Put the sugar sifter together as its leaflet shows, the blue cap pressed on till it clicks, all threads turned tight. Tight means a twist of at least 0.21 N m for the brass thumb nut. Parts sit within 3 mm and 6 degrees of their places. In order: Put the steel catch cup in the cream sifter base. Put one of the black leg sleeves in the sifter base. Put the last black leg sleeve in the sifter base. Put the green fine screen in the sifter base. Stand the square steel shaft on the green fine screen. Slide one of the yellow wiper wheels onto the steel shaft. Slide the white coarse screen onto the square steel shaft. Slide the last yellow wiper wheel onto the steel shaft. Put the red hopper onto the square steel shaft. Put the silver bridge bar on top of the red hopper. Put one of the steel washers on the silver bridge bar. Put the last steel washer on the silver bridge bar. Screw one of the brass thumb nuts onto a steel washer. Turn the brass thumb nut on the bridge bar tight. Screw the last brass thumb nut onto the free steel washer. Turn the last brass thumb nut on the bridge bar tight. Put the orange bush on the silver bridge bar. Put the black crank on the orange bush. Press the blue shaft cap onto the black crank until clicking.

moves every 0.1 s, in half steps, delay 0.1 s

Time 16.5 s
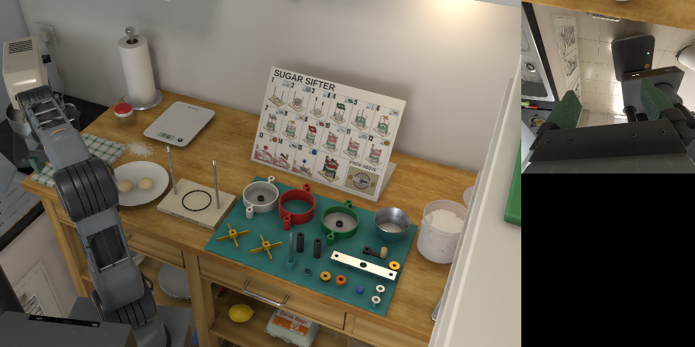C542 R378724505501600500599499487094e422671433

hold
B502500495
B508500481
B516499463
R503502505 B523499447
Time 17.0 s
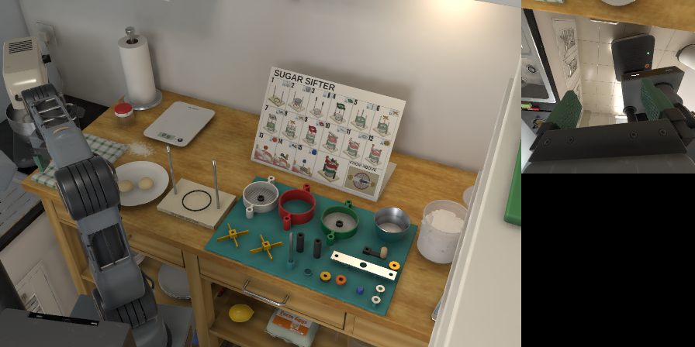C542 R380723507501600500599499485094e423671435

B527499439
B528498435
B527498437
B524499446
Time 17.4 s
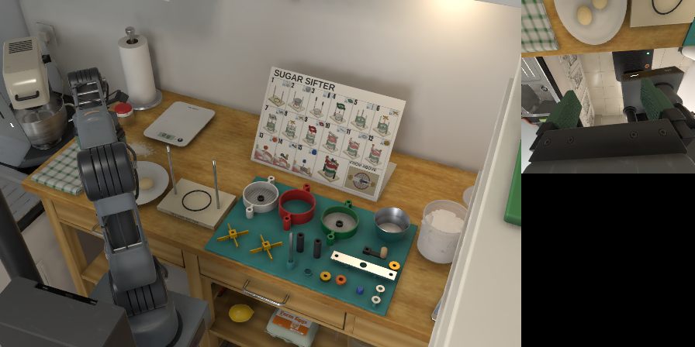C542 R400724525501600499595499468094e429671445

B518499462
B511500477
R497498497
hold
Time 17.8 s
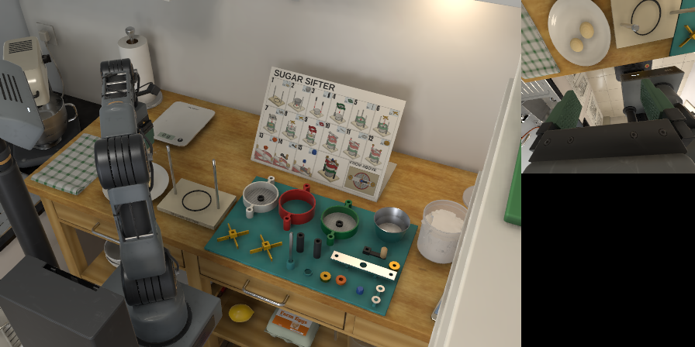C542 R417724535500600499590499456094e435671452

hold
hold
hold
hold
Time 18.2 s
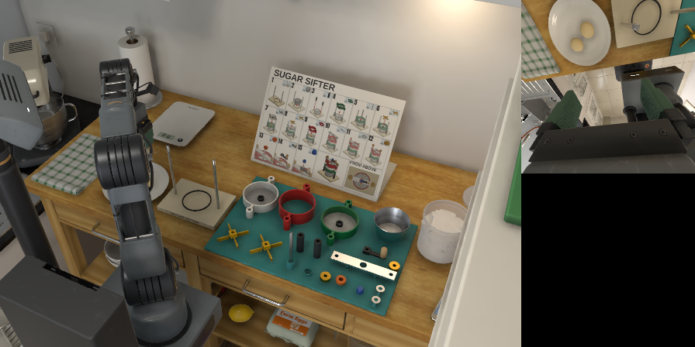C542 R416724535501600499590499456094e435671452

R526502496500502498460
R558504493500502498460
R590506488500504498460
R609508484497506497500
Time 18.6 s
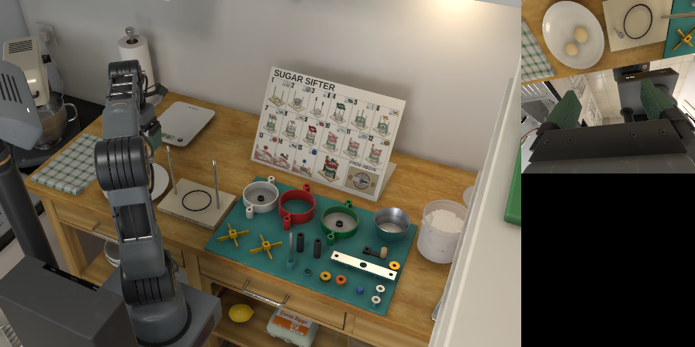C542 R424724534501600499590499455092e436671451

R619508483497506495460
R621510483499504494460
R623510482498504492460
R623510482496506493468
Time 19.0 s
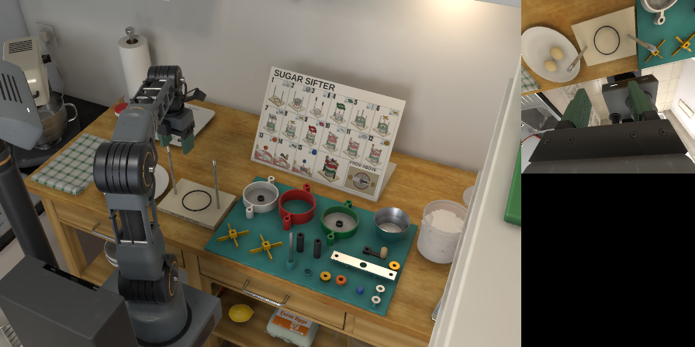C542 R450726530504600498588496452055e437671447

R624510484497506495500
R624512484499506494500
R621514483498506492500
R621518483496506493500
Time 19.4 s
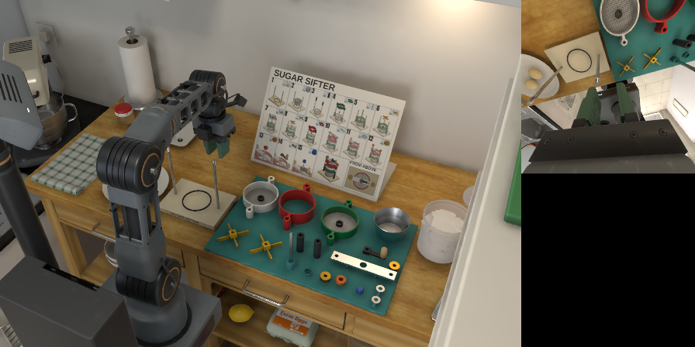C542 R476729526507600495585492448028e439671450

R624522484497506495500
R623526482497504495500
R621528483497504495500
R619530483497506495500
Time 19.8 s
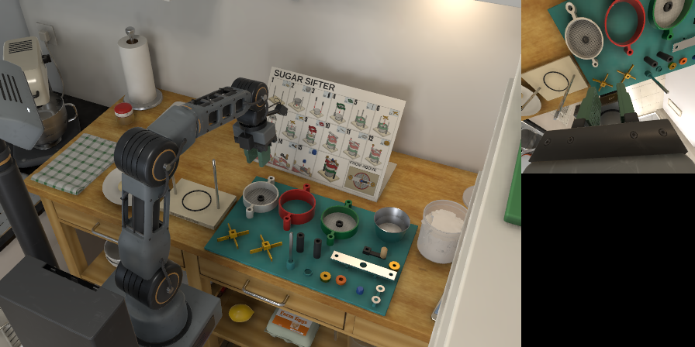C542 R499733523509599493583489446028e446672457

R620534485499506494500
R617538484498506492500
R617540484496504493500
R617542484497504495500
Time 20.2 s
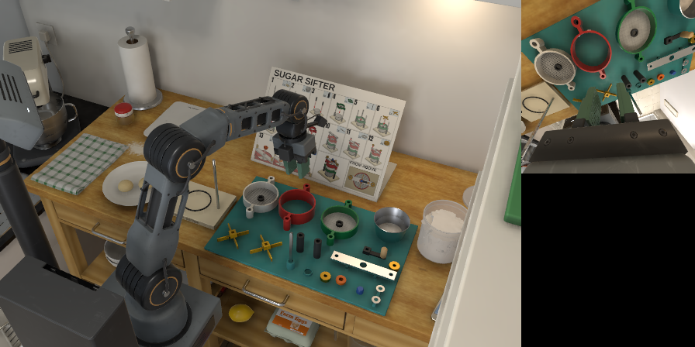C542 R524740519512599491580485442028e458676465

R618544486497506495500
R615544484497506495500
R615544484499504494500
R615544484499504494500
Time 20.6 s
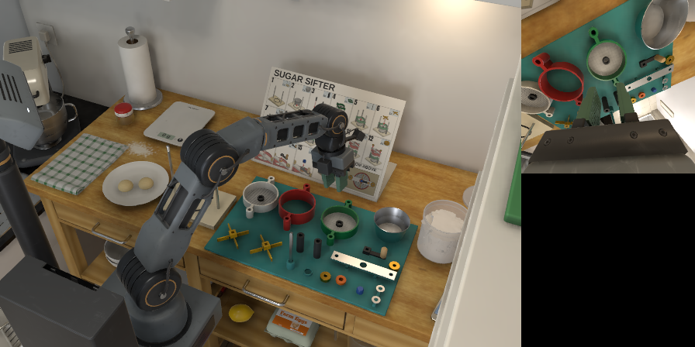C542 R552750515514598487577481440028e474686472

R611544485497504495500
R604542487497504495500
R581532488499504496500
R556522492499504496500
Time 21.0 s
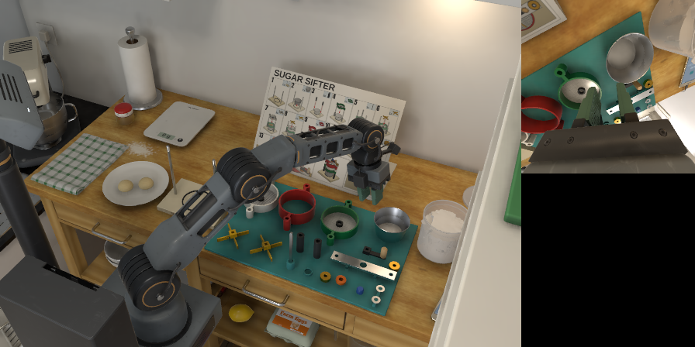C542 R575759511516598485575478438028e491702476

R530512497
hold
hold
hold
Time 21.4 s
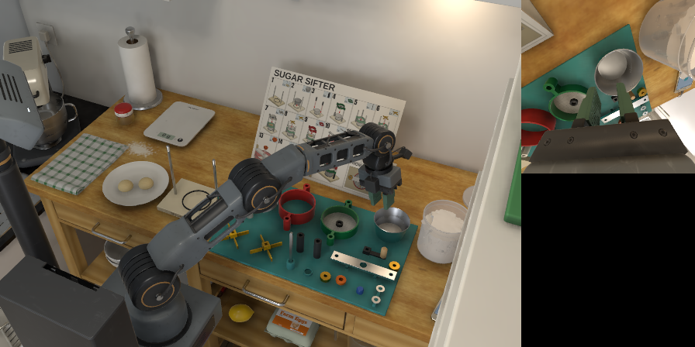C542 R580761510517597485574477437028e497711478

hold
hold
R497522505
R496546509
R498552509
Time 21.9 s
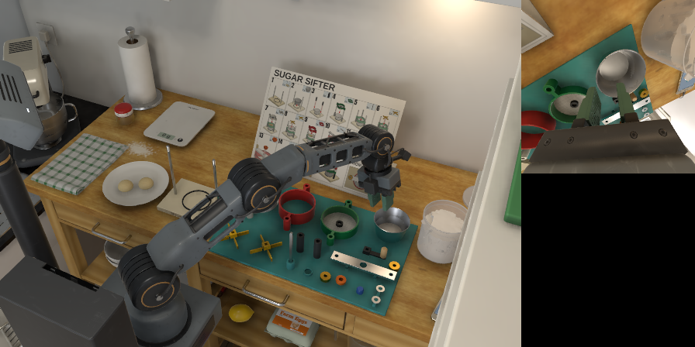C542 R580765511518597485574477437028e497711478

R499546504
R498542502
R498536500
R500520500
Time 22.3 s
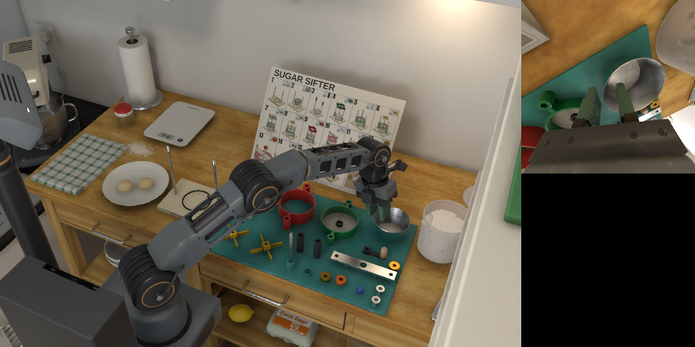C542 R579775512518597485574477437028e497713479

hold
hold
R500500500500500500472
hold
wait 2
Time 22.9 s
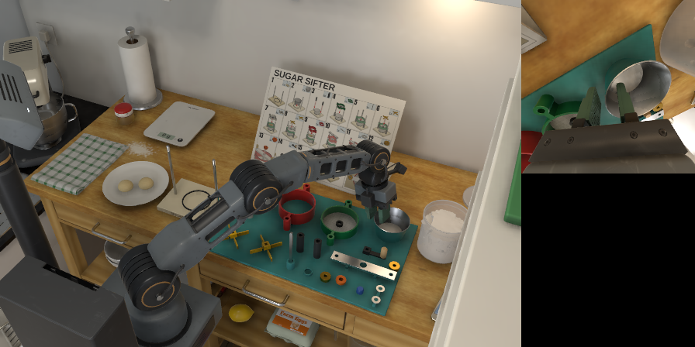C542 R579776512518597485574477437028e497713479

hold
hold
hold
hold
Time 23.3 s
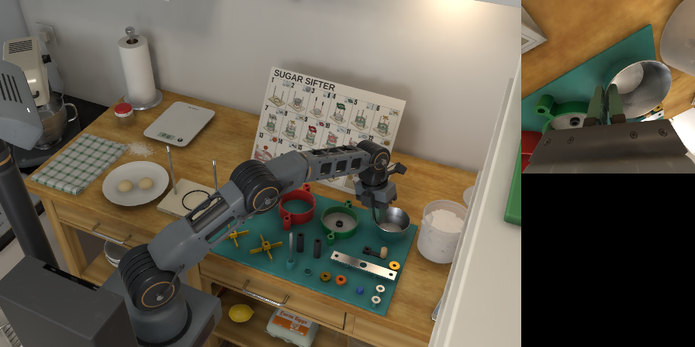C542 R579776512518597485574477437007e497713479

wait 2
R500488500
R494472501
R471450507500504500500
R442436515500510500500
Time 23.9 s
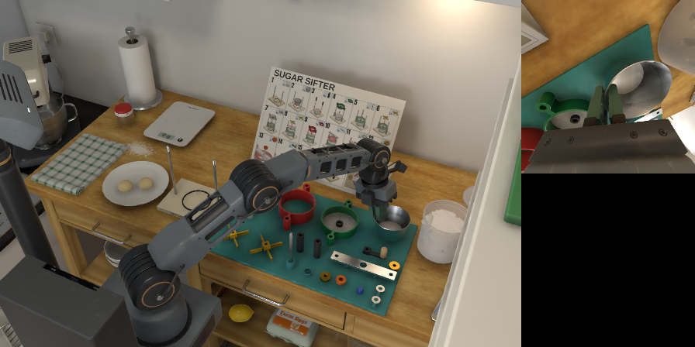C542 R579774512518597485574477437007e497712479

R419430522500516500500
R403432526500518500500
R397434525500518500500
R395434526500518502500
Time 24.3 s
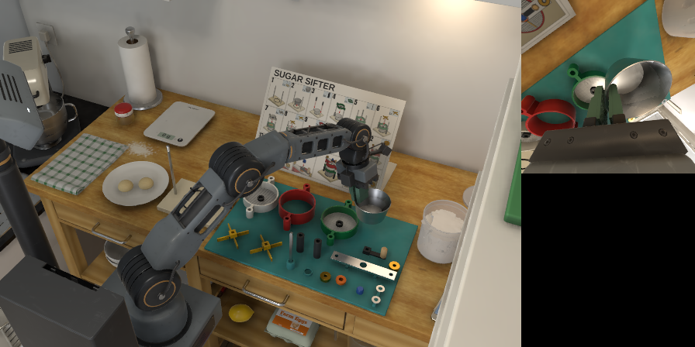C542 R563760516517597483567476429007e485697478

R397434527500518502500
R396436528500518502500
R394438528498518502500
R394440528498520502500
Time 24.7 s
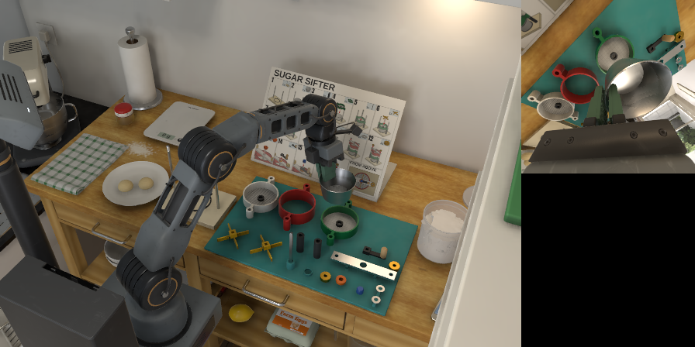C542 R541746522514597482557477421007e471686475

R392444529500520502500
R389448527500520500500
R388450529500520500500
R386454532500520502500
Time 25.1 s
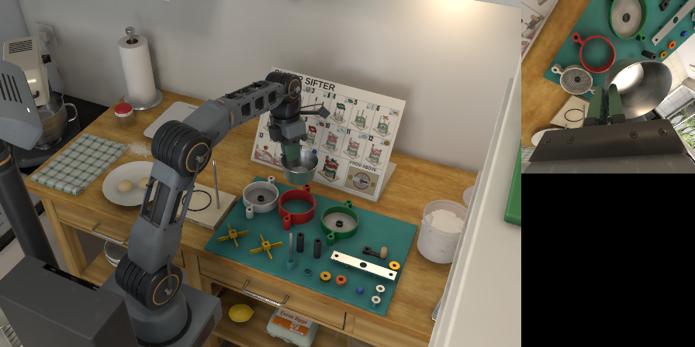C542 R517733528512597480545477414007e459679472

R386458530500520502500
R384462530500520502500
R382466531500520502500
R382468531500520502500
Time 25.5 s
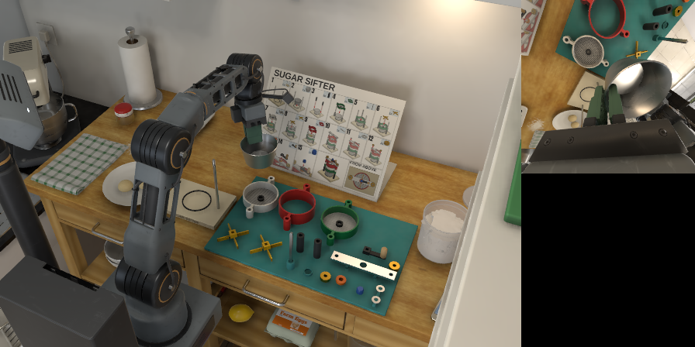C542 R493724535509597479531477408007e450676470

R382472531500522502500
R382482533500522500500
R388512531500520502500
R400546529498518502500
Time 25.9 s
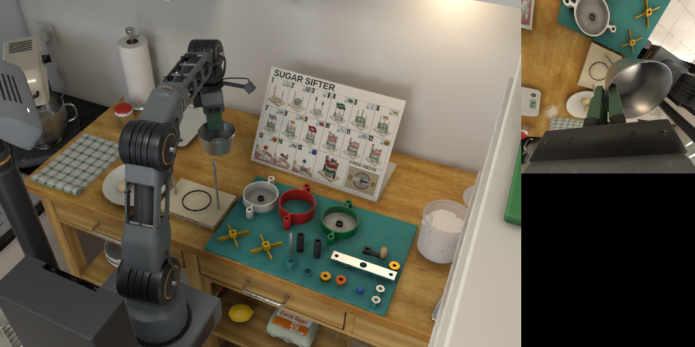C542 R468718541506597478516477404007e444675471

R431584520498512502500
R462610513500506500500
R485620505
R497622503
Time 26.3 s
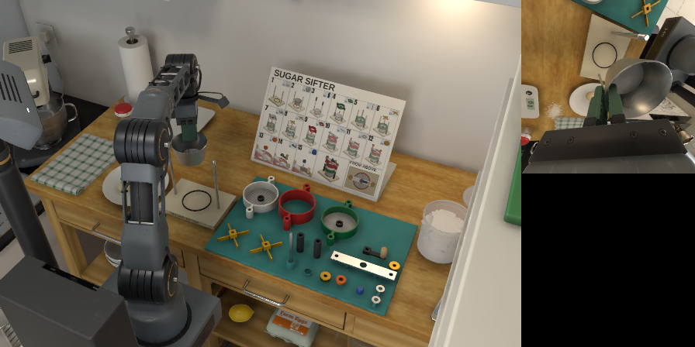C542 R453731545503597477508477403007e440676473

R500620502
R500614500
R500588500
R500558500
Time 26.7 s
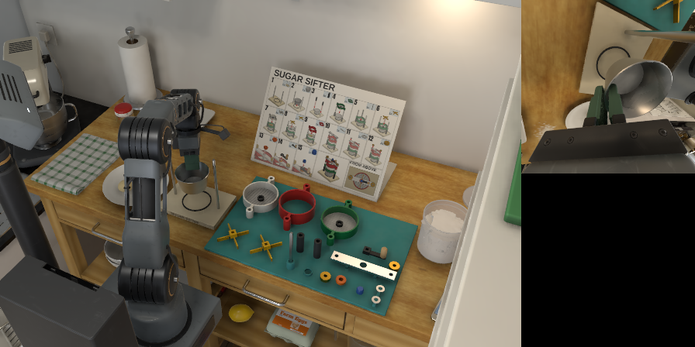C542 R452758546503597477508477403007e441679480

R500528500
R500508500
R500500500
hold
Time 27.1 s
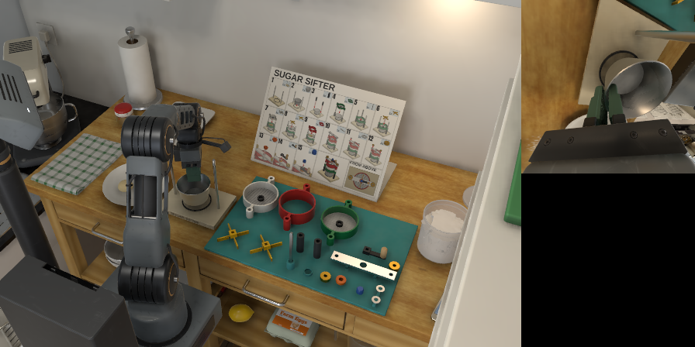C542 R452769546503597477508477403007e441681482

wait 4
R502510502498502500500
R505522503
R505524503498500498500
R502518502
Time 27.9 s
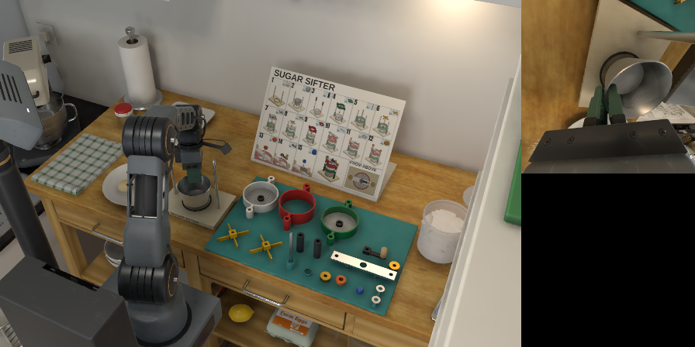C542 R452771546503597477507476403007e442682484

R500510500500500500500
hold
hold
R500500500
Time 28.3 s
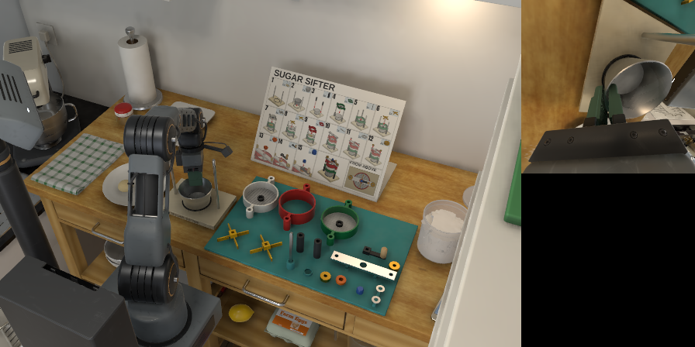C542 R452773546503597476507476403007e442682485

hold
hold
hold
R500500500500500500510
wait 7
R500470500
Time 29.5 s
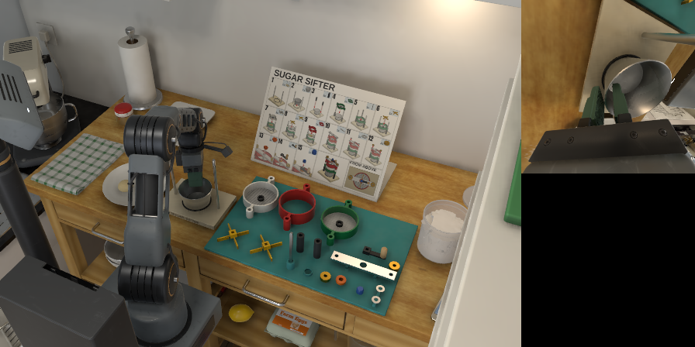C542 R452773546503597476507476403017e442682485

R504438499500498500500
R524412499501488504500
R551408499501476506521
R584432500502462510500
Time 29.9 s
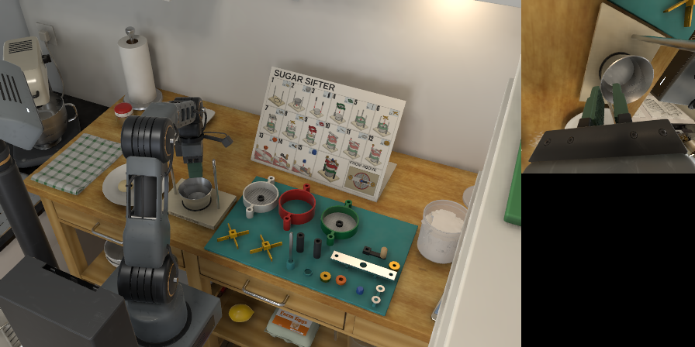C542 R453765546503597476509476403017e442680481

R611466500503448514500
R627490500502440516500
R628500494499438515500
R625506480497436515500
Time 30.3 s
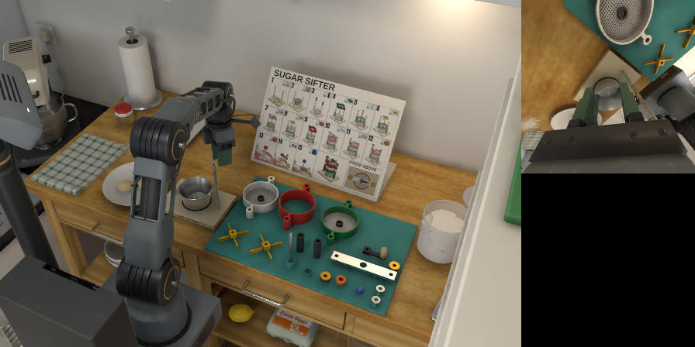C542 R476752546501598480546481413038e449680479

R621508464496432517500
R612512444493430516500
R600518424491428514500
R581520404489430513500
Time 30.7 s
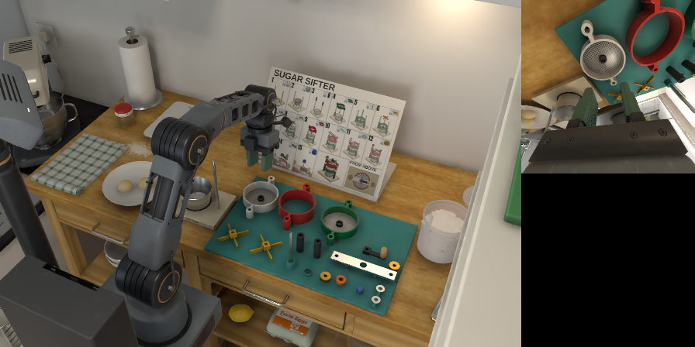C542 R499753541499597477580488441038e459683481

R566522391486434511500
R551522382486438509500
R543524382485442507500
R538522387485448505500
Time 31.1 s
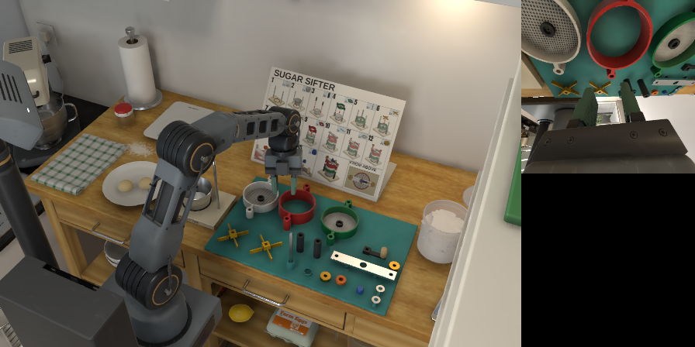C542 R517758516503595469600495494038e462681473

R533520400486454503500
R524514425490464500500
R516510451492476500500
R507506476
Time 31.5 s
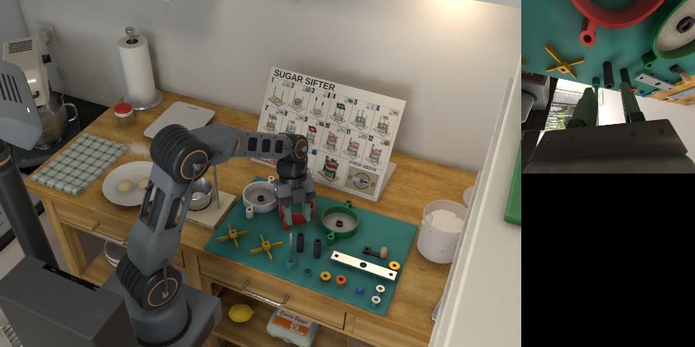C542 R524762495511592463596500528038e461677465

R503502493498496498500
hold
R500500500500500500500
hold
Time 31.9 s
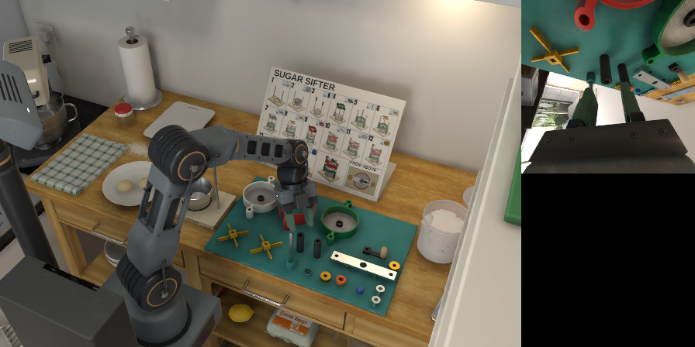C542 R525763492514591462594500533038e460677464

R500502500
R498514500
R498528500
R498534500
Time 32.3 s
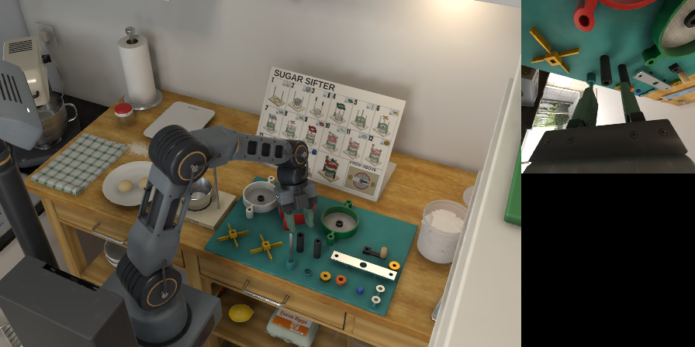C542 R525763492513591462594500533038e461677464

R498534500
R500530500
R500526500
R500516500
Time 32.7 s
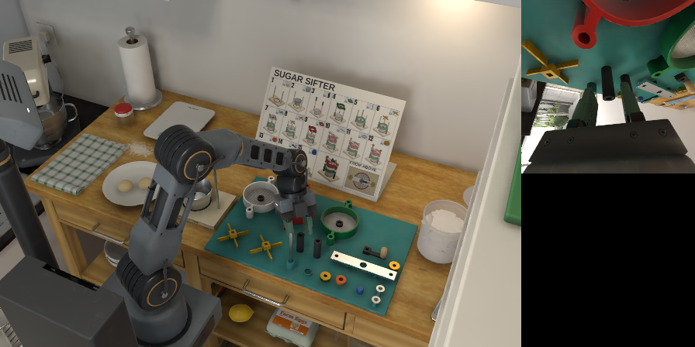C542 R524770492513591462594500533038e463678466

hold
hold
R500498500500500500462
hold
hold
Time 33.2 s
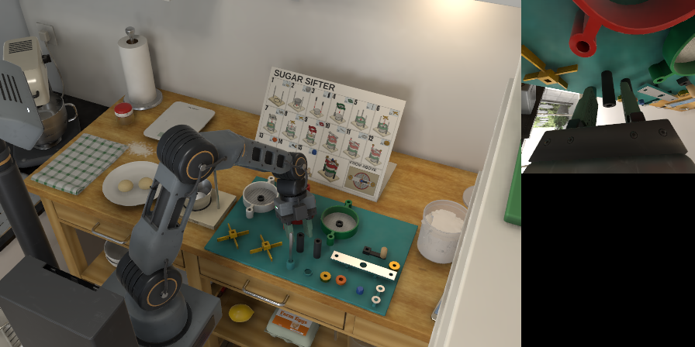C542 R524773492513591462594500533038e464679467

hold
hold
hold
hold
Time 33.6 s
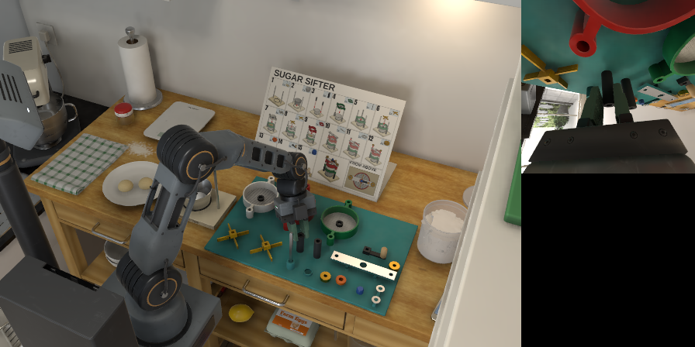C542 R524773492513591462594500533019e464679467

hold
R500474500
R495444503
R475420516500494500500
R451412529500488500500
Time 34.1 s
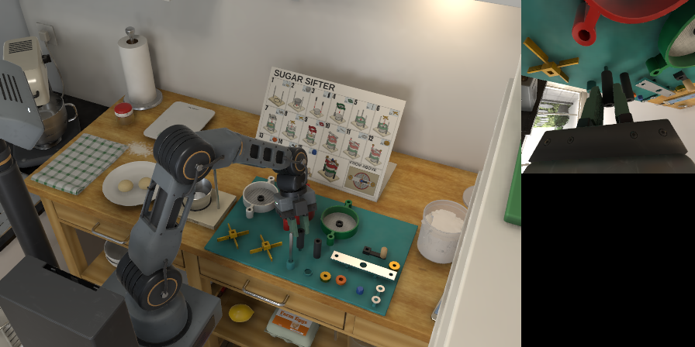C542 R524767492513591462594500533019e461677465

R435410539500484500500
R428414543500482500500
R424416546498482502500
R423416548498480502500
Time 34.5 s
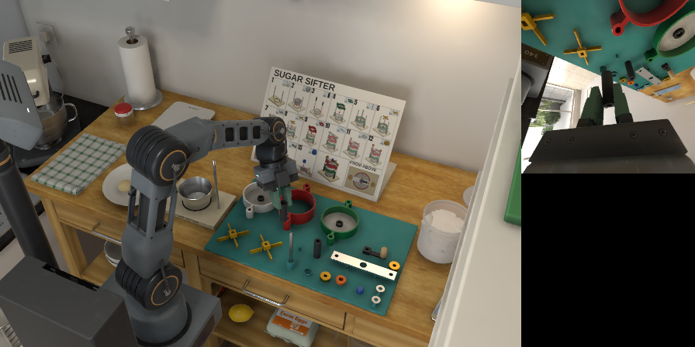C542 R513750499518591463591499542019e449673459

R423418550500480502500
R419424551500480502500
R413432552500480500500
R410440555500478500500
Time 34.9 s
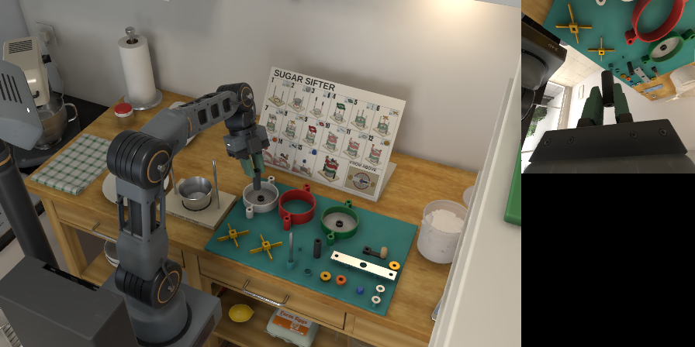C542 R494730511523591467582500557019e442672455

R405452560500476502500
R401464563500476502500
R400478564498474500500
R398488564500474500500
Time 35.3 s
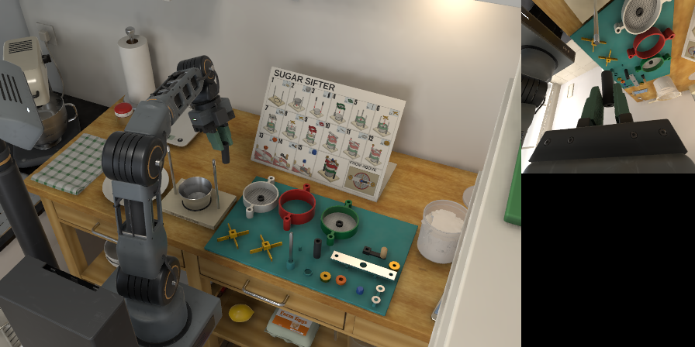C542 R477720522528591471573500568019e440672456

R396502566500474502500
R397512568500474502500
R400518566500474502500
R407520560500476502500
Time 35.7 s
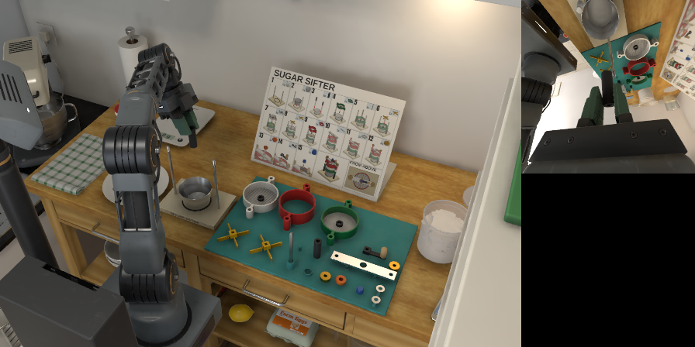C542 R452718538534591477556500583019e436673465

R426518545500482500500
R452514531500488500500
R477508515
R493504506
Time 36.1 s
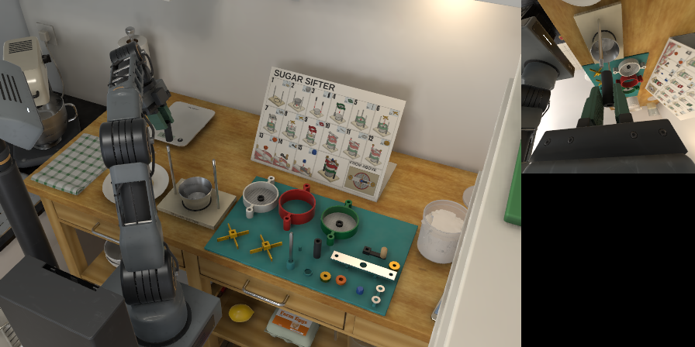C542 R436721548537591482544500590019e432676473

hold
hold
hold
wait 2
R502508489
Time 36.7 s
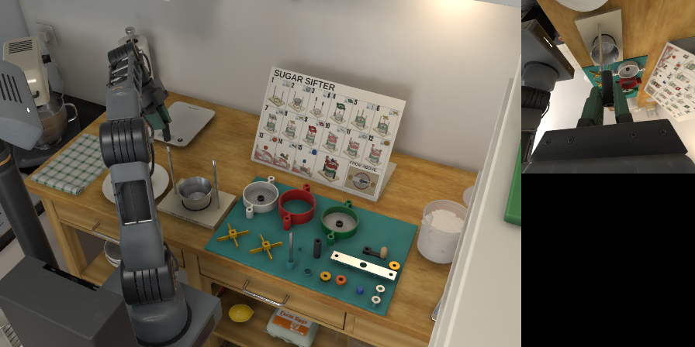C542 R435722548537591482544500590019e431677474

R502516481
R503514485
R501510496
R500508500
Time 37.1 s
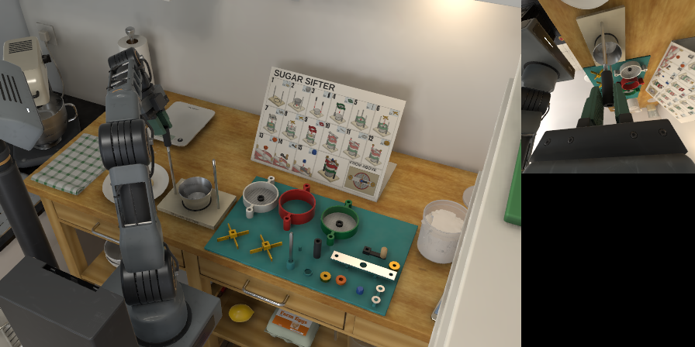C542 R436724546537591482544500590019e432676471

R500508500
hold
hold
hold
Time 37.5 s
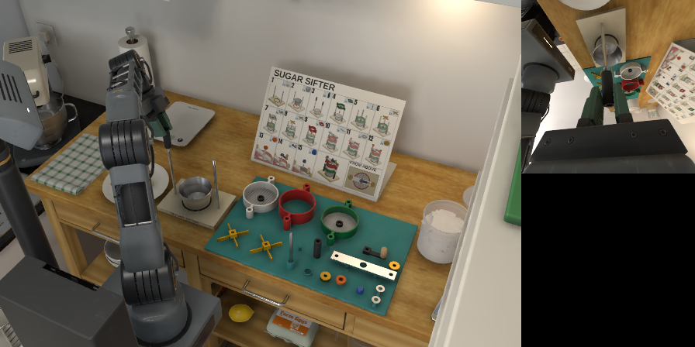C542 R436726546537591482544500590019e432676471

R500508500
R500518500
R500520500
R500518500
R500512500
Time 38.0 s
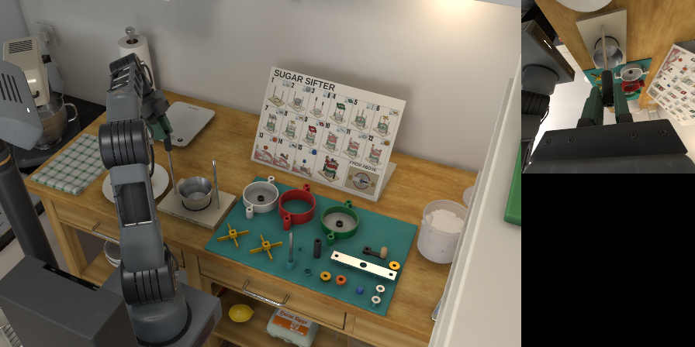C542 R436728546537591482544500590019e432676471

hold
hold
R500498502
R500494502
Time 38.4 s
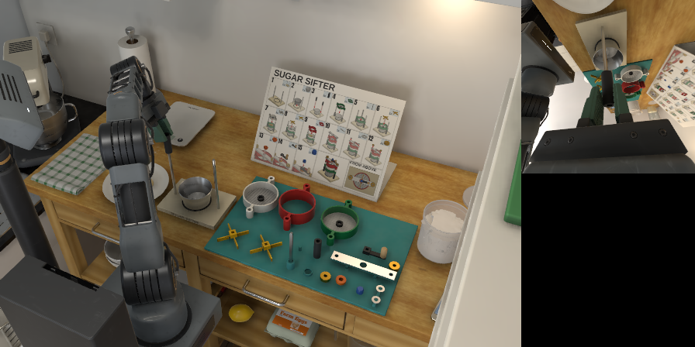C542 R435730546537591482544500590019e432676472

R498496502
R498498500
R498498498
R500500498
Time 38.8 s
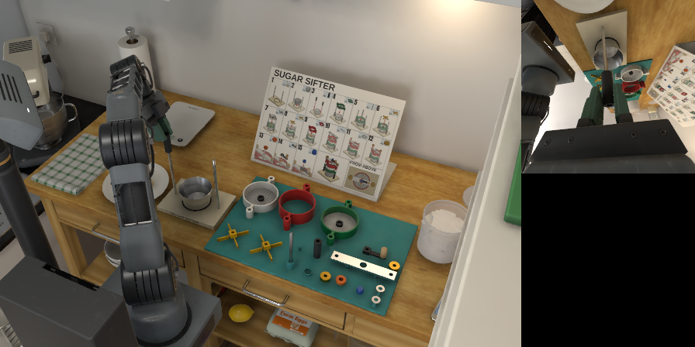C542 R435730546537591482544501590019e432676472

R502500498
R504500499
hold
R502500502
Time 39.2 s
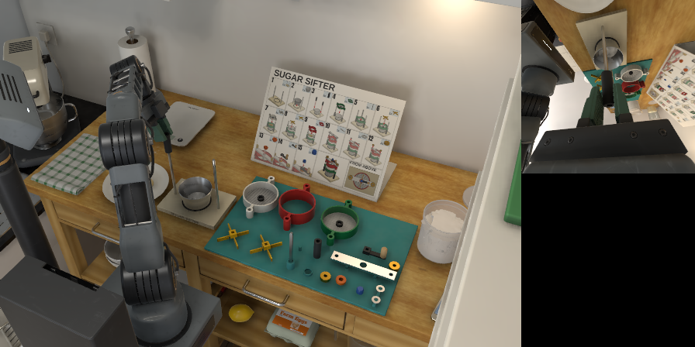C542 R436730545537591482544500590019e432676471

R502500502
hold
hold
R502508502
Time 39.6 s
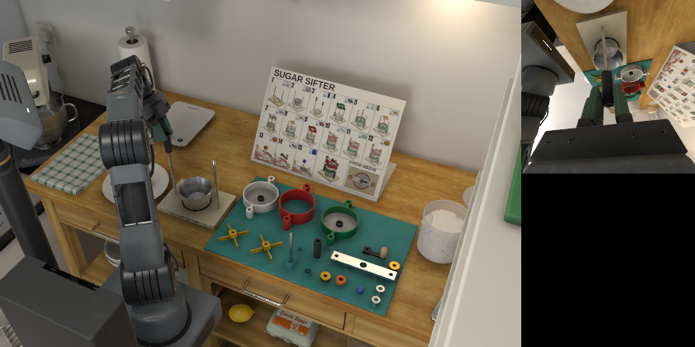C542 R436730546536591482544501590019e432676472

R500524500
R500542500
R500554502
R500560502
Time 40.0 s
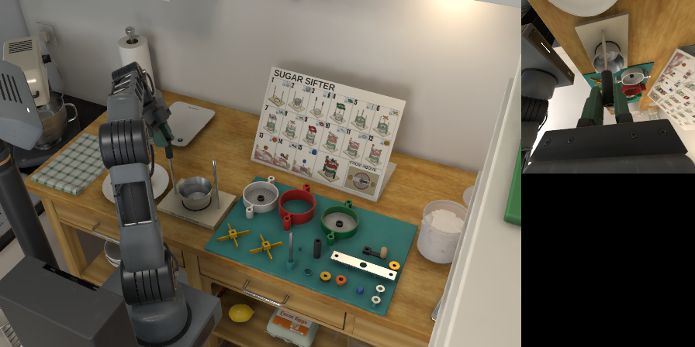C542 R436735546537591482544500590019e432676472

R500562502
R500564502
R502562502
R502562502
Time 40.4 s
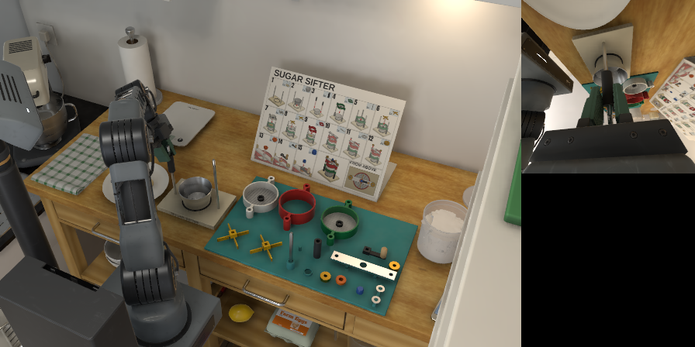C542 R435750545537591482544500590019e431677475

R502562502
R500560502
R500556502
R500544502
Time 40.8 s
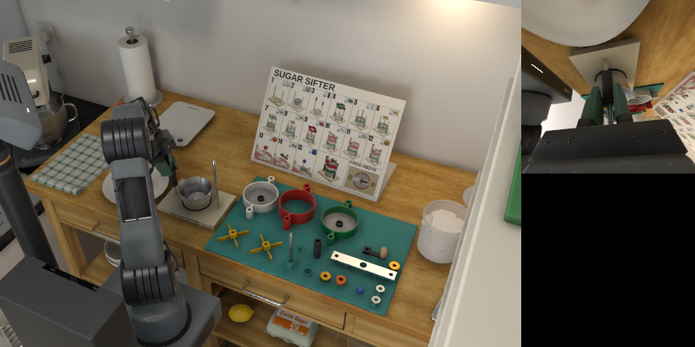C542 R435763545537591482544500590019e430679479

R500530502
R500520502
R500518502
R500514502
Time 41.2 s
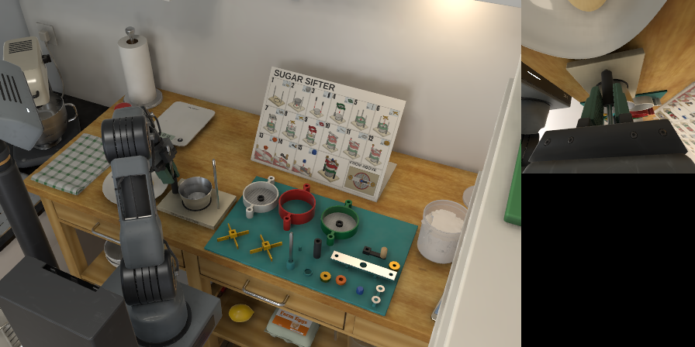C542 R435769545537591482544500590019e430681482

hold
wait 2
R500500502502500500510
R500500502502500500506
hold
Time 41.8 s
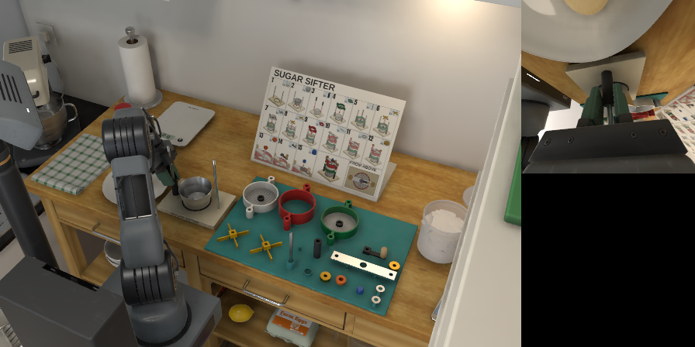C542 R435770545537591482544500590019e430681483

hold
hold
hold
hold
hold
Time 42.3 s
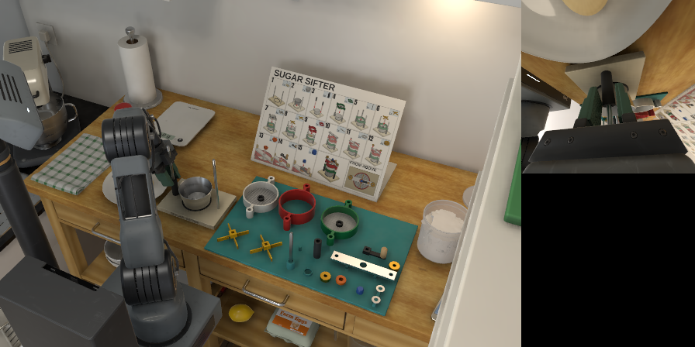C542 R435770546537591482544500590025e430681483

R502498500
hold
hold
hold
R500470500
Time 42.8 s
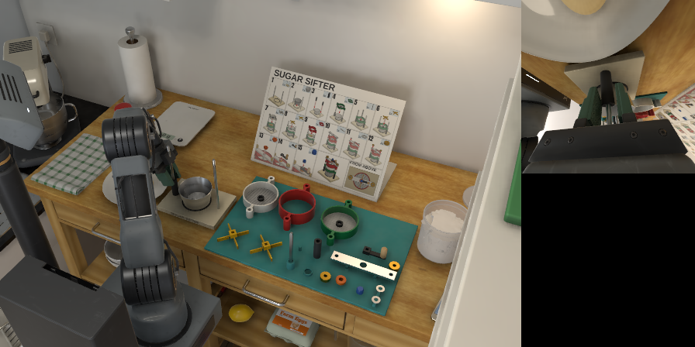C542 R436770546537591483544500590025e430681483

R500438500
R500406498
R500386498
R500374498
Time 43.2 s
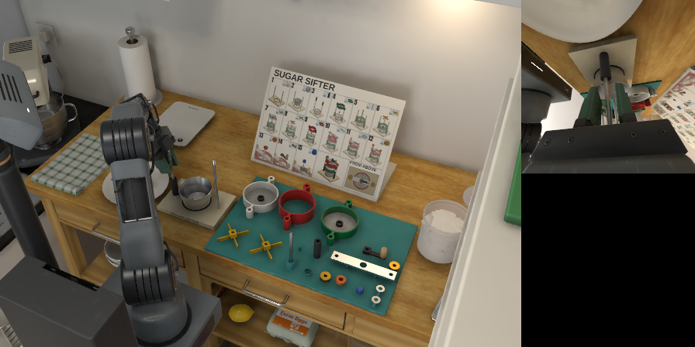C542 R436755546537591483544499590025e431678478

R505376493498502500500
R530402471498512500500
R559432444498524500513
R581468422500534500500
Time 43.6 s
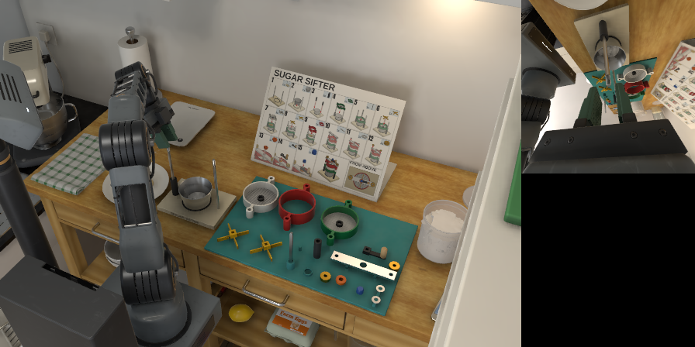C542 R440732542535592480549500587025e433675469

R589494412500538500500
R593508411498540498500
R595514413498540498500
R597520419500542500500
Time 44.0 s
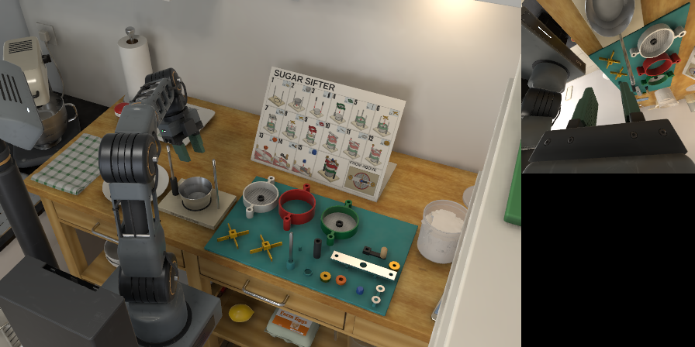C542 R459730523528592471571500570038e437671455

R599522422500542500500
R603528430498540498500
R606534435498540498500
R608540443498540498500
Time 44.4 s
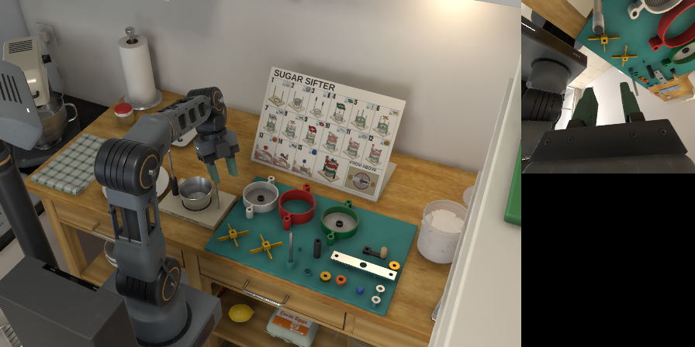C542 R480735507518592464589500546038e438671449

R609546449500538498500
R611550456500536498500
R611554463500536498500
R612556469500536498500
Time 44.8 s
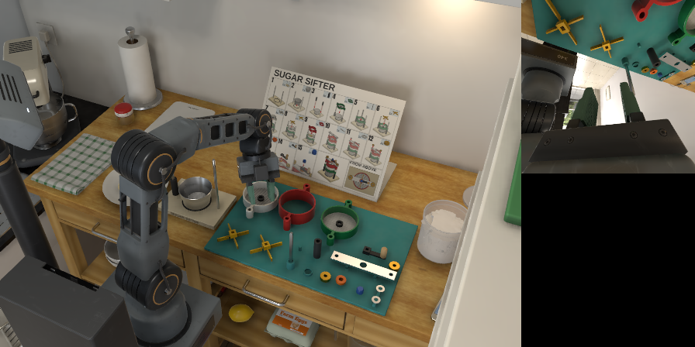C542 R503745496507591460598500519038e445672455

R612558471500536498500
R608556471500534500500
R599554474500532500500
R575542479500526498500
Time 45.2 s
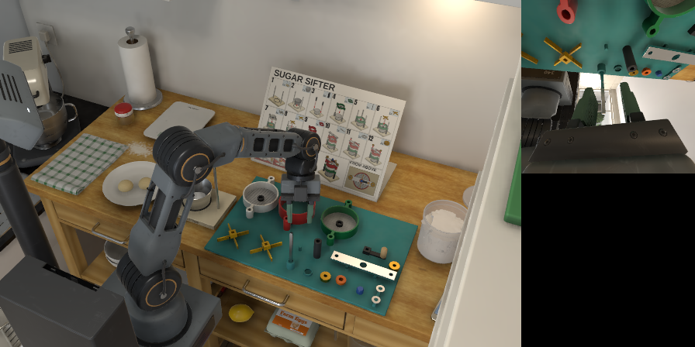C542 R526757490496591460600501493038e462677464

R552530486500516498500
R527516492500508498500
hold
hold
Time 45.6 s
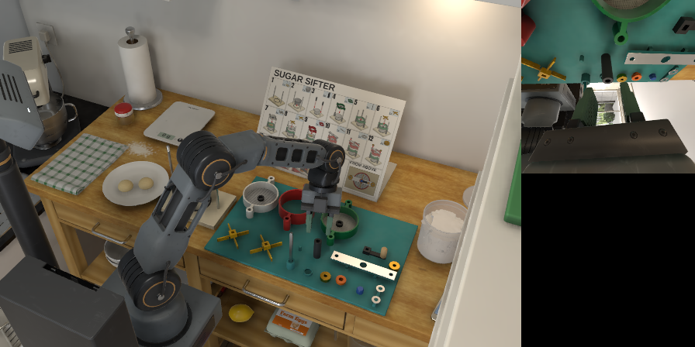C542 R536762487492591460598500482038e473683467

hold
R500516502
R500532500
R500538500
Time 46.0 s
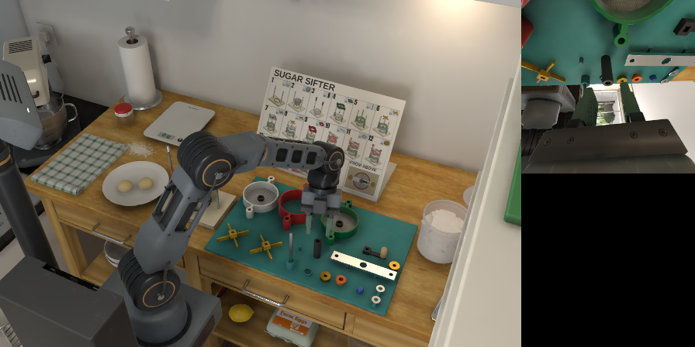C542 R536764487493591460598500482038e473683467

R502534500
R500530500
R500526500
R500516500
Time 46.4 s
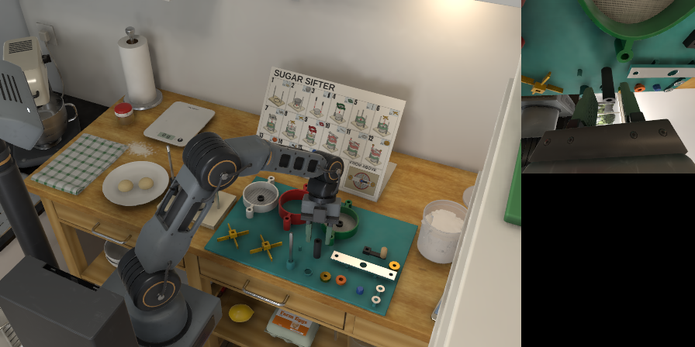C542 R536771487493591460598500482038e476685468

hold
hold
R500500500500500500462
hold
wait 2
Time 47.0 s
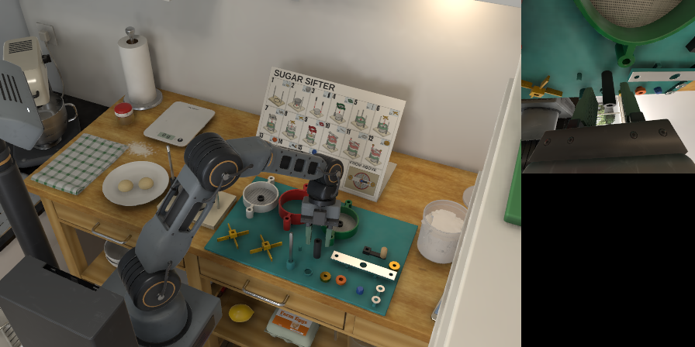C542 R536773487493591460598500482038e476686469

hold
hold
hold
hold
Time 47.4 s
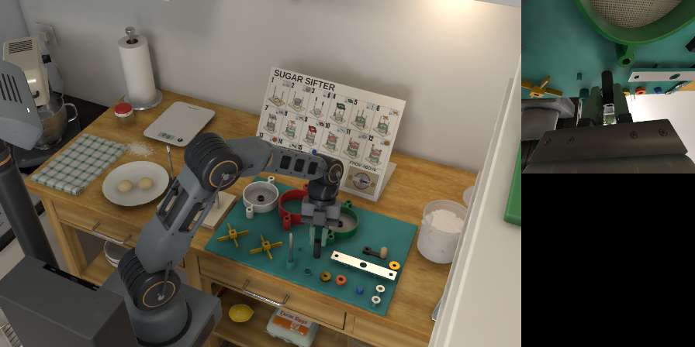C542 R536773487493591460598500482018e476686469

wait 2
R500472500
R495444503500502500500
R468428520500516500500
R437426541500530500500
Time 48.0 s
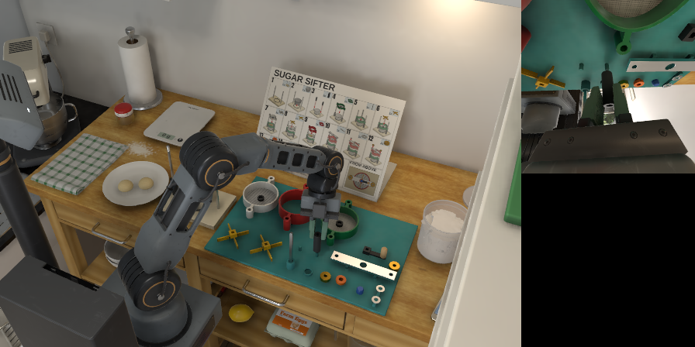C542 R535765488492591460598500480018e474684468

R416428554500540502500
R406434558500544502500
R405438562500546502500
R404438565500548502500
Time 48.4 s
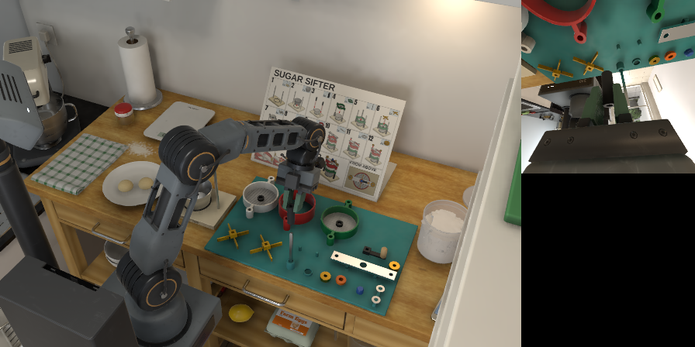C542 R519752498483592464590499456018e465679466

R403436563500548502500
R403436563500546502500
R403438563500546502500
R404438565501548504500
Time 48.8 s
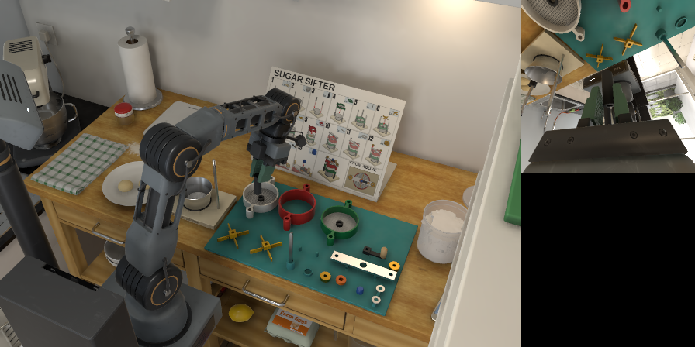C542 R496736513471592473566499425018e456676465

R409440561501546504500
R418446555500540502500
R437460541500532502500
R459472528500522502500
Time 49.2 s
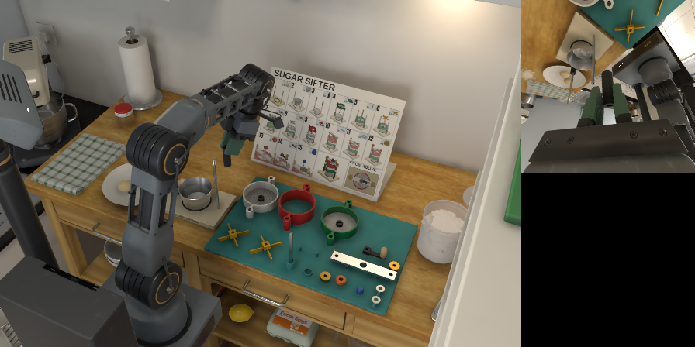C542 R478724526463591483540499408018e450674464

R481486515
R493496506500504500500
hold
hold
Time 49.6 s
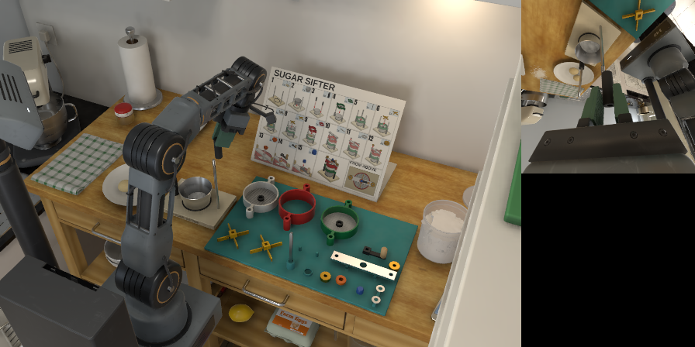C542 R474722528462591486533500406018e449674463

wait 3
R489504505
R477506507502500500500
R479508505
R488510503
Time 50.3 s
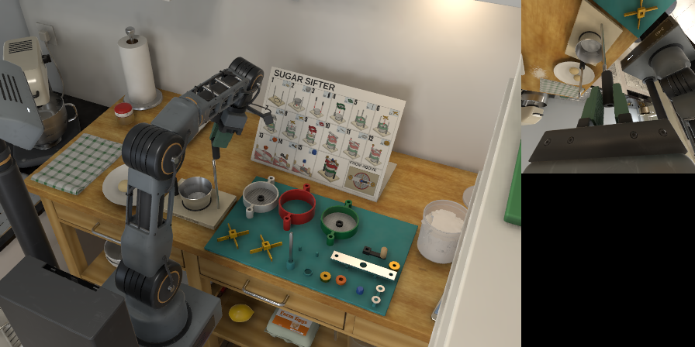C542 R472723529462591487533500406018e448674463

R497512503
R500510500
R500508500
R500506500
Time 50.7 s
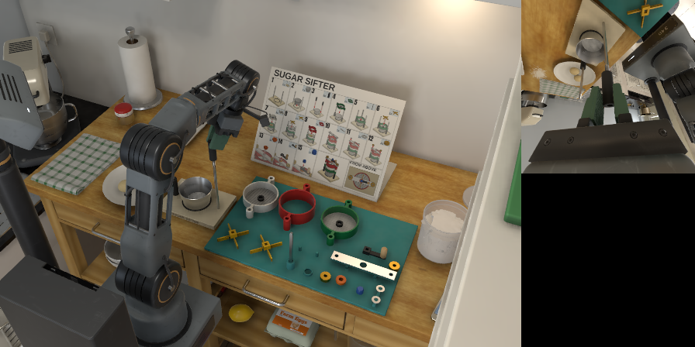C542 R470725530462592487533500406018e447674463

R500504500
hold
hold
R500508500
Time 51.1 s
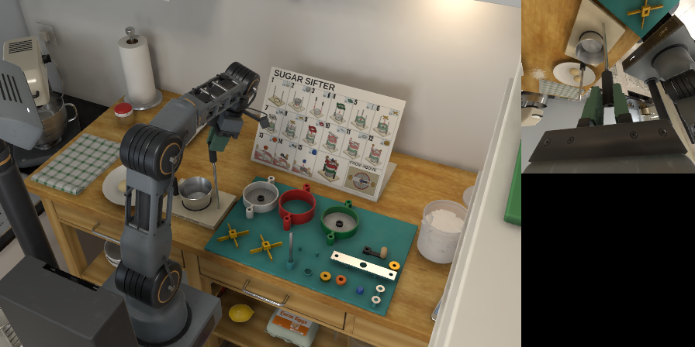C542 R470726529462592487533500406018e447674463

R500518500
R500520500
R500518500
R500512500
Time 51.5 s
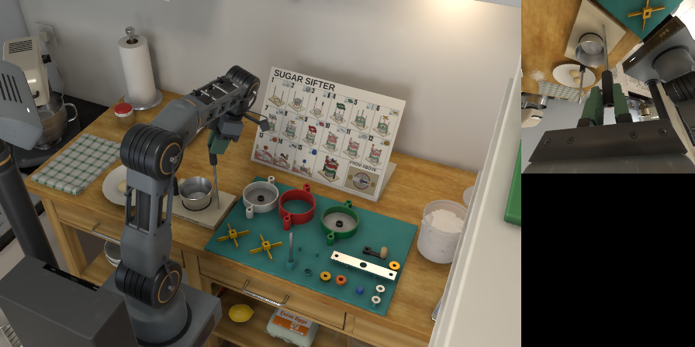C542 R470729529462592487533500406018e447674463

hold
hold
hold
R502508500
R502524500
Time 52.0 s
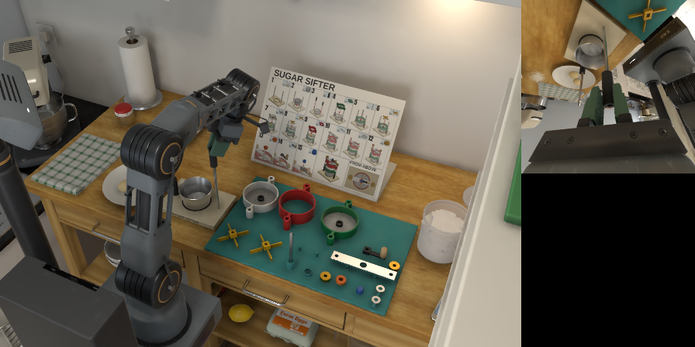C542 R470730529462592487533500406018e447674463

R500542500
R500554500
R500558502
R500560502
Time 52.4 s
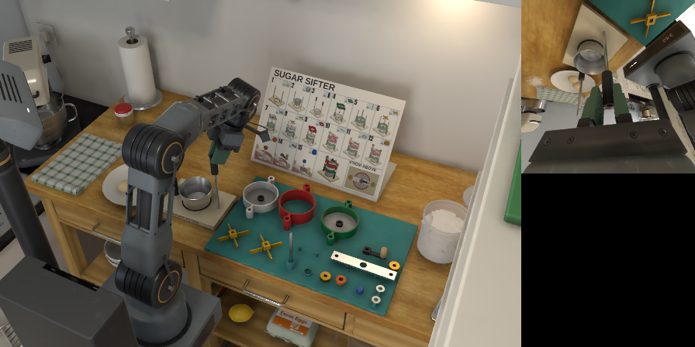C542 R470737529462591487533500406018e448674464

R500560500
R500560500
R500560500
R500560500
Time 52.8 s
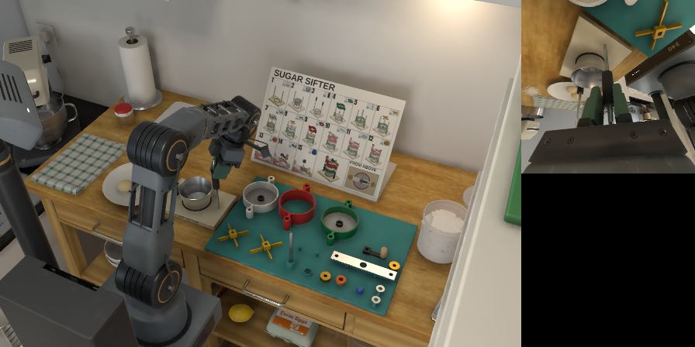C542 R470752529462591487533500406018e450675467

R500558500
R500554500
R500542500
R500528502
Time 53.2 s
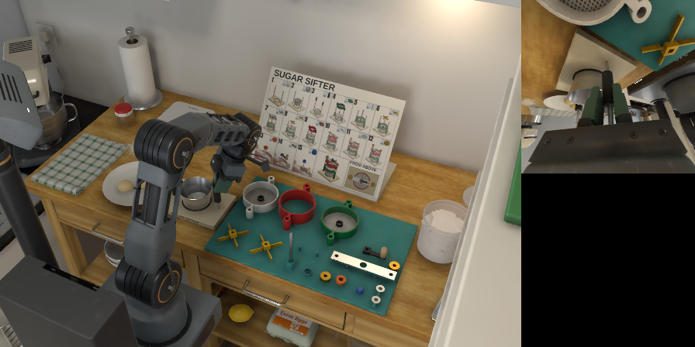C542 R470764529462591487533500406018e452677472

R500520500
R500516500
R500512500
hold
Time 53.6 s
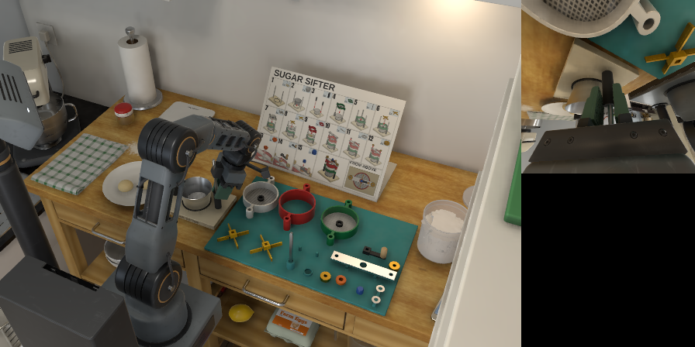C542 R470769529462592487533500406018e453678474

hold
hold
R502500500500500500510
R502500500500500500507
hold
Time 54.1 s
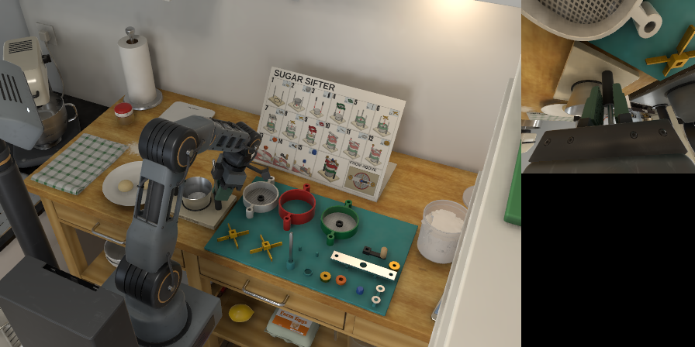C542 R470770529462592487533500406019e454678474

hold
hold
hold
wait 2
R500470500
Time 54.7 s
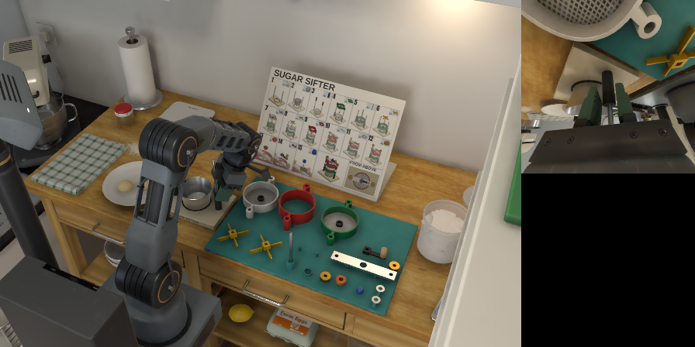C542 R470770529462592487533500406025e454678474

R500438500
R500406500
R500386500
R498374498
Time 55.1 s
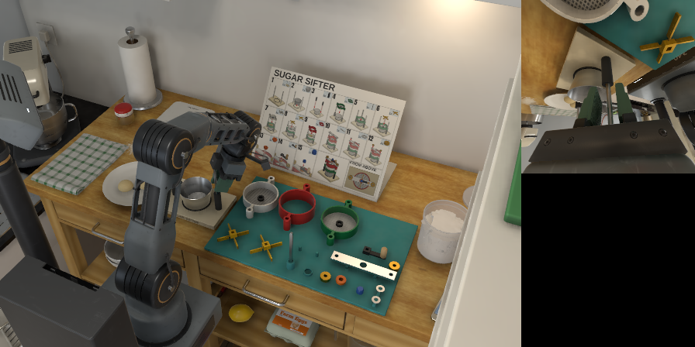C542 R470758529462592487533501406025e451676469

R505382497500500500497
R544434486500500498497
R584492473500502498497
R605532466501504496500
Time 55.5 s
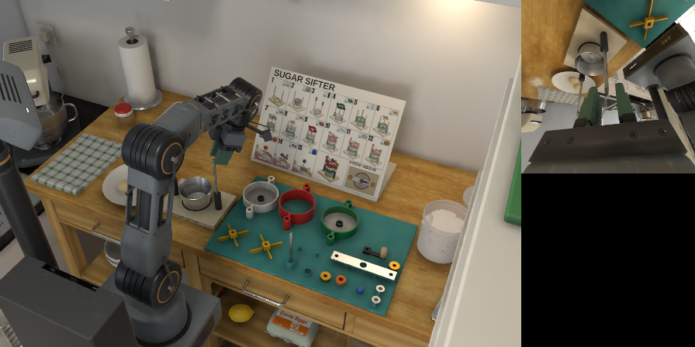C542 R474736528463592488533501406025e449674464

R609546465501504494500
R609550465501502494500
R609550465501502494500
R609550463502502491500
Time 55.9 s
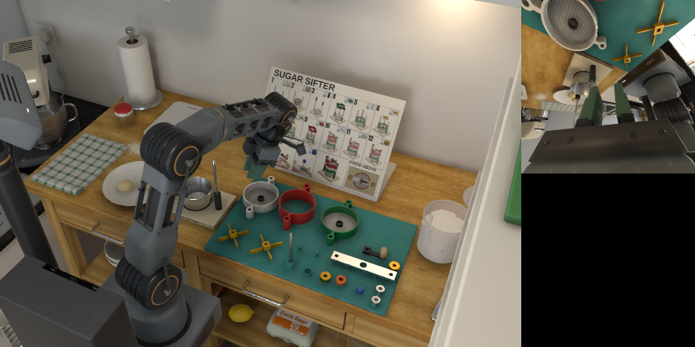C542 R497744521465593489531501405022e458677467

R609550463502502491500
R611552465502504491500
R611552465500504492500
R609552463501502494500
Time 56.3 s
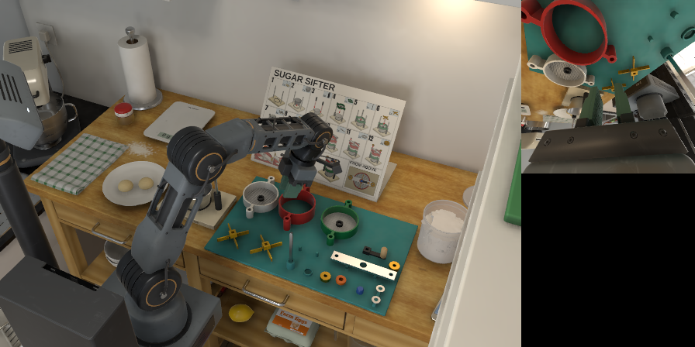C542 R520755513469595491529501404022e470682469

R607550464501502494500
R607550466502504491500
R599546467
R578538474501502494500
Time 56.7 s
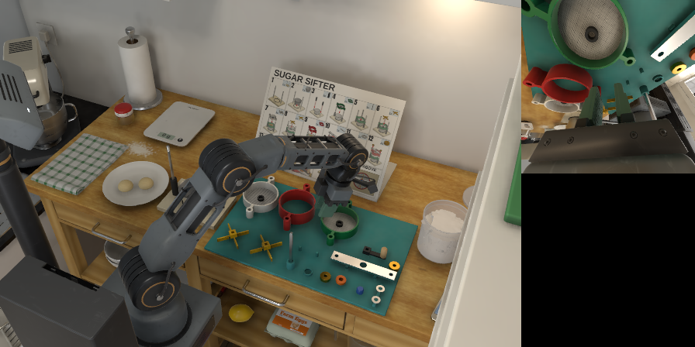C542 R543765505473596493526500404022e485693470

R554526484
R527514492
hold
hold
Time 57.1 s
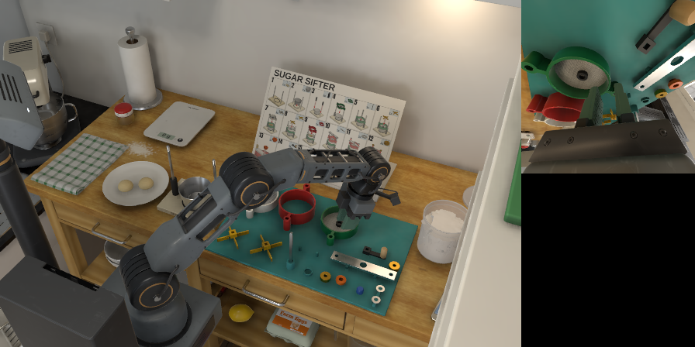C542 R555770501475597494525500403022e493701470

hold
R500516500
R502532500
R502538500
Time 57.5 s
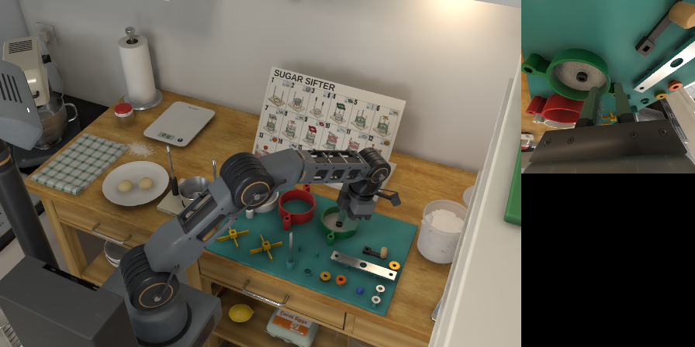C542 R555772501476597494525500403022e493701471

R500534500
R500528500
R500526500
R500516500
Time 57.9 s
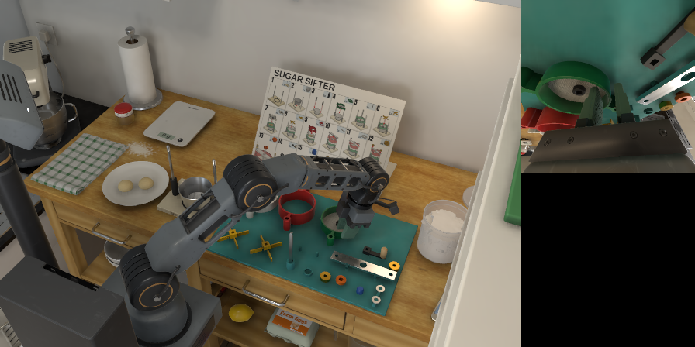C542 R555779501475597493525500403022e495703471

hold
hold
R500500500500502498478
hold
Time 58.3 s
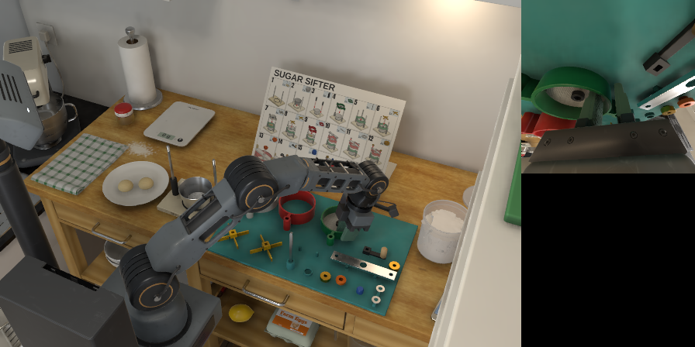C542 R555781501476597494525500403022e495704471

R500500500500500500500
hold
hold
hold
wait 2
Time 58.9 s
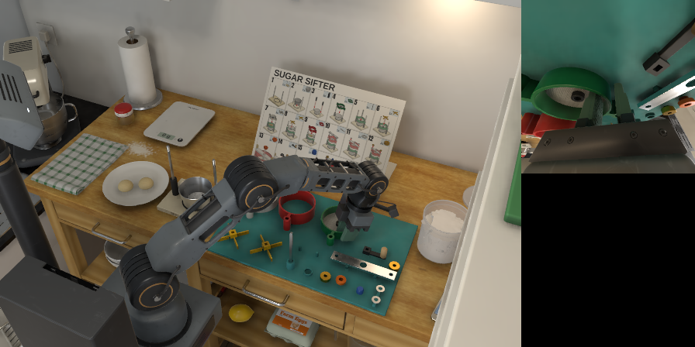C542 R555782501476597493525500403022e495704471

hold
hold
hold
hold
R500488500
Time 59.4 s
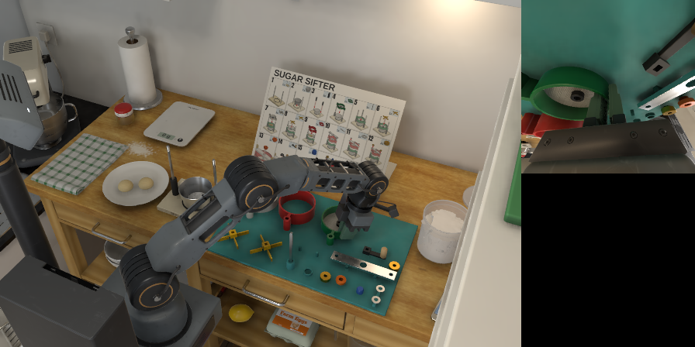C542 R555782501476597494525500403007e495704471

R498472500500498500500
R485442505502492500500
R470416513500484500500
R450402522500474500500
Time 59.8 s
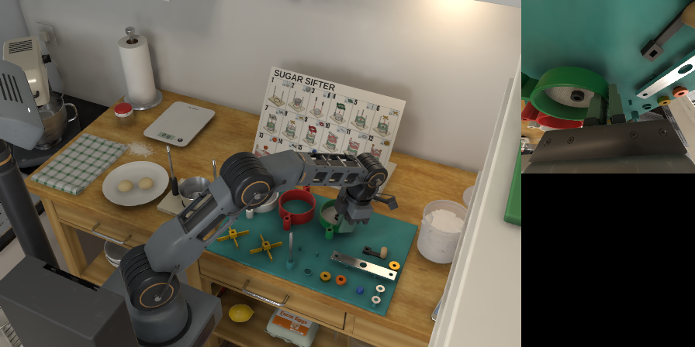C542 R553773502477597493529500404007e493701471

R433404529500468500500
R423408532500462500500
R421410532500460502500
R420412535500460502500
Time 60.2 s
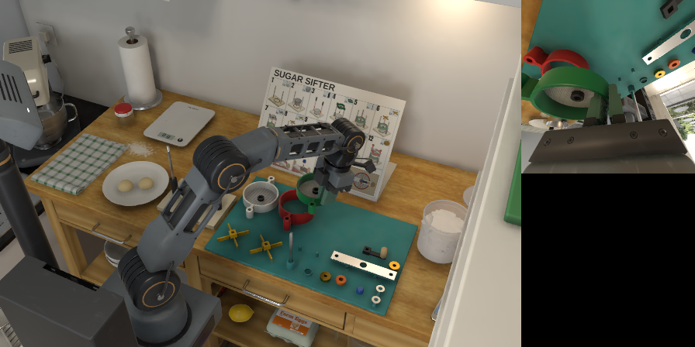C542 R539752508480597487552500415007e480689471

R418414535498458502500
R412420536498454500500
R408428539500452500500
R401440543500450502500
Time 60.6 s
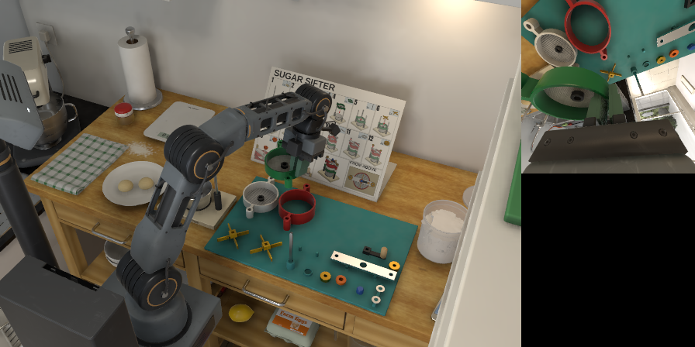C542 R521735516485597481577499436007e467681470

R396454546500446502500
R392470549500444502500
R390486549500442502500
R390502549500442500500
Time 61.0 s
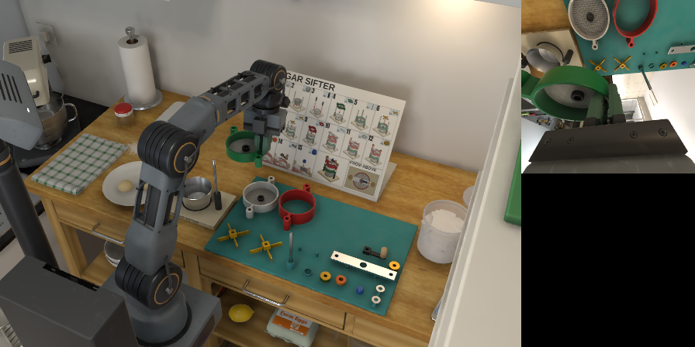C542 R499726526493597477596500472007e455676468

R390514549500444500500
R396520548500448502500
R409520543500452502500
R433516531500464502500
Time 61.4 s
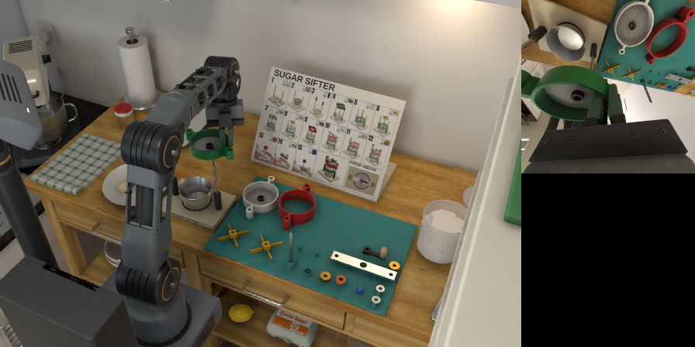C542 R476729536504597475599499512007e446675468

R455510520500476502500
R480506511
hold
R500500500500500500500
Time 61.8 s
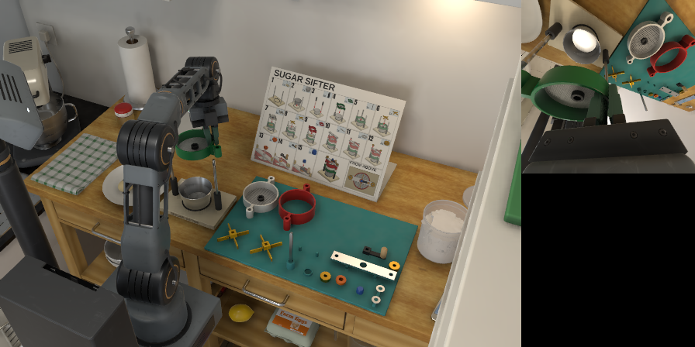C542 R468730540507597476596500527007e443675470

hold
hold
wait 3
R488502501502498502500
R480506500505496503500
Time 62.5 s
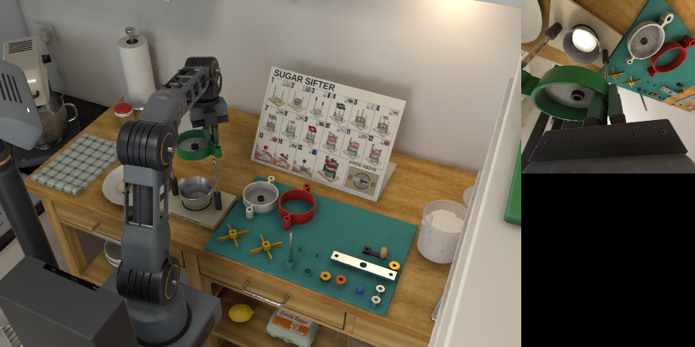C542 R468730540507597476596500527007e443675470

R481508498505496503500
R490512500
R496510501
R500510500
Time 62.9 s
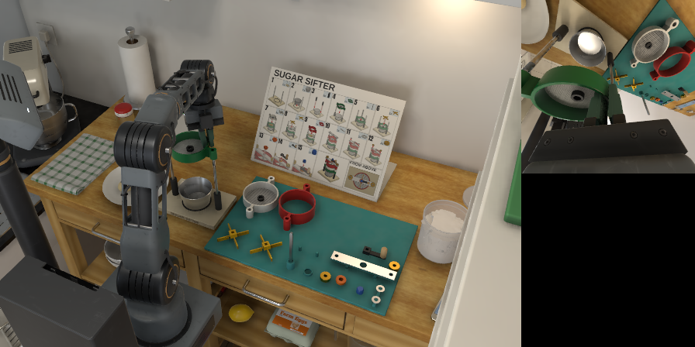C542 R465732539506598479596500529007e442674468

R500508500500498500500
R500508500
R500504500
hold
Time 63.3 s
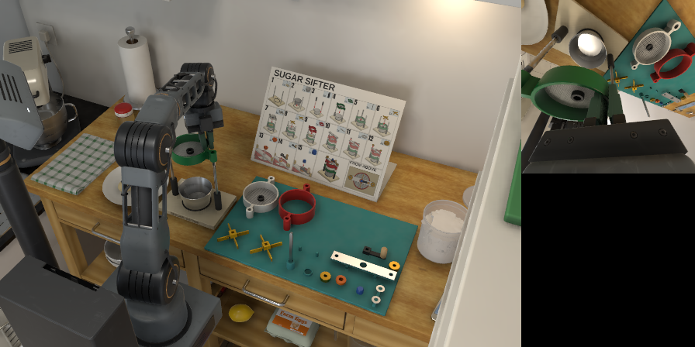C542 R464734540506598479595500530007e442675468

hold
R500508500
R500516500
R502520500
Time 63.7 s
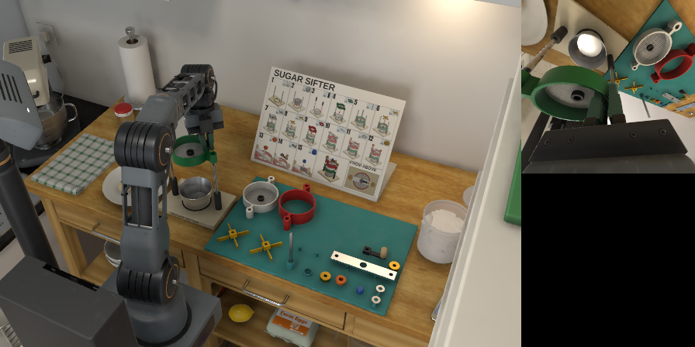C542 R464735540506598479595500530007e442675468

R502518500500502500500
R500510500
hold
hold
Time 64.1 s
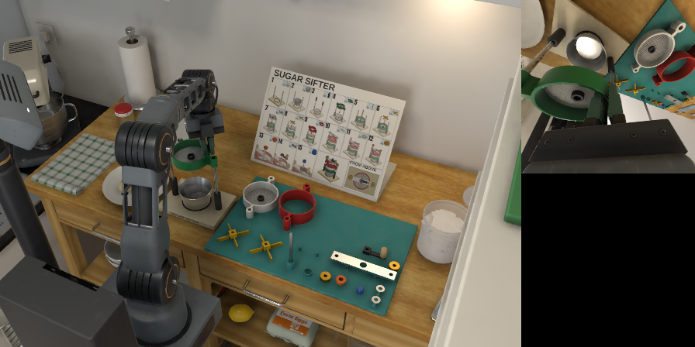C542 R464739540506598479596500529007e442675469

R500502500
R500516500
R502532500
R502544500
R500552500
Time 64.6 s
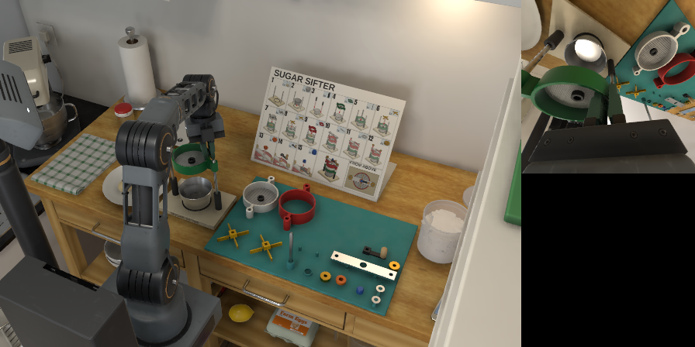C542 R465744539506598479596500529007e443675469

R500556502
R502556502
R502552500
R502544500
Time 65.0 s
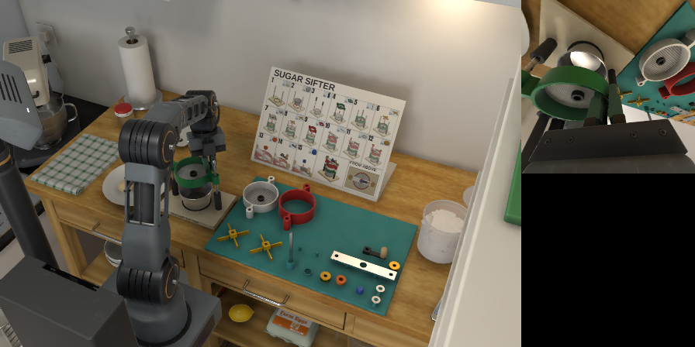C542 R464754539506598479596500529007e443676473

R502532502
R502520502
R502516502
R502514502
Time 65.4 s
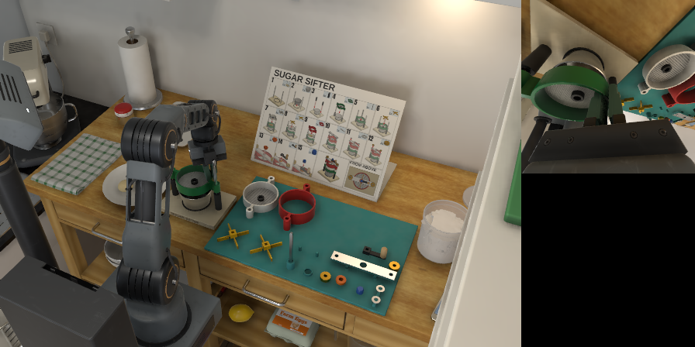C542 R465762539506598479596501530007e444677475

R502508502
hold
hold
R500500500500500500500
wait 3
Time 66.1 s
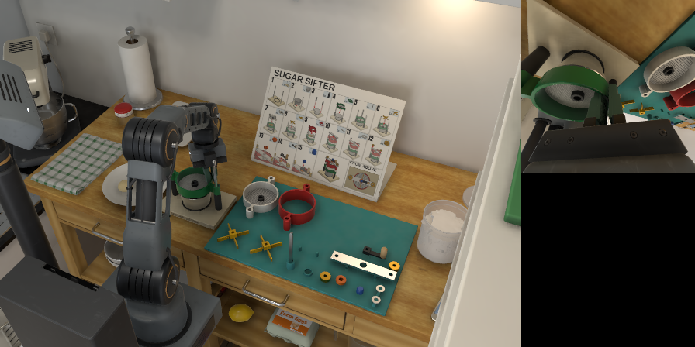C542 R464764539505598479596501530007e444678476

R500500500500500500510
hold
hold
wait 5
R502472500500500498500
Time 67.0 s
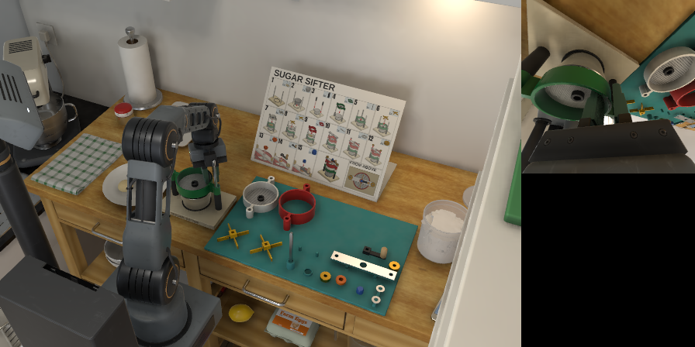C542 R464764539505598479596501530017e444678476

R502440500
R502410498
R503392495500502500500
R513386483502506502500
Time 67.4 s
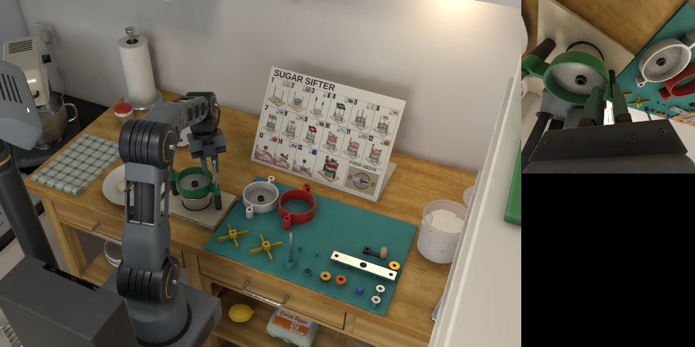C542 R465752539506598479596500530017e443676472

R527392467502510502511
R547412444504518501500
R561438427506526501500
R571468414507530503500
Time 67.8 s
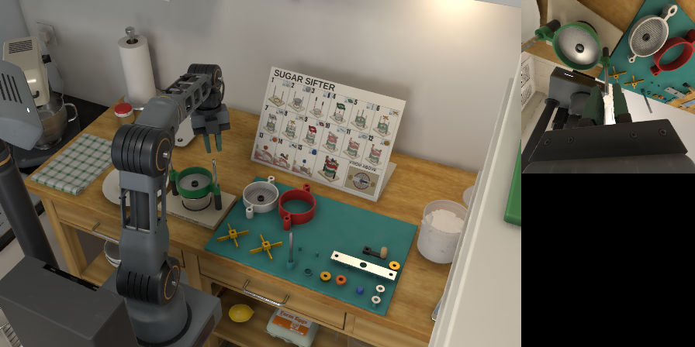C542 R471730533504598482598500522017e442673461

R578492409509530502500
R580510408508530500500
R578520409508532498500
R576532411508532498500
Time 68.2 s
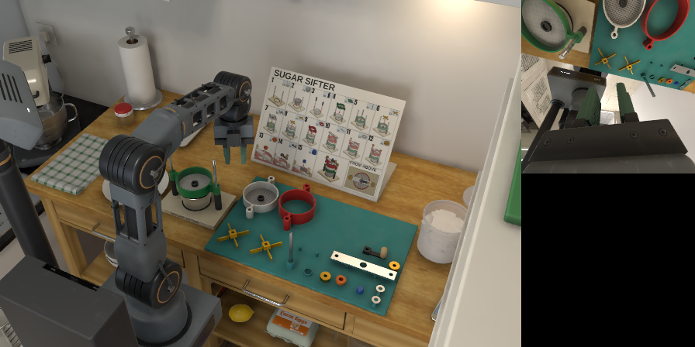C542 R486727513499599488600501499028e440671449

R577540413508530498500
R577546413505530497500
R575550415505530497500
R570554419507528496500
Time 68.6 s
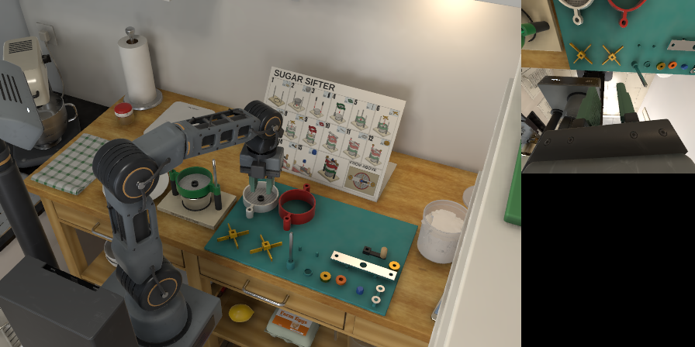C542 R503734495498600494597501477028e438671445

R565552426505524497500
R550542441503518497500
R532528462503514497500
R516516480
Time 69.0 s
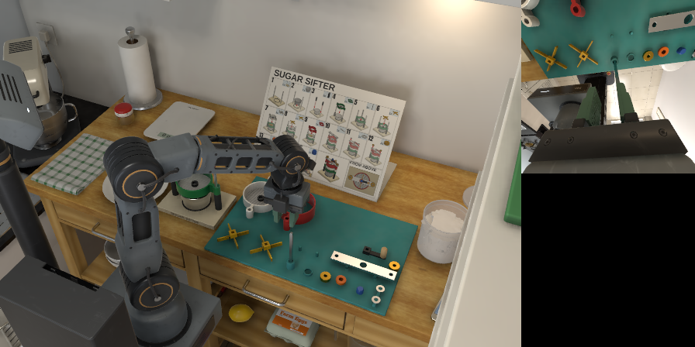C542 R515744480499600499592501461028e442671447

R507506494500502498500
hold
R500500500
R500504500
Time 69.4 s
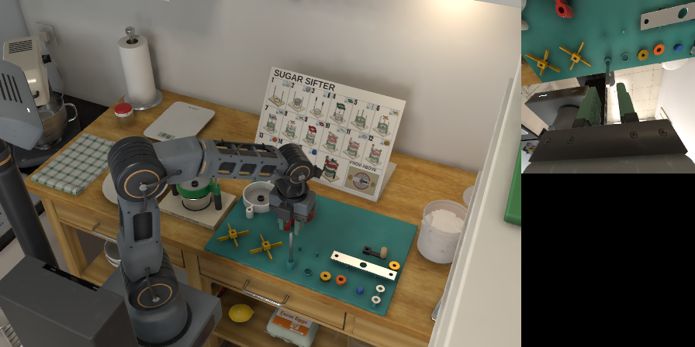C542 R518746477500600500590500457028e443671447

R500520502
R501538504
R503544503
R502542502
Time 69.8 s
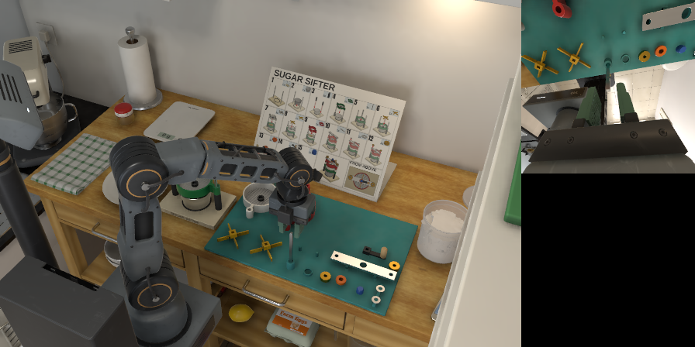C542 R518751477500600500590500457028e444671447

R500540500
R500534500
R500520500
R500506500
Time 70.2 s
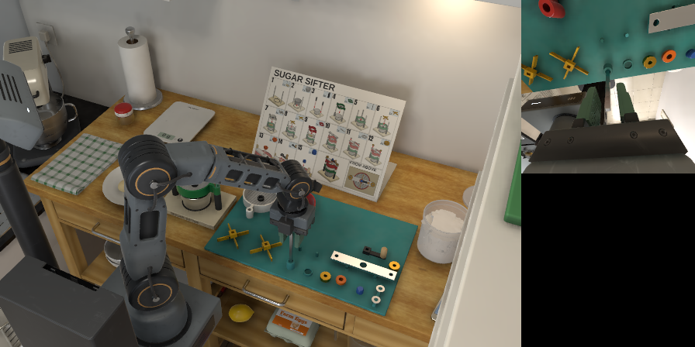C542 R518759477500600500590500457028e448672449

hold
R500500500500500500472
hold
hold
hold
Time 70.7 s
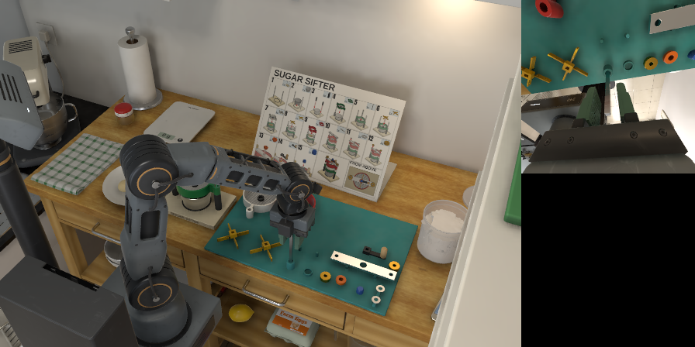C542 R518760477500600500590500457028e448672449

hold
hold
hold
hold
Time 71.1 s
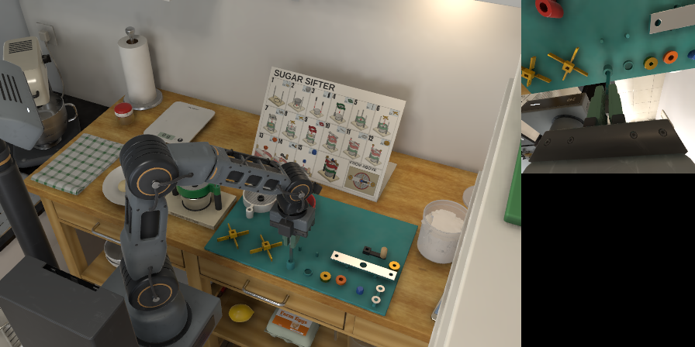C542 R518760477500600500590500457006e448672449

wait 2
R500484500
R500468500
R500450500
R492440502
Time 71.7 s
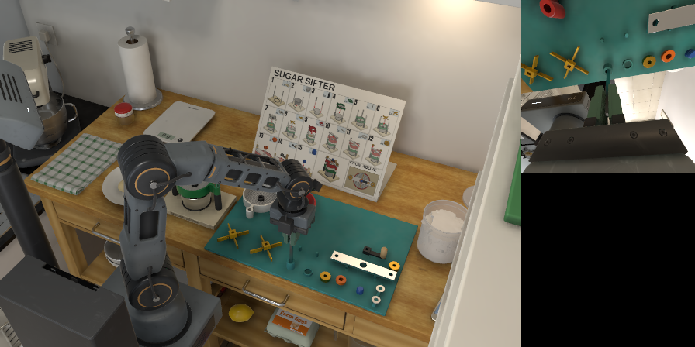C542 R518757477500600500590500457006e447671448

R459438517
R422446536
R400458547
R393470551
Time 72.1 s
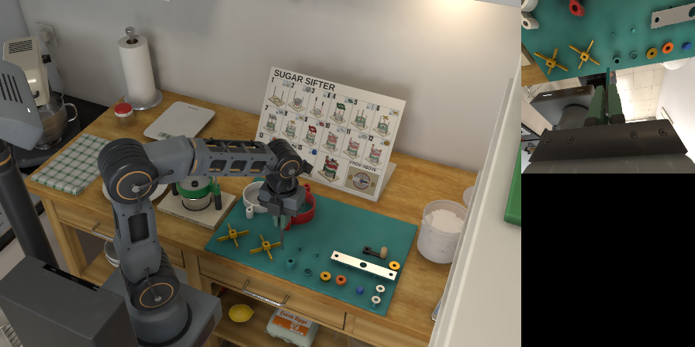C542 R512746480500600500590500457006e437671444

R392474557
R395474563
R401474569
R404474575
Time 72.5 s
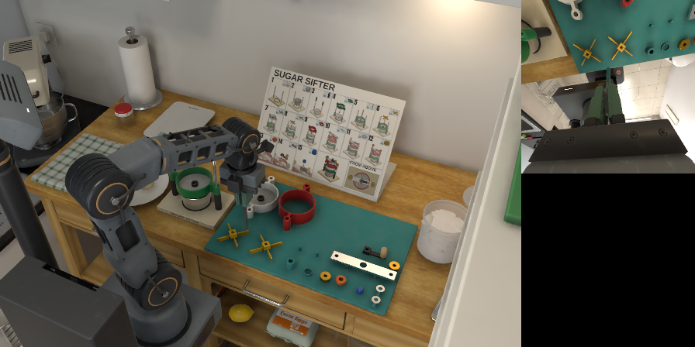C542 R487738493501600500590499457006e427672435

R410472582
R420472590
R430474598
R435476605
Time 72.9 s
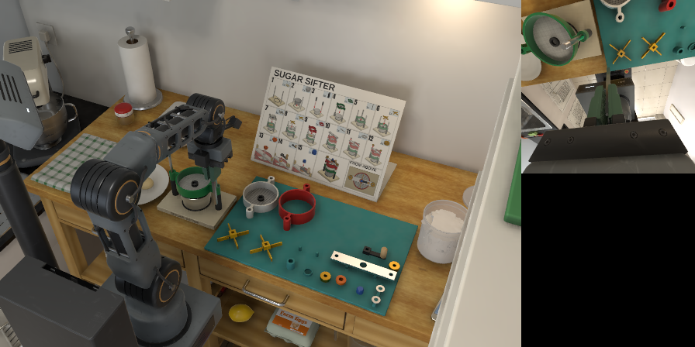C542 R470732508501600500590499457006e432671434

R440486606
R446498598500500502500
R462518568
R481532535
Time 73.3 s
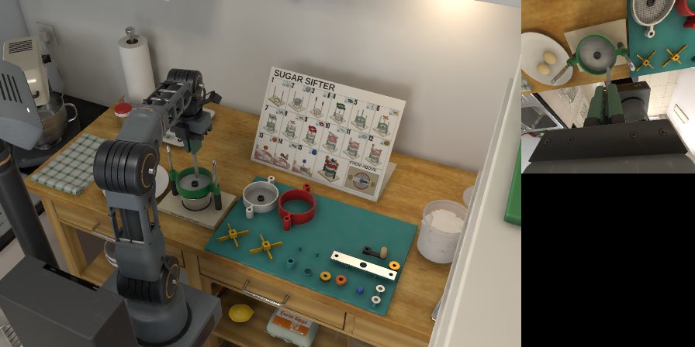C542 R456728532501600499590499457006e438671450

R493524514
hold
hold
hold
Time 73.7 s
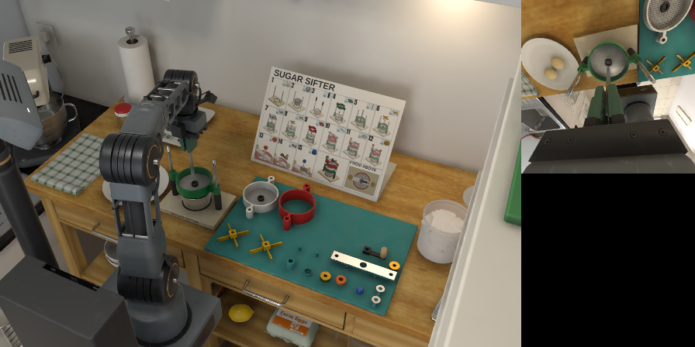C542 R453733537500600500590499457006e438671454

hold
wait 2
R502514498
R502528498
R500530498
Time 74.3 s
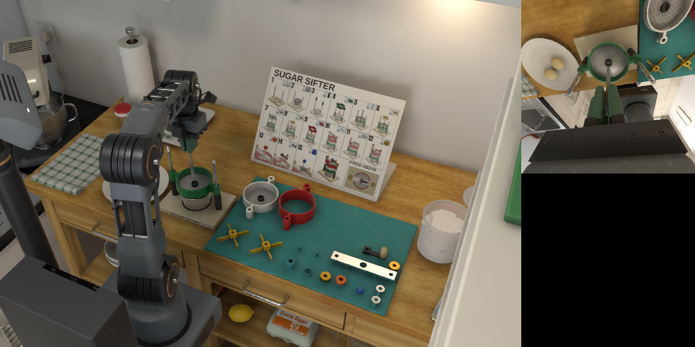C542 R453734537500600500590499457006e438671454

R500524500
R500518500
R500512500
R500508500
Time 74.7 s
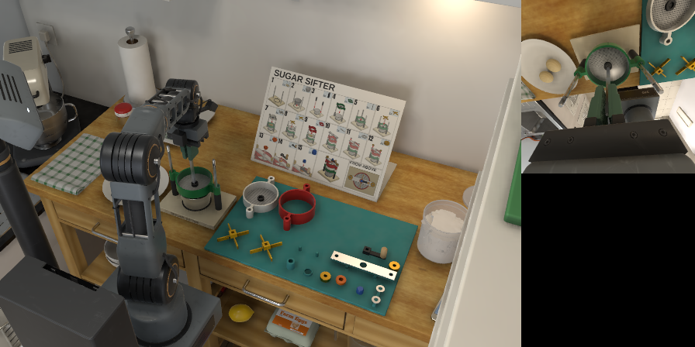C542 R453739537500600500590499457006e439671455

R500508500500500502500
hold
hold
hold
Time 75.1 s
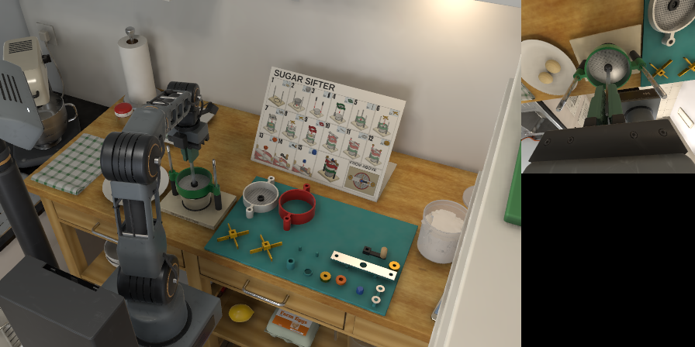C542 R453741537500600500590500457006e439671455

R500502500
R500506498
hold
hold
R498500500
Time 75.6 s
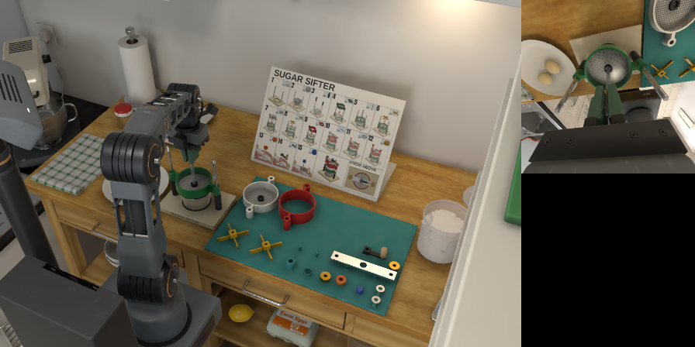C542 R453742537500600500590500457006e439671455

hold
hold
hold
R500500498500500500514
hold
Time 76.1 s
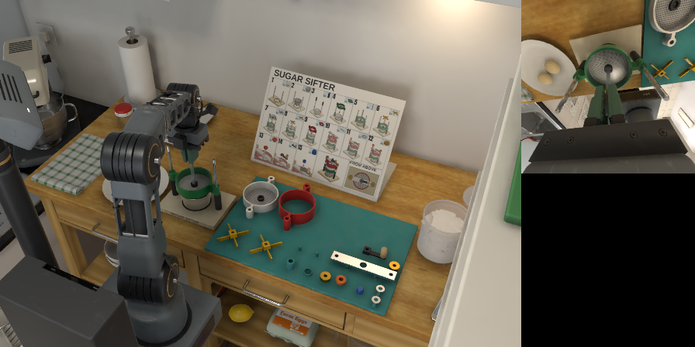C542 R453742537500600500590500457006e439671456

hold
hold
hold
hold
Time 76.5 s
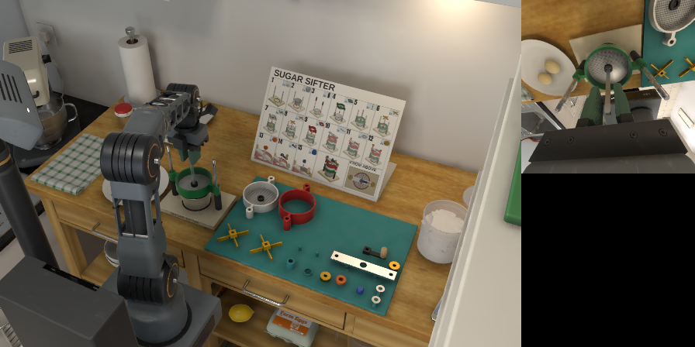C542 R453742536500600500590500457020e439671455

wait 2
R500486500
R500472500
R500456500
R505446495498504500512
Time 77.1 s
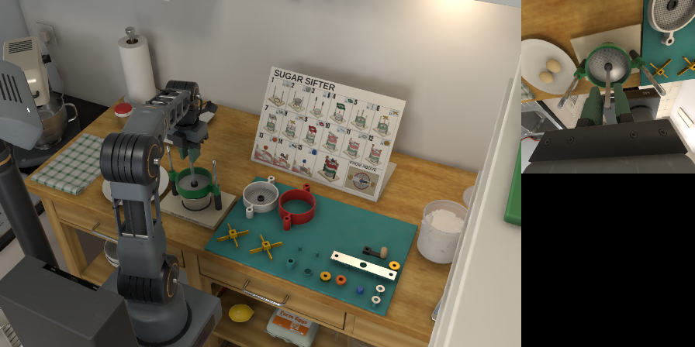C542 R453739537500600500590500457020e439671455

R529448467489524507500
R559462433480544513500
R577490413476556520500
R579518406475562524500
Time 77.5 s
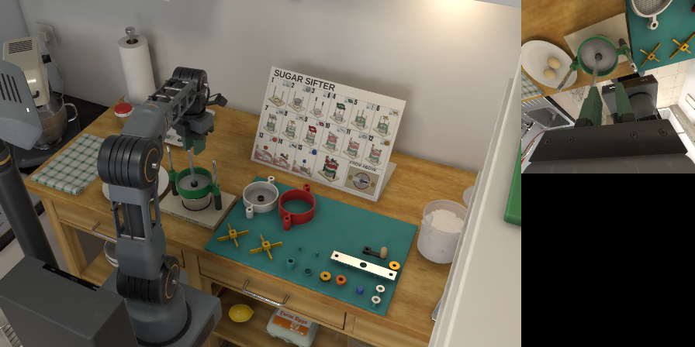C542 R459729529495600493582500442028e439671451

R575550413477560524500
R567576423482552522500
R552598441488542519500
R539612456491532514500
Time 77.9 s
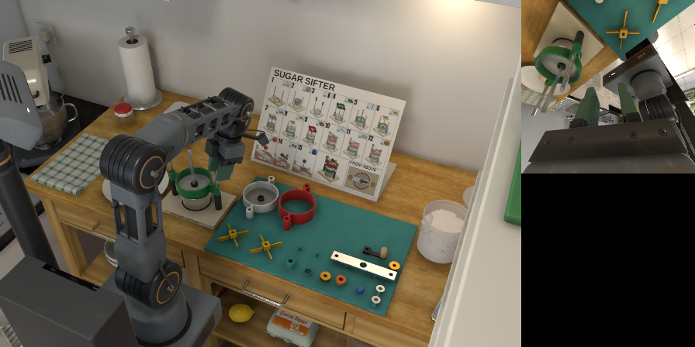C542 R475738511472595485550501413032e441671451

R526622472494522510500
R516620482497512505500
R508596490498506500500
R503566497
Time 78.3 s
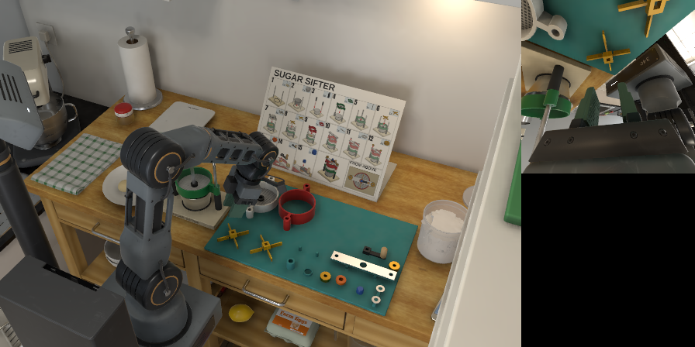C542 R481763504461591487534501406032e450673458

R502534500
R500512500500500500500
hold
hold
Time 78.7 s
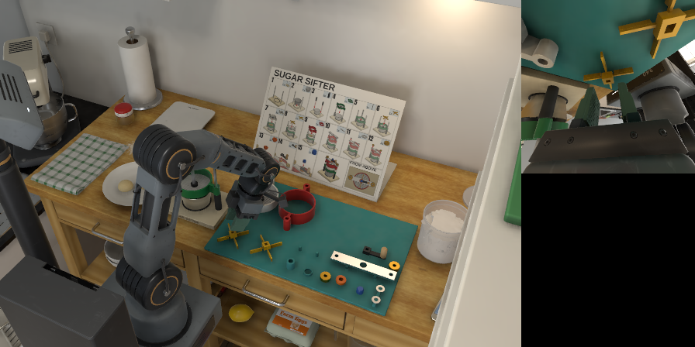C542 R481772503461591487533500405032e454674462

R502520500
R502540498
R502546498
R500538500
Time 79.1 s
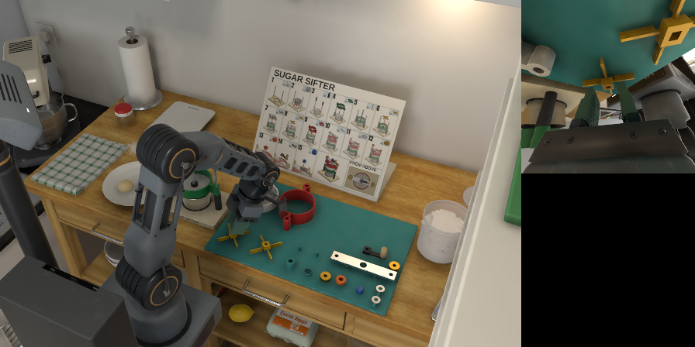C542 R481775503461591487533500405032e456675464

R500522500
hold
hold
R500498500500498500468
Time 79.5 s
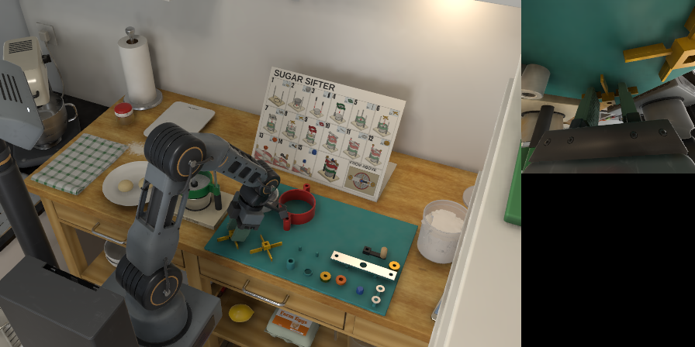C542 R481781503461591486533500406032e458677466

hold
R500500500
hold
hold
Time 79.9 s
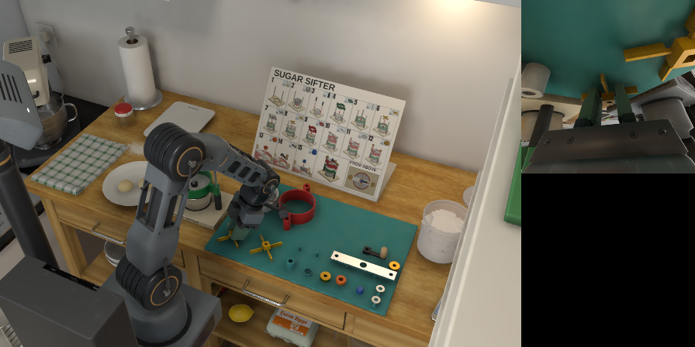C542 R481781503461591486534500406024e458677466

hold
hold
hold
R500488500
R500472500
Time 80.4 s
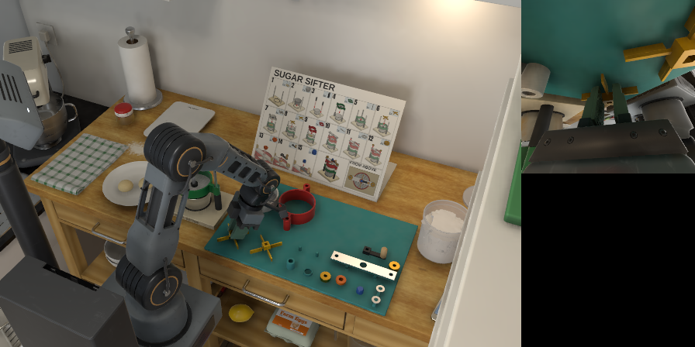C542 R481781503461591486534500406017e458677466

R500442500
R500414498
R498394498500500500500
R497386503
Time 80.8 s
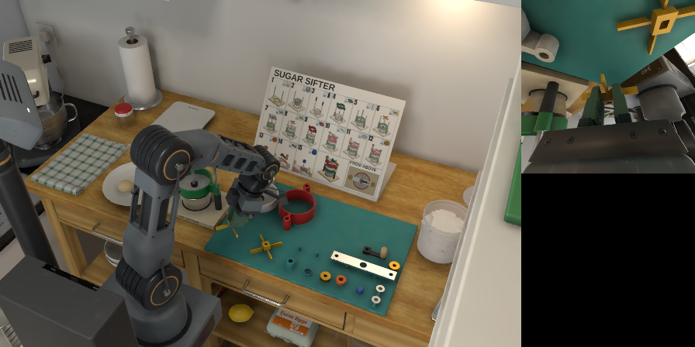C542 R481767503462591487533500406017e453674461

R494384510500494500500
R489384515500488502500
R480390529498482502500
R469400546498474500500
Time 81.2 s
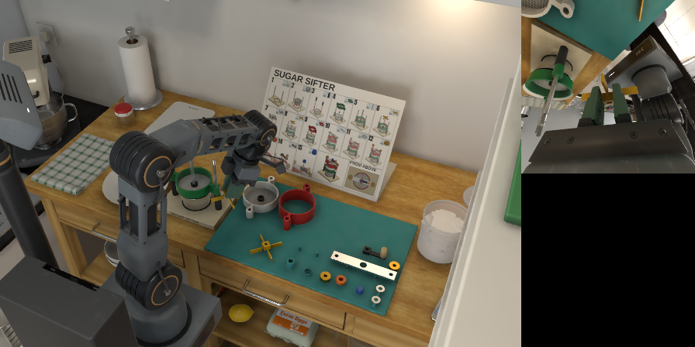C542 R480742506463592485539500408017e445672453

R459418563500462500500
R450438577500454502500
R444464588498448502500
R443486593500444500500
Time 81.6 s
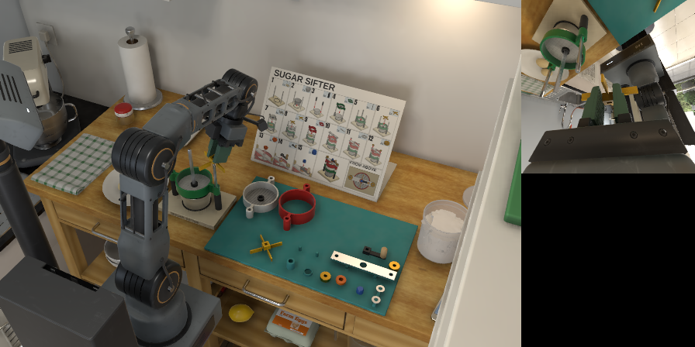C542 R471725520469592474564500423017e445672457

R446504586500448500500
R454516576500456502500
R466518557500466502500
R478514538500478502500
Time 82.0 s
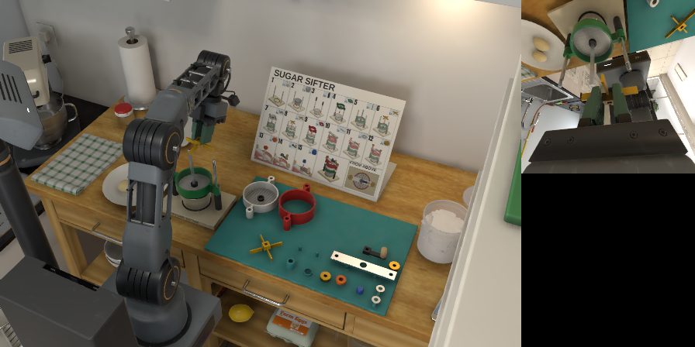C542 R461726536479591465585499448017e446676473

R489508517502490500500
R497504505
R500500500500500500500
hold
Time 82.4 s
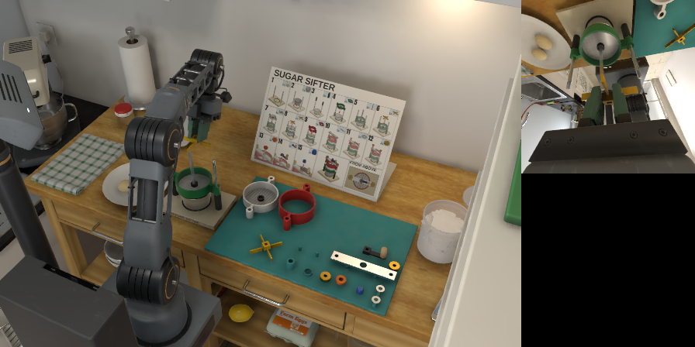C542 R458728541483592464590500456017e445678477

hold
hold
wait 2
R486510491
R472518484
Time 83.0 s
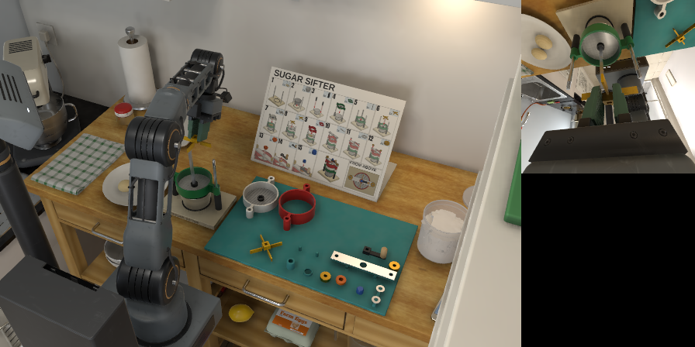C542 R458727541482591463590500456017e445678477

R474518485
R486516493
R495514497500500502500
R498512498
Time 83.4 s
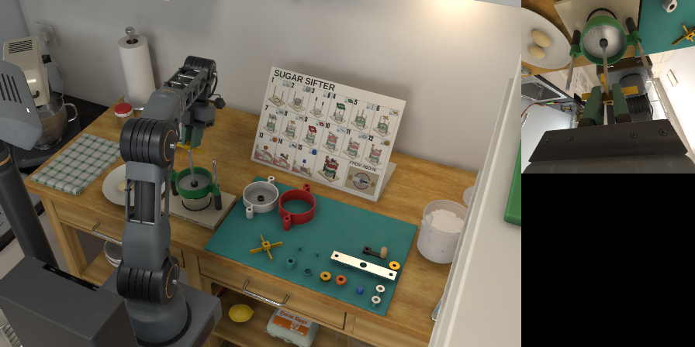C542 R453731538483591463590500456017e443677474

R498510500
R500510500
hold
hold
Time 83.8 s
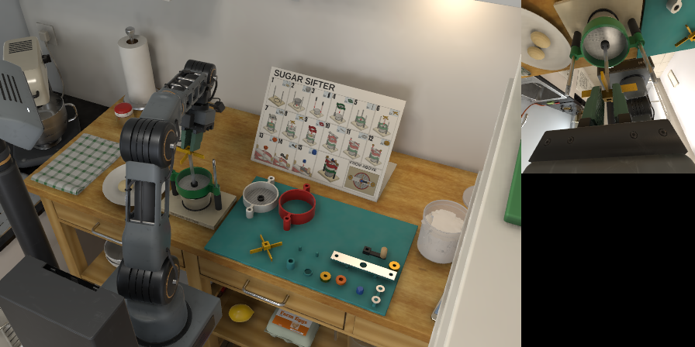C542 R453734538482591463590500457017e443677474

hold
R500510500
R500528500
R500544502
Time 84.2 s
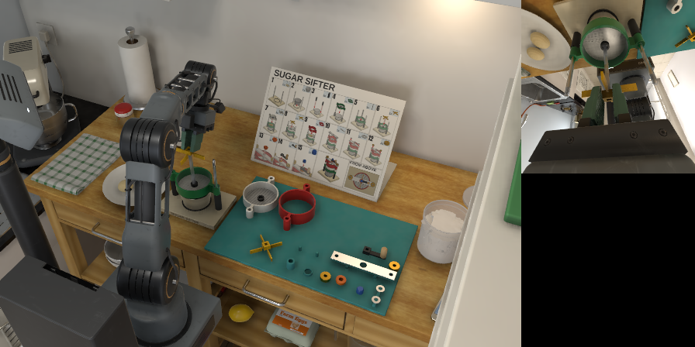C542 R453735538482591464590500456017e443677474

R500556502
R502562502
R502562500
R502560500
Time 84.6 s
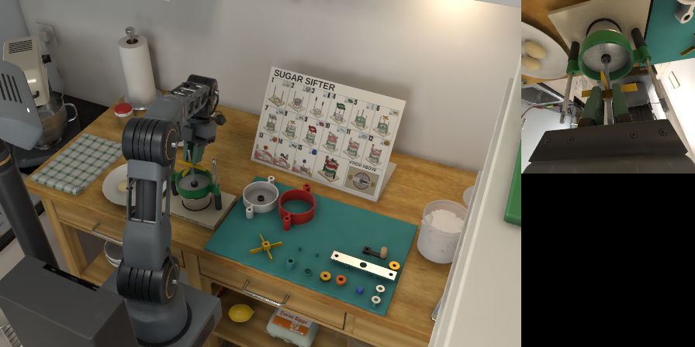C542 R453745538482591463590500457017e444678477

R500560500
R500548502
R500532502
R500520500
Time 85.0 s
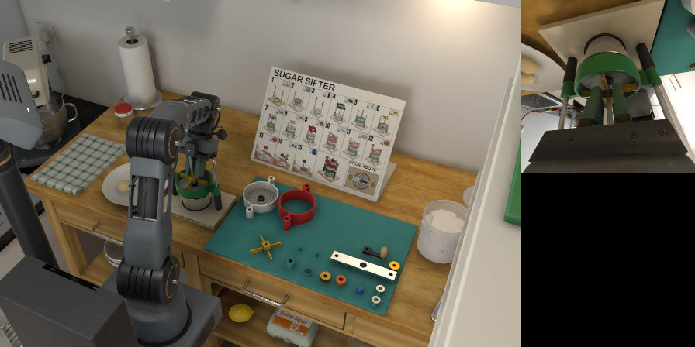C542 R453759538482591463590500457017e445680480

R500518500
R500512500
R500508500
hold
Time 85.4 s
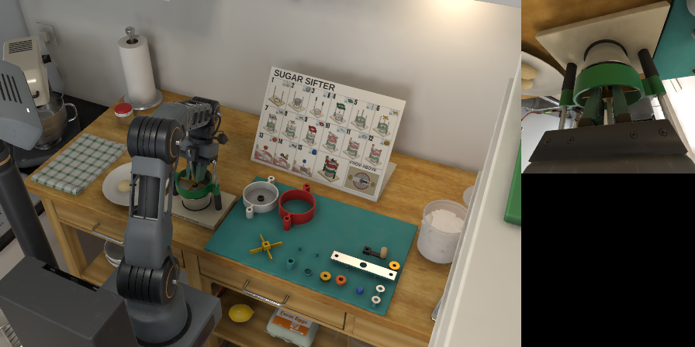C542 R453762538482591463590500457017e445680481

hold
R500504500
R500500500502500500514
hold
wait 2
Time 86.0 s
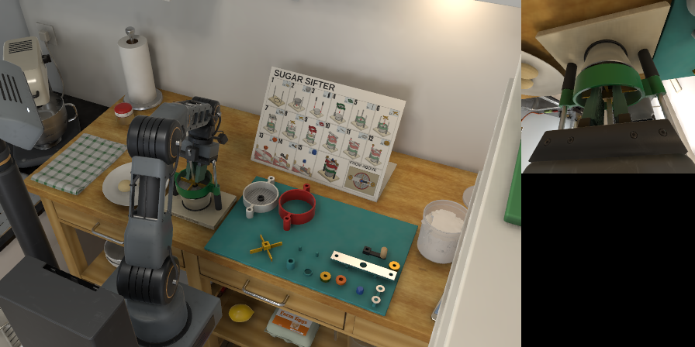C542 R453762538482591464590501457017e445680481

R502498500
hold
hold
hold
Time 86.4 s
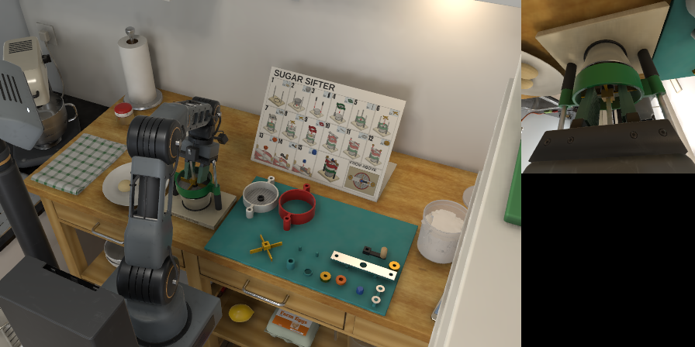C542 R454762538482591464590501457031e445680481

R500480502
R500456502
R500430502
R501412504
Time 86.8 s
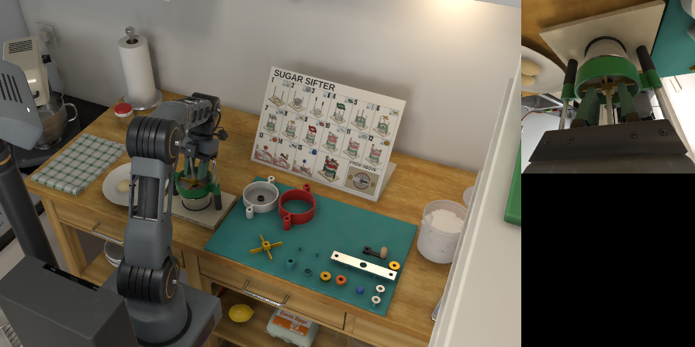C542 R454759538482591464590501457031e445679480

R501402506
R506404507498496500492
R529424518494482501500
R556458528488466503500
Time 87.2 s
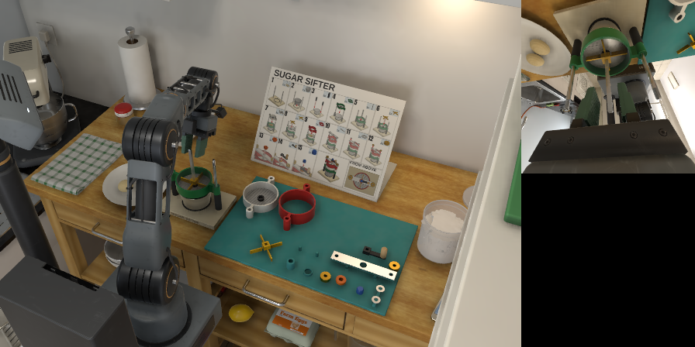C542 R454739539482592464590501457031e444678476

R575508532484456504500
R581550523484450502500
R576576501486450501500
R568588483485454499500
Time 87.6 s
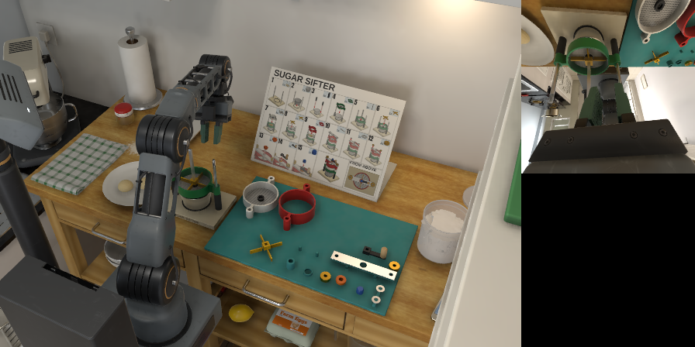C542 R468736545493587451599500486023e449685488

R558594468487460497500
R553594463489464498500
R547588461491468498500
R539578463493472497500
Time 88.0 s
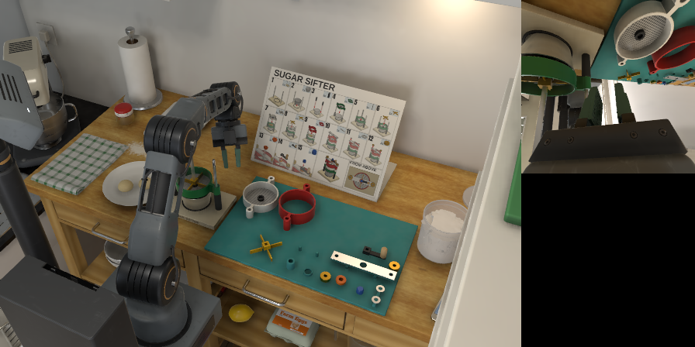C542 R481755539509582444599500517023e452688491

R528558471495478497500
R518538482495486497500
R508518492
R502506498
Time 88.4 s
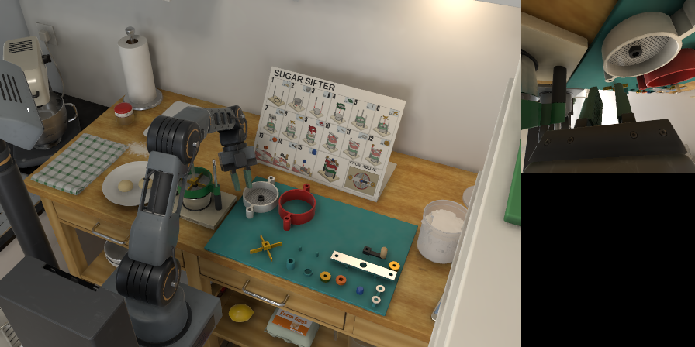C542 R487767533519580442595500531023e453688491

hold
R500500500
R500502500
R502516500
R504530501500498500500
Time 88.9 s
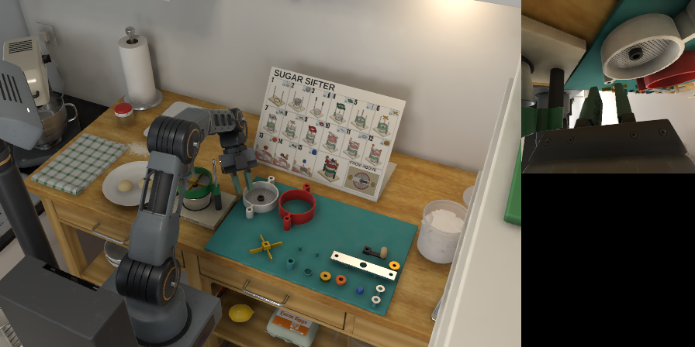C542 R488769533520579442594500533023e453689492

R504536501
R502532500
R500530500
R500526500
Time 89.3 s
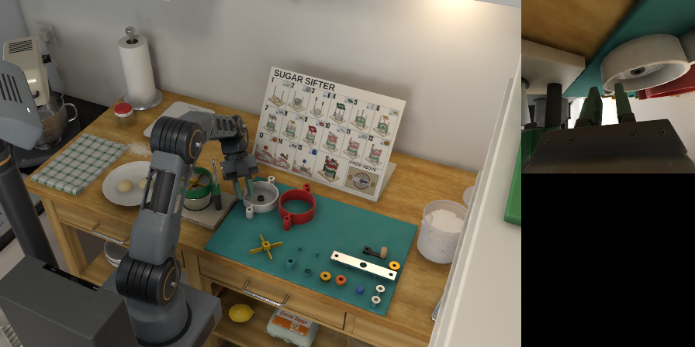C542 R489776533521579442594500534023e454691494

R500516500
hold
hold
R500498500500500500477
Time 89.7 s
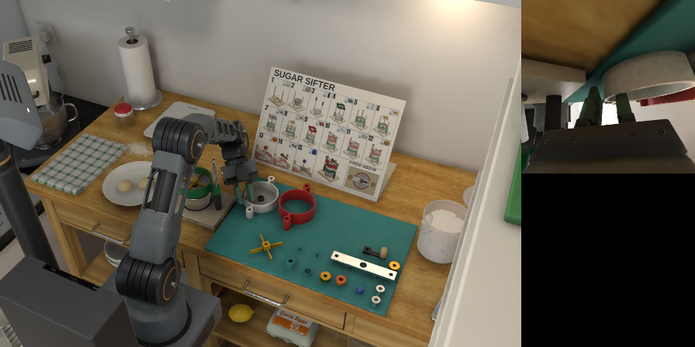C542 R489780533521579442594500534023e455692495

hold
R500500500
hold
hold
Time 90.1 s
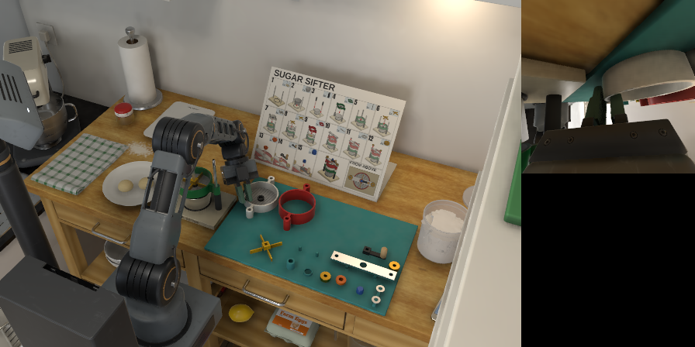C542 R489779533521579442594500534008e455692495

hold
hold
hold
R500488500
R500472500
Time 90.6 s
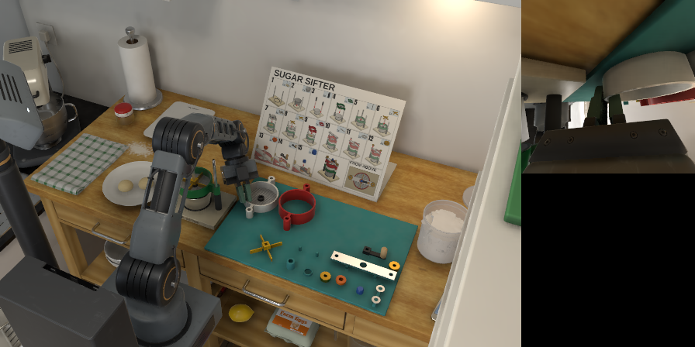C542 R489779533521579442594500533007e455692495

R500438500
R500406500
R499384496
R496378491500504500500
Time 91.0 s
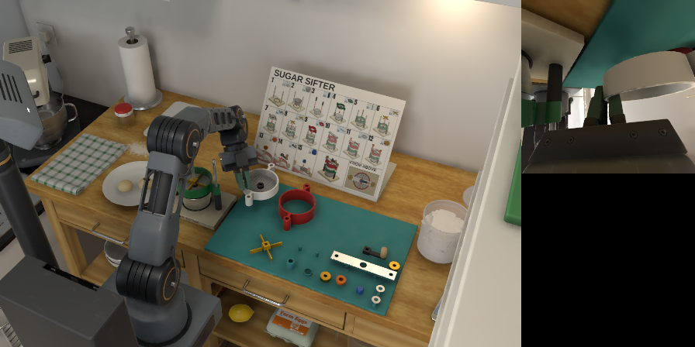C542 R489764533521579442594500534007e453688491

R485380477500510500500
R473388461498518500500
R457408436498528500500
R442430417498538500500
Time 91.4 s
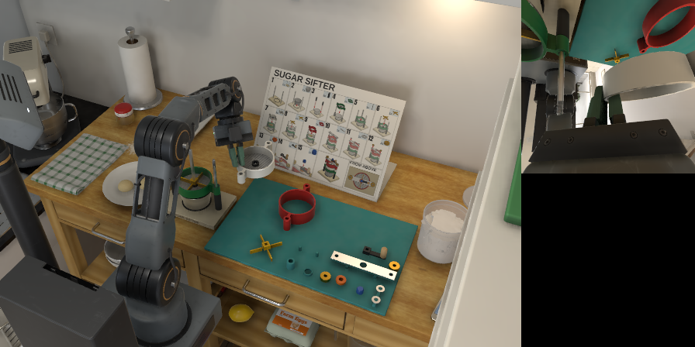C542 R484739526515579441597500524007e449680480

R433450404500544500500
R429462401500550502500
R422466407498558502500
R417466424498566502500
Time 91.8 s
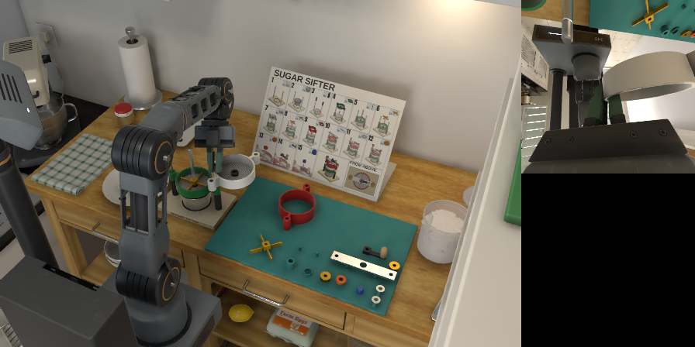C542 R472729509498580440600500496007e443673461

R422468471498572502500
R431470522498576502500
R449476575498572502500
R465484610498564502500
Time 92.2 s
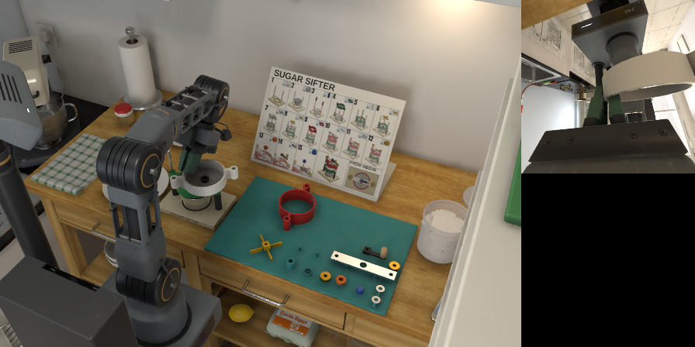C542 R454721504464579451581500441007e439671450

R478490630500558502500
R485494633500554502500
R487502624500548500500
R490516609500542500500
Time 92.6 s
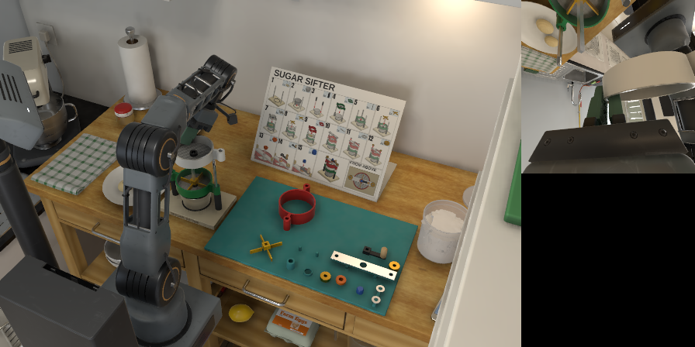C542 R449719530447579469551500414007e445674465

R492530576502528502500
R496538538502516502500
R499528515
hold
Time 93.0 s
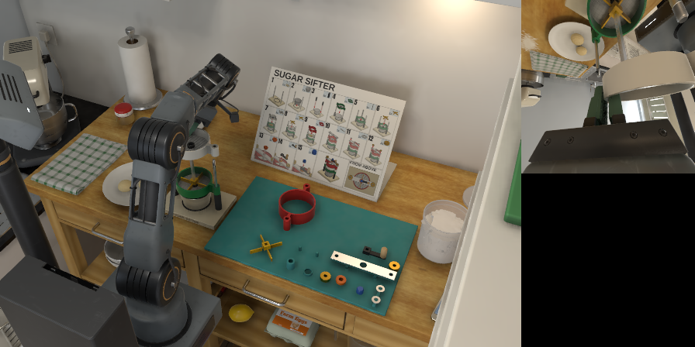C542 R448725544442579479535501406007e448678474

hold
hold
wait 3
R496502511
R490506521500502500500
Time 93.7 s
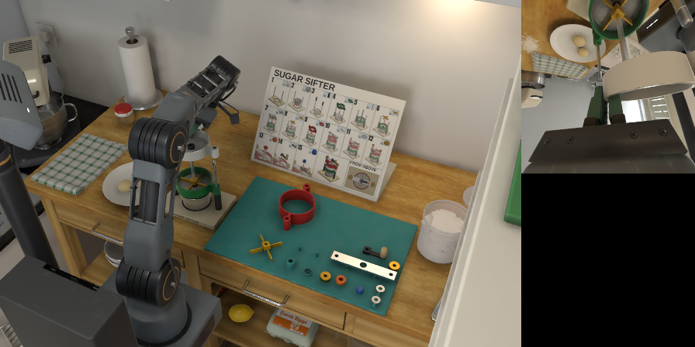C542 R448726544442579480535501406007e448678475

R492510518
R496512509
R498512502
R500510500
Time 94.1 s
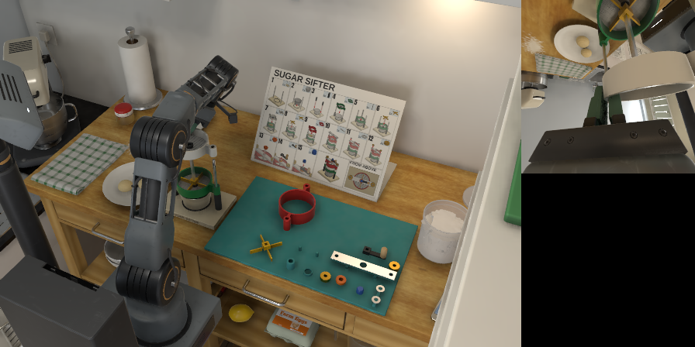C542 R447728547442579480534501406007e448679478

R500510500
R500508500
R500506500
hold
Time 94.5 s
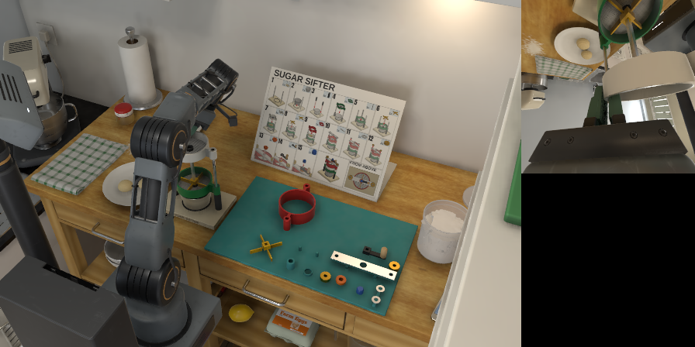C542 R446730547442579480534501406007e448679478

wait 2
R500500500
R500502500
R500506500
R500508500
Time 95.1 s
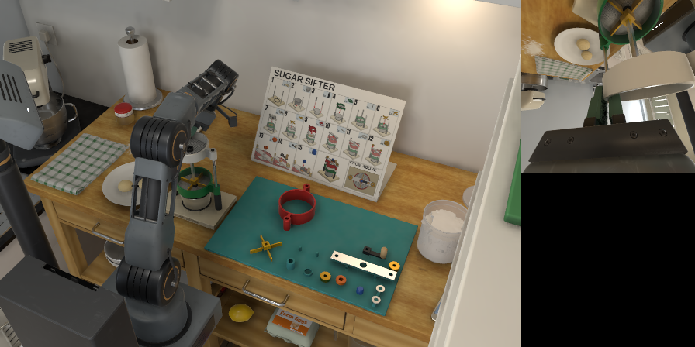C542 R446730547442579480534501406007e448679478

R500508500
R500508500
hold
hold
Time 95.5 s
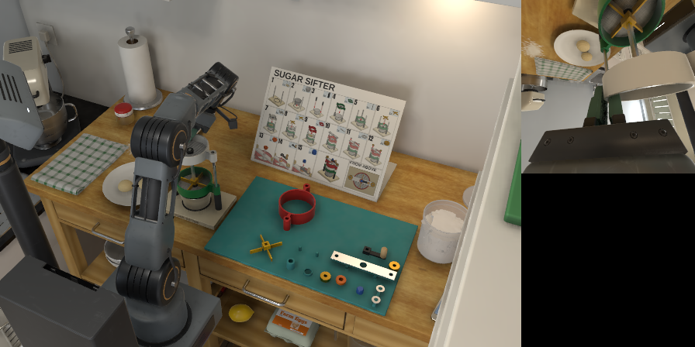C542 R446732547442579480534501406007e448679478

hold
R500508500
R502516500
R502520500
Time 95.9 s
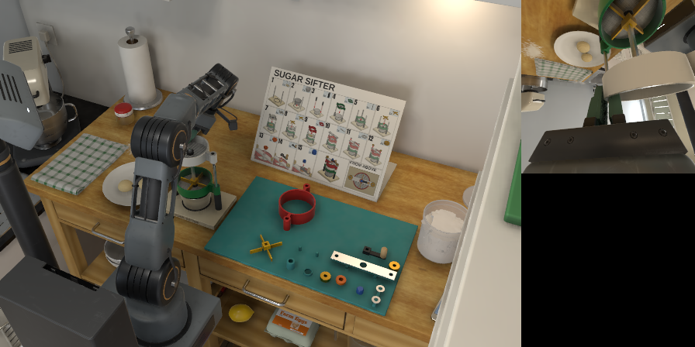C542 R446734547442579480534501406007e448679478

R500518500
R500510500
hold
hold
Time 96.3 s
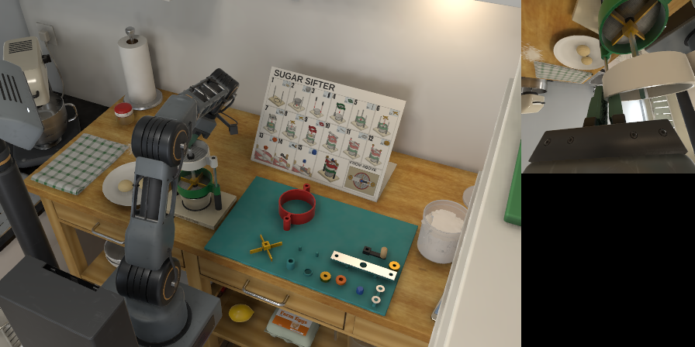C542 R446737547442579480534501406007e448680479

R500502500
R500516500
R500532500
R500544500
R500550500
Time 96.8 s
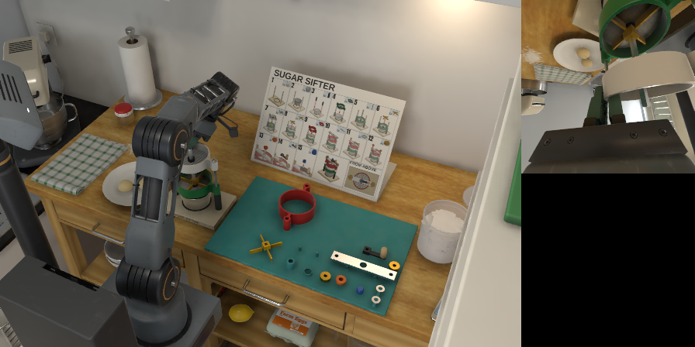C542 R446740547442579480534501406007e449680480

R500548500
R500542500
R502530500
R502520500
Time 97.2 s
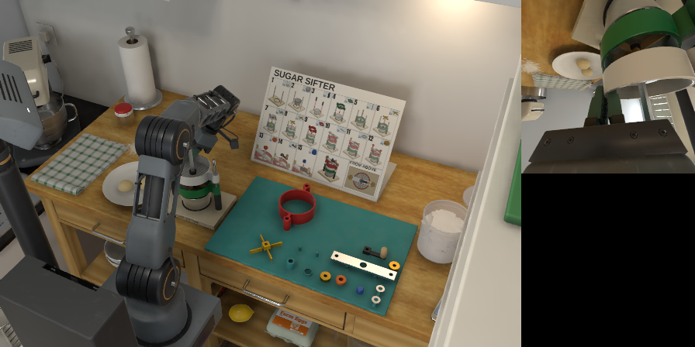C542 R446750547442579480534501406006e449681482

R500516500
R500514500
hold
hold
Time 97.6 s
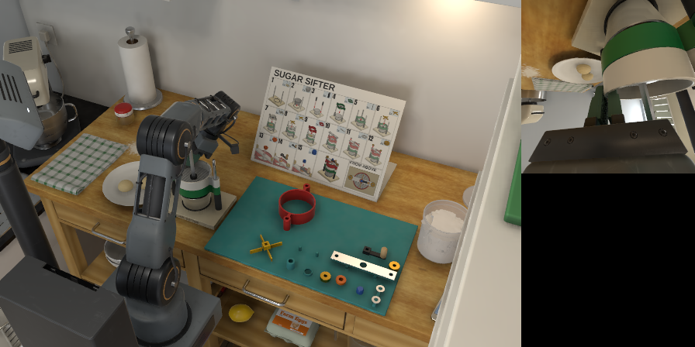C542 R446754547442579480534501406005e450682483

hold
hold
hold
hold
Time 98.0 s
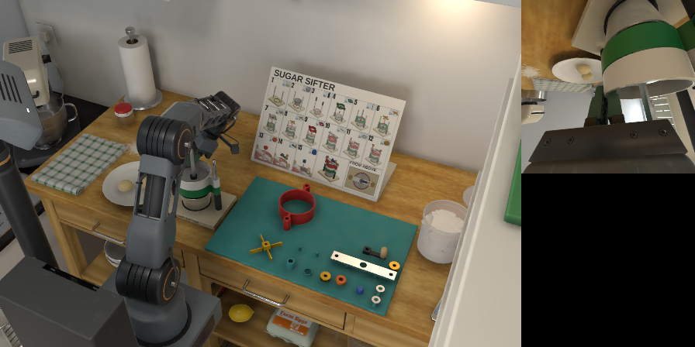C542 R446754547442579480534501406005e450682483

R500502500
R500500500500500500512
R500498500
hold
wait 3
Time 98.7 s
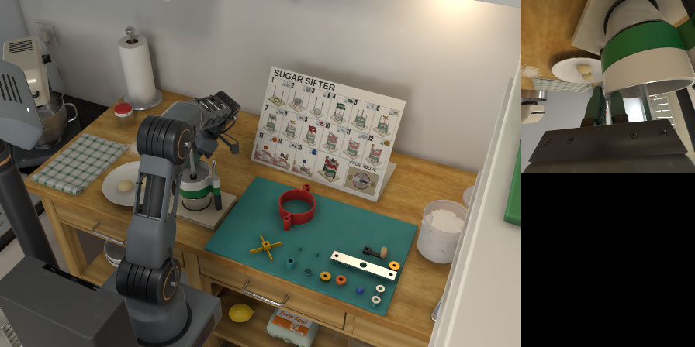C542 R446754547442579480534501406011e450682483

hold
hold
R500474500
R508448498
R542442495502500498500
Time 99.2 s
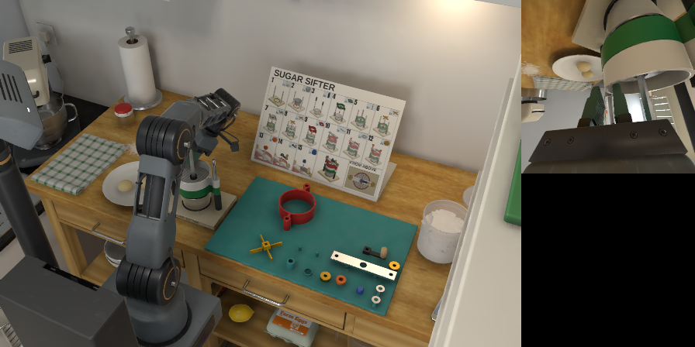C542 R446750547442579480534501406017e450682482

R581456494503500495515
R609486492503500493500
R620514487502500491500
R622530477502500491500
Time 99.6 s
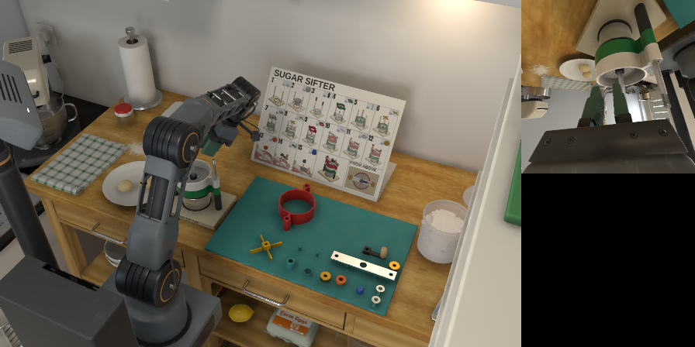C542 R465743546445582482534502406022e454682481

R617536463502498491500
R607542447502498489500
R595548431502500489500
R579550415504500489500
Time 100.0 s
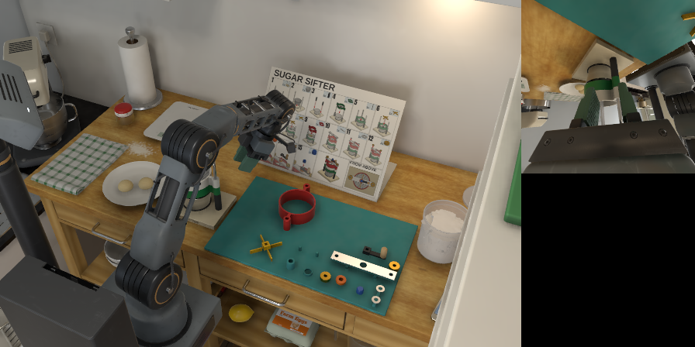C542 R489751537450585483534501406032e463685481

R562552402504500489500
R546552393502500489500
R535550390502500489500
R524548388502500489500
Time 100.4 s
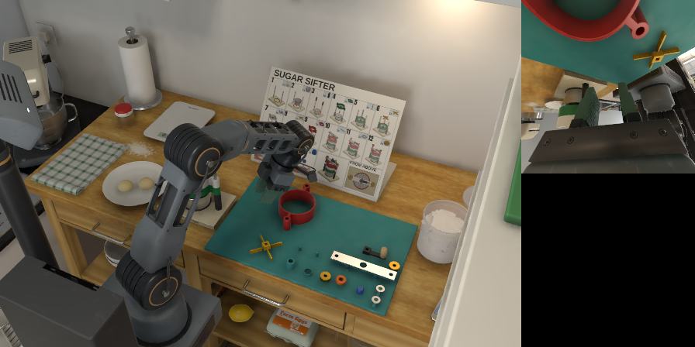C542 R500761518455588485534501406032e466682472

R515546394500500492500
R510538416501500494500
R507526441
R503512469500498498500
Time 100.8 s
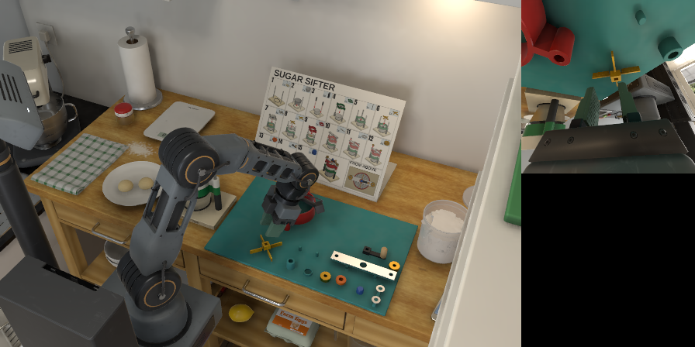C542 R504771495461591487533501406032e465678464

hold
hold
hold
R496522499500502500500
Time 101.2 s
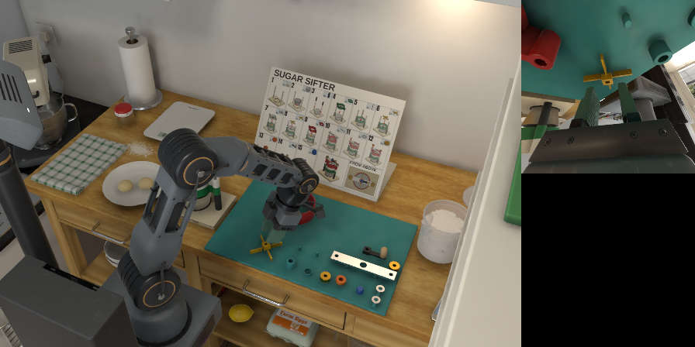C542 R504772493461591486534500406032e465678462

R494542499
R496548501
R500538500500500498500
R500522500
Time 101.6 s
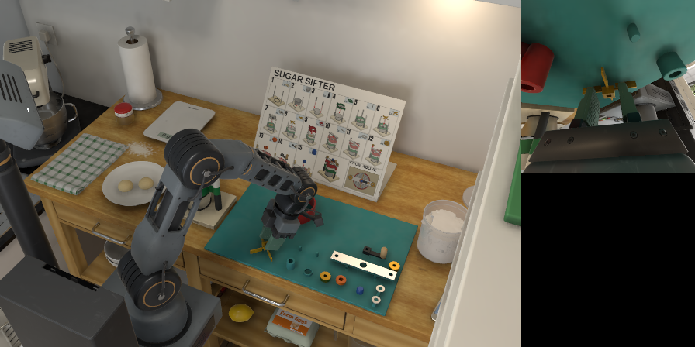C542 R504779493461591487533500406032e467680464

R500508500
hold
R500500500500500500468
hold
hold
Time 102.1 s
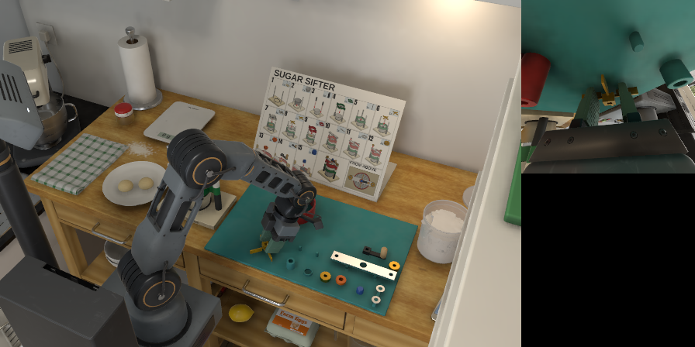C542 R504782492462591486533500406032e469680465

hold
hold
hold
hold
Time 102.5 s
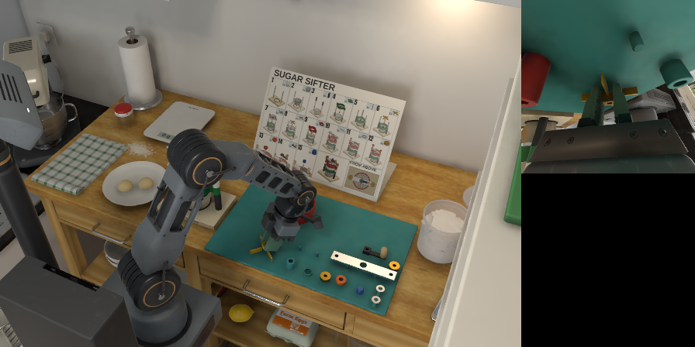C542 R504781493462591486533500406017e469680465

hold
R500488500
R498470500
R492440508500496500500
R482414518500492500500
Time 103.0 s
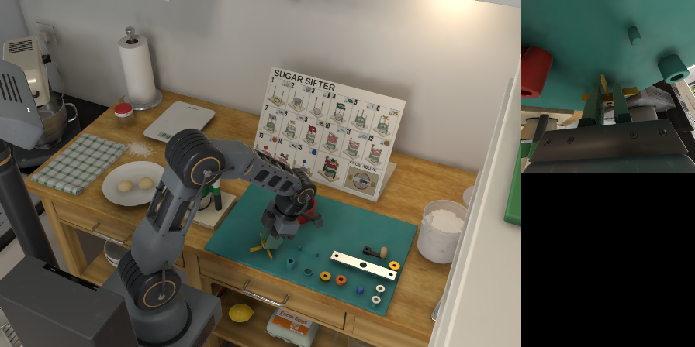C542 R504779493462591487533500406017e467679464

R470398529500486500500
R460394540500480502500
R453394547498478502500
R452396550498478502500
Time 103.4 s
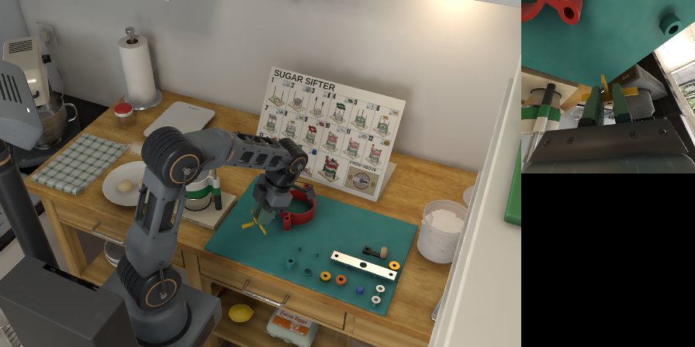C542 R498758499464592483543500410017e456675460

R446402553500474502500
R441410558500472502500
R435422568500468502500
R429434575500466502500
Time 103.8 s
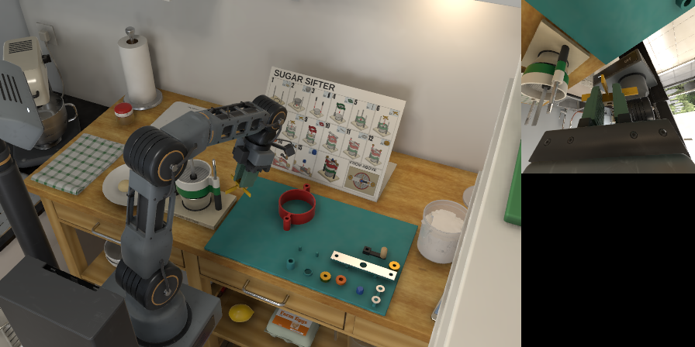C542 R487737510468591476559500419017e449673459

R424454581500464502500
R420472584500460502500
R420492584500460500500
R427506578500464500500
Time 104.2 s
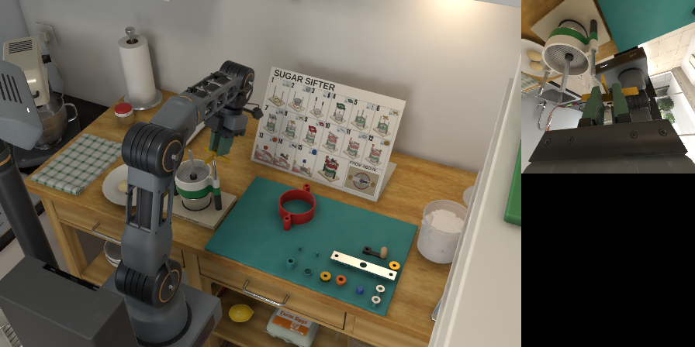C542 R471726527475591468579500438017e447675467

R444512560500474502500
R464512541500482502500
R482508520
hold
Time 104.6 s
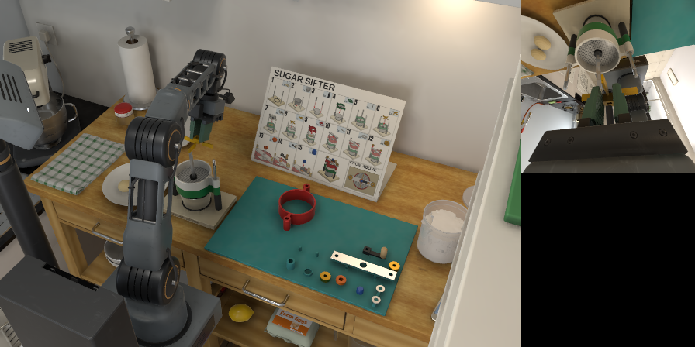C542 R460727539482591463589500455017e446678477

R500502500
hold
hold
hold
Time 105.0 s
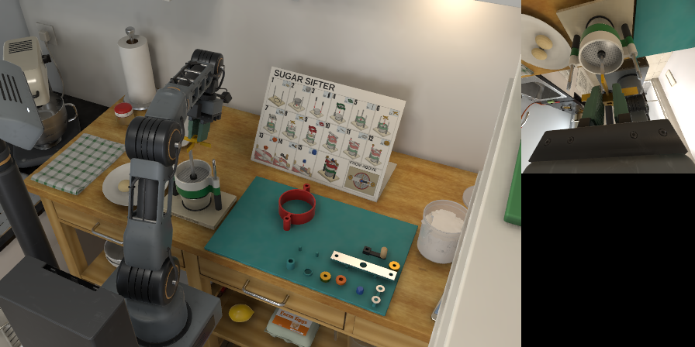C542 R458728541482591463590500457017e445678477

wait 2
R488508492
R476516483
R478518484
R488518490502500500500
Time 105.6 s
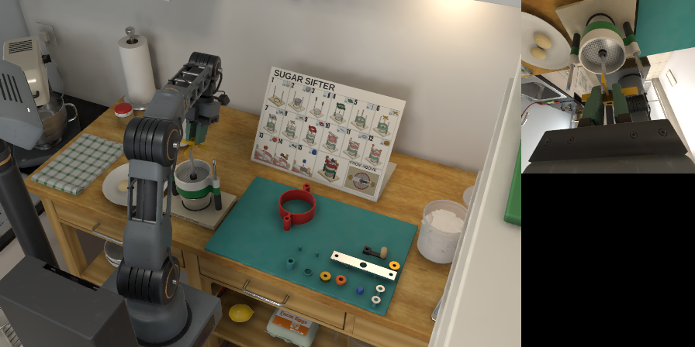C542 R456730539482591463590500457017e444678476

R495516497
R498510498
R500508500
R500510502
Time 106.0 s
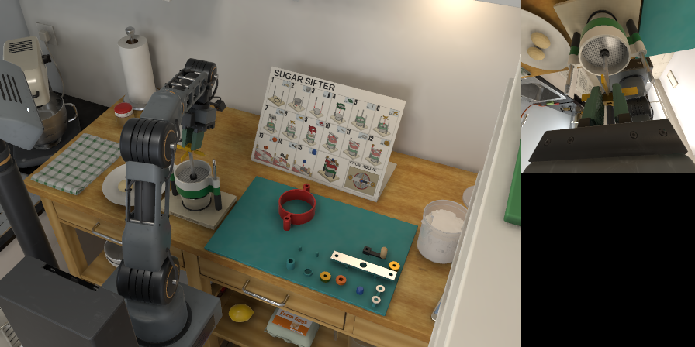C542 R454733538483592464590500457017e444677474

hold
R500502500
hold
hold
R500502500
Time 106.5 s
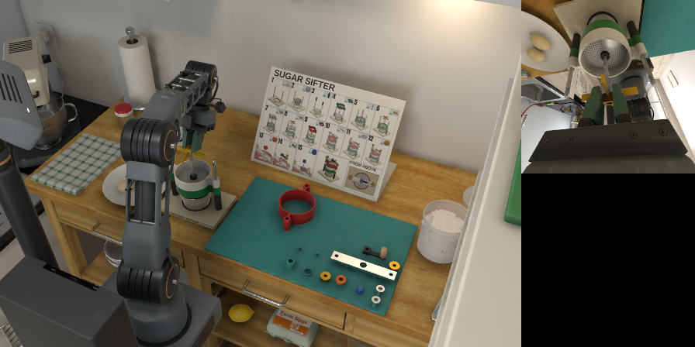C542 R454734538483592464590500457017e444677474

R500518500
R500536500
R500550500
R500558500
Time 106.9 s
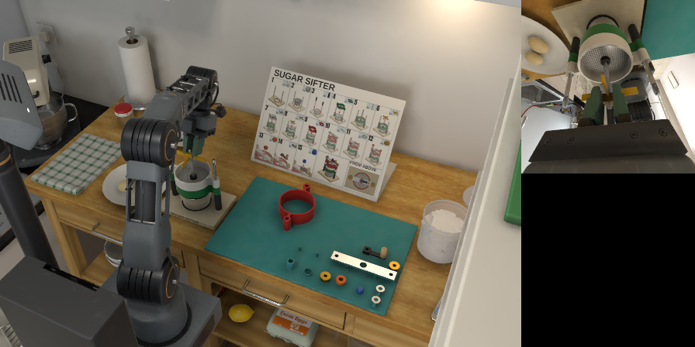C542 R454740538483592464590500457017e444677475

R500560500
R500556500
R500540500
R500524500
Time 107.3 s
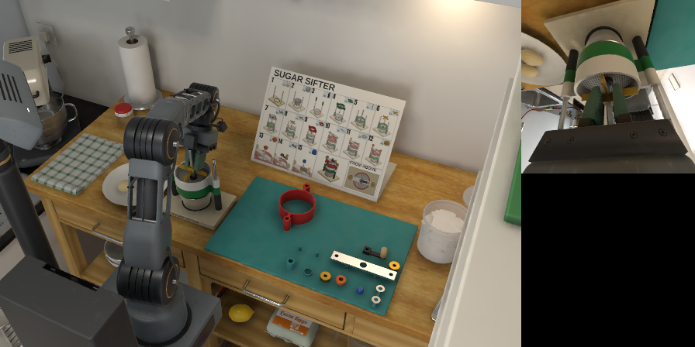C542 R454752538482591464590500457017e444678478

R500516500
R500516500
R500510500
hold
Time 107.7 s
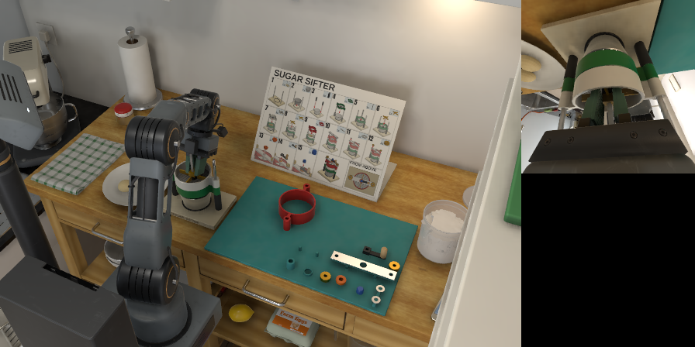C542 R454756538483592464590500457017e445679479

R500500500
hold
R500500500500500500514
hold
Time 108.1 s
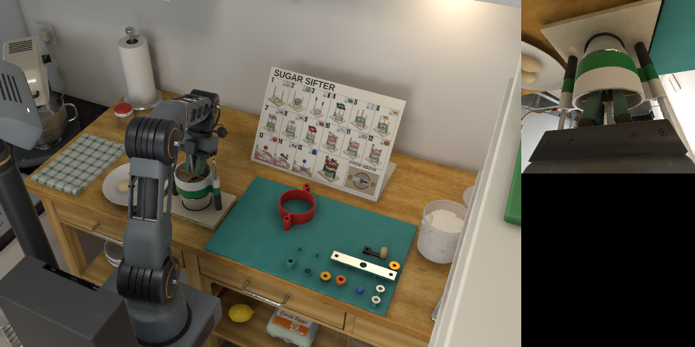C542 R454756538483592464590500457017e445679479

hold
hold
hold
hold
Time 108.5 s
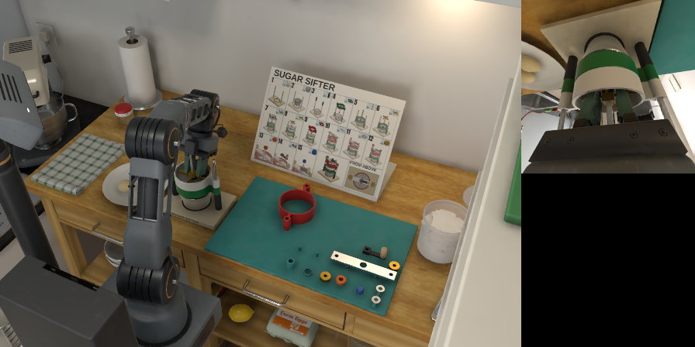C542 R454756538483592464590500457030e445679479

hold
hold
hold
R500470502
R503436503
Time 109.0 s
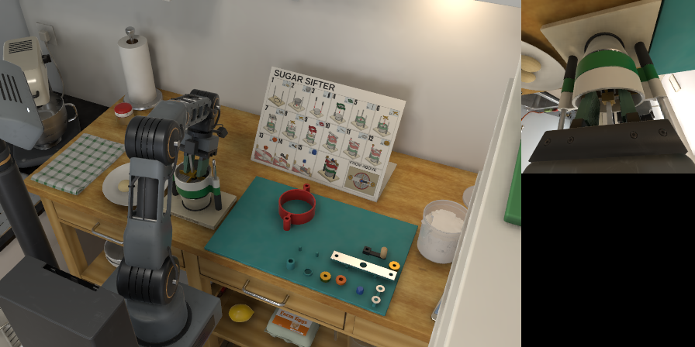C542 R454756538483592464590500457031e445679479

R503402503
R512388506500502500492
R546420506502510500500
R585468503503520497500
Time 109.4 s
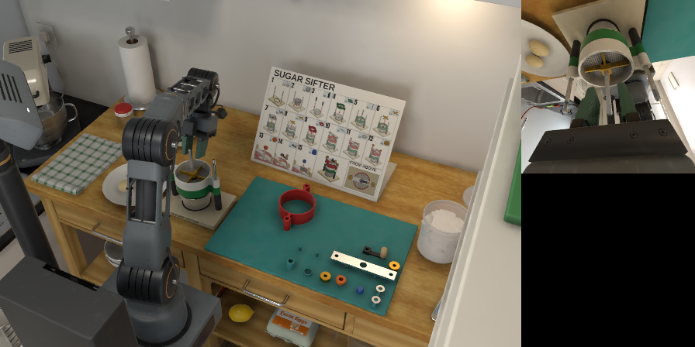C542 R454740539483592464590500457031e444677476

R607504501503526497500
R610520498503526497500
R611532491505526495500
R610538486505528495500
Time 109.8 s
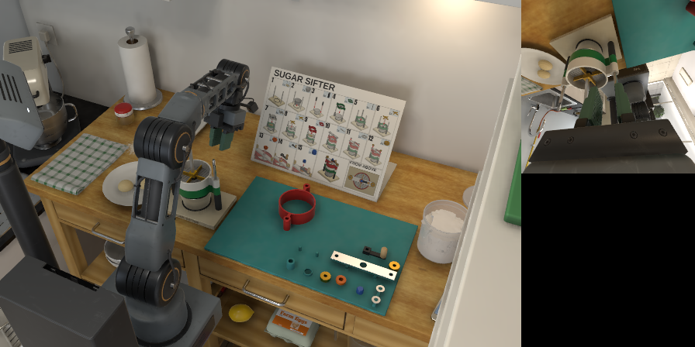C542 R472734539479593469582500443023e451679477

R606544478505528495500
R603550473505526495500
R599556465505526493500
R593560459503526493500
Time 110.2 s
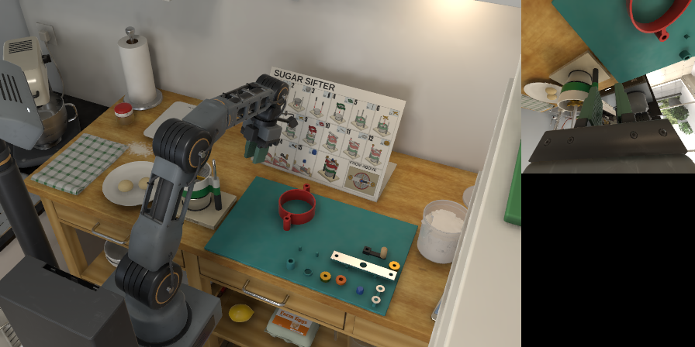C542 R498744535476595479568501426023e461682478

R586564452503524495500
R581566449503522495500
R576566448503522493500
R567560452503520493500
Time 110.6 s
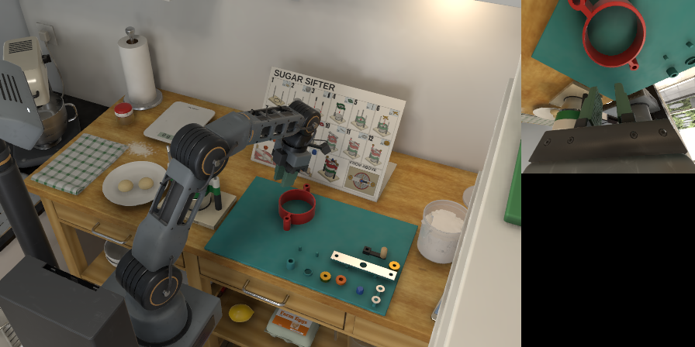C542 R517757525476596485553500415023e470685476

R549548462501514496500
R533532474502510498500
R518516488
hold
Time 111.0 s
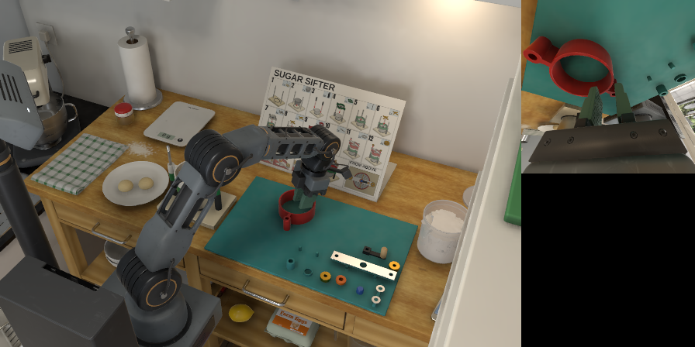C542 R528767517477597489543500410023e476688474

R500500500
hold
R500502500
R500516500
R502532498
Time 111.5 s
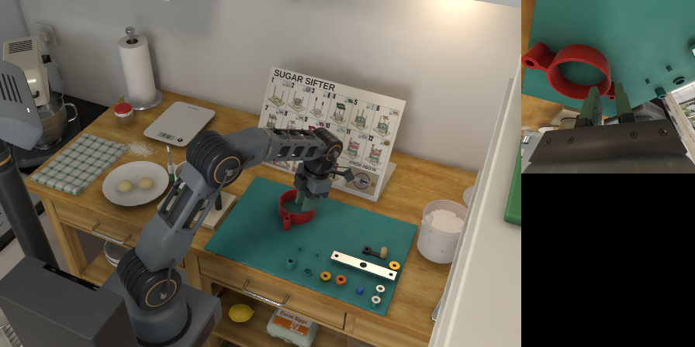C542 R529768516477597490542500409023e477689474

R502536498
R500532500
R500530500500500498500
R500526500
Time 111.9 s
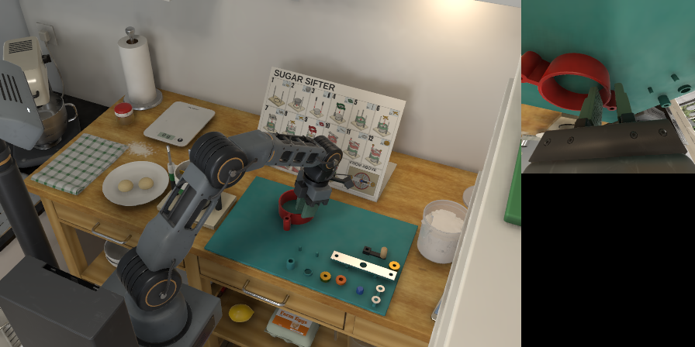C542 R529774516477597489542500409023e478690476

R500516500
hold
hold
R500500500500500500477
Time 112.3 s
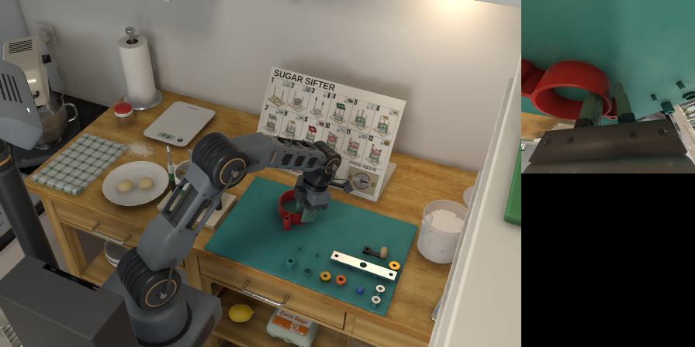C542 R529778516478597489542500409023e479691476

hold
hold
hold
hold
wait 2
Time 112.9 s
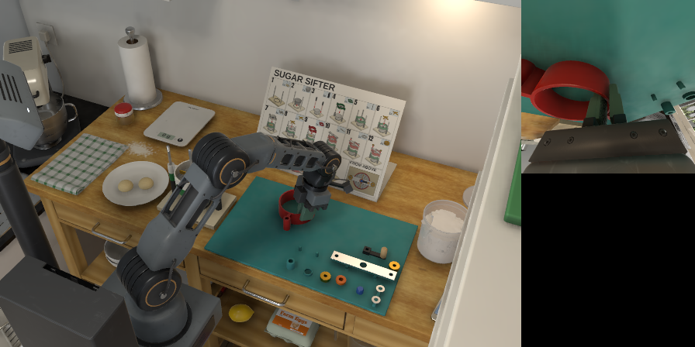C542 R529779516478597489542500409008e479691476

hold
R500488500
R497472503500502500500
R480448513500512500500
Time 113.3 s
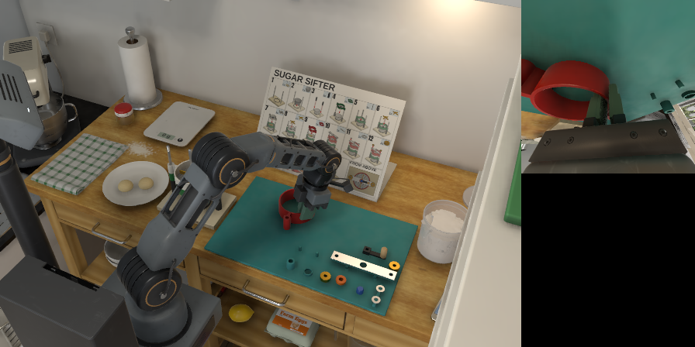C542 R529778516478597489542500409008e479691476

R459430526500524500500
R439418538500536502500
R424416546502544502500
R419416549502548502500
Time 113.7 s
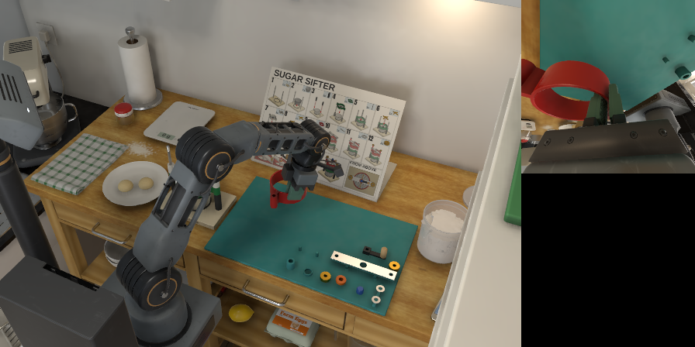C542 R519762522476597494522500403008e472685474

R416414548500548502500
R416416546500550502500
R411420541500552502500
R403424534500556502500
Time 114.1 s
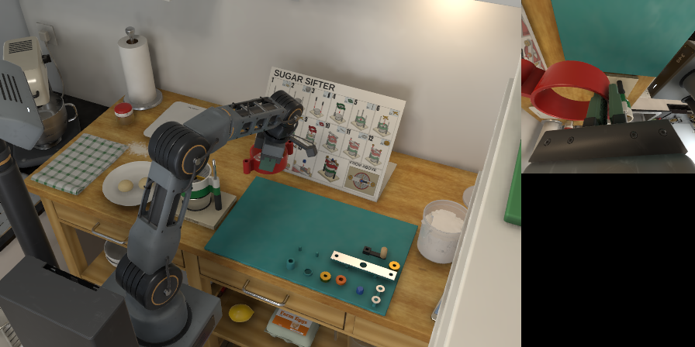C542 R501744532476597503485500401008e459678469

R399428525500556502500
R395434515502558502500
R391440506502560502500
R386448495500562502500
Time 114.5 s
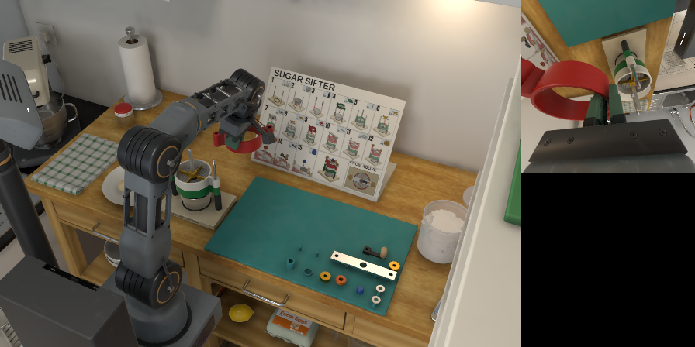C542 R479729537480597514445500417008e447673460

R386456487500560502500
R394470485500556502500
R409484486500550502500
R439510491500534502500
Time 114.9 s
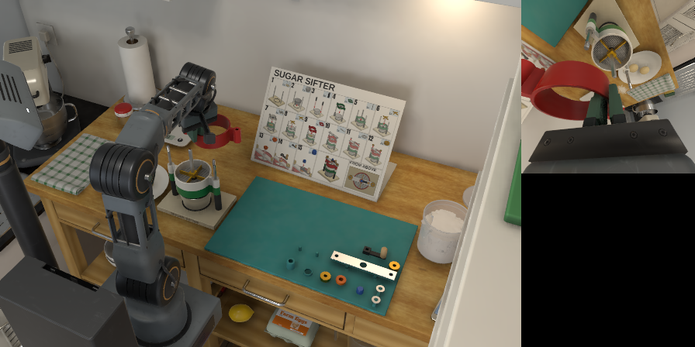C542 R455721535487597521415500448008e437671445

R469528497500516500500
R490524500500506500500
hold
hold
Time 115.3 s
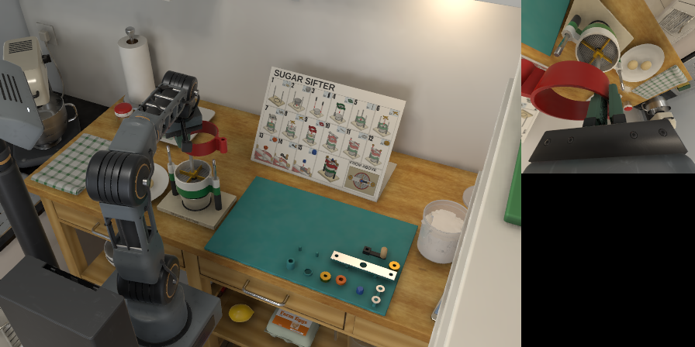C542 R449725534490597522409500458008e436671440

hold
hold
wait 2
R485506497
R470512492
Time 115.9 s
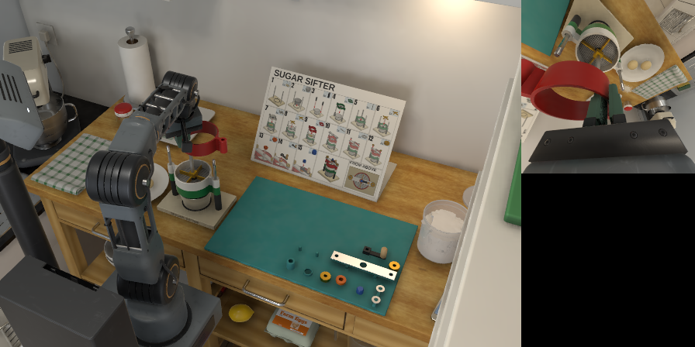C542 R449725534490597523409500458008e436671440

R465514491
R472514494498500500500
R483516498
R494516499
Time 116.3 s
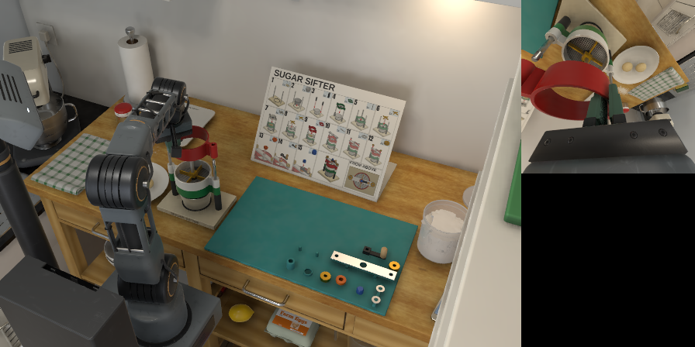C542 R442728533490597522409500458008e436671438

R500512498
R502510500
R500508500
R500506500
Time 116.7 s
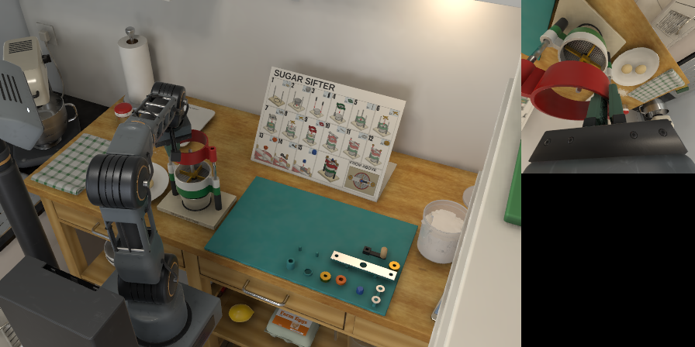C542 R442731532490597522409500458008e436671438

R500504500
hold
hold
hold
R500506500
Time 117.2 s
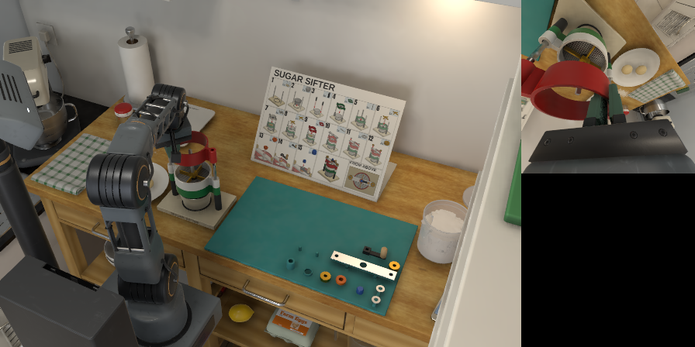C542 R442732532490597522409500458008e436671438

R500516500
R500520500
R502518500
hold
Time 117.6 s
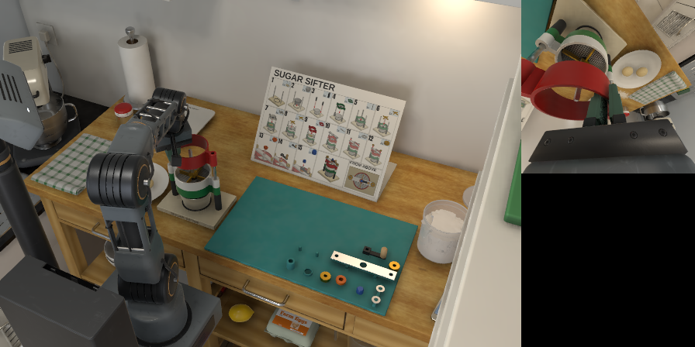C542 R441735532490597522409500458008e436671439

R500502500
R500500498
hold
R500502500
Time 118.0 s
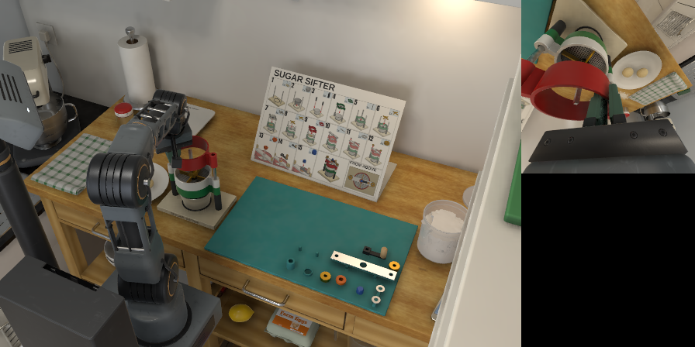C542 R442736532490597522409500458008e436671439

R500516500
R500532500
R500540500
R500542500
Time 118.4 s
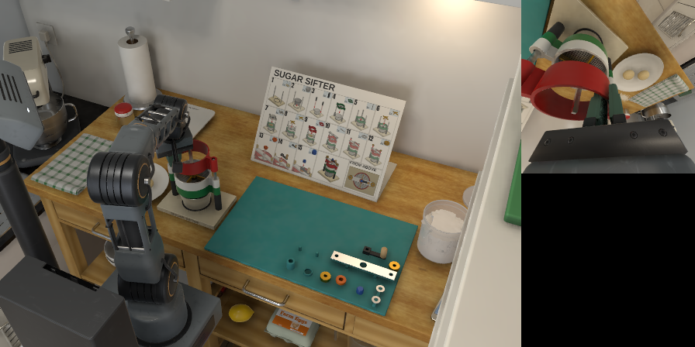C542 R442741532490597522409500458008e436671440

R500532500
R502520500
R502508500
hold
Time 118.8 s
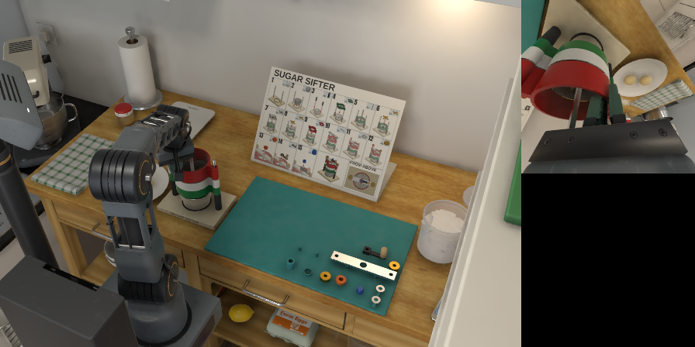C542 R442747532490597522409500458008e437671442

hold
R500500500500500500510
hold
hold
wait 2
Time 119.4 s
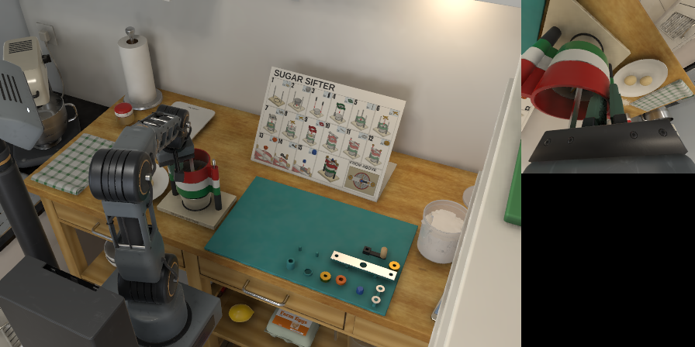C542 R442747532490597522409500458014e437671442

hold
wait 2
R500472500
R503444497
R522424487500496498500
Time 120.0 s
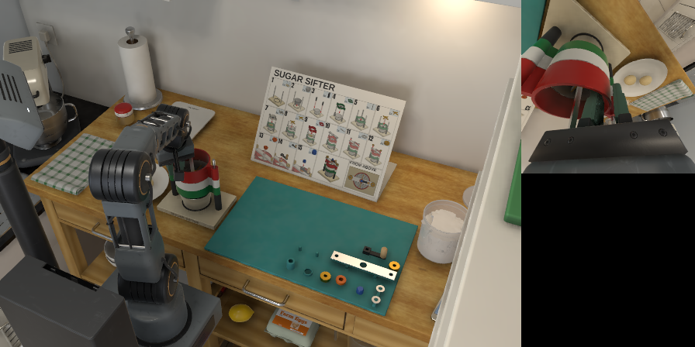C542 R442747532490597521409500458018e436671441

R548420477498492498526
R578446464496486499500
R601482455495482497500
R610508451495482495500
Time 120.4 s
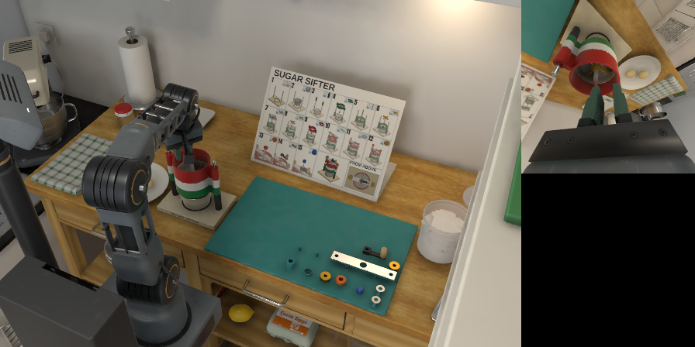C542 R449731529489597521411500455018e435671436

R609518449493482495500
R609524449493482495500
R609528449495482495500
R609532449494482493500
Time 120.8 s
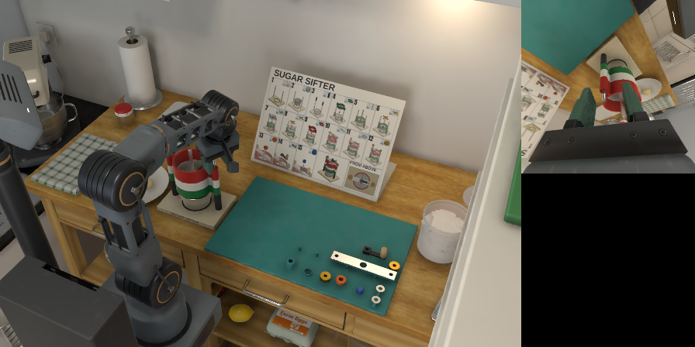C542 R472732518489598515418499443044e434671440

R610534451494482493500
R610538451494482493500
R608542451494482493500
R606546452494484493500
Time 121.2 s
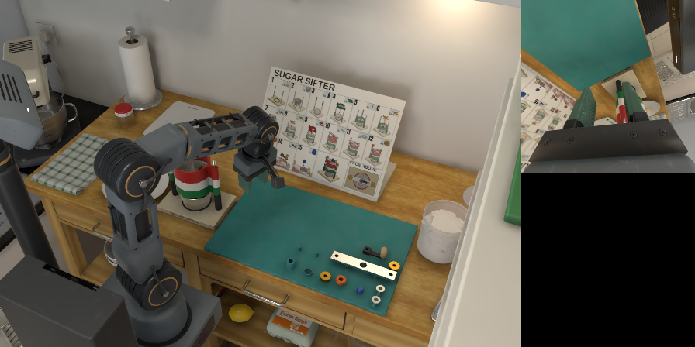C542 R498740506491599510427500431044e440671447

R606548452495484495500
R604552452495482495500
R602556452496482493500
R600558453496484493500
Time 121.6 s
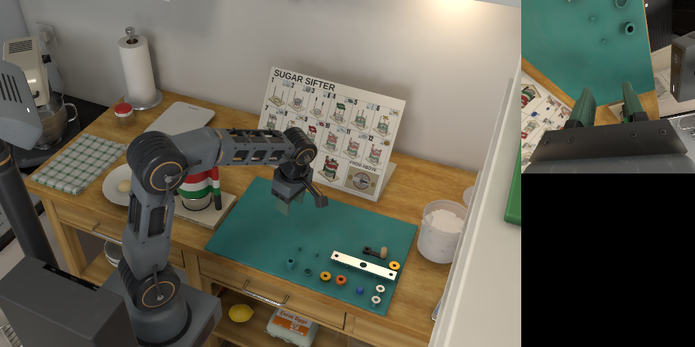C542 R520749495493600506437500423044e453673454

R601560455496484493500
R601562455496484493500
R599562455497484495500
R597560456497484495500
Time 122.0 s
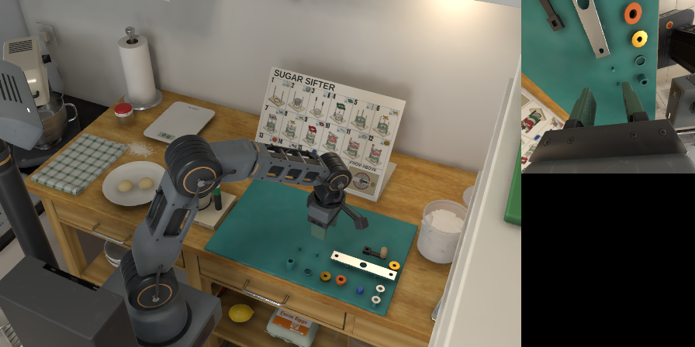C542 R541762486496600503447500416044e470679457

R589556457496486493500
R569544468497488495500
R546530477497492497500
R524516488499496496500
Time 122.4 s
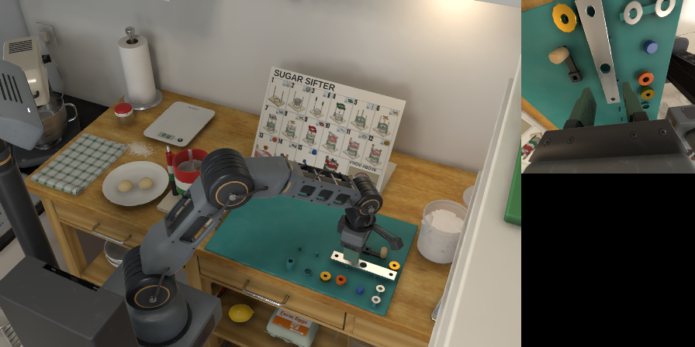C542 R559773477499600501456500410044e485688457

R509506496
hold
hold
R498518500
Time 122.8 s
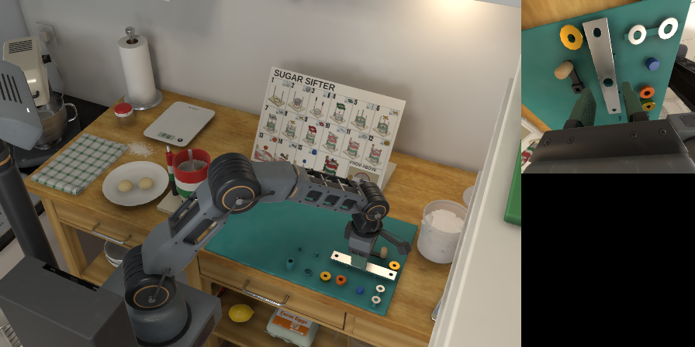C542 R562775476500600500457500410044e487690457

R498534500
R498538500
R500528500
R500516500
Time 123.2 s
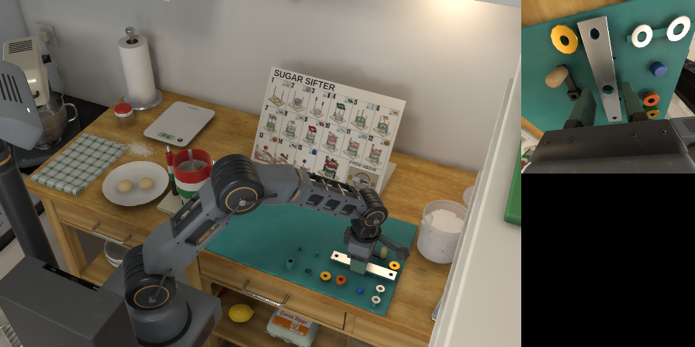C542 R562781476500600500457500410044e489692458

R500506500
hold
R498498500500500500460
R500500500500500500460
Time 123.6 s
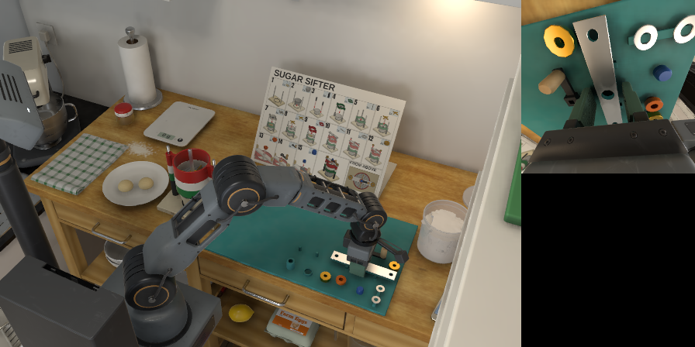C542 R562783476500600500457500410044e489692458

R500500500500500500460
R500500500500500500461
hold
R500500500
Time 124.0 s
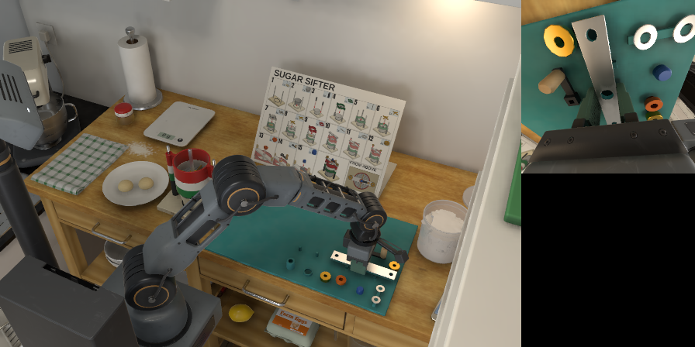C542 R562783476500600500457500410028e489692458

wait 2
R500488500
R497474503
R478452521
R455436545
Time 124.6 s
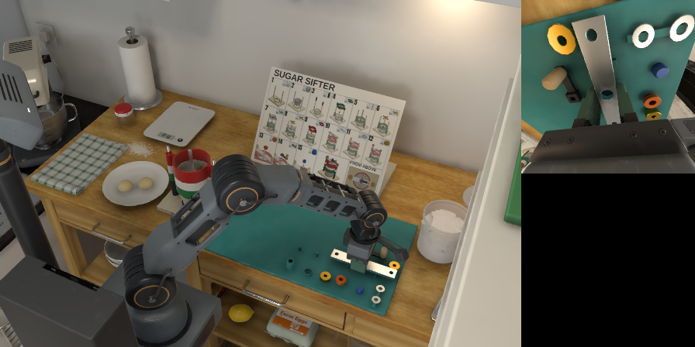C542 R562780476500600500457500410028e488691458

R434432564
R426436574
R423438577500500502500
R421436577
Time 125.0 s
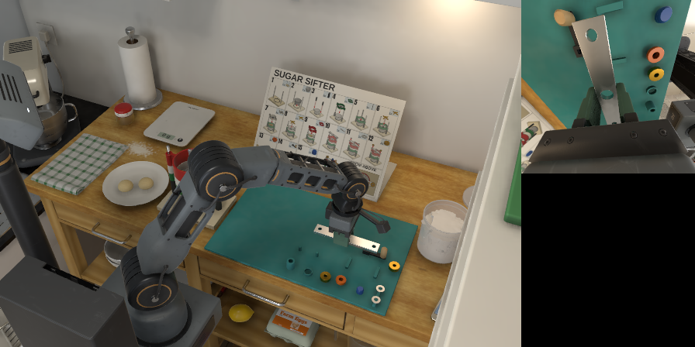C542 R552768486501600500457500410028e476683460

R421436577
R419438578
R417442576
R412444573
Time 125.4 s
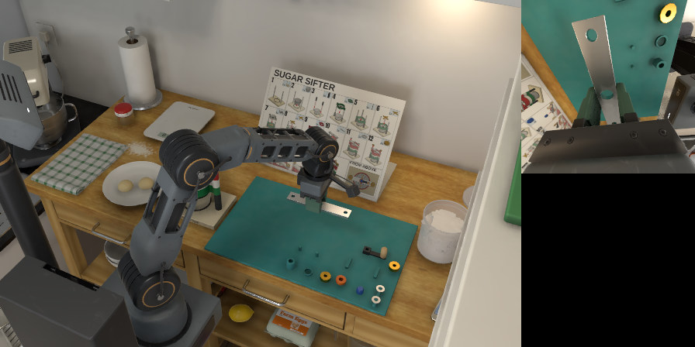C542 R533753505501600500457500410028e464678462

R409446570
R404448567
R400452564
R397456560
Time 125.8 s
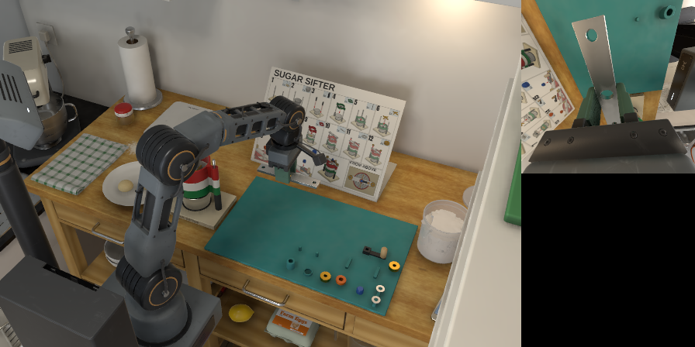C542 R513741520501600500457500410028e454674461

R393462555
R391466551
R386468548500500502500
R383470547
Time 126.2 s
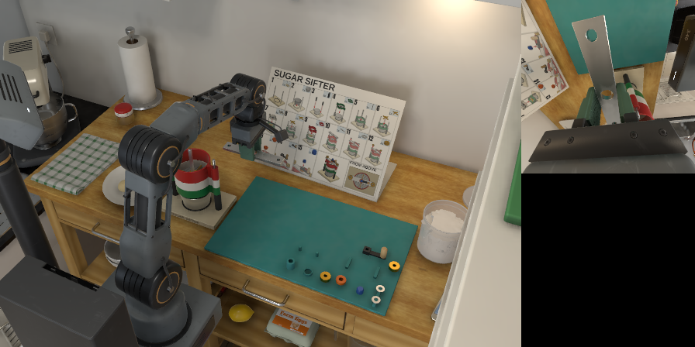C542 R491733532501600500457500410028e446673460

R383474545
R385476542
R386484542
R394494538
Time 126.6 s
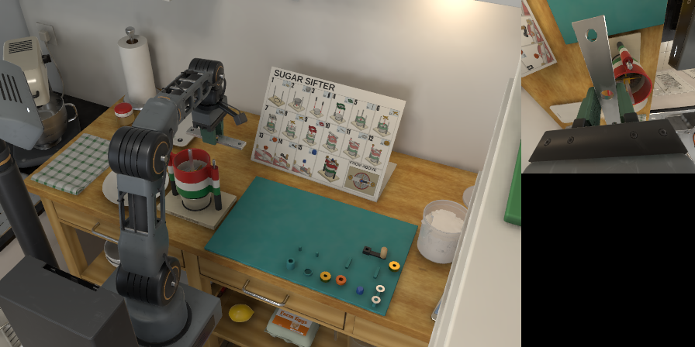C542 R466727541501600500457500410028e441672460

R424516527500500502500
R460532515
R487524507
R497508503
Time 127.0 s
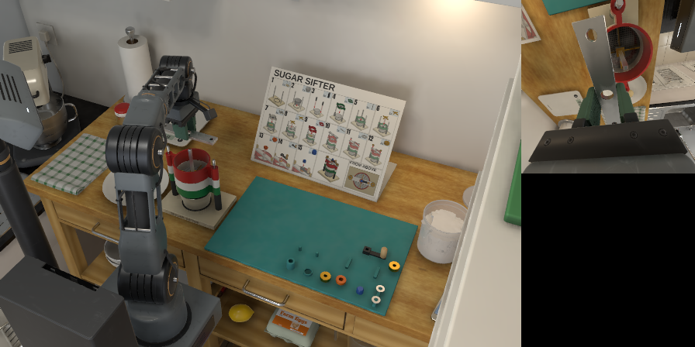C542 R449730547501600500457500410028e439673463

hold
hold
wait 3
R504506481
R508512463
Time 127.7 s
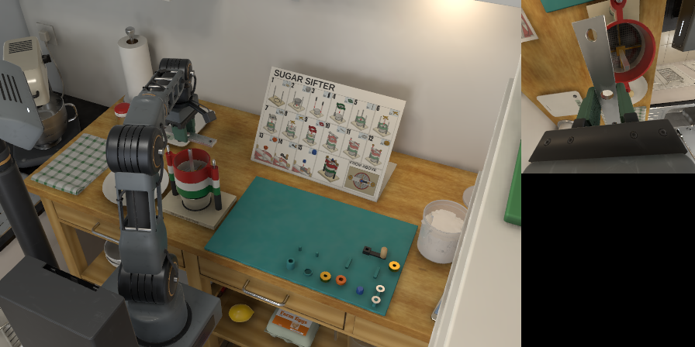C542 R449731548500600500457500410028e439673464

R510512455
R509512459
R506516474500500500500
R504516489
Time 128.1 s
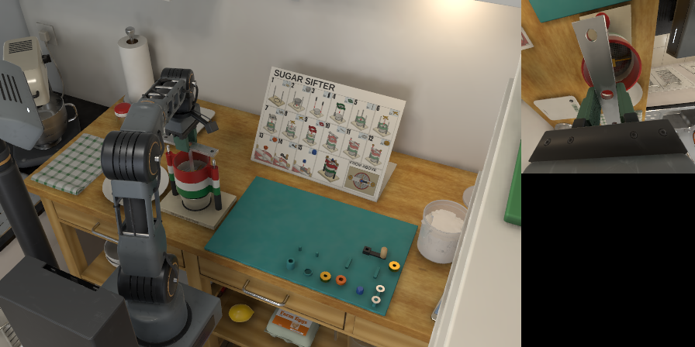C542 R451734539500600500457500410028e438672456

R500514498
R500510500
R500508500
R500506500
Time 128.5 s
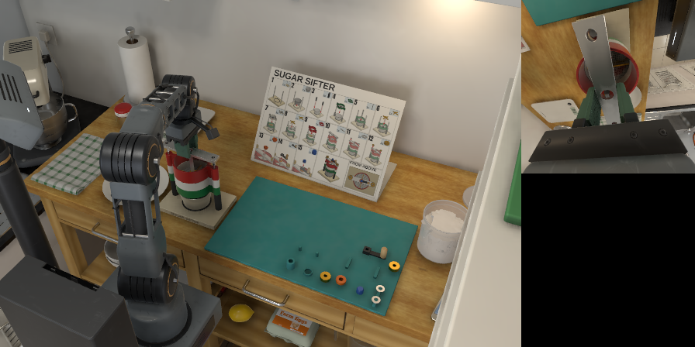C542 R451737538500600500457500410028e438671455

R500504500
hold
hold
hold
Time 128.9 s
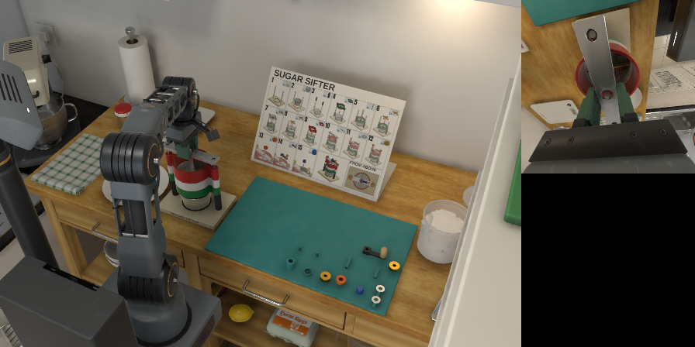C542 R451738538500600500457500410028e438671455

R500510500
R500520500
R500524500
R500522500
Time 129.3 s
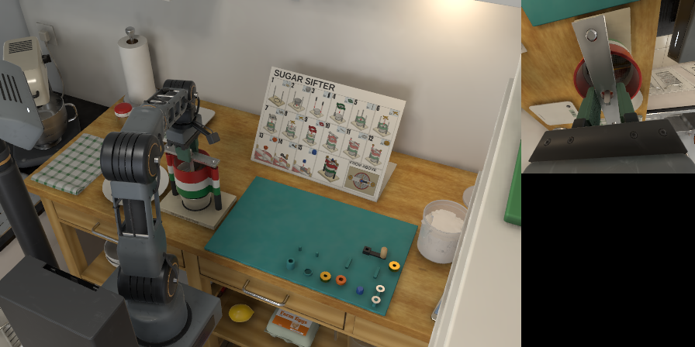C542 R451741538500600500457500410028e439672456

R500514500
hold
hold
R500500500500500502510
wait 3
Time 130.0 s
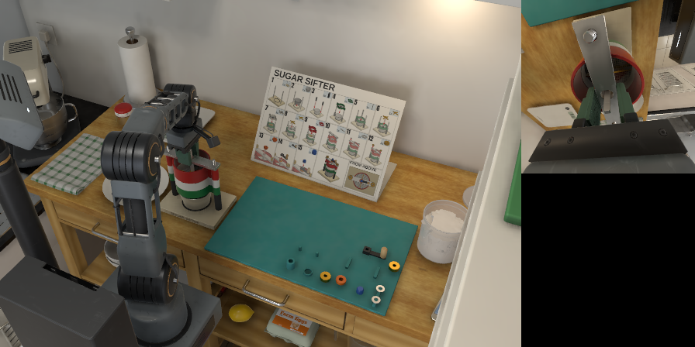C542 R451743538500600500457500410028e439672456

hold
hold
hold
hold
R500484500
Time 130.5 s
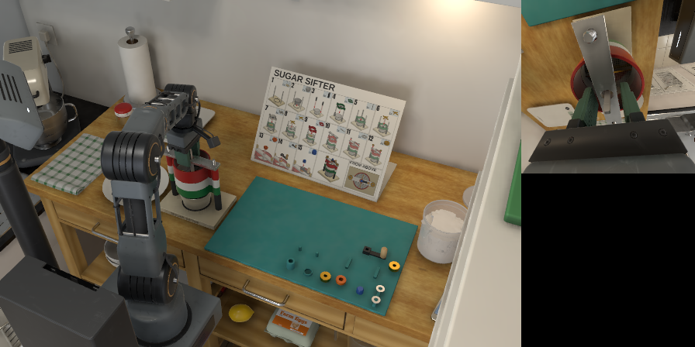C542 R451743538500600500457500410038e439672456

R503466497
R517440486500494500500
R537426471500488500500
R565446451500478500500
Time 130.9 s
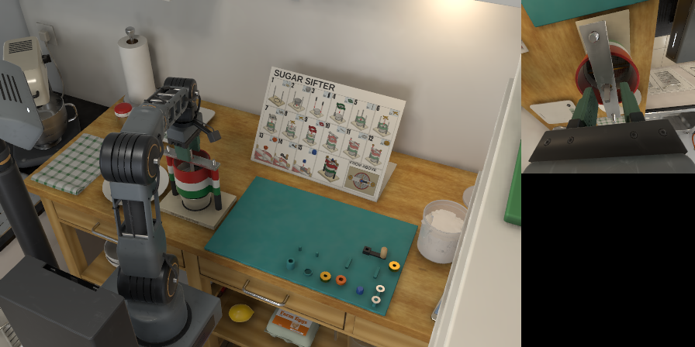C542 R452736537500600500459500409038e438671454

R588480435500470498500
R599506429500468498500
R598518427500466498500
R598524427500466498500
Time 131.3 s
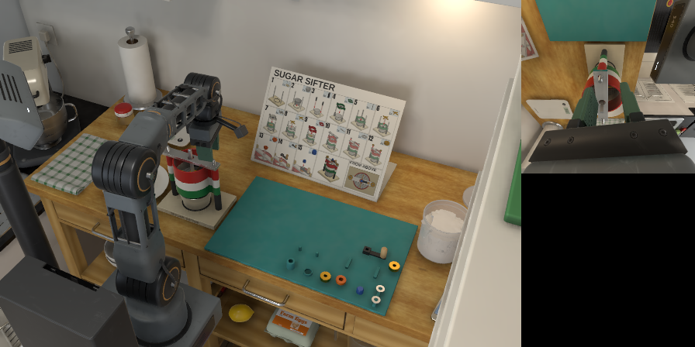C542 R469729524500600501477501403038e437671446

R600524426498466498500
R600526426498468498500
R598530427500468498500
R596534427500466498500
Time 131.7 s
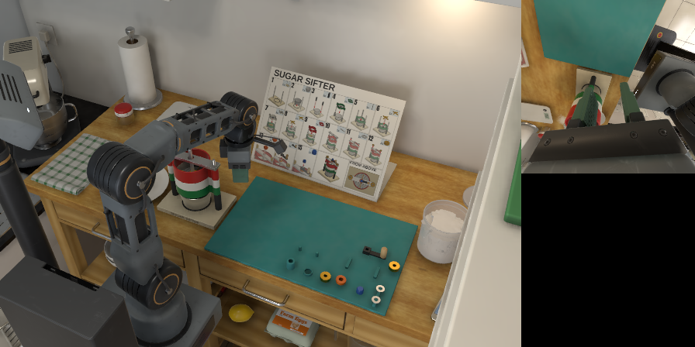C542 R490734508499600501502501400038e437671444

R596538427497466497500
R597540429497468497500
R597544429500468498500
R595548429500468498500
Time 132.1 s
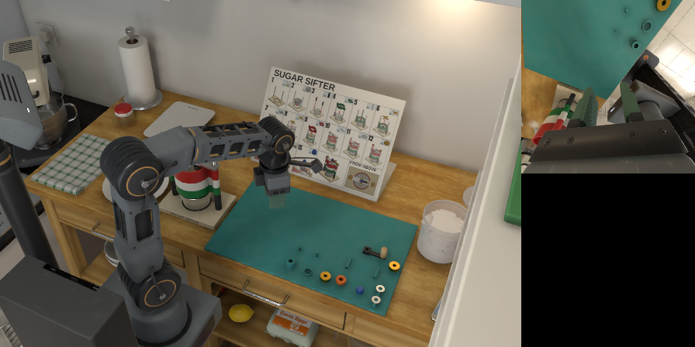C542 R511742493500600501526501404038e442671448

R595552429498470498500
R593554432498470498500
R591556432498470498500
R589558433500470498500
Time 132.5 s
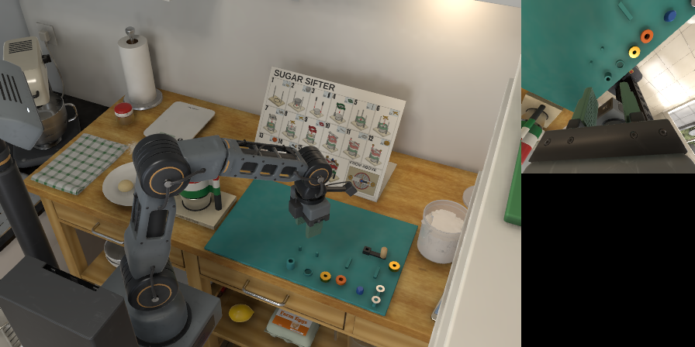C542 R531752478499600501548501412038e456673451

R589560433500470498500
R589560433500470498500
R589560433497470497500
R586558436498470498500
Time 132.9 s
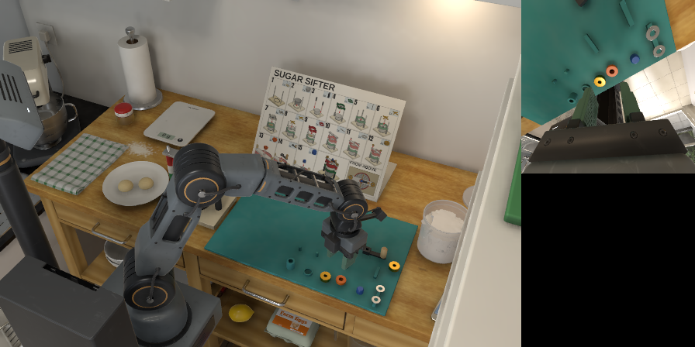C542 R550764463499600501566501425038e473680450

R579554441500472498500
R561544453500480498500
R540530468500486498500
R521516485
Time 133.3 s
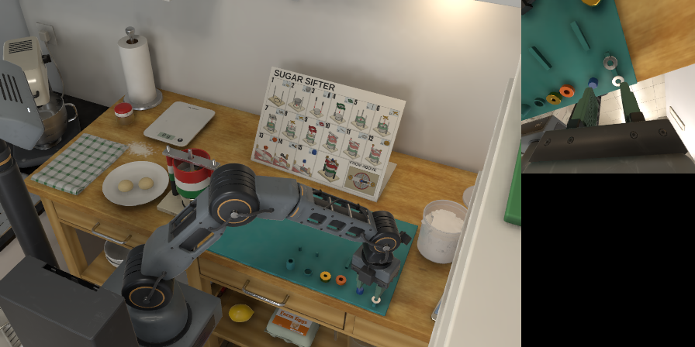C542 R564774452499600501578501438038e489690447

R507506494
hold
hold
R500514502
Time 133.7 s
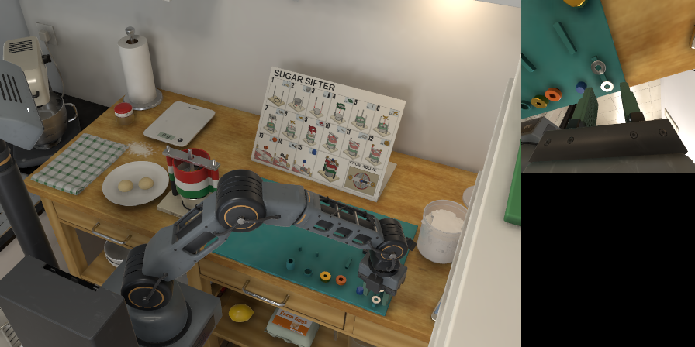C542 R568777449500600501581501442038e491692446

R499528504
R498532502
R498524500
R500514500
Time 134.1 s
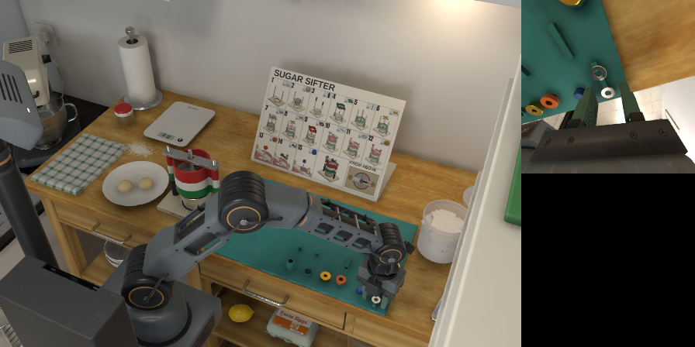C542 R568781449500600501581500441038e492694447

hold
hold
R500498500498500500462
hold
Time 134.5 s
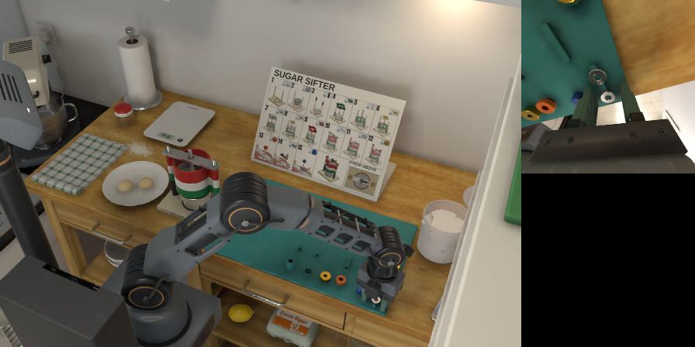C542 R568783449500600501581500441038e493694447

hold
hold
hold
hold
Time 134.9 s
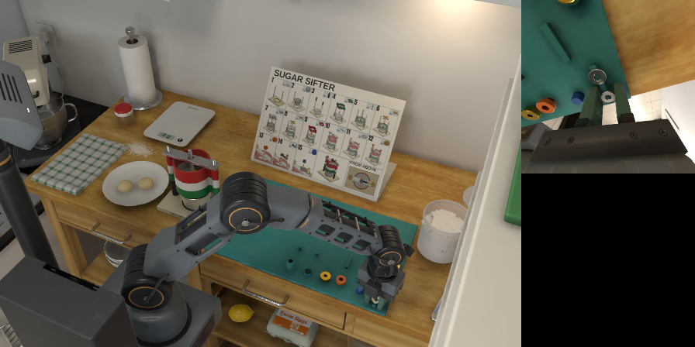C542 R568783449500600500581500442021e493694447

hold
hold
R498490500
R497474503
R481448515
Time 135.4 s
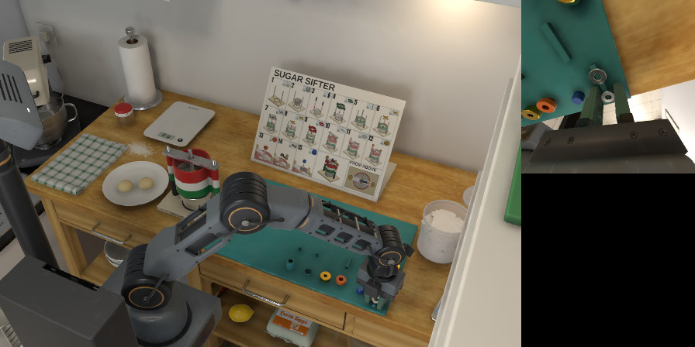C542 R568783449500600500581500441020e493694447

R460428530
R435426547
R419436559
R412444565
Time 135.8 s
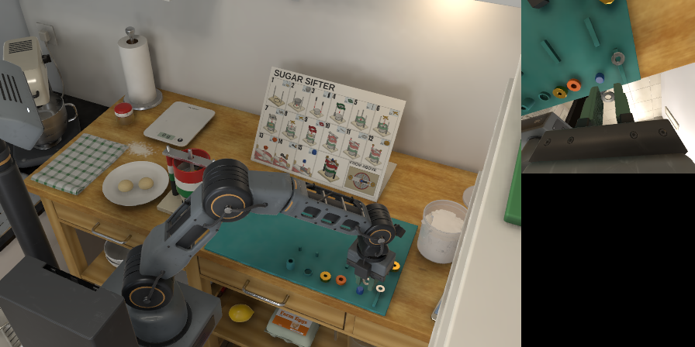C542 R560769455500600500581500441020e482685449

R408448566
R407450568
R407452568502500502500
R407452568
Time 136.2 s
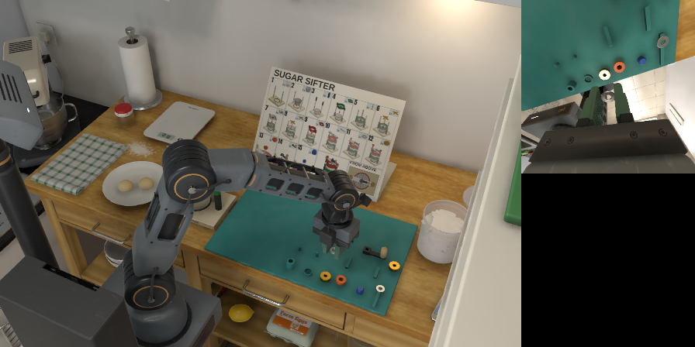C542 R541757470500600499581499441020e464676451

R407452568
R407452568
R405456569
R403460571
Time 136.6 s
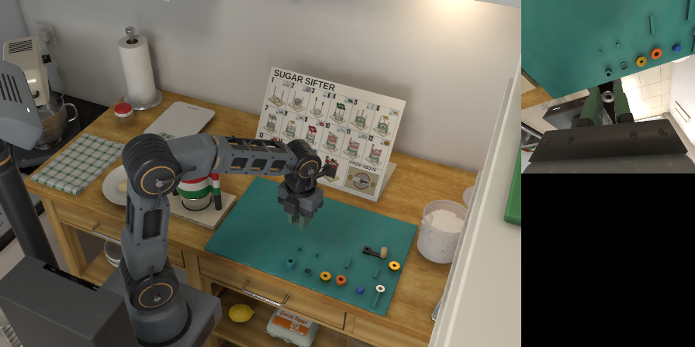C542 R521747484501600500581499441020e447672449

R403462571
R403466571
R401468571
R402472573
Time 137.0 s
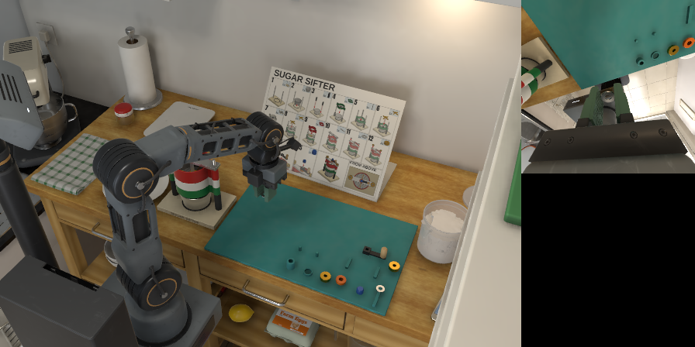C542 R503739497501600500581499441020e437671445

R402474573
R400478574
R400482576
R400484576
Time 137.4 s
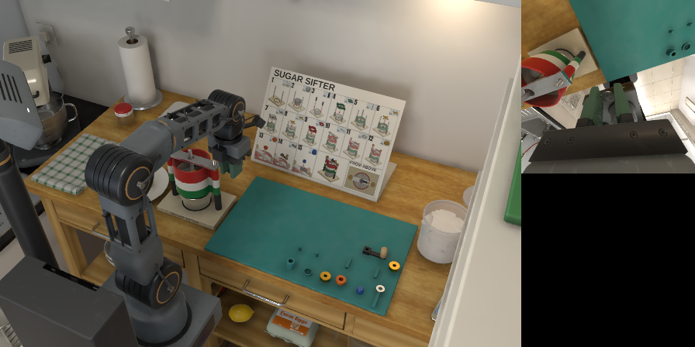C542 R479733515501600500581499441020e436671443

R400484574
R400484574
R400486574
R402494573
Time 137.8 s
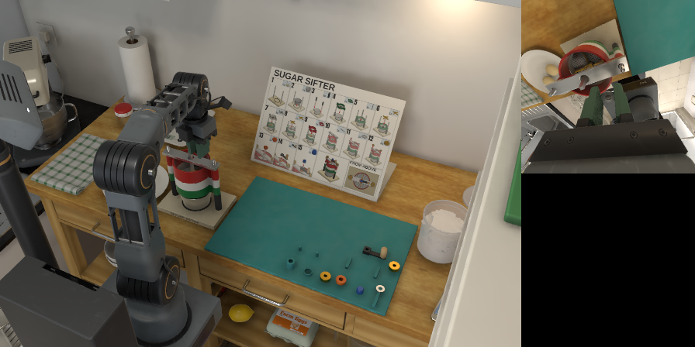C542 R460730529501600500581499441020e438671449

R409506568
R437524547
R469536525
R490524510
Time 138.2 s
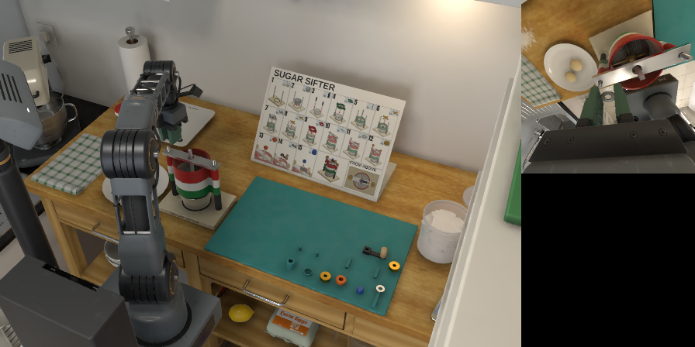C542 R439731544501600500581499441020e437672460

R497508505500500502500
hold
hold
hold
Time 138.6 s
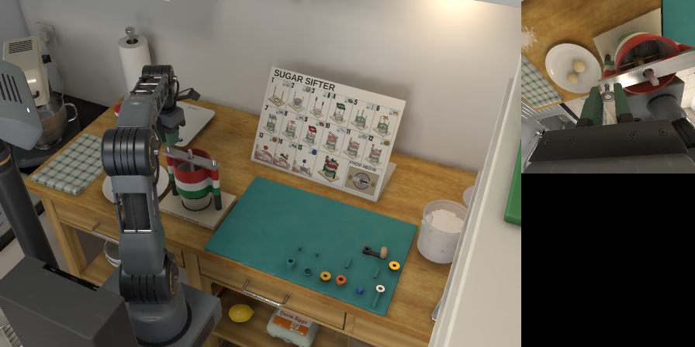C542 R438734545500600500581500441020e437673461

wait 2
R495510497
R490520494
R491518496
R498510498
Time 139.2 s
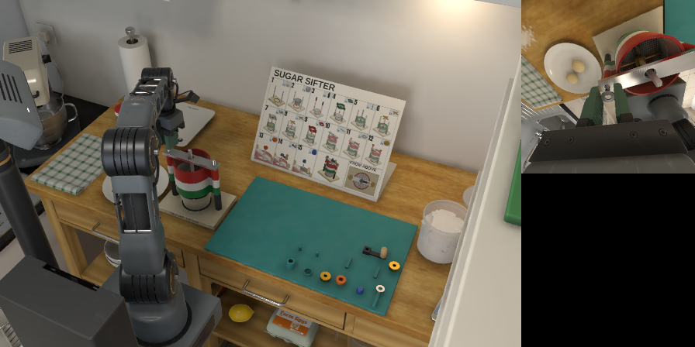C542 R437736545500600500581500441020e437672461

R500508500
R500508502
hold
hold
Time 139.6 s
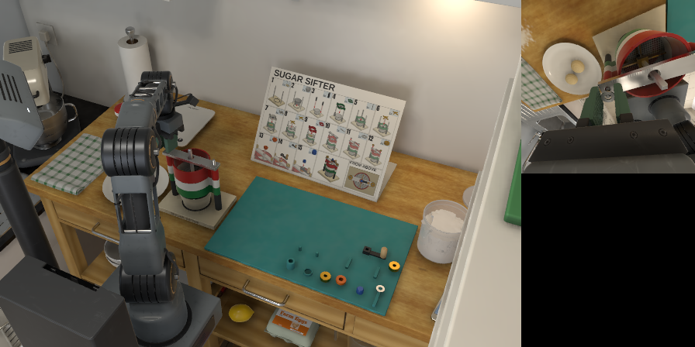C542 R437738545500600500581500441020e437673461

hold
R500504498
R500510500
R500514500
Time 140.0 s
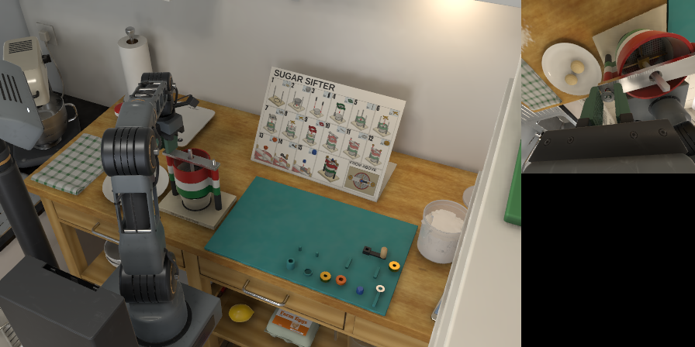C542 R437739545500600500581500441020e437673461

R500514500
hold
hold
R500502500500500500510
hold
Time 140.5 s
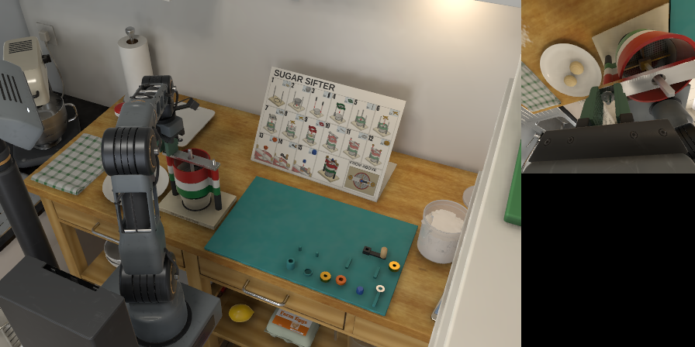C542 R437741545500600500581500441020e437673462

hold
hold
hold
hold
R502486500
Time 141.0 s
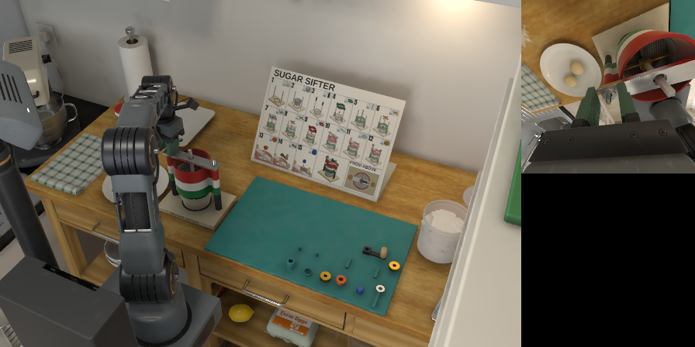C542 R436741545500600500581500441030e437673462

R505468497
R527450482500498502500
R555442463500494500506
R582454447500494500500
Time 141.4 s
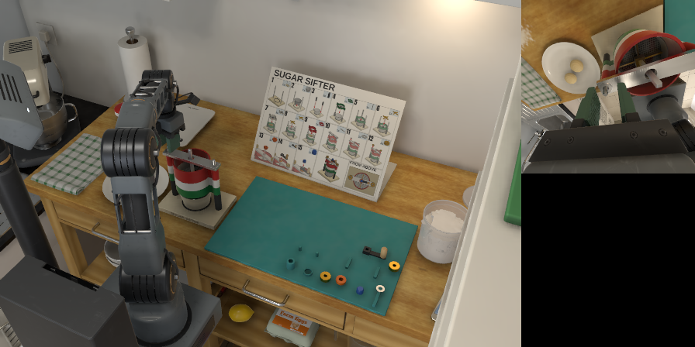C542 R438736544500600500581500442030e437672459

R597472439500494500500
R604484435500492500500
R606490433500492498500
R605492431500492498500
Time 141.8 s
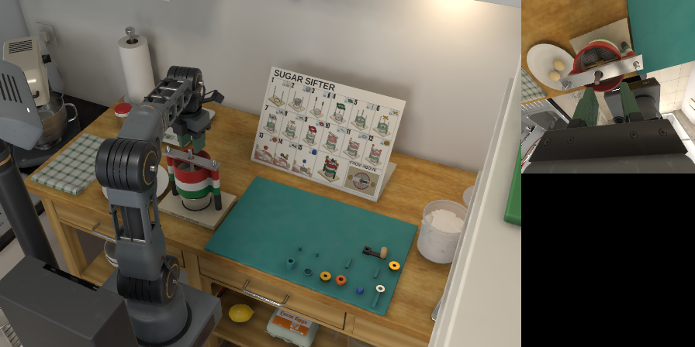C542 R458727531499600501584501446036e438671449

R606494433500492498500
R606498433500492498500
R606502433498492498500
R606510433498492498500
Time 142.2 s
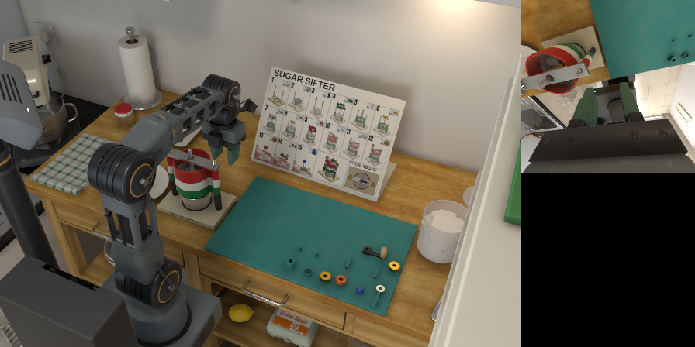C542 R481726516499600501587501451036e437671444

R606518433499492496500
R606526435499492496500
R604534435498492498500
R602544436498494498500
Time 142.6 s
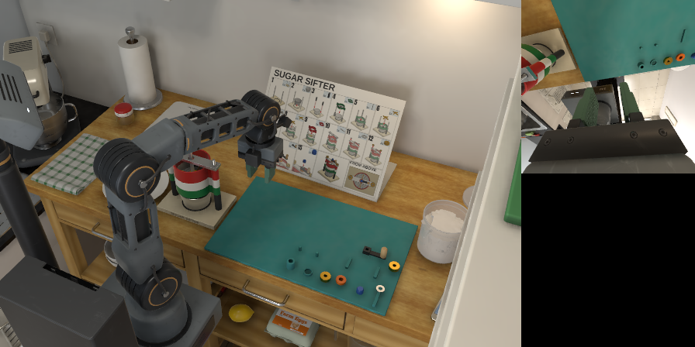C542 R503729502500600501590501457036e439671446

R599550437500494498500
R595556440500494498500
R594562442500494498500
R592568444500492498500
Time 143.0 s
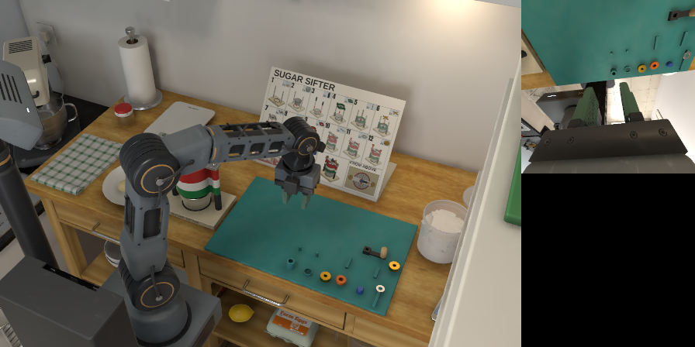C542 R524739488499600501592501461036e450672451

R590570443498492498500
R590572443498494498500
R590572443500494498500
R590572445500494498500
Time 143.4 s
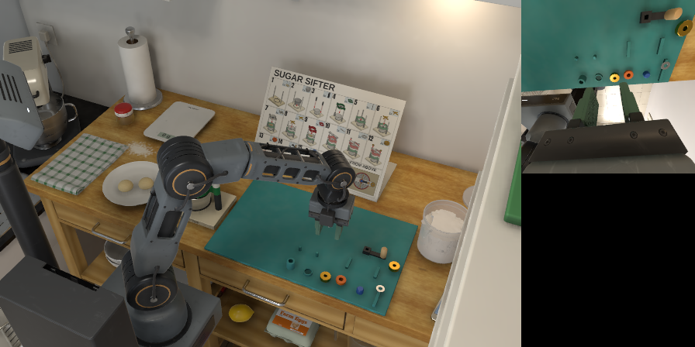C542 R543754476499600500594501466036e466677453

R590572445500494498500
R586570446500494498500
R581566449500494498500
R565552459500494498500
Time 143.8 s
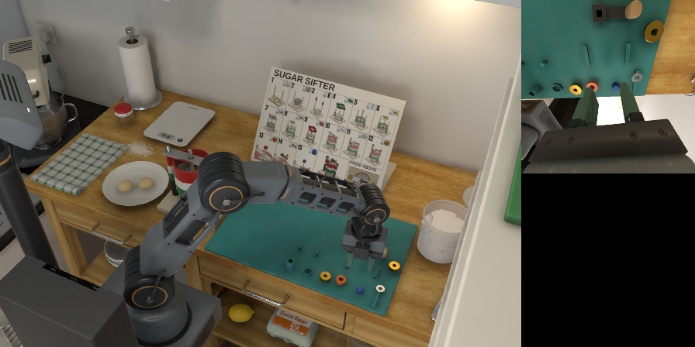C542 R562769464499600501596501471036e484687452

R545536471
R522520487
R507508496
hold
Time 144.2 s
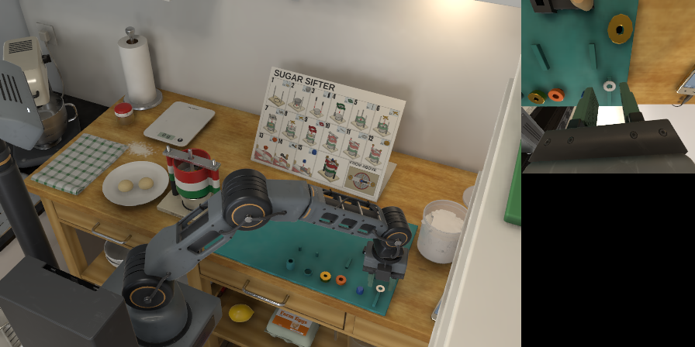C542 R572777458499600501596501473036e494695450

R500500500
R500502500
R500514502
R502528502
R502530502
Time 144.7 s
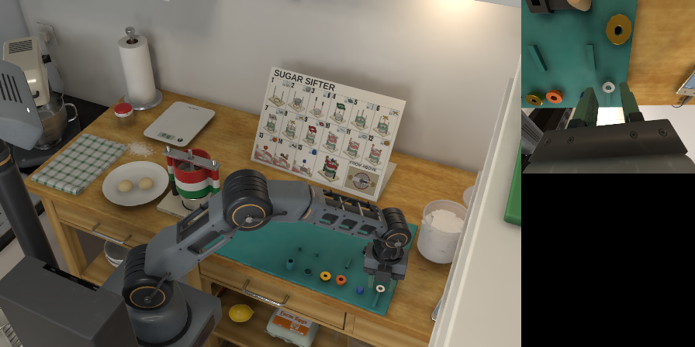C542 R572778458500600501596500473036e494696450

R500524500
R498512500
R500504500
hold
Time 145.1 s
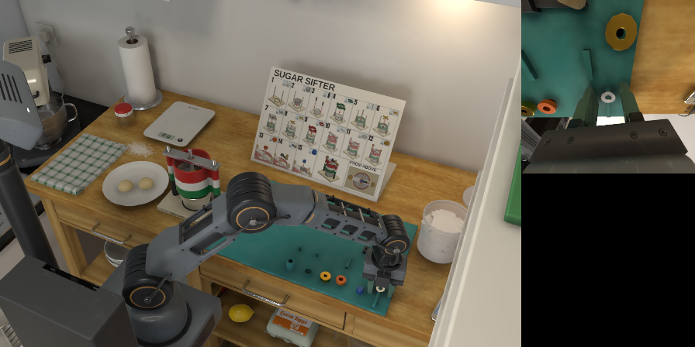C542 R572783458500600501596500473036e496697450

R500500500498500500464
hold
hold
hold
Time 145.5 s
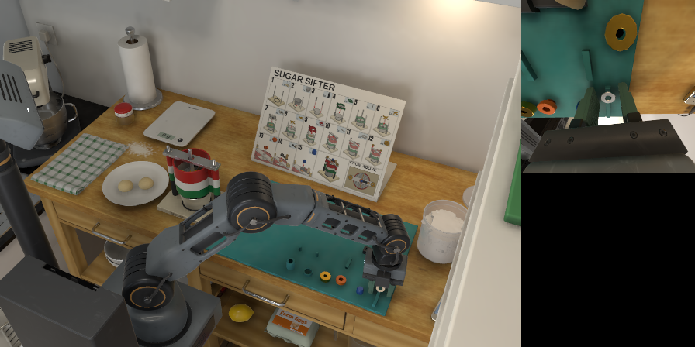C542 R572783458500600500596500473028e496698451

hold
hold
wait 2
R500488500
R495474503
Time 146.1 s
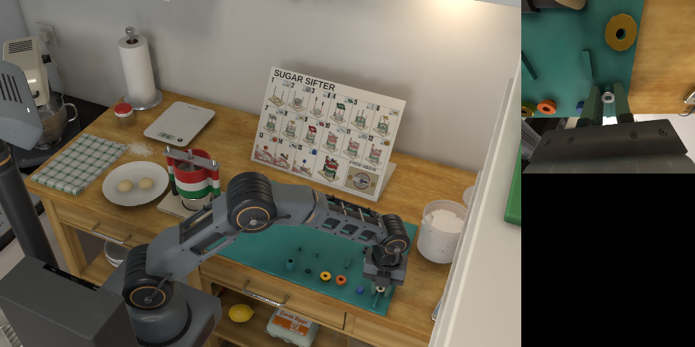C542 R572783458500600500596500473020e496698451

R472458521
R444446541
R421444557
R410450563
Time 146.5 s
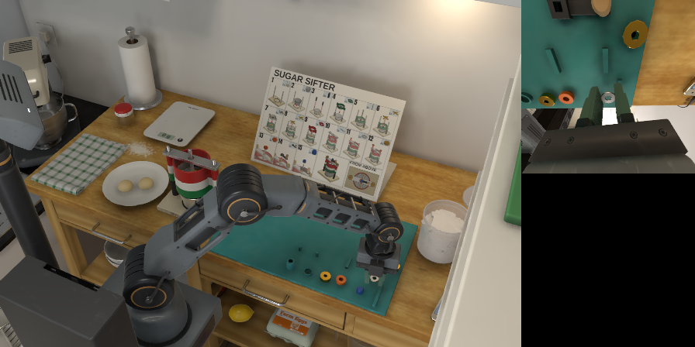C542 R566775462500600500596500473021e489691452

R406452566
R403452569
R403452569
R403454569502500502500
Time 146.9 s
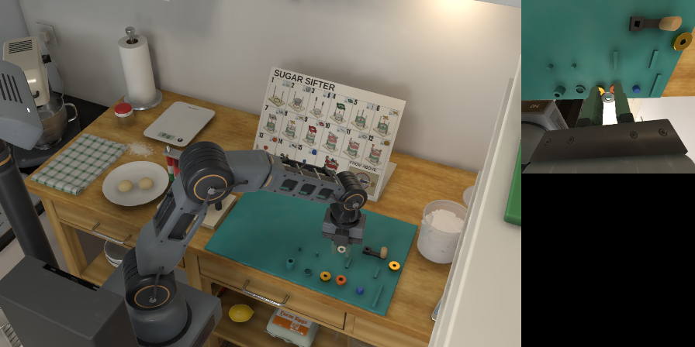C542 R546764476500600499596499473020e472680455

R403454569
R403452569
R405452569
R405452569
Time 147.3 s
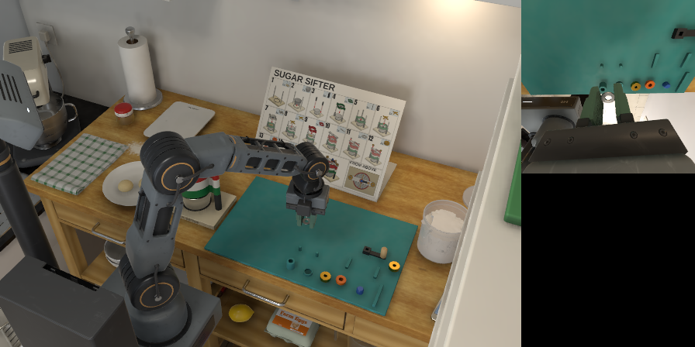C542 R525754491501600500596499473020e455673454

R403452569
R403452569
R403452569
R403452569
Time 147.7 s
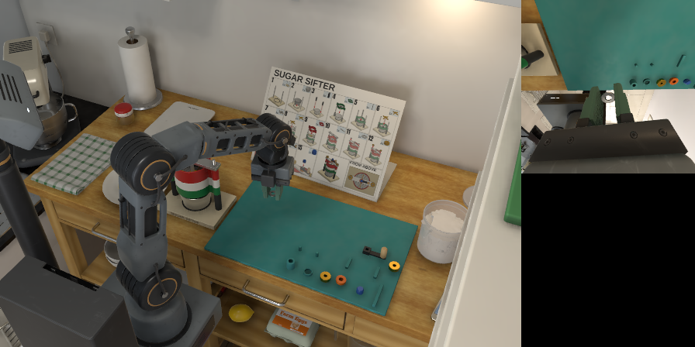C542 R505744506501600500596499473020e444671451

R403452569
R403454569
R405462569
R410474565
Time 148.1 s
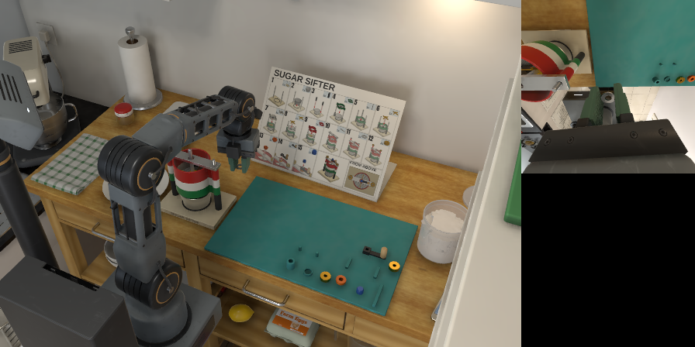C542 R484734521501600500596499473020e440671449

R437500547
R465522526
R486522511
hold
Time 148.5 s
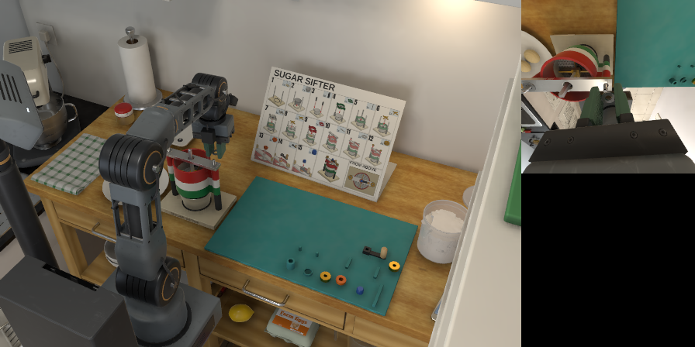C542 R470733530501600500596499473020e440671452

hold
hold
hold
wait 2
R498510492
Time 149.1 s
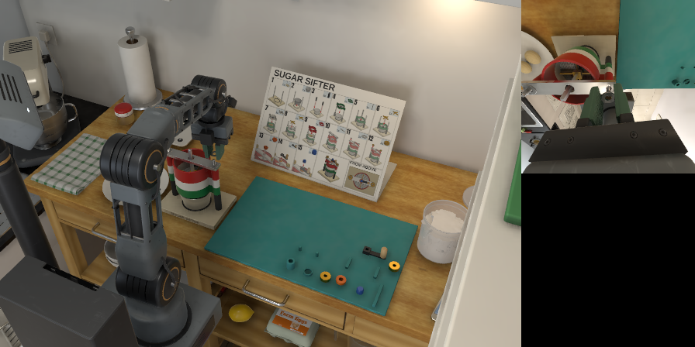C542 R470734531500600500596500473020e440671453

R495520485
R495518489
R497510497
R500508500
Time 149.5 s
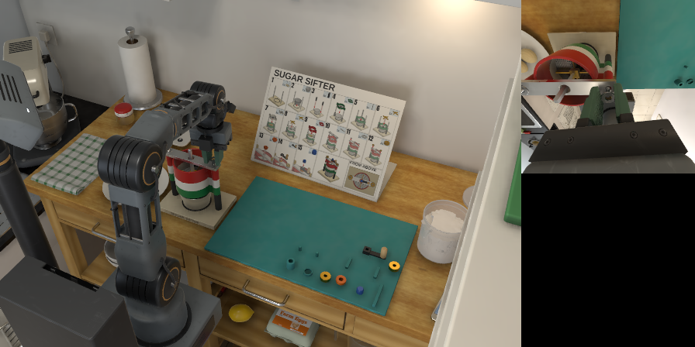C542 R469737529500600500596500473020e439671451

R500508500
hold
hold
hold
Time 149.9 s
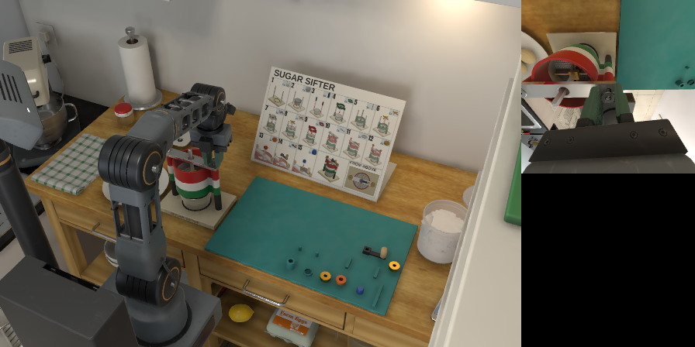C542 R469738529500600500596500473020e439671451

R500506500
R500512500
R500514500
R500510500
R502506500
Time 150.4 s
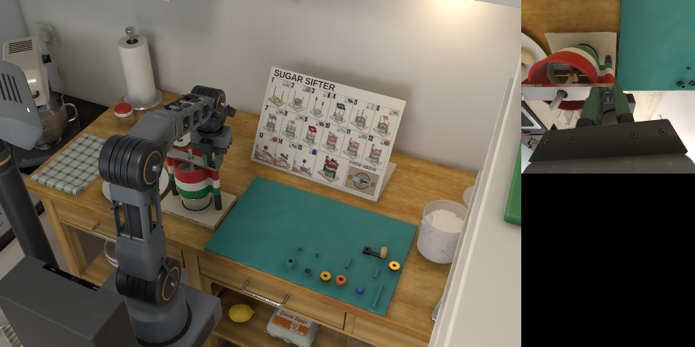C542 R469740529500600500596500473020e440671452

hold
hold
R500502500
R500500500500500500510
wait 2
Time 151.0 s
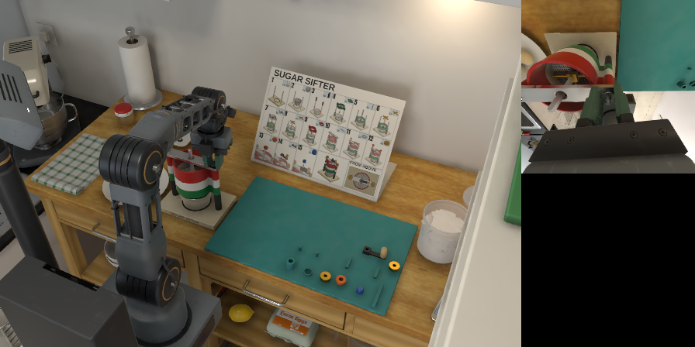C542 R469741529500600500596500473020e440671452

hold
hold
hold
hold
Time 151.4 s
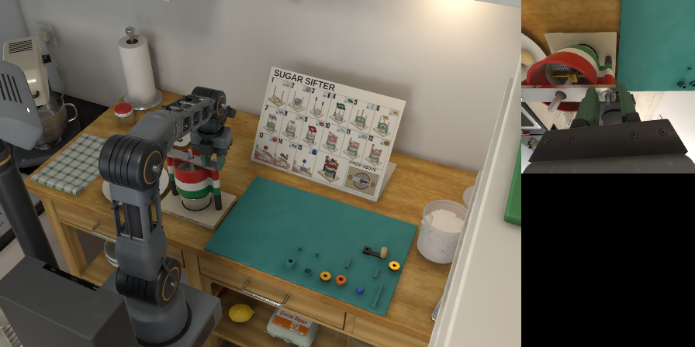C542 R469741529500600500596500473030e440671452

hold
R500488500
R503476495500498500500
R520462481500486500500
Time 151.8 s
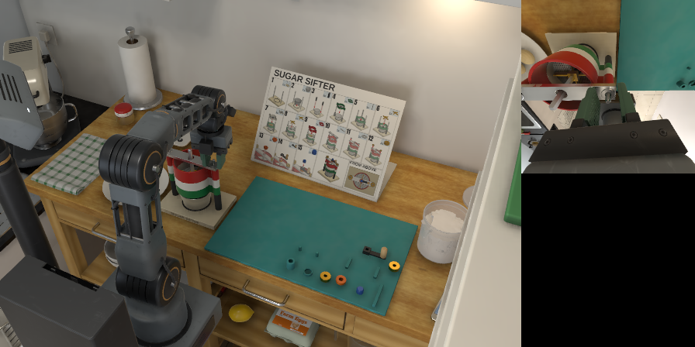C542 R469739529500600500596500473030e440671452

R541458464500472500510
R567480442500454500500
R584508426500442500500
R593526420500436498500
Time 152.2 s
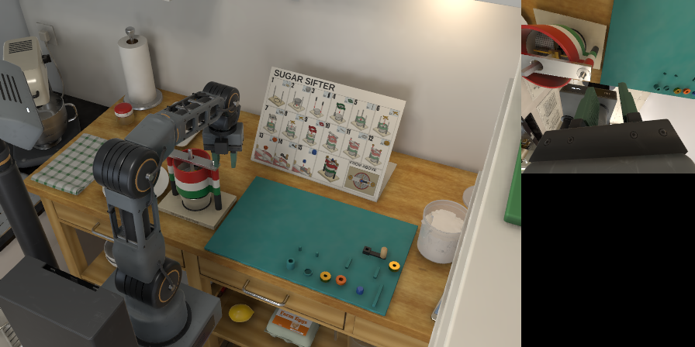C542 R480734519500600501600500499037e438671447

R593534420500434498500
R591540420500436498500
R591546420500438498500
R587554423497438497500
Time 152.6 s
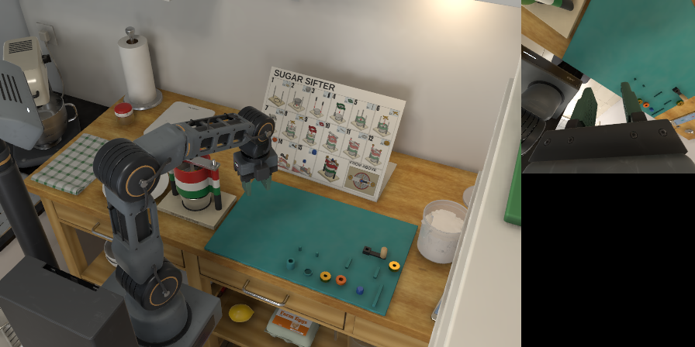C542 R499741502499600501589500545040e438671446

R586560425497440497500
R584566428500442498500
R582570428500444498500
R580576429497444497500
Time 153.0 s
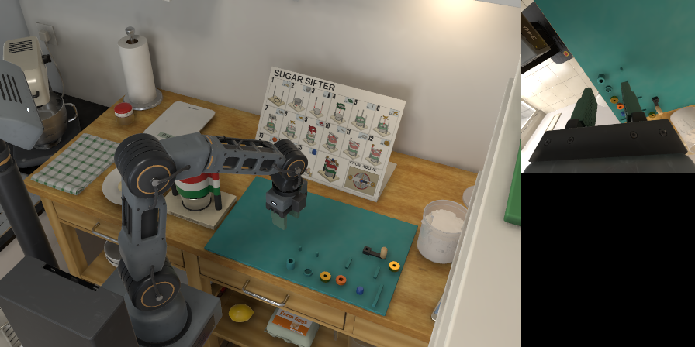C542 R515752488499600501565500576040e446671450

R577576431497446497500
R572572437500450498500
R565566444500454498500
R550550456500466498500
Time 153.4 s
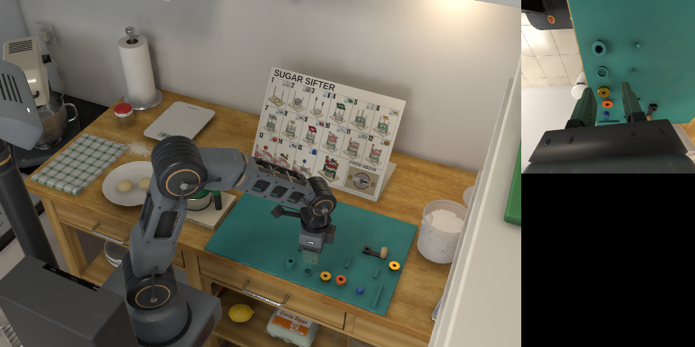C542 R531768473499600501530500595040e462675452

R533534472500478498500
R515516486500488498500
hold
hold
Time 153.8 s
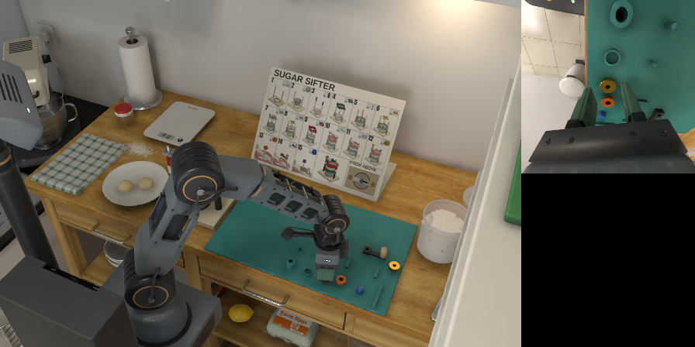C542 R539775467499600501512499599040e470678452

R500502500
R500504500
R500518500
R500534500
R500538500
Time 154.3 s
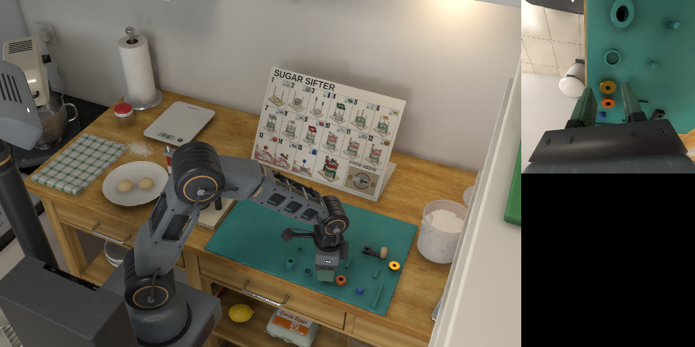C542 R539776467500600501511500599040e471679452

R500532500
R500518500
hold
hold
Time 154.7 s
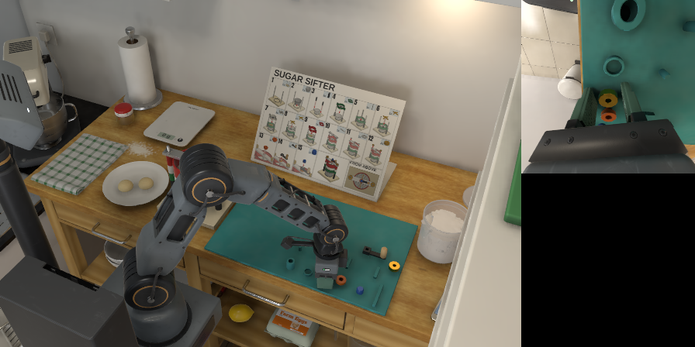C542 R539784467500600500511500599040e474681453

R500500500498500500460
hold
R500500500
hold
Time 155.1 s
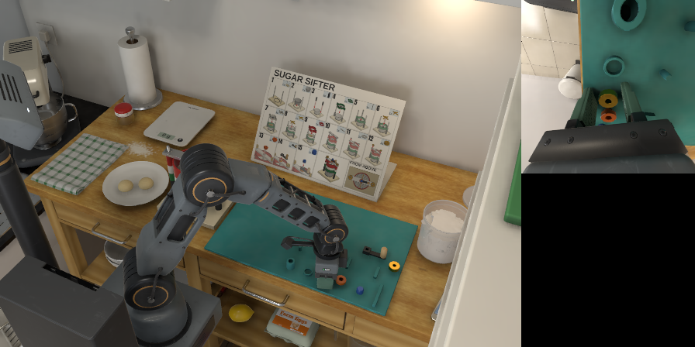C542 R539784467500600500511500599037e474681453

hold
hold
hold
hold
R500488500
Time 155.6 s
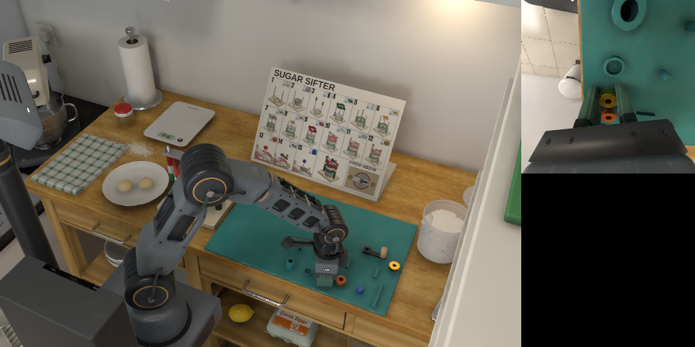C542 R539784467500600500511500599025e474681453

R496474501
R474454512500492500500
R448440524500484500500
R424434534500476500500
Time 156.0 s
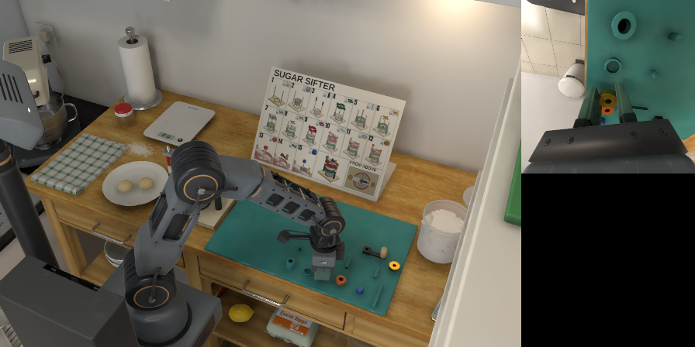C542 R537778468500600500509500600025e470678452

R408436539500472500500
R403438542500470502500
R401438543500470502500
R403438542500470502500
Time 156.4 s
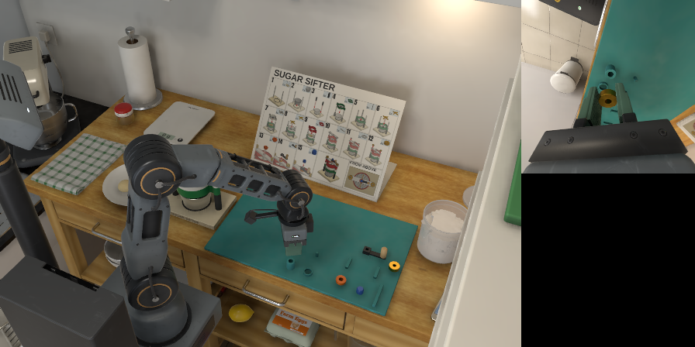C542 R516763477501600500487501599025e450672449

R403438542500470502500
R402440547500468502500
R403444553500468502500
R405446558500468502500
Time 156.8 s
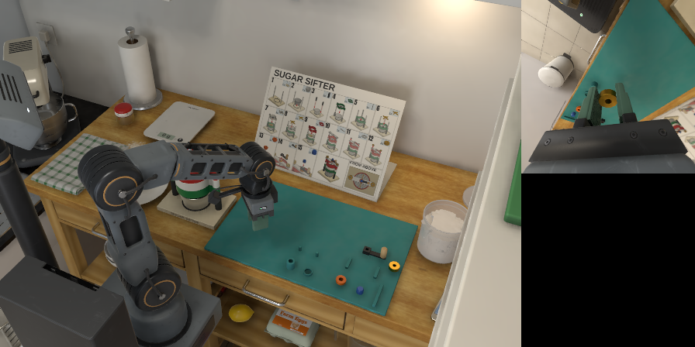C542 R495750486501600500464501593025e432671441

R407450562500466502500
R409454568500466502500
R412456573501466504500
R413462579501466504500
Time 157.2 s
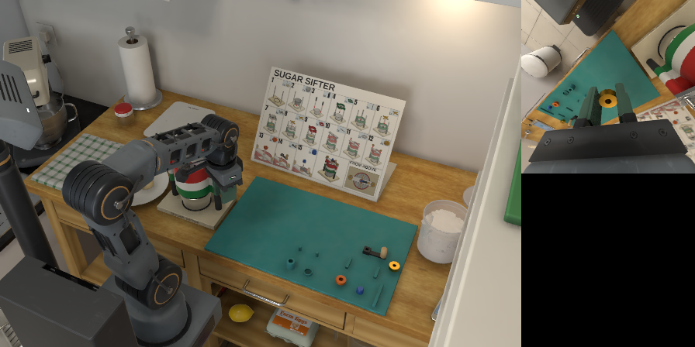C542 R475739500501600499443501582025e428672432

R416466582500466502500
R417470588500466502500
R420472592500466502500
R421474594502466502500
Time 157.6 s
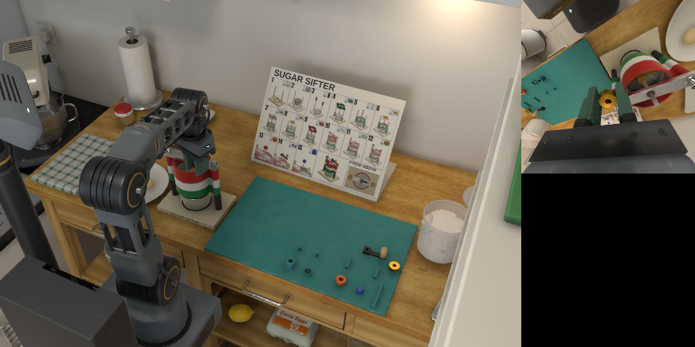C542 R458732518501600499424501565025e434671436

R422478591502466502500
R426488589500466502500
R432500581500470502500
R453518556500480502500
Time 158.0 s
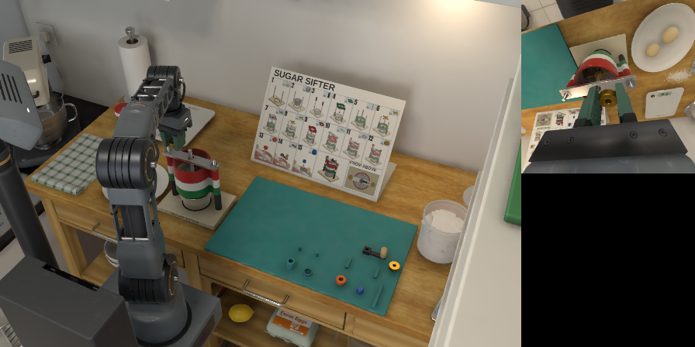C542 R442728537500600499410501544025e437671451

R478530530502490500500
R494524512502496500500
hold
hold
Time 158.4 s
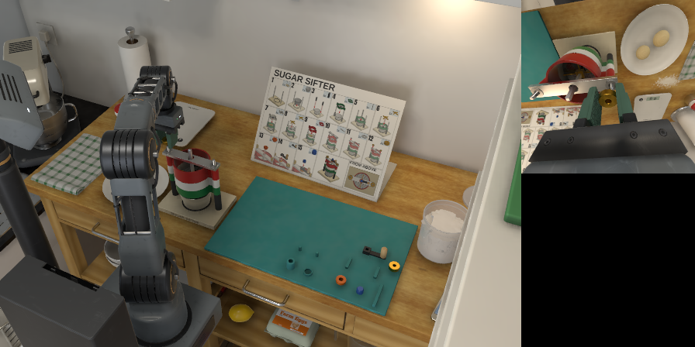C542 R437733543500600500407500537025e437672459

R500500500
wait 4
R498508509
R497514515
R498514511
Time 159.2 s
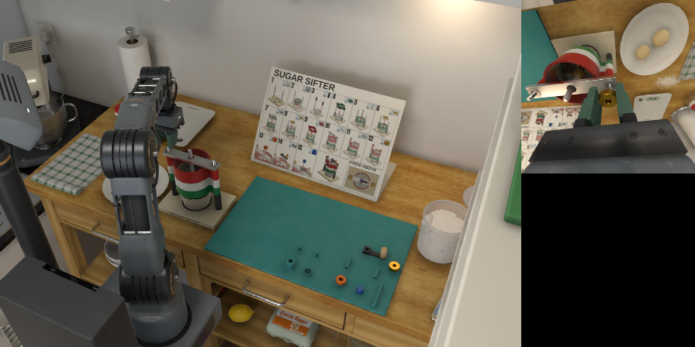C542 R437734544500600500407500537025e437672460

R500510502
R500508500
R500506500
R500504500
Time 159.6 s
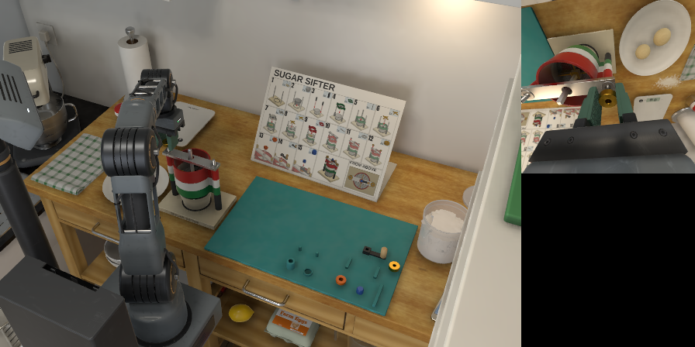C542 R437736545500600500407500537025e437672461

hold
R500502502
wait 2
R500506500
R500514500
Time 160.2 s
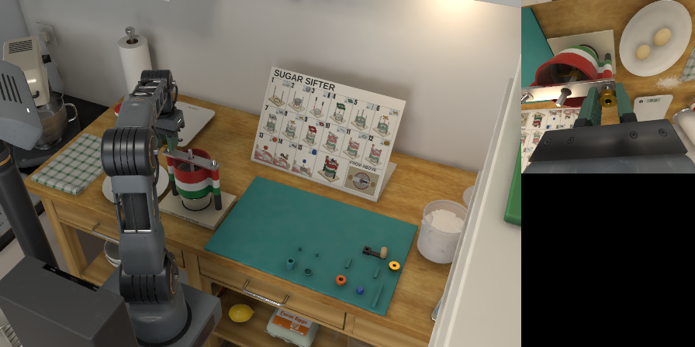C542 R437737545500600500407500537025e437673461

hold
R500502500
hold
hold
R500500500500548502500
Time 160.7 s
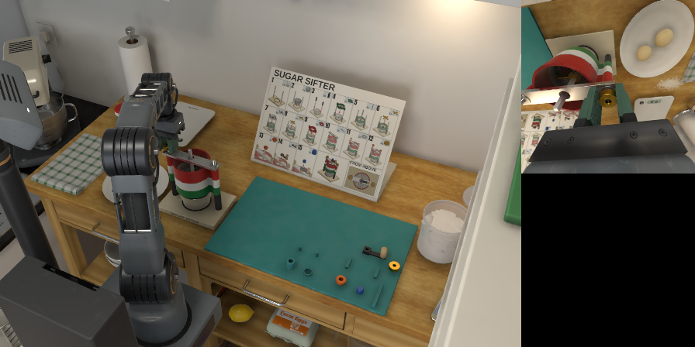C542 R437739545500600500407500537025e437673461

R500500500500598502500
R500500500500616502500
R500500500500616502500
R500500500500616502500
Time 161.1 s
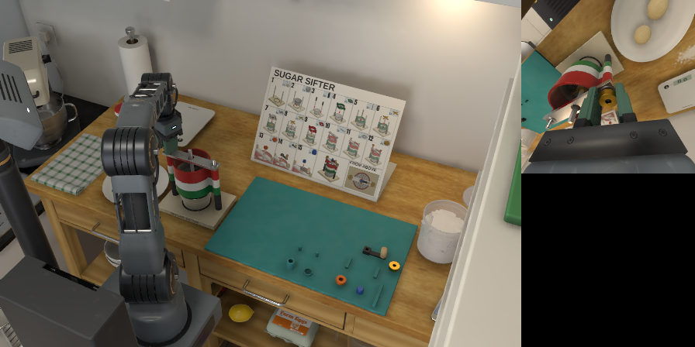C542 R437739545500600500442500582025e437673461

R500500500501616504500
R500500500501616504500
R500500500501618504500
R500500500500618502500
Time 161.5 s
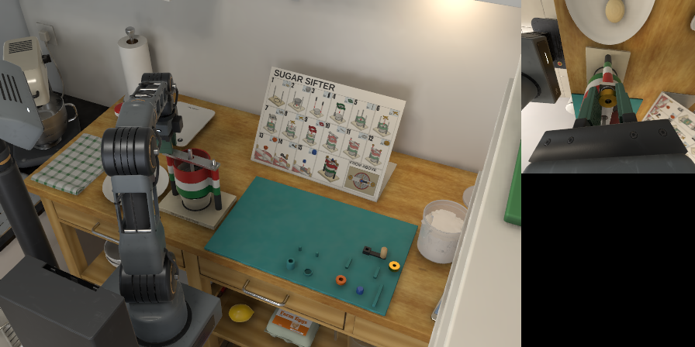C542 R437739545500600500525500597025e437673461

R500500500500616502500
R500500500500616502500
R500500500498618502500
R500500500498618502500
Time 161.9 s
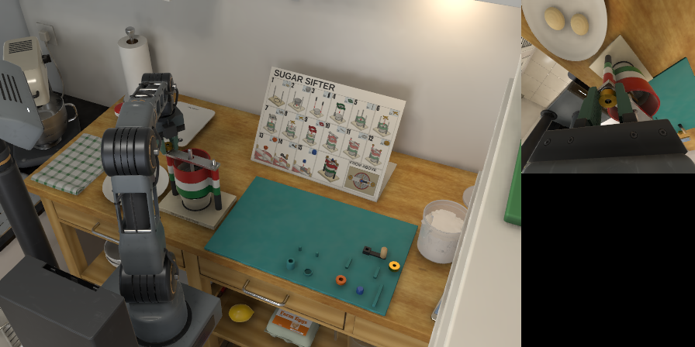C542 R437739545500600500591500542025e437673461

R500500498498616502500
R500500498499616504500
R500500498499618504500
R500500498499618504500
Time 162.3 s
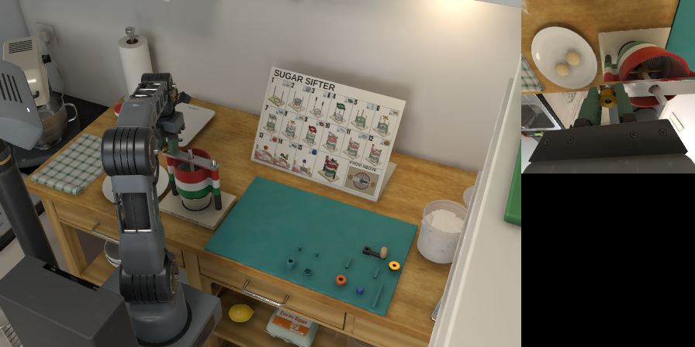C542 R437739545500600500590500457025e437673461

R500500500499618504500
R500500500499616504500
R500500500500616502500
R500500500500618502500
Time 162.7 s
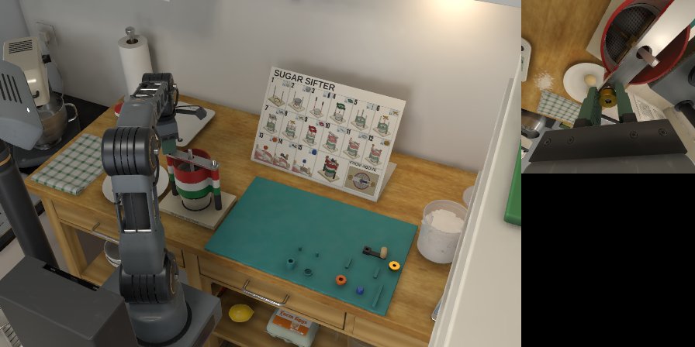C542 R437739545500600500525500403025e437673462

R500500500500618502500
R500500500500618502500
R500500500500616502500
R500500500500616502500
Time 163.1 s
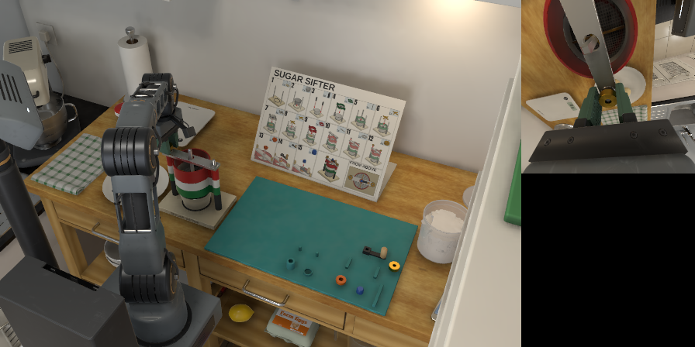C542 R437739545500600500450500413025e437673461

R500500500498610500511
R500500500498570500500
R500500500500526502500
hold
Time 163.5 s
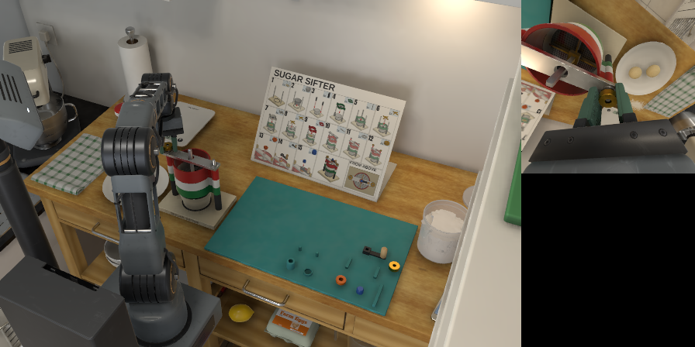C542 R437739545500600500403500476025e437673462

hold
hold
hold
hold
R500500500500452498500
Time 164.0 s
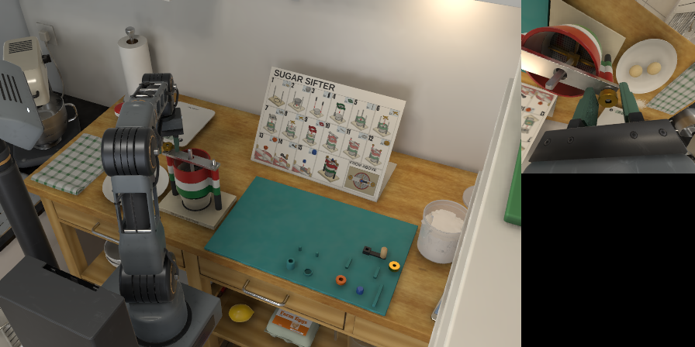C542 R437739545500600500402500481036e437673461

R500500500500406498500
R500500500500388500500
R500500500500388500500
R500500500502388500500
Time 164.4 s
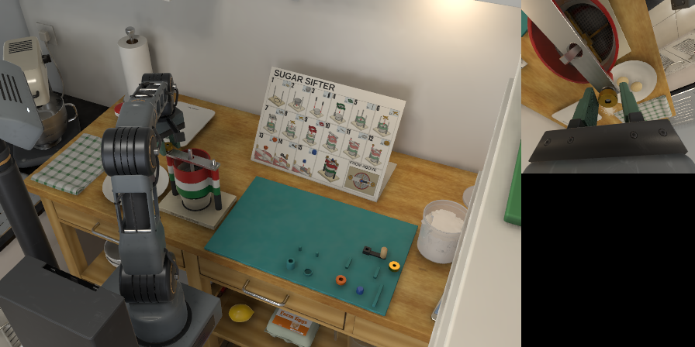C542 R437739545500600500434500425036e437673462

R500500500502388500500
R500500500500388500500
R500500500500386498500
R500500500500386498500
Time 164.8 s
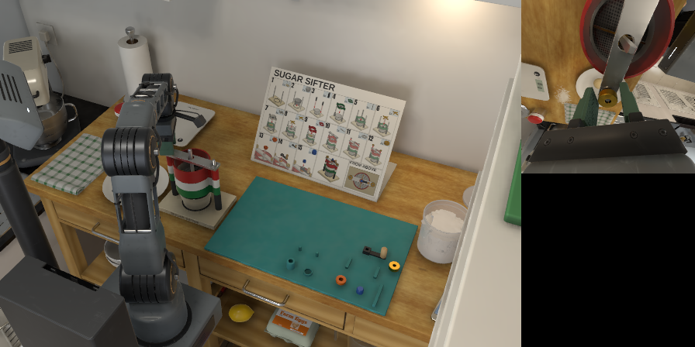C542 R437739545500600500512500401036e437673461

R500500500500388500500
R500500500500388500500
R500500500500388500500
R500498500502388498500
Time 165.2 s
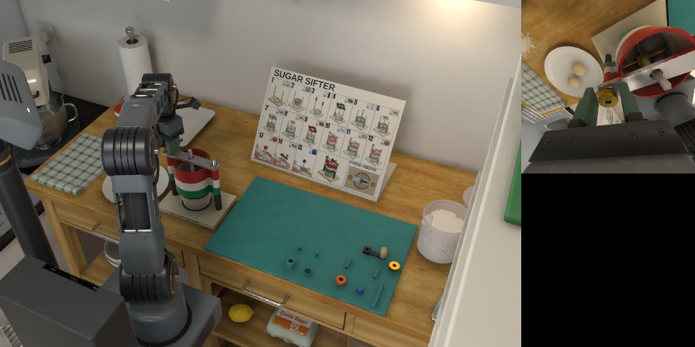C542 R437739545500600500583500444036e437673462

R500500500502388498500
R500500500500388500500
R500500500500388500500
R502500500500388498500
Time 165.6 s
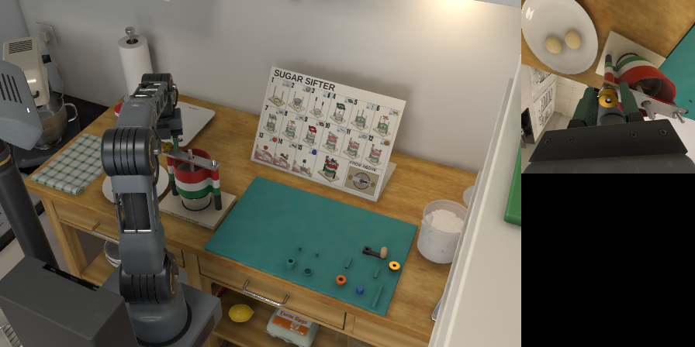C542 R437739545500600500597500524036e437673461

R500500500500386498500
R500500500500386500500
R500500500500388500500
R500500500502388500500
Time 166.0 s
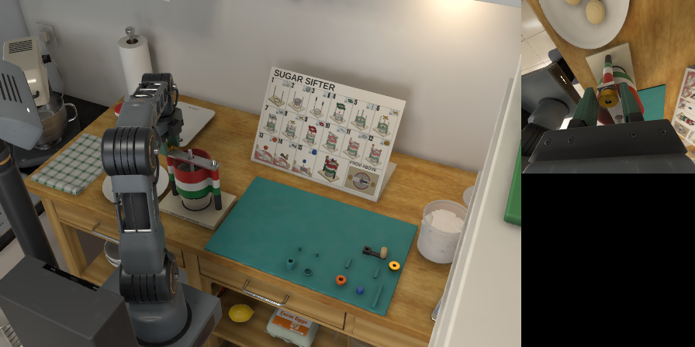C542 R437739545500600500546500589036e437673462

R500500500502388500500
R500500500500388498500
R502500500500388498464
R500500500500386500500
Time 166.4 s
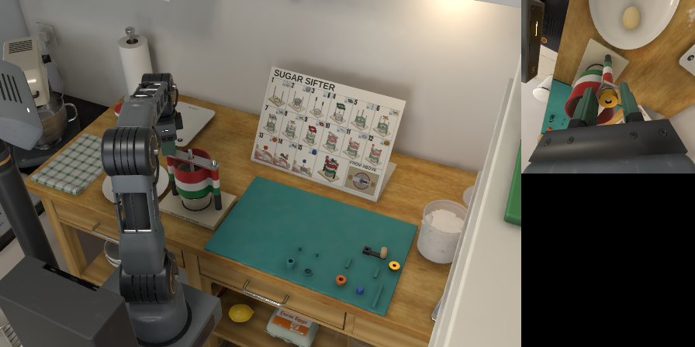C542 R437739545500600500464500593036e437673462

R500500500502394500500
R500498500502434500500
R500500500500484500500
R500500500500544500500
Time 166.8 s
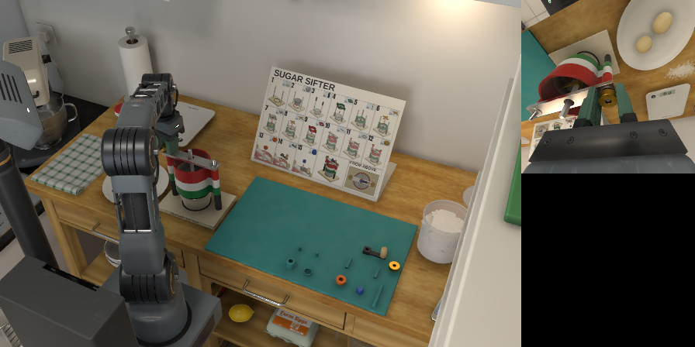C542 R437739545500600500418500557026e437673461

R500500500500590500500
R500500500498610502500
R500500500498612502500
R500500500500612502500
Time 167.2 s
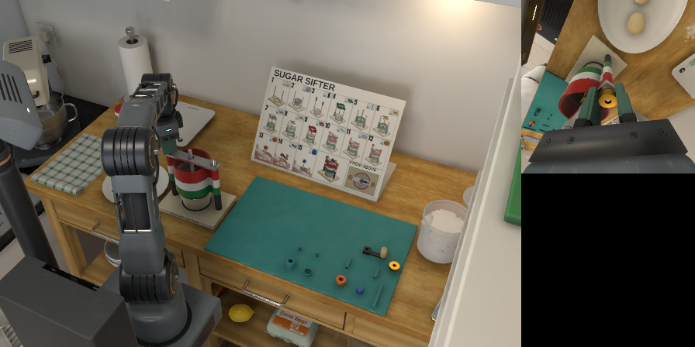C542 R437739545500600500469500595025e437673461

R500500500500614502500
R500500500500614502500
R500500500500612502500
R500500500500612502500
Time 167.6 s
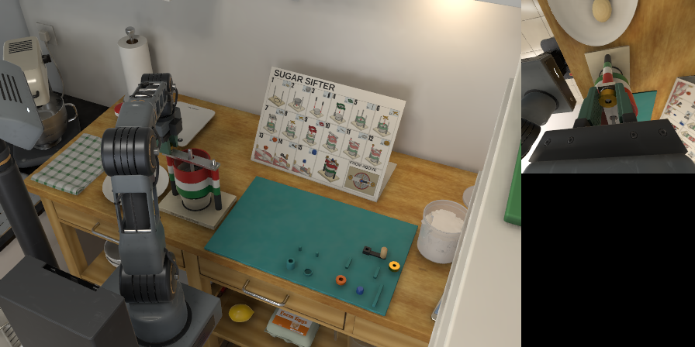C542 R437739545501600500541500591025e437673462

R500500500500612502500
R500500500500612502500
R500500500501614504500
R500500500501614504500
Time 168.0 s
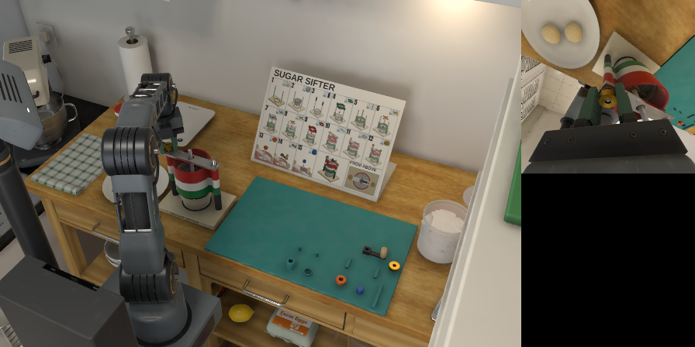C542 R437739545501600499598499520025e437673462

R500500500500612502500
R500500500500612502500
R500500500500614502500
R500500500500614502500
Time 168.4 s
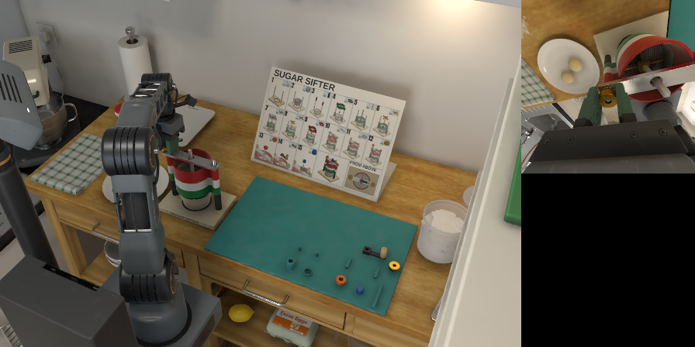C542 R437739545501600499580499440025e437673462

R500500500500612502500
R500500500502612502500
R500500500502612502500
R500500500502612502500
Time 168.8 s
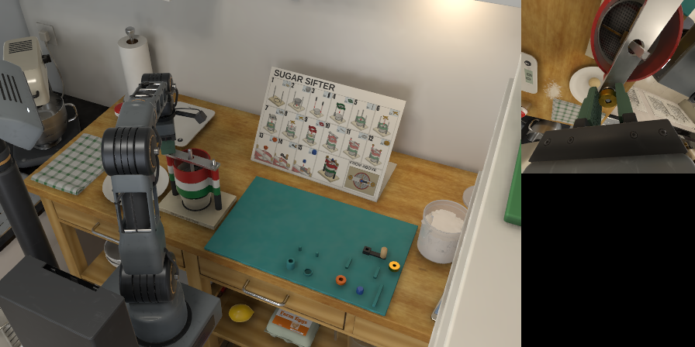C542 R437739545501600499508499400025e437673462

R500500500502612502500
R500500500502614502500
R500500500502614502500
R500500500502612502500
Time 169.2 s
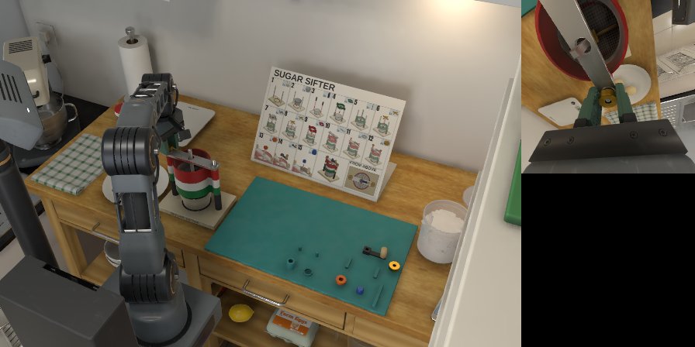C542 R437739545500600499430500428025e437673462

R500500500500604502511
R500500500500566502500
R500500500500524500500
hold
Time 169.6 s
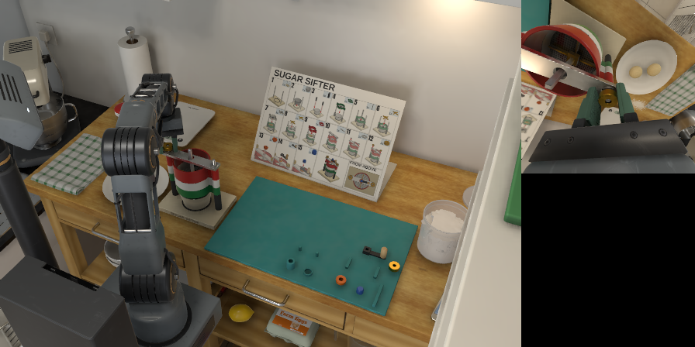C542 R437739545500600500402500481032e437673462

hold
hold
R500500500502452500500
R500500500502406500500
R500500500500390500500
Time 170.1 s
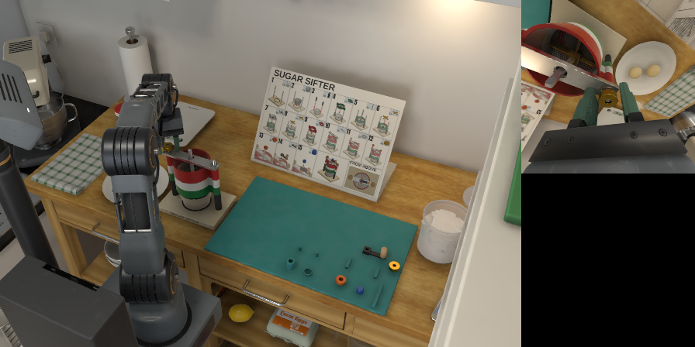C542 R437739545500600500405500468036e437673462

R500500500500388500500
R500500500500386500500
R500500500500386498500
R500500500500388498500
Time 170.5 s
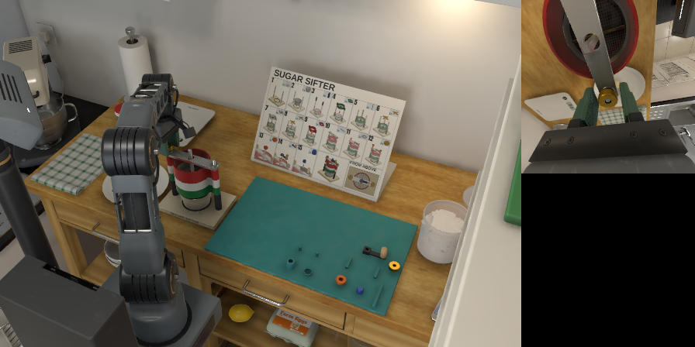C542 R437739545500600500451500413036e437673461

R500500500500388500500
R500500500500388500500
R502500500502388500500
R500500500500388500500
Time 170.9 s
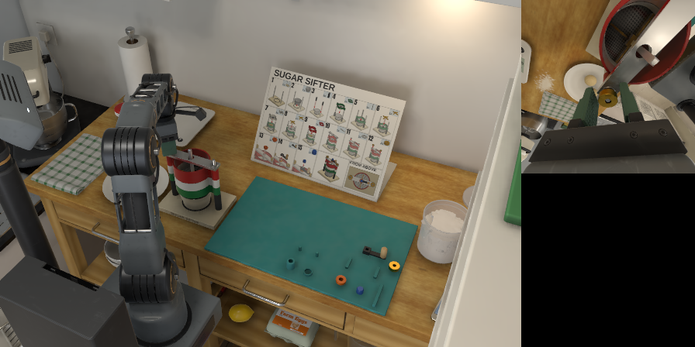C542 R437739545500600500543500410036e437673462

R500500500500388500500
R500500500500386498500
R500500500502386498500
R500498500500388500500
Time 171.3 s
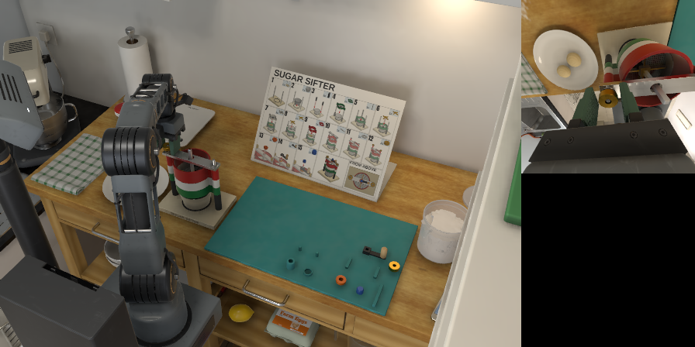C542 R437739545500600500596500472036e437673462

R500500500500388500500
R500500500500388500500
R500500500502388498500
R500500500502388498500
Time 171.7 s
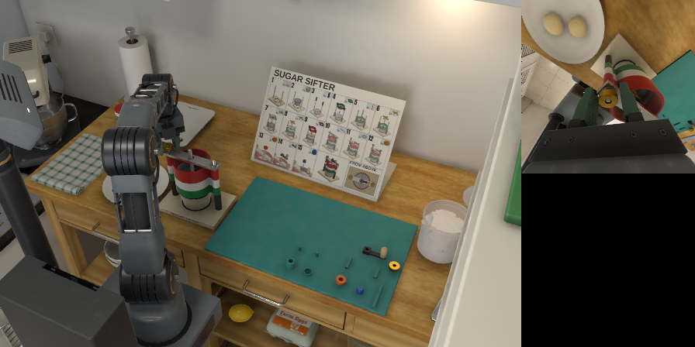C542 R437739545500600500590500544036e437673462

R500500500500388500500
R500500500500388500500
R502500500500386498500
R500500500500386498500
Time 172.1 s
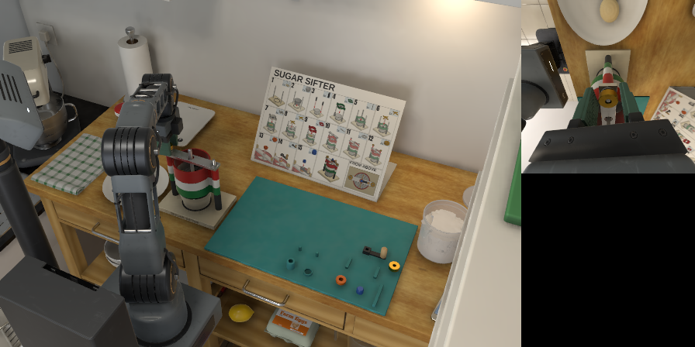C542 R437739545500600500517500599036e437673462

R500500500500388500464
R500500500502388500500
R500500500502396500500
R500500500500434500500
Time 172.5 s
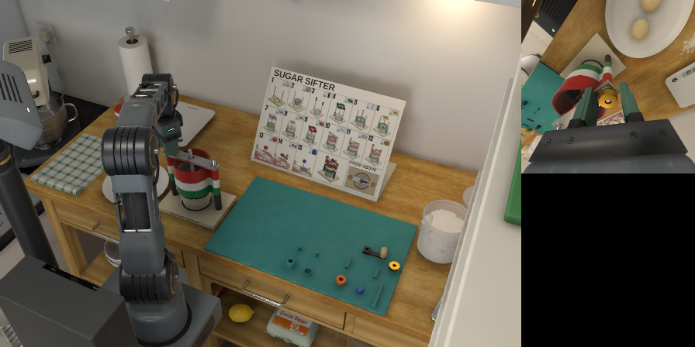C542 R437739545500600500437500578036e437673462

R500500500500484500500
R500500500500544500500
R500500500500590500500
R500500500500608500500
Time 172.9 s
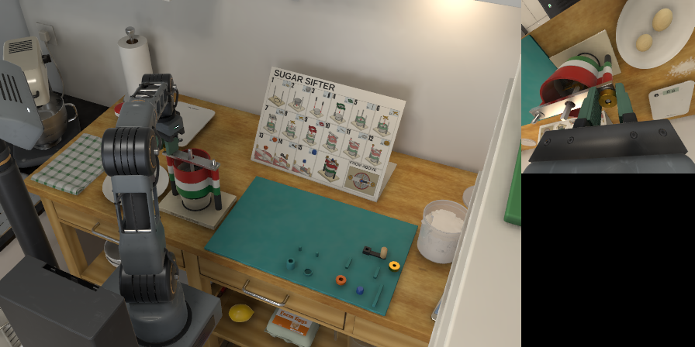C542 R437739545500600500426500567025e437673462

R500500500500612502500
R500500500500614502500
R500500500500614502500
R500500500500612502500
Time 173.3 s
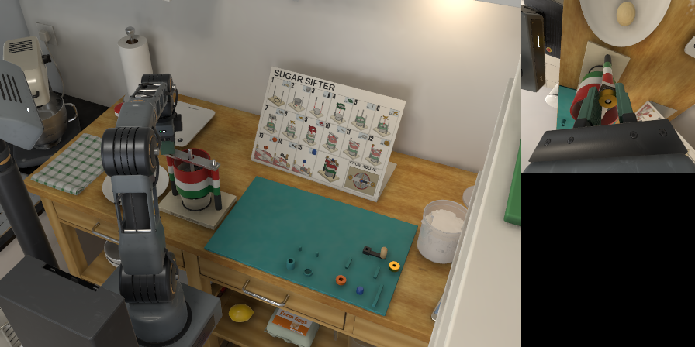C542 R437740545500600500489500599025e437673462

R500500500500612502500
R500500500500612502500
R500500500501612504500
R500500500501614504500
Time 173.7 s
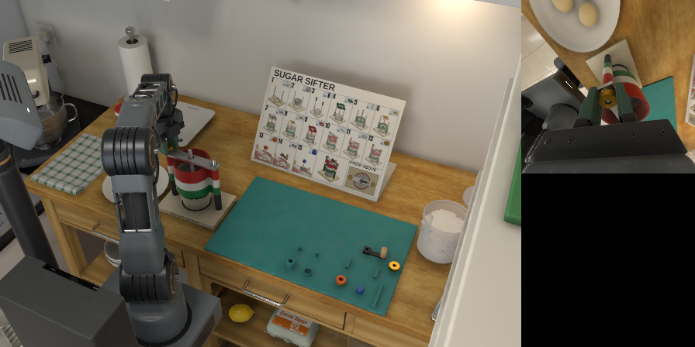C542 R437740545501600500574499567025e437673462

R500500500500614502500
R500500500500612502500
R500500500500612502500
R500500500500612502500
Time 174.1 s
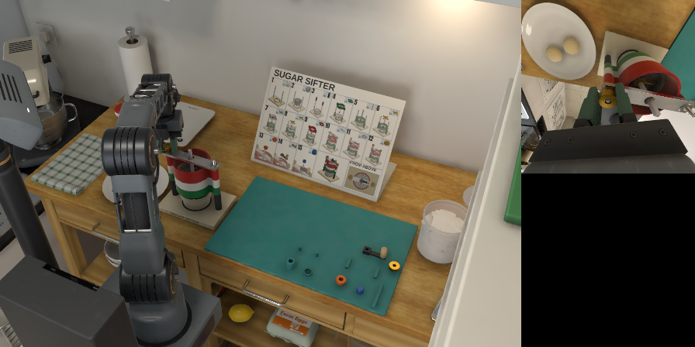C542 R437740545501600500600499499025e437673462

R500500500500612502500
R500500500501614504500
R500500500501614504500
R500500500502612502500
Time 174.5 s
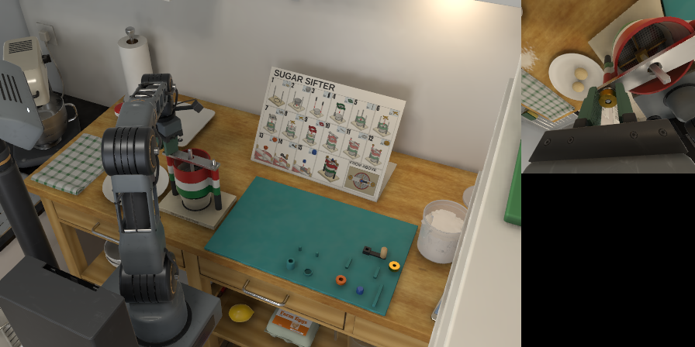C542 R437740545501600499557499418025e437673462

R500500500502612502500
R500500500502612502500
R500500500502614502500
R500500500502614502500
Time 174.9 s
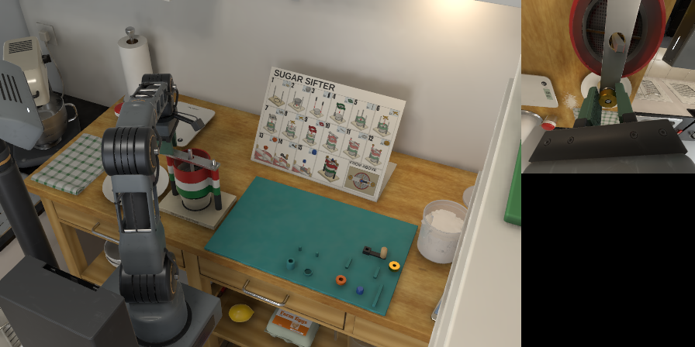C542 R437740545500600499477499403025e437673462

R500500500500612502500
R500500500500612502500
R500500500500606502511
R500500500500566502500
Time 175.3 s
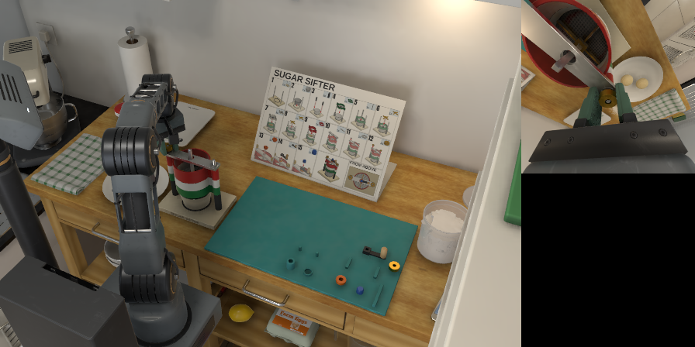C542 R437740545500600500412500453025e437673462

hold
hold
R500500500500500502500
hold
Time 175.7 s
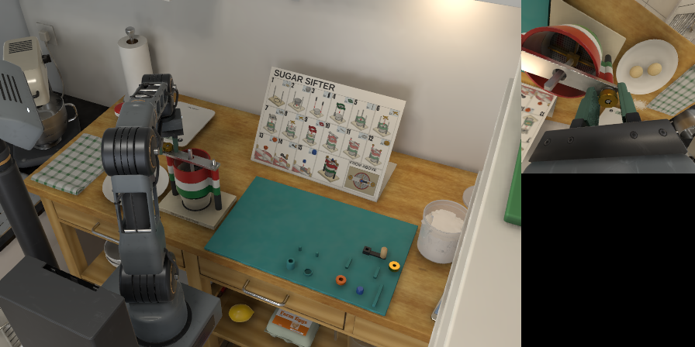C542 R437740545500600500402500481036e437673462

hold
hold
R500500500502452498500
R500500500502406498500
R500500500500390500500
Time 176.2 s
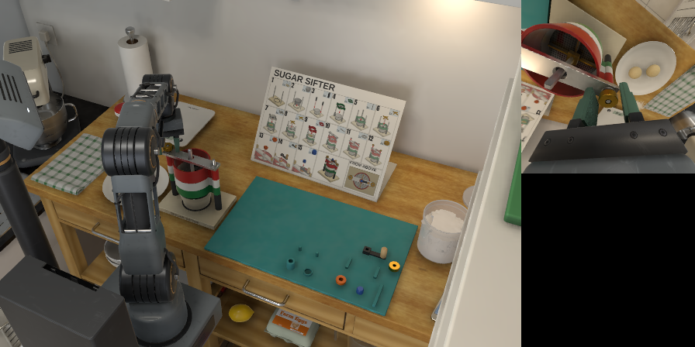C542 R437740545500600500405500468036e437673462

R500500500500388500500
R500500500500386500500
R500500500500388498500
R500500500500388498500
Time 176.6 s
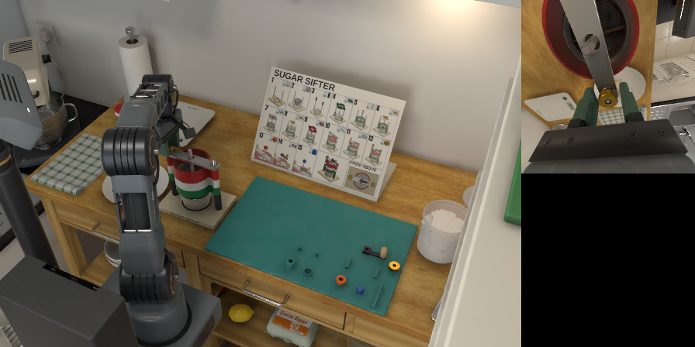C542 R437740545500600500461500408036e437673462

R500500500500386500500
R500500500500388500500
R500500500502388500500
R500500500502388500500
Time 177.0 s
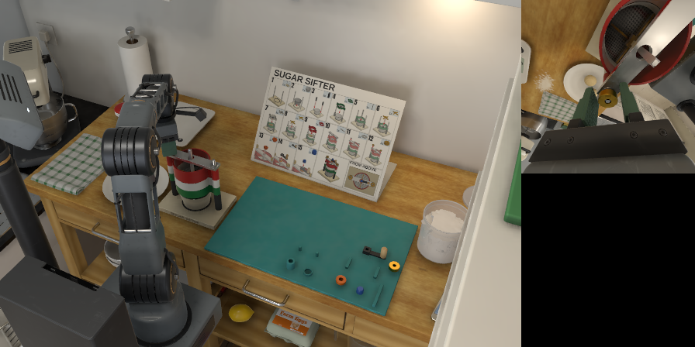C542 R437740545500600500543500410036e437673462

R500498500500388498500
R500498500500386498500
R500500500500386500500
R502500500500388500500
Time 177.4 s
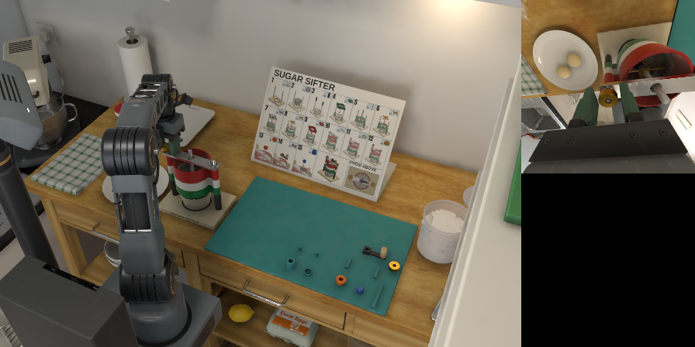C542 R437740545500600500596500472036e437673462

R502500500500388498500
R500500500502388498500
R498500500500388500500
R500500500500388500500
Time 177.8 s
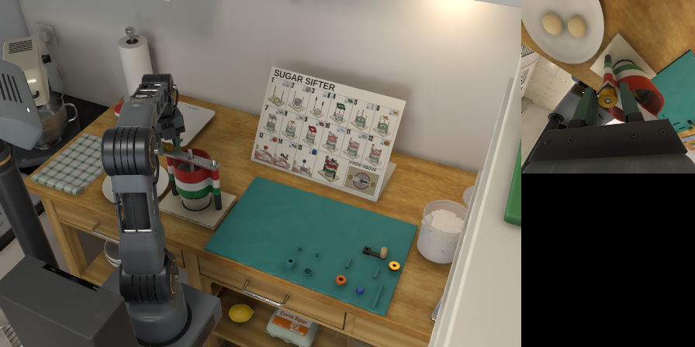C542 R437740545500600500585500553036e437673461

R500500500500388500500
R500500500502386498500
R500500500502386498500
R500500500500388500500
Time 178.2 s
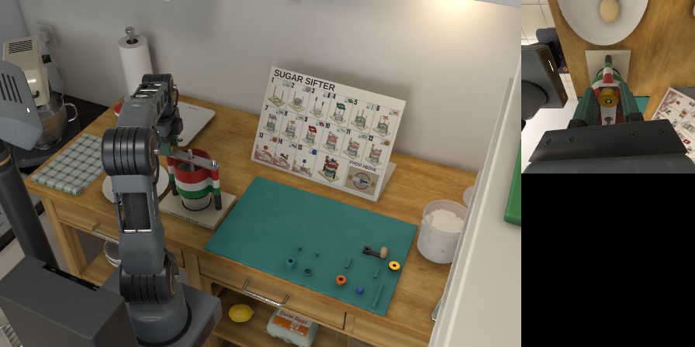C542 R437740545500600500516500599036e437673462

R500500500500388500464
R502500500500388500500
R500500500502396498500
R500500500502434500500
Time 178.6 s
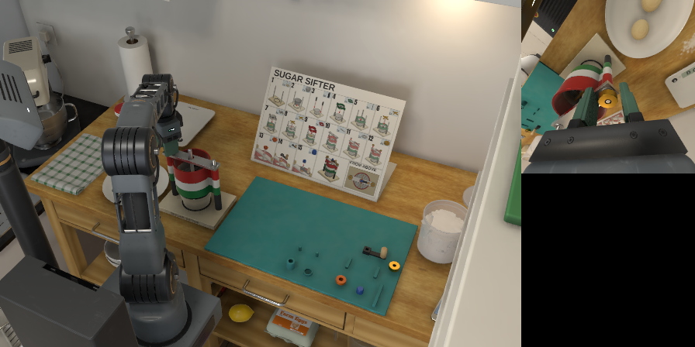C542 R437740545500600500445500584036e437673462

R500500500500484500500
R502500500498544500500
R500500500500590500500
R500500500500610500500
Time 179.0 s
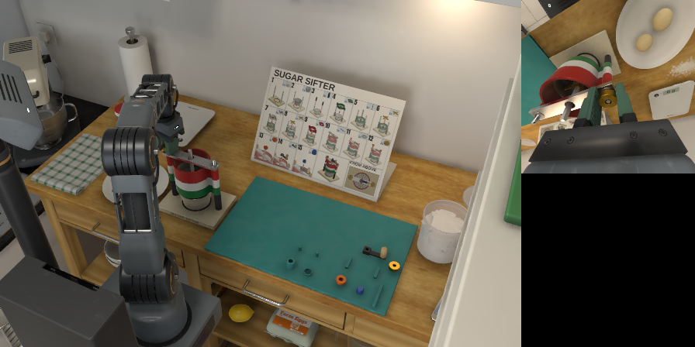C542 R437740545500600500426500567025e437673462

R500500500498612502500
R500500500500612502500
R500500500500612502500
R500500500500614502500
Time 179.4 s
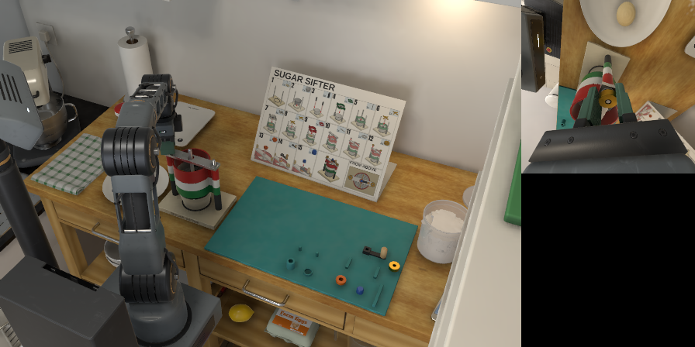C542 R437740545500600500489500599025e437673462

R500500500500614502500
R500500500500612502500
R500500500500612502500
R500500500501612504500
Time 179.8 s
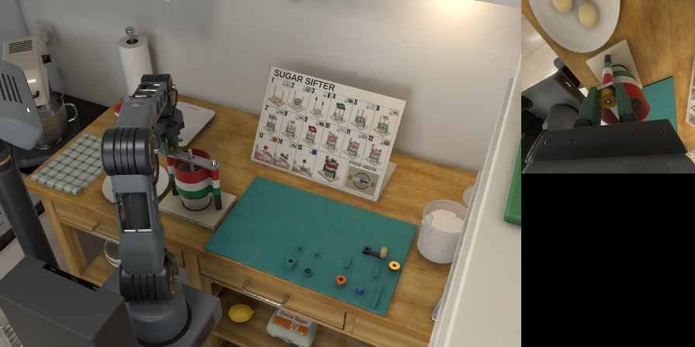C542 R437740545501600500575499567025e437673462

R500500500501612504500
R500500500500614502500
R500500500500614502500
R500500500500612502500
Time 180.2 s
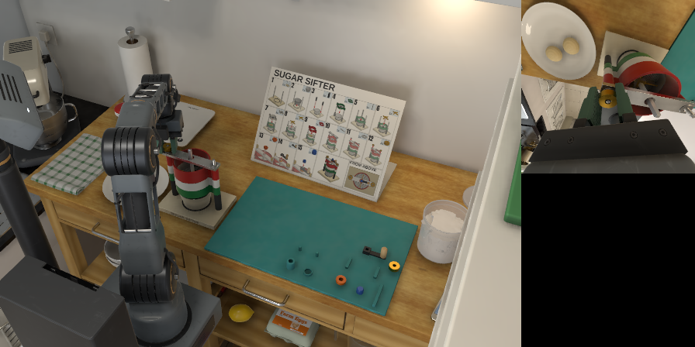C542 R437740545501600500599499488025e437673462

R500500500501612504500
R500500500501612504500
R500500500500614502500
R500500500500614502500
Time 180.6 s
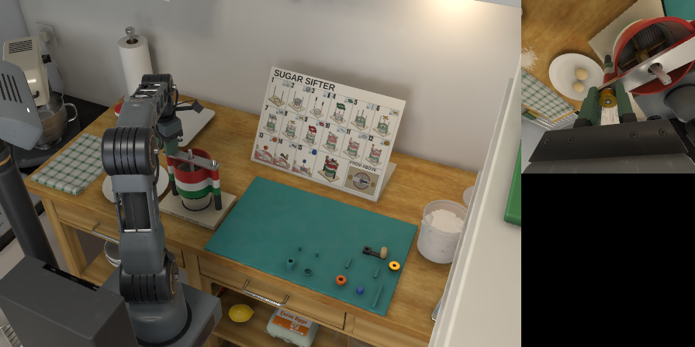C542 R437740545501600499557499418025e437673462

R500500500502612502500
R500500500502612502500
R500500500502612502500
R500500500502612502500
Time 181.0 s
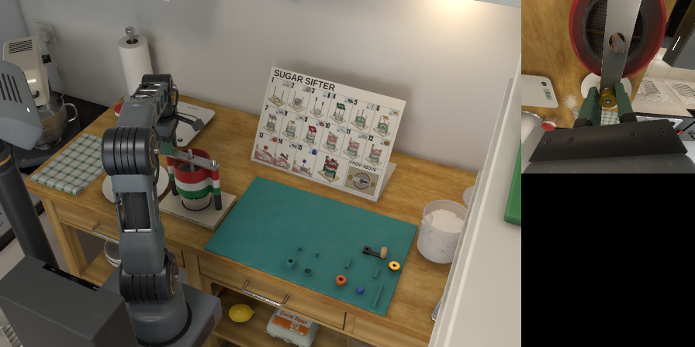C542 R437740545500600499476499403025e437673462

R500500500500614502500
R500500500500614502500
R500500500500604502511
R500500500500566502500
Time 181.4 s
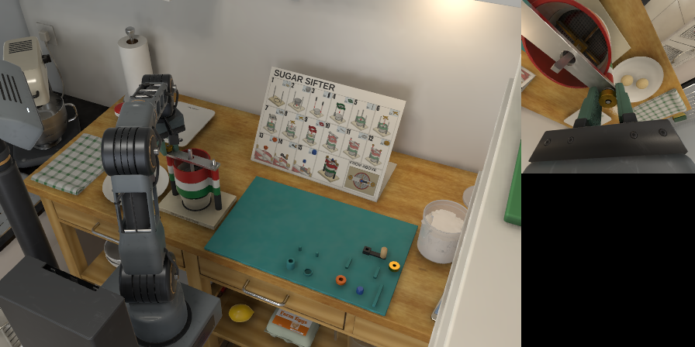C542 R437740545500600500411500454025e437673462

hold
hold
hold
hold
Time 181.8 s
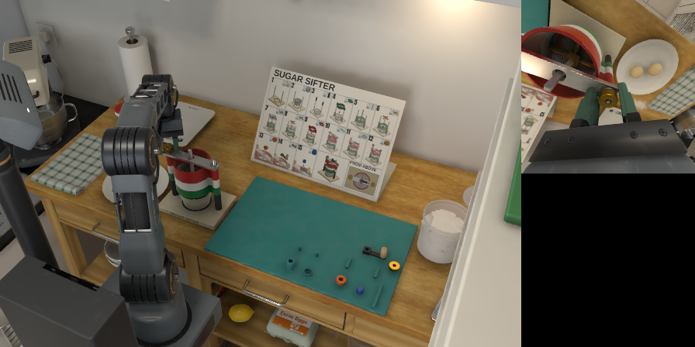C542 R437740545500600500402500481032e437673462

hold
hold
R500500500500452500500
R500500500502406498500
R500500500502388498500
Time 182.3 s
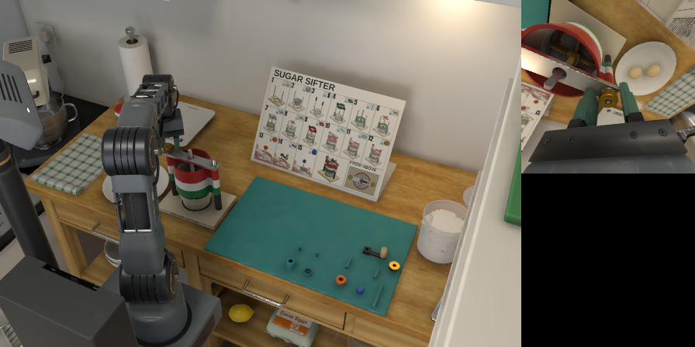C542 R437740545500600500405500467036e437673462

R500500500500386500500
R500500500500386500500
R500500500500386500500
R500500500500386498500
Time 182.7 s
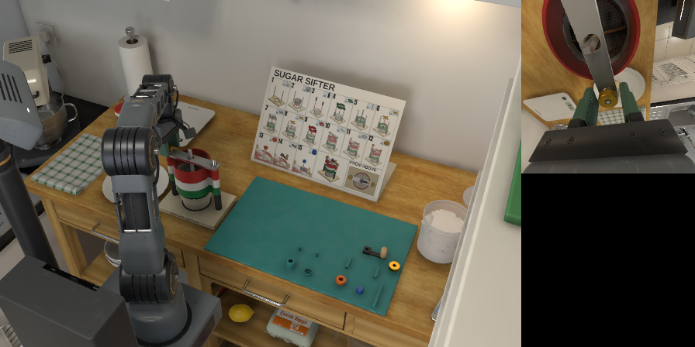C542 R437740545500600500452500412036e437673462

R500500500500386498500
R500500500500386500500
R500500500500386500500
R500500500502386500500
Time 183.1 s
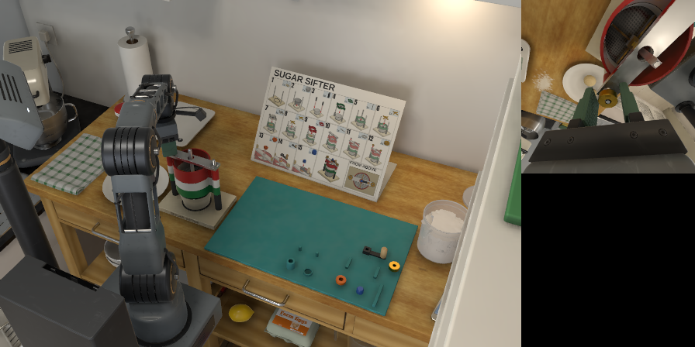C542 R437740545500600500545500411036e437673462

R500500500502386500500
R500500500500386498500
R500500500500386498500
R500500500500386500500
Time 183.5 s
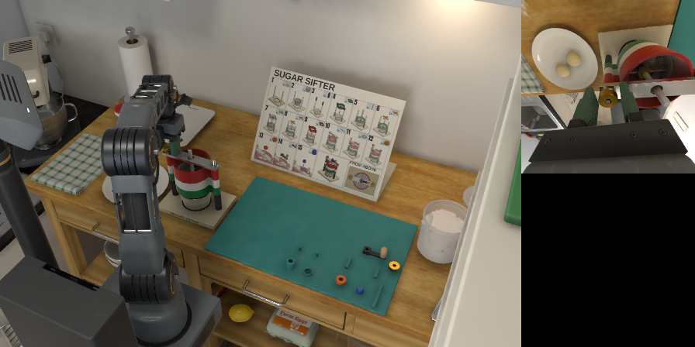C542 R437740545500600500597500475036e437673462

R502500500500386500500
R502500500500386498500
R500500500502386498500
R498498500502386500500
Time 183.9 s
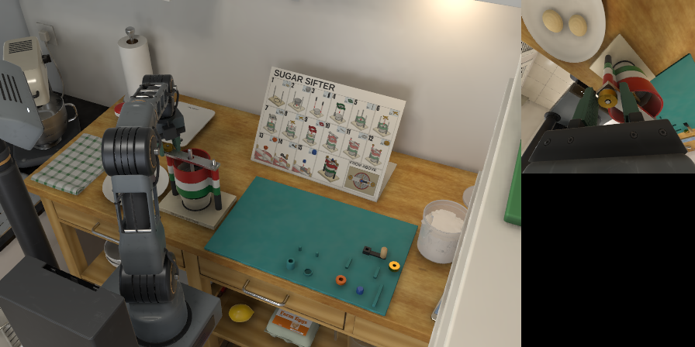C542 R437740545500600500582500557036e437673462

R500500500500386500464
R500500500500386498500
R500500500500394498500
R500500500500432500500
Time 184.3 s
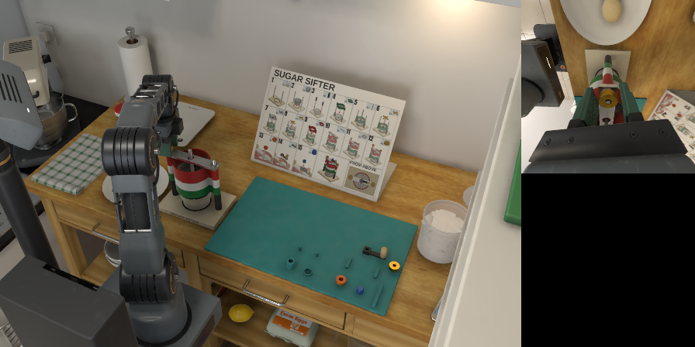C542 R437740545500600500521500598036e437673462

R500500500500482500500
R500500500500542500500
R500500500500588500500
R500500500500608500500
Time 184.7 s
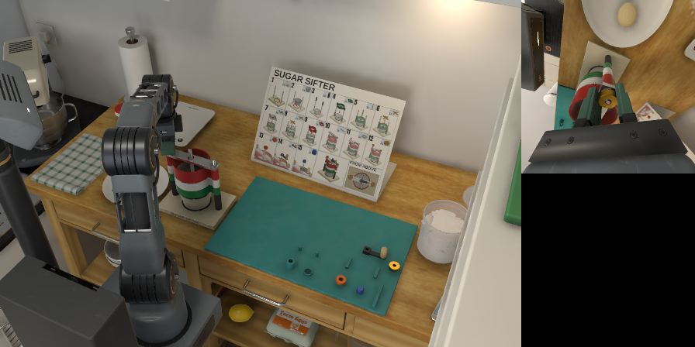C542 R437740545500600500494500600025e437673462

R500500500500610502500
R500500500500610502500
R500500500500610502500
R500500500500610502500
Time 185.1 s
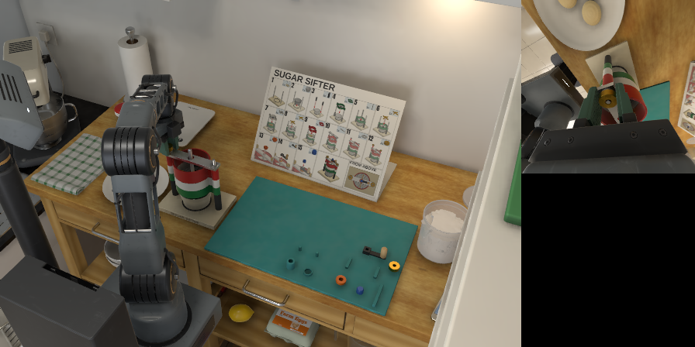C542 R437740545500600500569500573025e437673462

R500500500500612502500
R500500500500612502500
R500500500500610502500
R500500500500610502500
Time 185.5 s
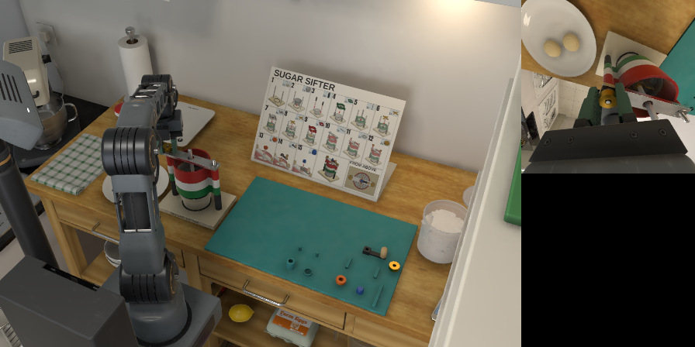C542 R437740545501600500600499498025e437673462

R500500500500610502500
R500500500501610504500
R500500500503608503500
R500500500502592502500
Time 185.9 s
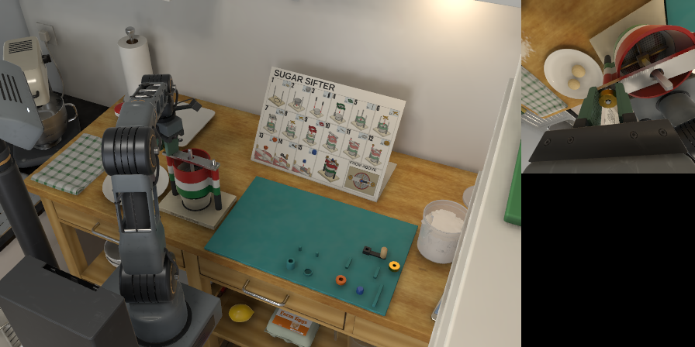C542 R437740545501600499574499432025e437673462

R500500500502576502500
R500500500502568502500
R500500500502562502500
R500500500502540502500
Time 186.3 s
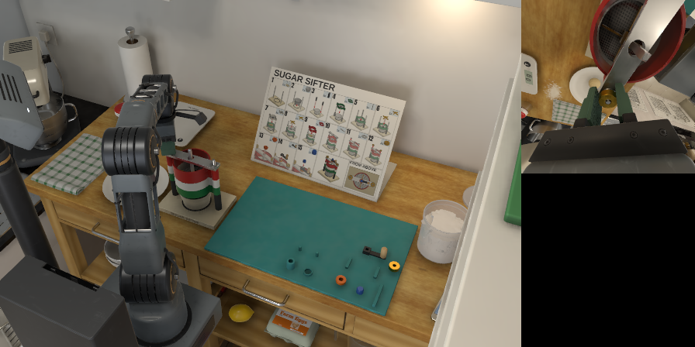C542 R437740545500600499511499401025e437673462

hold
hold
hold
R500500500500524500500
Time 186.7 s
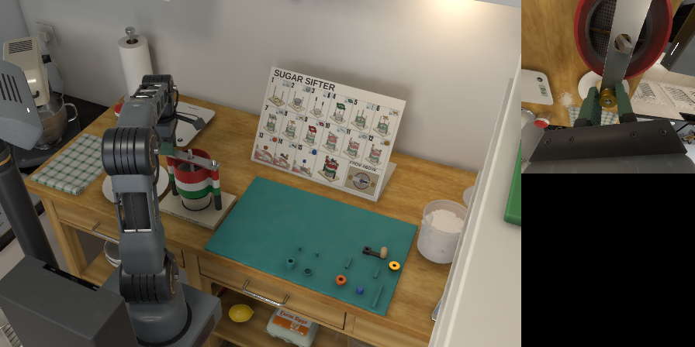C542 R437740545500600500494500400025e437673462

R500500500500546500500
R500500500500552500500
R500500500500550502500
R500500500500534502500
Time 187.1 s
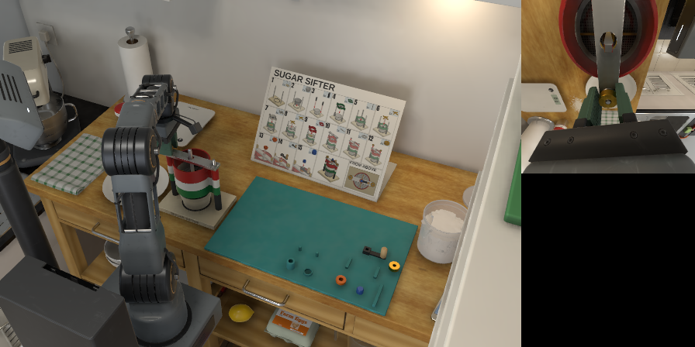C542 R437740545500600500470500405025e437673462

R500500500500514500500
hold
hold
R500500500500504500511
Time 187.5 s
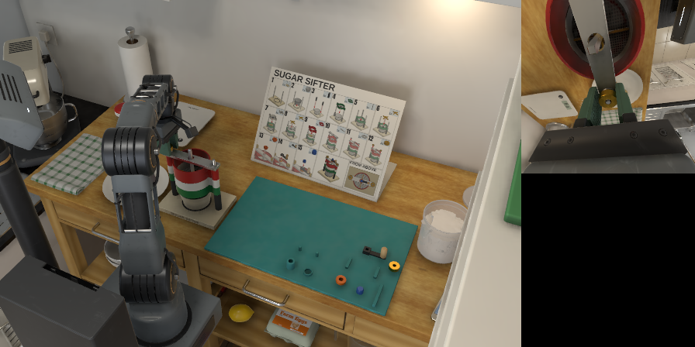C542 R437740545500600500457500410025e437673462

hold
hold
hold
hold
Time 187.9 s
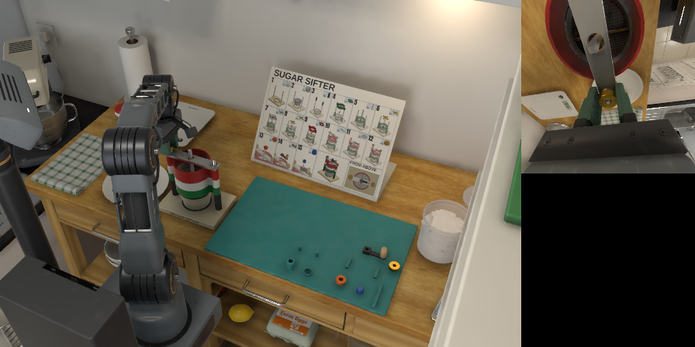C542 R437740545500600500457500410025e437673462

hold
hold
hold
R500476500
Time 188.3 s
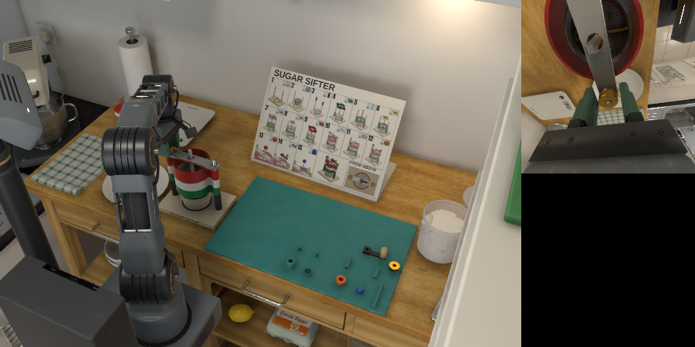C542 R437740545500600500456500410036e437673462

R505454497500498500500
R537450481500486500500
R574460465500472500500
R598474453500464500500
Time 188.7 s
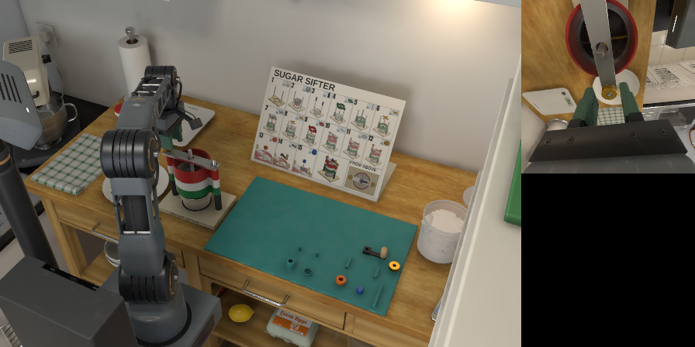C542 R442732542500600500462500407036e437672459

R607484447500460498500
R611488446500458498500
R613488446500458498500
R613488446500458498500
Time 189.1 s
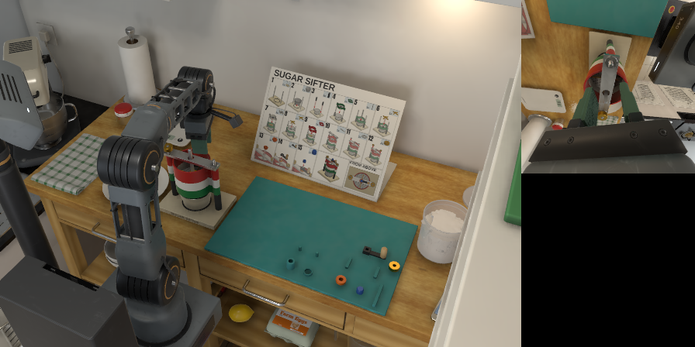C542 R465728531499600500491500400036e439671451

R613488446500458498500
R615494445500458498500
R615500445500458498500
R613508448499458496500
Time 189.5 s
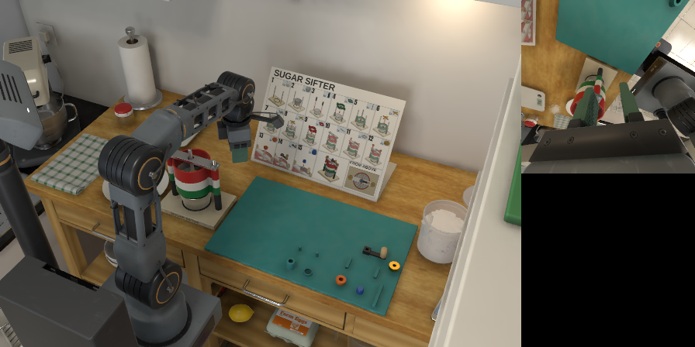C542 R486726521499600501519501402036e440671450

R613514448499458496500
R611526448500458498500
R609534449500460498500
R607544449498462498500
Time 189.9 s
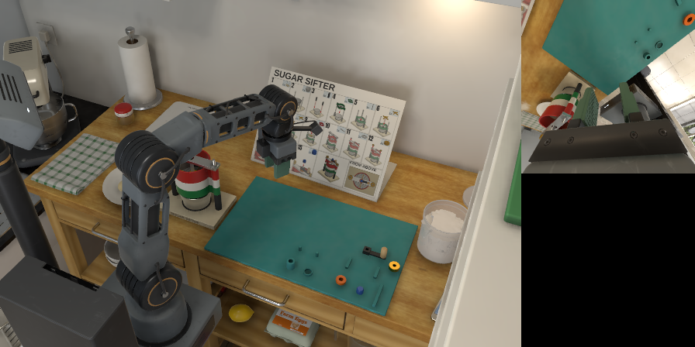C542 R513730508499600501551501414036e447672453

R605550450498462498500
R602558452500462498500
R598564453499462496500
R597568456499464496500
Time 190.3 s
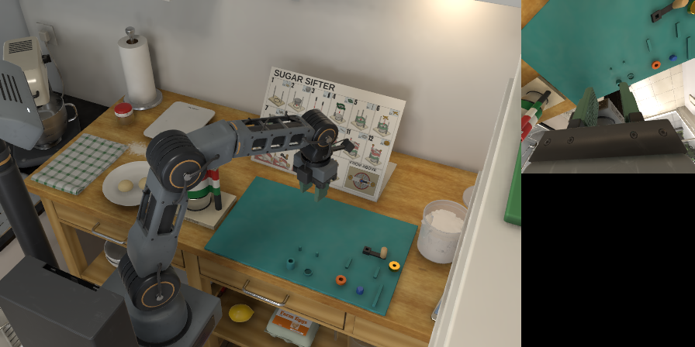C542 R535741497499600501573501432036e460675457

R597568456500466498500
R599570455500464498500
R597570456500464498500
R597570456500464498500
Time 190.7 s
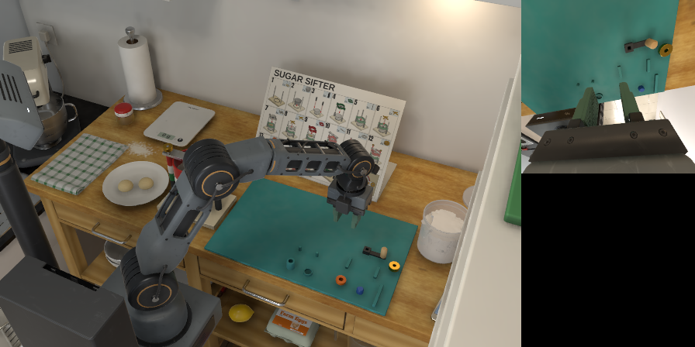C542 R555755487500600500589500454036e476683459

R594568454500466498500
R591566457500466498500
R583562461500468498500
R565550469500476498500
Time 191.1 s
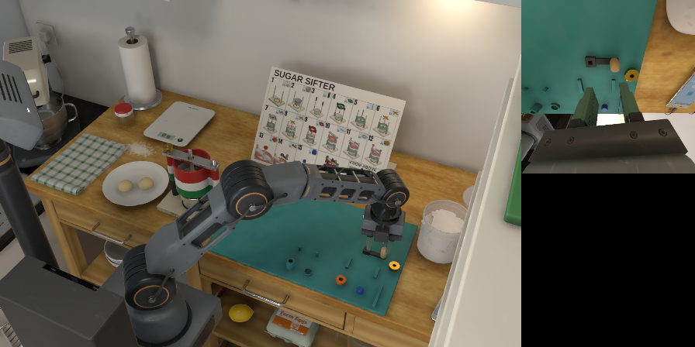C542 R573768479500600501597501475036e493697459

R545534480500484498500
R523516491
hold
hold
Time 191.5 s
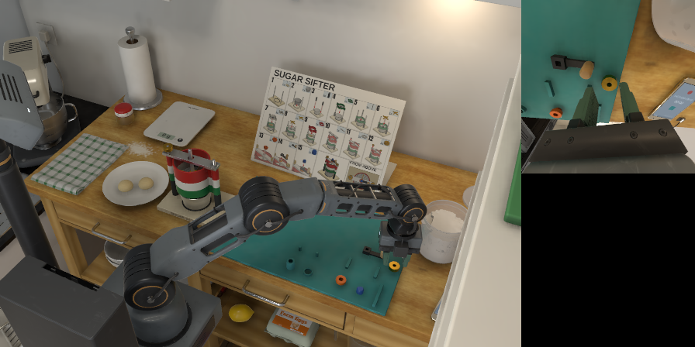C542 R583775474500600501599500488036e502707458

hold
hold
R502518502
R504536501500498500500
R504542501
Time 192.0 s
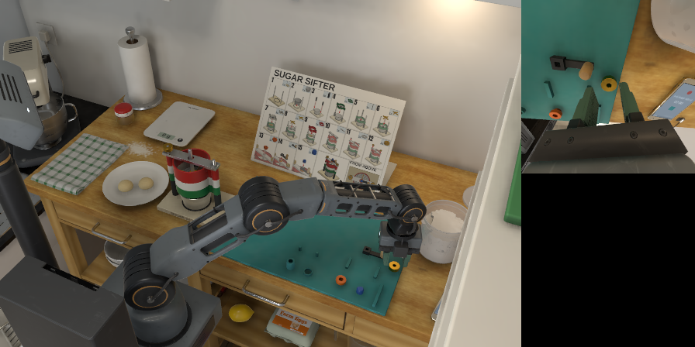C542 R583776474500600500599500488036e502708458

R502534500
R500518500
R500506500
hold
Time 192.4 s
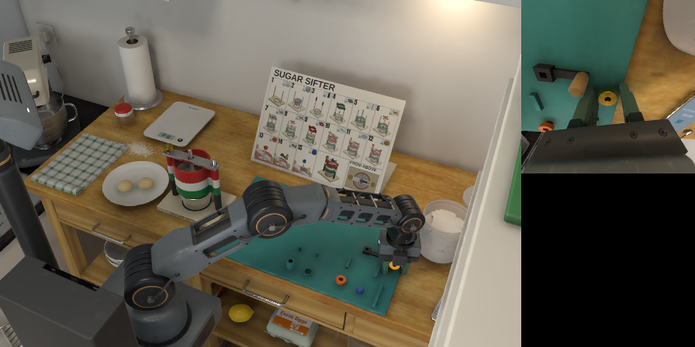C542 R584783474500600500599500489036e504710458

R498500500500500500464
hold
hold
hold
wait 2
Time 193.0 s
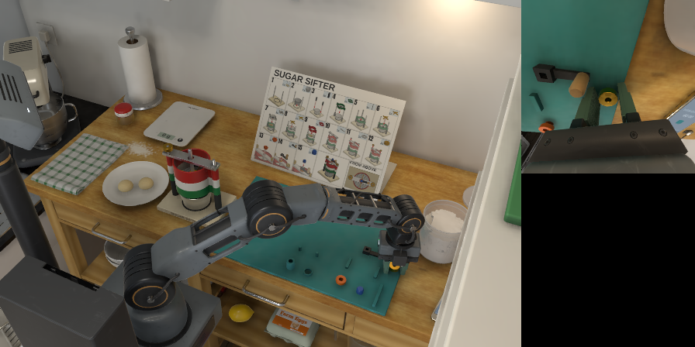C542 R584784474500600500599500489027e504710458

hold
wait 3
R500488500
R496472501
R480450504500490500500
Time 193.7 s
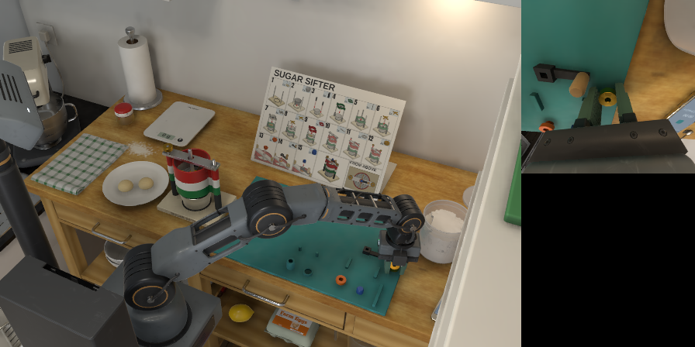C542 R584783474500600500599500489025e503710458

R457434510500476500500
R427432514498462500500
R404442520498450500500
R390452523500442500500
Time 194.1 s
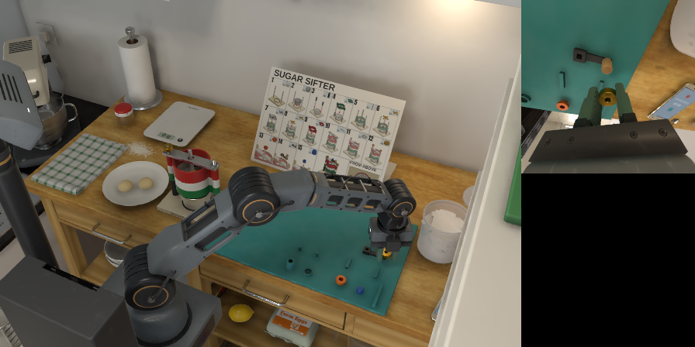C542 R575770476500600500600500505025e495698458

R386456524500440500500
R386456524498440502500
R386456524498440502500
R387458527500438502500
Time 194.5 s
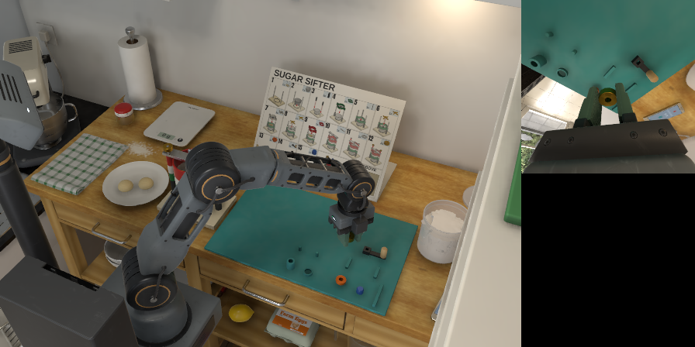C542 R551760481501600500588499547025e475681457

R389458533500438502500
R390456539500438502500
R393456545500438500500
R395456550500438500500
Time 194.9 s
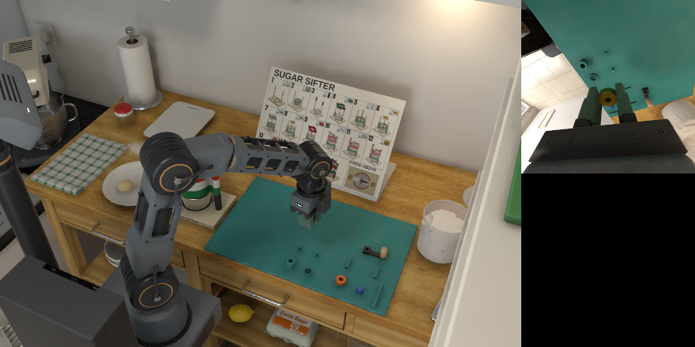C542 R530752487500600500563500578025e454673453

R398456556498438502500
R401456561498440502500
R404456567500440502500
R407456570500438502500
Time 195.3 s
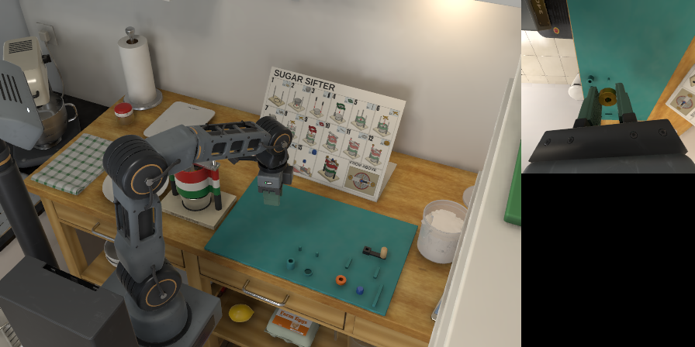C542 R507743498501600499521500598025e441671448

R410456574500438502500
R410458574500440502500
R410458572502440502500
R415470566502444502500
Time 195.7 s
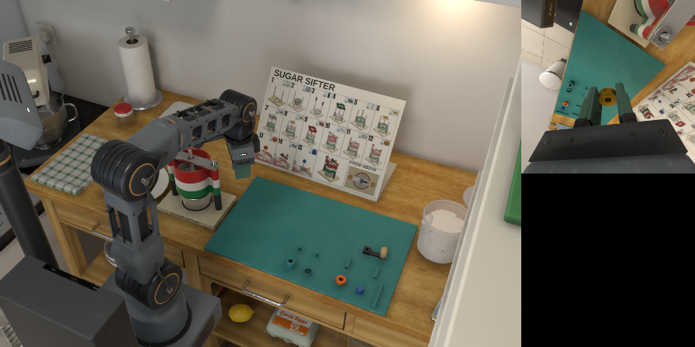C542 R485733515501600499471501596025e438671446

R427486557500452502500
R452510540500468502500
R476526522500484502500
R492522508
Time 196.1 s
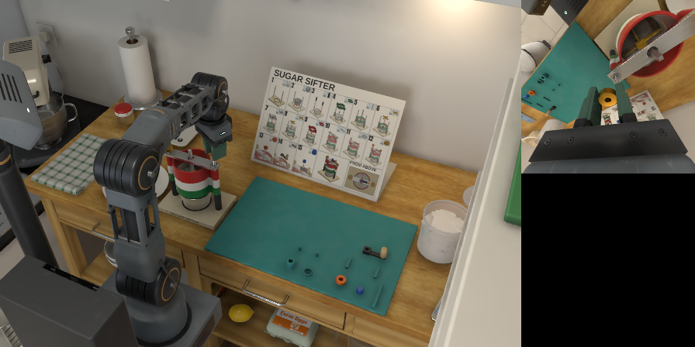C542 R470730526500600500440500580025e438671448

hold
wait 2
R500500502
hold
hold
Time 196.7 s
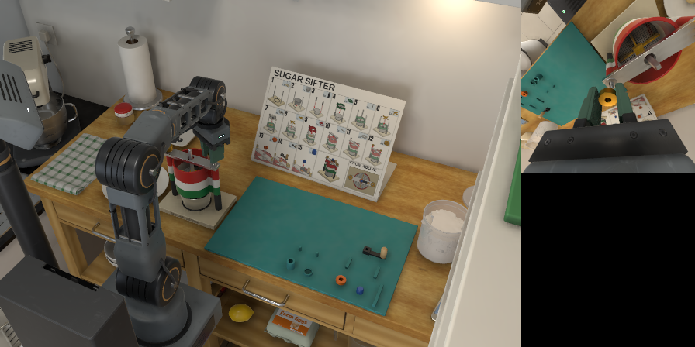C542 R469733527500600500438500579025e439671449

hold
R499508506
R499516513
R500516510
R501510504
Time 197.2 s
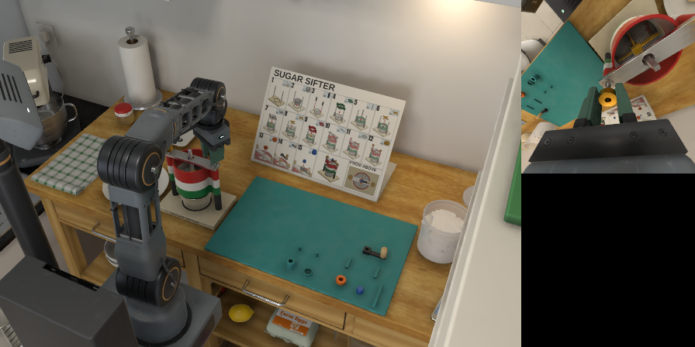C542 R469735529500600500438500579025e439671451

R500506500
R500506500
R500506500
hold
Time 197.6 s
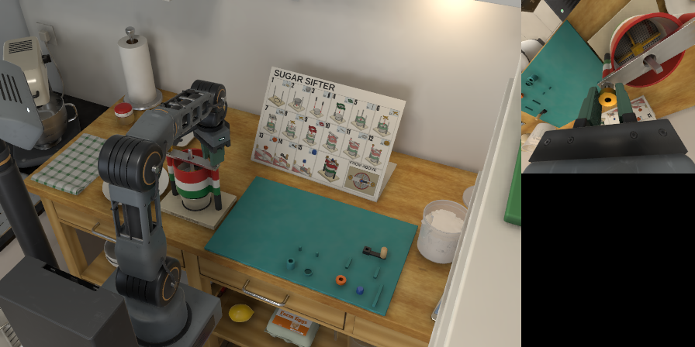C542 R469736529500600500438500579025e439671451

hold
hold
hold
hold
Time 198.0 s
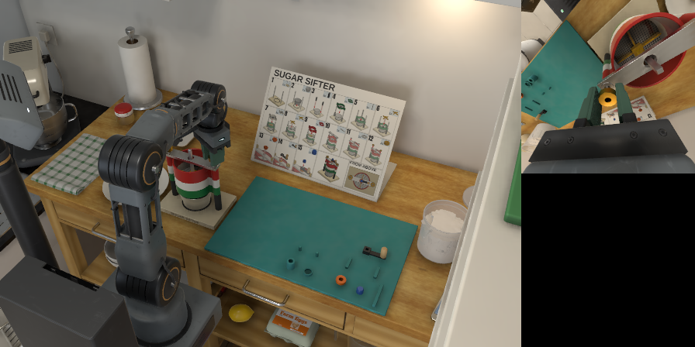C542 R469737529500600500438500579025e439671451

R500506500
R500512500
R500510500
R500504500
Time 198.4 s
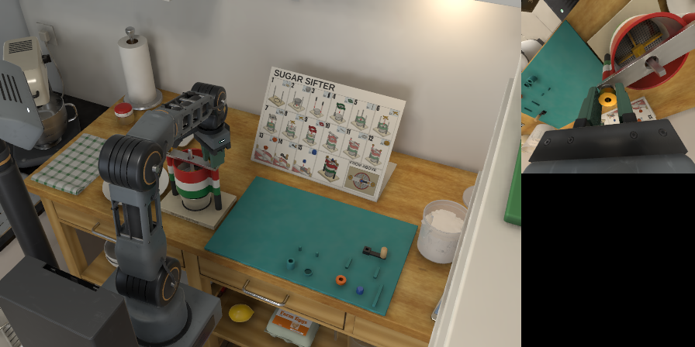C542 R469738529500600500438500579025e440671452

hold
hold
hold
hold
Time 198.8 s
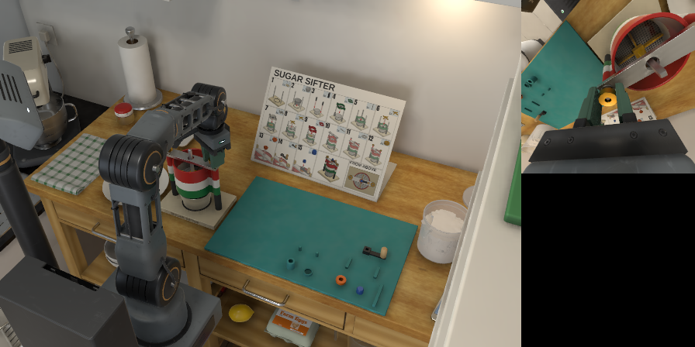C542 R469738529500600500438500579025e440671452

R500500502502546500500
R500500502502594500500
R500500502502612500500
R500500502502614500500
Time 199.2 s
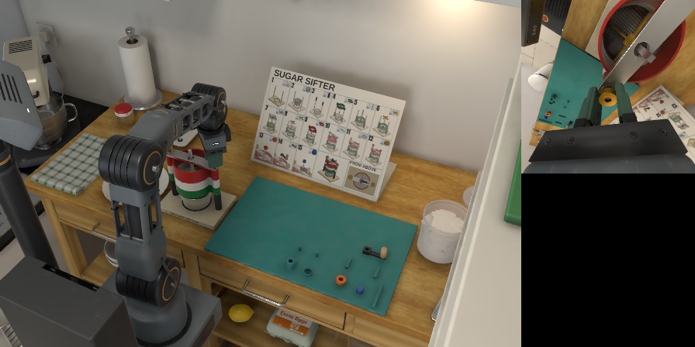C542 R469738529500600500478500598025e440671452

R500500502502614500500
R500500502502614500500
R500500502502614502500
R500500502502614502500
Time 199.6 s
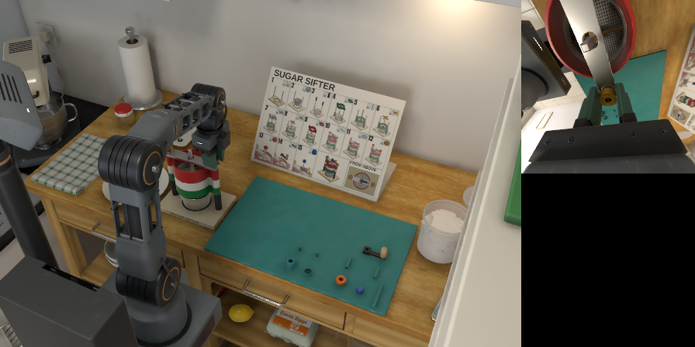C542 R469738529500600500550500587025e439671451

R501500504502614500500
R501500504502614502500
R501500504502616502500
R501500504502614502500
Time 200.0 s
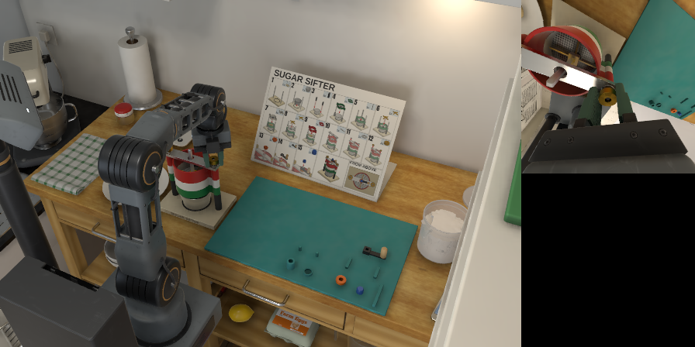C542 R469738529500600500598500519025e439671451

R501500504502614502500
R501500504502614502500
R503500503502614502500
R503500503502614502500
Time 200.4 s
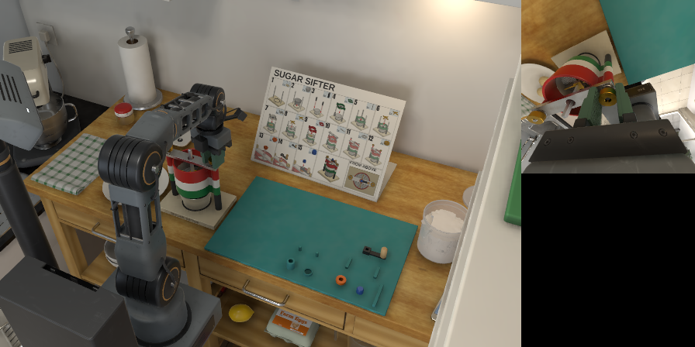C542 R469738529501600499572499431025e439671451

R503500503502614502500
R503500503502614502500
R503500503502616502500
R502500502502616502500
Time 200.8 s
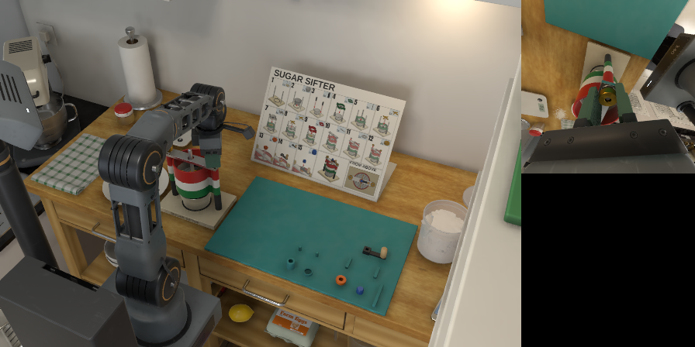C542 R469739529500600499495499400025e440671452

R502500502502614502500
R502500502502614502500
R502500502502614500500
R502500502502614500500
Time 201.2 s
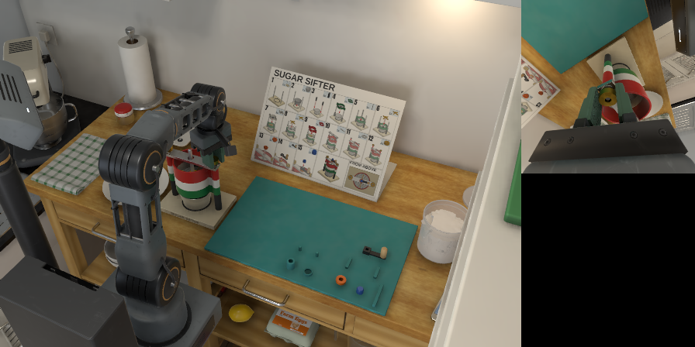C542 R469739529500600499421499438025e440671452

R502500502502614500500
R502502502502606500511
R502502502502566500500
R502502502502524500500
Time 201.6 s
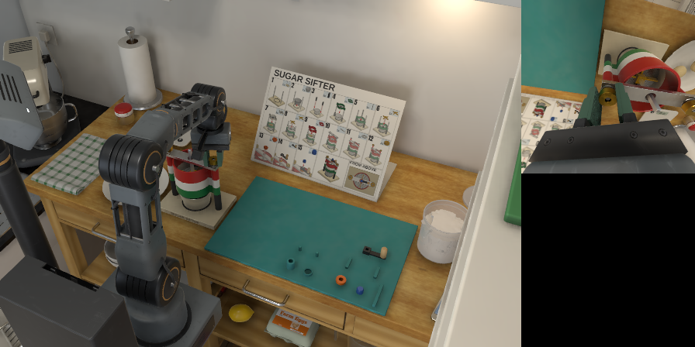C542 R469739529500600499400500506025e440671452

hold
R500500498
hold
hold
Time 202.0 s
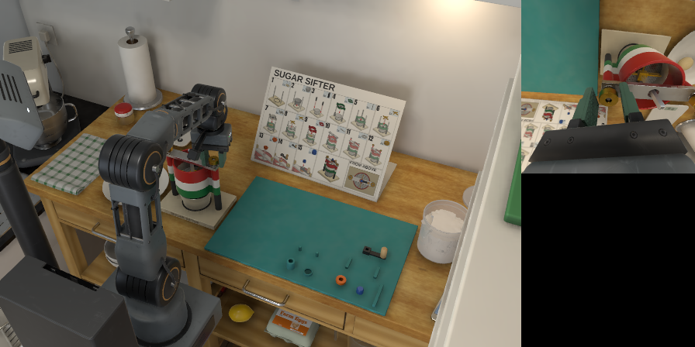C542 R469739529500600500401500517036e440671452

hold
R500500500500454500500
R500500500500406498500
R500500500500388498500
R500500500500388500500
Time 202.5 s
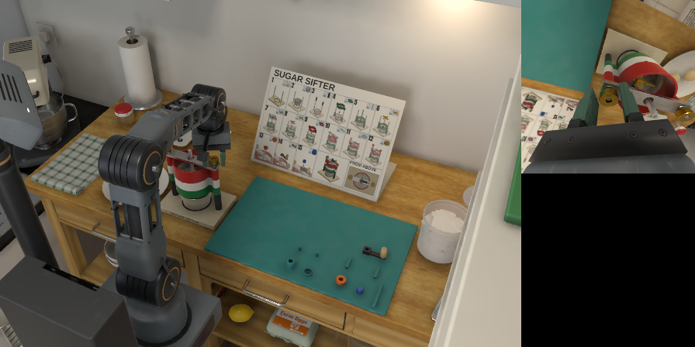C542 R469739529500600500402500483036e440671451

R500498500500388500500
R500500500500388498500
R500500500500386498500
R500500500498386500500
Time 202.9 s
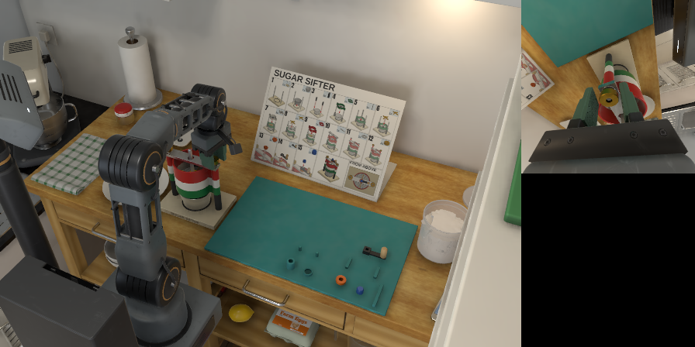C542 R469739529500600500447501415036e439671451

R500500500498388500500
R500500500500388498500
R500500500502388498500
R500500500500388500500
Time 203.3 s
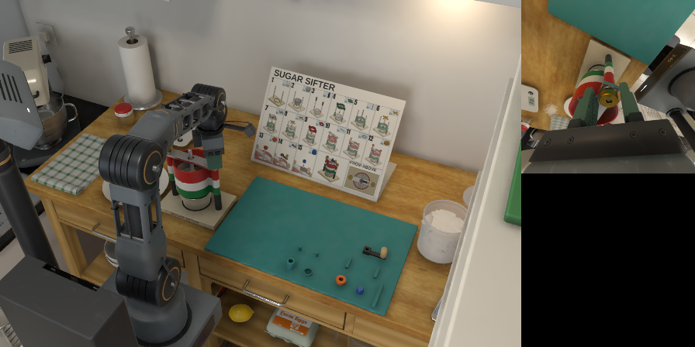C542 R469739529500600500529500404036e440671452

R500500500498388500500
R500500500500388500500
R500500500500388498500
R500500500500386498500
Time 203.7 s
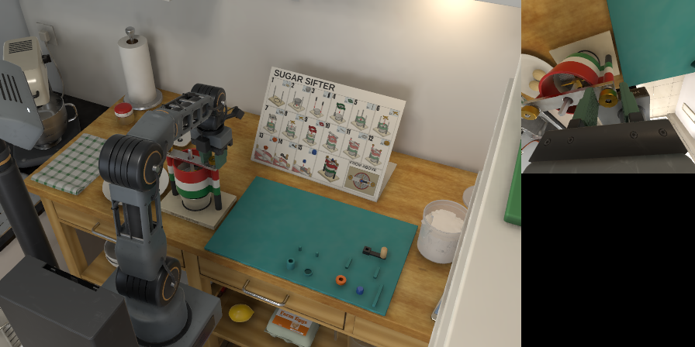C542 R469739529500600500586500449036e440671452

R500500500500386500500
R502500500500388500500
R502500500500388498500
R500500500500388498500
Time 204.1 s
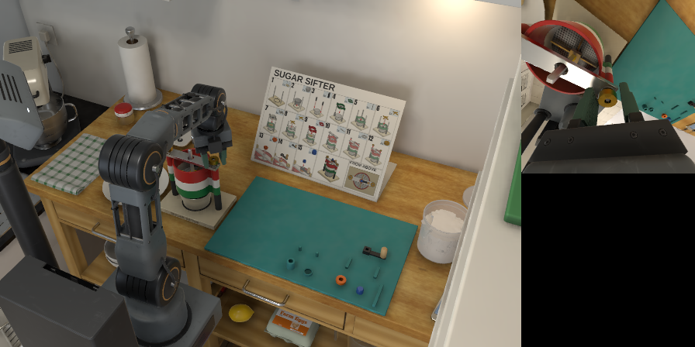C542 R469739529500600500592500540036e440671452

R498500500500388500500
R500500500500388500500
R500500500500388498500
R500500500500388498464
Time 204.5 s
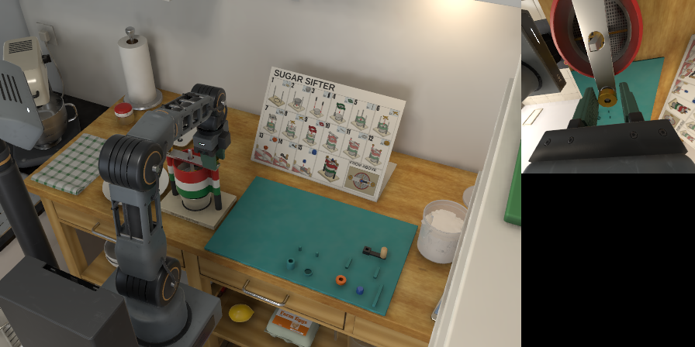C542 R469739529500600500531500595036e440671452

R500500500500386500500
R500500500500394500500
R500500500500434500500
R500498500500484500500
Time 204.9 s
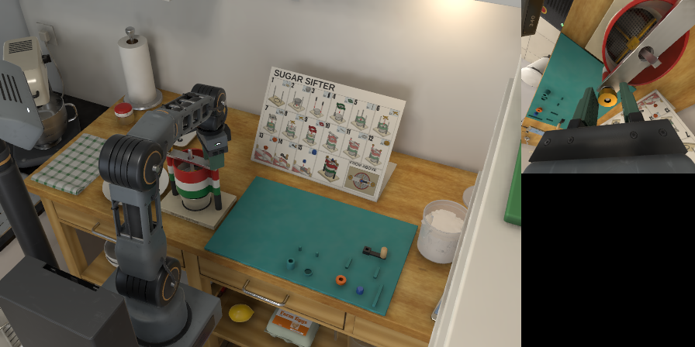C542 R469739529500600500451500587036e440671452

R502500500500544500500
R500500502500590500500
R500500502500610500500
R500500502500614500500
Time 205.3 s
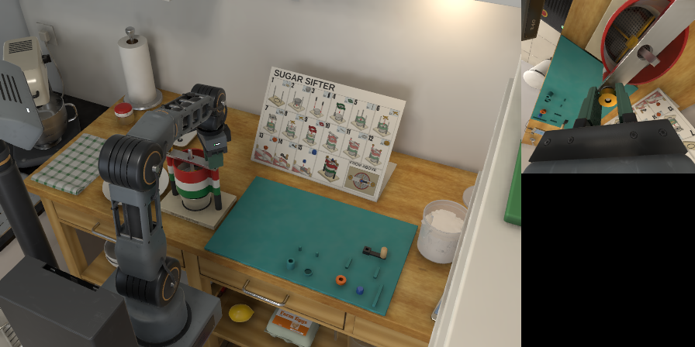C542 R469739529500600500472500596025e440671452

R500500502502614500500
R500500502502614502500
R500500502500614502500
R500500502500612500500
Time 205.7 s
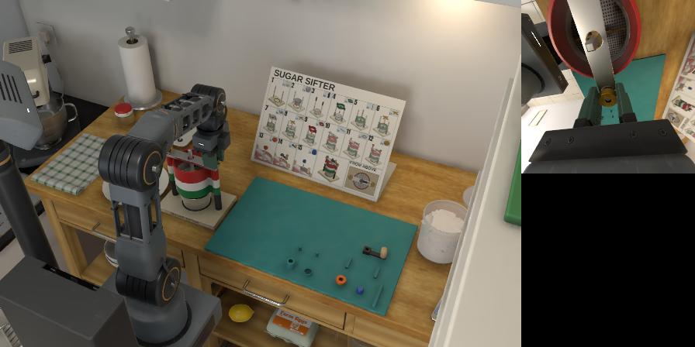C542 R469739529500600500545500590025e440671452

R500500502502612500500
R501500504502612502500
R501500504502614502500
R501500504502614502500
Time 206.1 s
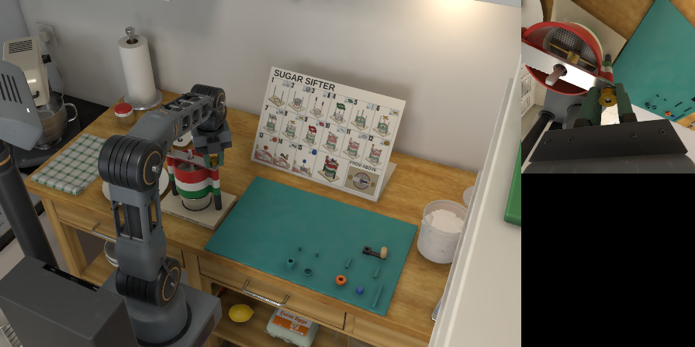C542 R469739529501600499597500526025e440671452

R501500504502612502500
R501500504502612502500
R503500503502614502500
R503500503502614502500
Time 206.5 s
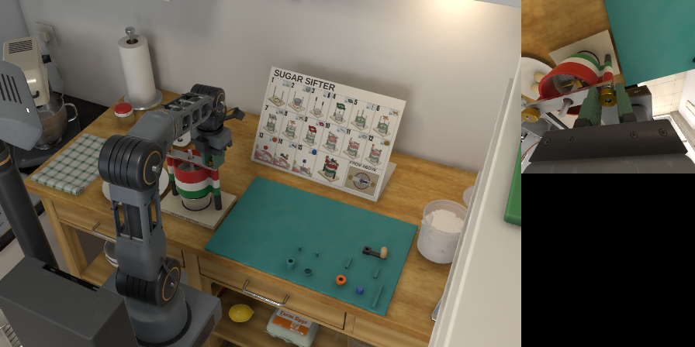C542 R469739529500600499577499437025e440671452

R503500503502612502500
R503500503502612500500
R503500503502612500500
R502500502502612500500
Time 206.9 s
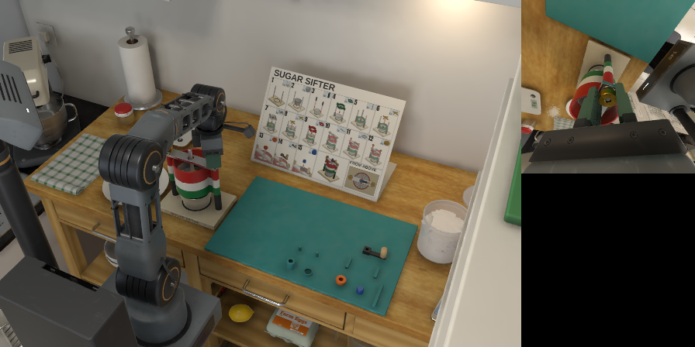C542 R469739529500600499504499400025e440671452

R502500502502614500500
R502500502502614500500
R502500502502612500500
R502500502502612500500
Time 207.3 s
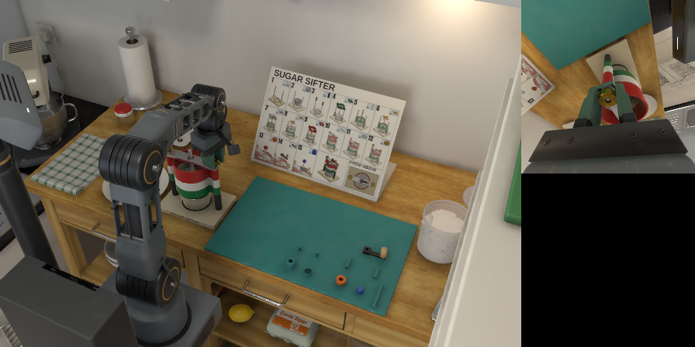C542 R469739529500600499435499424025e440671452

R502500502502614500500
R502500502502606500511
R502500502502566500500
hold
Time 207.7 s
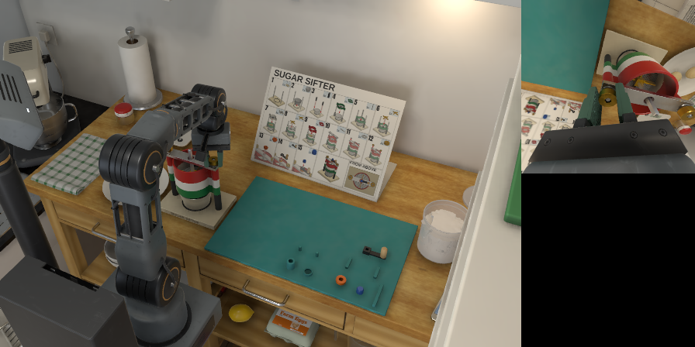C542 R469739529500600499400500506025e440671452

hold
hold
hold
R500500498500500500500
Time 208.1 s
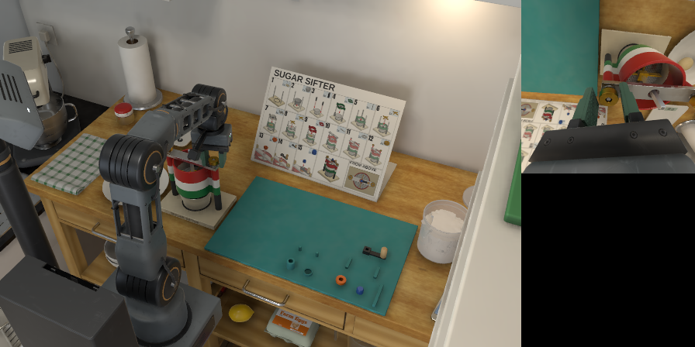C542 R469739529500600500401500517036e440671452

hold
R500500500
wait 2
R500500500500454498500
R500500500500406498500
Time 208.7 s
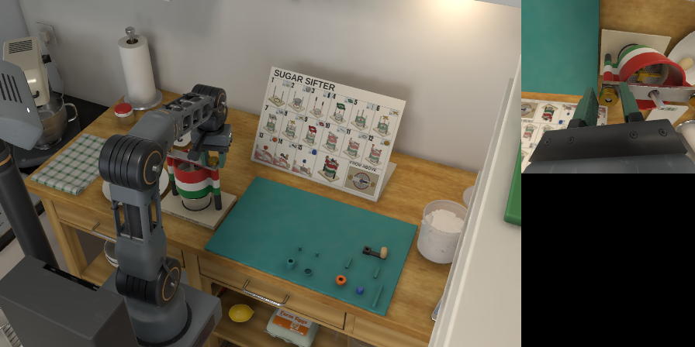C542 R469739529500600500401500513036e440671452

R500500500500388500500
R500500500500388500500
R500500500500388500500
R500500500500388498500
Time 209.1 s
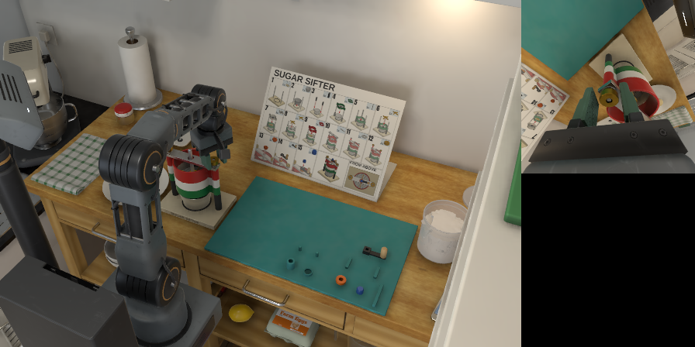C542 R469739529500600500423500436036e440671452

R500498500500388498500
R500498500500386500500
R500500500500386500500
R500502500500388498500
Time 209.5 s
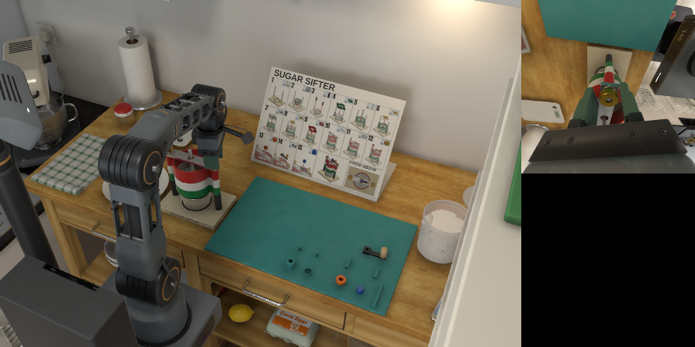C542 R469739529500600500498500400036e440671452

R500500500500388498500
R500500500500388500500
R500500500498388500500
R500500500500386498500
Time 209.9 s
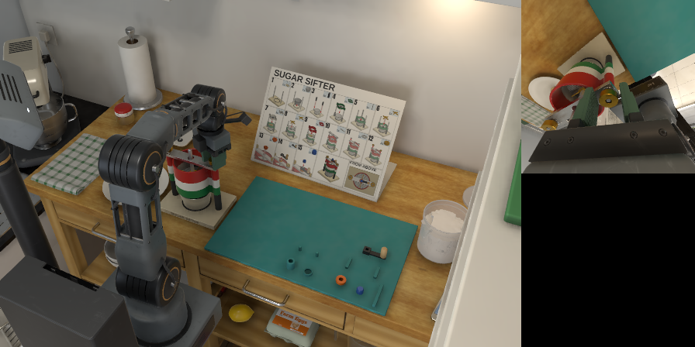C542 R469739529500600500573500432036e440671451

R500500500500386498500
R500500500500388498500
R500500500500388500500
R500500500500388500500
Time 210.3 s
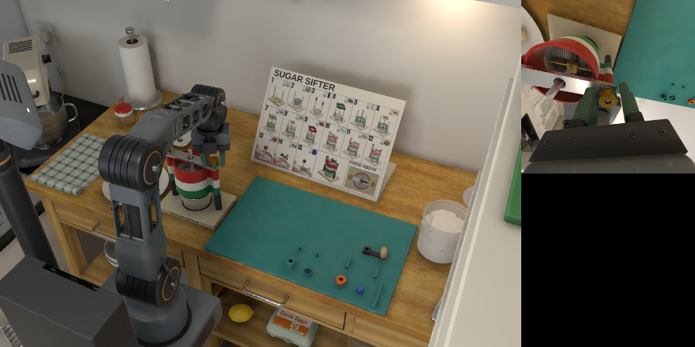C542 R469739529500600500600499510036e440671452

R502500500500388498500
R500500500500388498500
R500500500500388498500
R500500500500386500500
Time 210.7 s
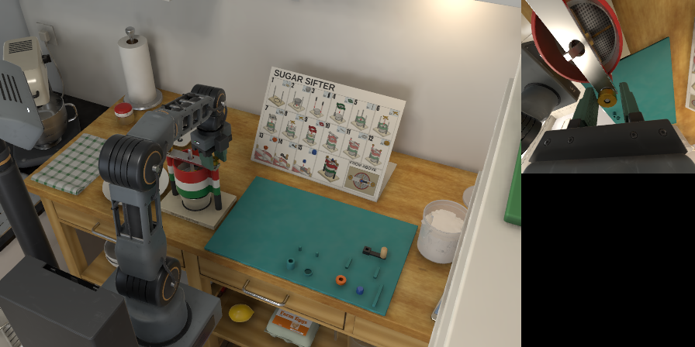C542 R469739529500600500559500581036e440671452

R500500500500386500500
R500500500500388498464
R500498500500388498500
R500498500500396500500
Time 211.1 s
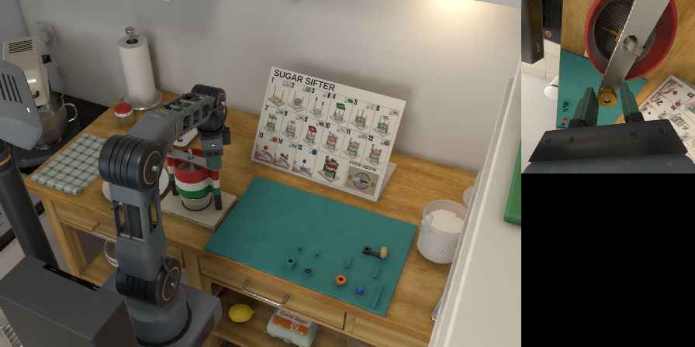C542 R469739529500600500478500598036e440671452

R500500500500434500500
R500502500500484500500
R500500500500544500500
R500500500500590500500
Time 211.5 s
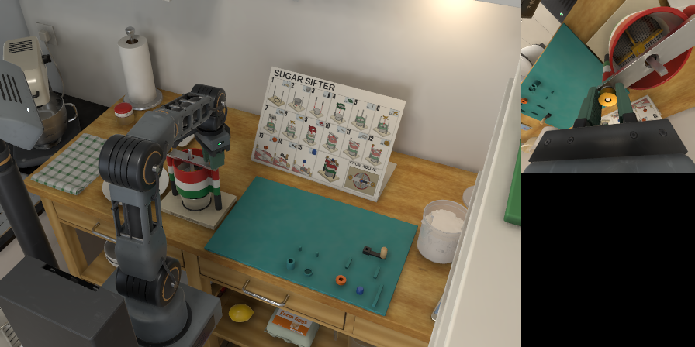C542 R469739529500600500444500583025e440671452

R500502502500610500500
R500502502500612502500
R500502502500612502500
R500502502500614502500
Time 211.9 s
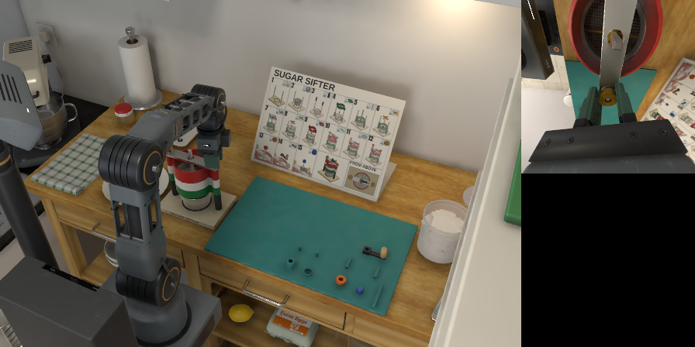C542 R469739529501600500514500599025e440671452

R500502502500614502500
R500502502502612502500
R501502504502612502500
R501502504502612502500
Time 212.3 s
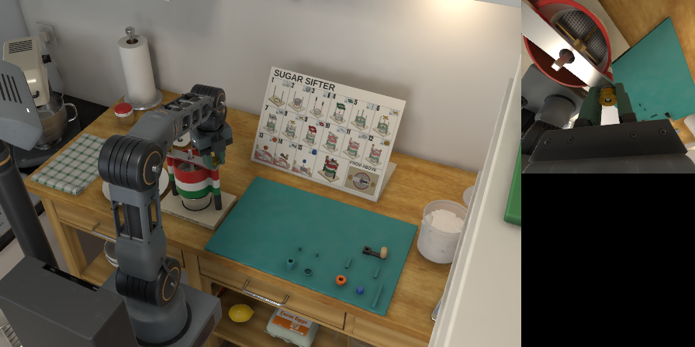C542 R469739529501600499589500546025e440671452

R501502504502612502500
R501502504502614502500
R501502504502614502500
R501502504502612502500
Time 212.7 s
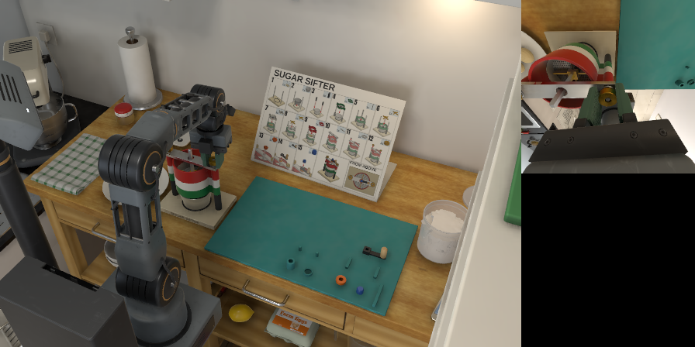C542 R469739529501600499593499463025e440671452

R503502503502612502500
R503502503502612502500
R503502503502614502500
R503502503502614500500
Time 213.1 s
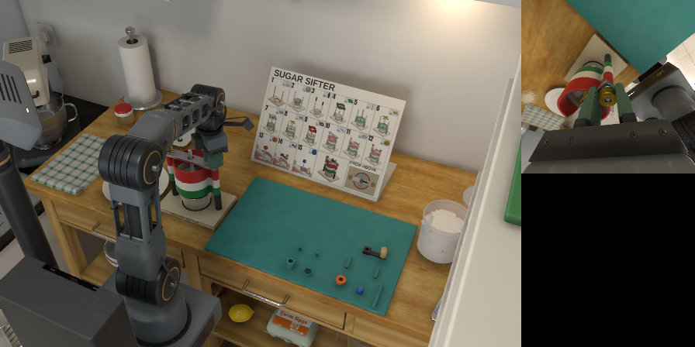C542 R469739529500600499535499406025e440671452

R503502503502612500500
R503502503502612500500
R502502502502614500500
R502502502502614500500
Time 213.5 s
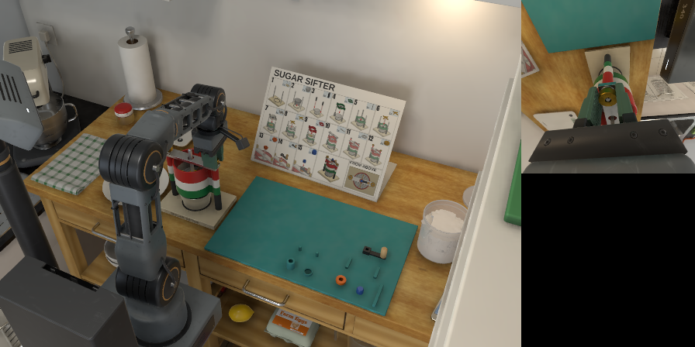C542 R469739529500600499463499407025e440671452

R502502502502612500500
R502502502502612500500
R502502502502614500500
R502502502502606500511
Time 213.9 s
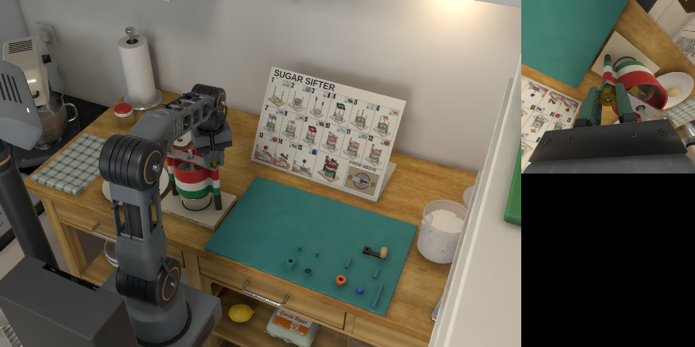C542 R469739529500600499403499477025e440671452

R502502500502566500500
hold
hold
hold
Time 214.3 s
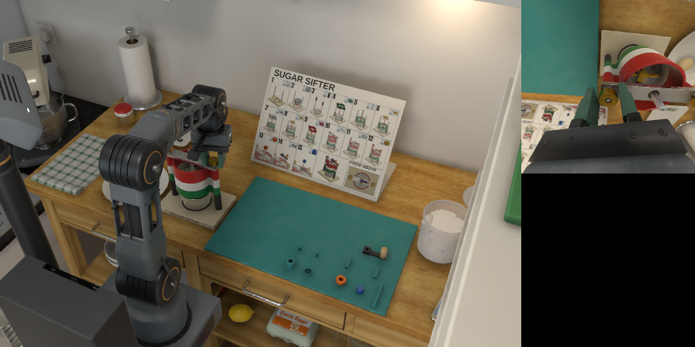C542 R469740529500600500401500517036e440671452

hold
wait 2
R500500500500454498500
R500500500500406498500
R500500500500388500500
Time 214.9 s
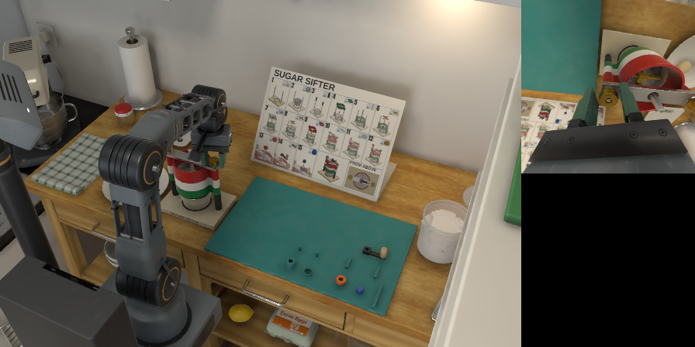C542 R469740529500600500400500503036e440671452

R500498500500388500500
R500500502500388500500
R500500500500388498500
R500500500500388498500
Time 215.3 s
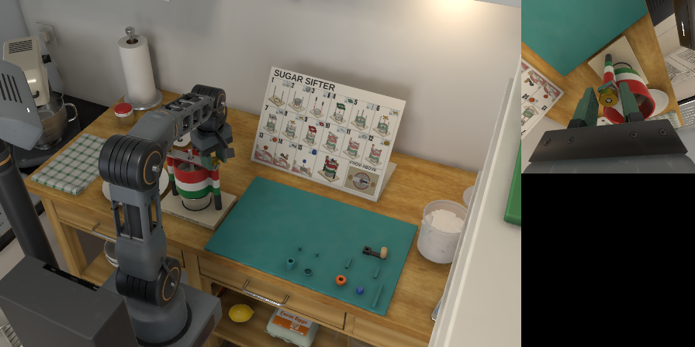C542 R469739529500600500431500428036e440671452

R500500500500386500500
R500500500500386500500
R500500500500388498500
R500500500500388498500
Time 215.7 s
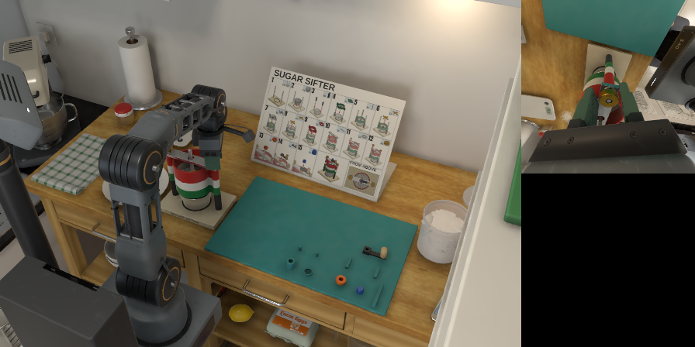C542 R469739529500600500498500400036e440671452

R500500500500388500500
R502500500500388500500
R500500500500388498500
R500500500500388498500
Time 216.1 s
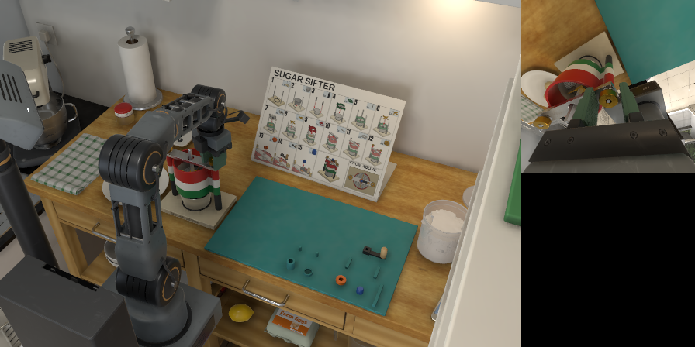C542 R469739529500600500573500432036e440671452

R500500500500388498500
R500500500500386498500
R500500500500386498500
R500500500498388500500
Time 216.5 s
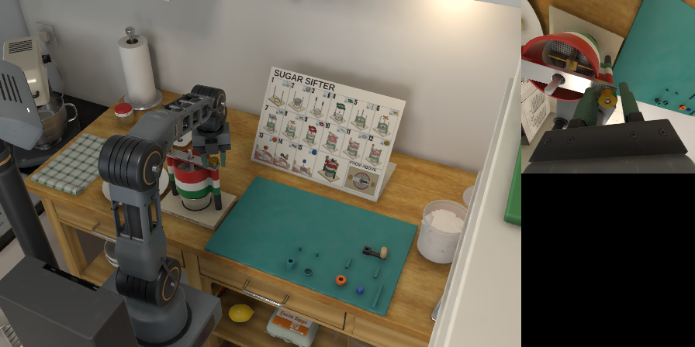C542 R469739529501600500598499520036e439671451

R500500500498388500500
R500500500500388498500
R500500500500388498500
R500500500500388500500
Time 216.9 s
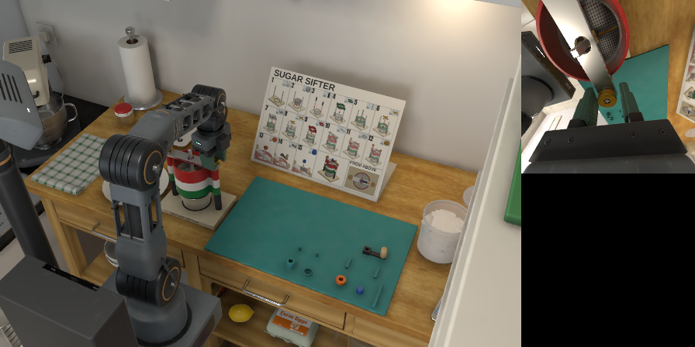C542 R469740529500600500550500587036e440671452

R500500500500388500464
R500500500500386500500
R500498500500394498500
R502500500500434500500
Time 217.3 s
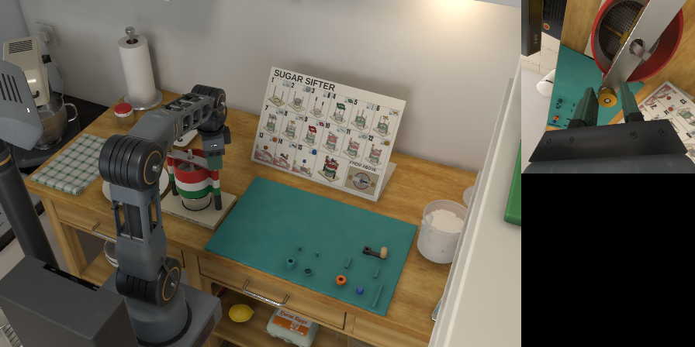C542 R469739529500600500468500595036e440671452

R500500500500484500500
R500500502500544500500
R500500502500590500500
R500500502500610500500
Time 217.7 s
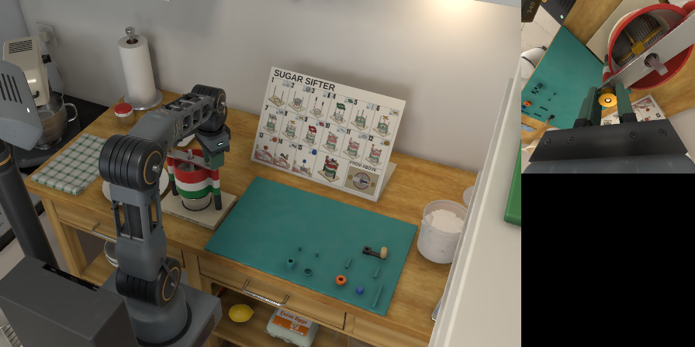C542 R469739529500600500454500589025e440671452

R500500502500616500500
R500500502502616502500
R500500502502614502500
R500500502502614502500
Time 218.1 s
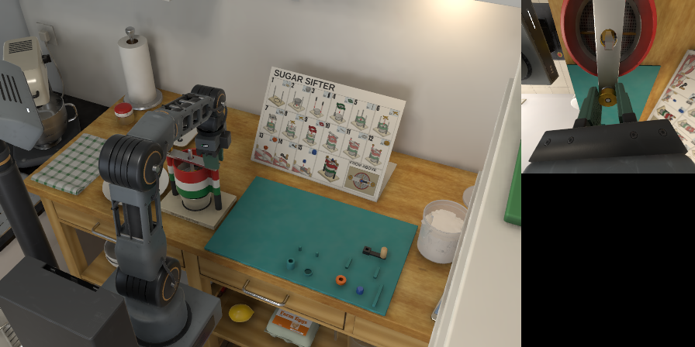C542 R469739529500600499534500594025e440671452

R500500502502614502500
R501500504502614502500
R501500504502616502500
R501500504502616502500
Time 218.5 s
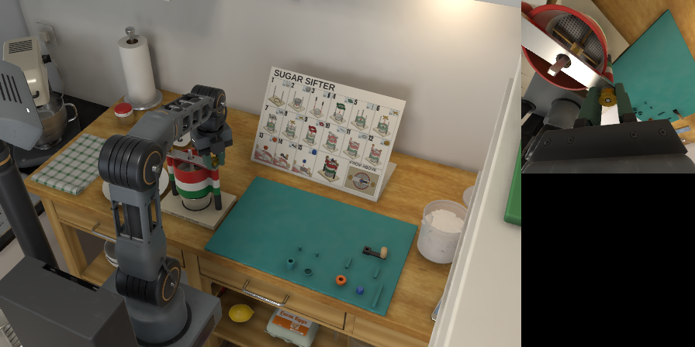C542 R469739529500600499593500537025e440671452

R501500504502614502500
R501500504502614502500
R501500504502614502500
R503500503502614502500
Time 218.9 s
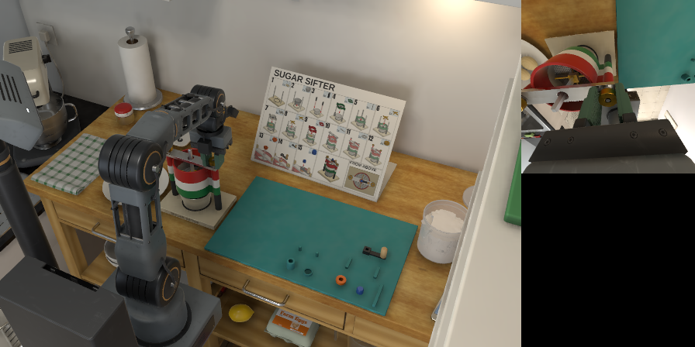C542 R469740529500600499589499455025e440671452

R503500503502616502500
R503500503502616502500
R503500503502614500500
R503500503502614500500
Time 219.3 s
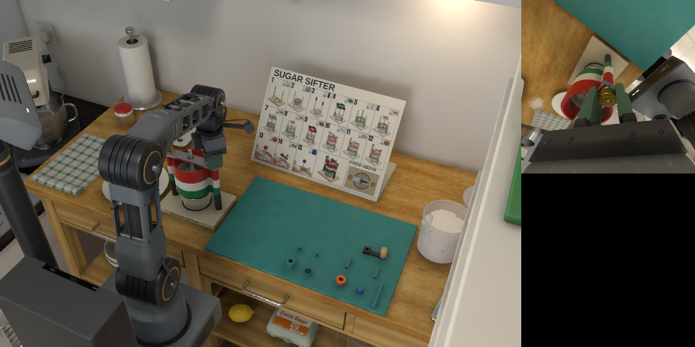C542 R469740529500600499525499403025e440671452

R503500503502616500500
R502500502502616500500
R502500502502614500500
R502500502502614500500
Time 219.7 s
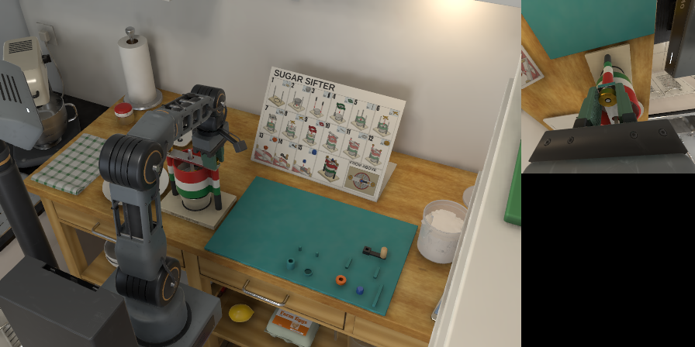C542 R469740529500600499444499417025e440671452

R502500502502614500500
R502500502502612500500
R502500502502606500511
R502500500502566500500
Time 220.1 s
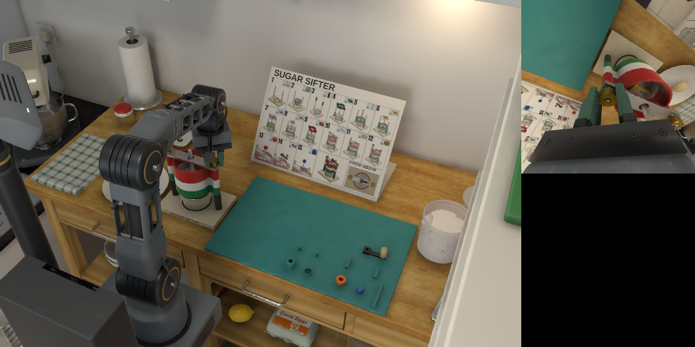C542 R469740529500600499401500487025e440671452

R502500500502524500500
hold
hold
hold
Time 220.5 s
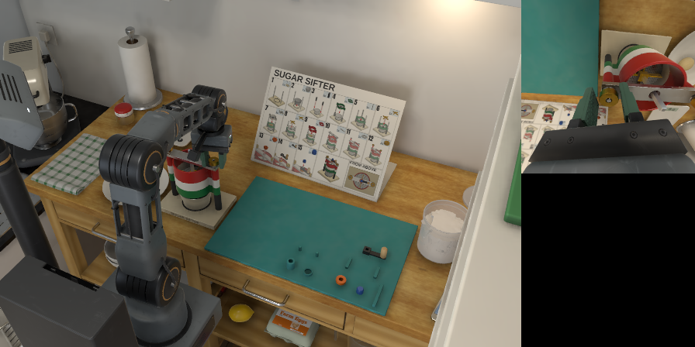C542 R469740529500600500402500517036e440671452

R500500500500452498500
R500500500500404498500
R500500500500386500500
R500500500500386500500
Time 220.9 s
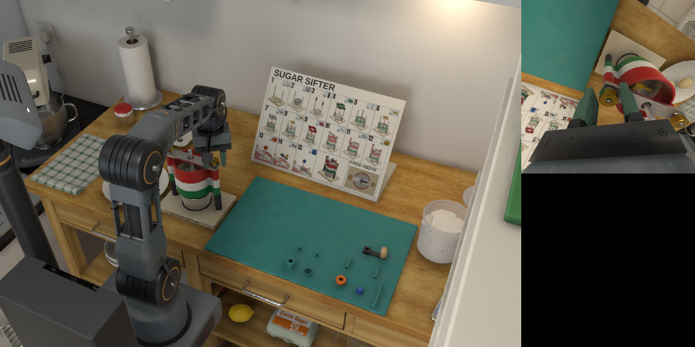C542 R469740529500600500404500472036e440671452

R500500500500386500500
R500500500500386498500
R500500502500386498500
R500500500500386500500
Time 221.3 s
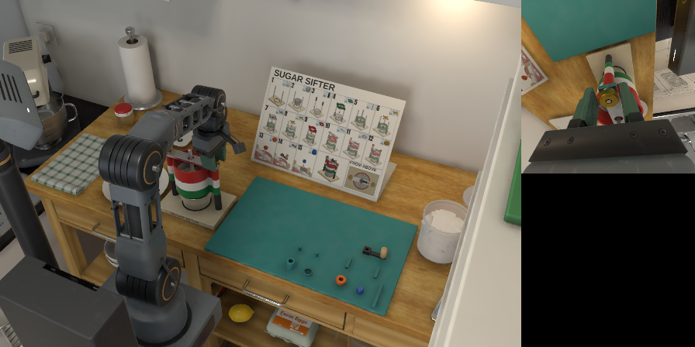C542 R469740529500600500449500414036e440671452

R500500500500386500500
R500500500500386500500
R500500500500386498500
R500500500500386498500
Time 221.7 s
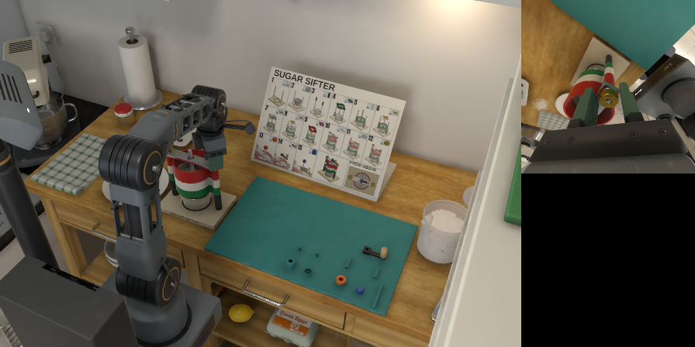C542 R469740529500600500531500405036e440671452

R500500500500386498500
R500500500500386500500
R500500500500386500500
R500500500500386498500
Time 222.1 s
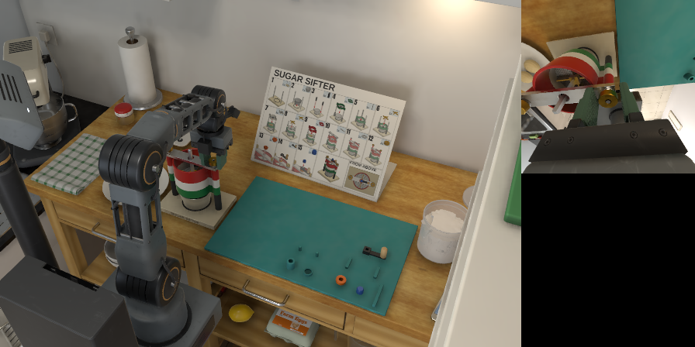C542 R469740529500600500596500472036e440671452

R500500500500386498500
R500500500500386498500
R502500500500386498500
R500500500500386498464
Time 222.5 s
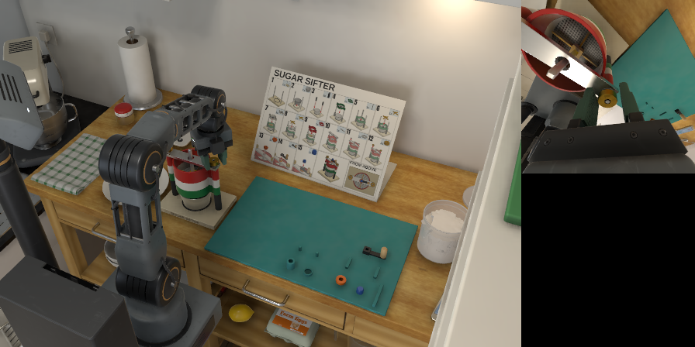C542 R469740529500600500584500554036e440671452

R500500500500386500500
R500500500500394500500
R500500500500434498500
R500498502500484498500
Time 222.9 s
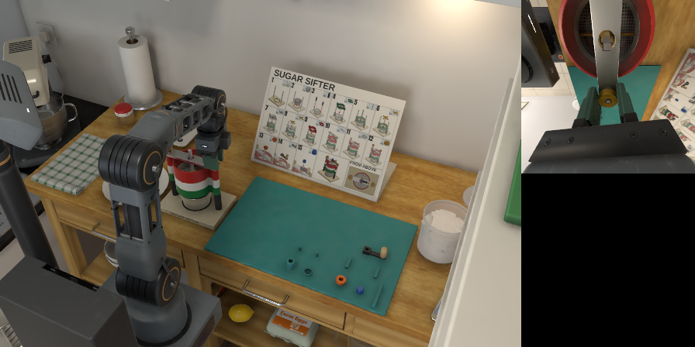C542 R469740529500600500527500596027e440671452

R500498502500544500500
R500500502500592502500
R500500502500614502500
R500500502500620502500
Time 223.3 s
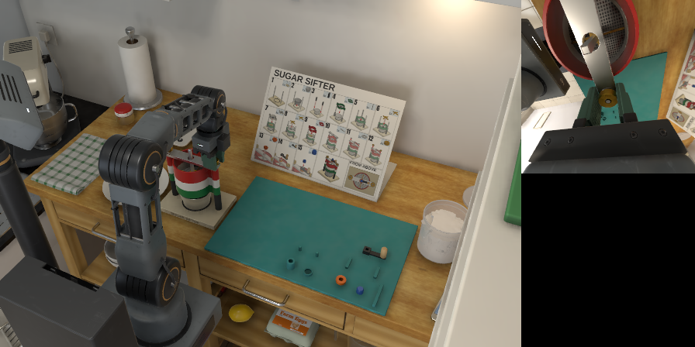C542 R469740529500600500558500582026e440671452

R500500502500620500500
R500500502500620502500
R500500502500618502500
R500500502500618502500
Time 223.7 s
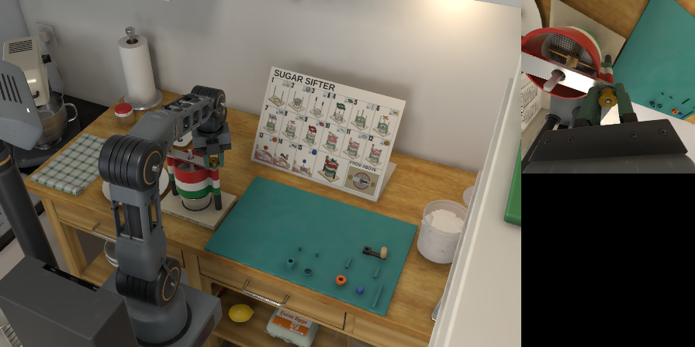C542 R469740529500600500600500508026e440671452

R500500502500620502500
R500500502500620502500
R502500502502620502500
R502500502502620502500
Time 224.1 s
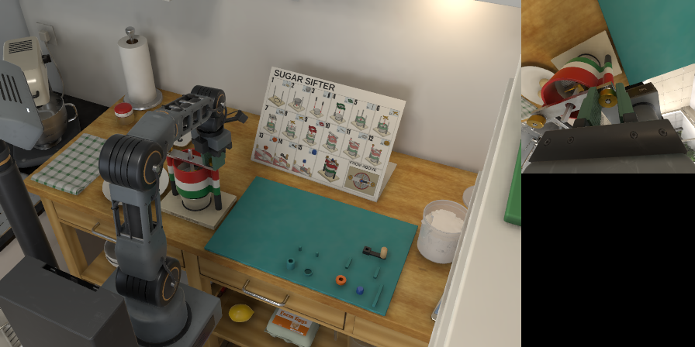C542 R469740529500600499577499437026e440671452

R502500502502620502500
R500500502502616500500
R500500502502598500500
R500498502502580500500
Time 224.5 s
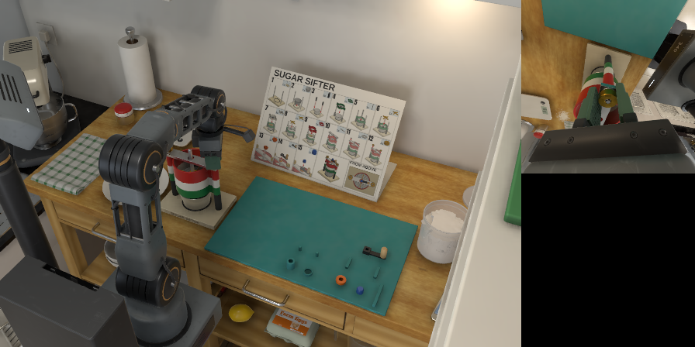C542 R469740529500600499502499400026e440671452

R500498502502570502500
R502498502502564502500
R502498502502542500500
hold
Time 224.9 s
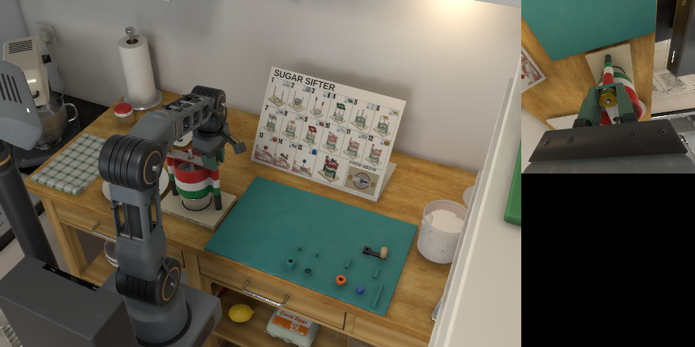C542 R469740529500600500447500415026e440671452

hold
hold
R500498502500518500500
R500498502500532500500
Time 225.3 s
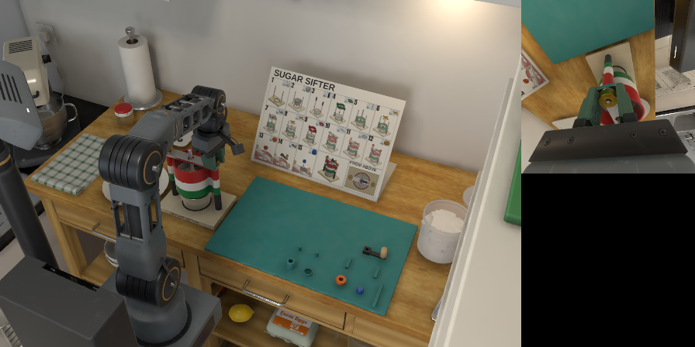C542 R469740529500600500445500416026e440671452

R500498502500524500500
hold
hold
R502498502500504500510
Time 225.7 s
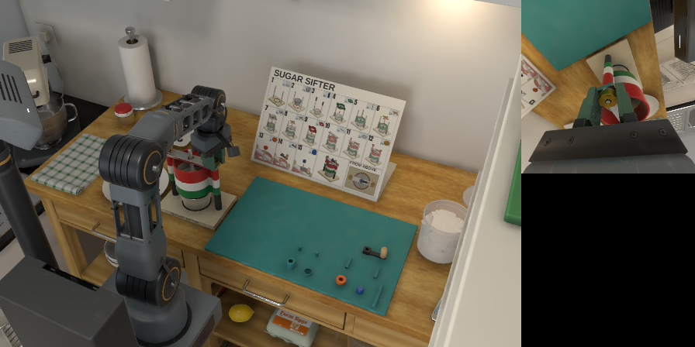C542 R469740529500600500434500425026e440671452

hold
hold
hold
R500500500500500500500
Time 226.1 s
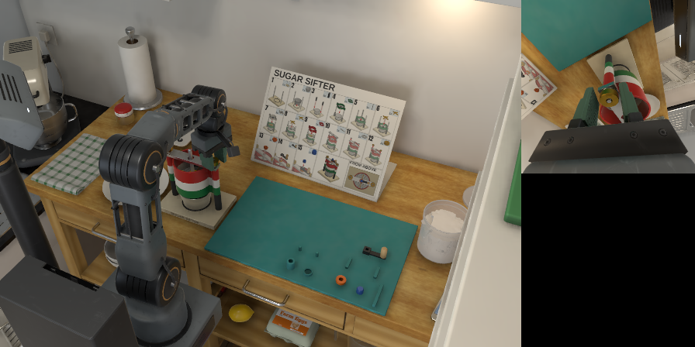C542 R469740529500600500433500426036e440671452

hold
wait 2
R500482500
R505464495500500500504
R534468470
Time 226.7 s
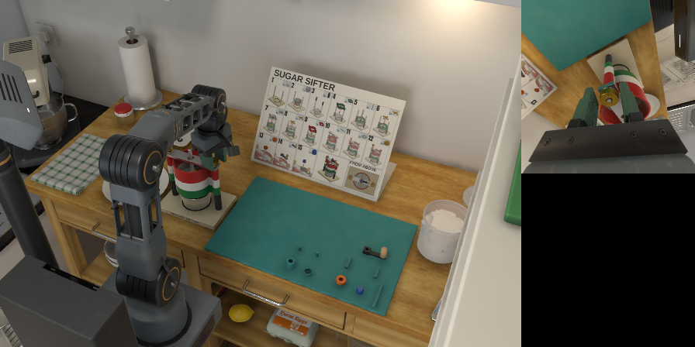C542 R469738529500600500433500426036e440671452

R568486446
R589506429
R595520423
R597528423500498498500
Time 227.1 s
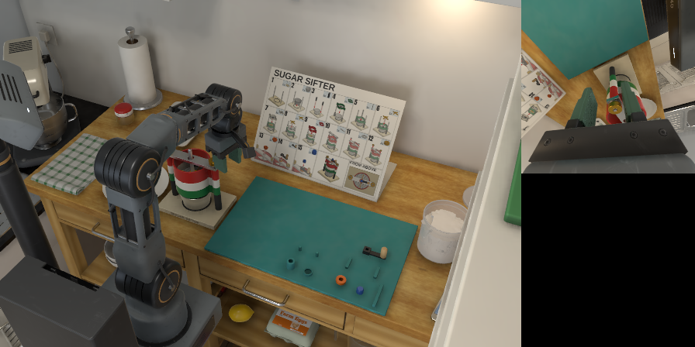C542 R479734521500600500433500426040e439671447

R597534423
R595540423
R595544423
R594548426
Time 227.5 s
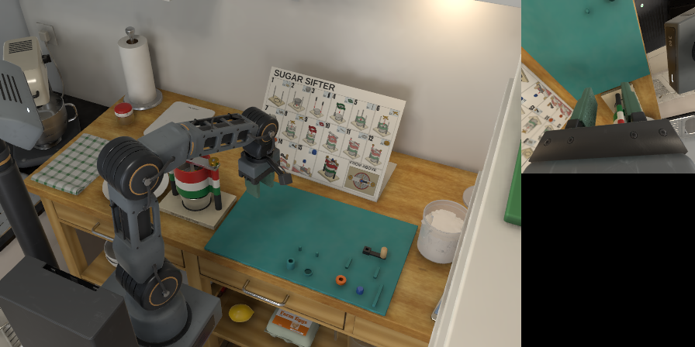C542 R499741504500600500434500425040e441671448

R592552426500498498500
R590556426
R590560428
R589566431
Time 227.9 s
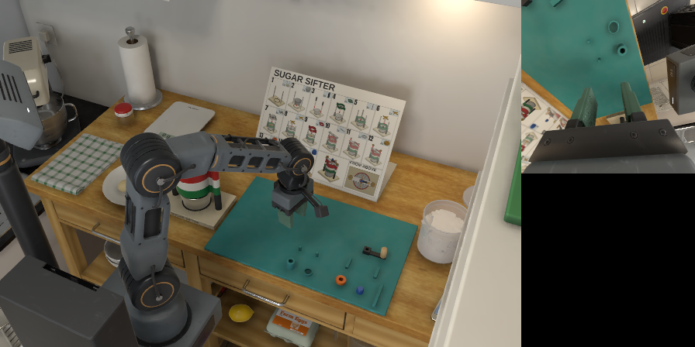C542 R521753486500600501434500425040e450672451

R585570432498498498500
R581570433
R578566437
R563552451
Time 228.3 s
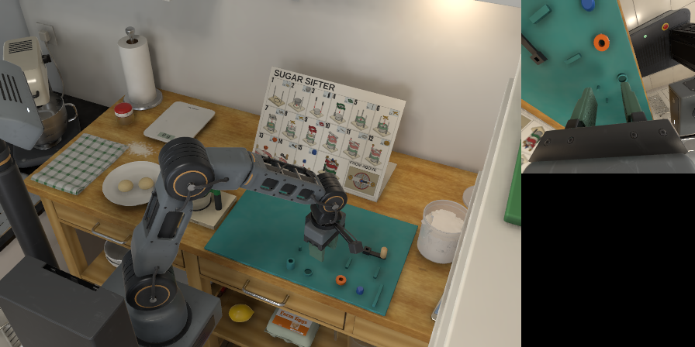C542 R539767472499600500435500424040e467677453

R542536466
R521520483
hold
hold
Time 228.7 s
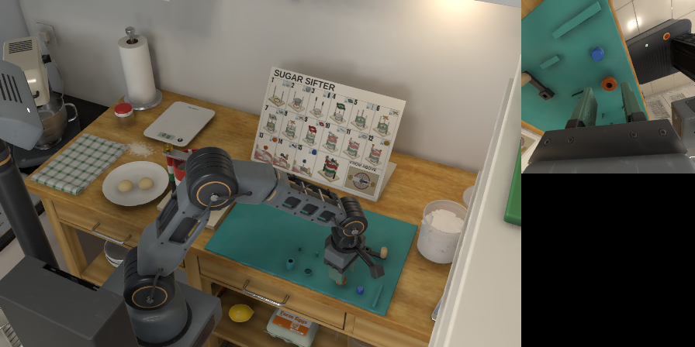C542 R549775464500600500435500424040e477682451

hold
R500500500
R500502500
R500516498
R498530498
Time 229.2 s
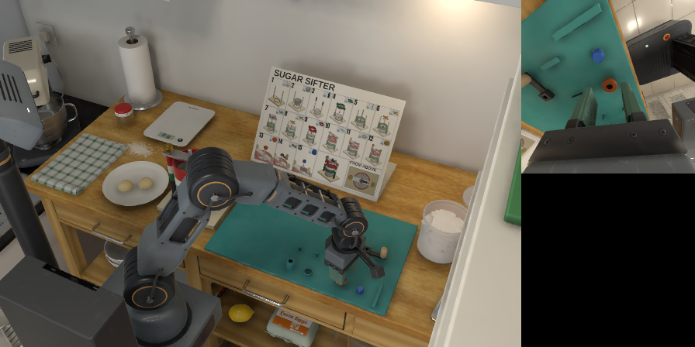C542 R549775464500600500435500424040e477682452

R498532500
R498526500
R500516500
R500506500
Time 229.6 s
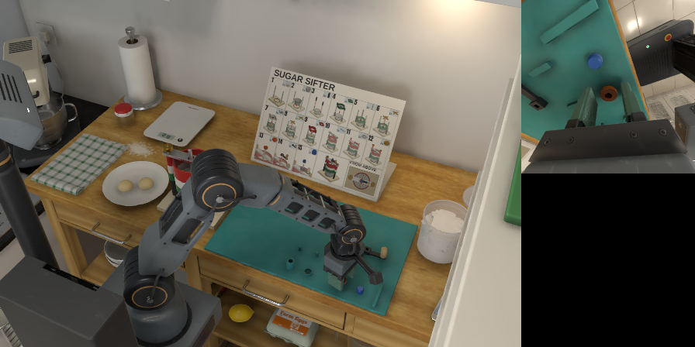C542 R549781464500600500435500424040e479684452

hold
R500500500500500500460
hold
hold
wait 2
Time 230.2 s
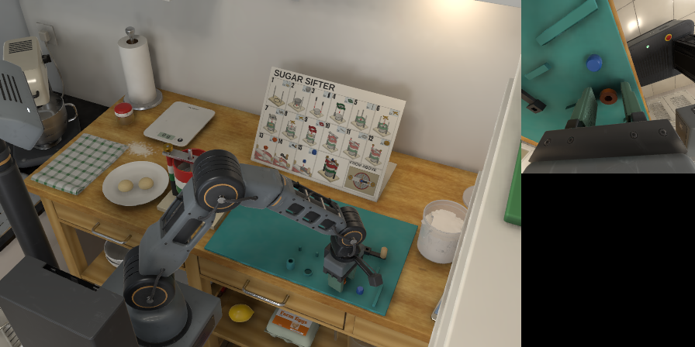C542 R549782464500600500435500424039e480684452

hold
hold
hold
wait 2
R500476500
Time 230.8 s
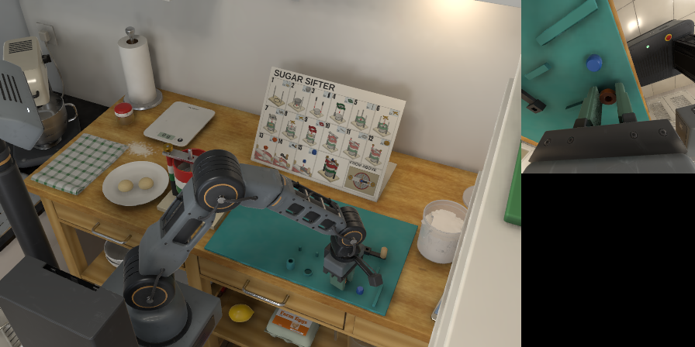C542 R549782464500600500435500424025e480684452

R495450503
R473428518500498500500
R453418535500496500500
R437414547500494500500
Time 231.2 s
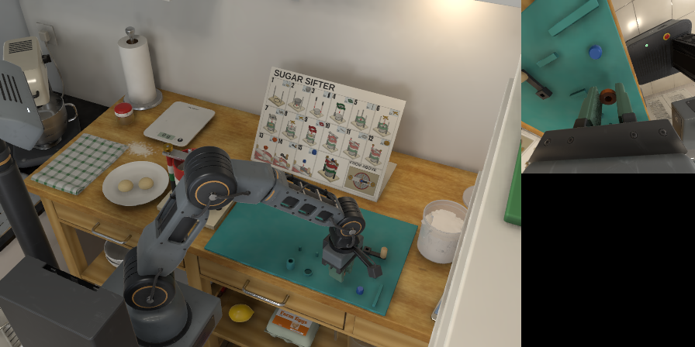C542 R546773465500600500435500424025e474680452

R428416553500494500500
R424420556500494502500
R424420556500494502500
R424420556500494502500
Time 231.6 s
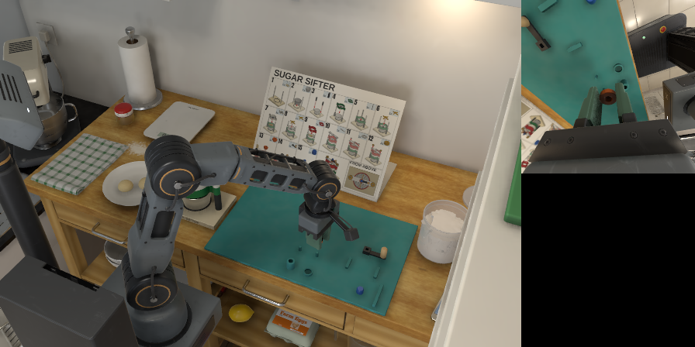C542 R532755476501600500439501421025e457674451

R423422558500494502500
R419428559500494502500
R418434562500494502500
R412444565500494502500
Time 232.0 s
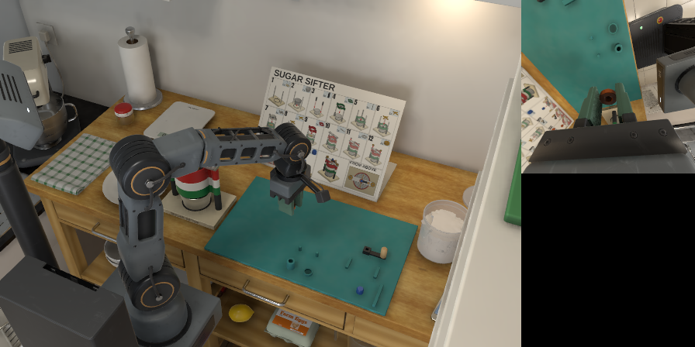C542 R515738489501600500443500418025e443671448

R409452570500494502500
R406462573500492502500
R404472573500492502500
R402482573500492502500
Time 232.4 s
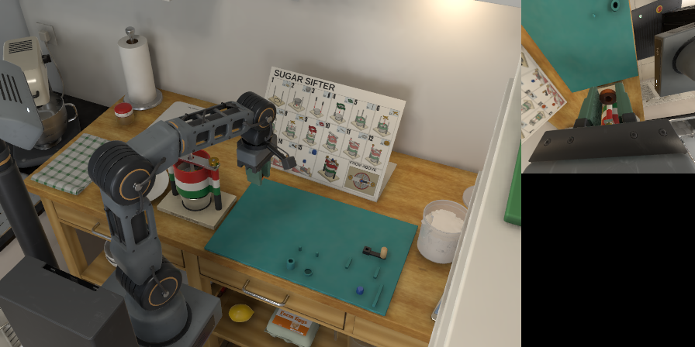C542 R499728501501600500446500416025e436671444

R402492573502492502500
R402504575500492502500
R402510575500494502500
R404514573500494502500
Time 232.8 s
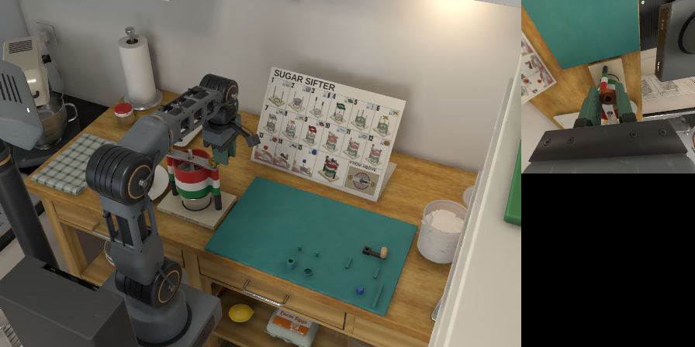C542 R475725519501600500452500412025e437671444

R411514567500492502500
R430514555
R451510538502496502500
R474506520
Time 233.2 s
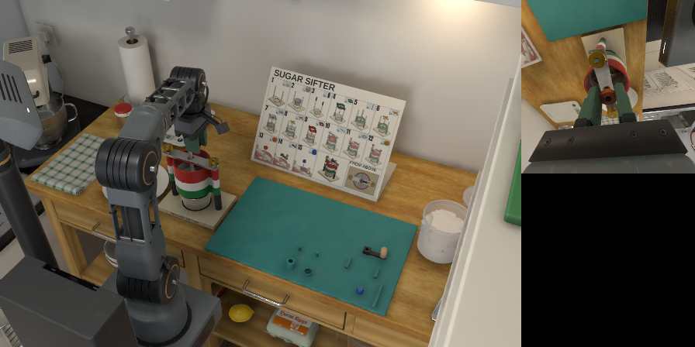C542 R458728532501600499456500410025e438671451

hold
hold
hold
hold
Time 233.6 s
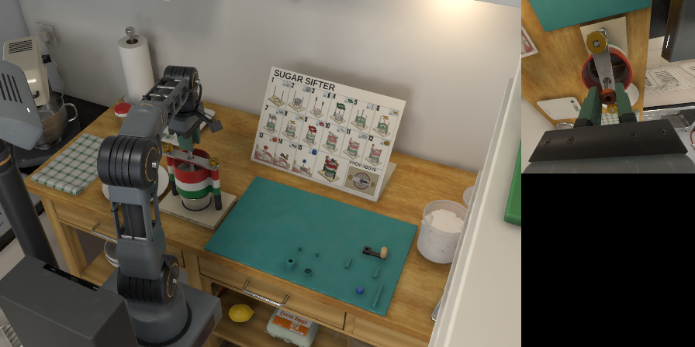C542 R454729535501600500457501410025e438671452

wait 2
R497508505
R492514510498500500500
R494514510
R499510504
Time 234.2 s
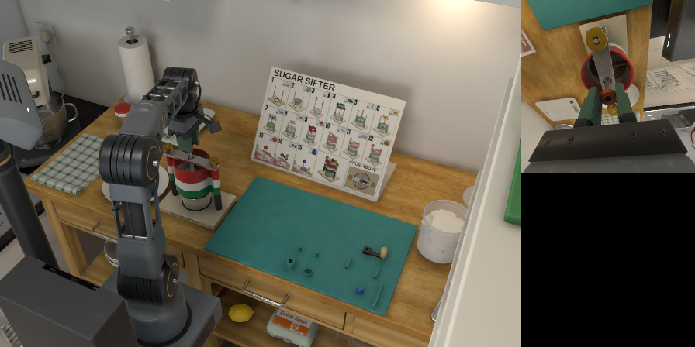C542 R453731536500600500457500410025e438671453

R502508500
R502508498
hold
R500500500
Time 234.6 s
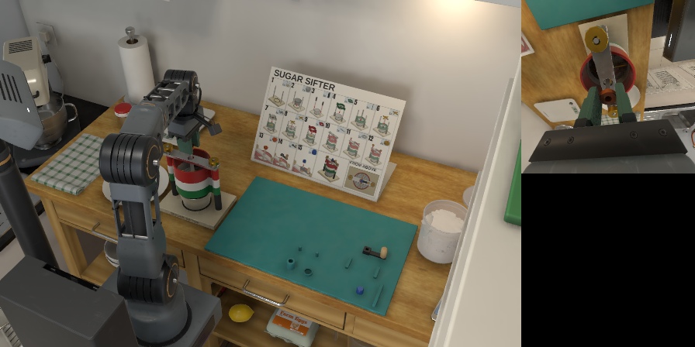C542 R453733537500600499457500410025e438671454

hold
hold
R498514500
R498526500
R500528500
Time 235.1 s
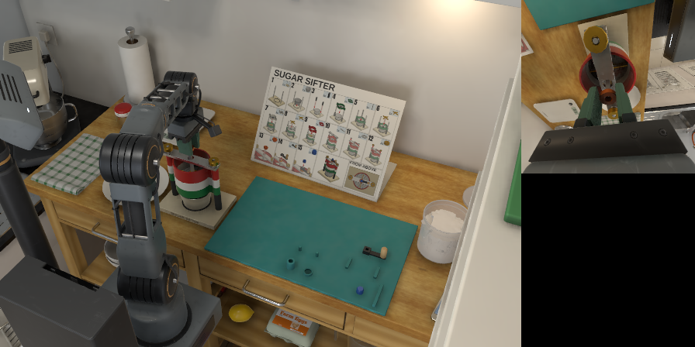C542 R453735537500600499457500410025e438671454

R500520500
R500514500
R500510500
R500510500
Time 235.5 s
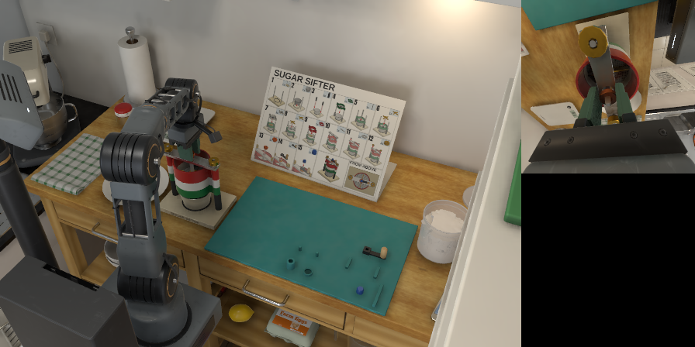C542 R453739537500600499457500410025e439671455

R500508500
R500508500
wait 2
R500506502
R500504502
R498502502
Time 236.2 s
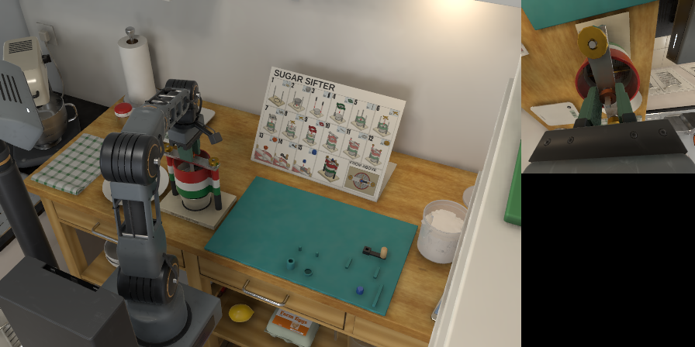C542 R453739537500600500457500410025e439671455

R498502500
R498502498
R499502496
R501502496
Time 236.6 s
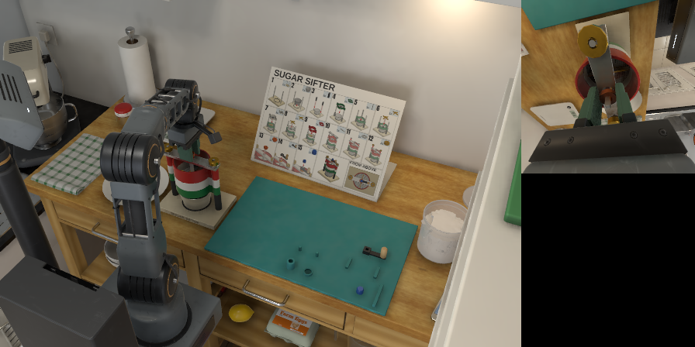C542 R452739537500600500457500410025e439671455

R505502497
R506502499
R504502501
hold
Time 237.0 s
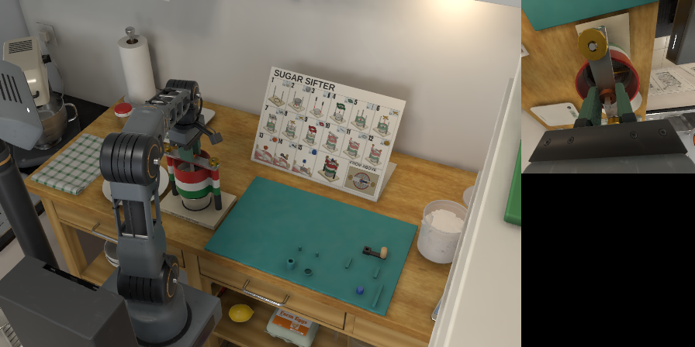C542 R453739536500600500457500410025e439671455

R500500502
hold
hold
R500504500
R500508498
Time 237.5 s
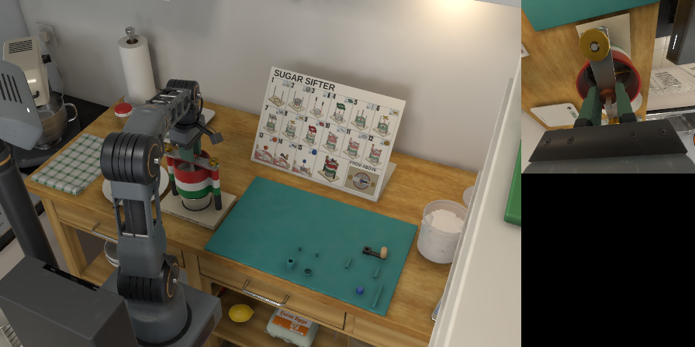C542 R453740537500600499457500410025e439671455

hold
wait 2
R500500500500500500510
hold
hold
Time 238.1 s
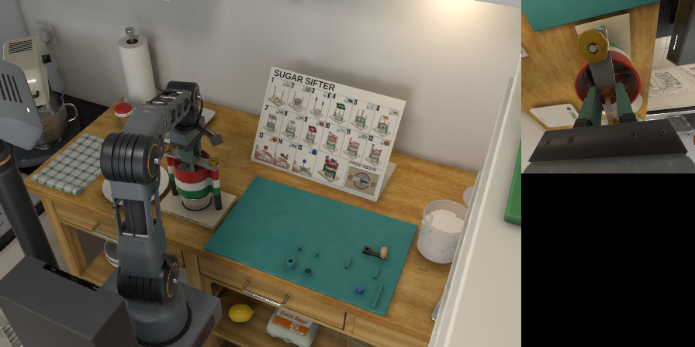C542 R453741536500600499457500410025e439671455

hold
hold
hold
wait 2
R500484500
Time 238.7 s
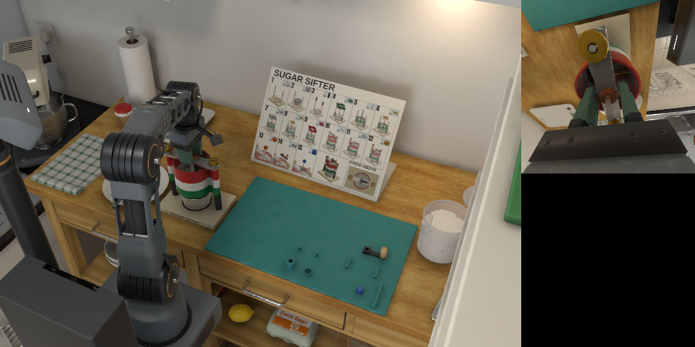C542 R453741536500600499457500410035e439671455

R508468498
R537460483
R573458469
R597464460
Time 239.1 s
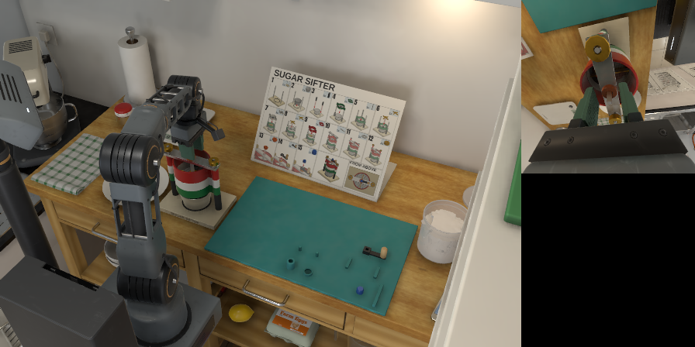C542 R455736536500600500457500410035e439671454

R609472455
R615480454500502500500
R616484451
R616494451500500498500
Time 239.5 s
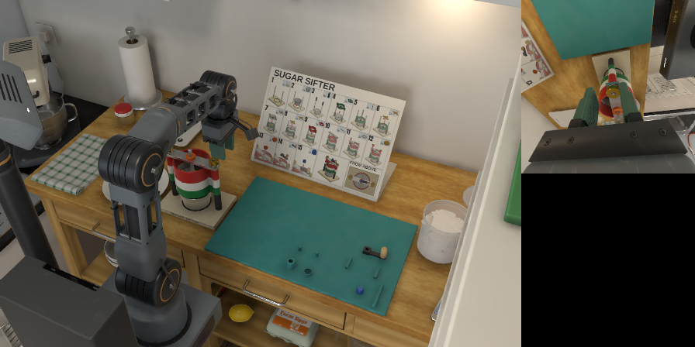C542 R479728526499600500456500410035e440671451

R616502451
R617512453
R617524453
R615536454
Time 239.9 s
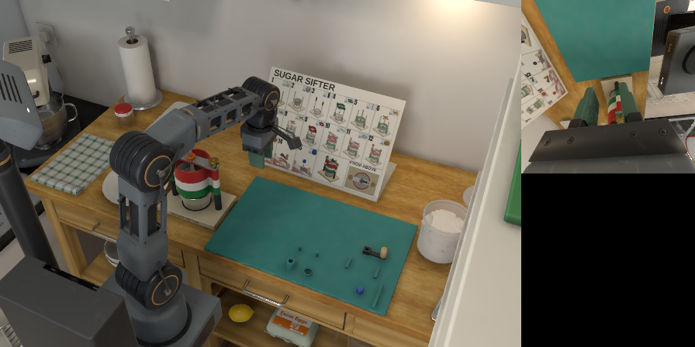C542 R503728515499600500456500410035e446672454

R611544455
R607554457
R603564458
R598572462
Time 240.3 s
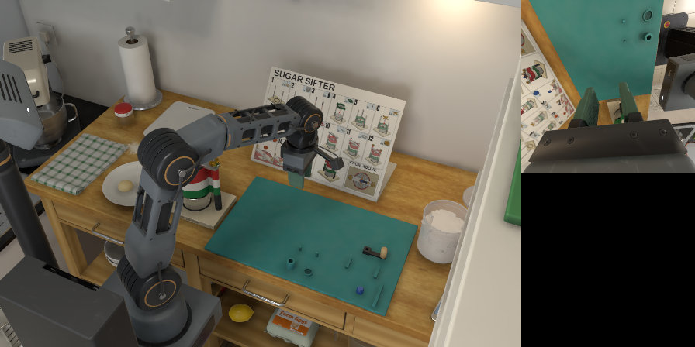C542 R527737505499600500456500410035e458675459

R594576462
R594578462
R594580462
R592578463500502498500
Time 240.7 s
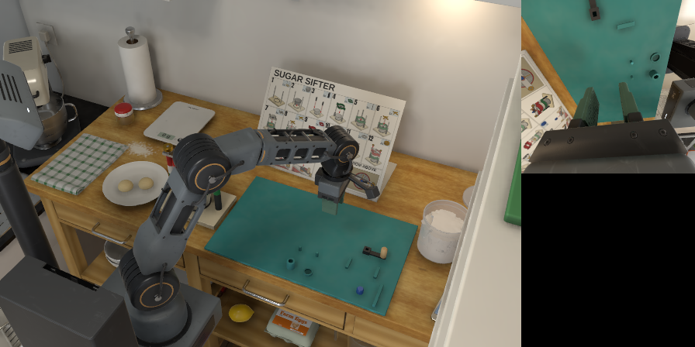C542 R547753497499600500456500410035e474682462

R584574465
R568558472
R545540482
R523522493
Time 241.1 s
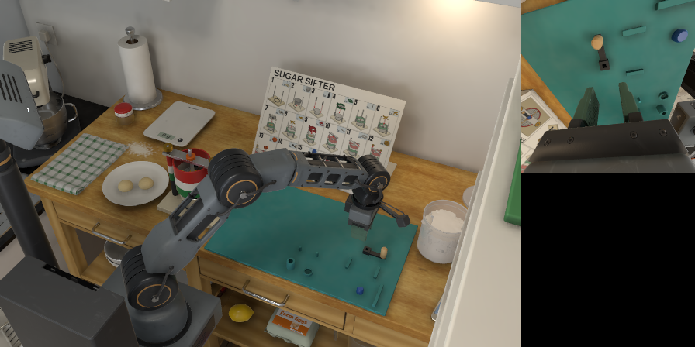C542 R564766490499600500455500410035e489693463

R508508498
hold
hold
R502520500500498500500
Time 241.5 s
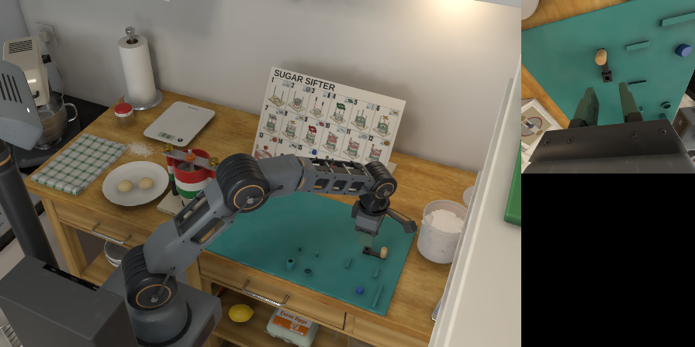C542 R568770488500600500456500410035e491696463

R504540499
R504548499500498500500
R502542500
R500540500
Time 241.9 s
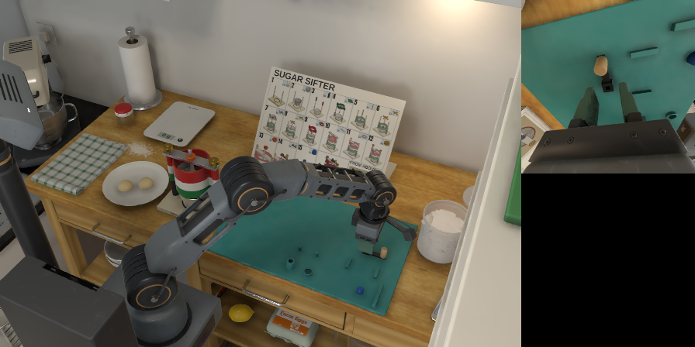C542 R568778488500600500457500410035e493698463

R500536500
R500522500
hold
hold
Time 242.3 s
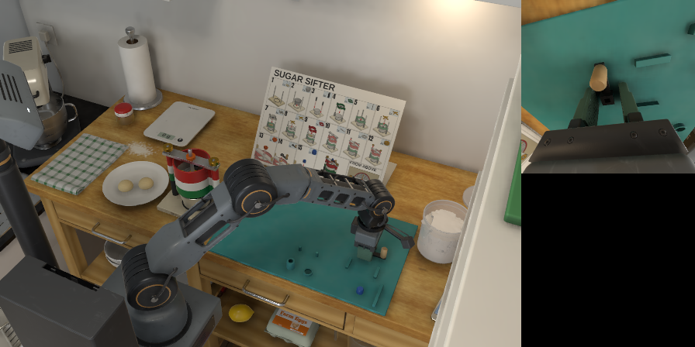C542 R568784488500600500457500410035e495700464

R498498500500500500465
hold
hold
hold
hold
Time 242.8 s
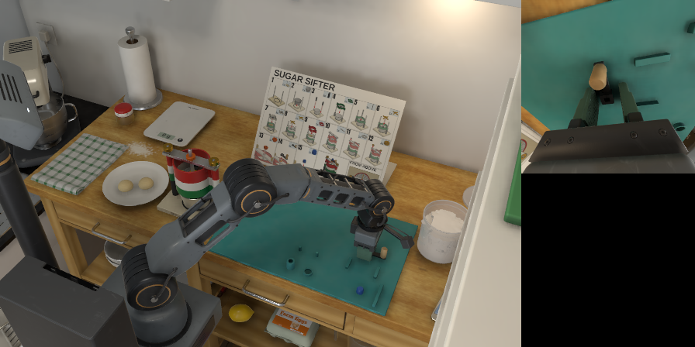C542 R568784488500600500457500410035e495700464

hold
hold
hold
hold
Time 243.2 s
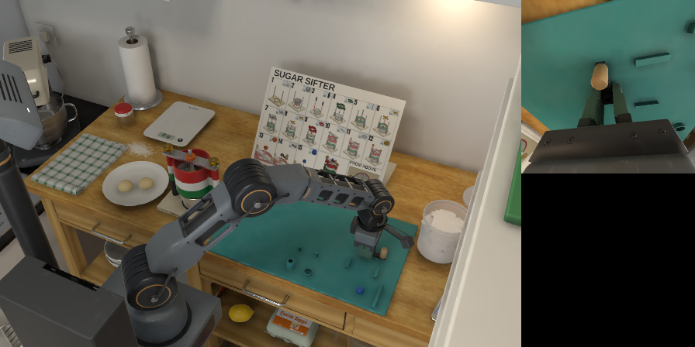C542 R568784488500600500457500410017e495700464

hold
R500488500
R497472503
R476448512
R450428522
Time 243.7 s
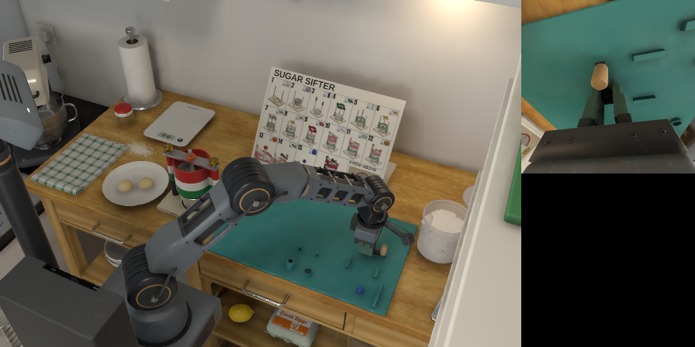C542 R567780489500600500457500410017e494699464

R427416529
R415414533
R410416537
R408416537
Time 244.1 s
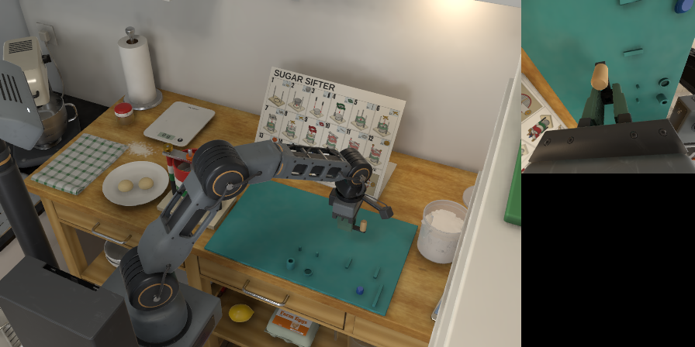C542 R552762495500600500457500410017e480686463

R408416537
R408418537
R404422540
R401428541
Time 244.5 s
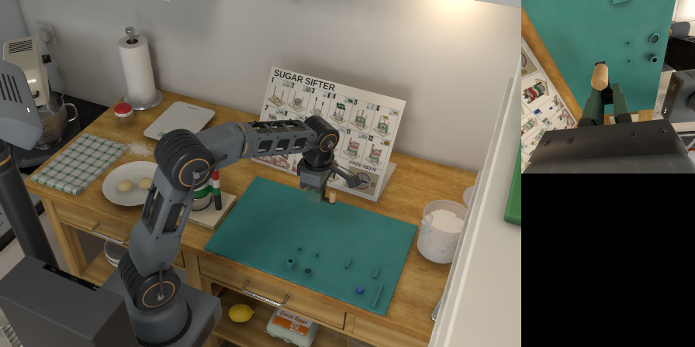C542 R532744503501600500457500410017e463677460

R395438544500502502500
R391448545
R387458546
R384468549
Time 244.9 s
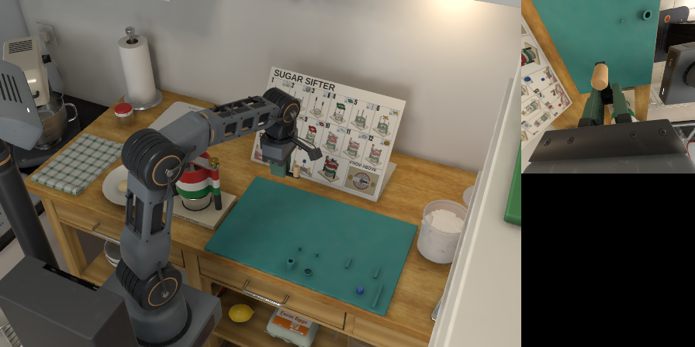C542 R509731513501600500456500410017e449672456

R382480549
R380488550
R380498550
R380506552
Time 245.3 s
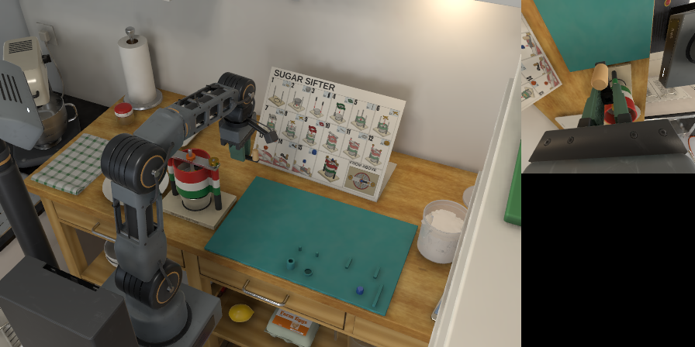C542 R484727523501600500456500410017e441671451

R384512551
R390512547
R412510536
R440508526
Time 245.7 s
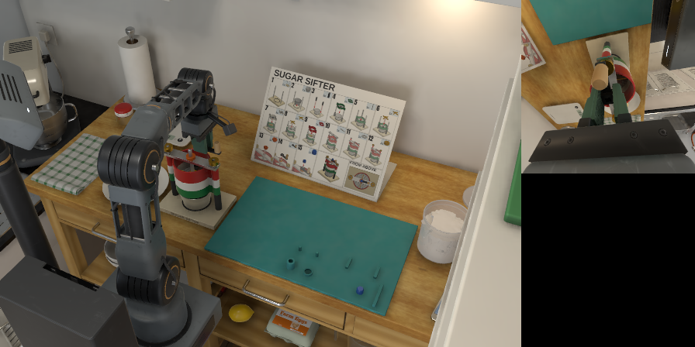C542 R460730533501600500456500410017e439671451

R471504515
R489502507
R498500500
hold
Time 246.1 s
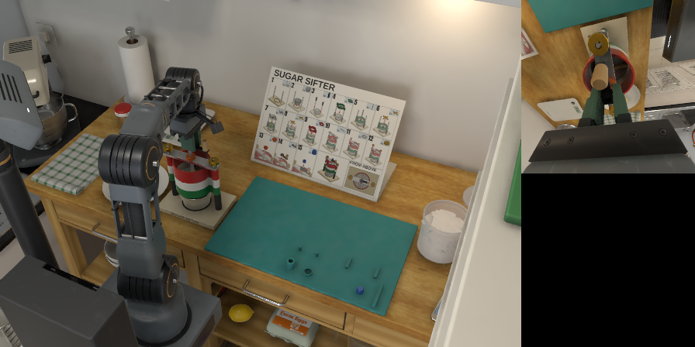C542 R454730536500600500456500410017e438671453

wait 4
R495508503
R489516507
R491516504500498500500
R498510500
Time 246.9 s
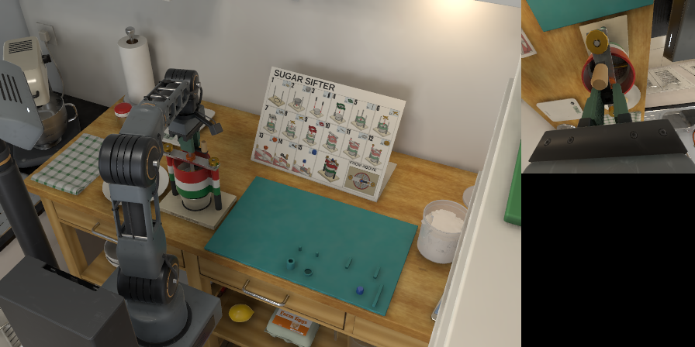C542 R453732536500600500456500410017e438671454

R502508500
R500508500
hold
hold
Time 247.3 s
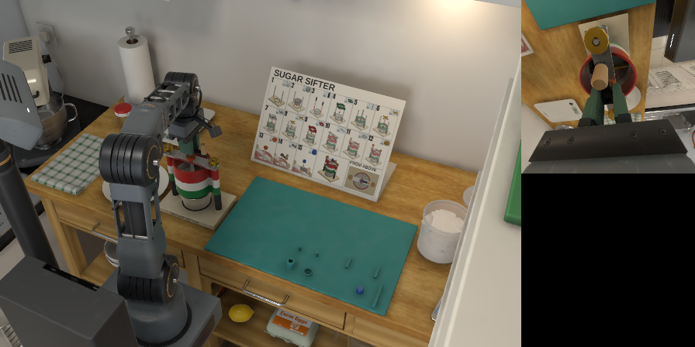C542 R453734537500600500457500410017e438671454

hold
R500504500
R500514500
R500520502
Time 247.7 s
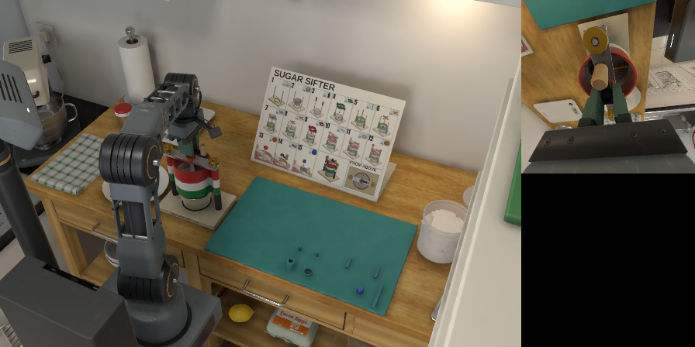C542 R453735537500600500457500410017e438671454

R500518502
R500512500
hold
R500502500
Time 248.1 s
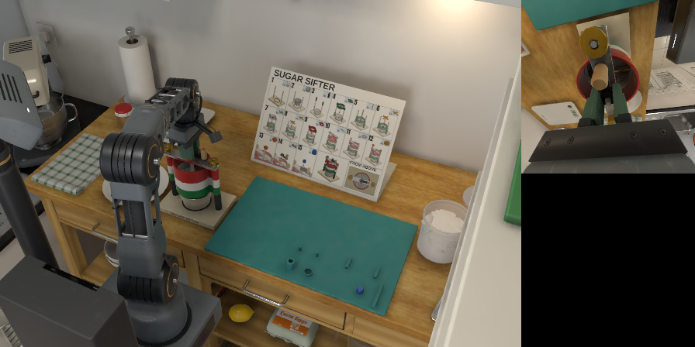C542 R453738537500600500457500410017e439671455

hold
hold
hold
R500500500500500500510
hold
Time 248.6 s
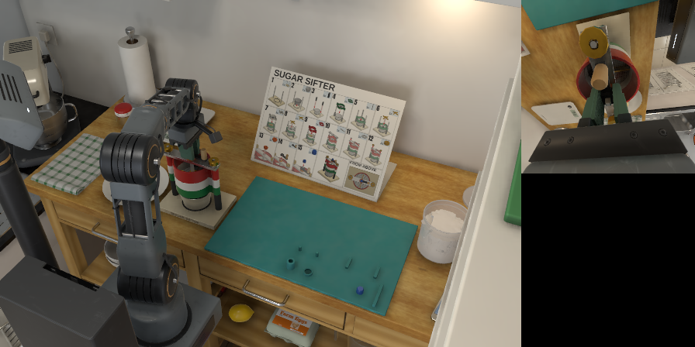C542 R453738537500600500457500410017e439671455

hold
hold
hold
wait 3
R500476500
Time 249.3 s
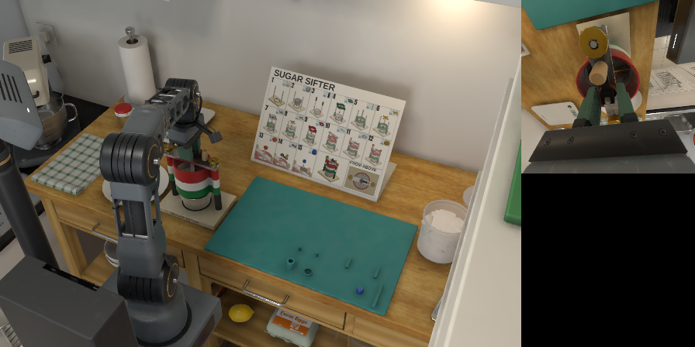C542 R453738537500600500457500410027e439671455

R503450497
R523430483
R545426465500500500507
R570452447
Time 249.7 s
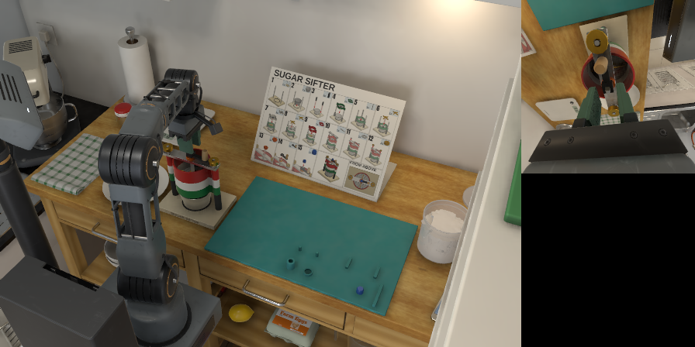C542 R455729535500600500457500410027e438671452

R589490433
R598516427
R598526427
R597532429
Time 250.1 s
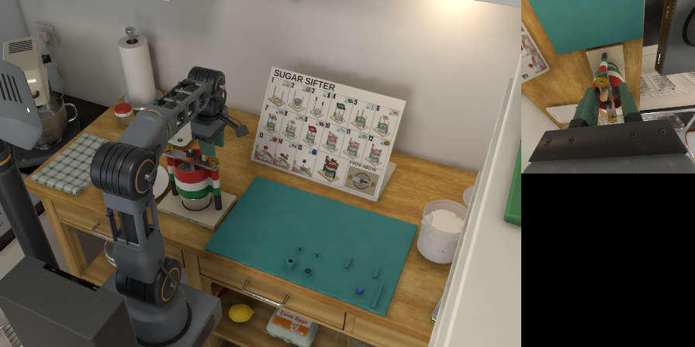C542 R472725522500600501457500410034e437671445

R597534429
R599538429
R597542429
R595546429
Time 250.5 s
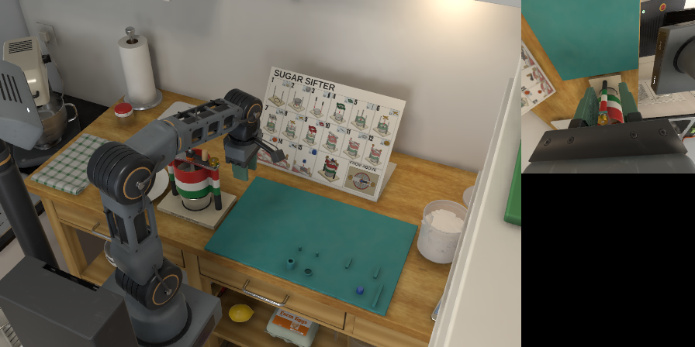C542 R493732507499600501457500410034e437671444

R593548430
R593552430
R593554432
R591558432
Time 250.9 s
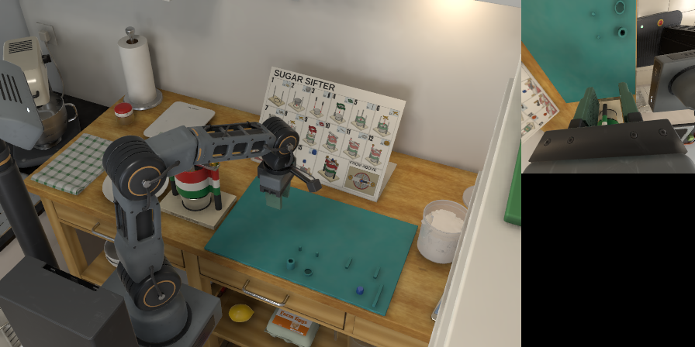C542 R513742491499600501457500410034e443671448

R590562435
R588566435
R588566435
R588566435
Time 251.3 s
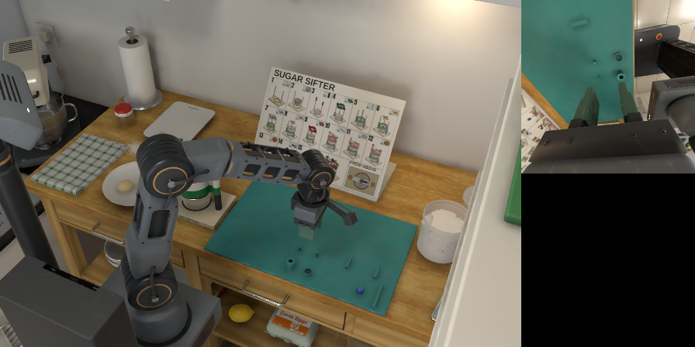C542 R532754477499600501457500410034e457674451

R586568436
R584566438
R579562441
R561550453
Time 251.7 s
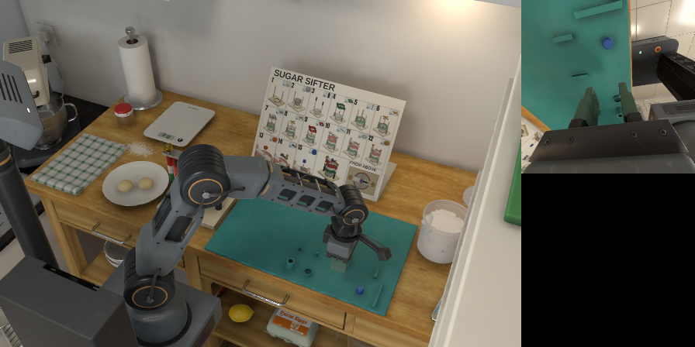C542 R550768464499600501457500410034e475681451

R542536468
R521518485
R507506496498500498500
hold
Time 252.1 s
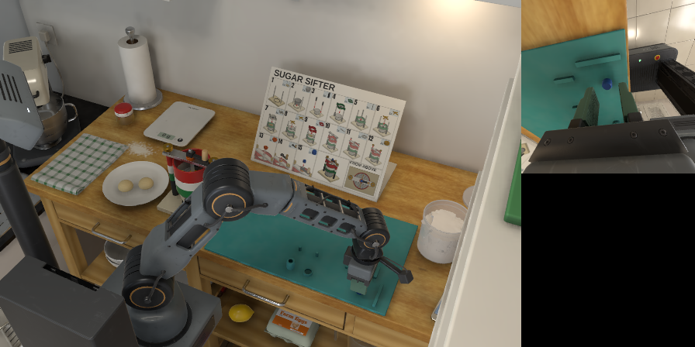C542 R560776456499600501457500410034e485687449

hold
R500520502
R498536502
R498540502
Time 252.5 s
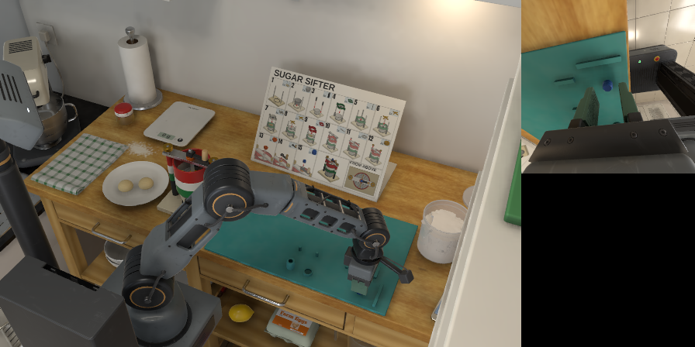C542 R560777456500600500457500410034e485688449

R498532502
R500520500
hold
hold
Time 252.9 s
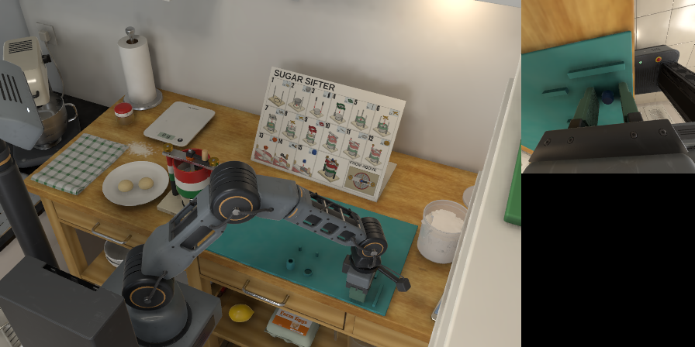C542 R559784457499600500457500410034e488690450

R500500500500500498466
hold
hold
hold
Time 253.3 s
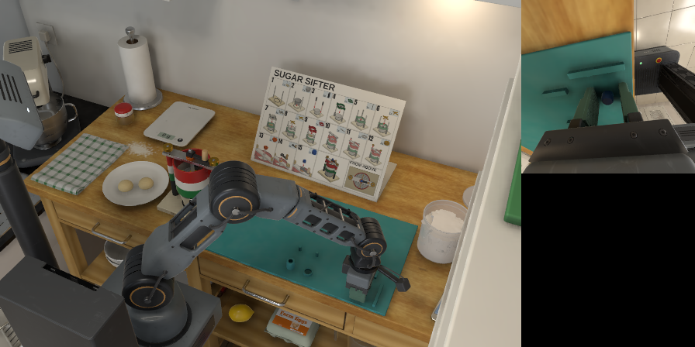C542 R559784456500600500457500410034e488689450

hold
hold
hold
hold
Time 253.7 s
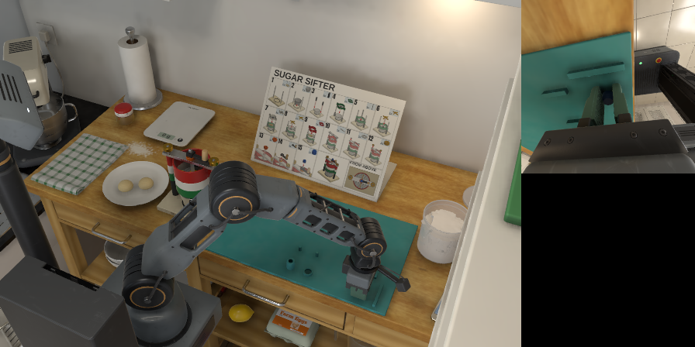C542 R559784456500600500457500410017e488689450

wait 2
R500488500
R497472503
R483446514
R463426529
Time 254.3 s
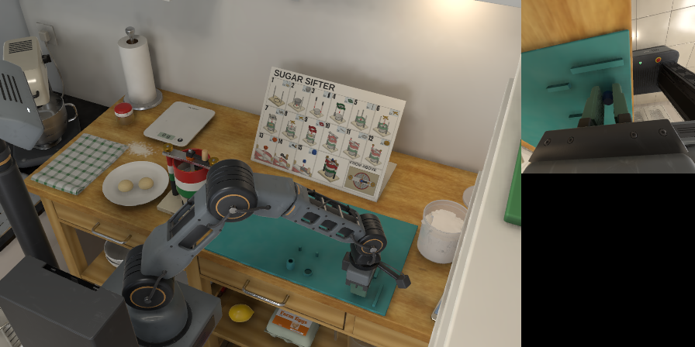C542 R559780457500600500457500410017e486688450

R440420544
R424426556
R418434562
R414438564502500502500
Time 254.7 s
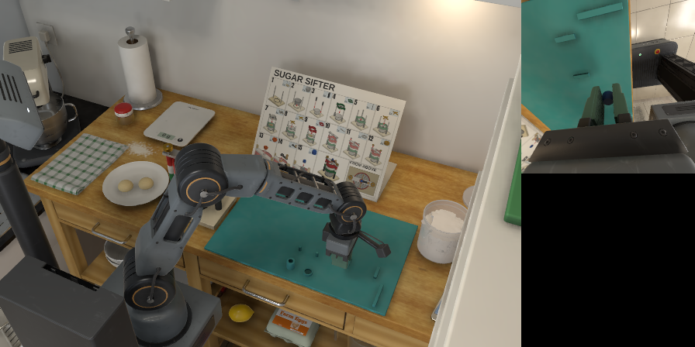C542 R546763467501600499457500410017e472679451

R412438565
R412438565
R412442565
R411446567
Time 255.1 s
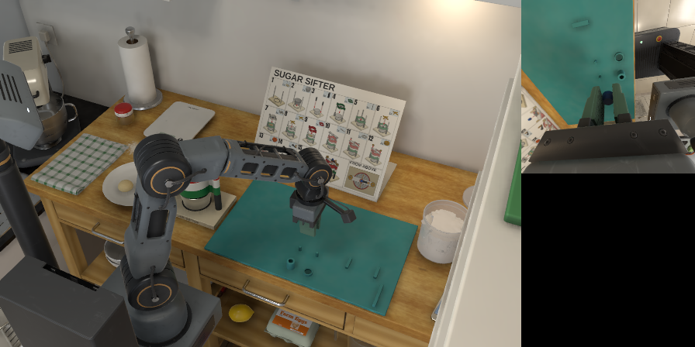C542 R529752479501600500457501410017e454673451

R409448570
R407450570
R407454570501500504500
R405458571
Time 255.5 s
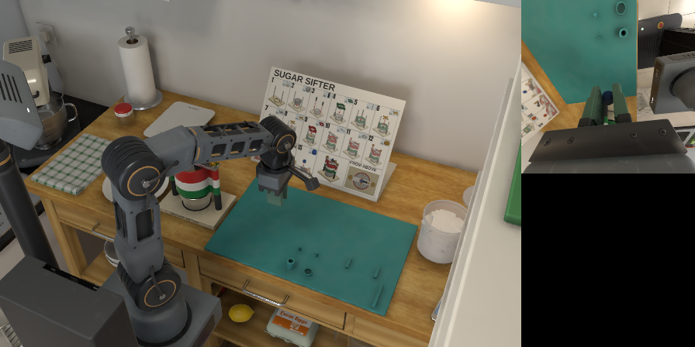C542 R507739496501600500457500410017e441671447

R403462571
R404464573
R404470573
R402474575
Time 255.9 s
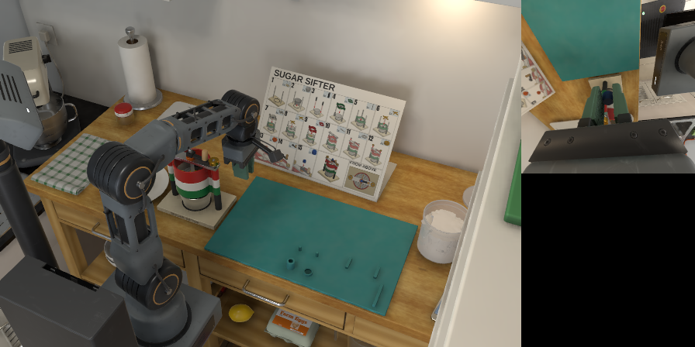C542 R487731511501600500457500410017e437671444

R400474576
R402478573
R404488573
R411498567
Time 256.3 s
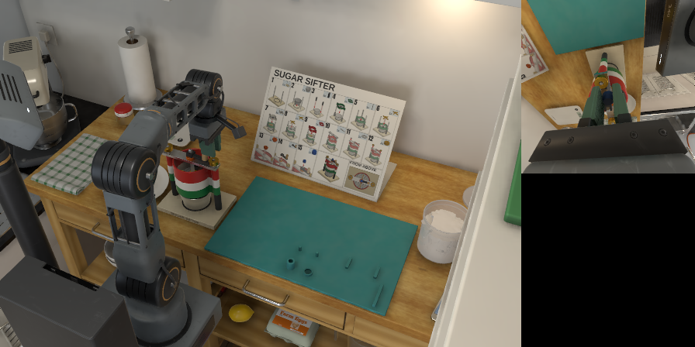C542 R468726525501600500457500410017e438671446

R437518549
R469532525
R490526510
hold
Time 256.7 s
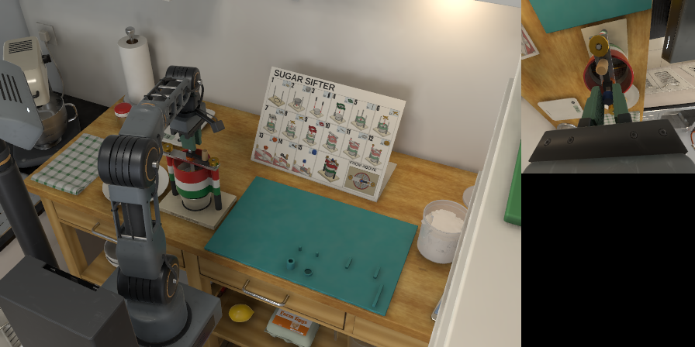C542 R455730535500600500457500410017e438671452

hold
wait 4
R495508503
R489516505
R491516504
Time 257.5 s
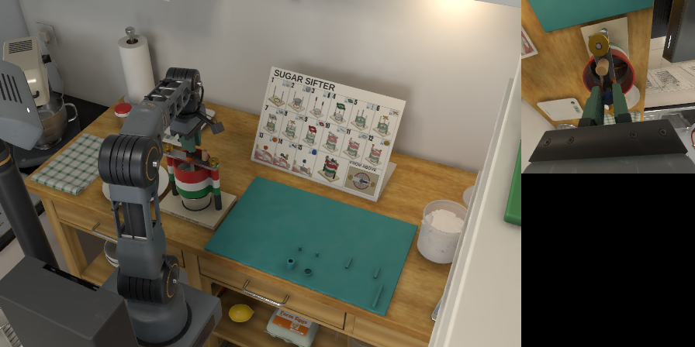C542 R454731536500600500457500410017e438671453

R497510503
R500508500
R500508500
hold
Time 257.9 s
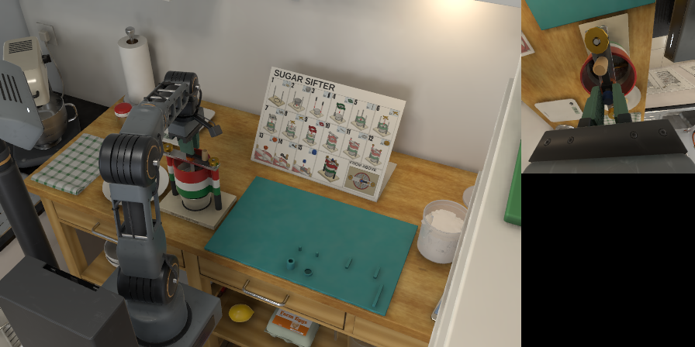C542 R453734537500600500457500410017e438671454

hold
hold
R500504500
R500508500
R500508500
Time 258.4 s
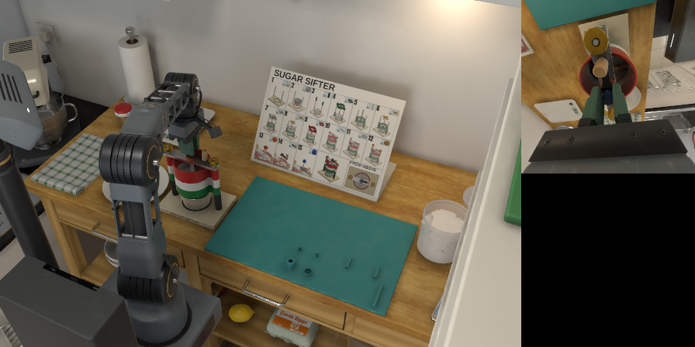C542 R453734537500600500457500410017e438671454

R500508500
R500510500
R500512500
R500512500
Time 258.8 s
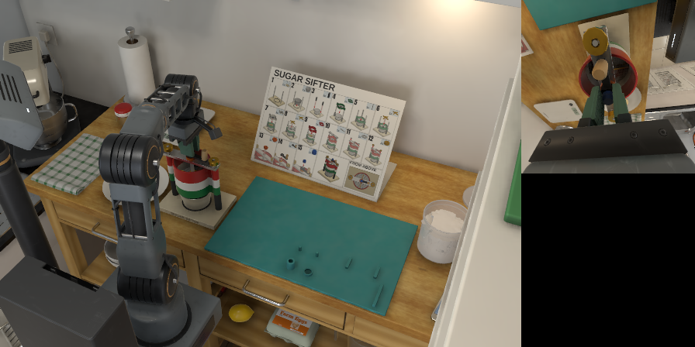C542 R453735537500600501457501410017e438671454

R500512500
hold
hold
R500506500
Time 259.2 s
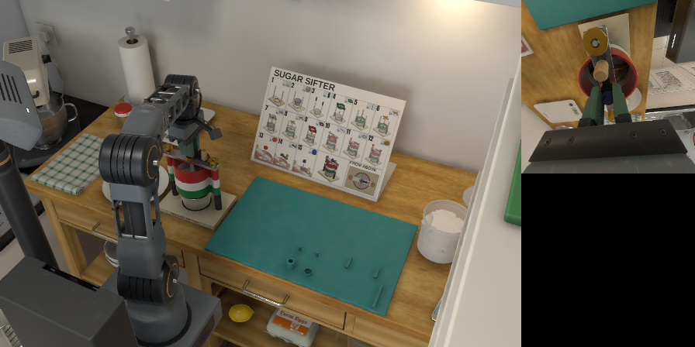C542 R453736537501600501457501410017e438671454

R500502500
R500498500
R498494500
hold
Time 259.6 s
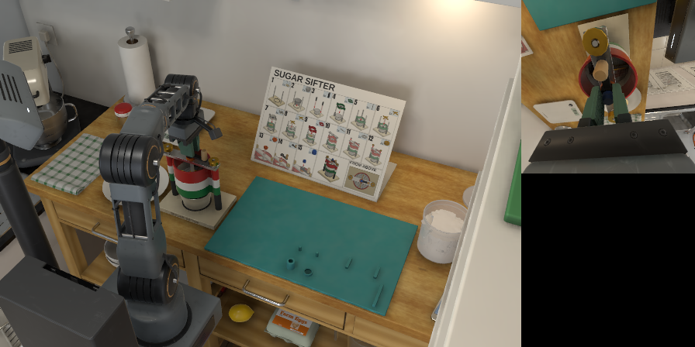C542 R453735536500600500457500410017e438671454

R500496500500500502500
hold
hold
R498502502
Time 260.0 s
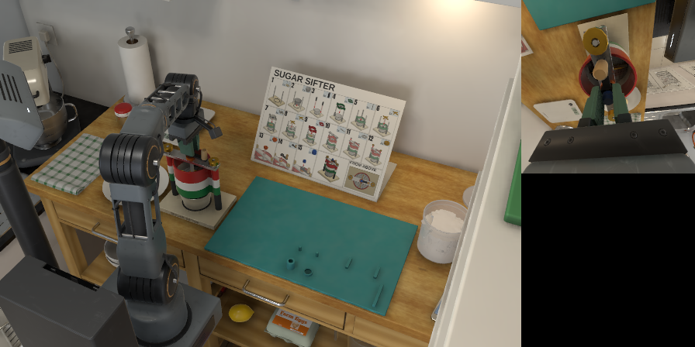C542 R453735536500600500457500410017e438671454

R497506503
hold
hold
hold
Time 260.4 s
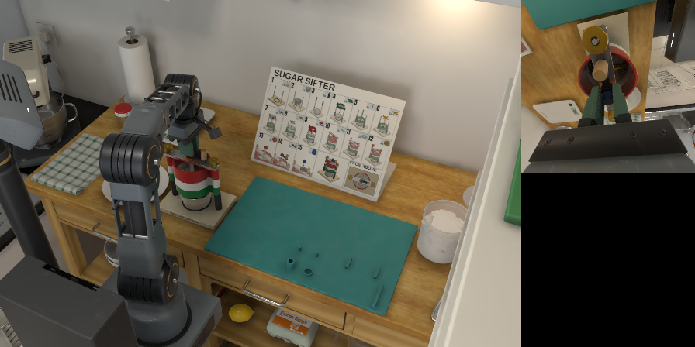C542 R453735537500600500457500410017e439671454

hold
R500502500500500500510
hold
hold
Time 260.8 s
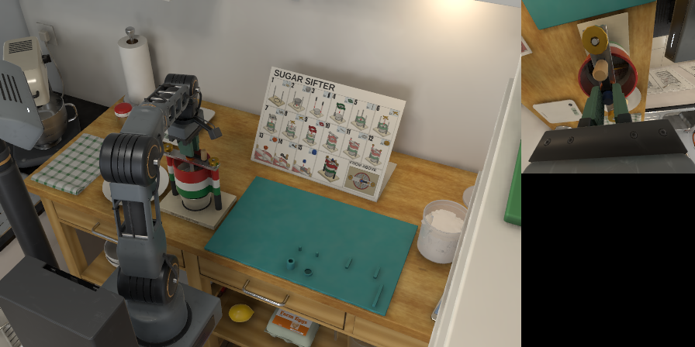C542 R453735537500600500457500410017e438671454

hold
hold
hold
R500498500
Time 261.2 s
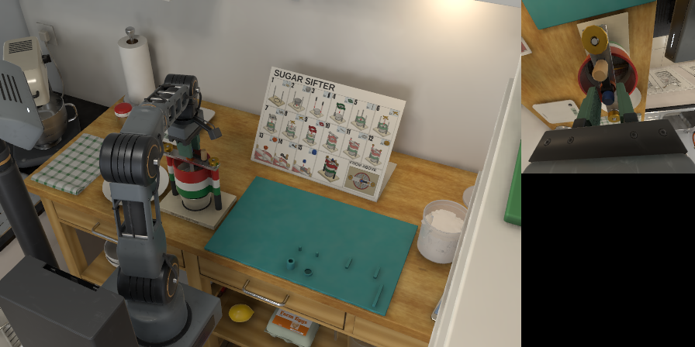C542 R453736537500600500457500410027e439671454

hold
hold
hold
R500484500
R499464494500500500540
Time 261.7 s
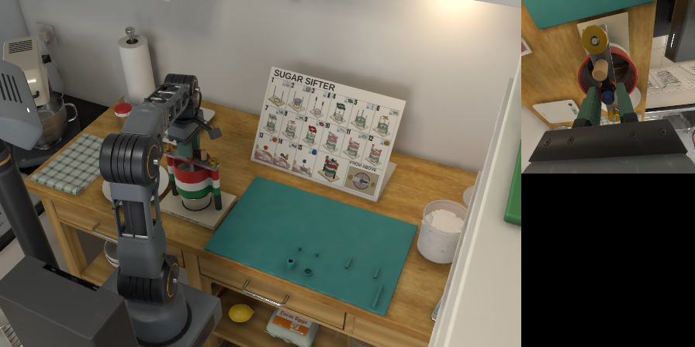C542 R453735537500600500457500410027e438671454

R495450468500500500540
R490444439500500500540
R485448417500500500540
R485456415500500500540
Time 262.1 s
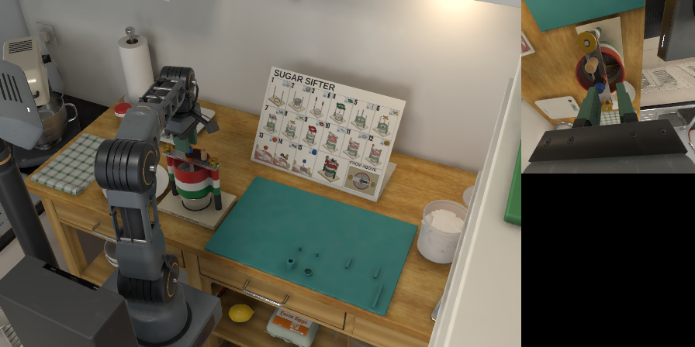C542 R451726530500600500457500410027e437671447

R489468431500500500540
R493480452498500500540
R497492476498500500540
R499498494498500500534
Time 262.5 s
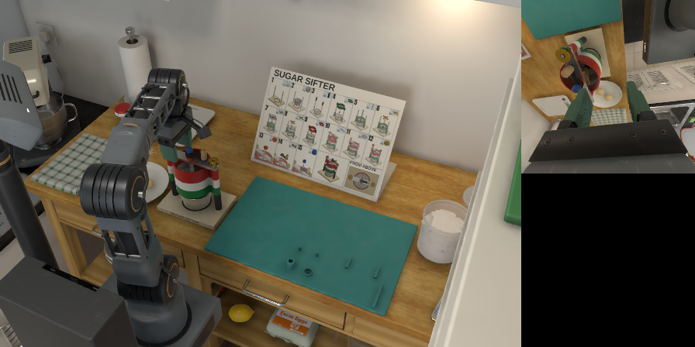C542 R449719516500600501457501410055e435672432

hold
hold
hold
hold
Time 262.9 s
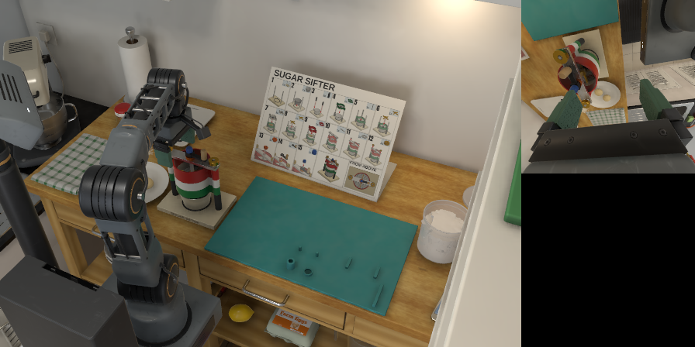C542 R449718515500600500457500410094e435672431

hold
hold
hold
hold
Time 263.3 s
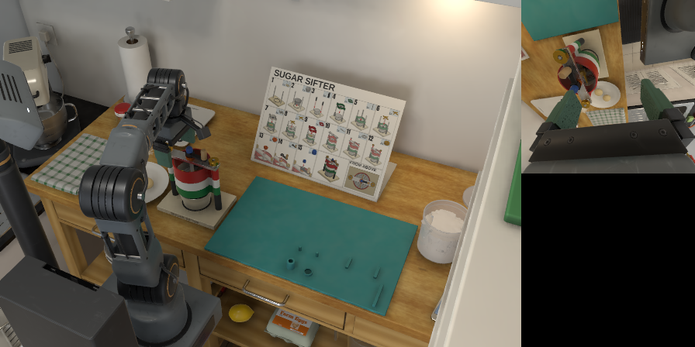C542 R449718515500600500457500410094e435672431

hold
hold
hold
hold
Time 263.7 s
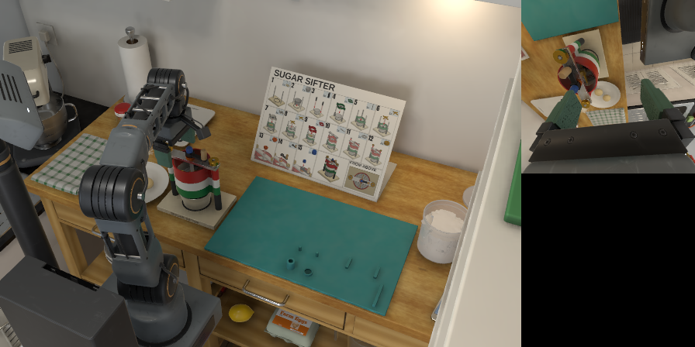C542 R449718515500600500457500410094e435672431

done
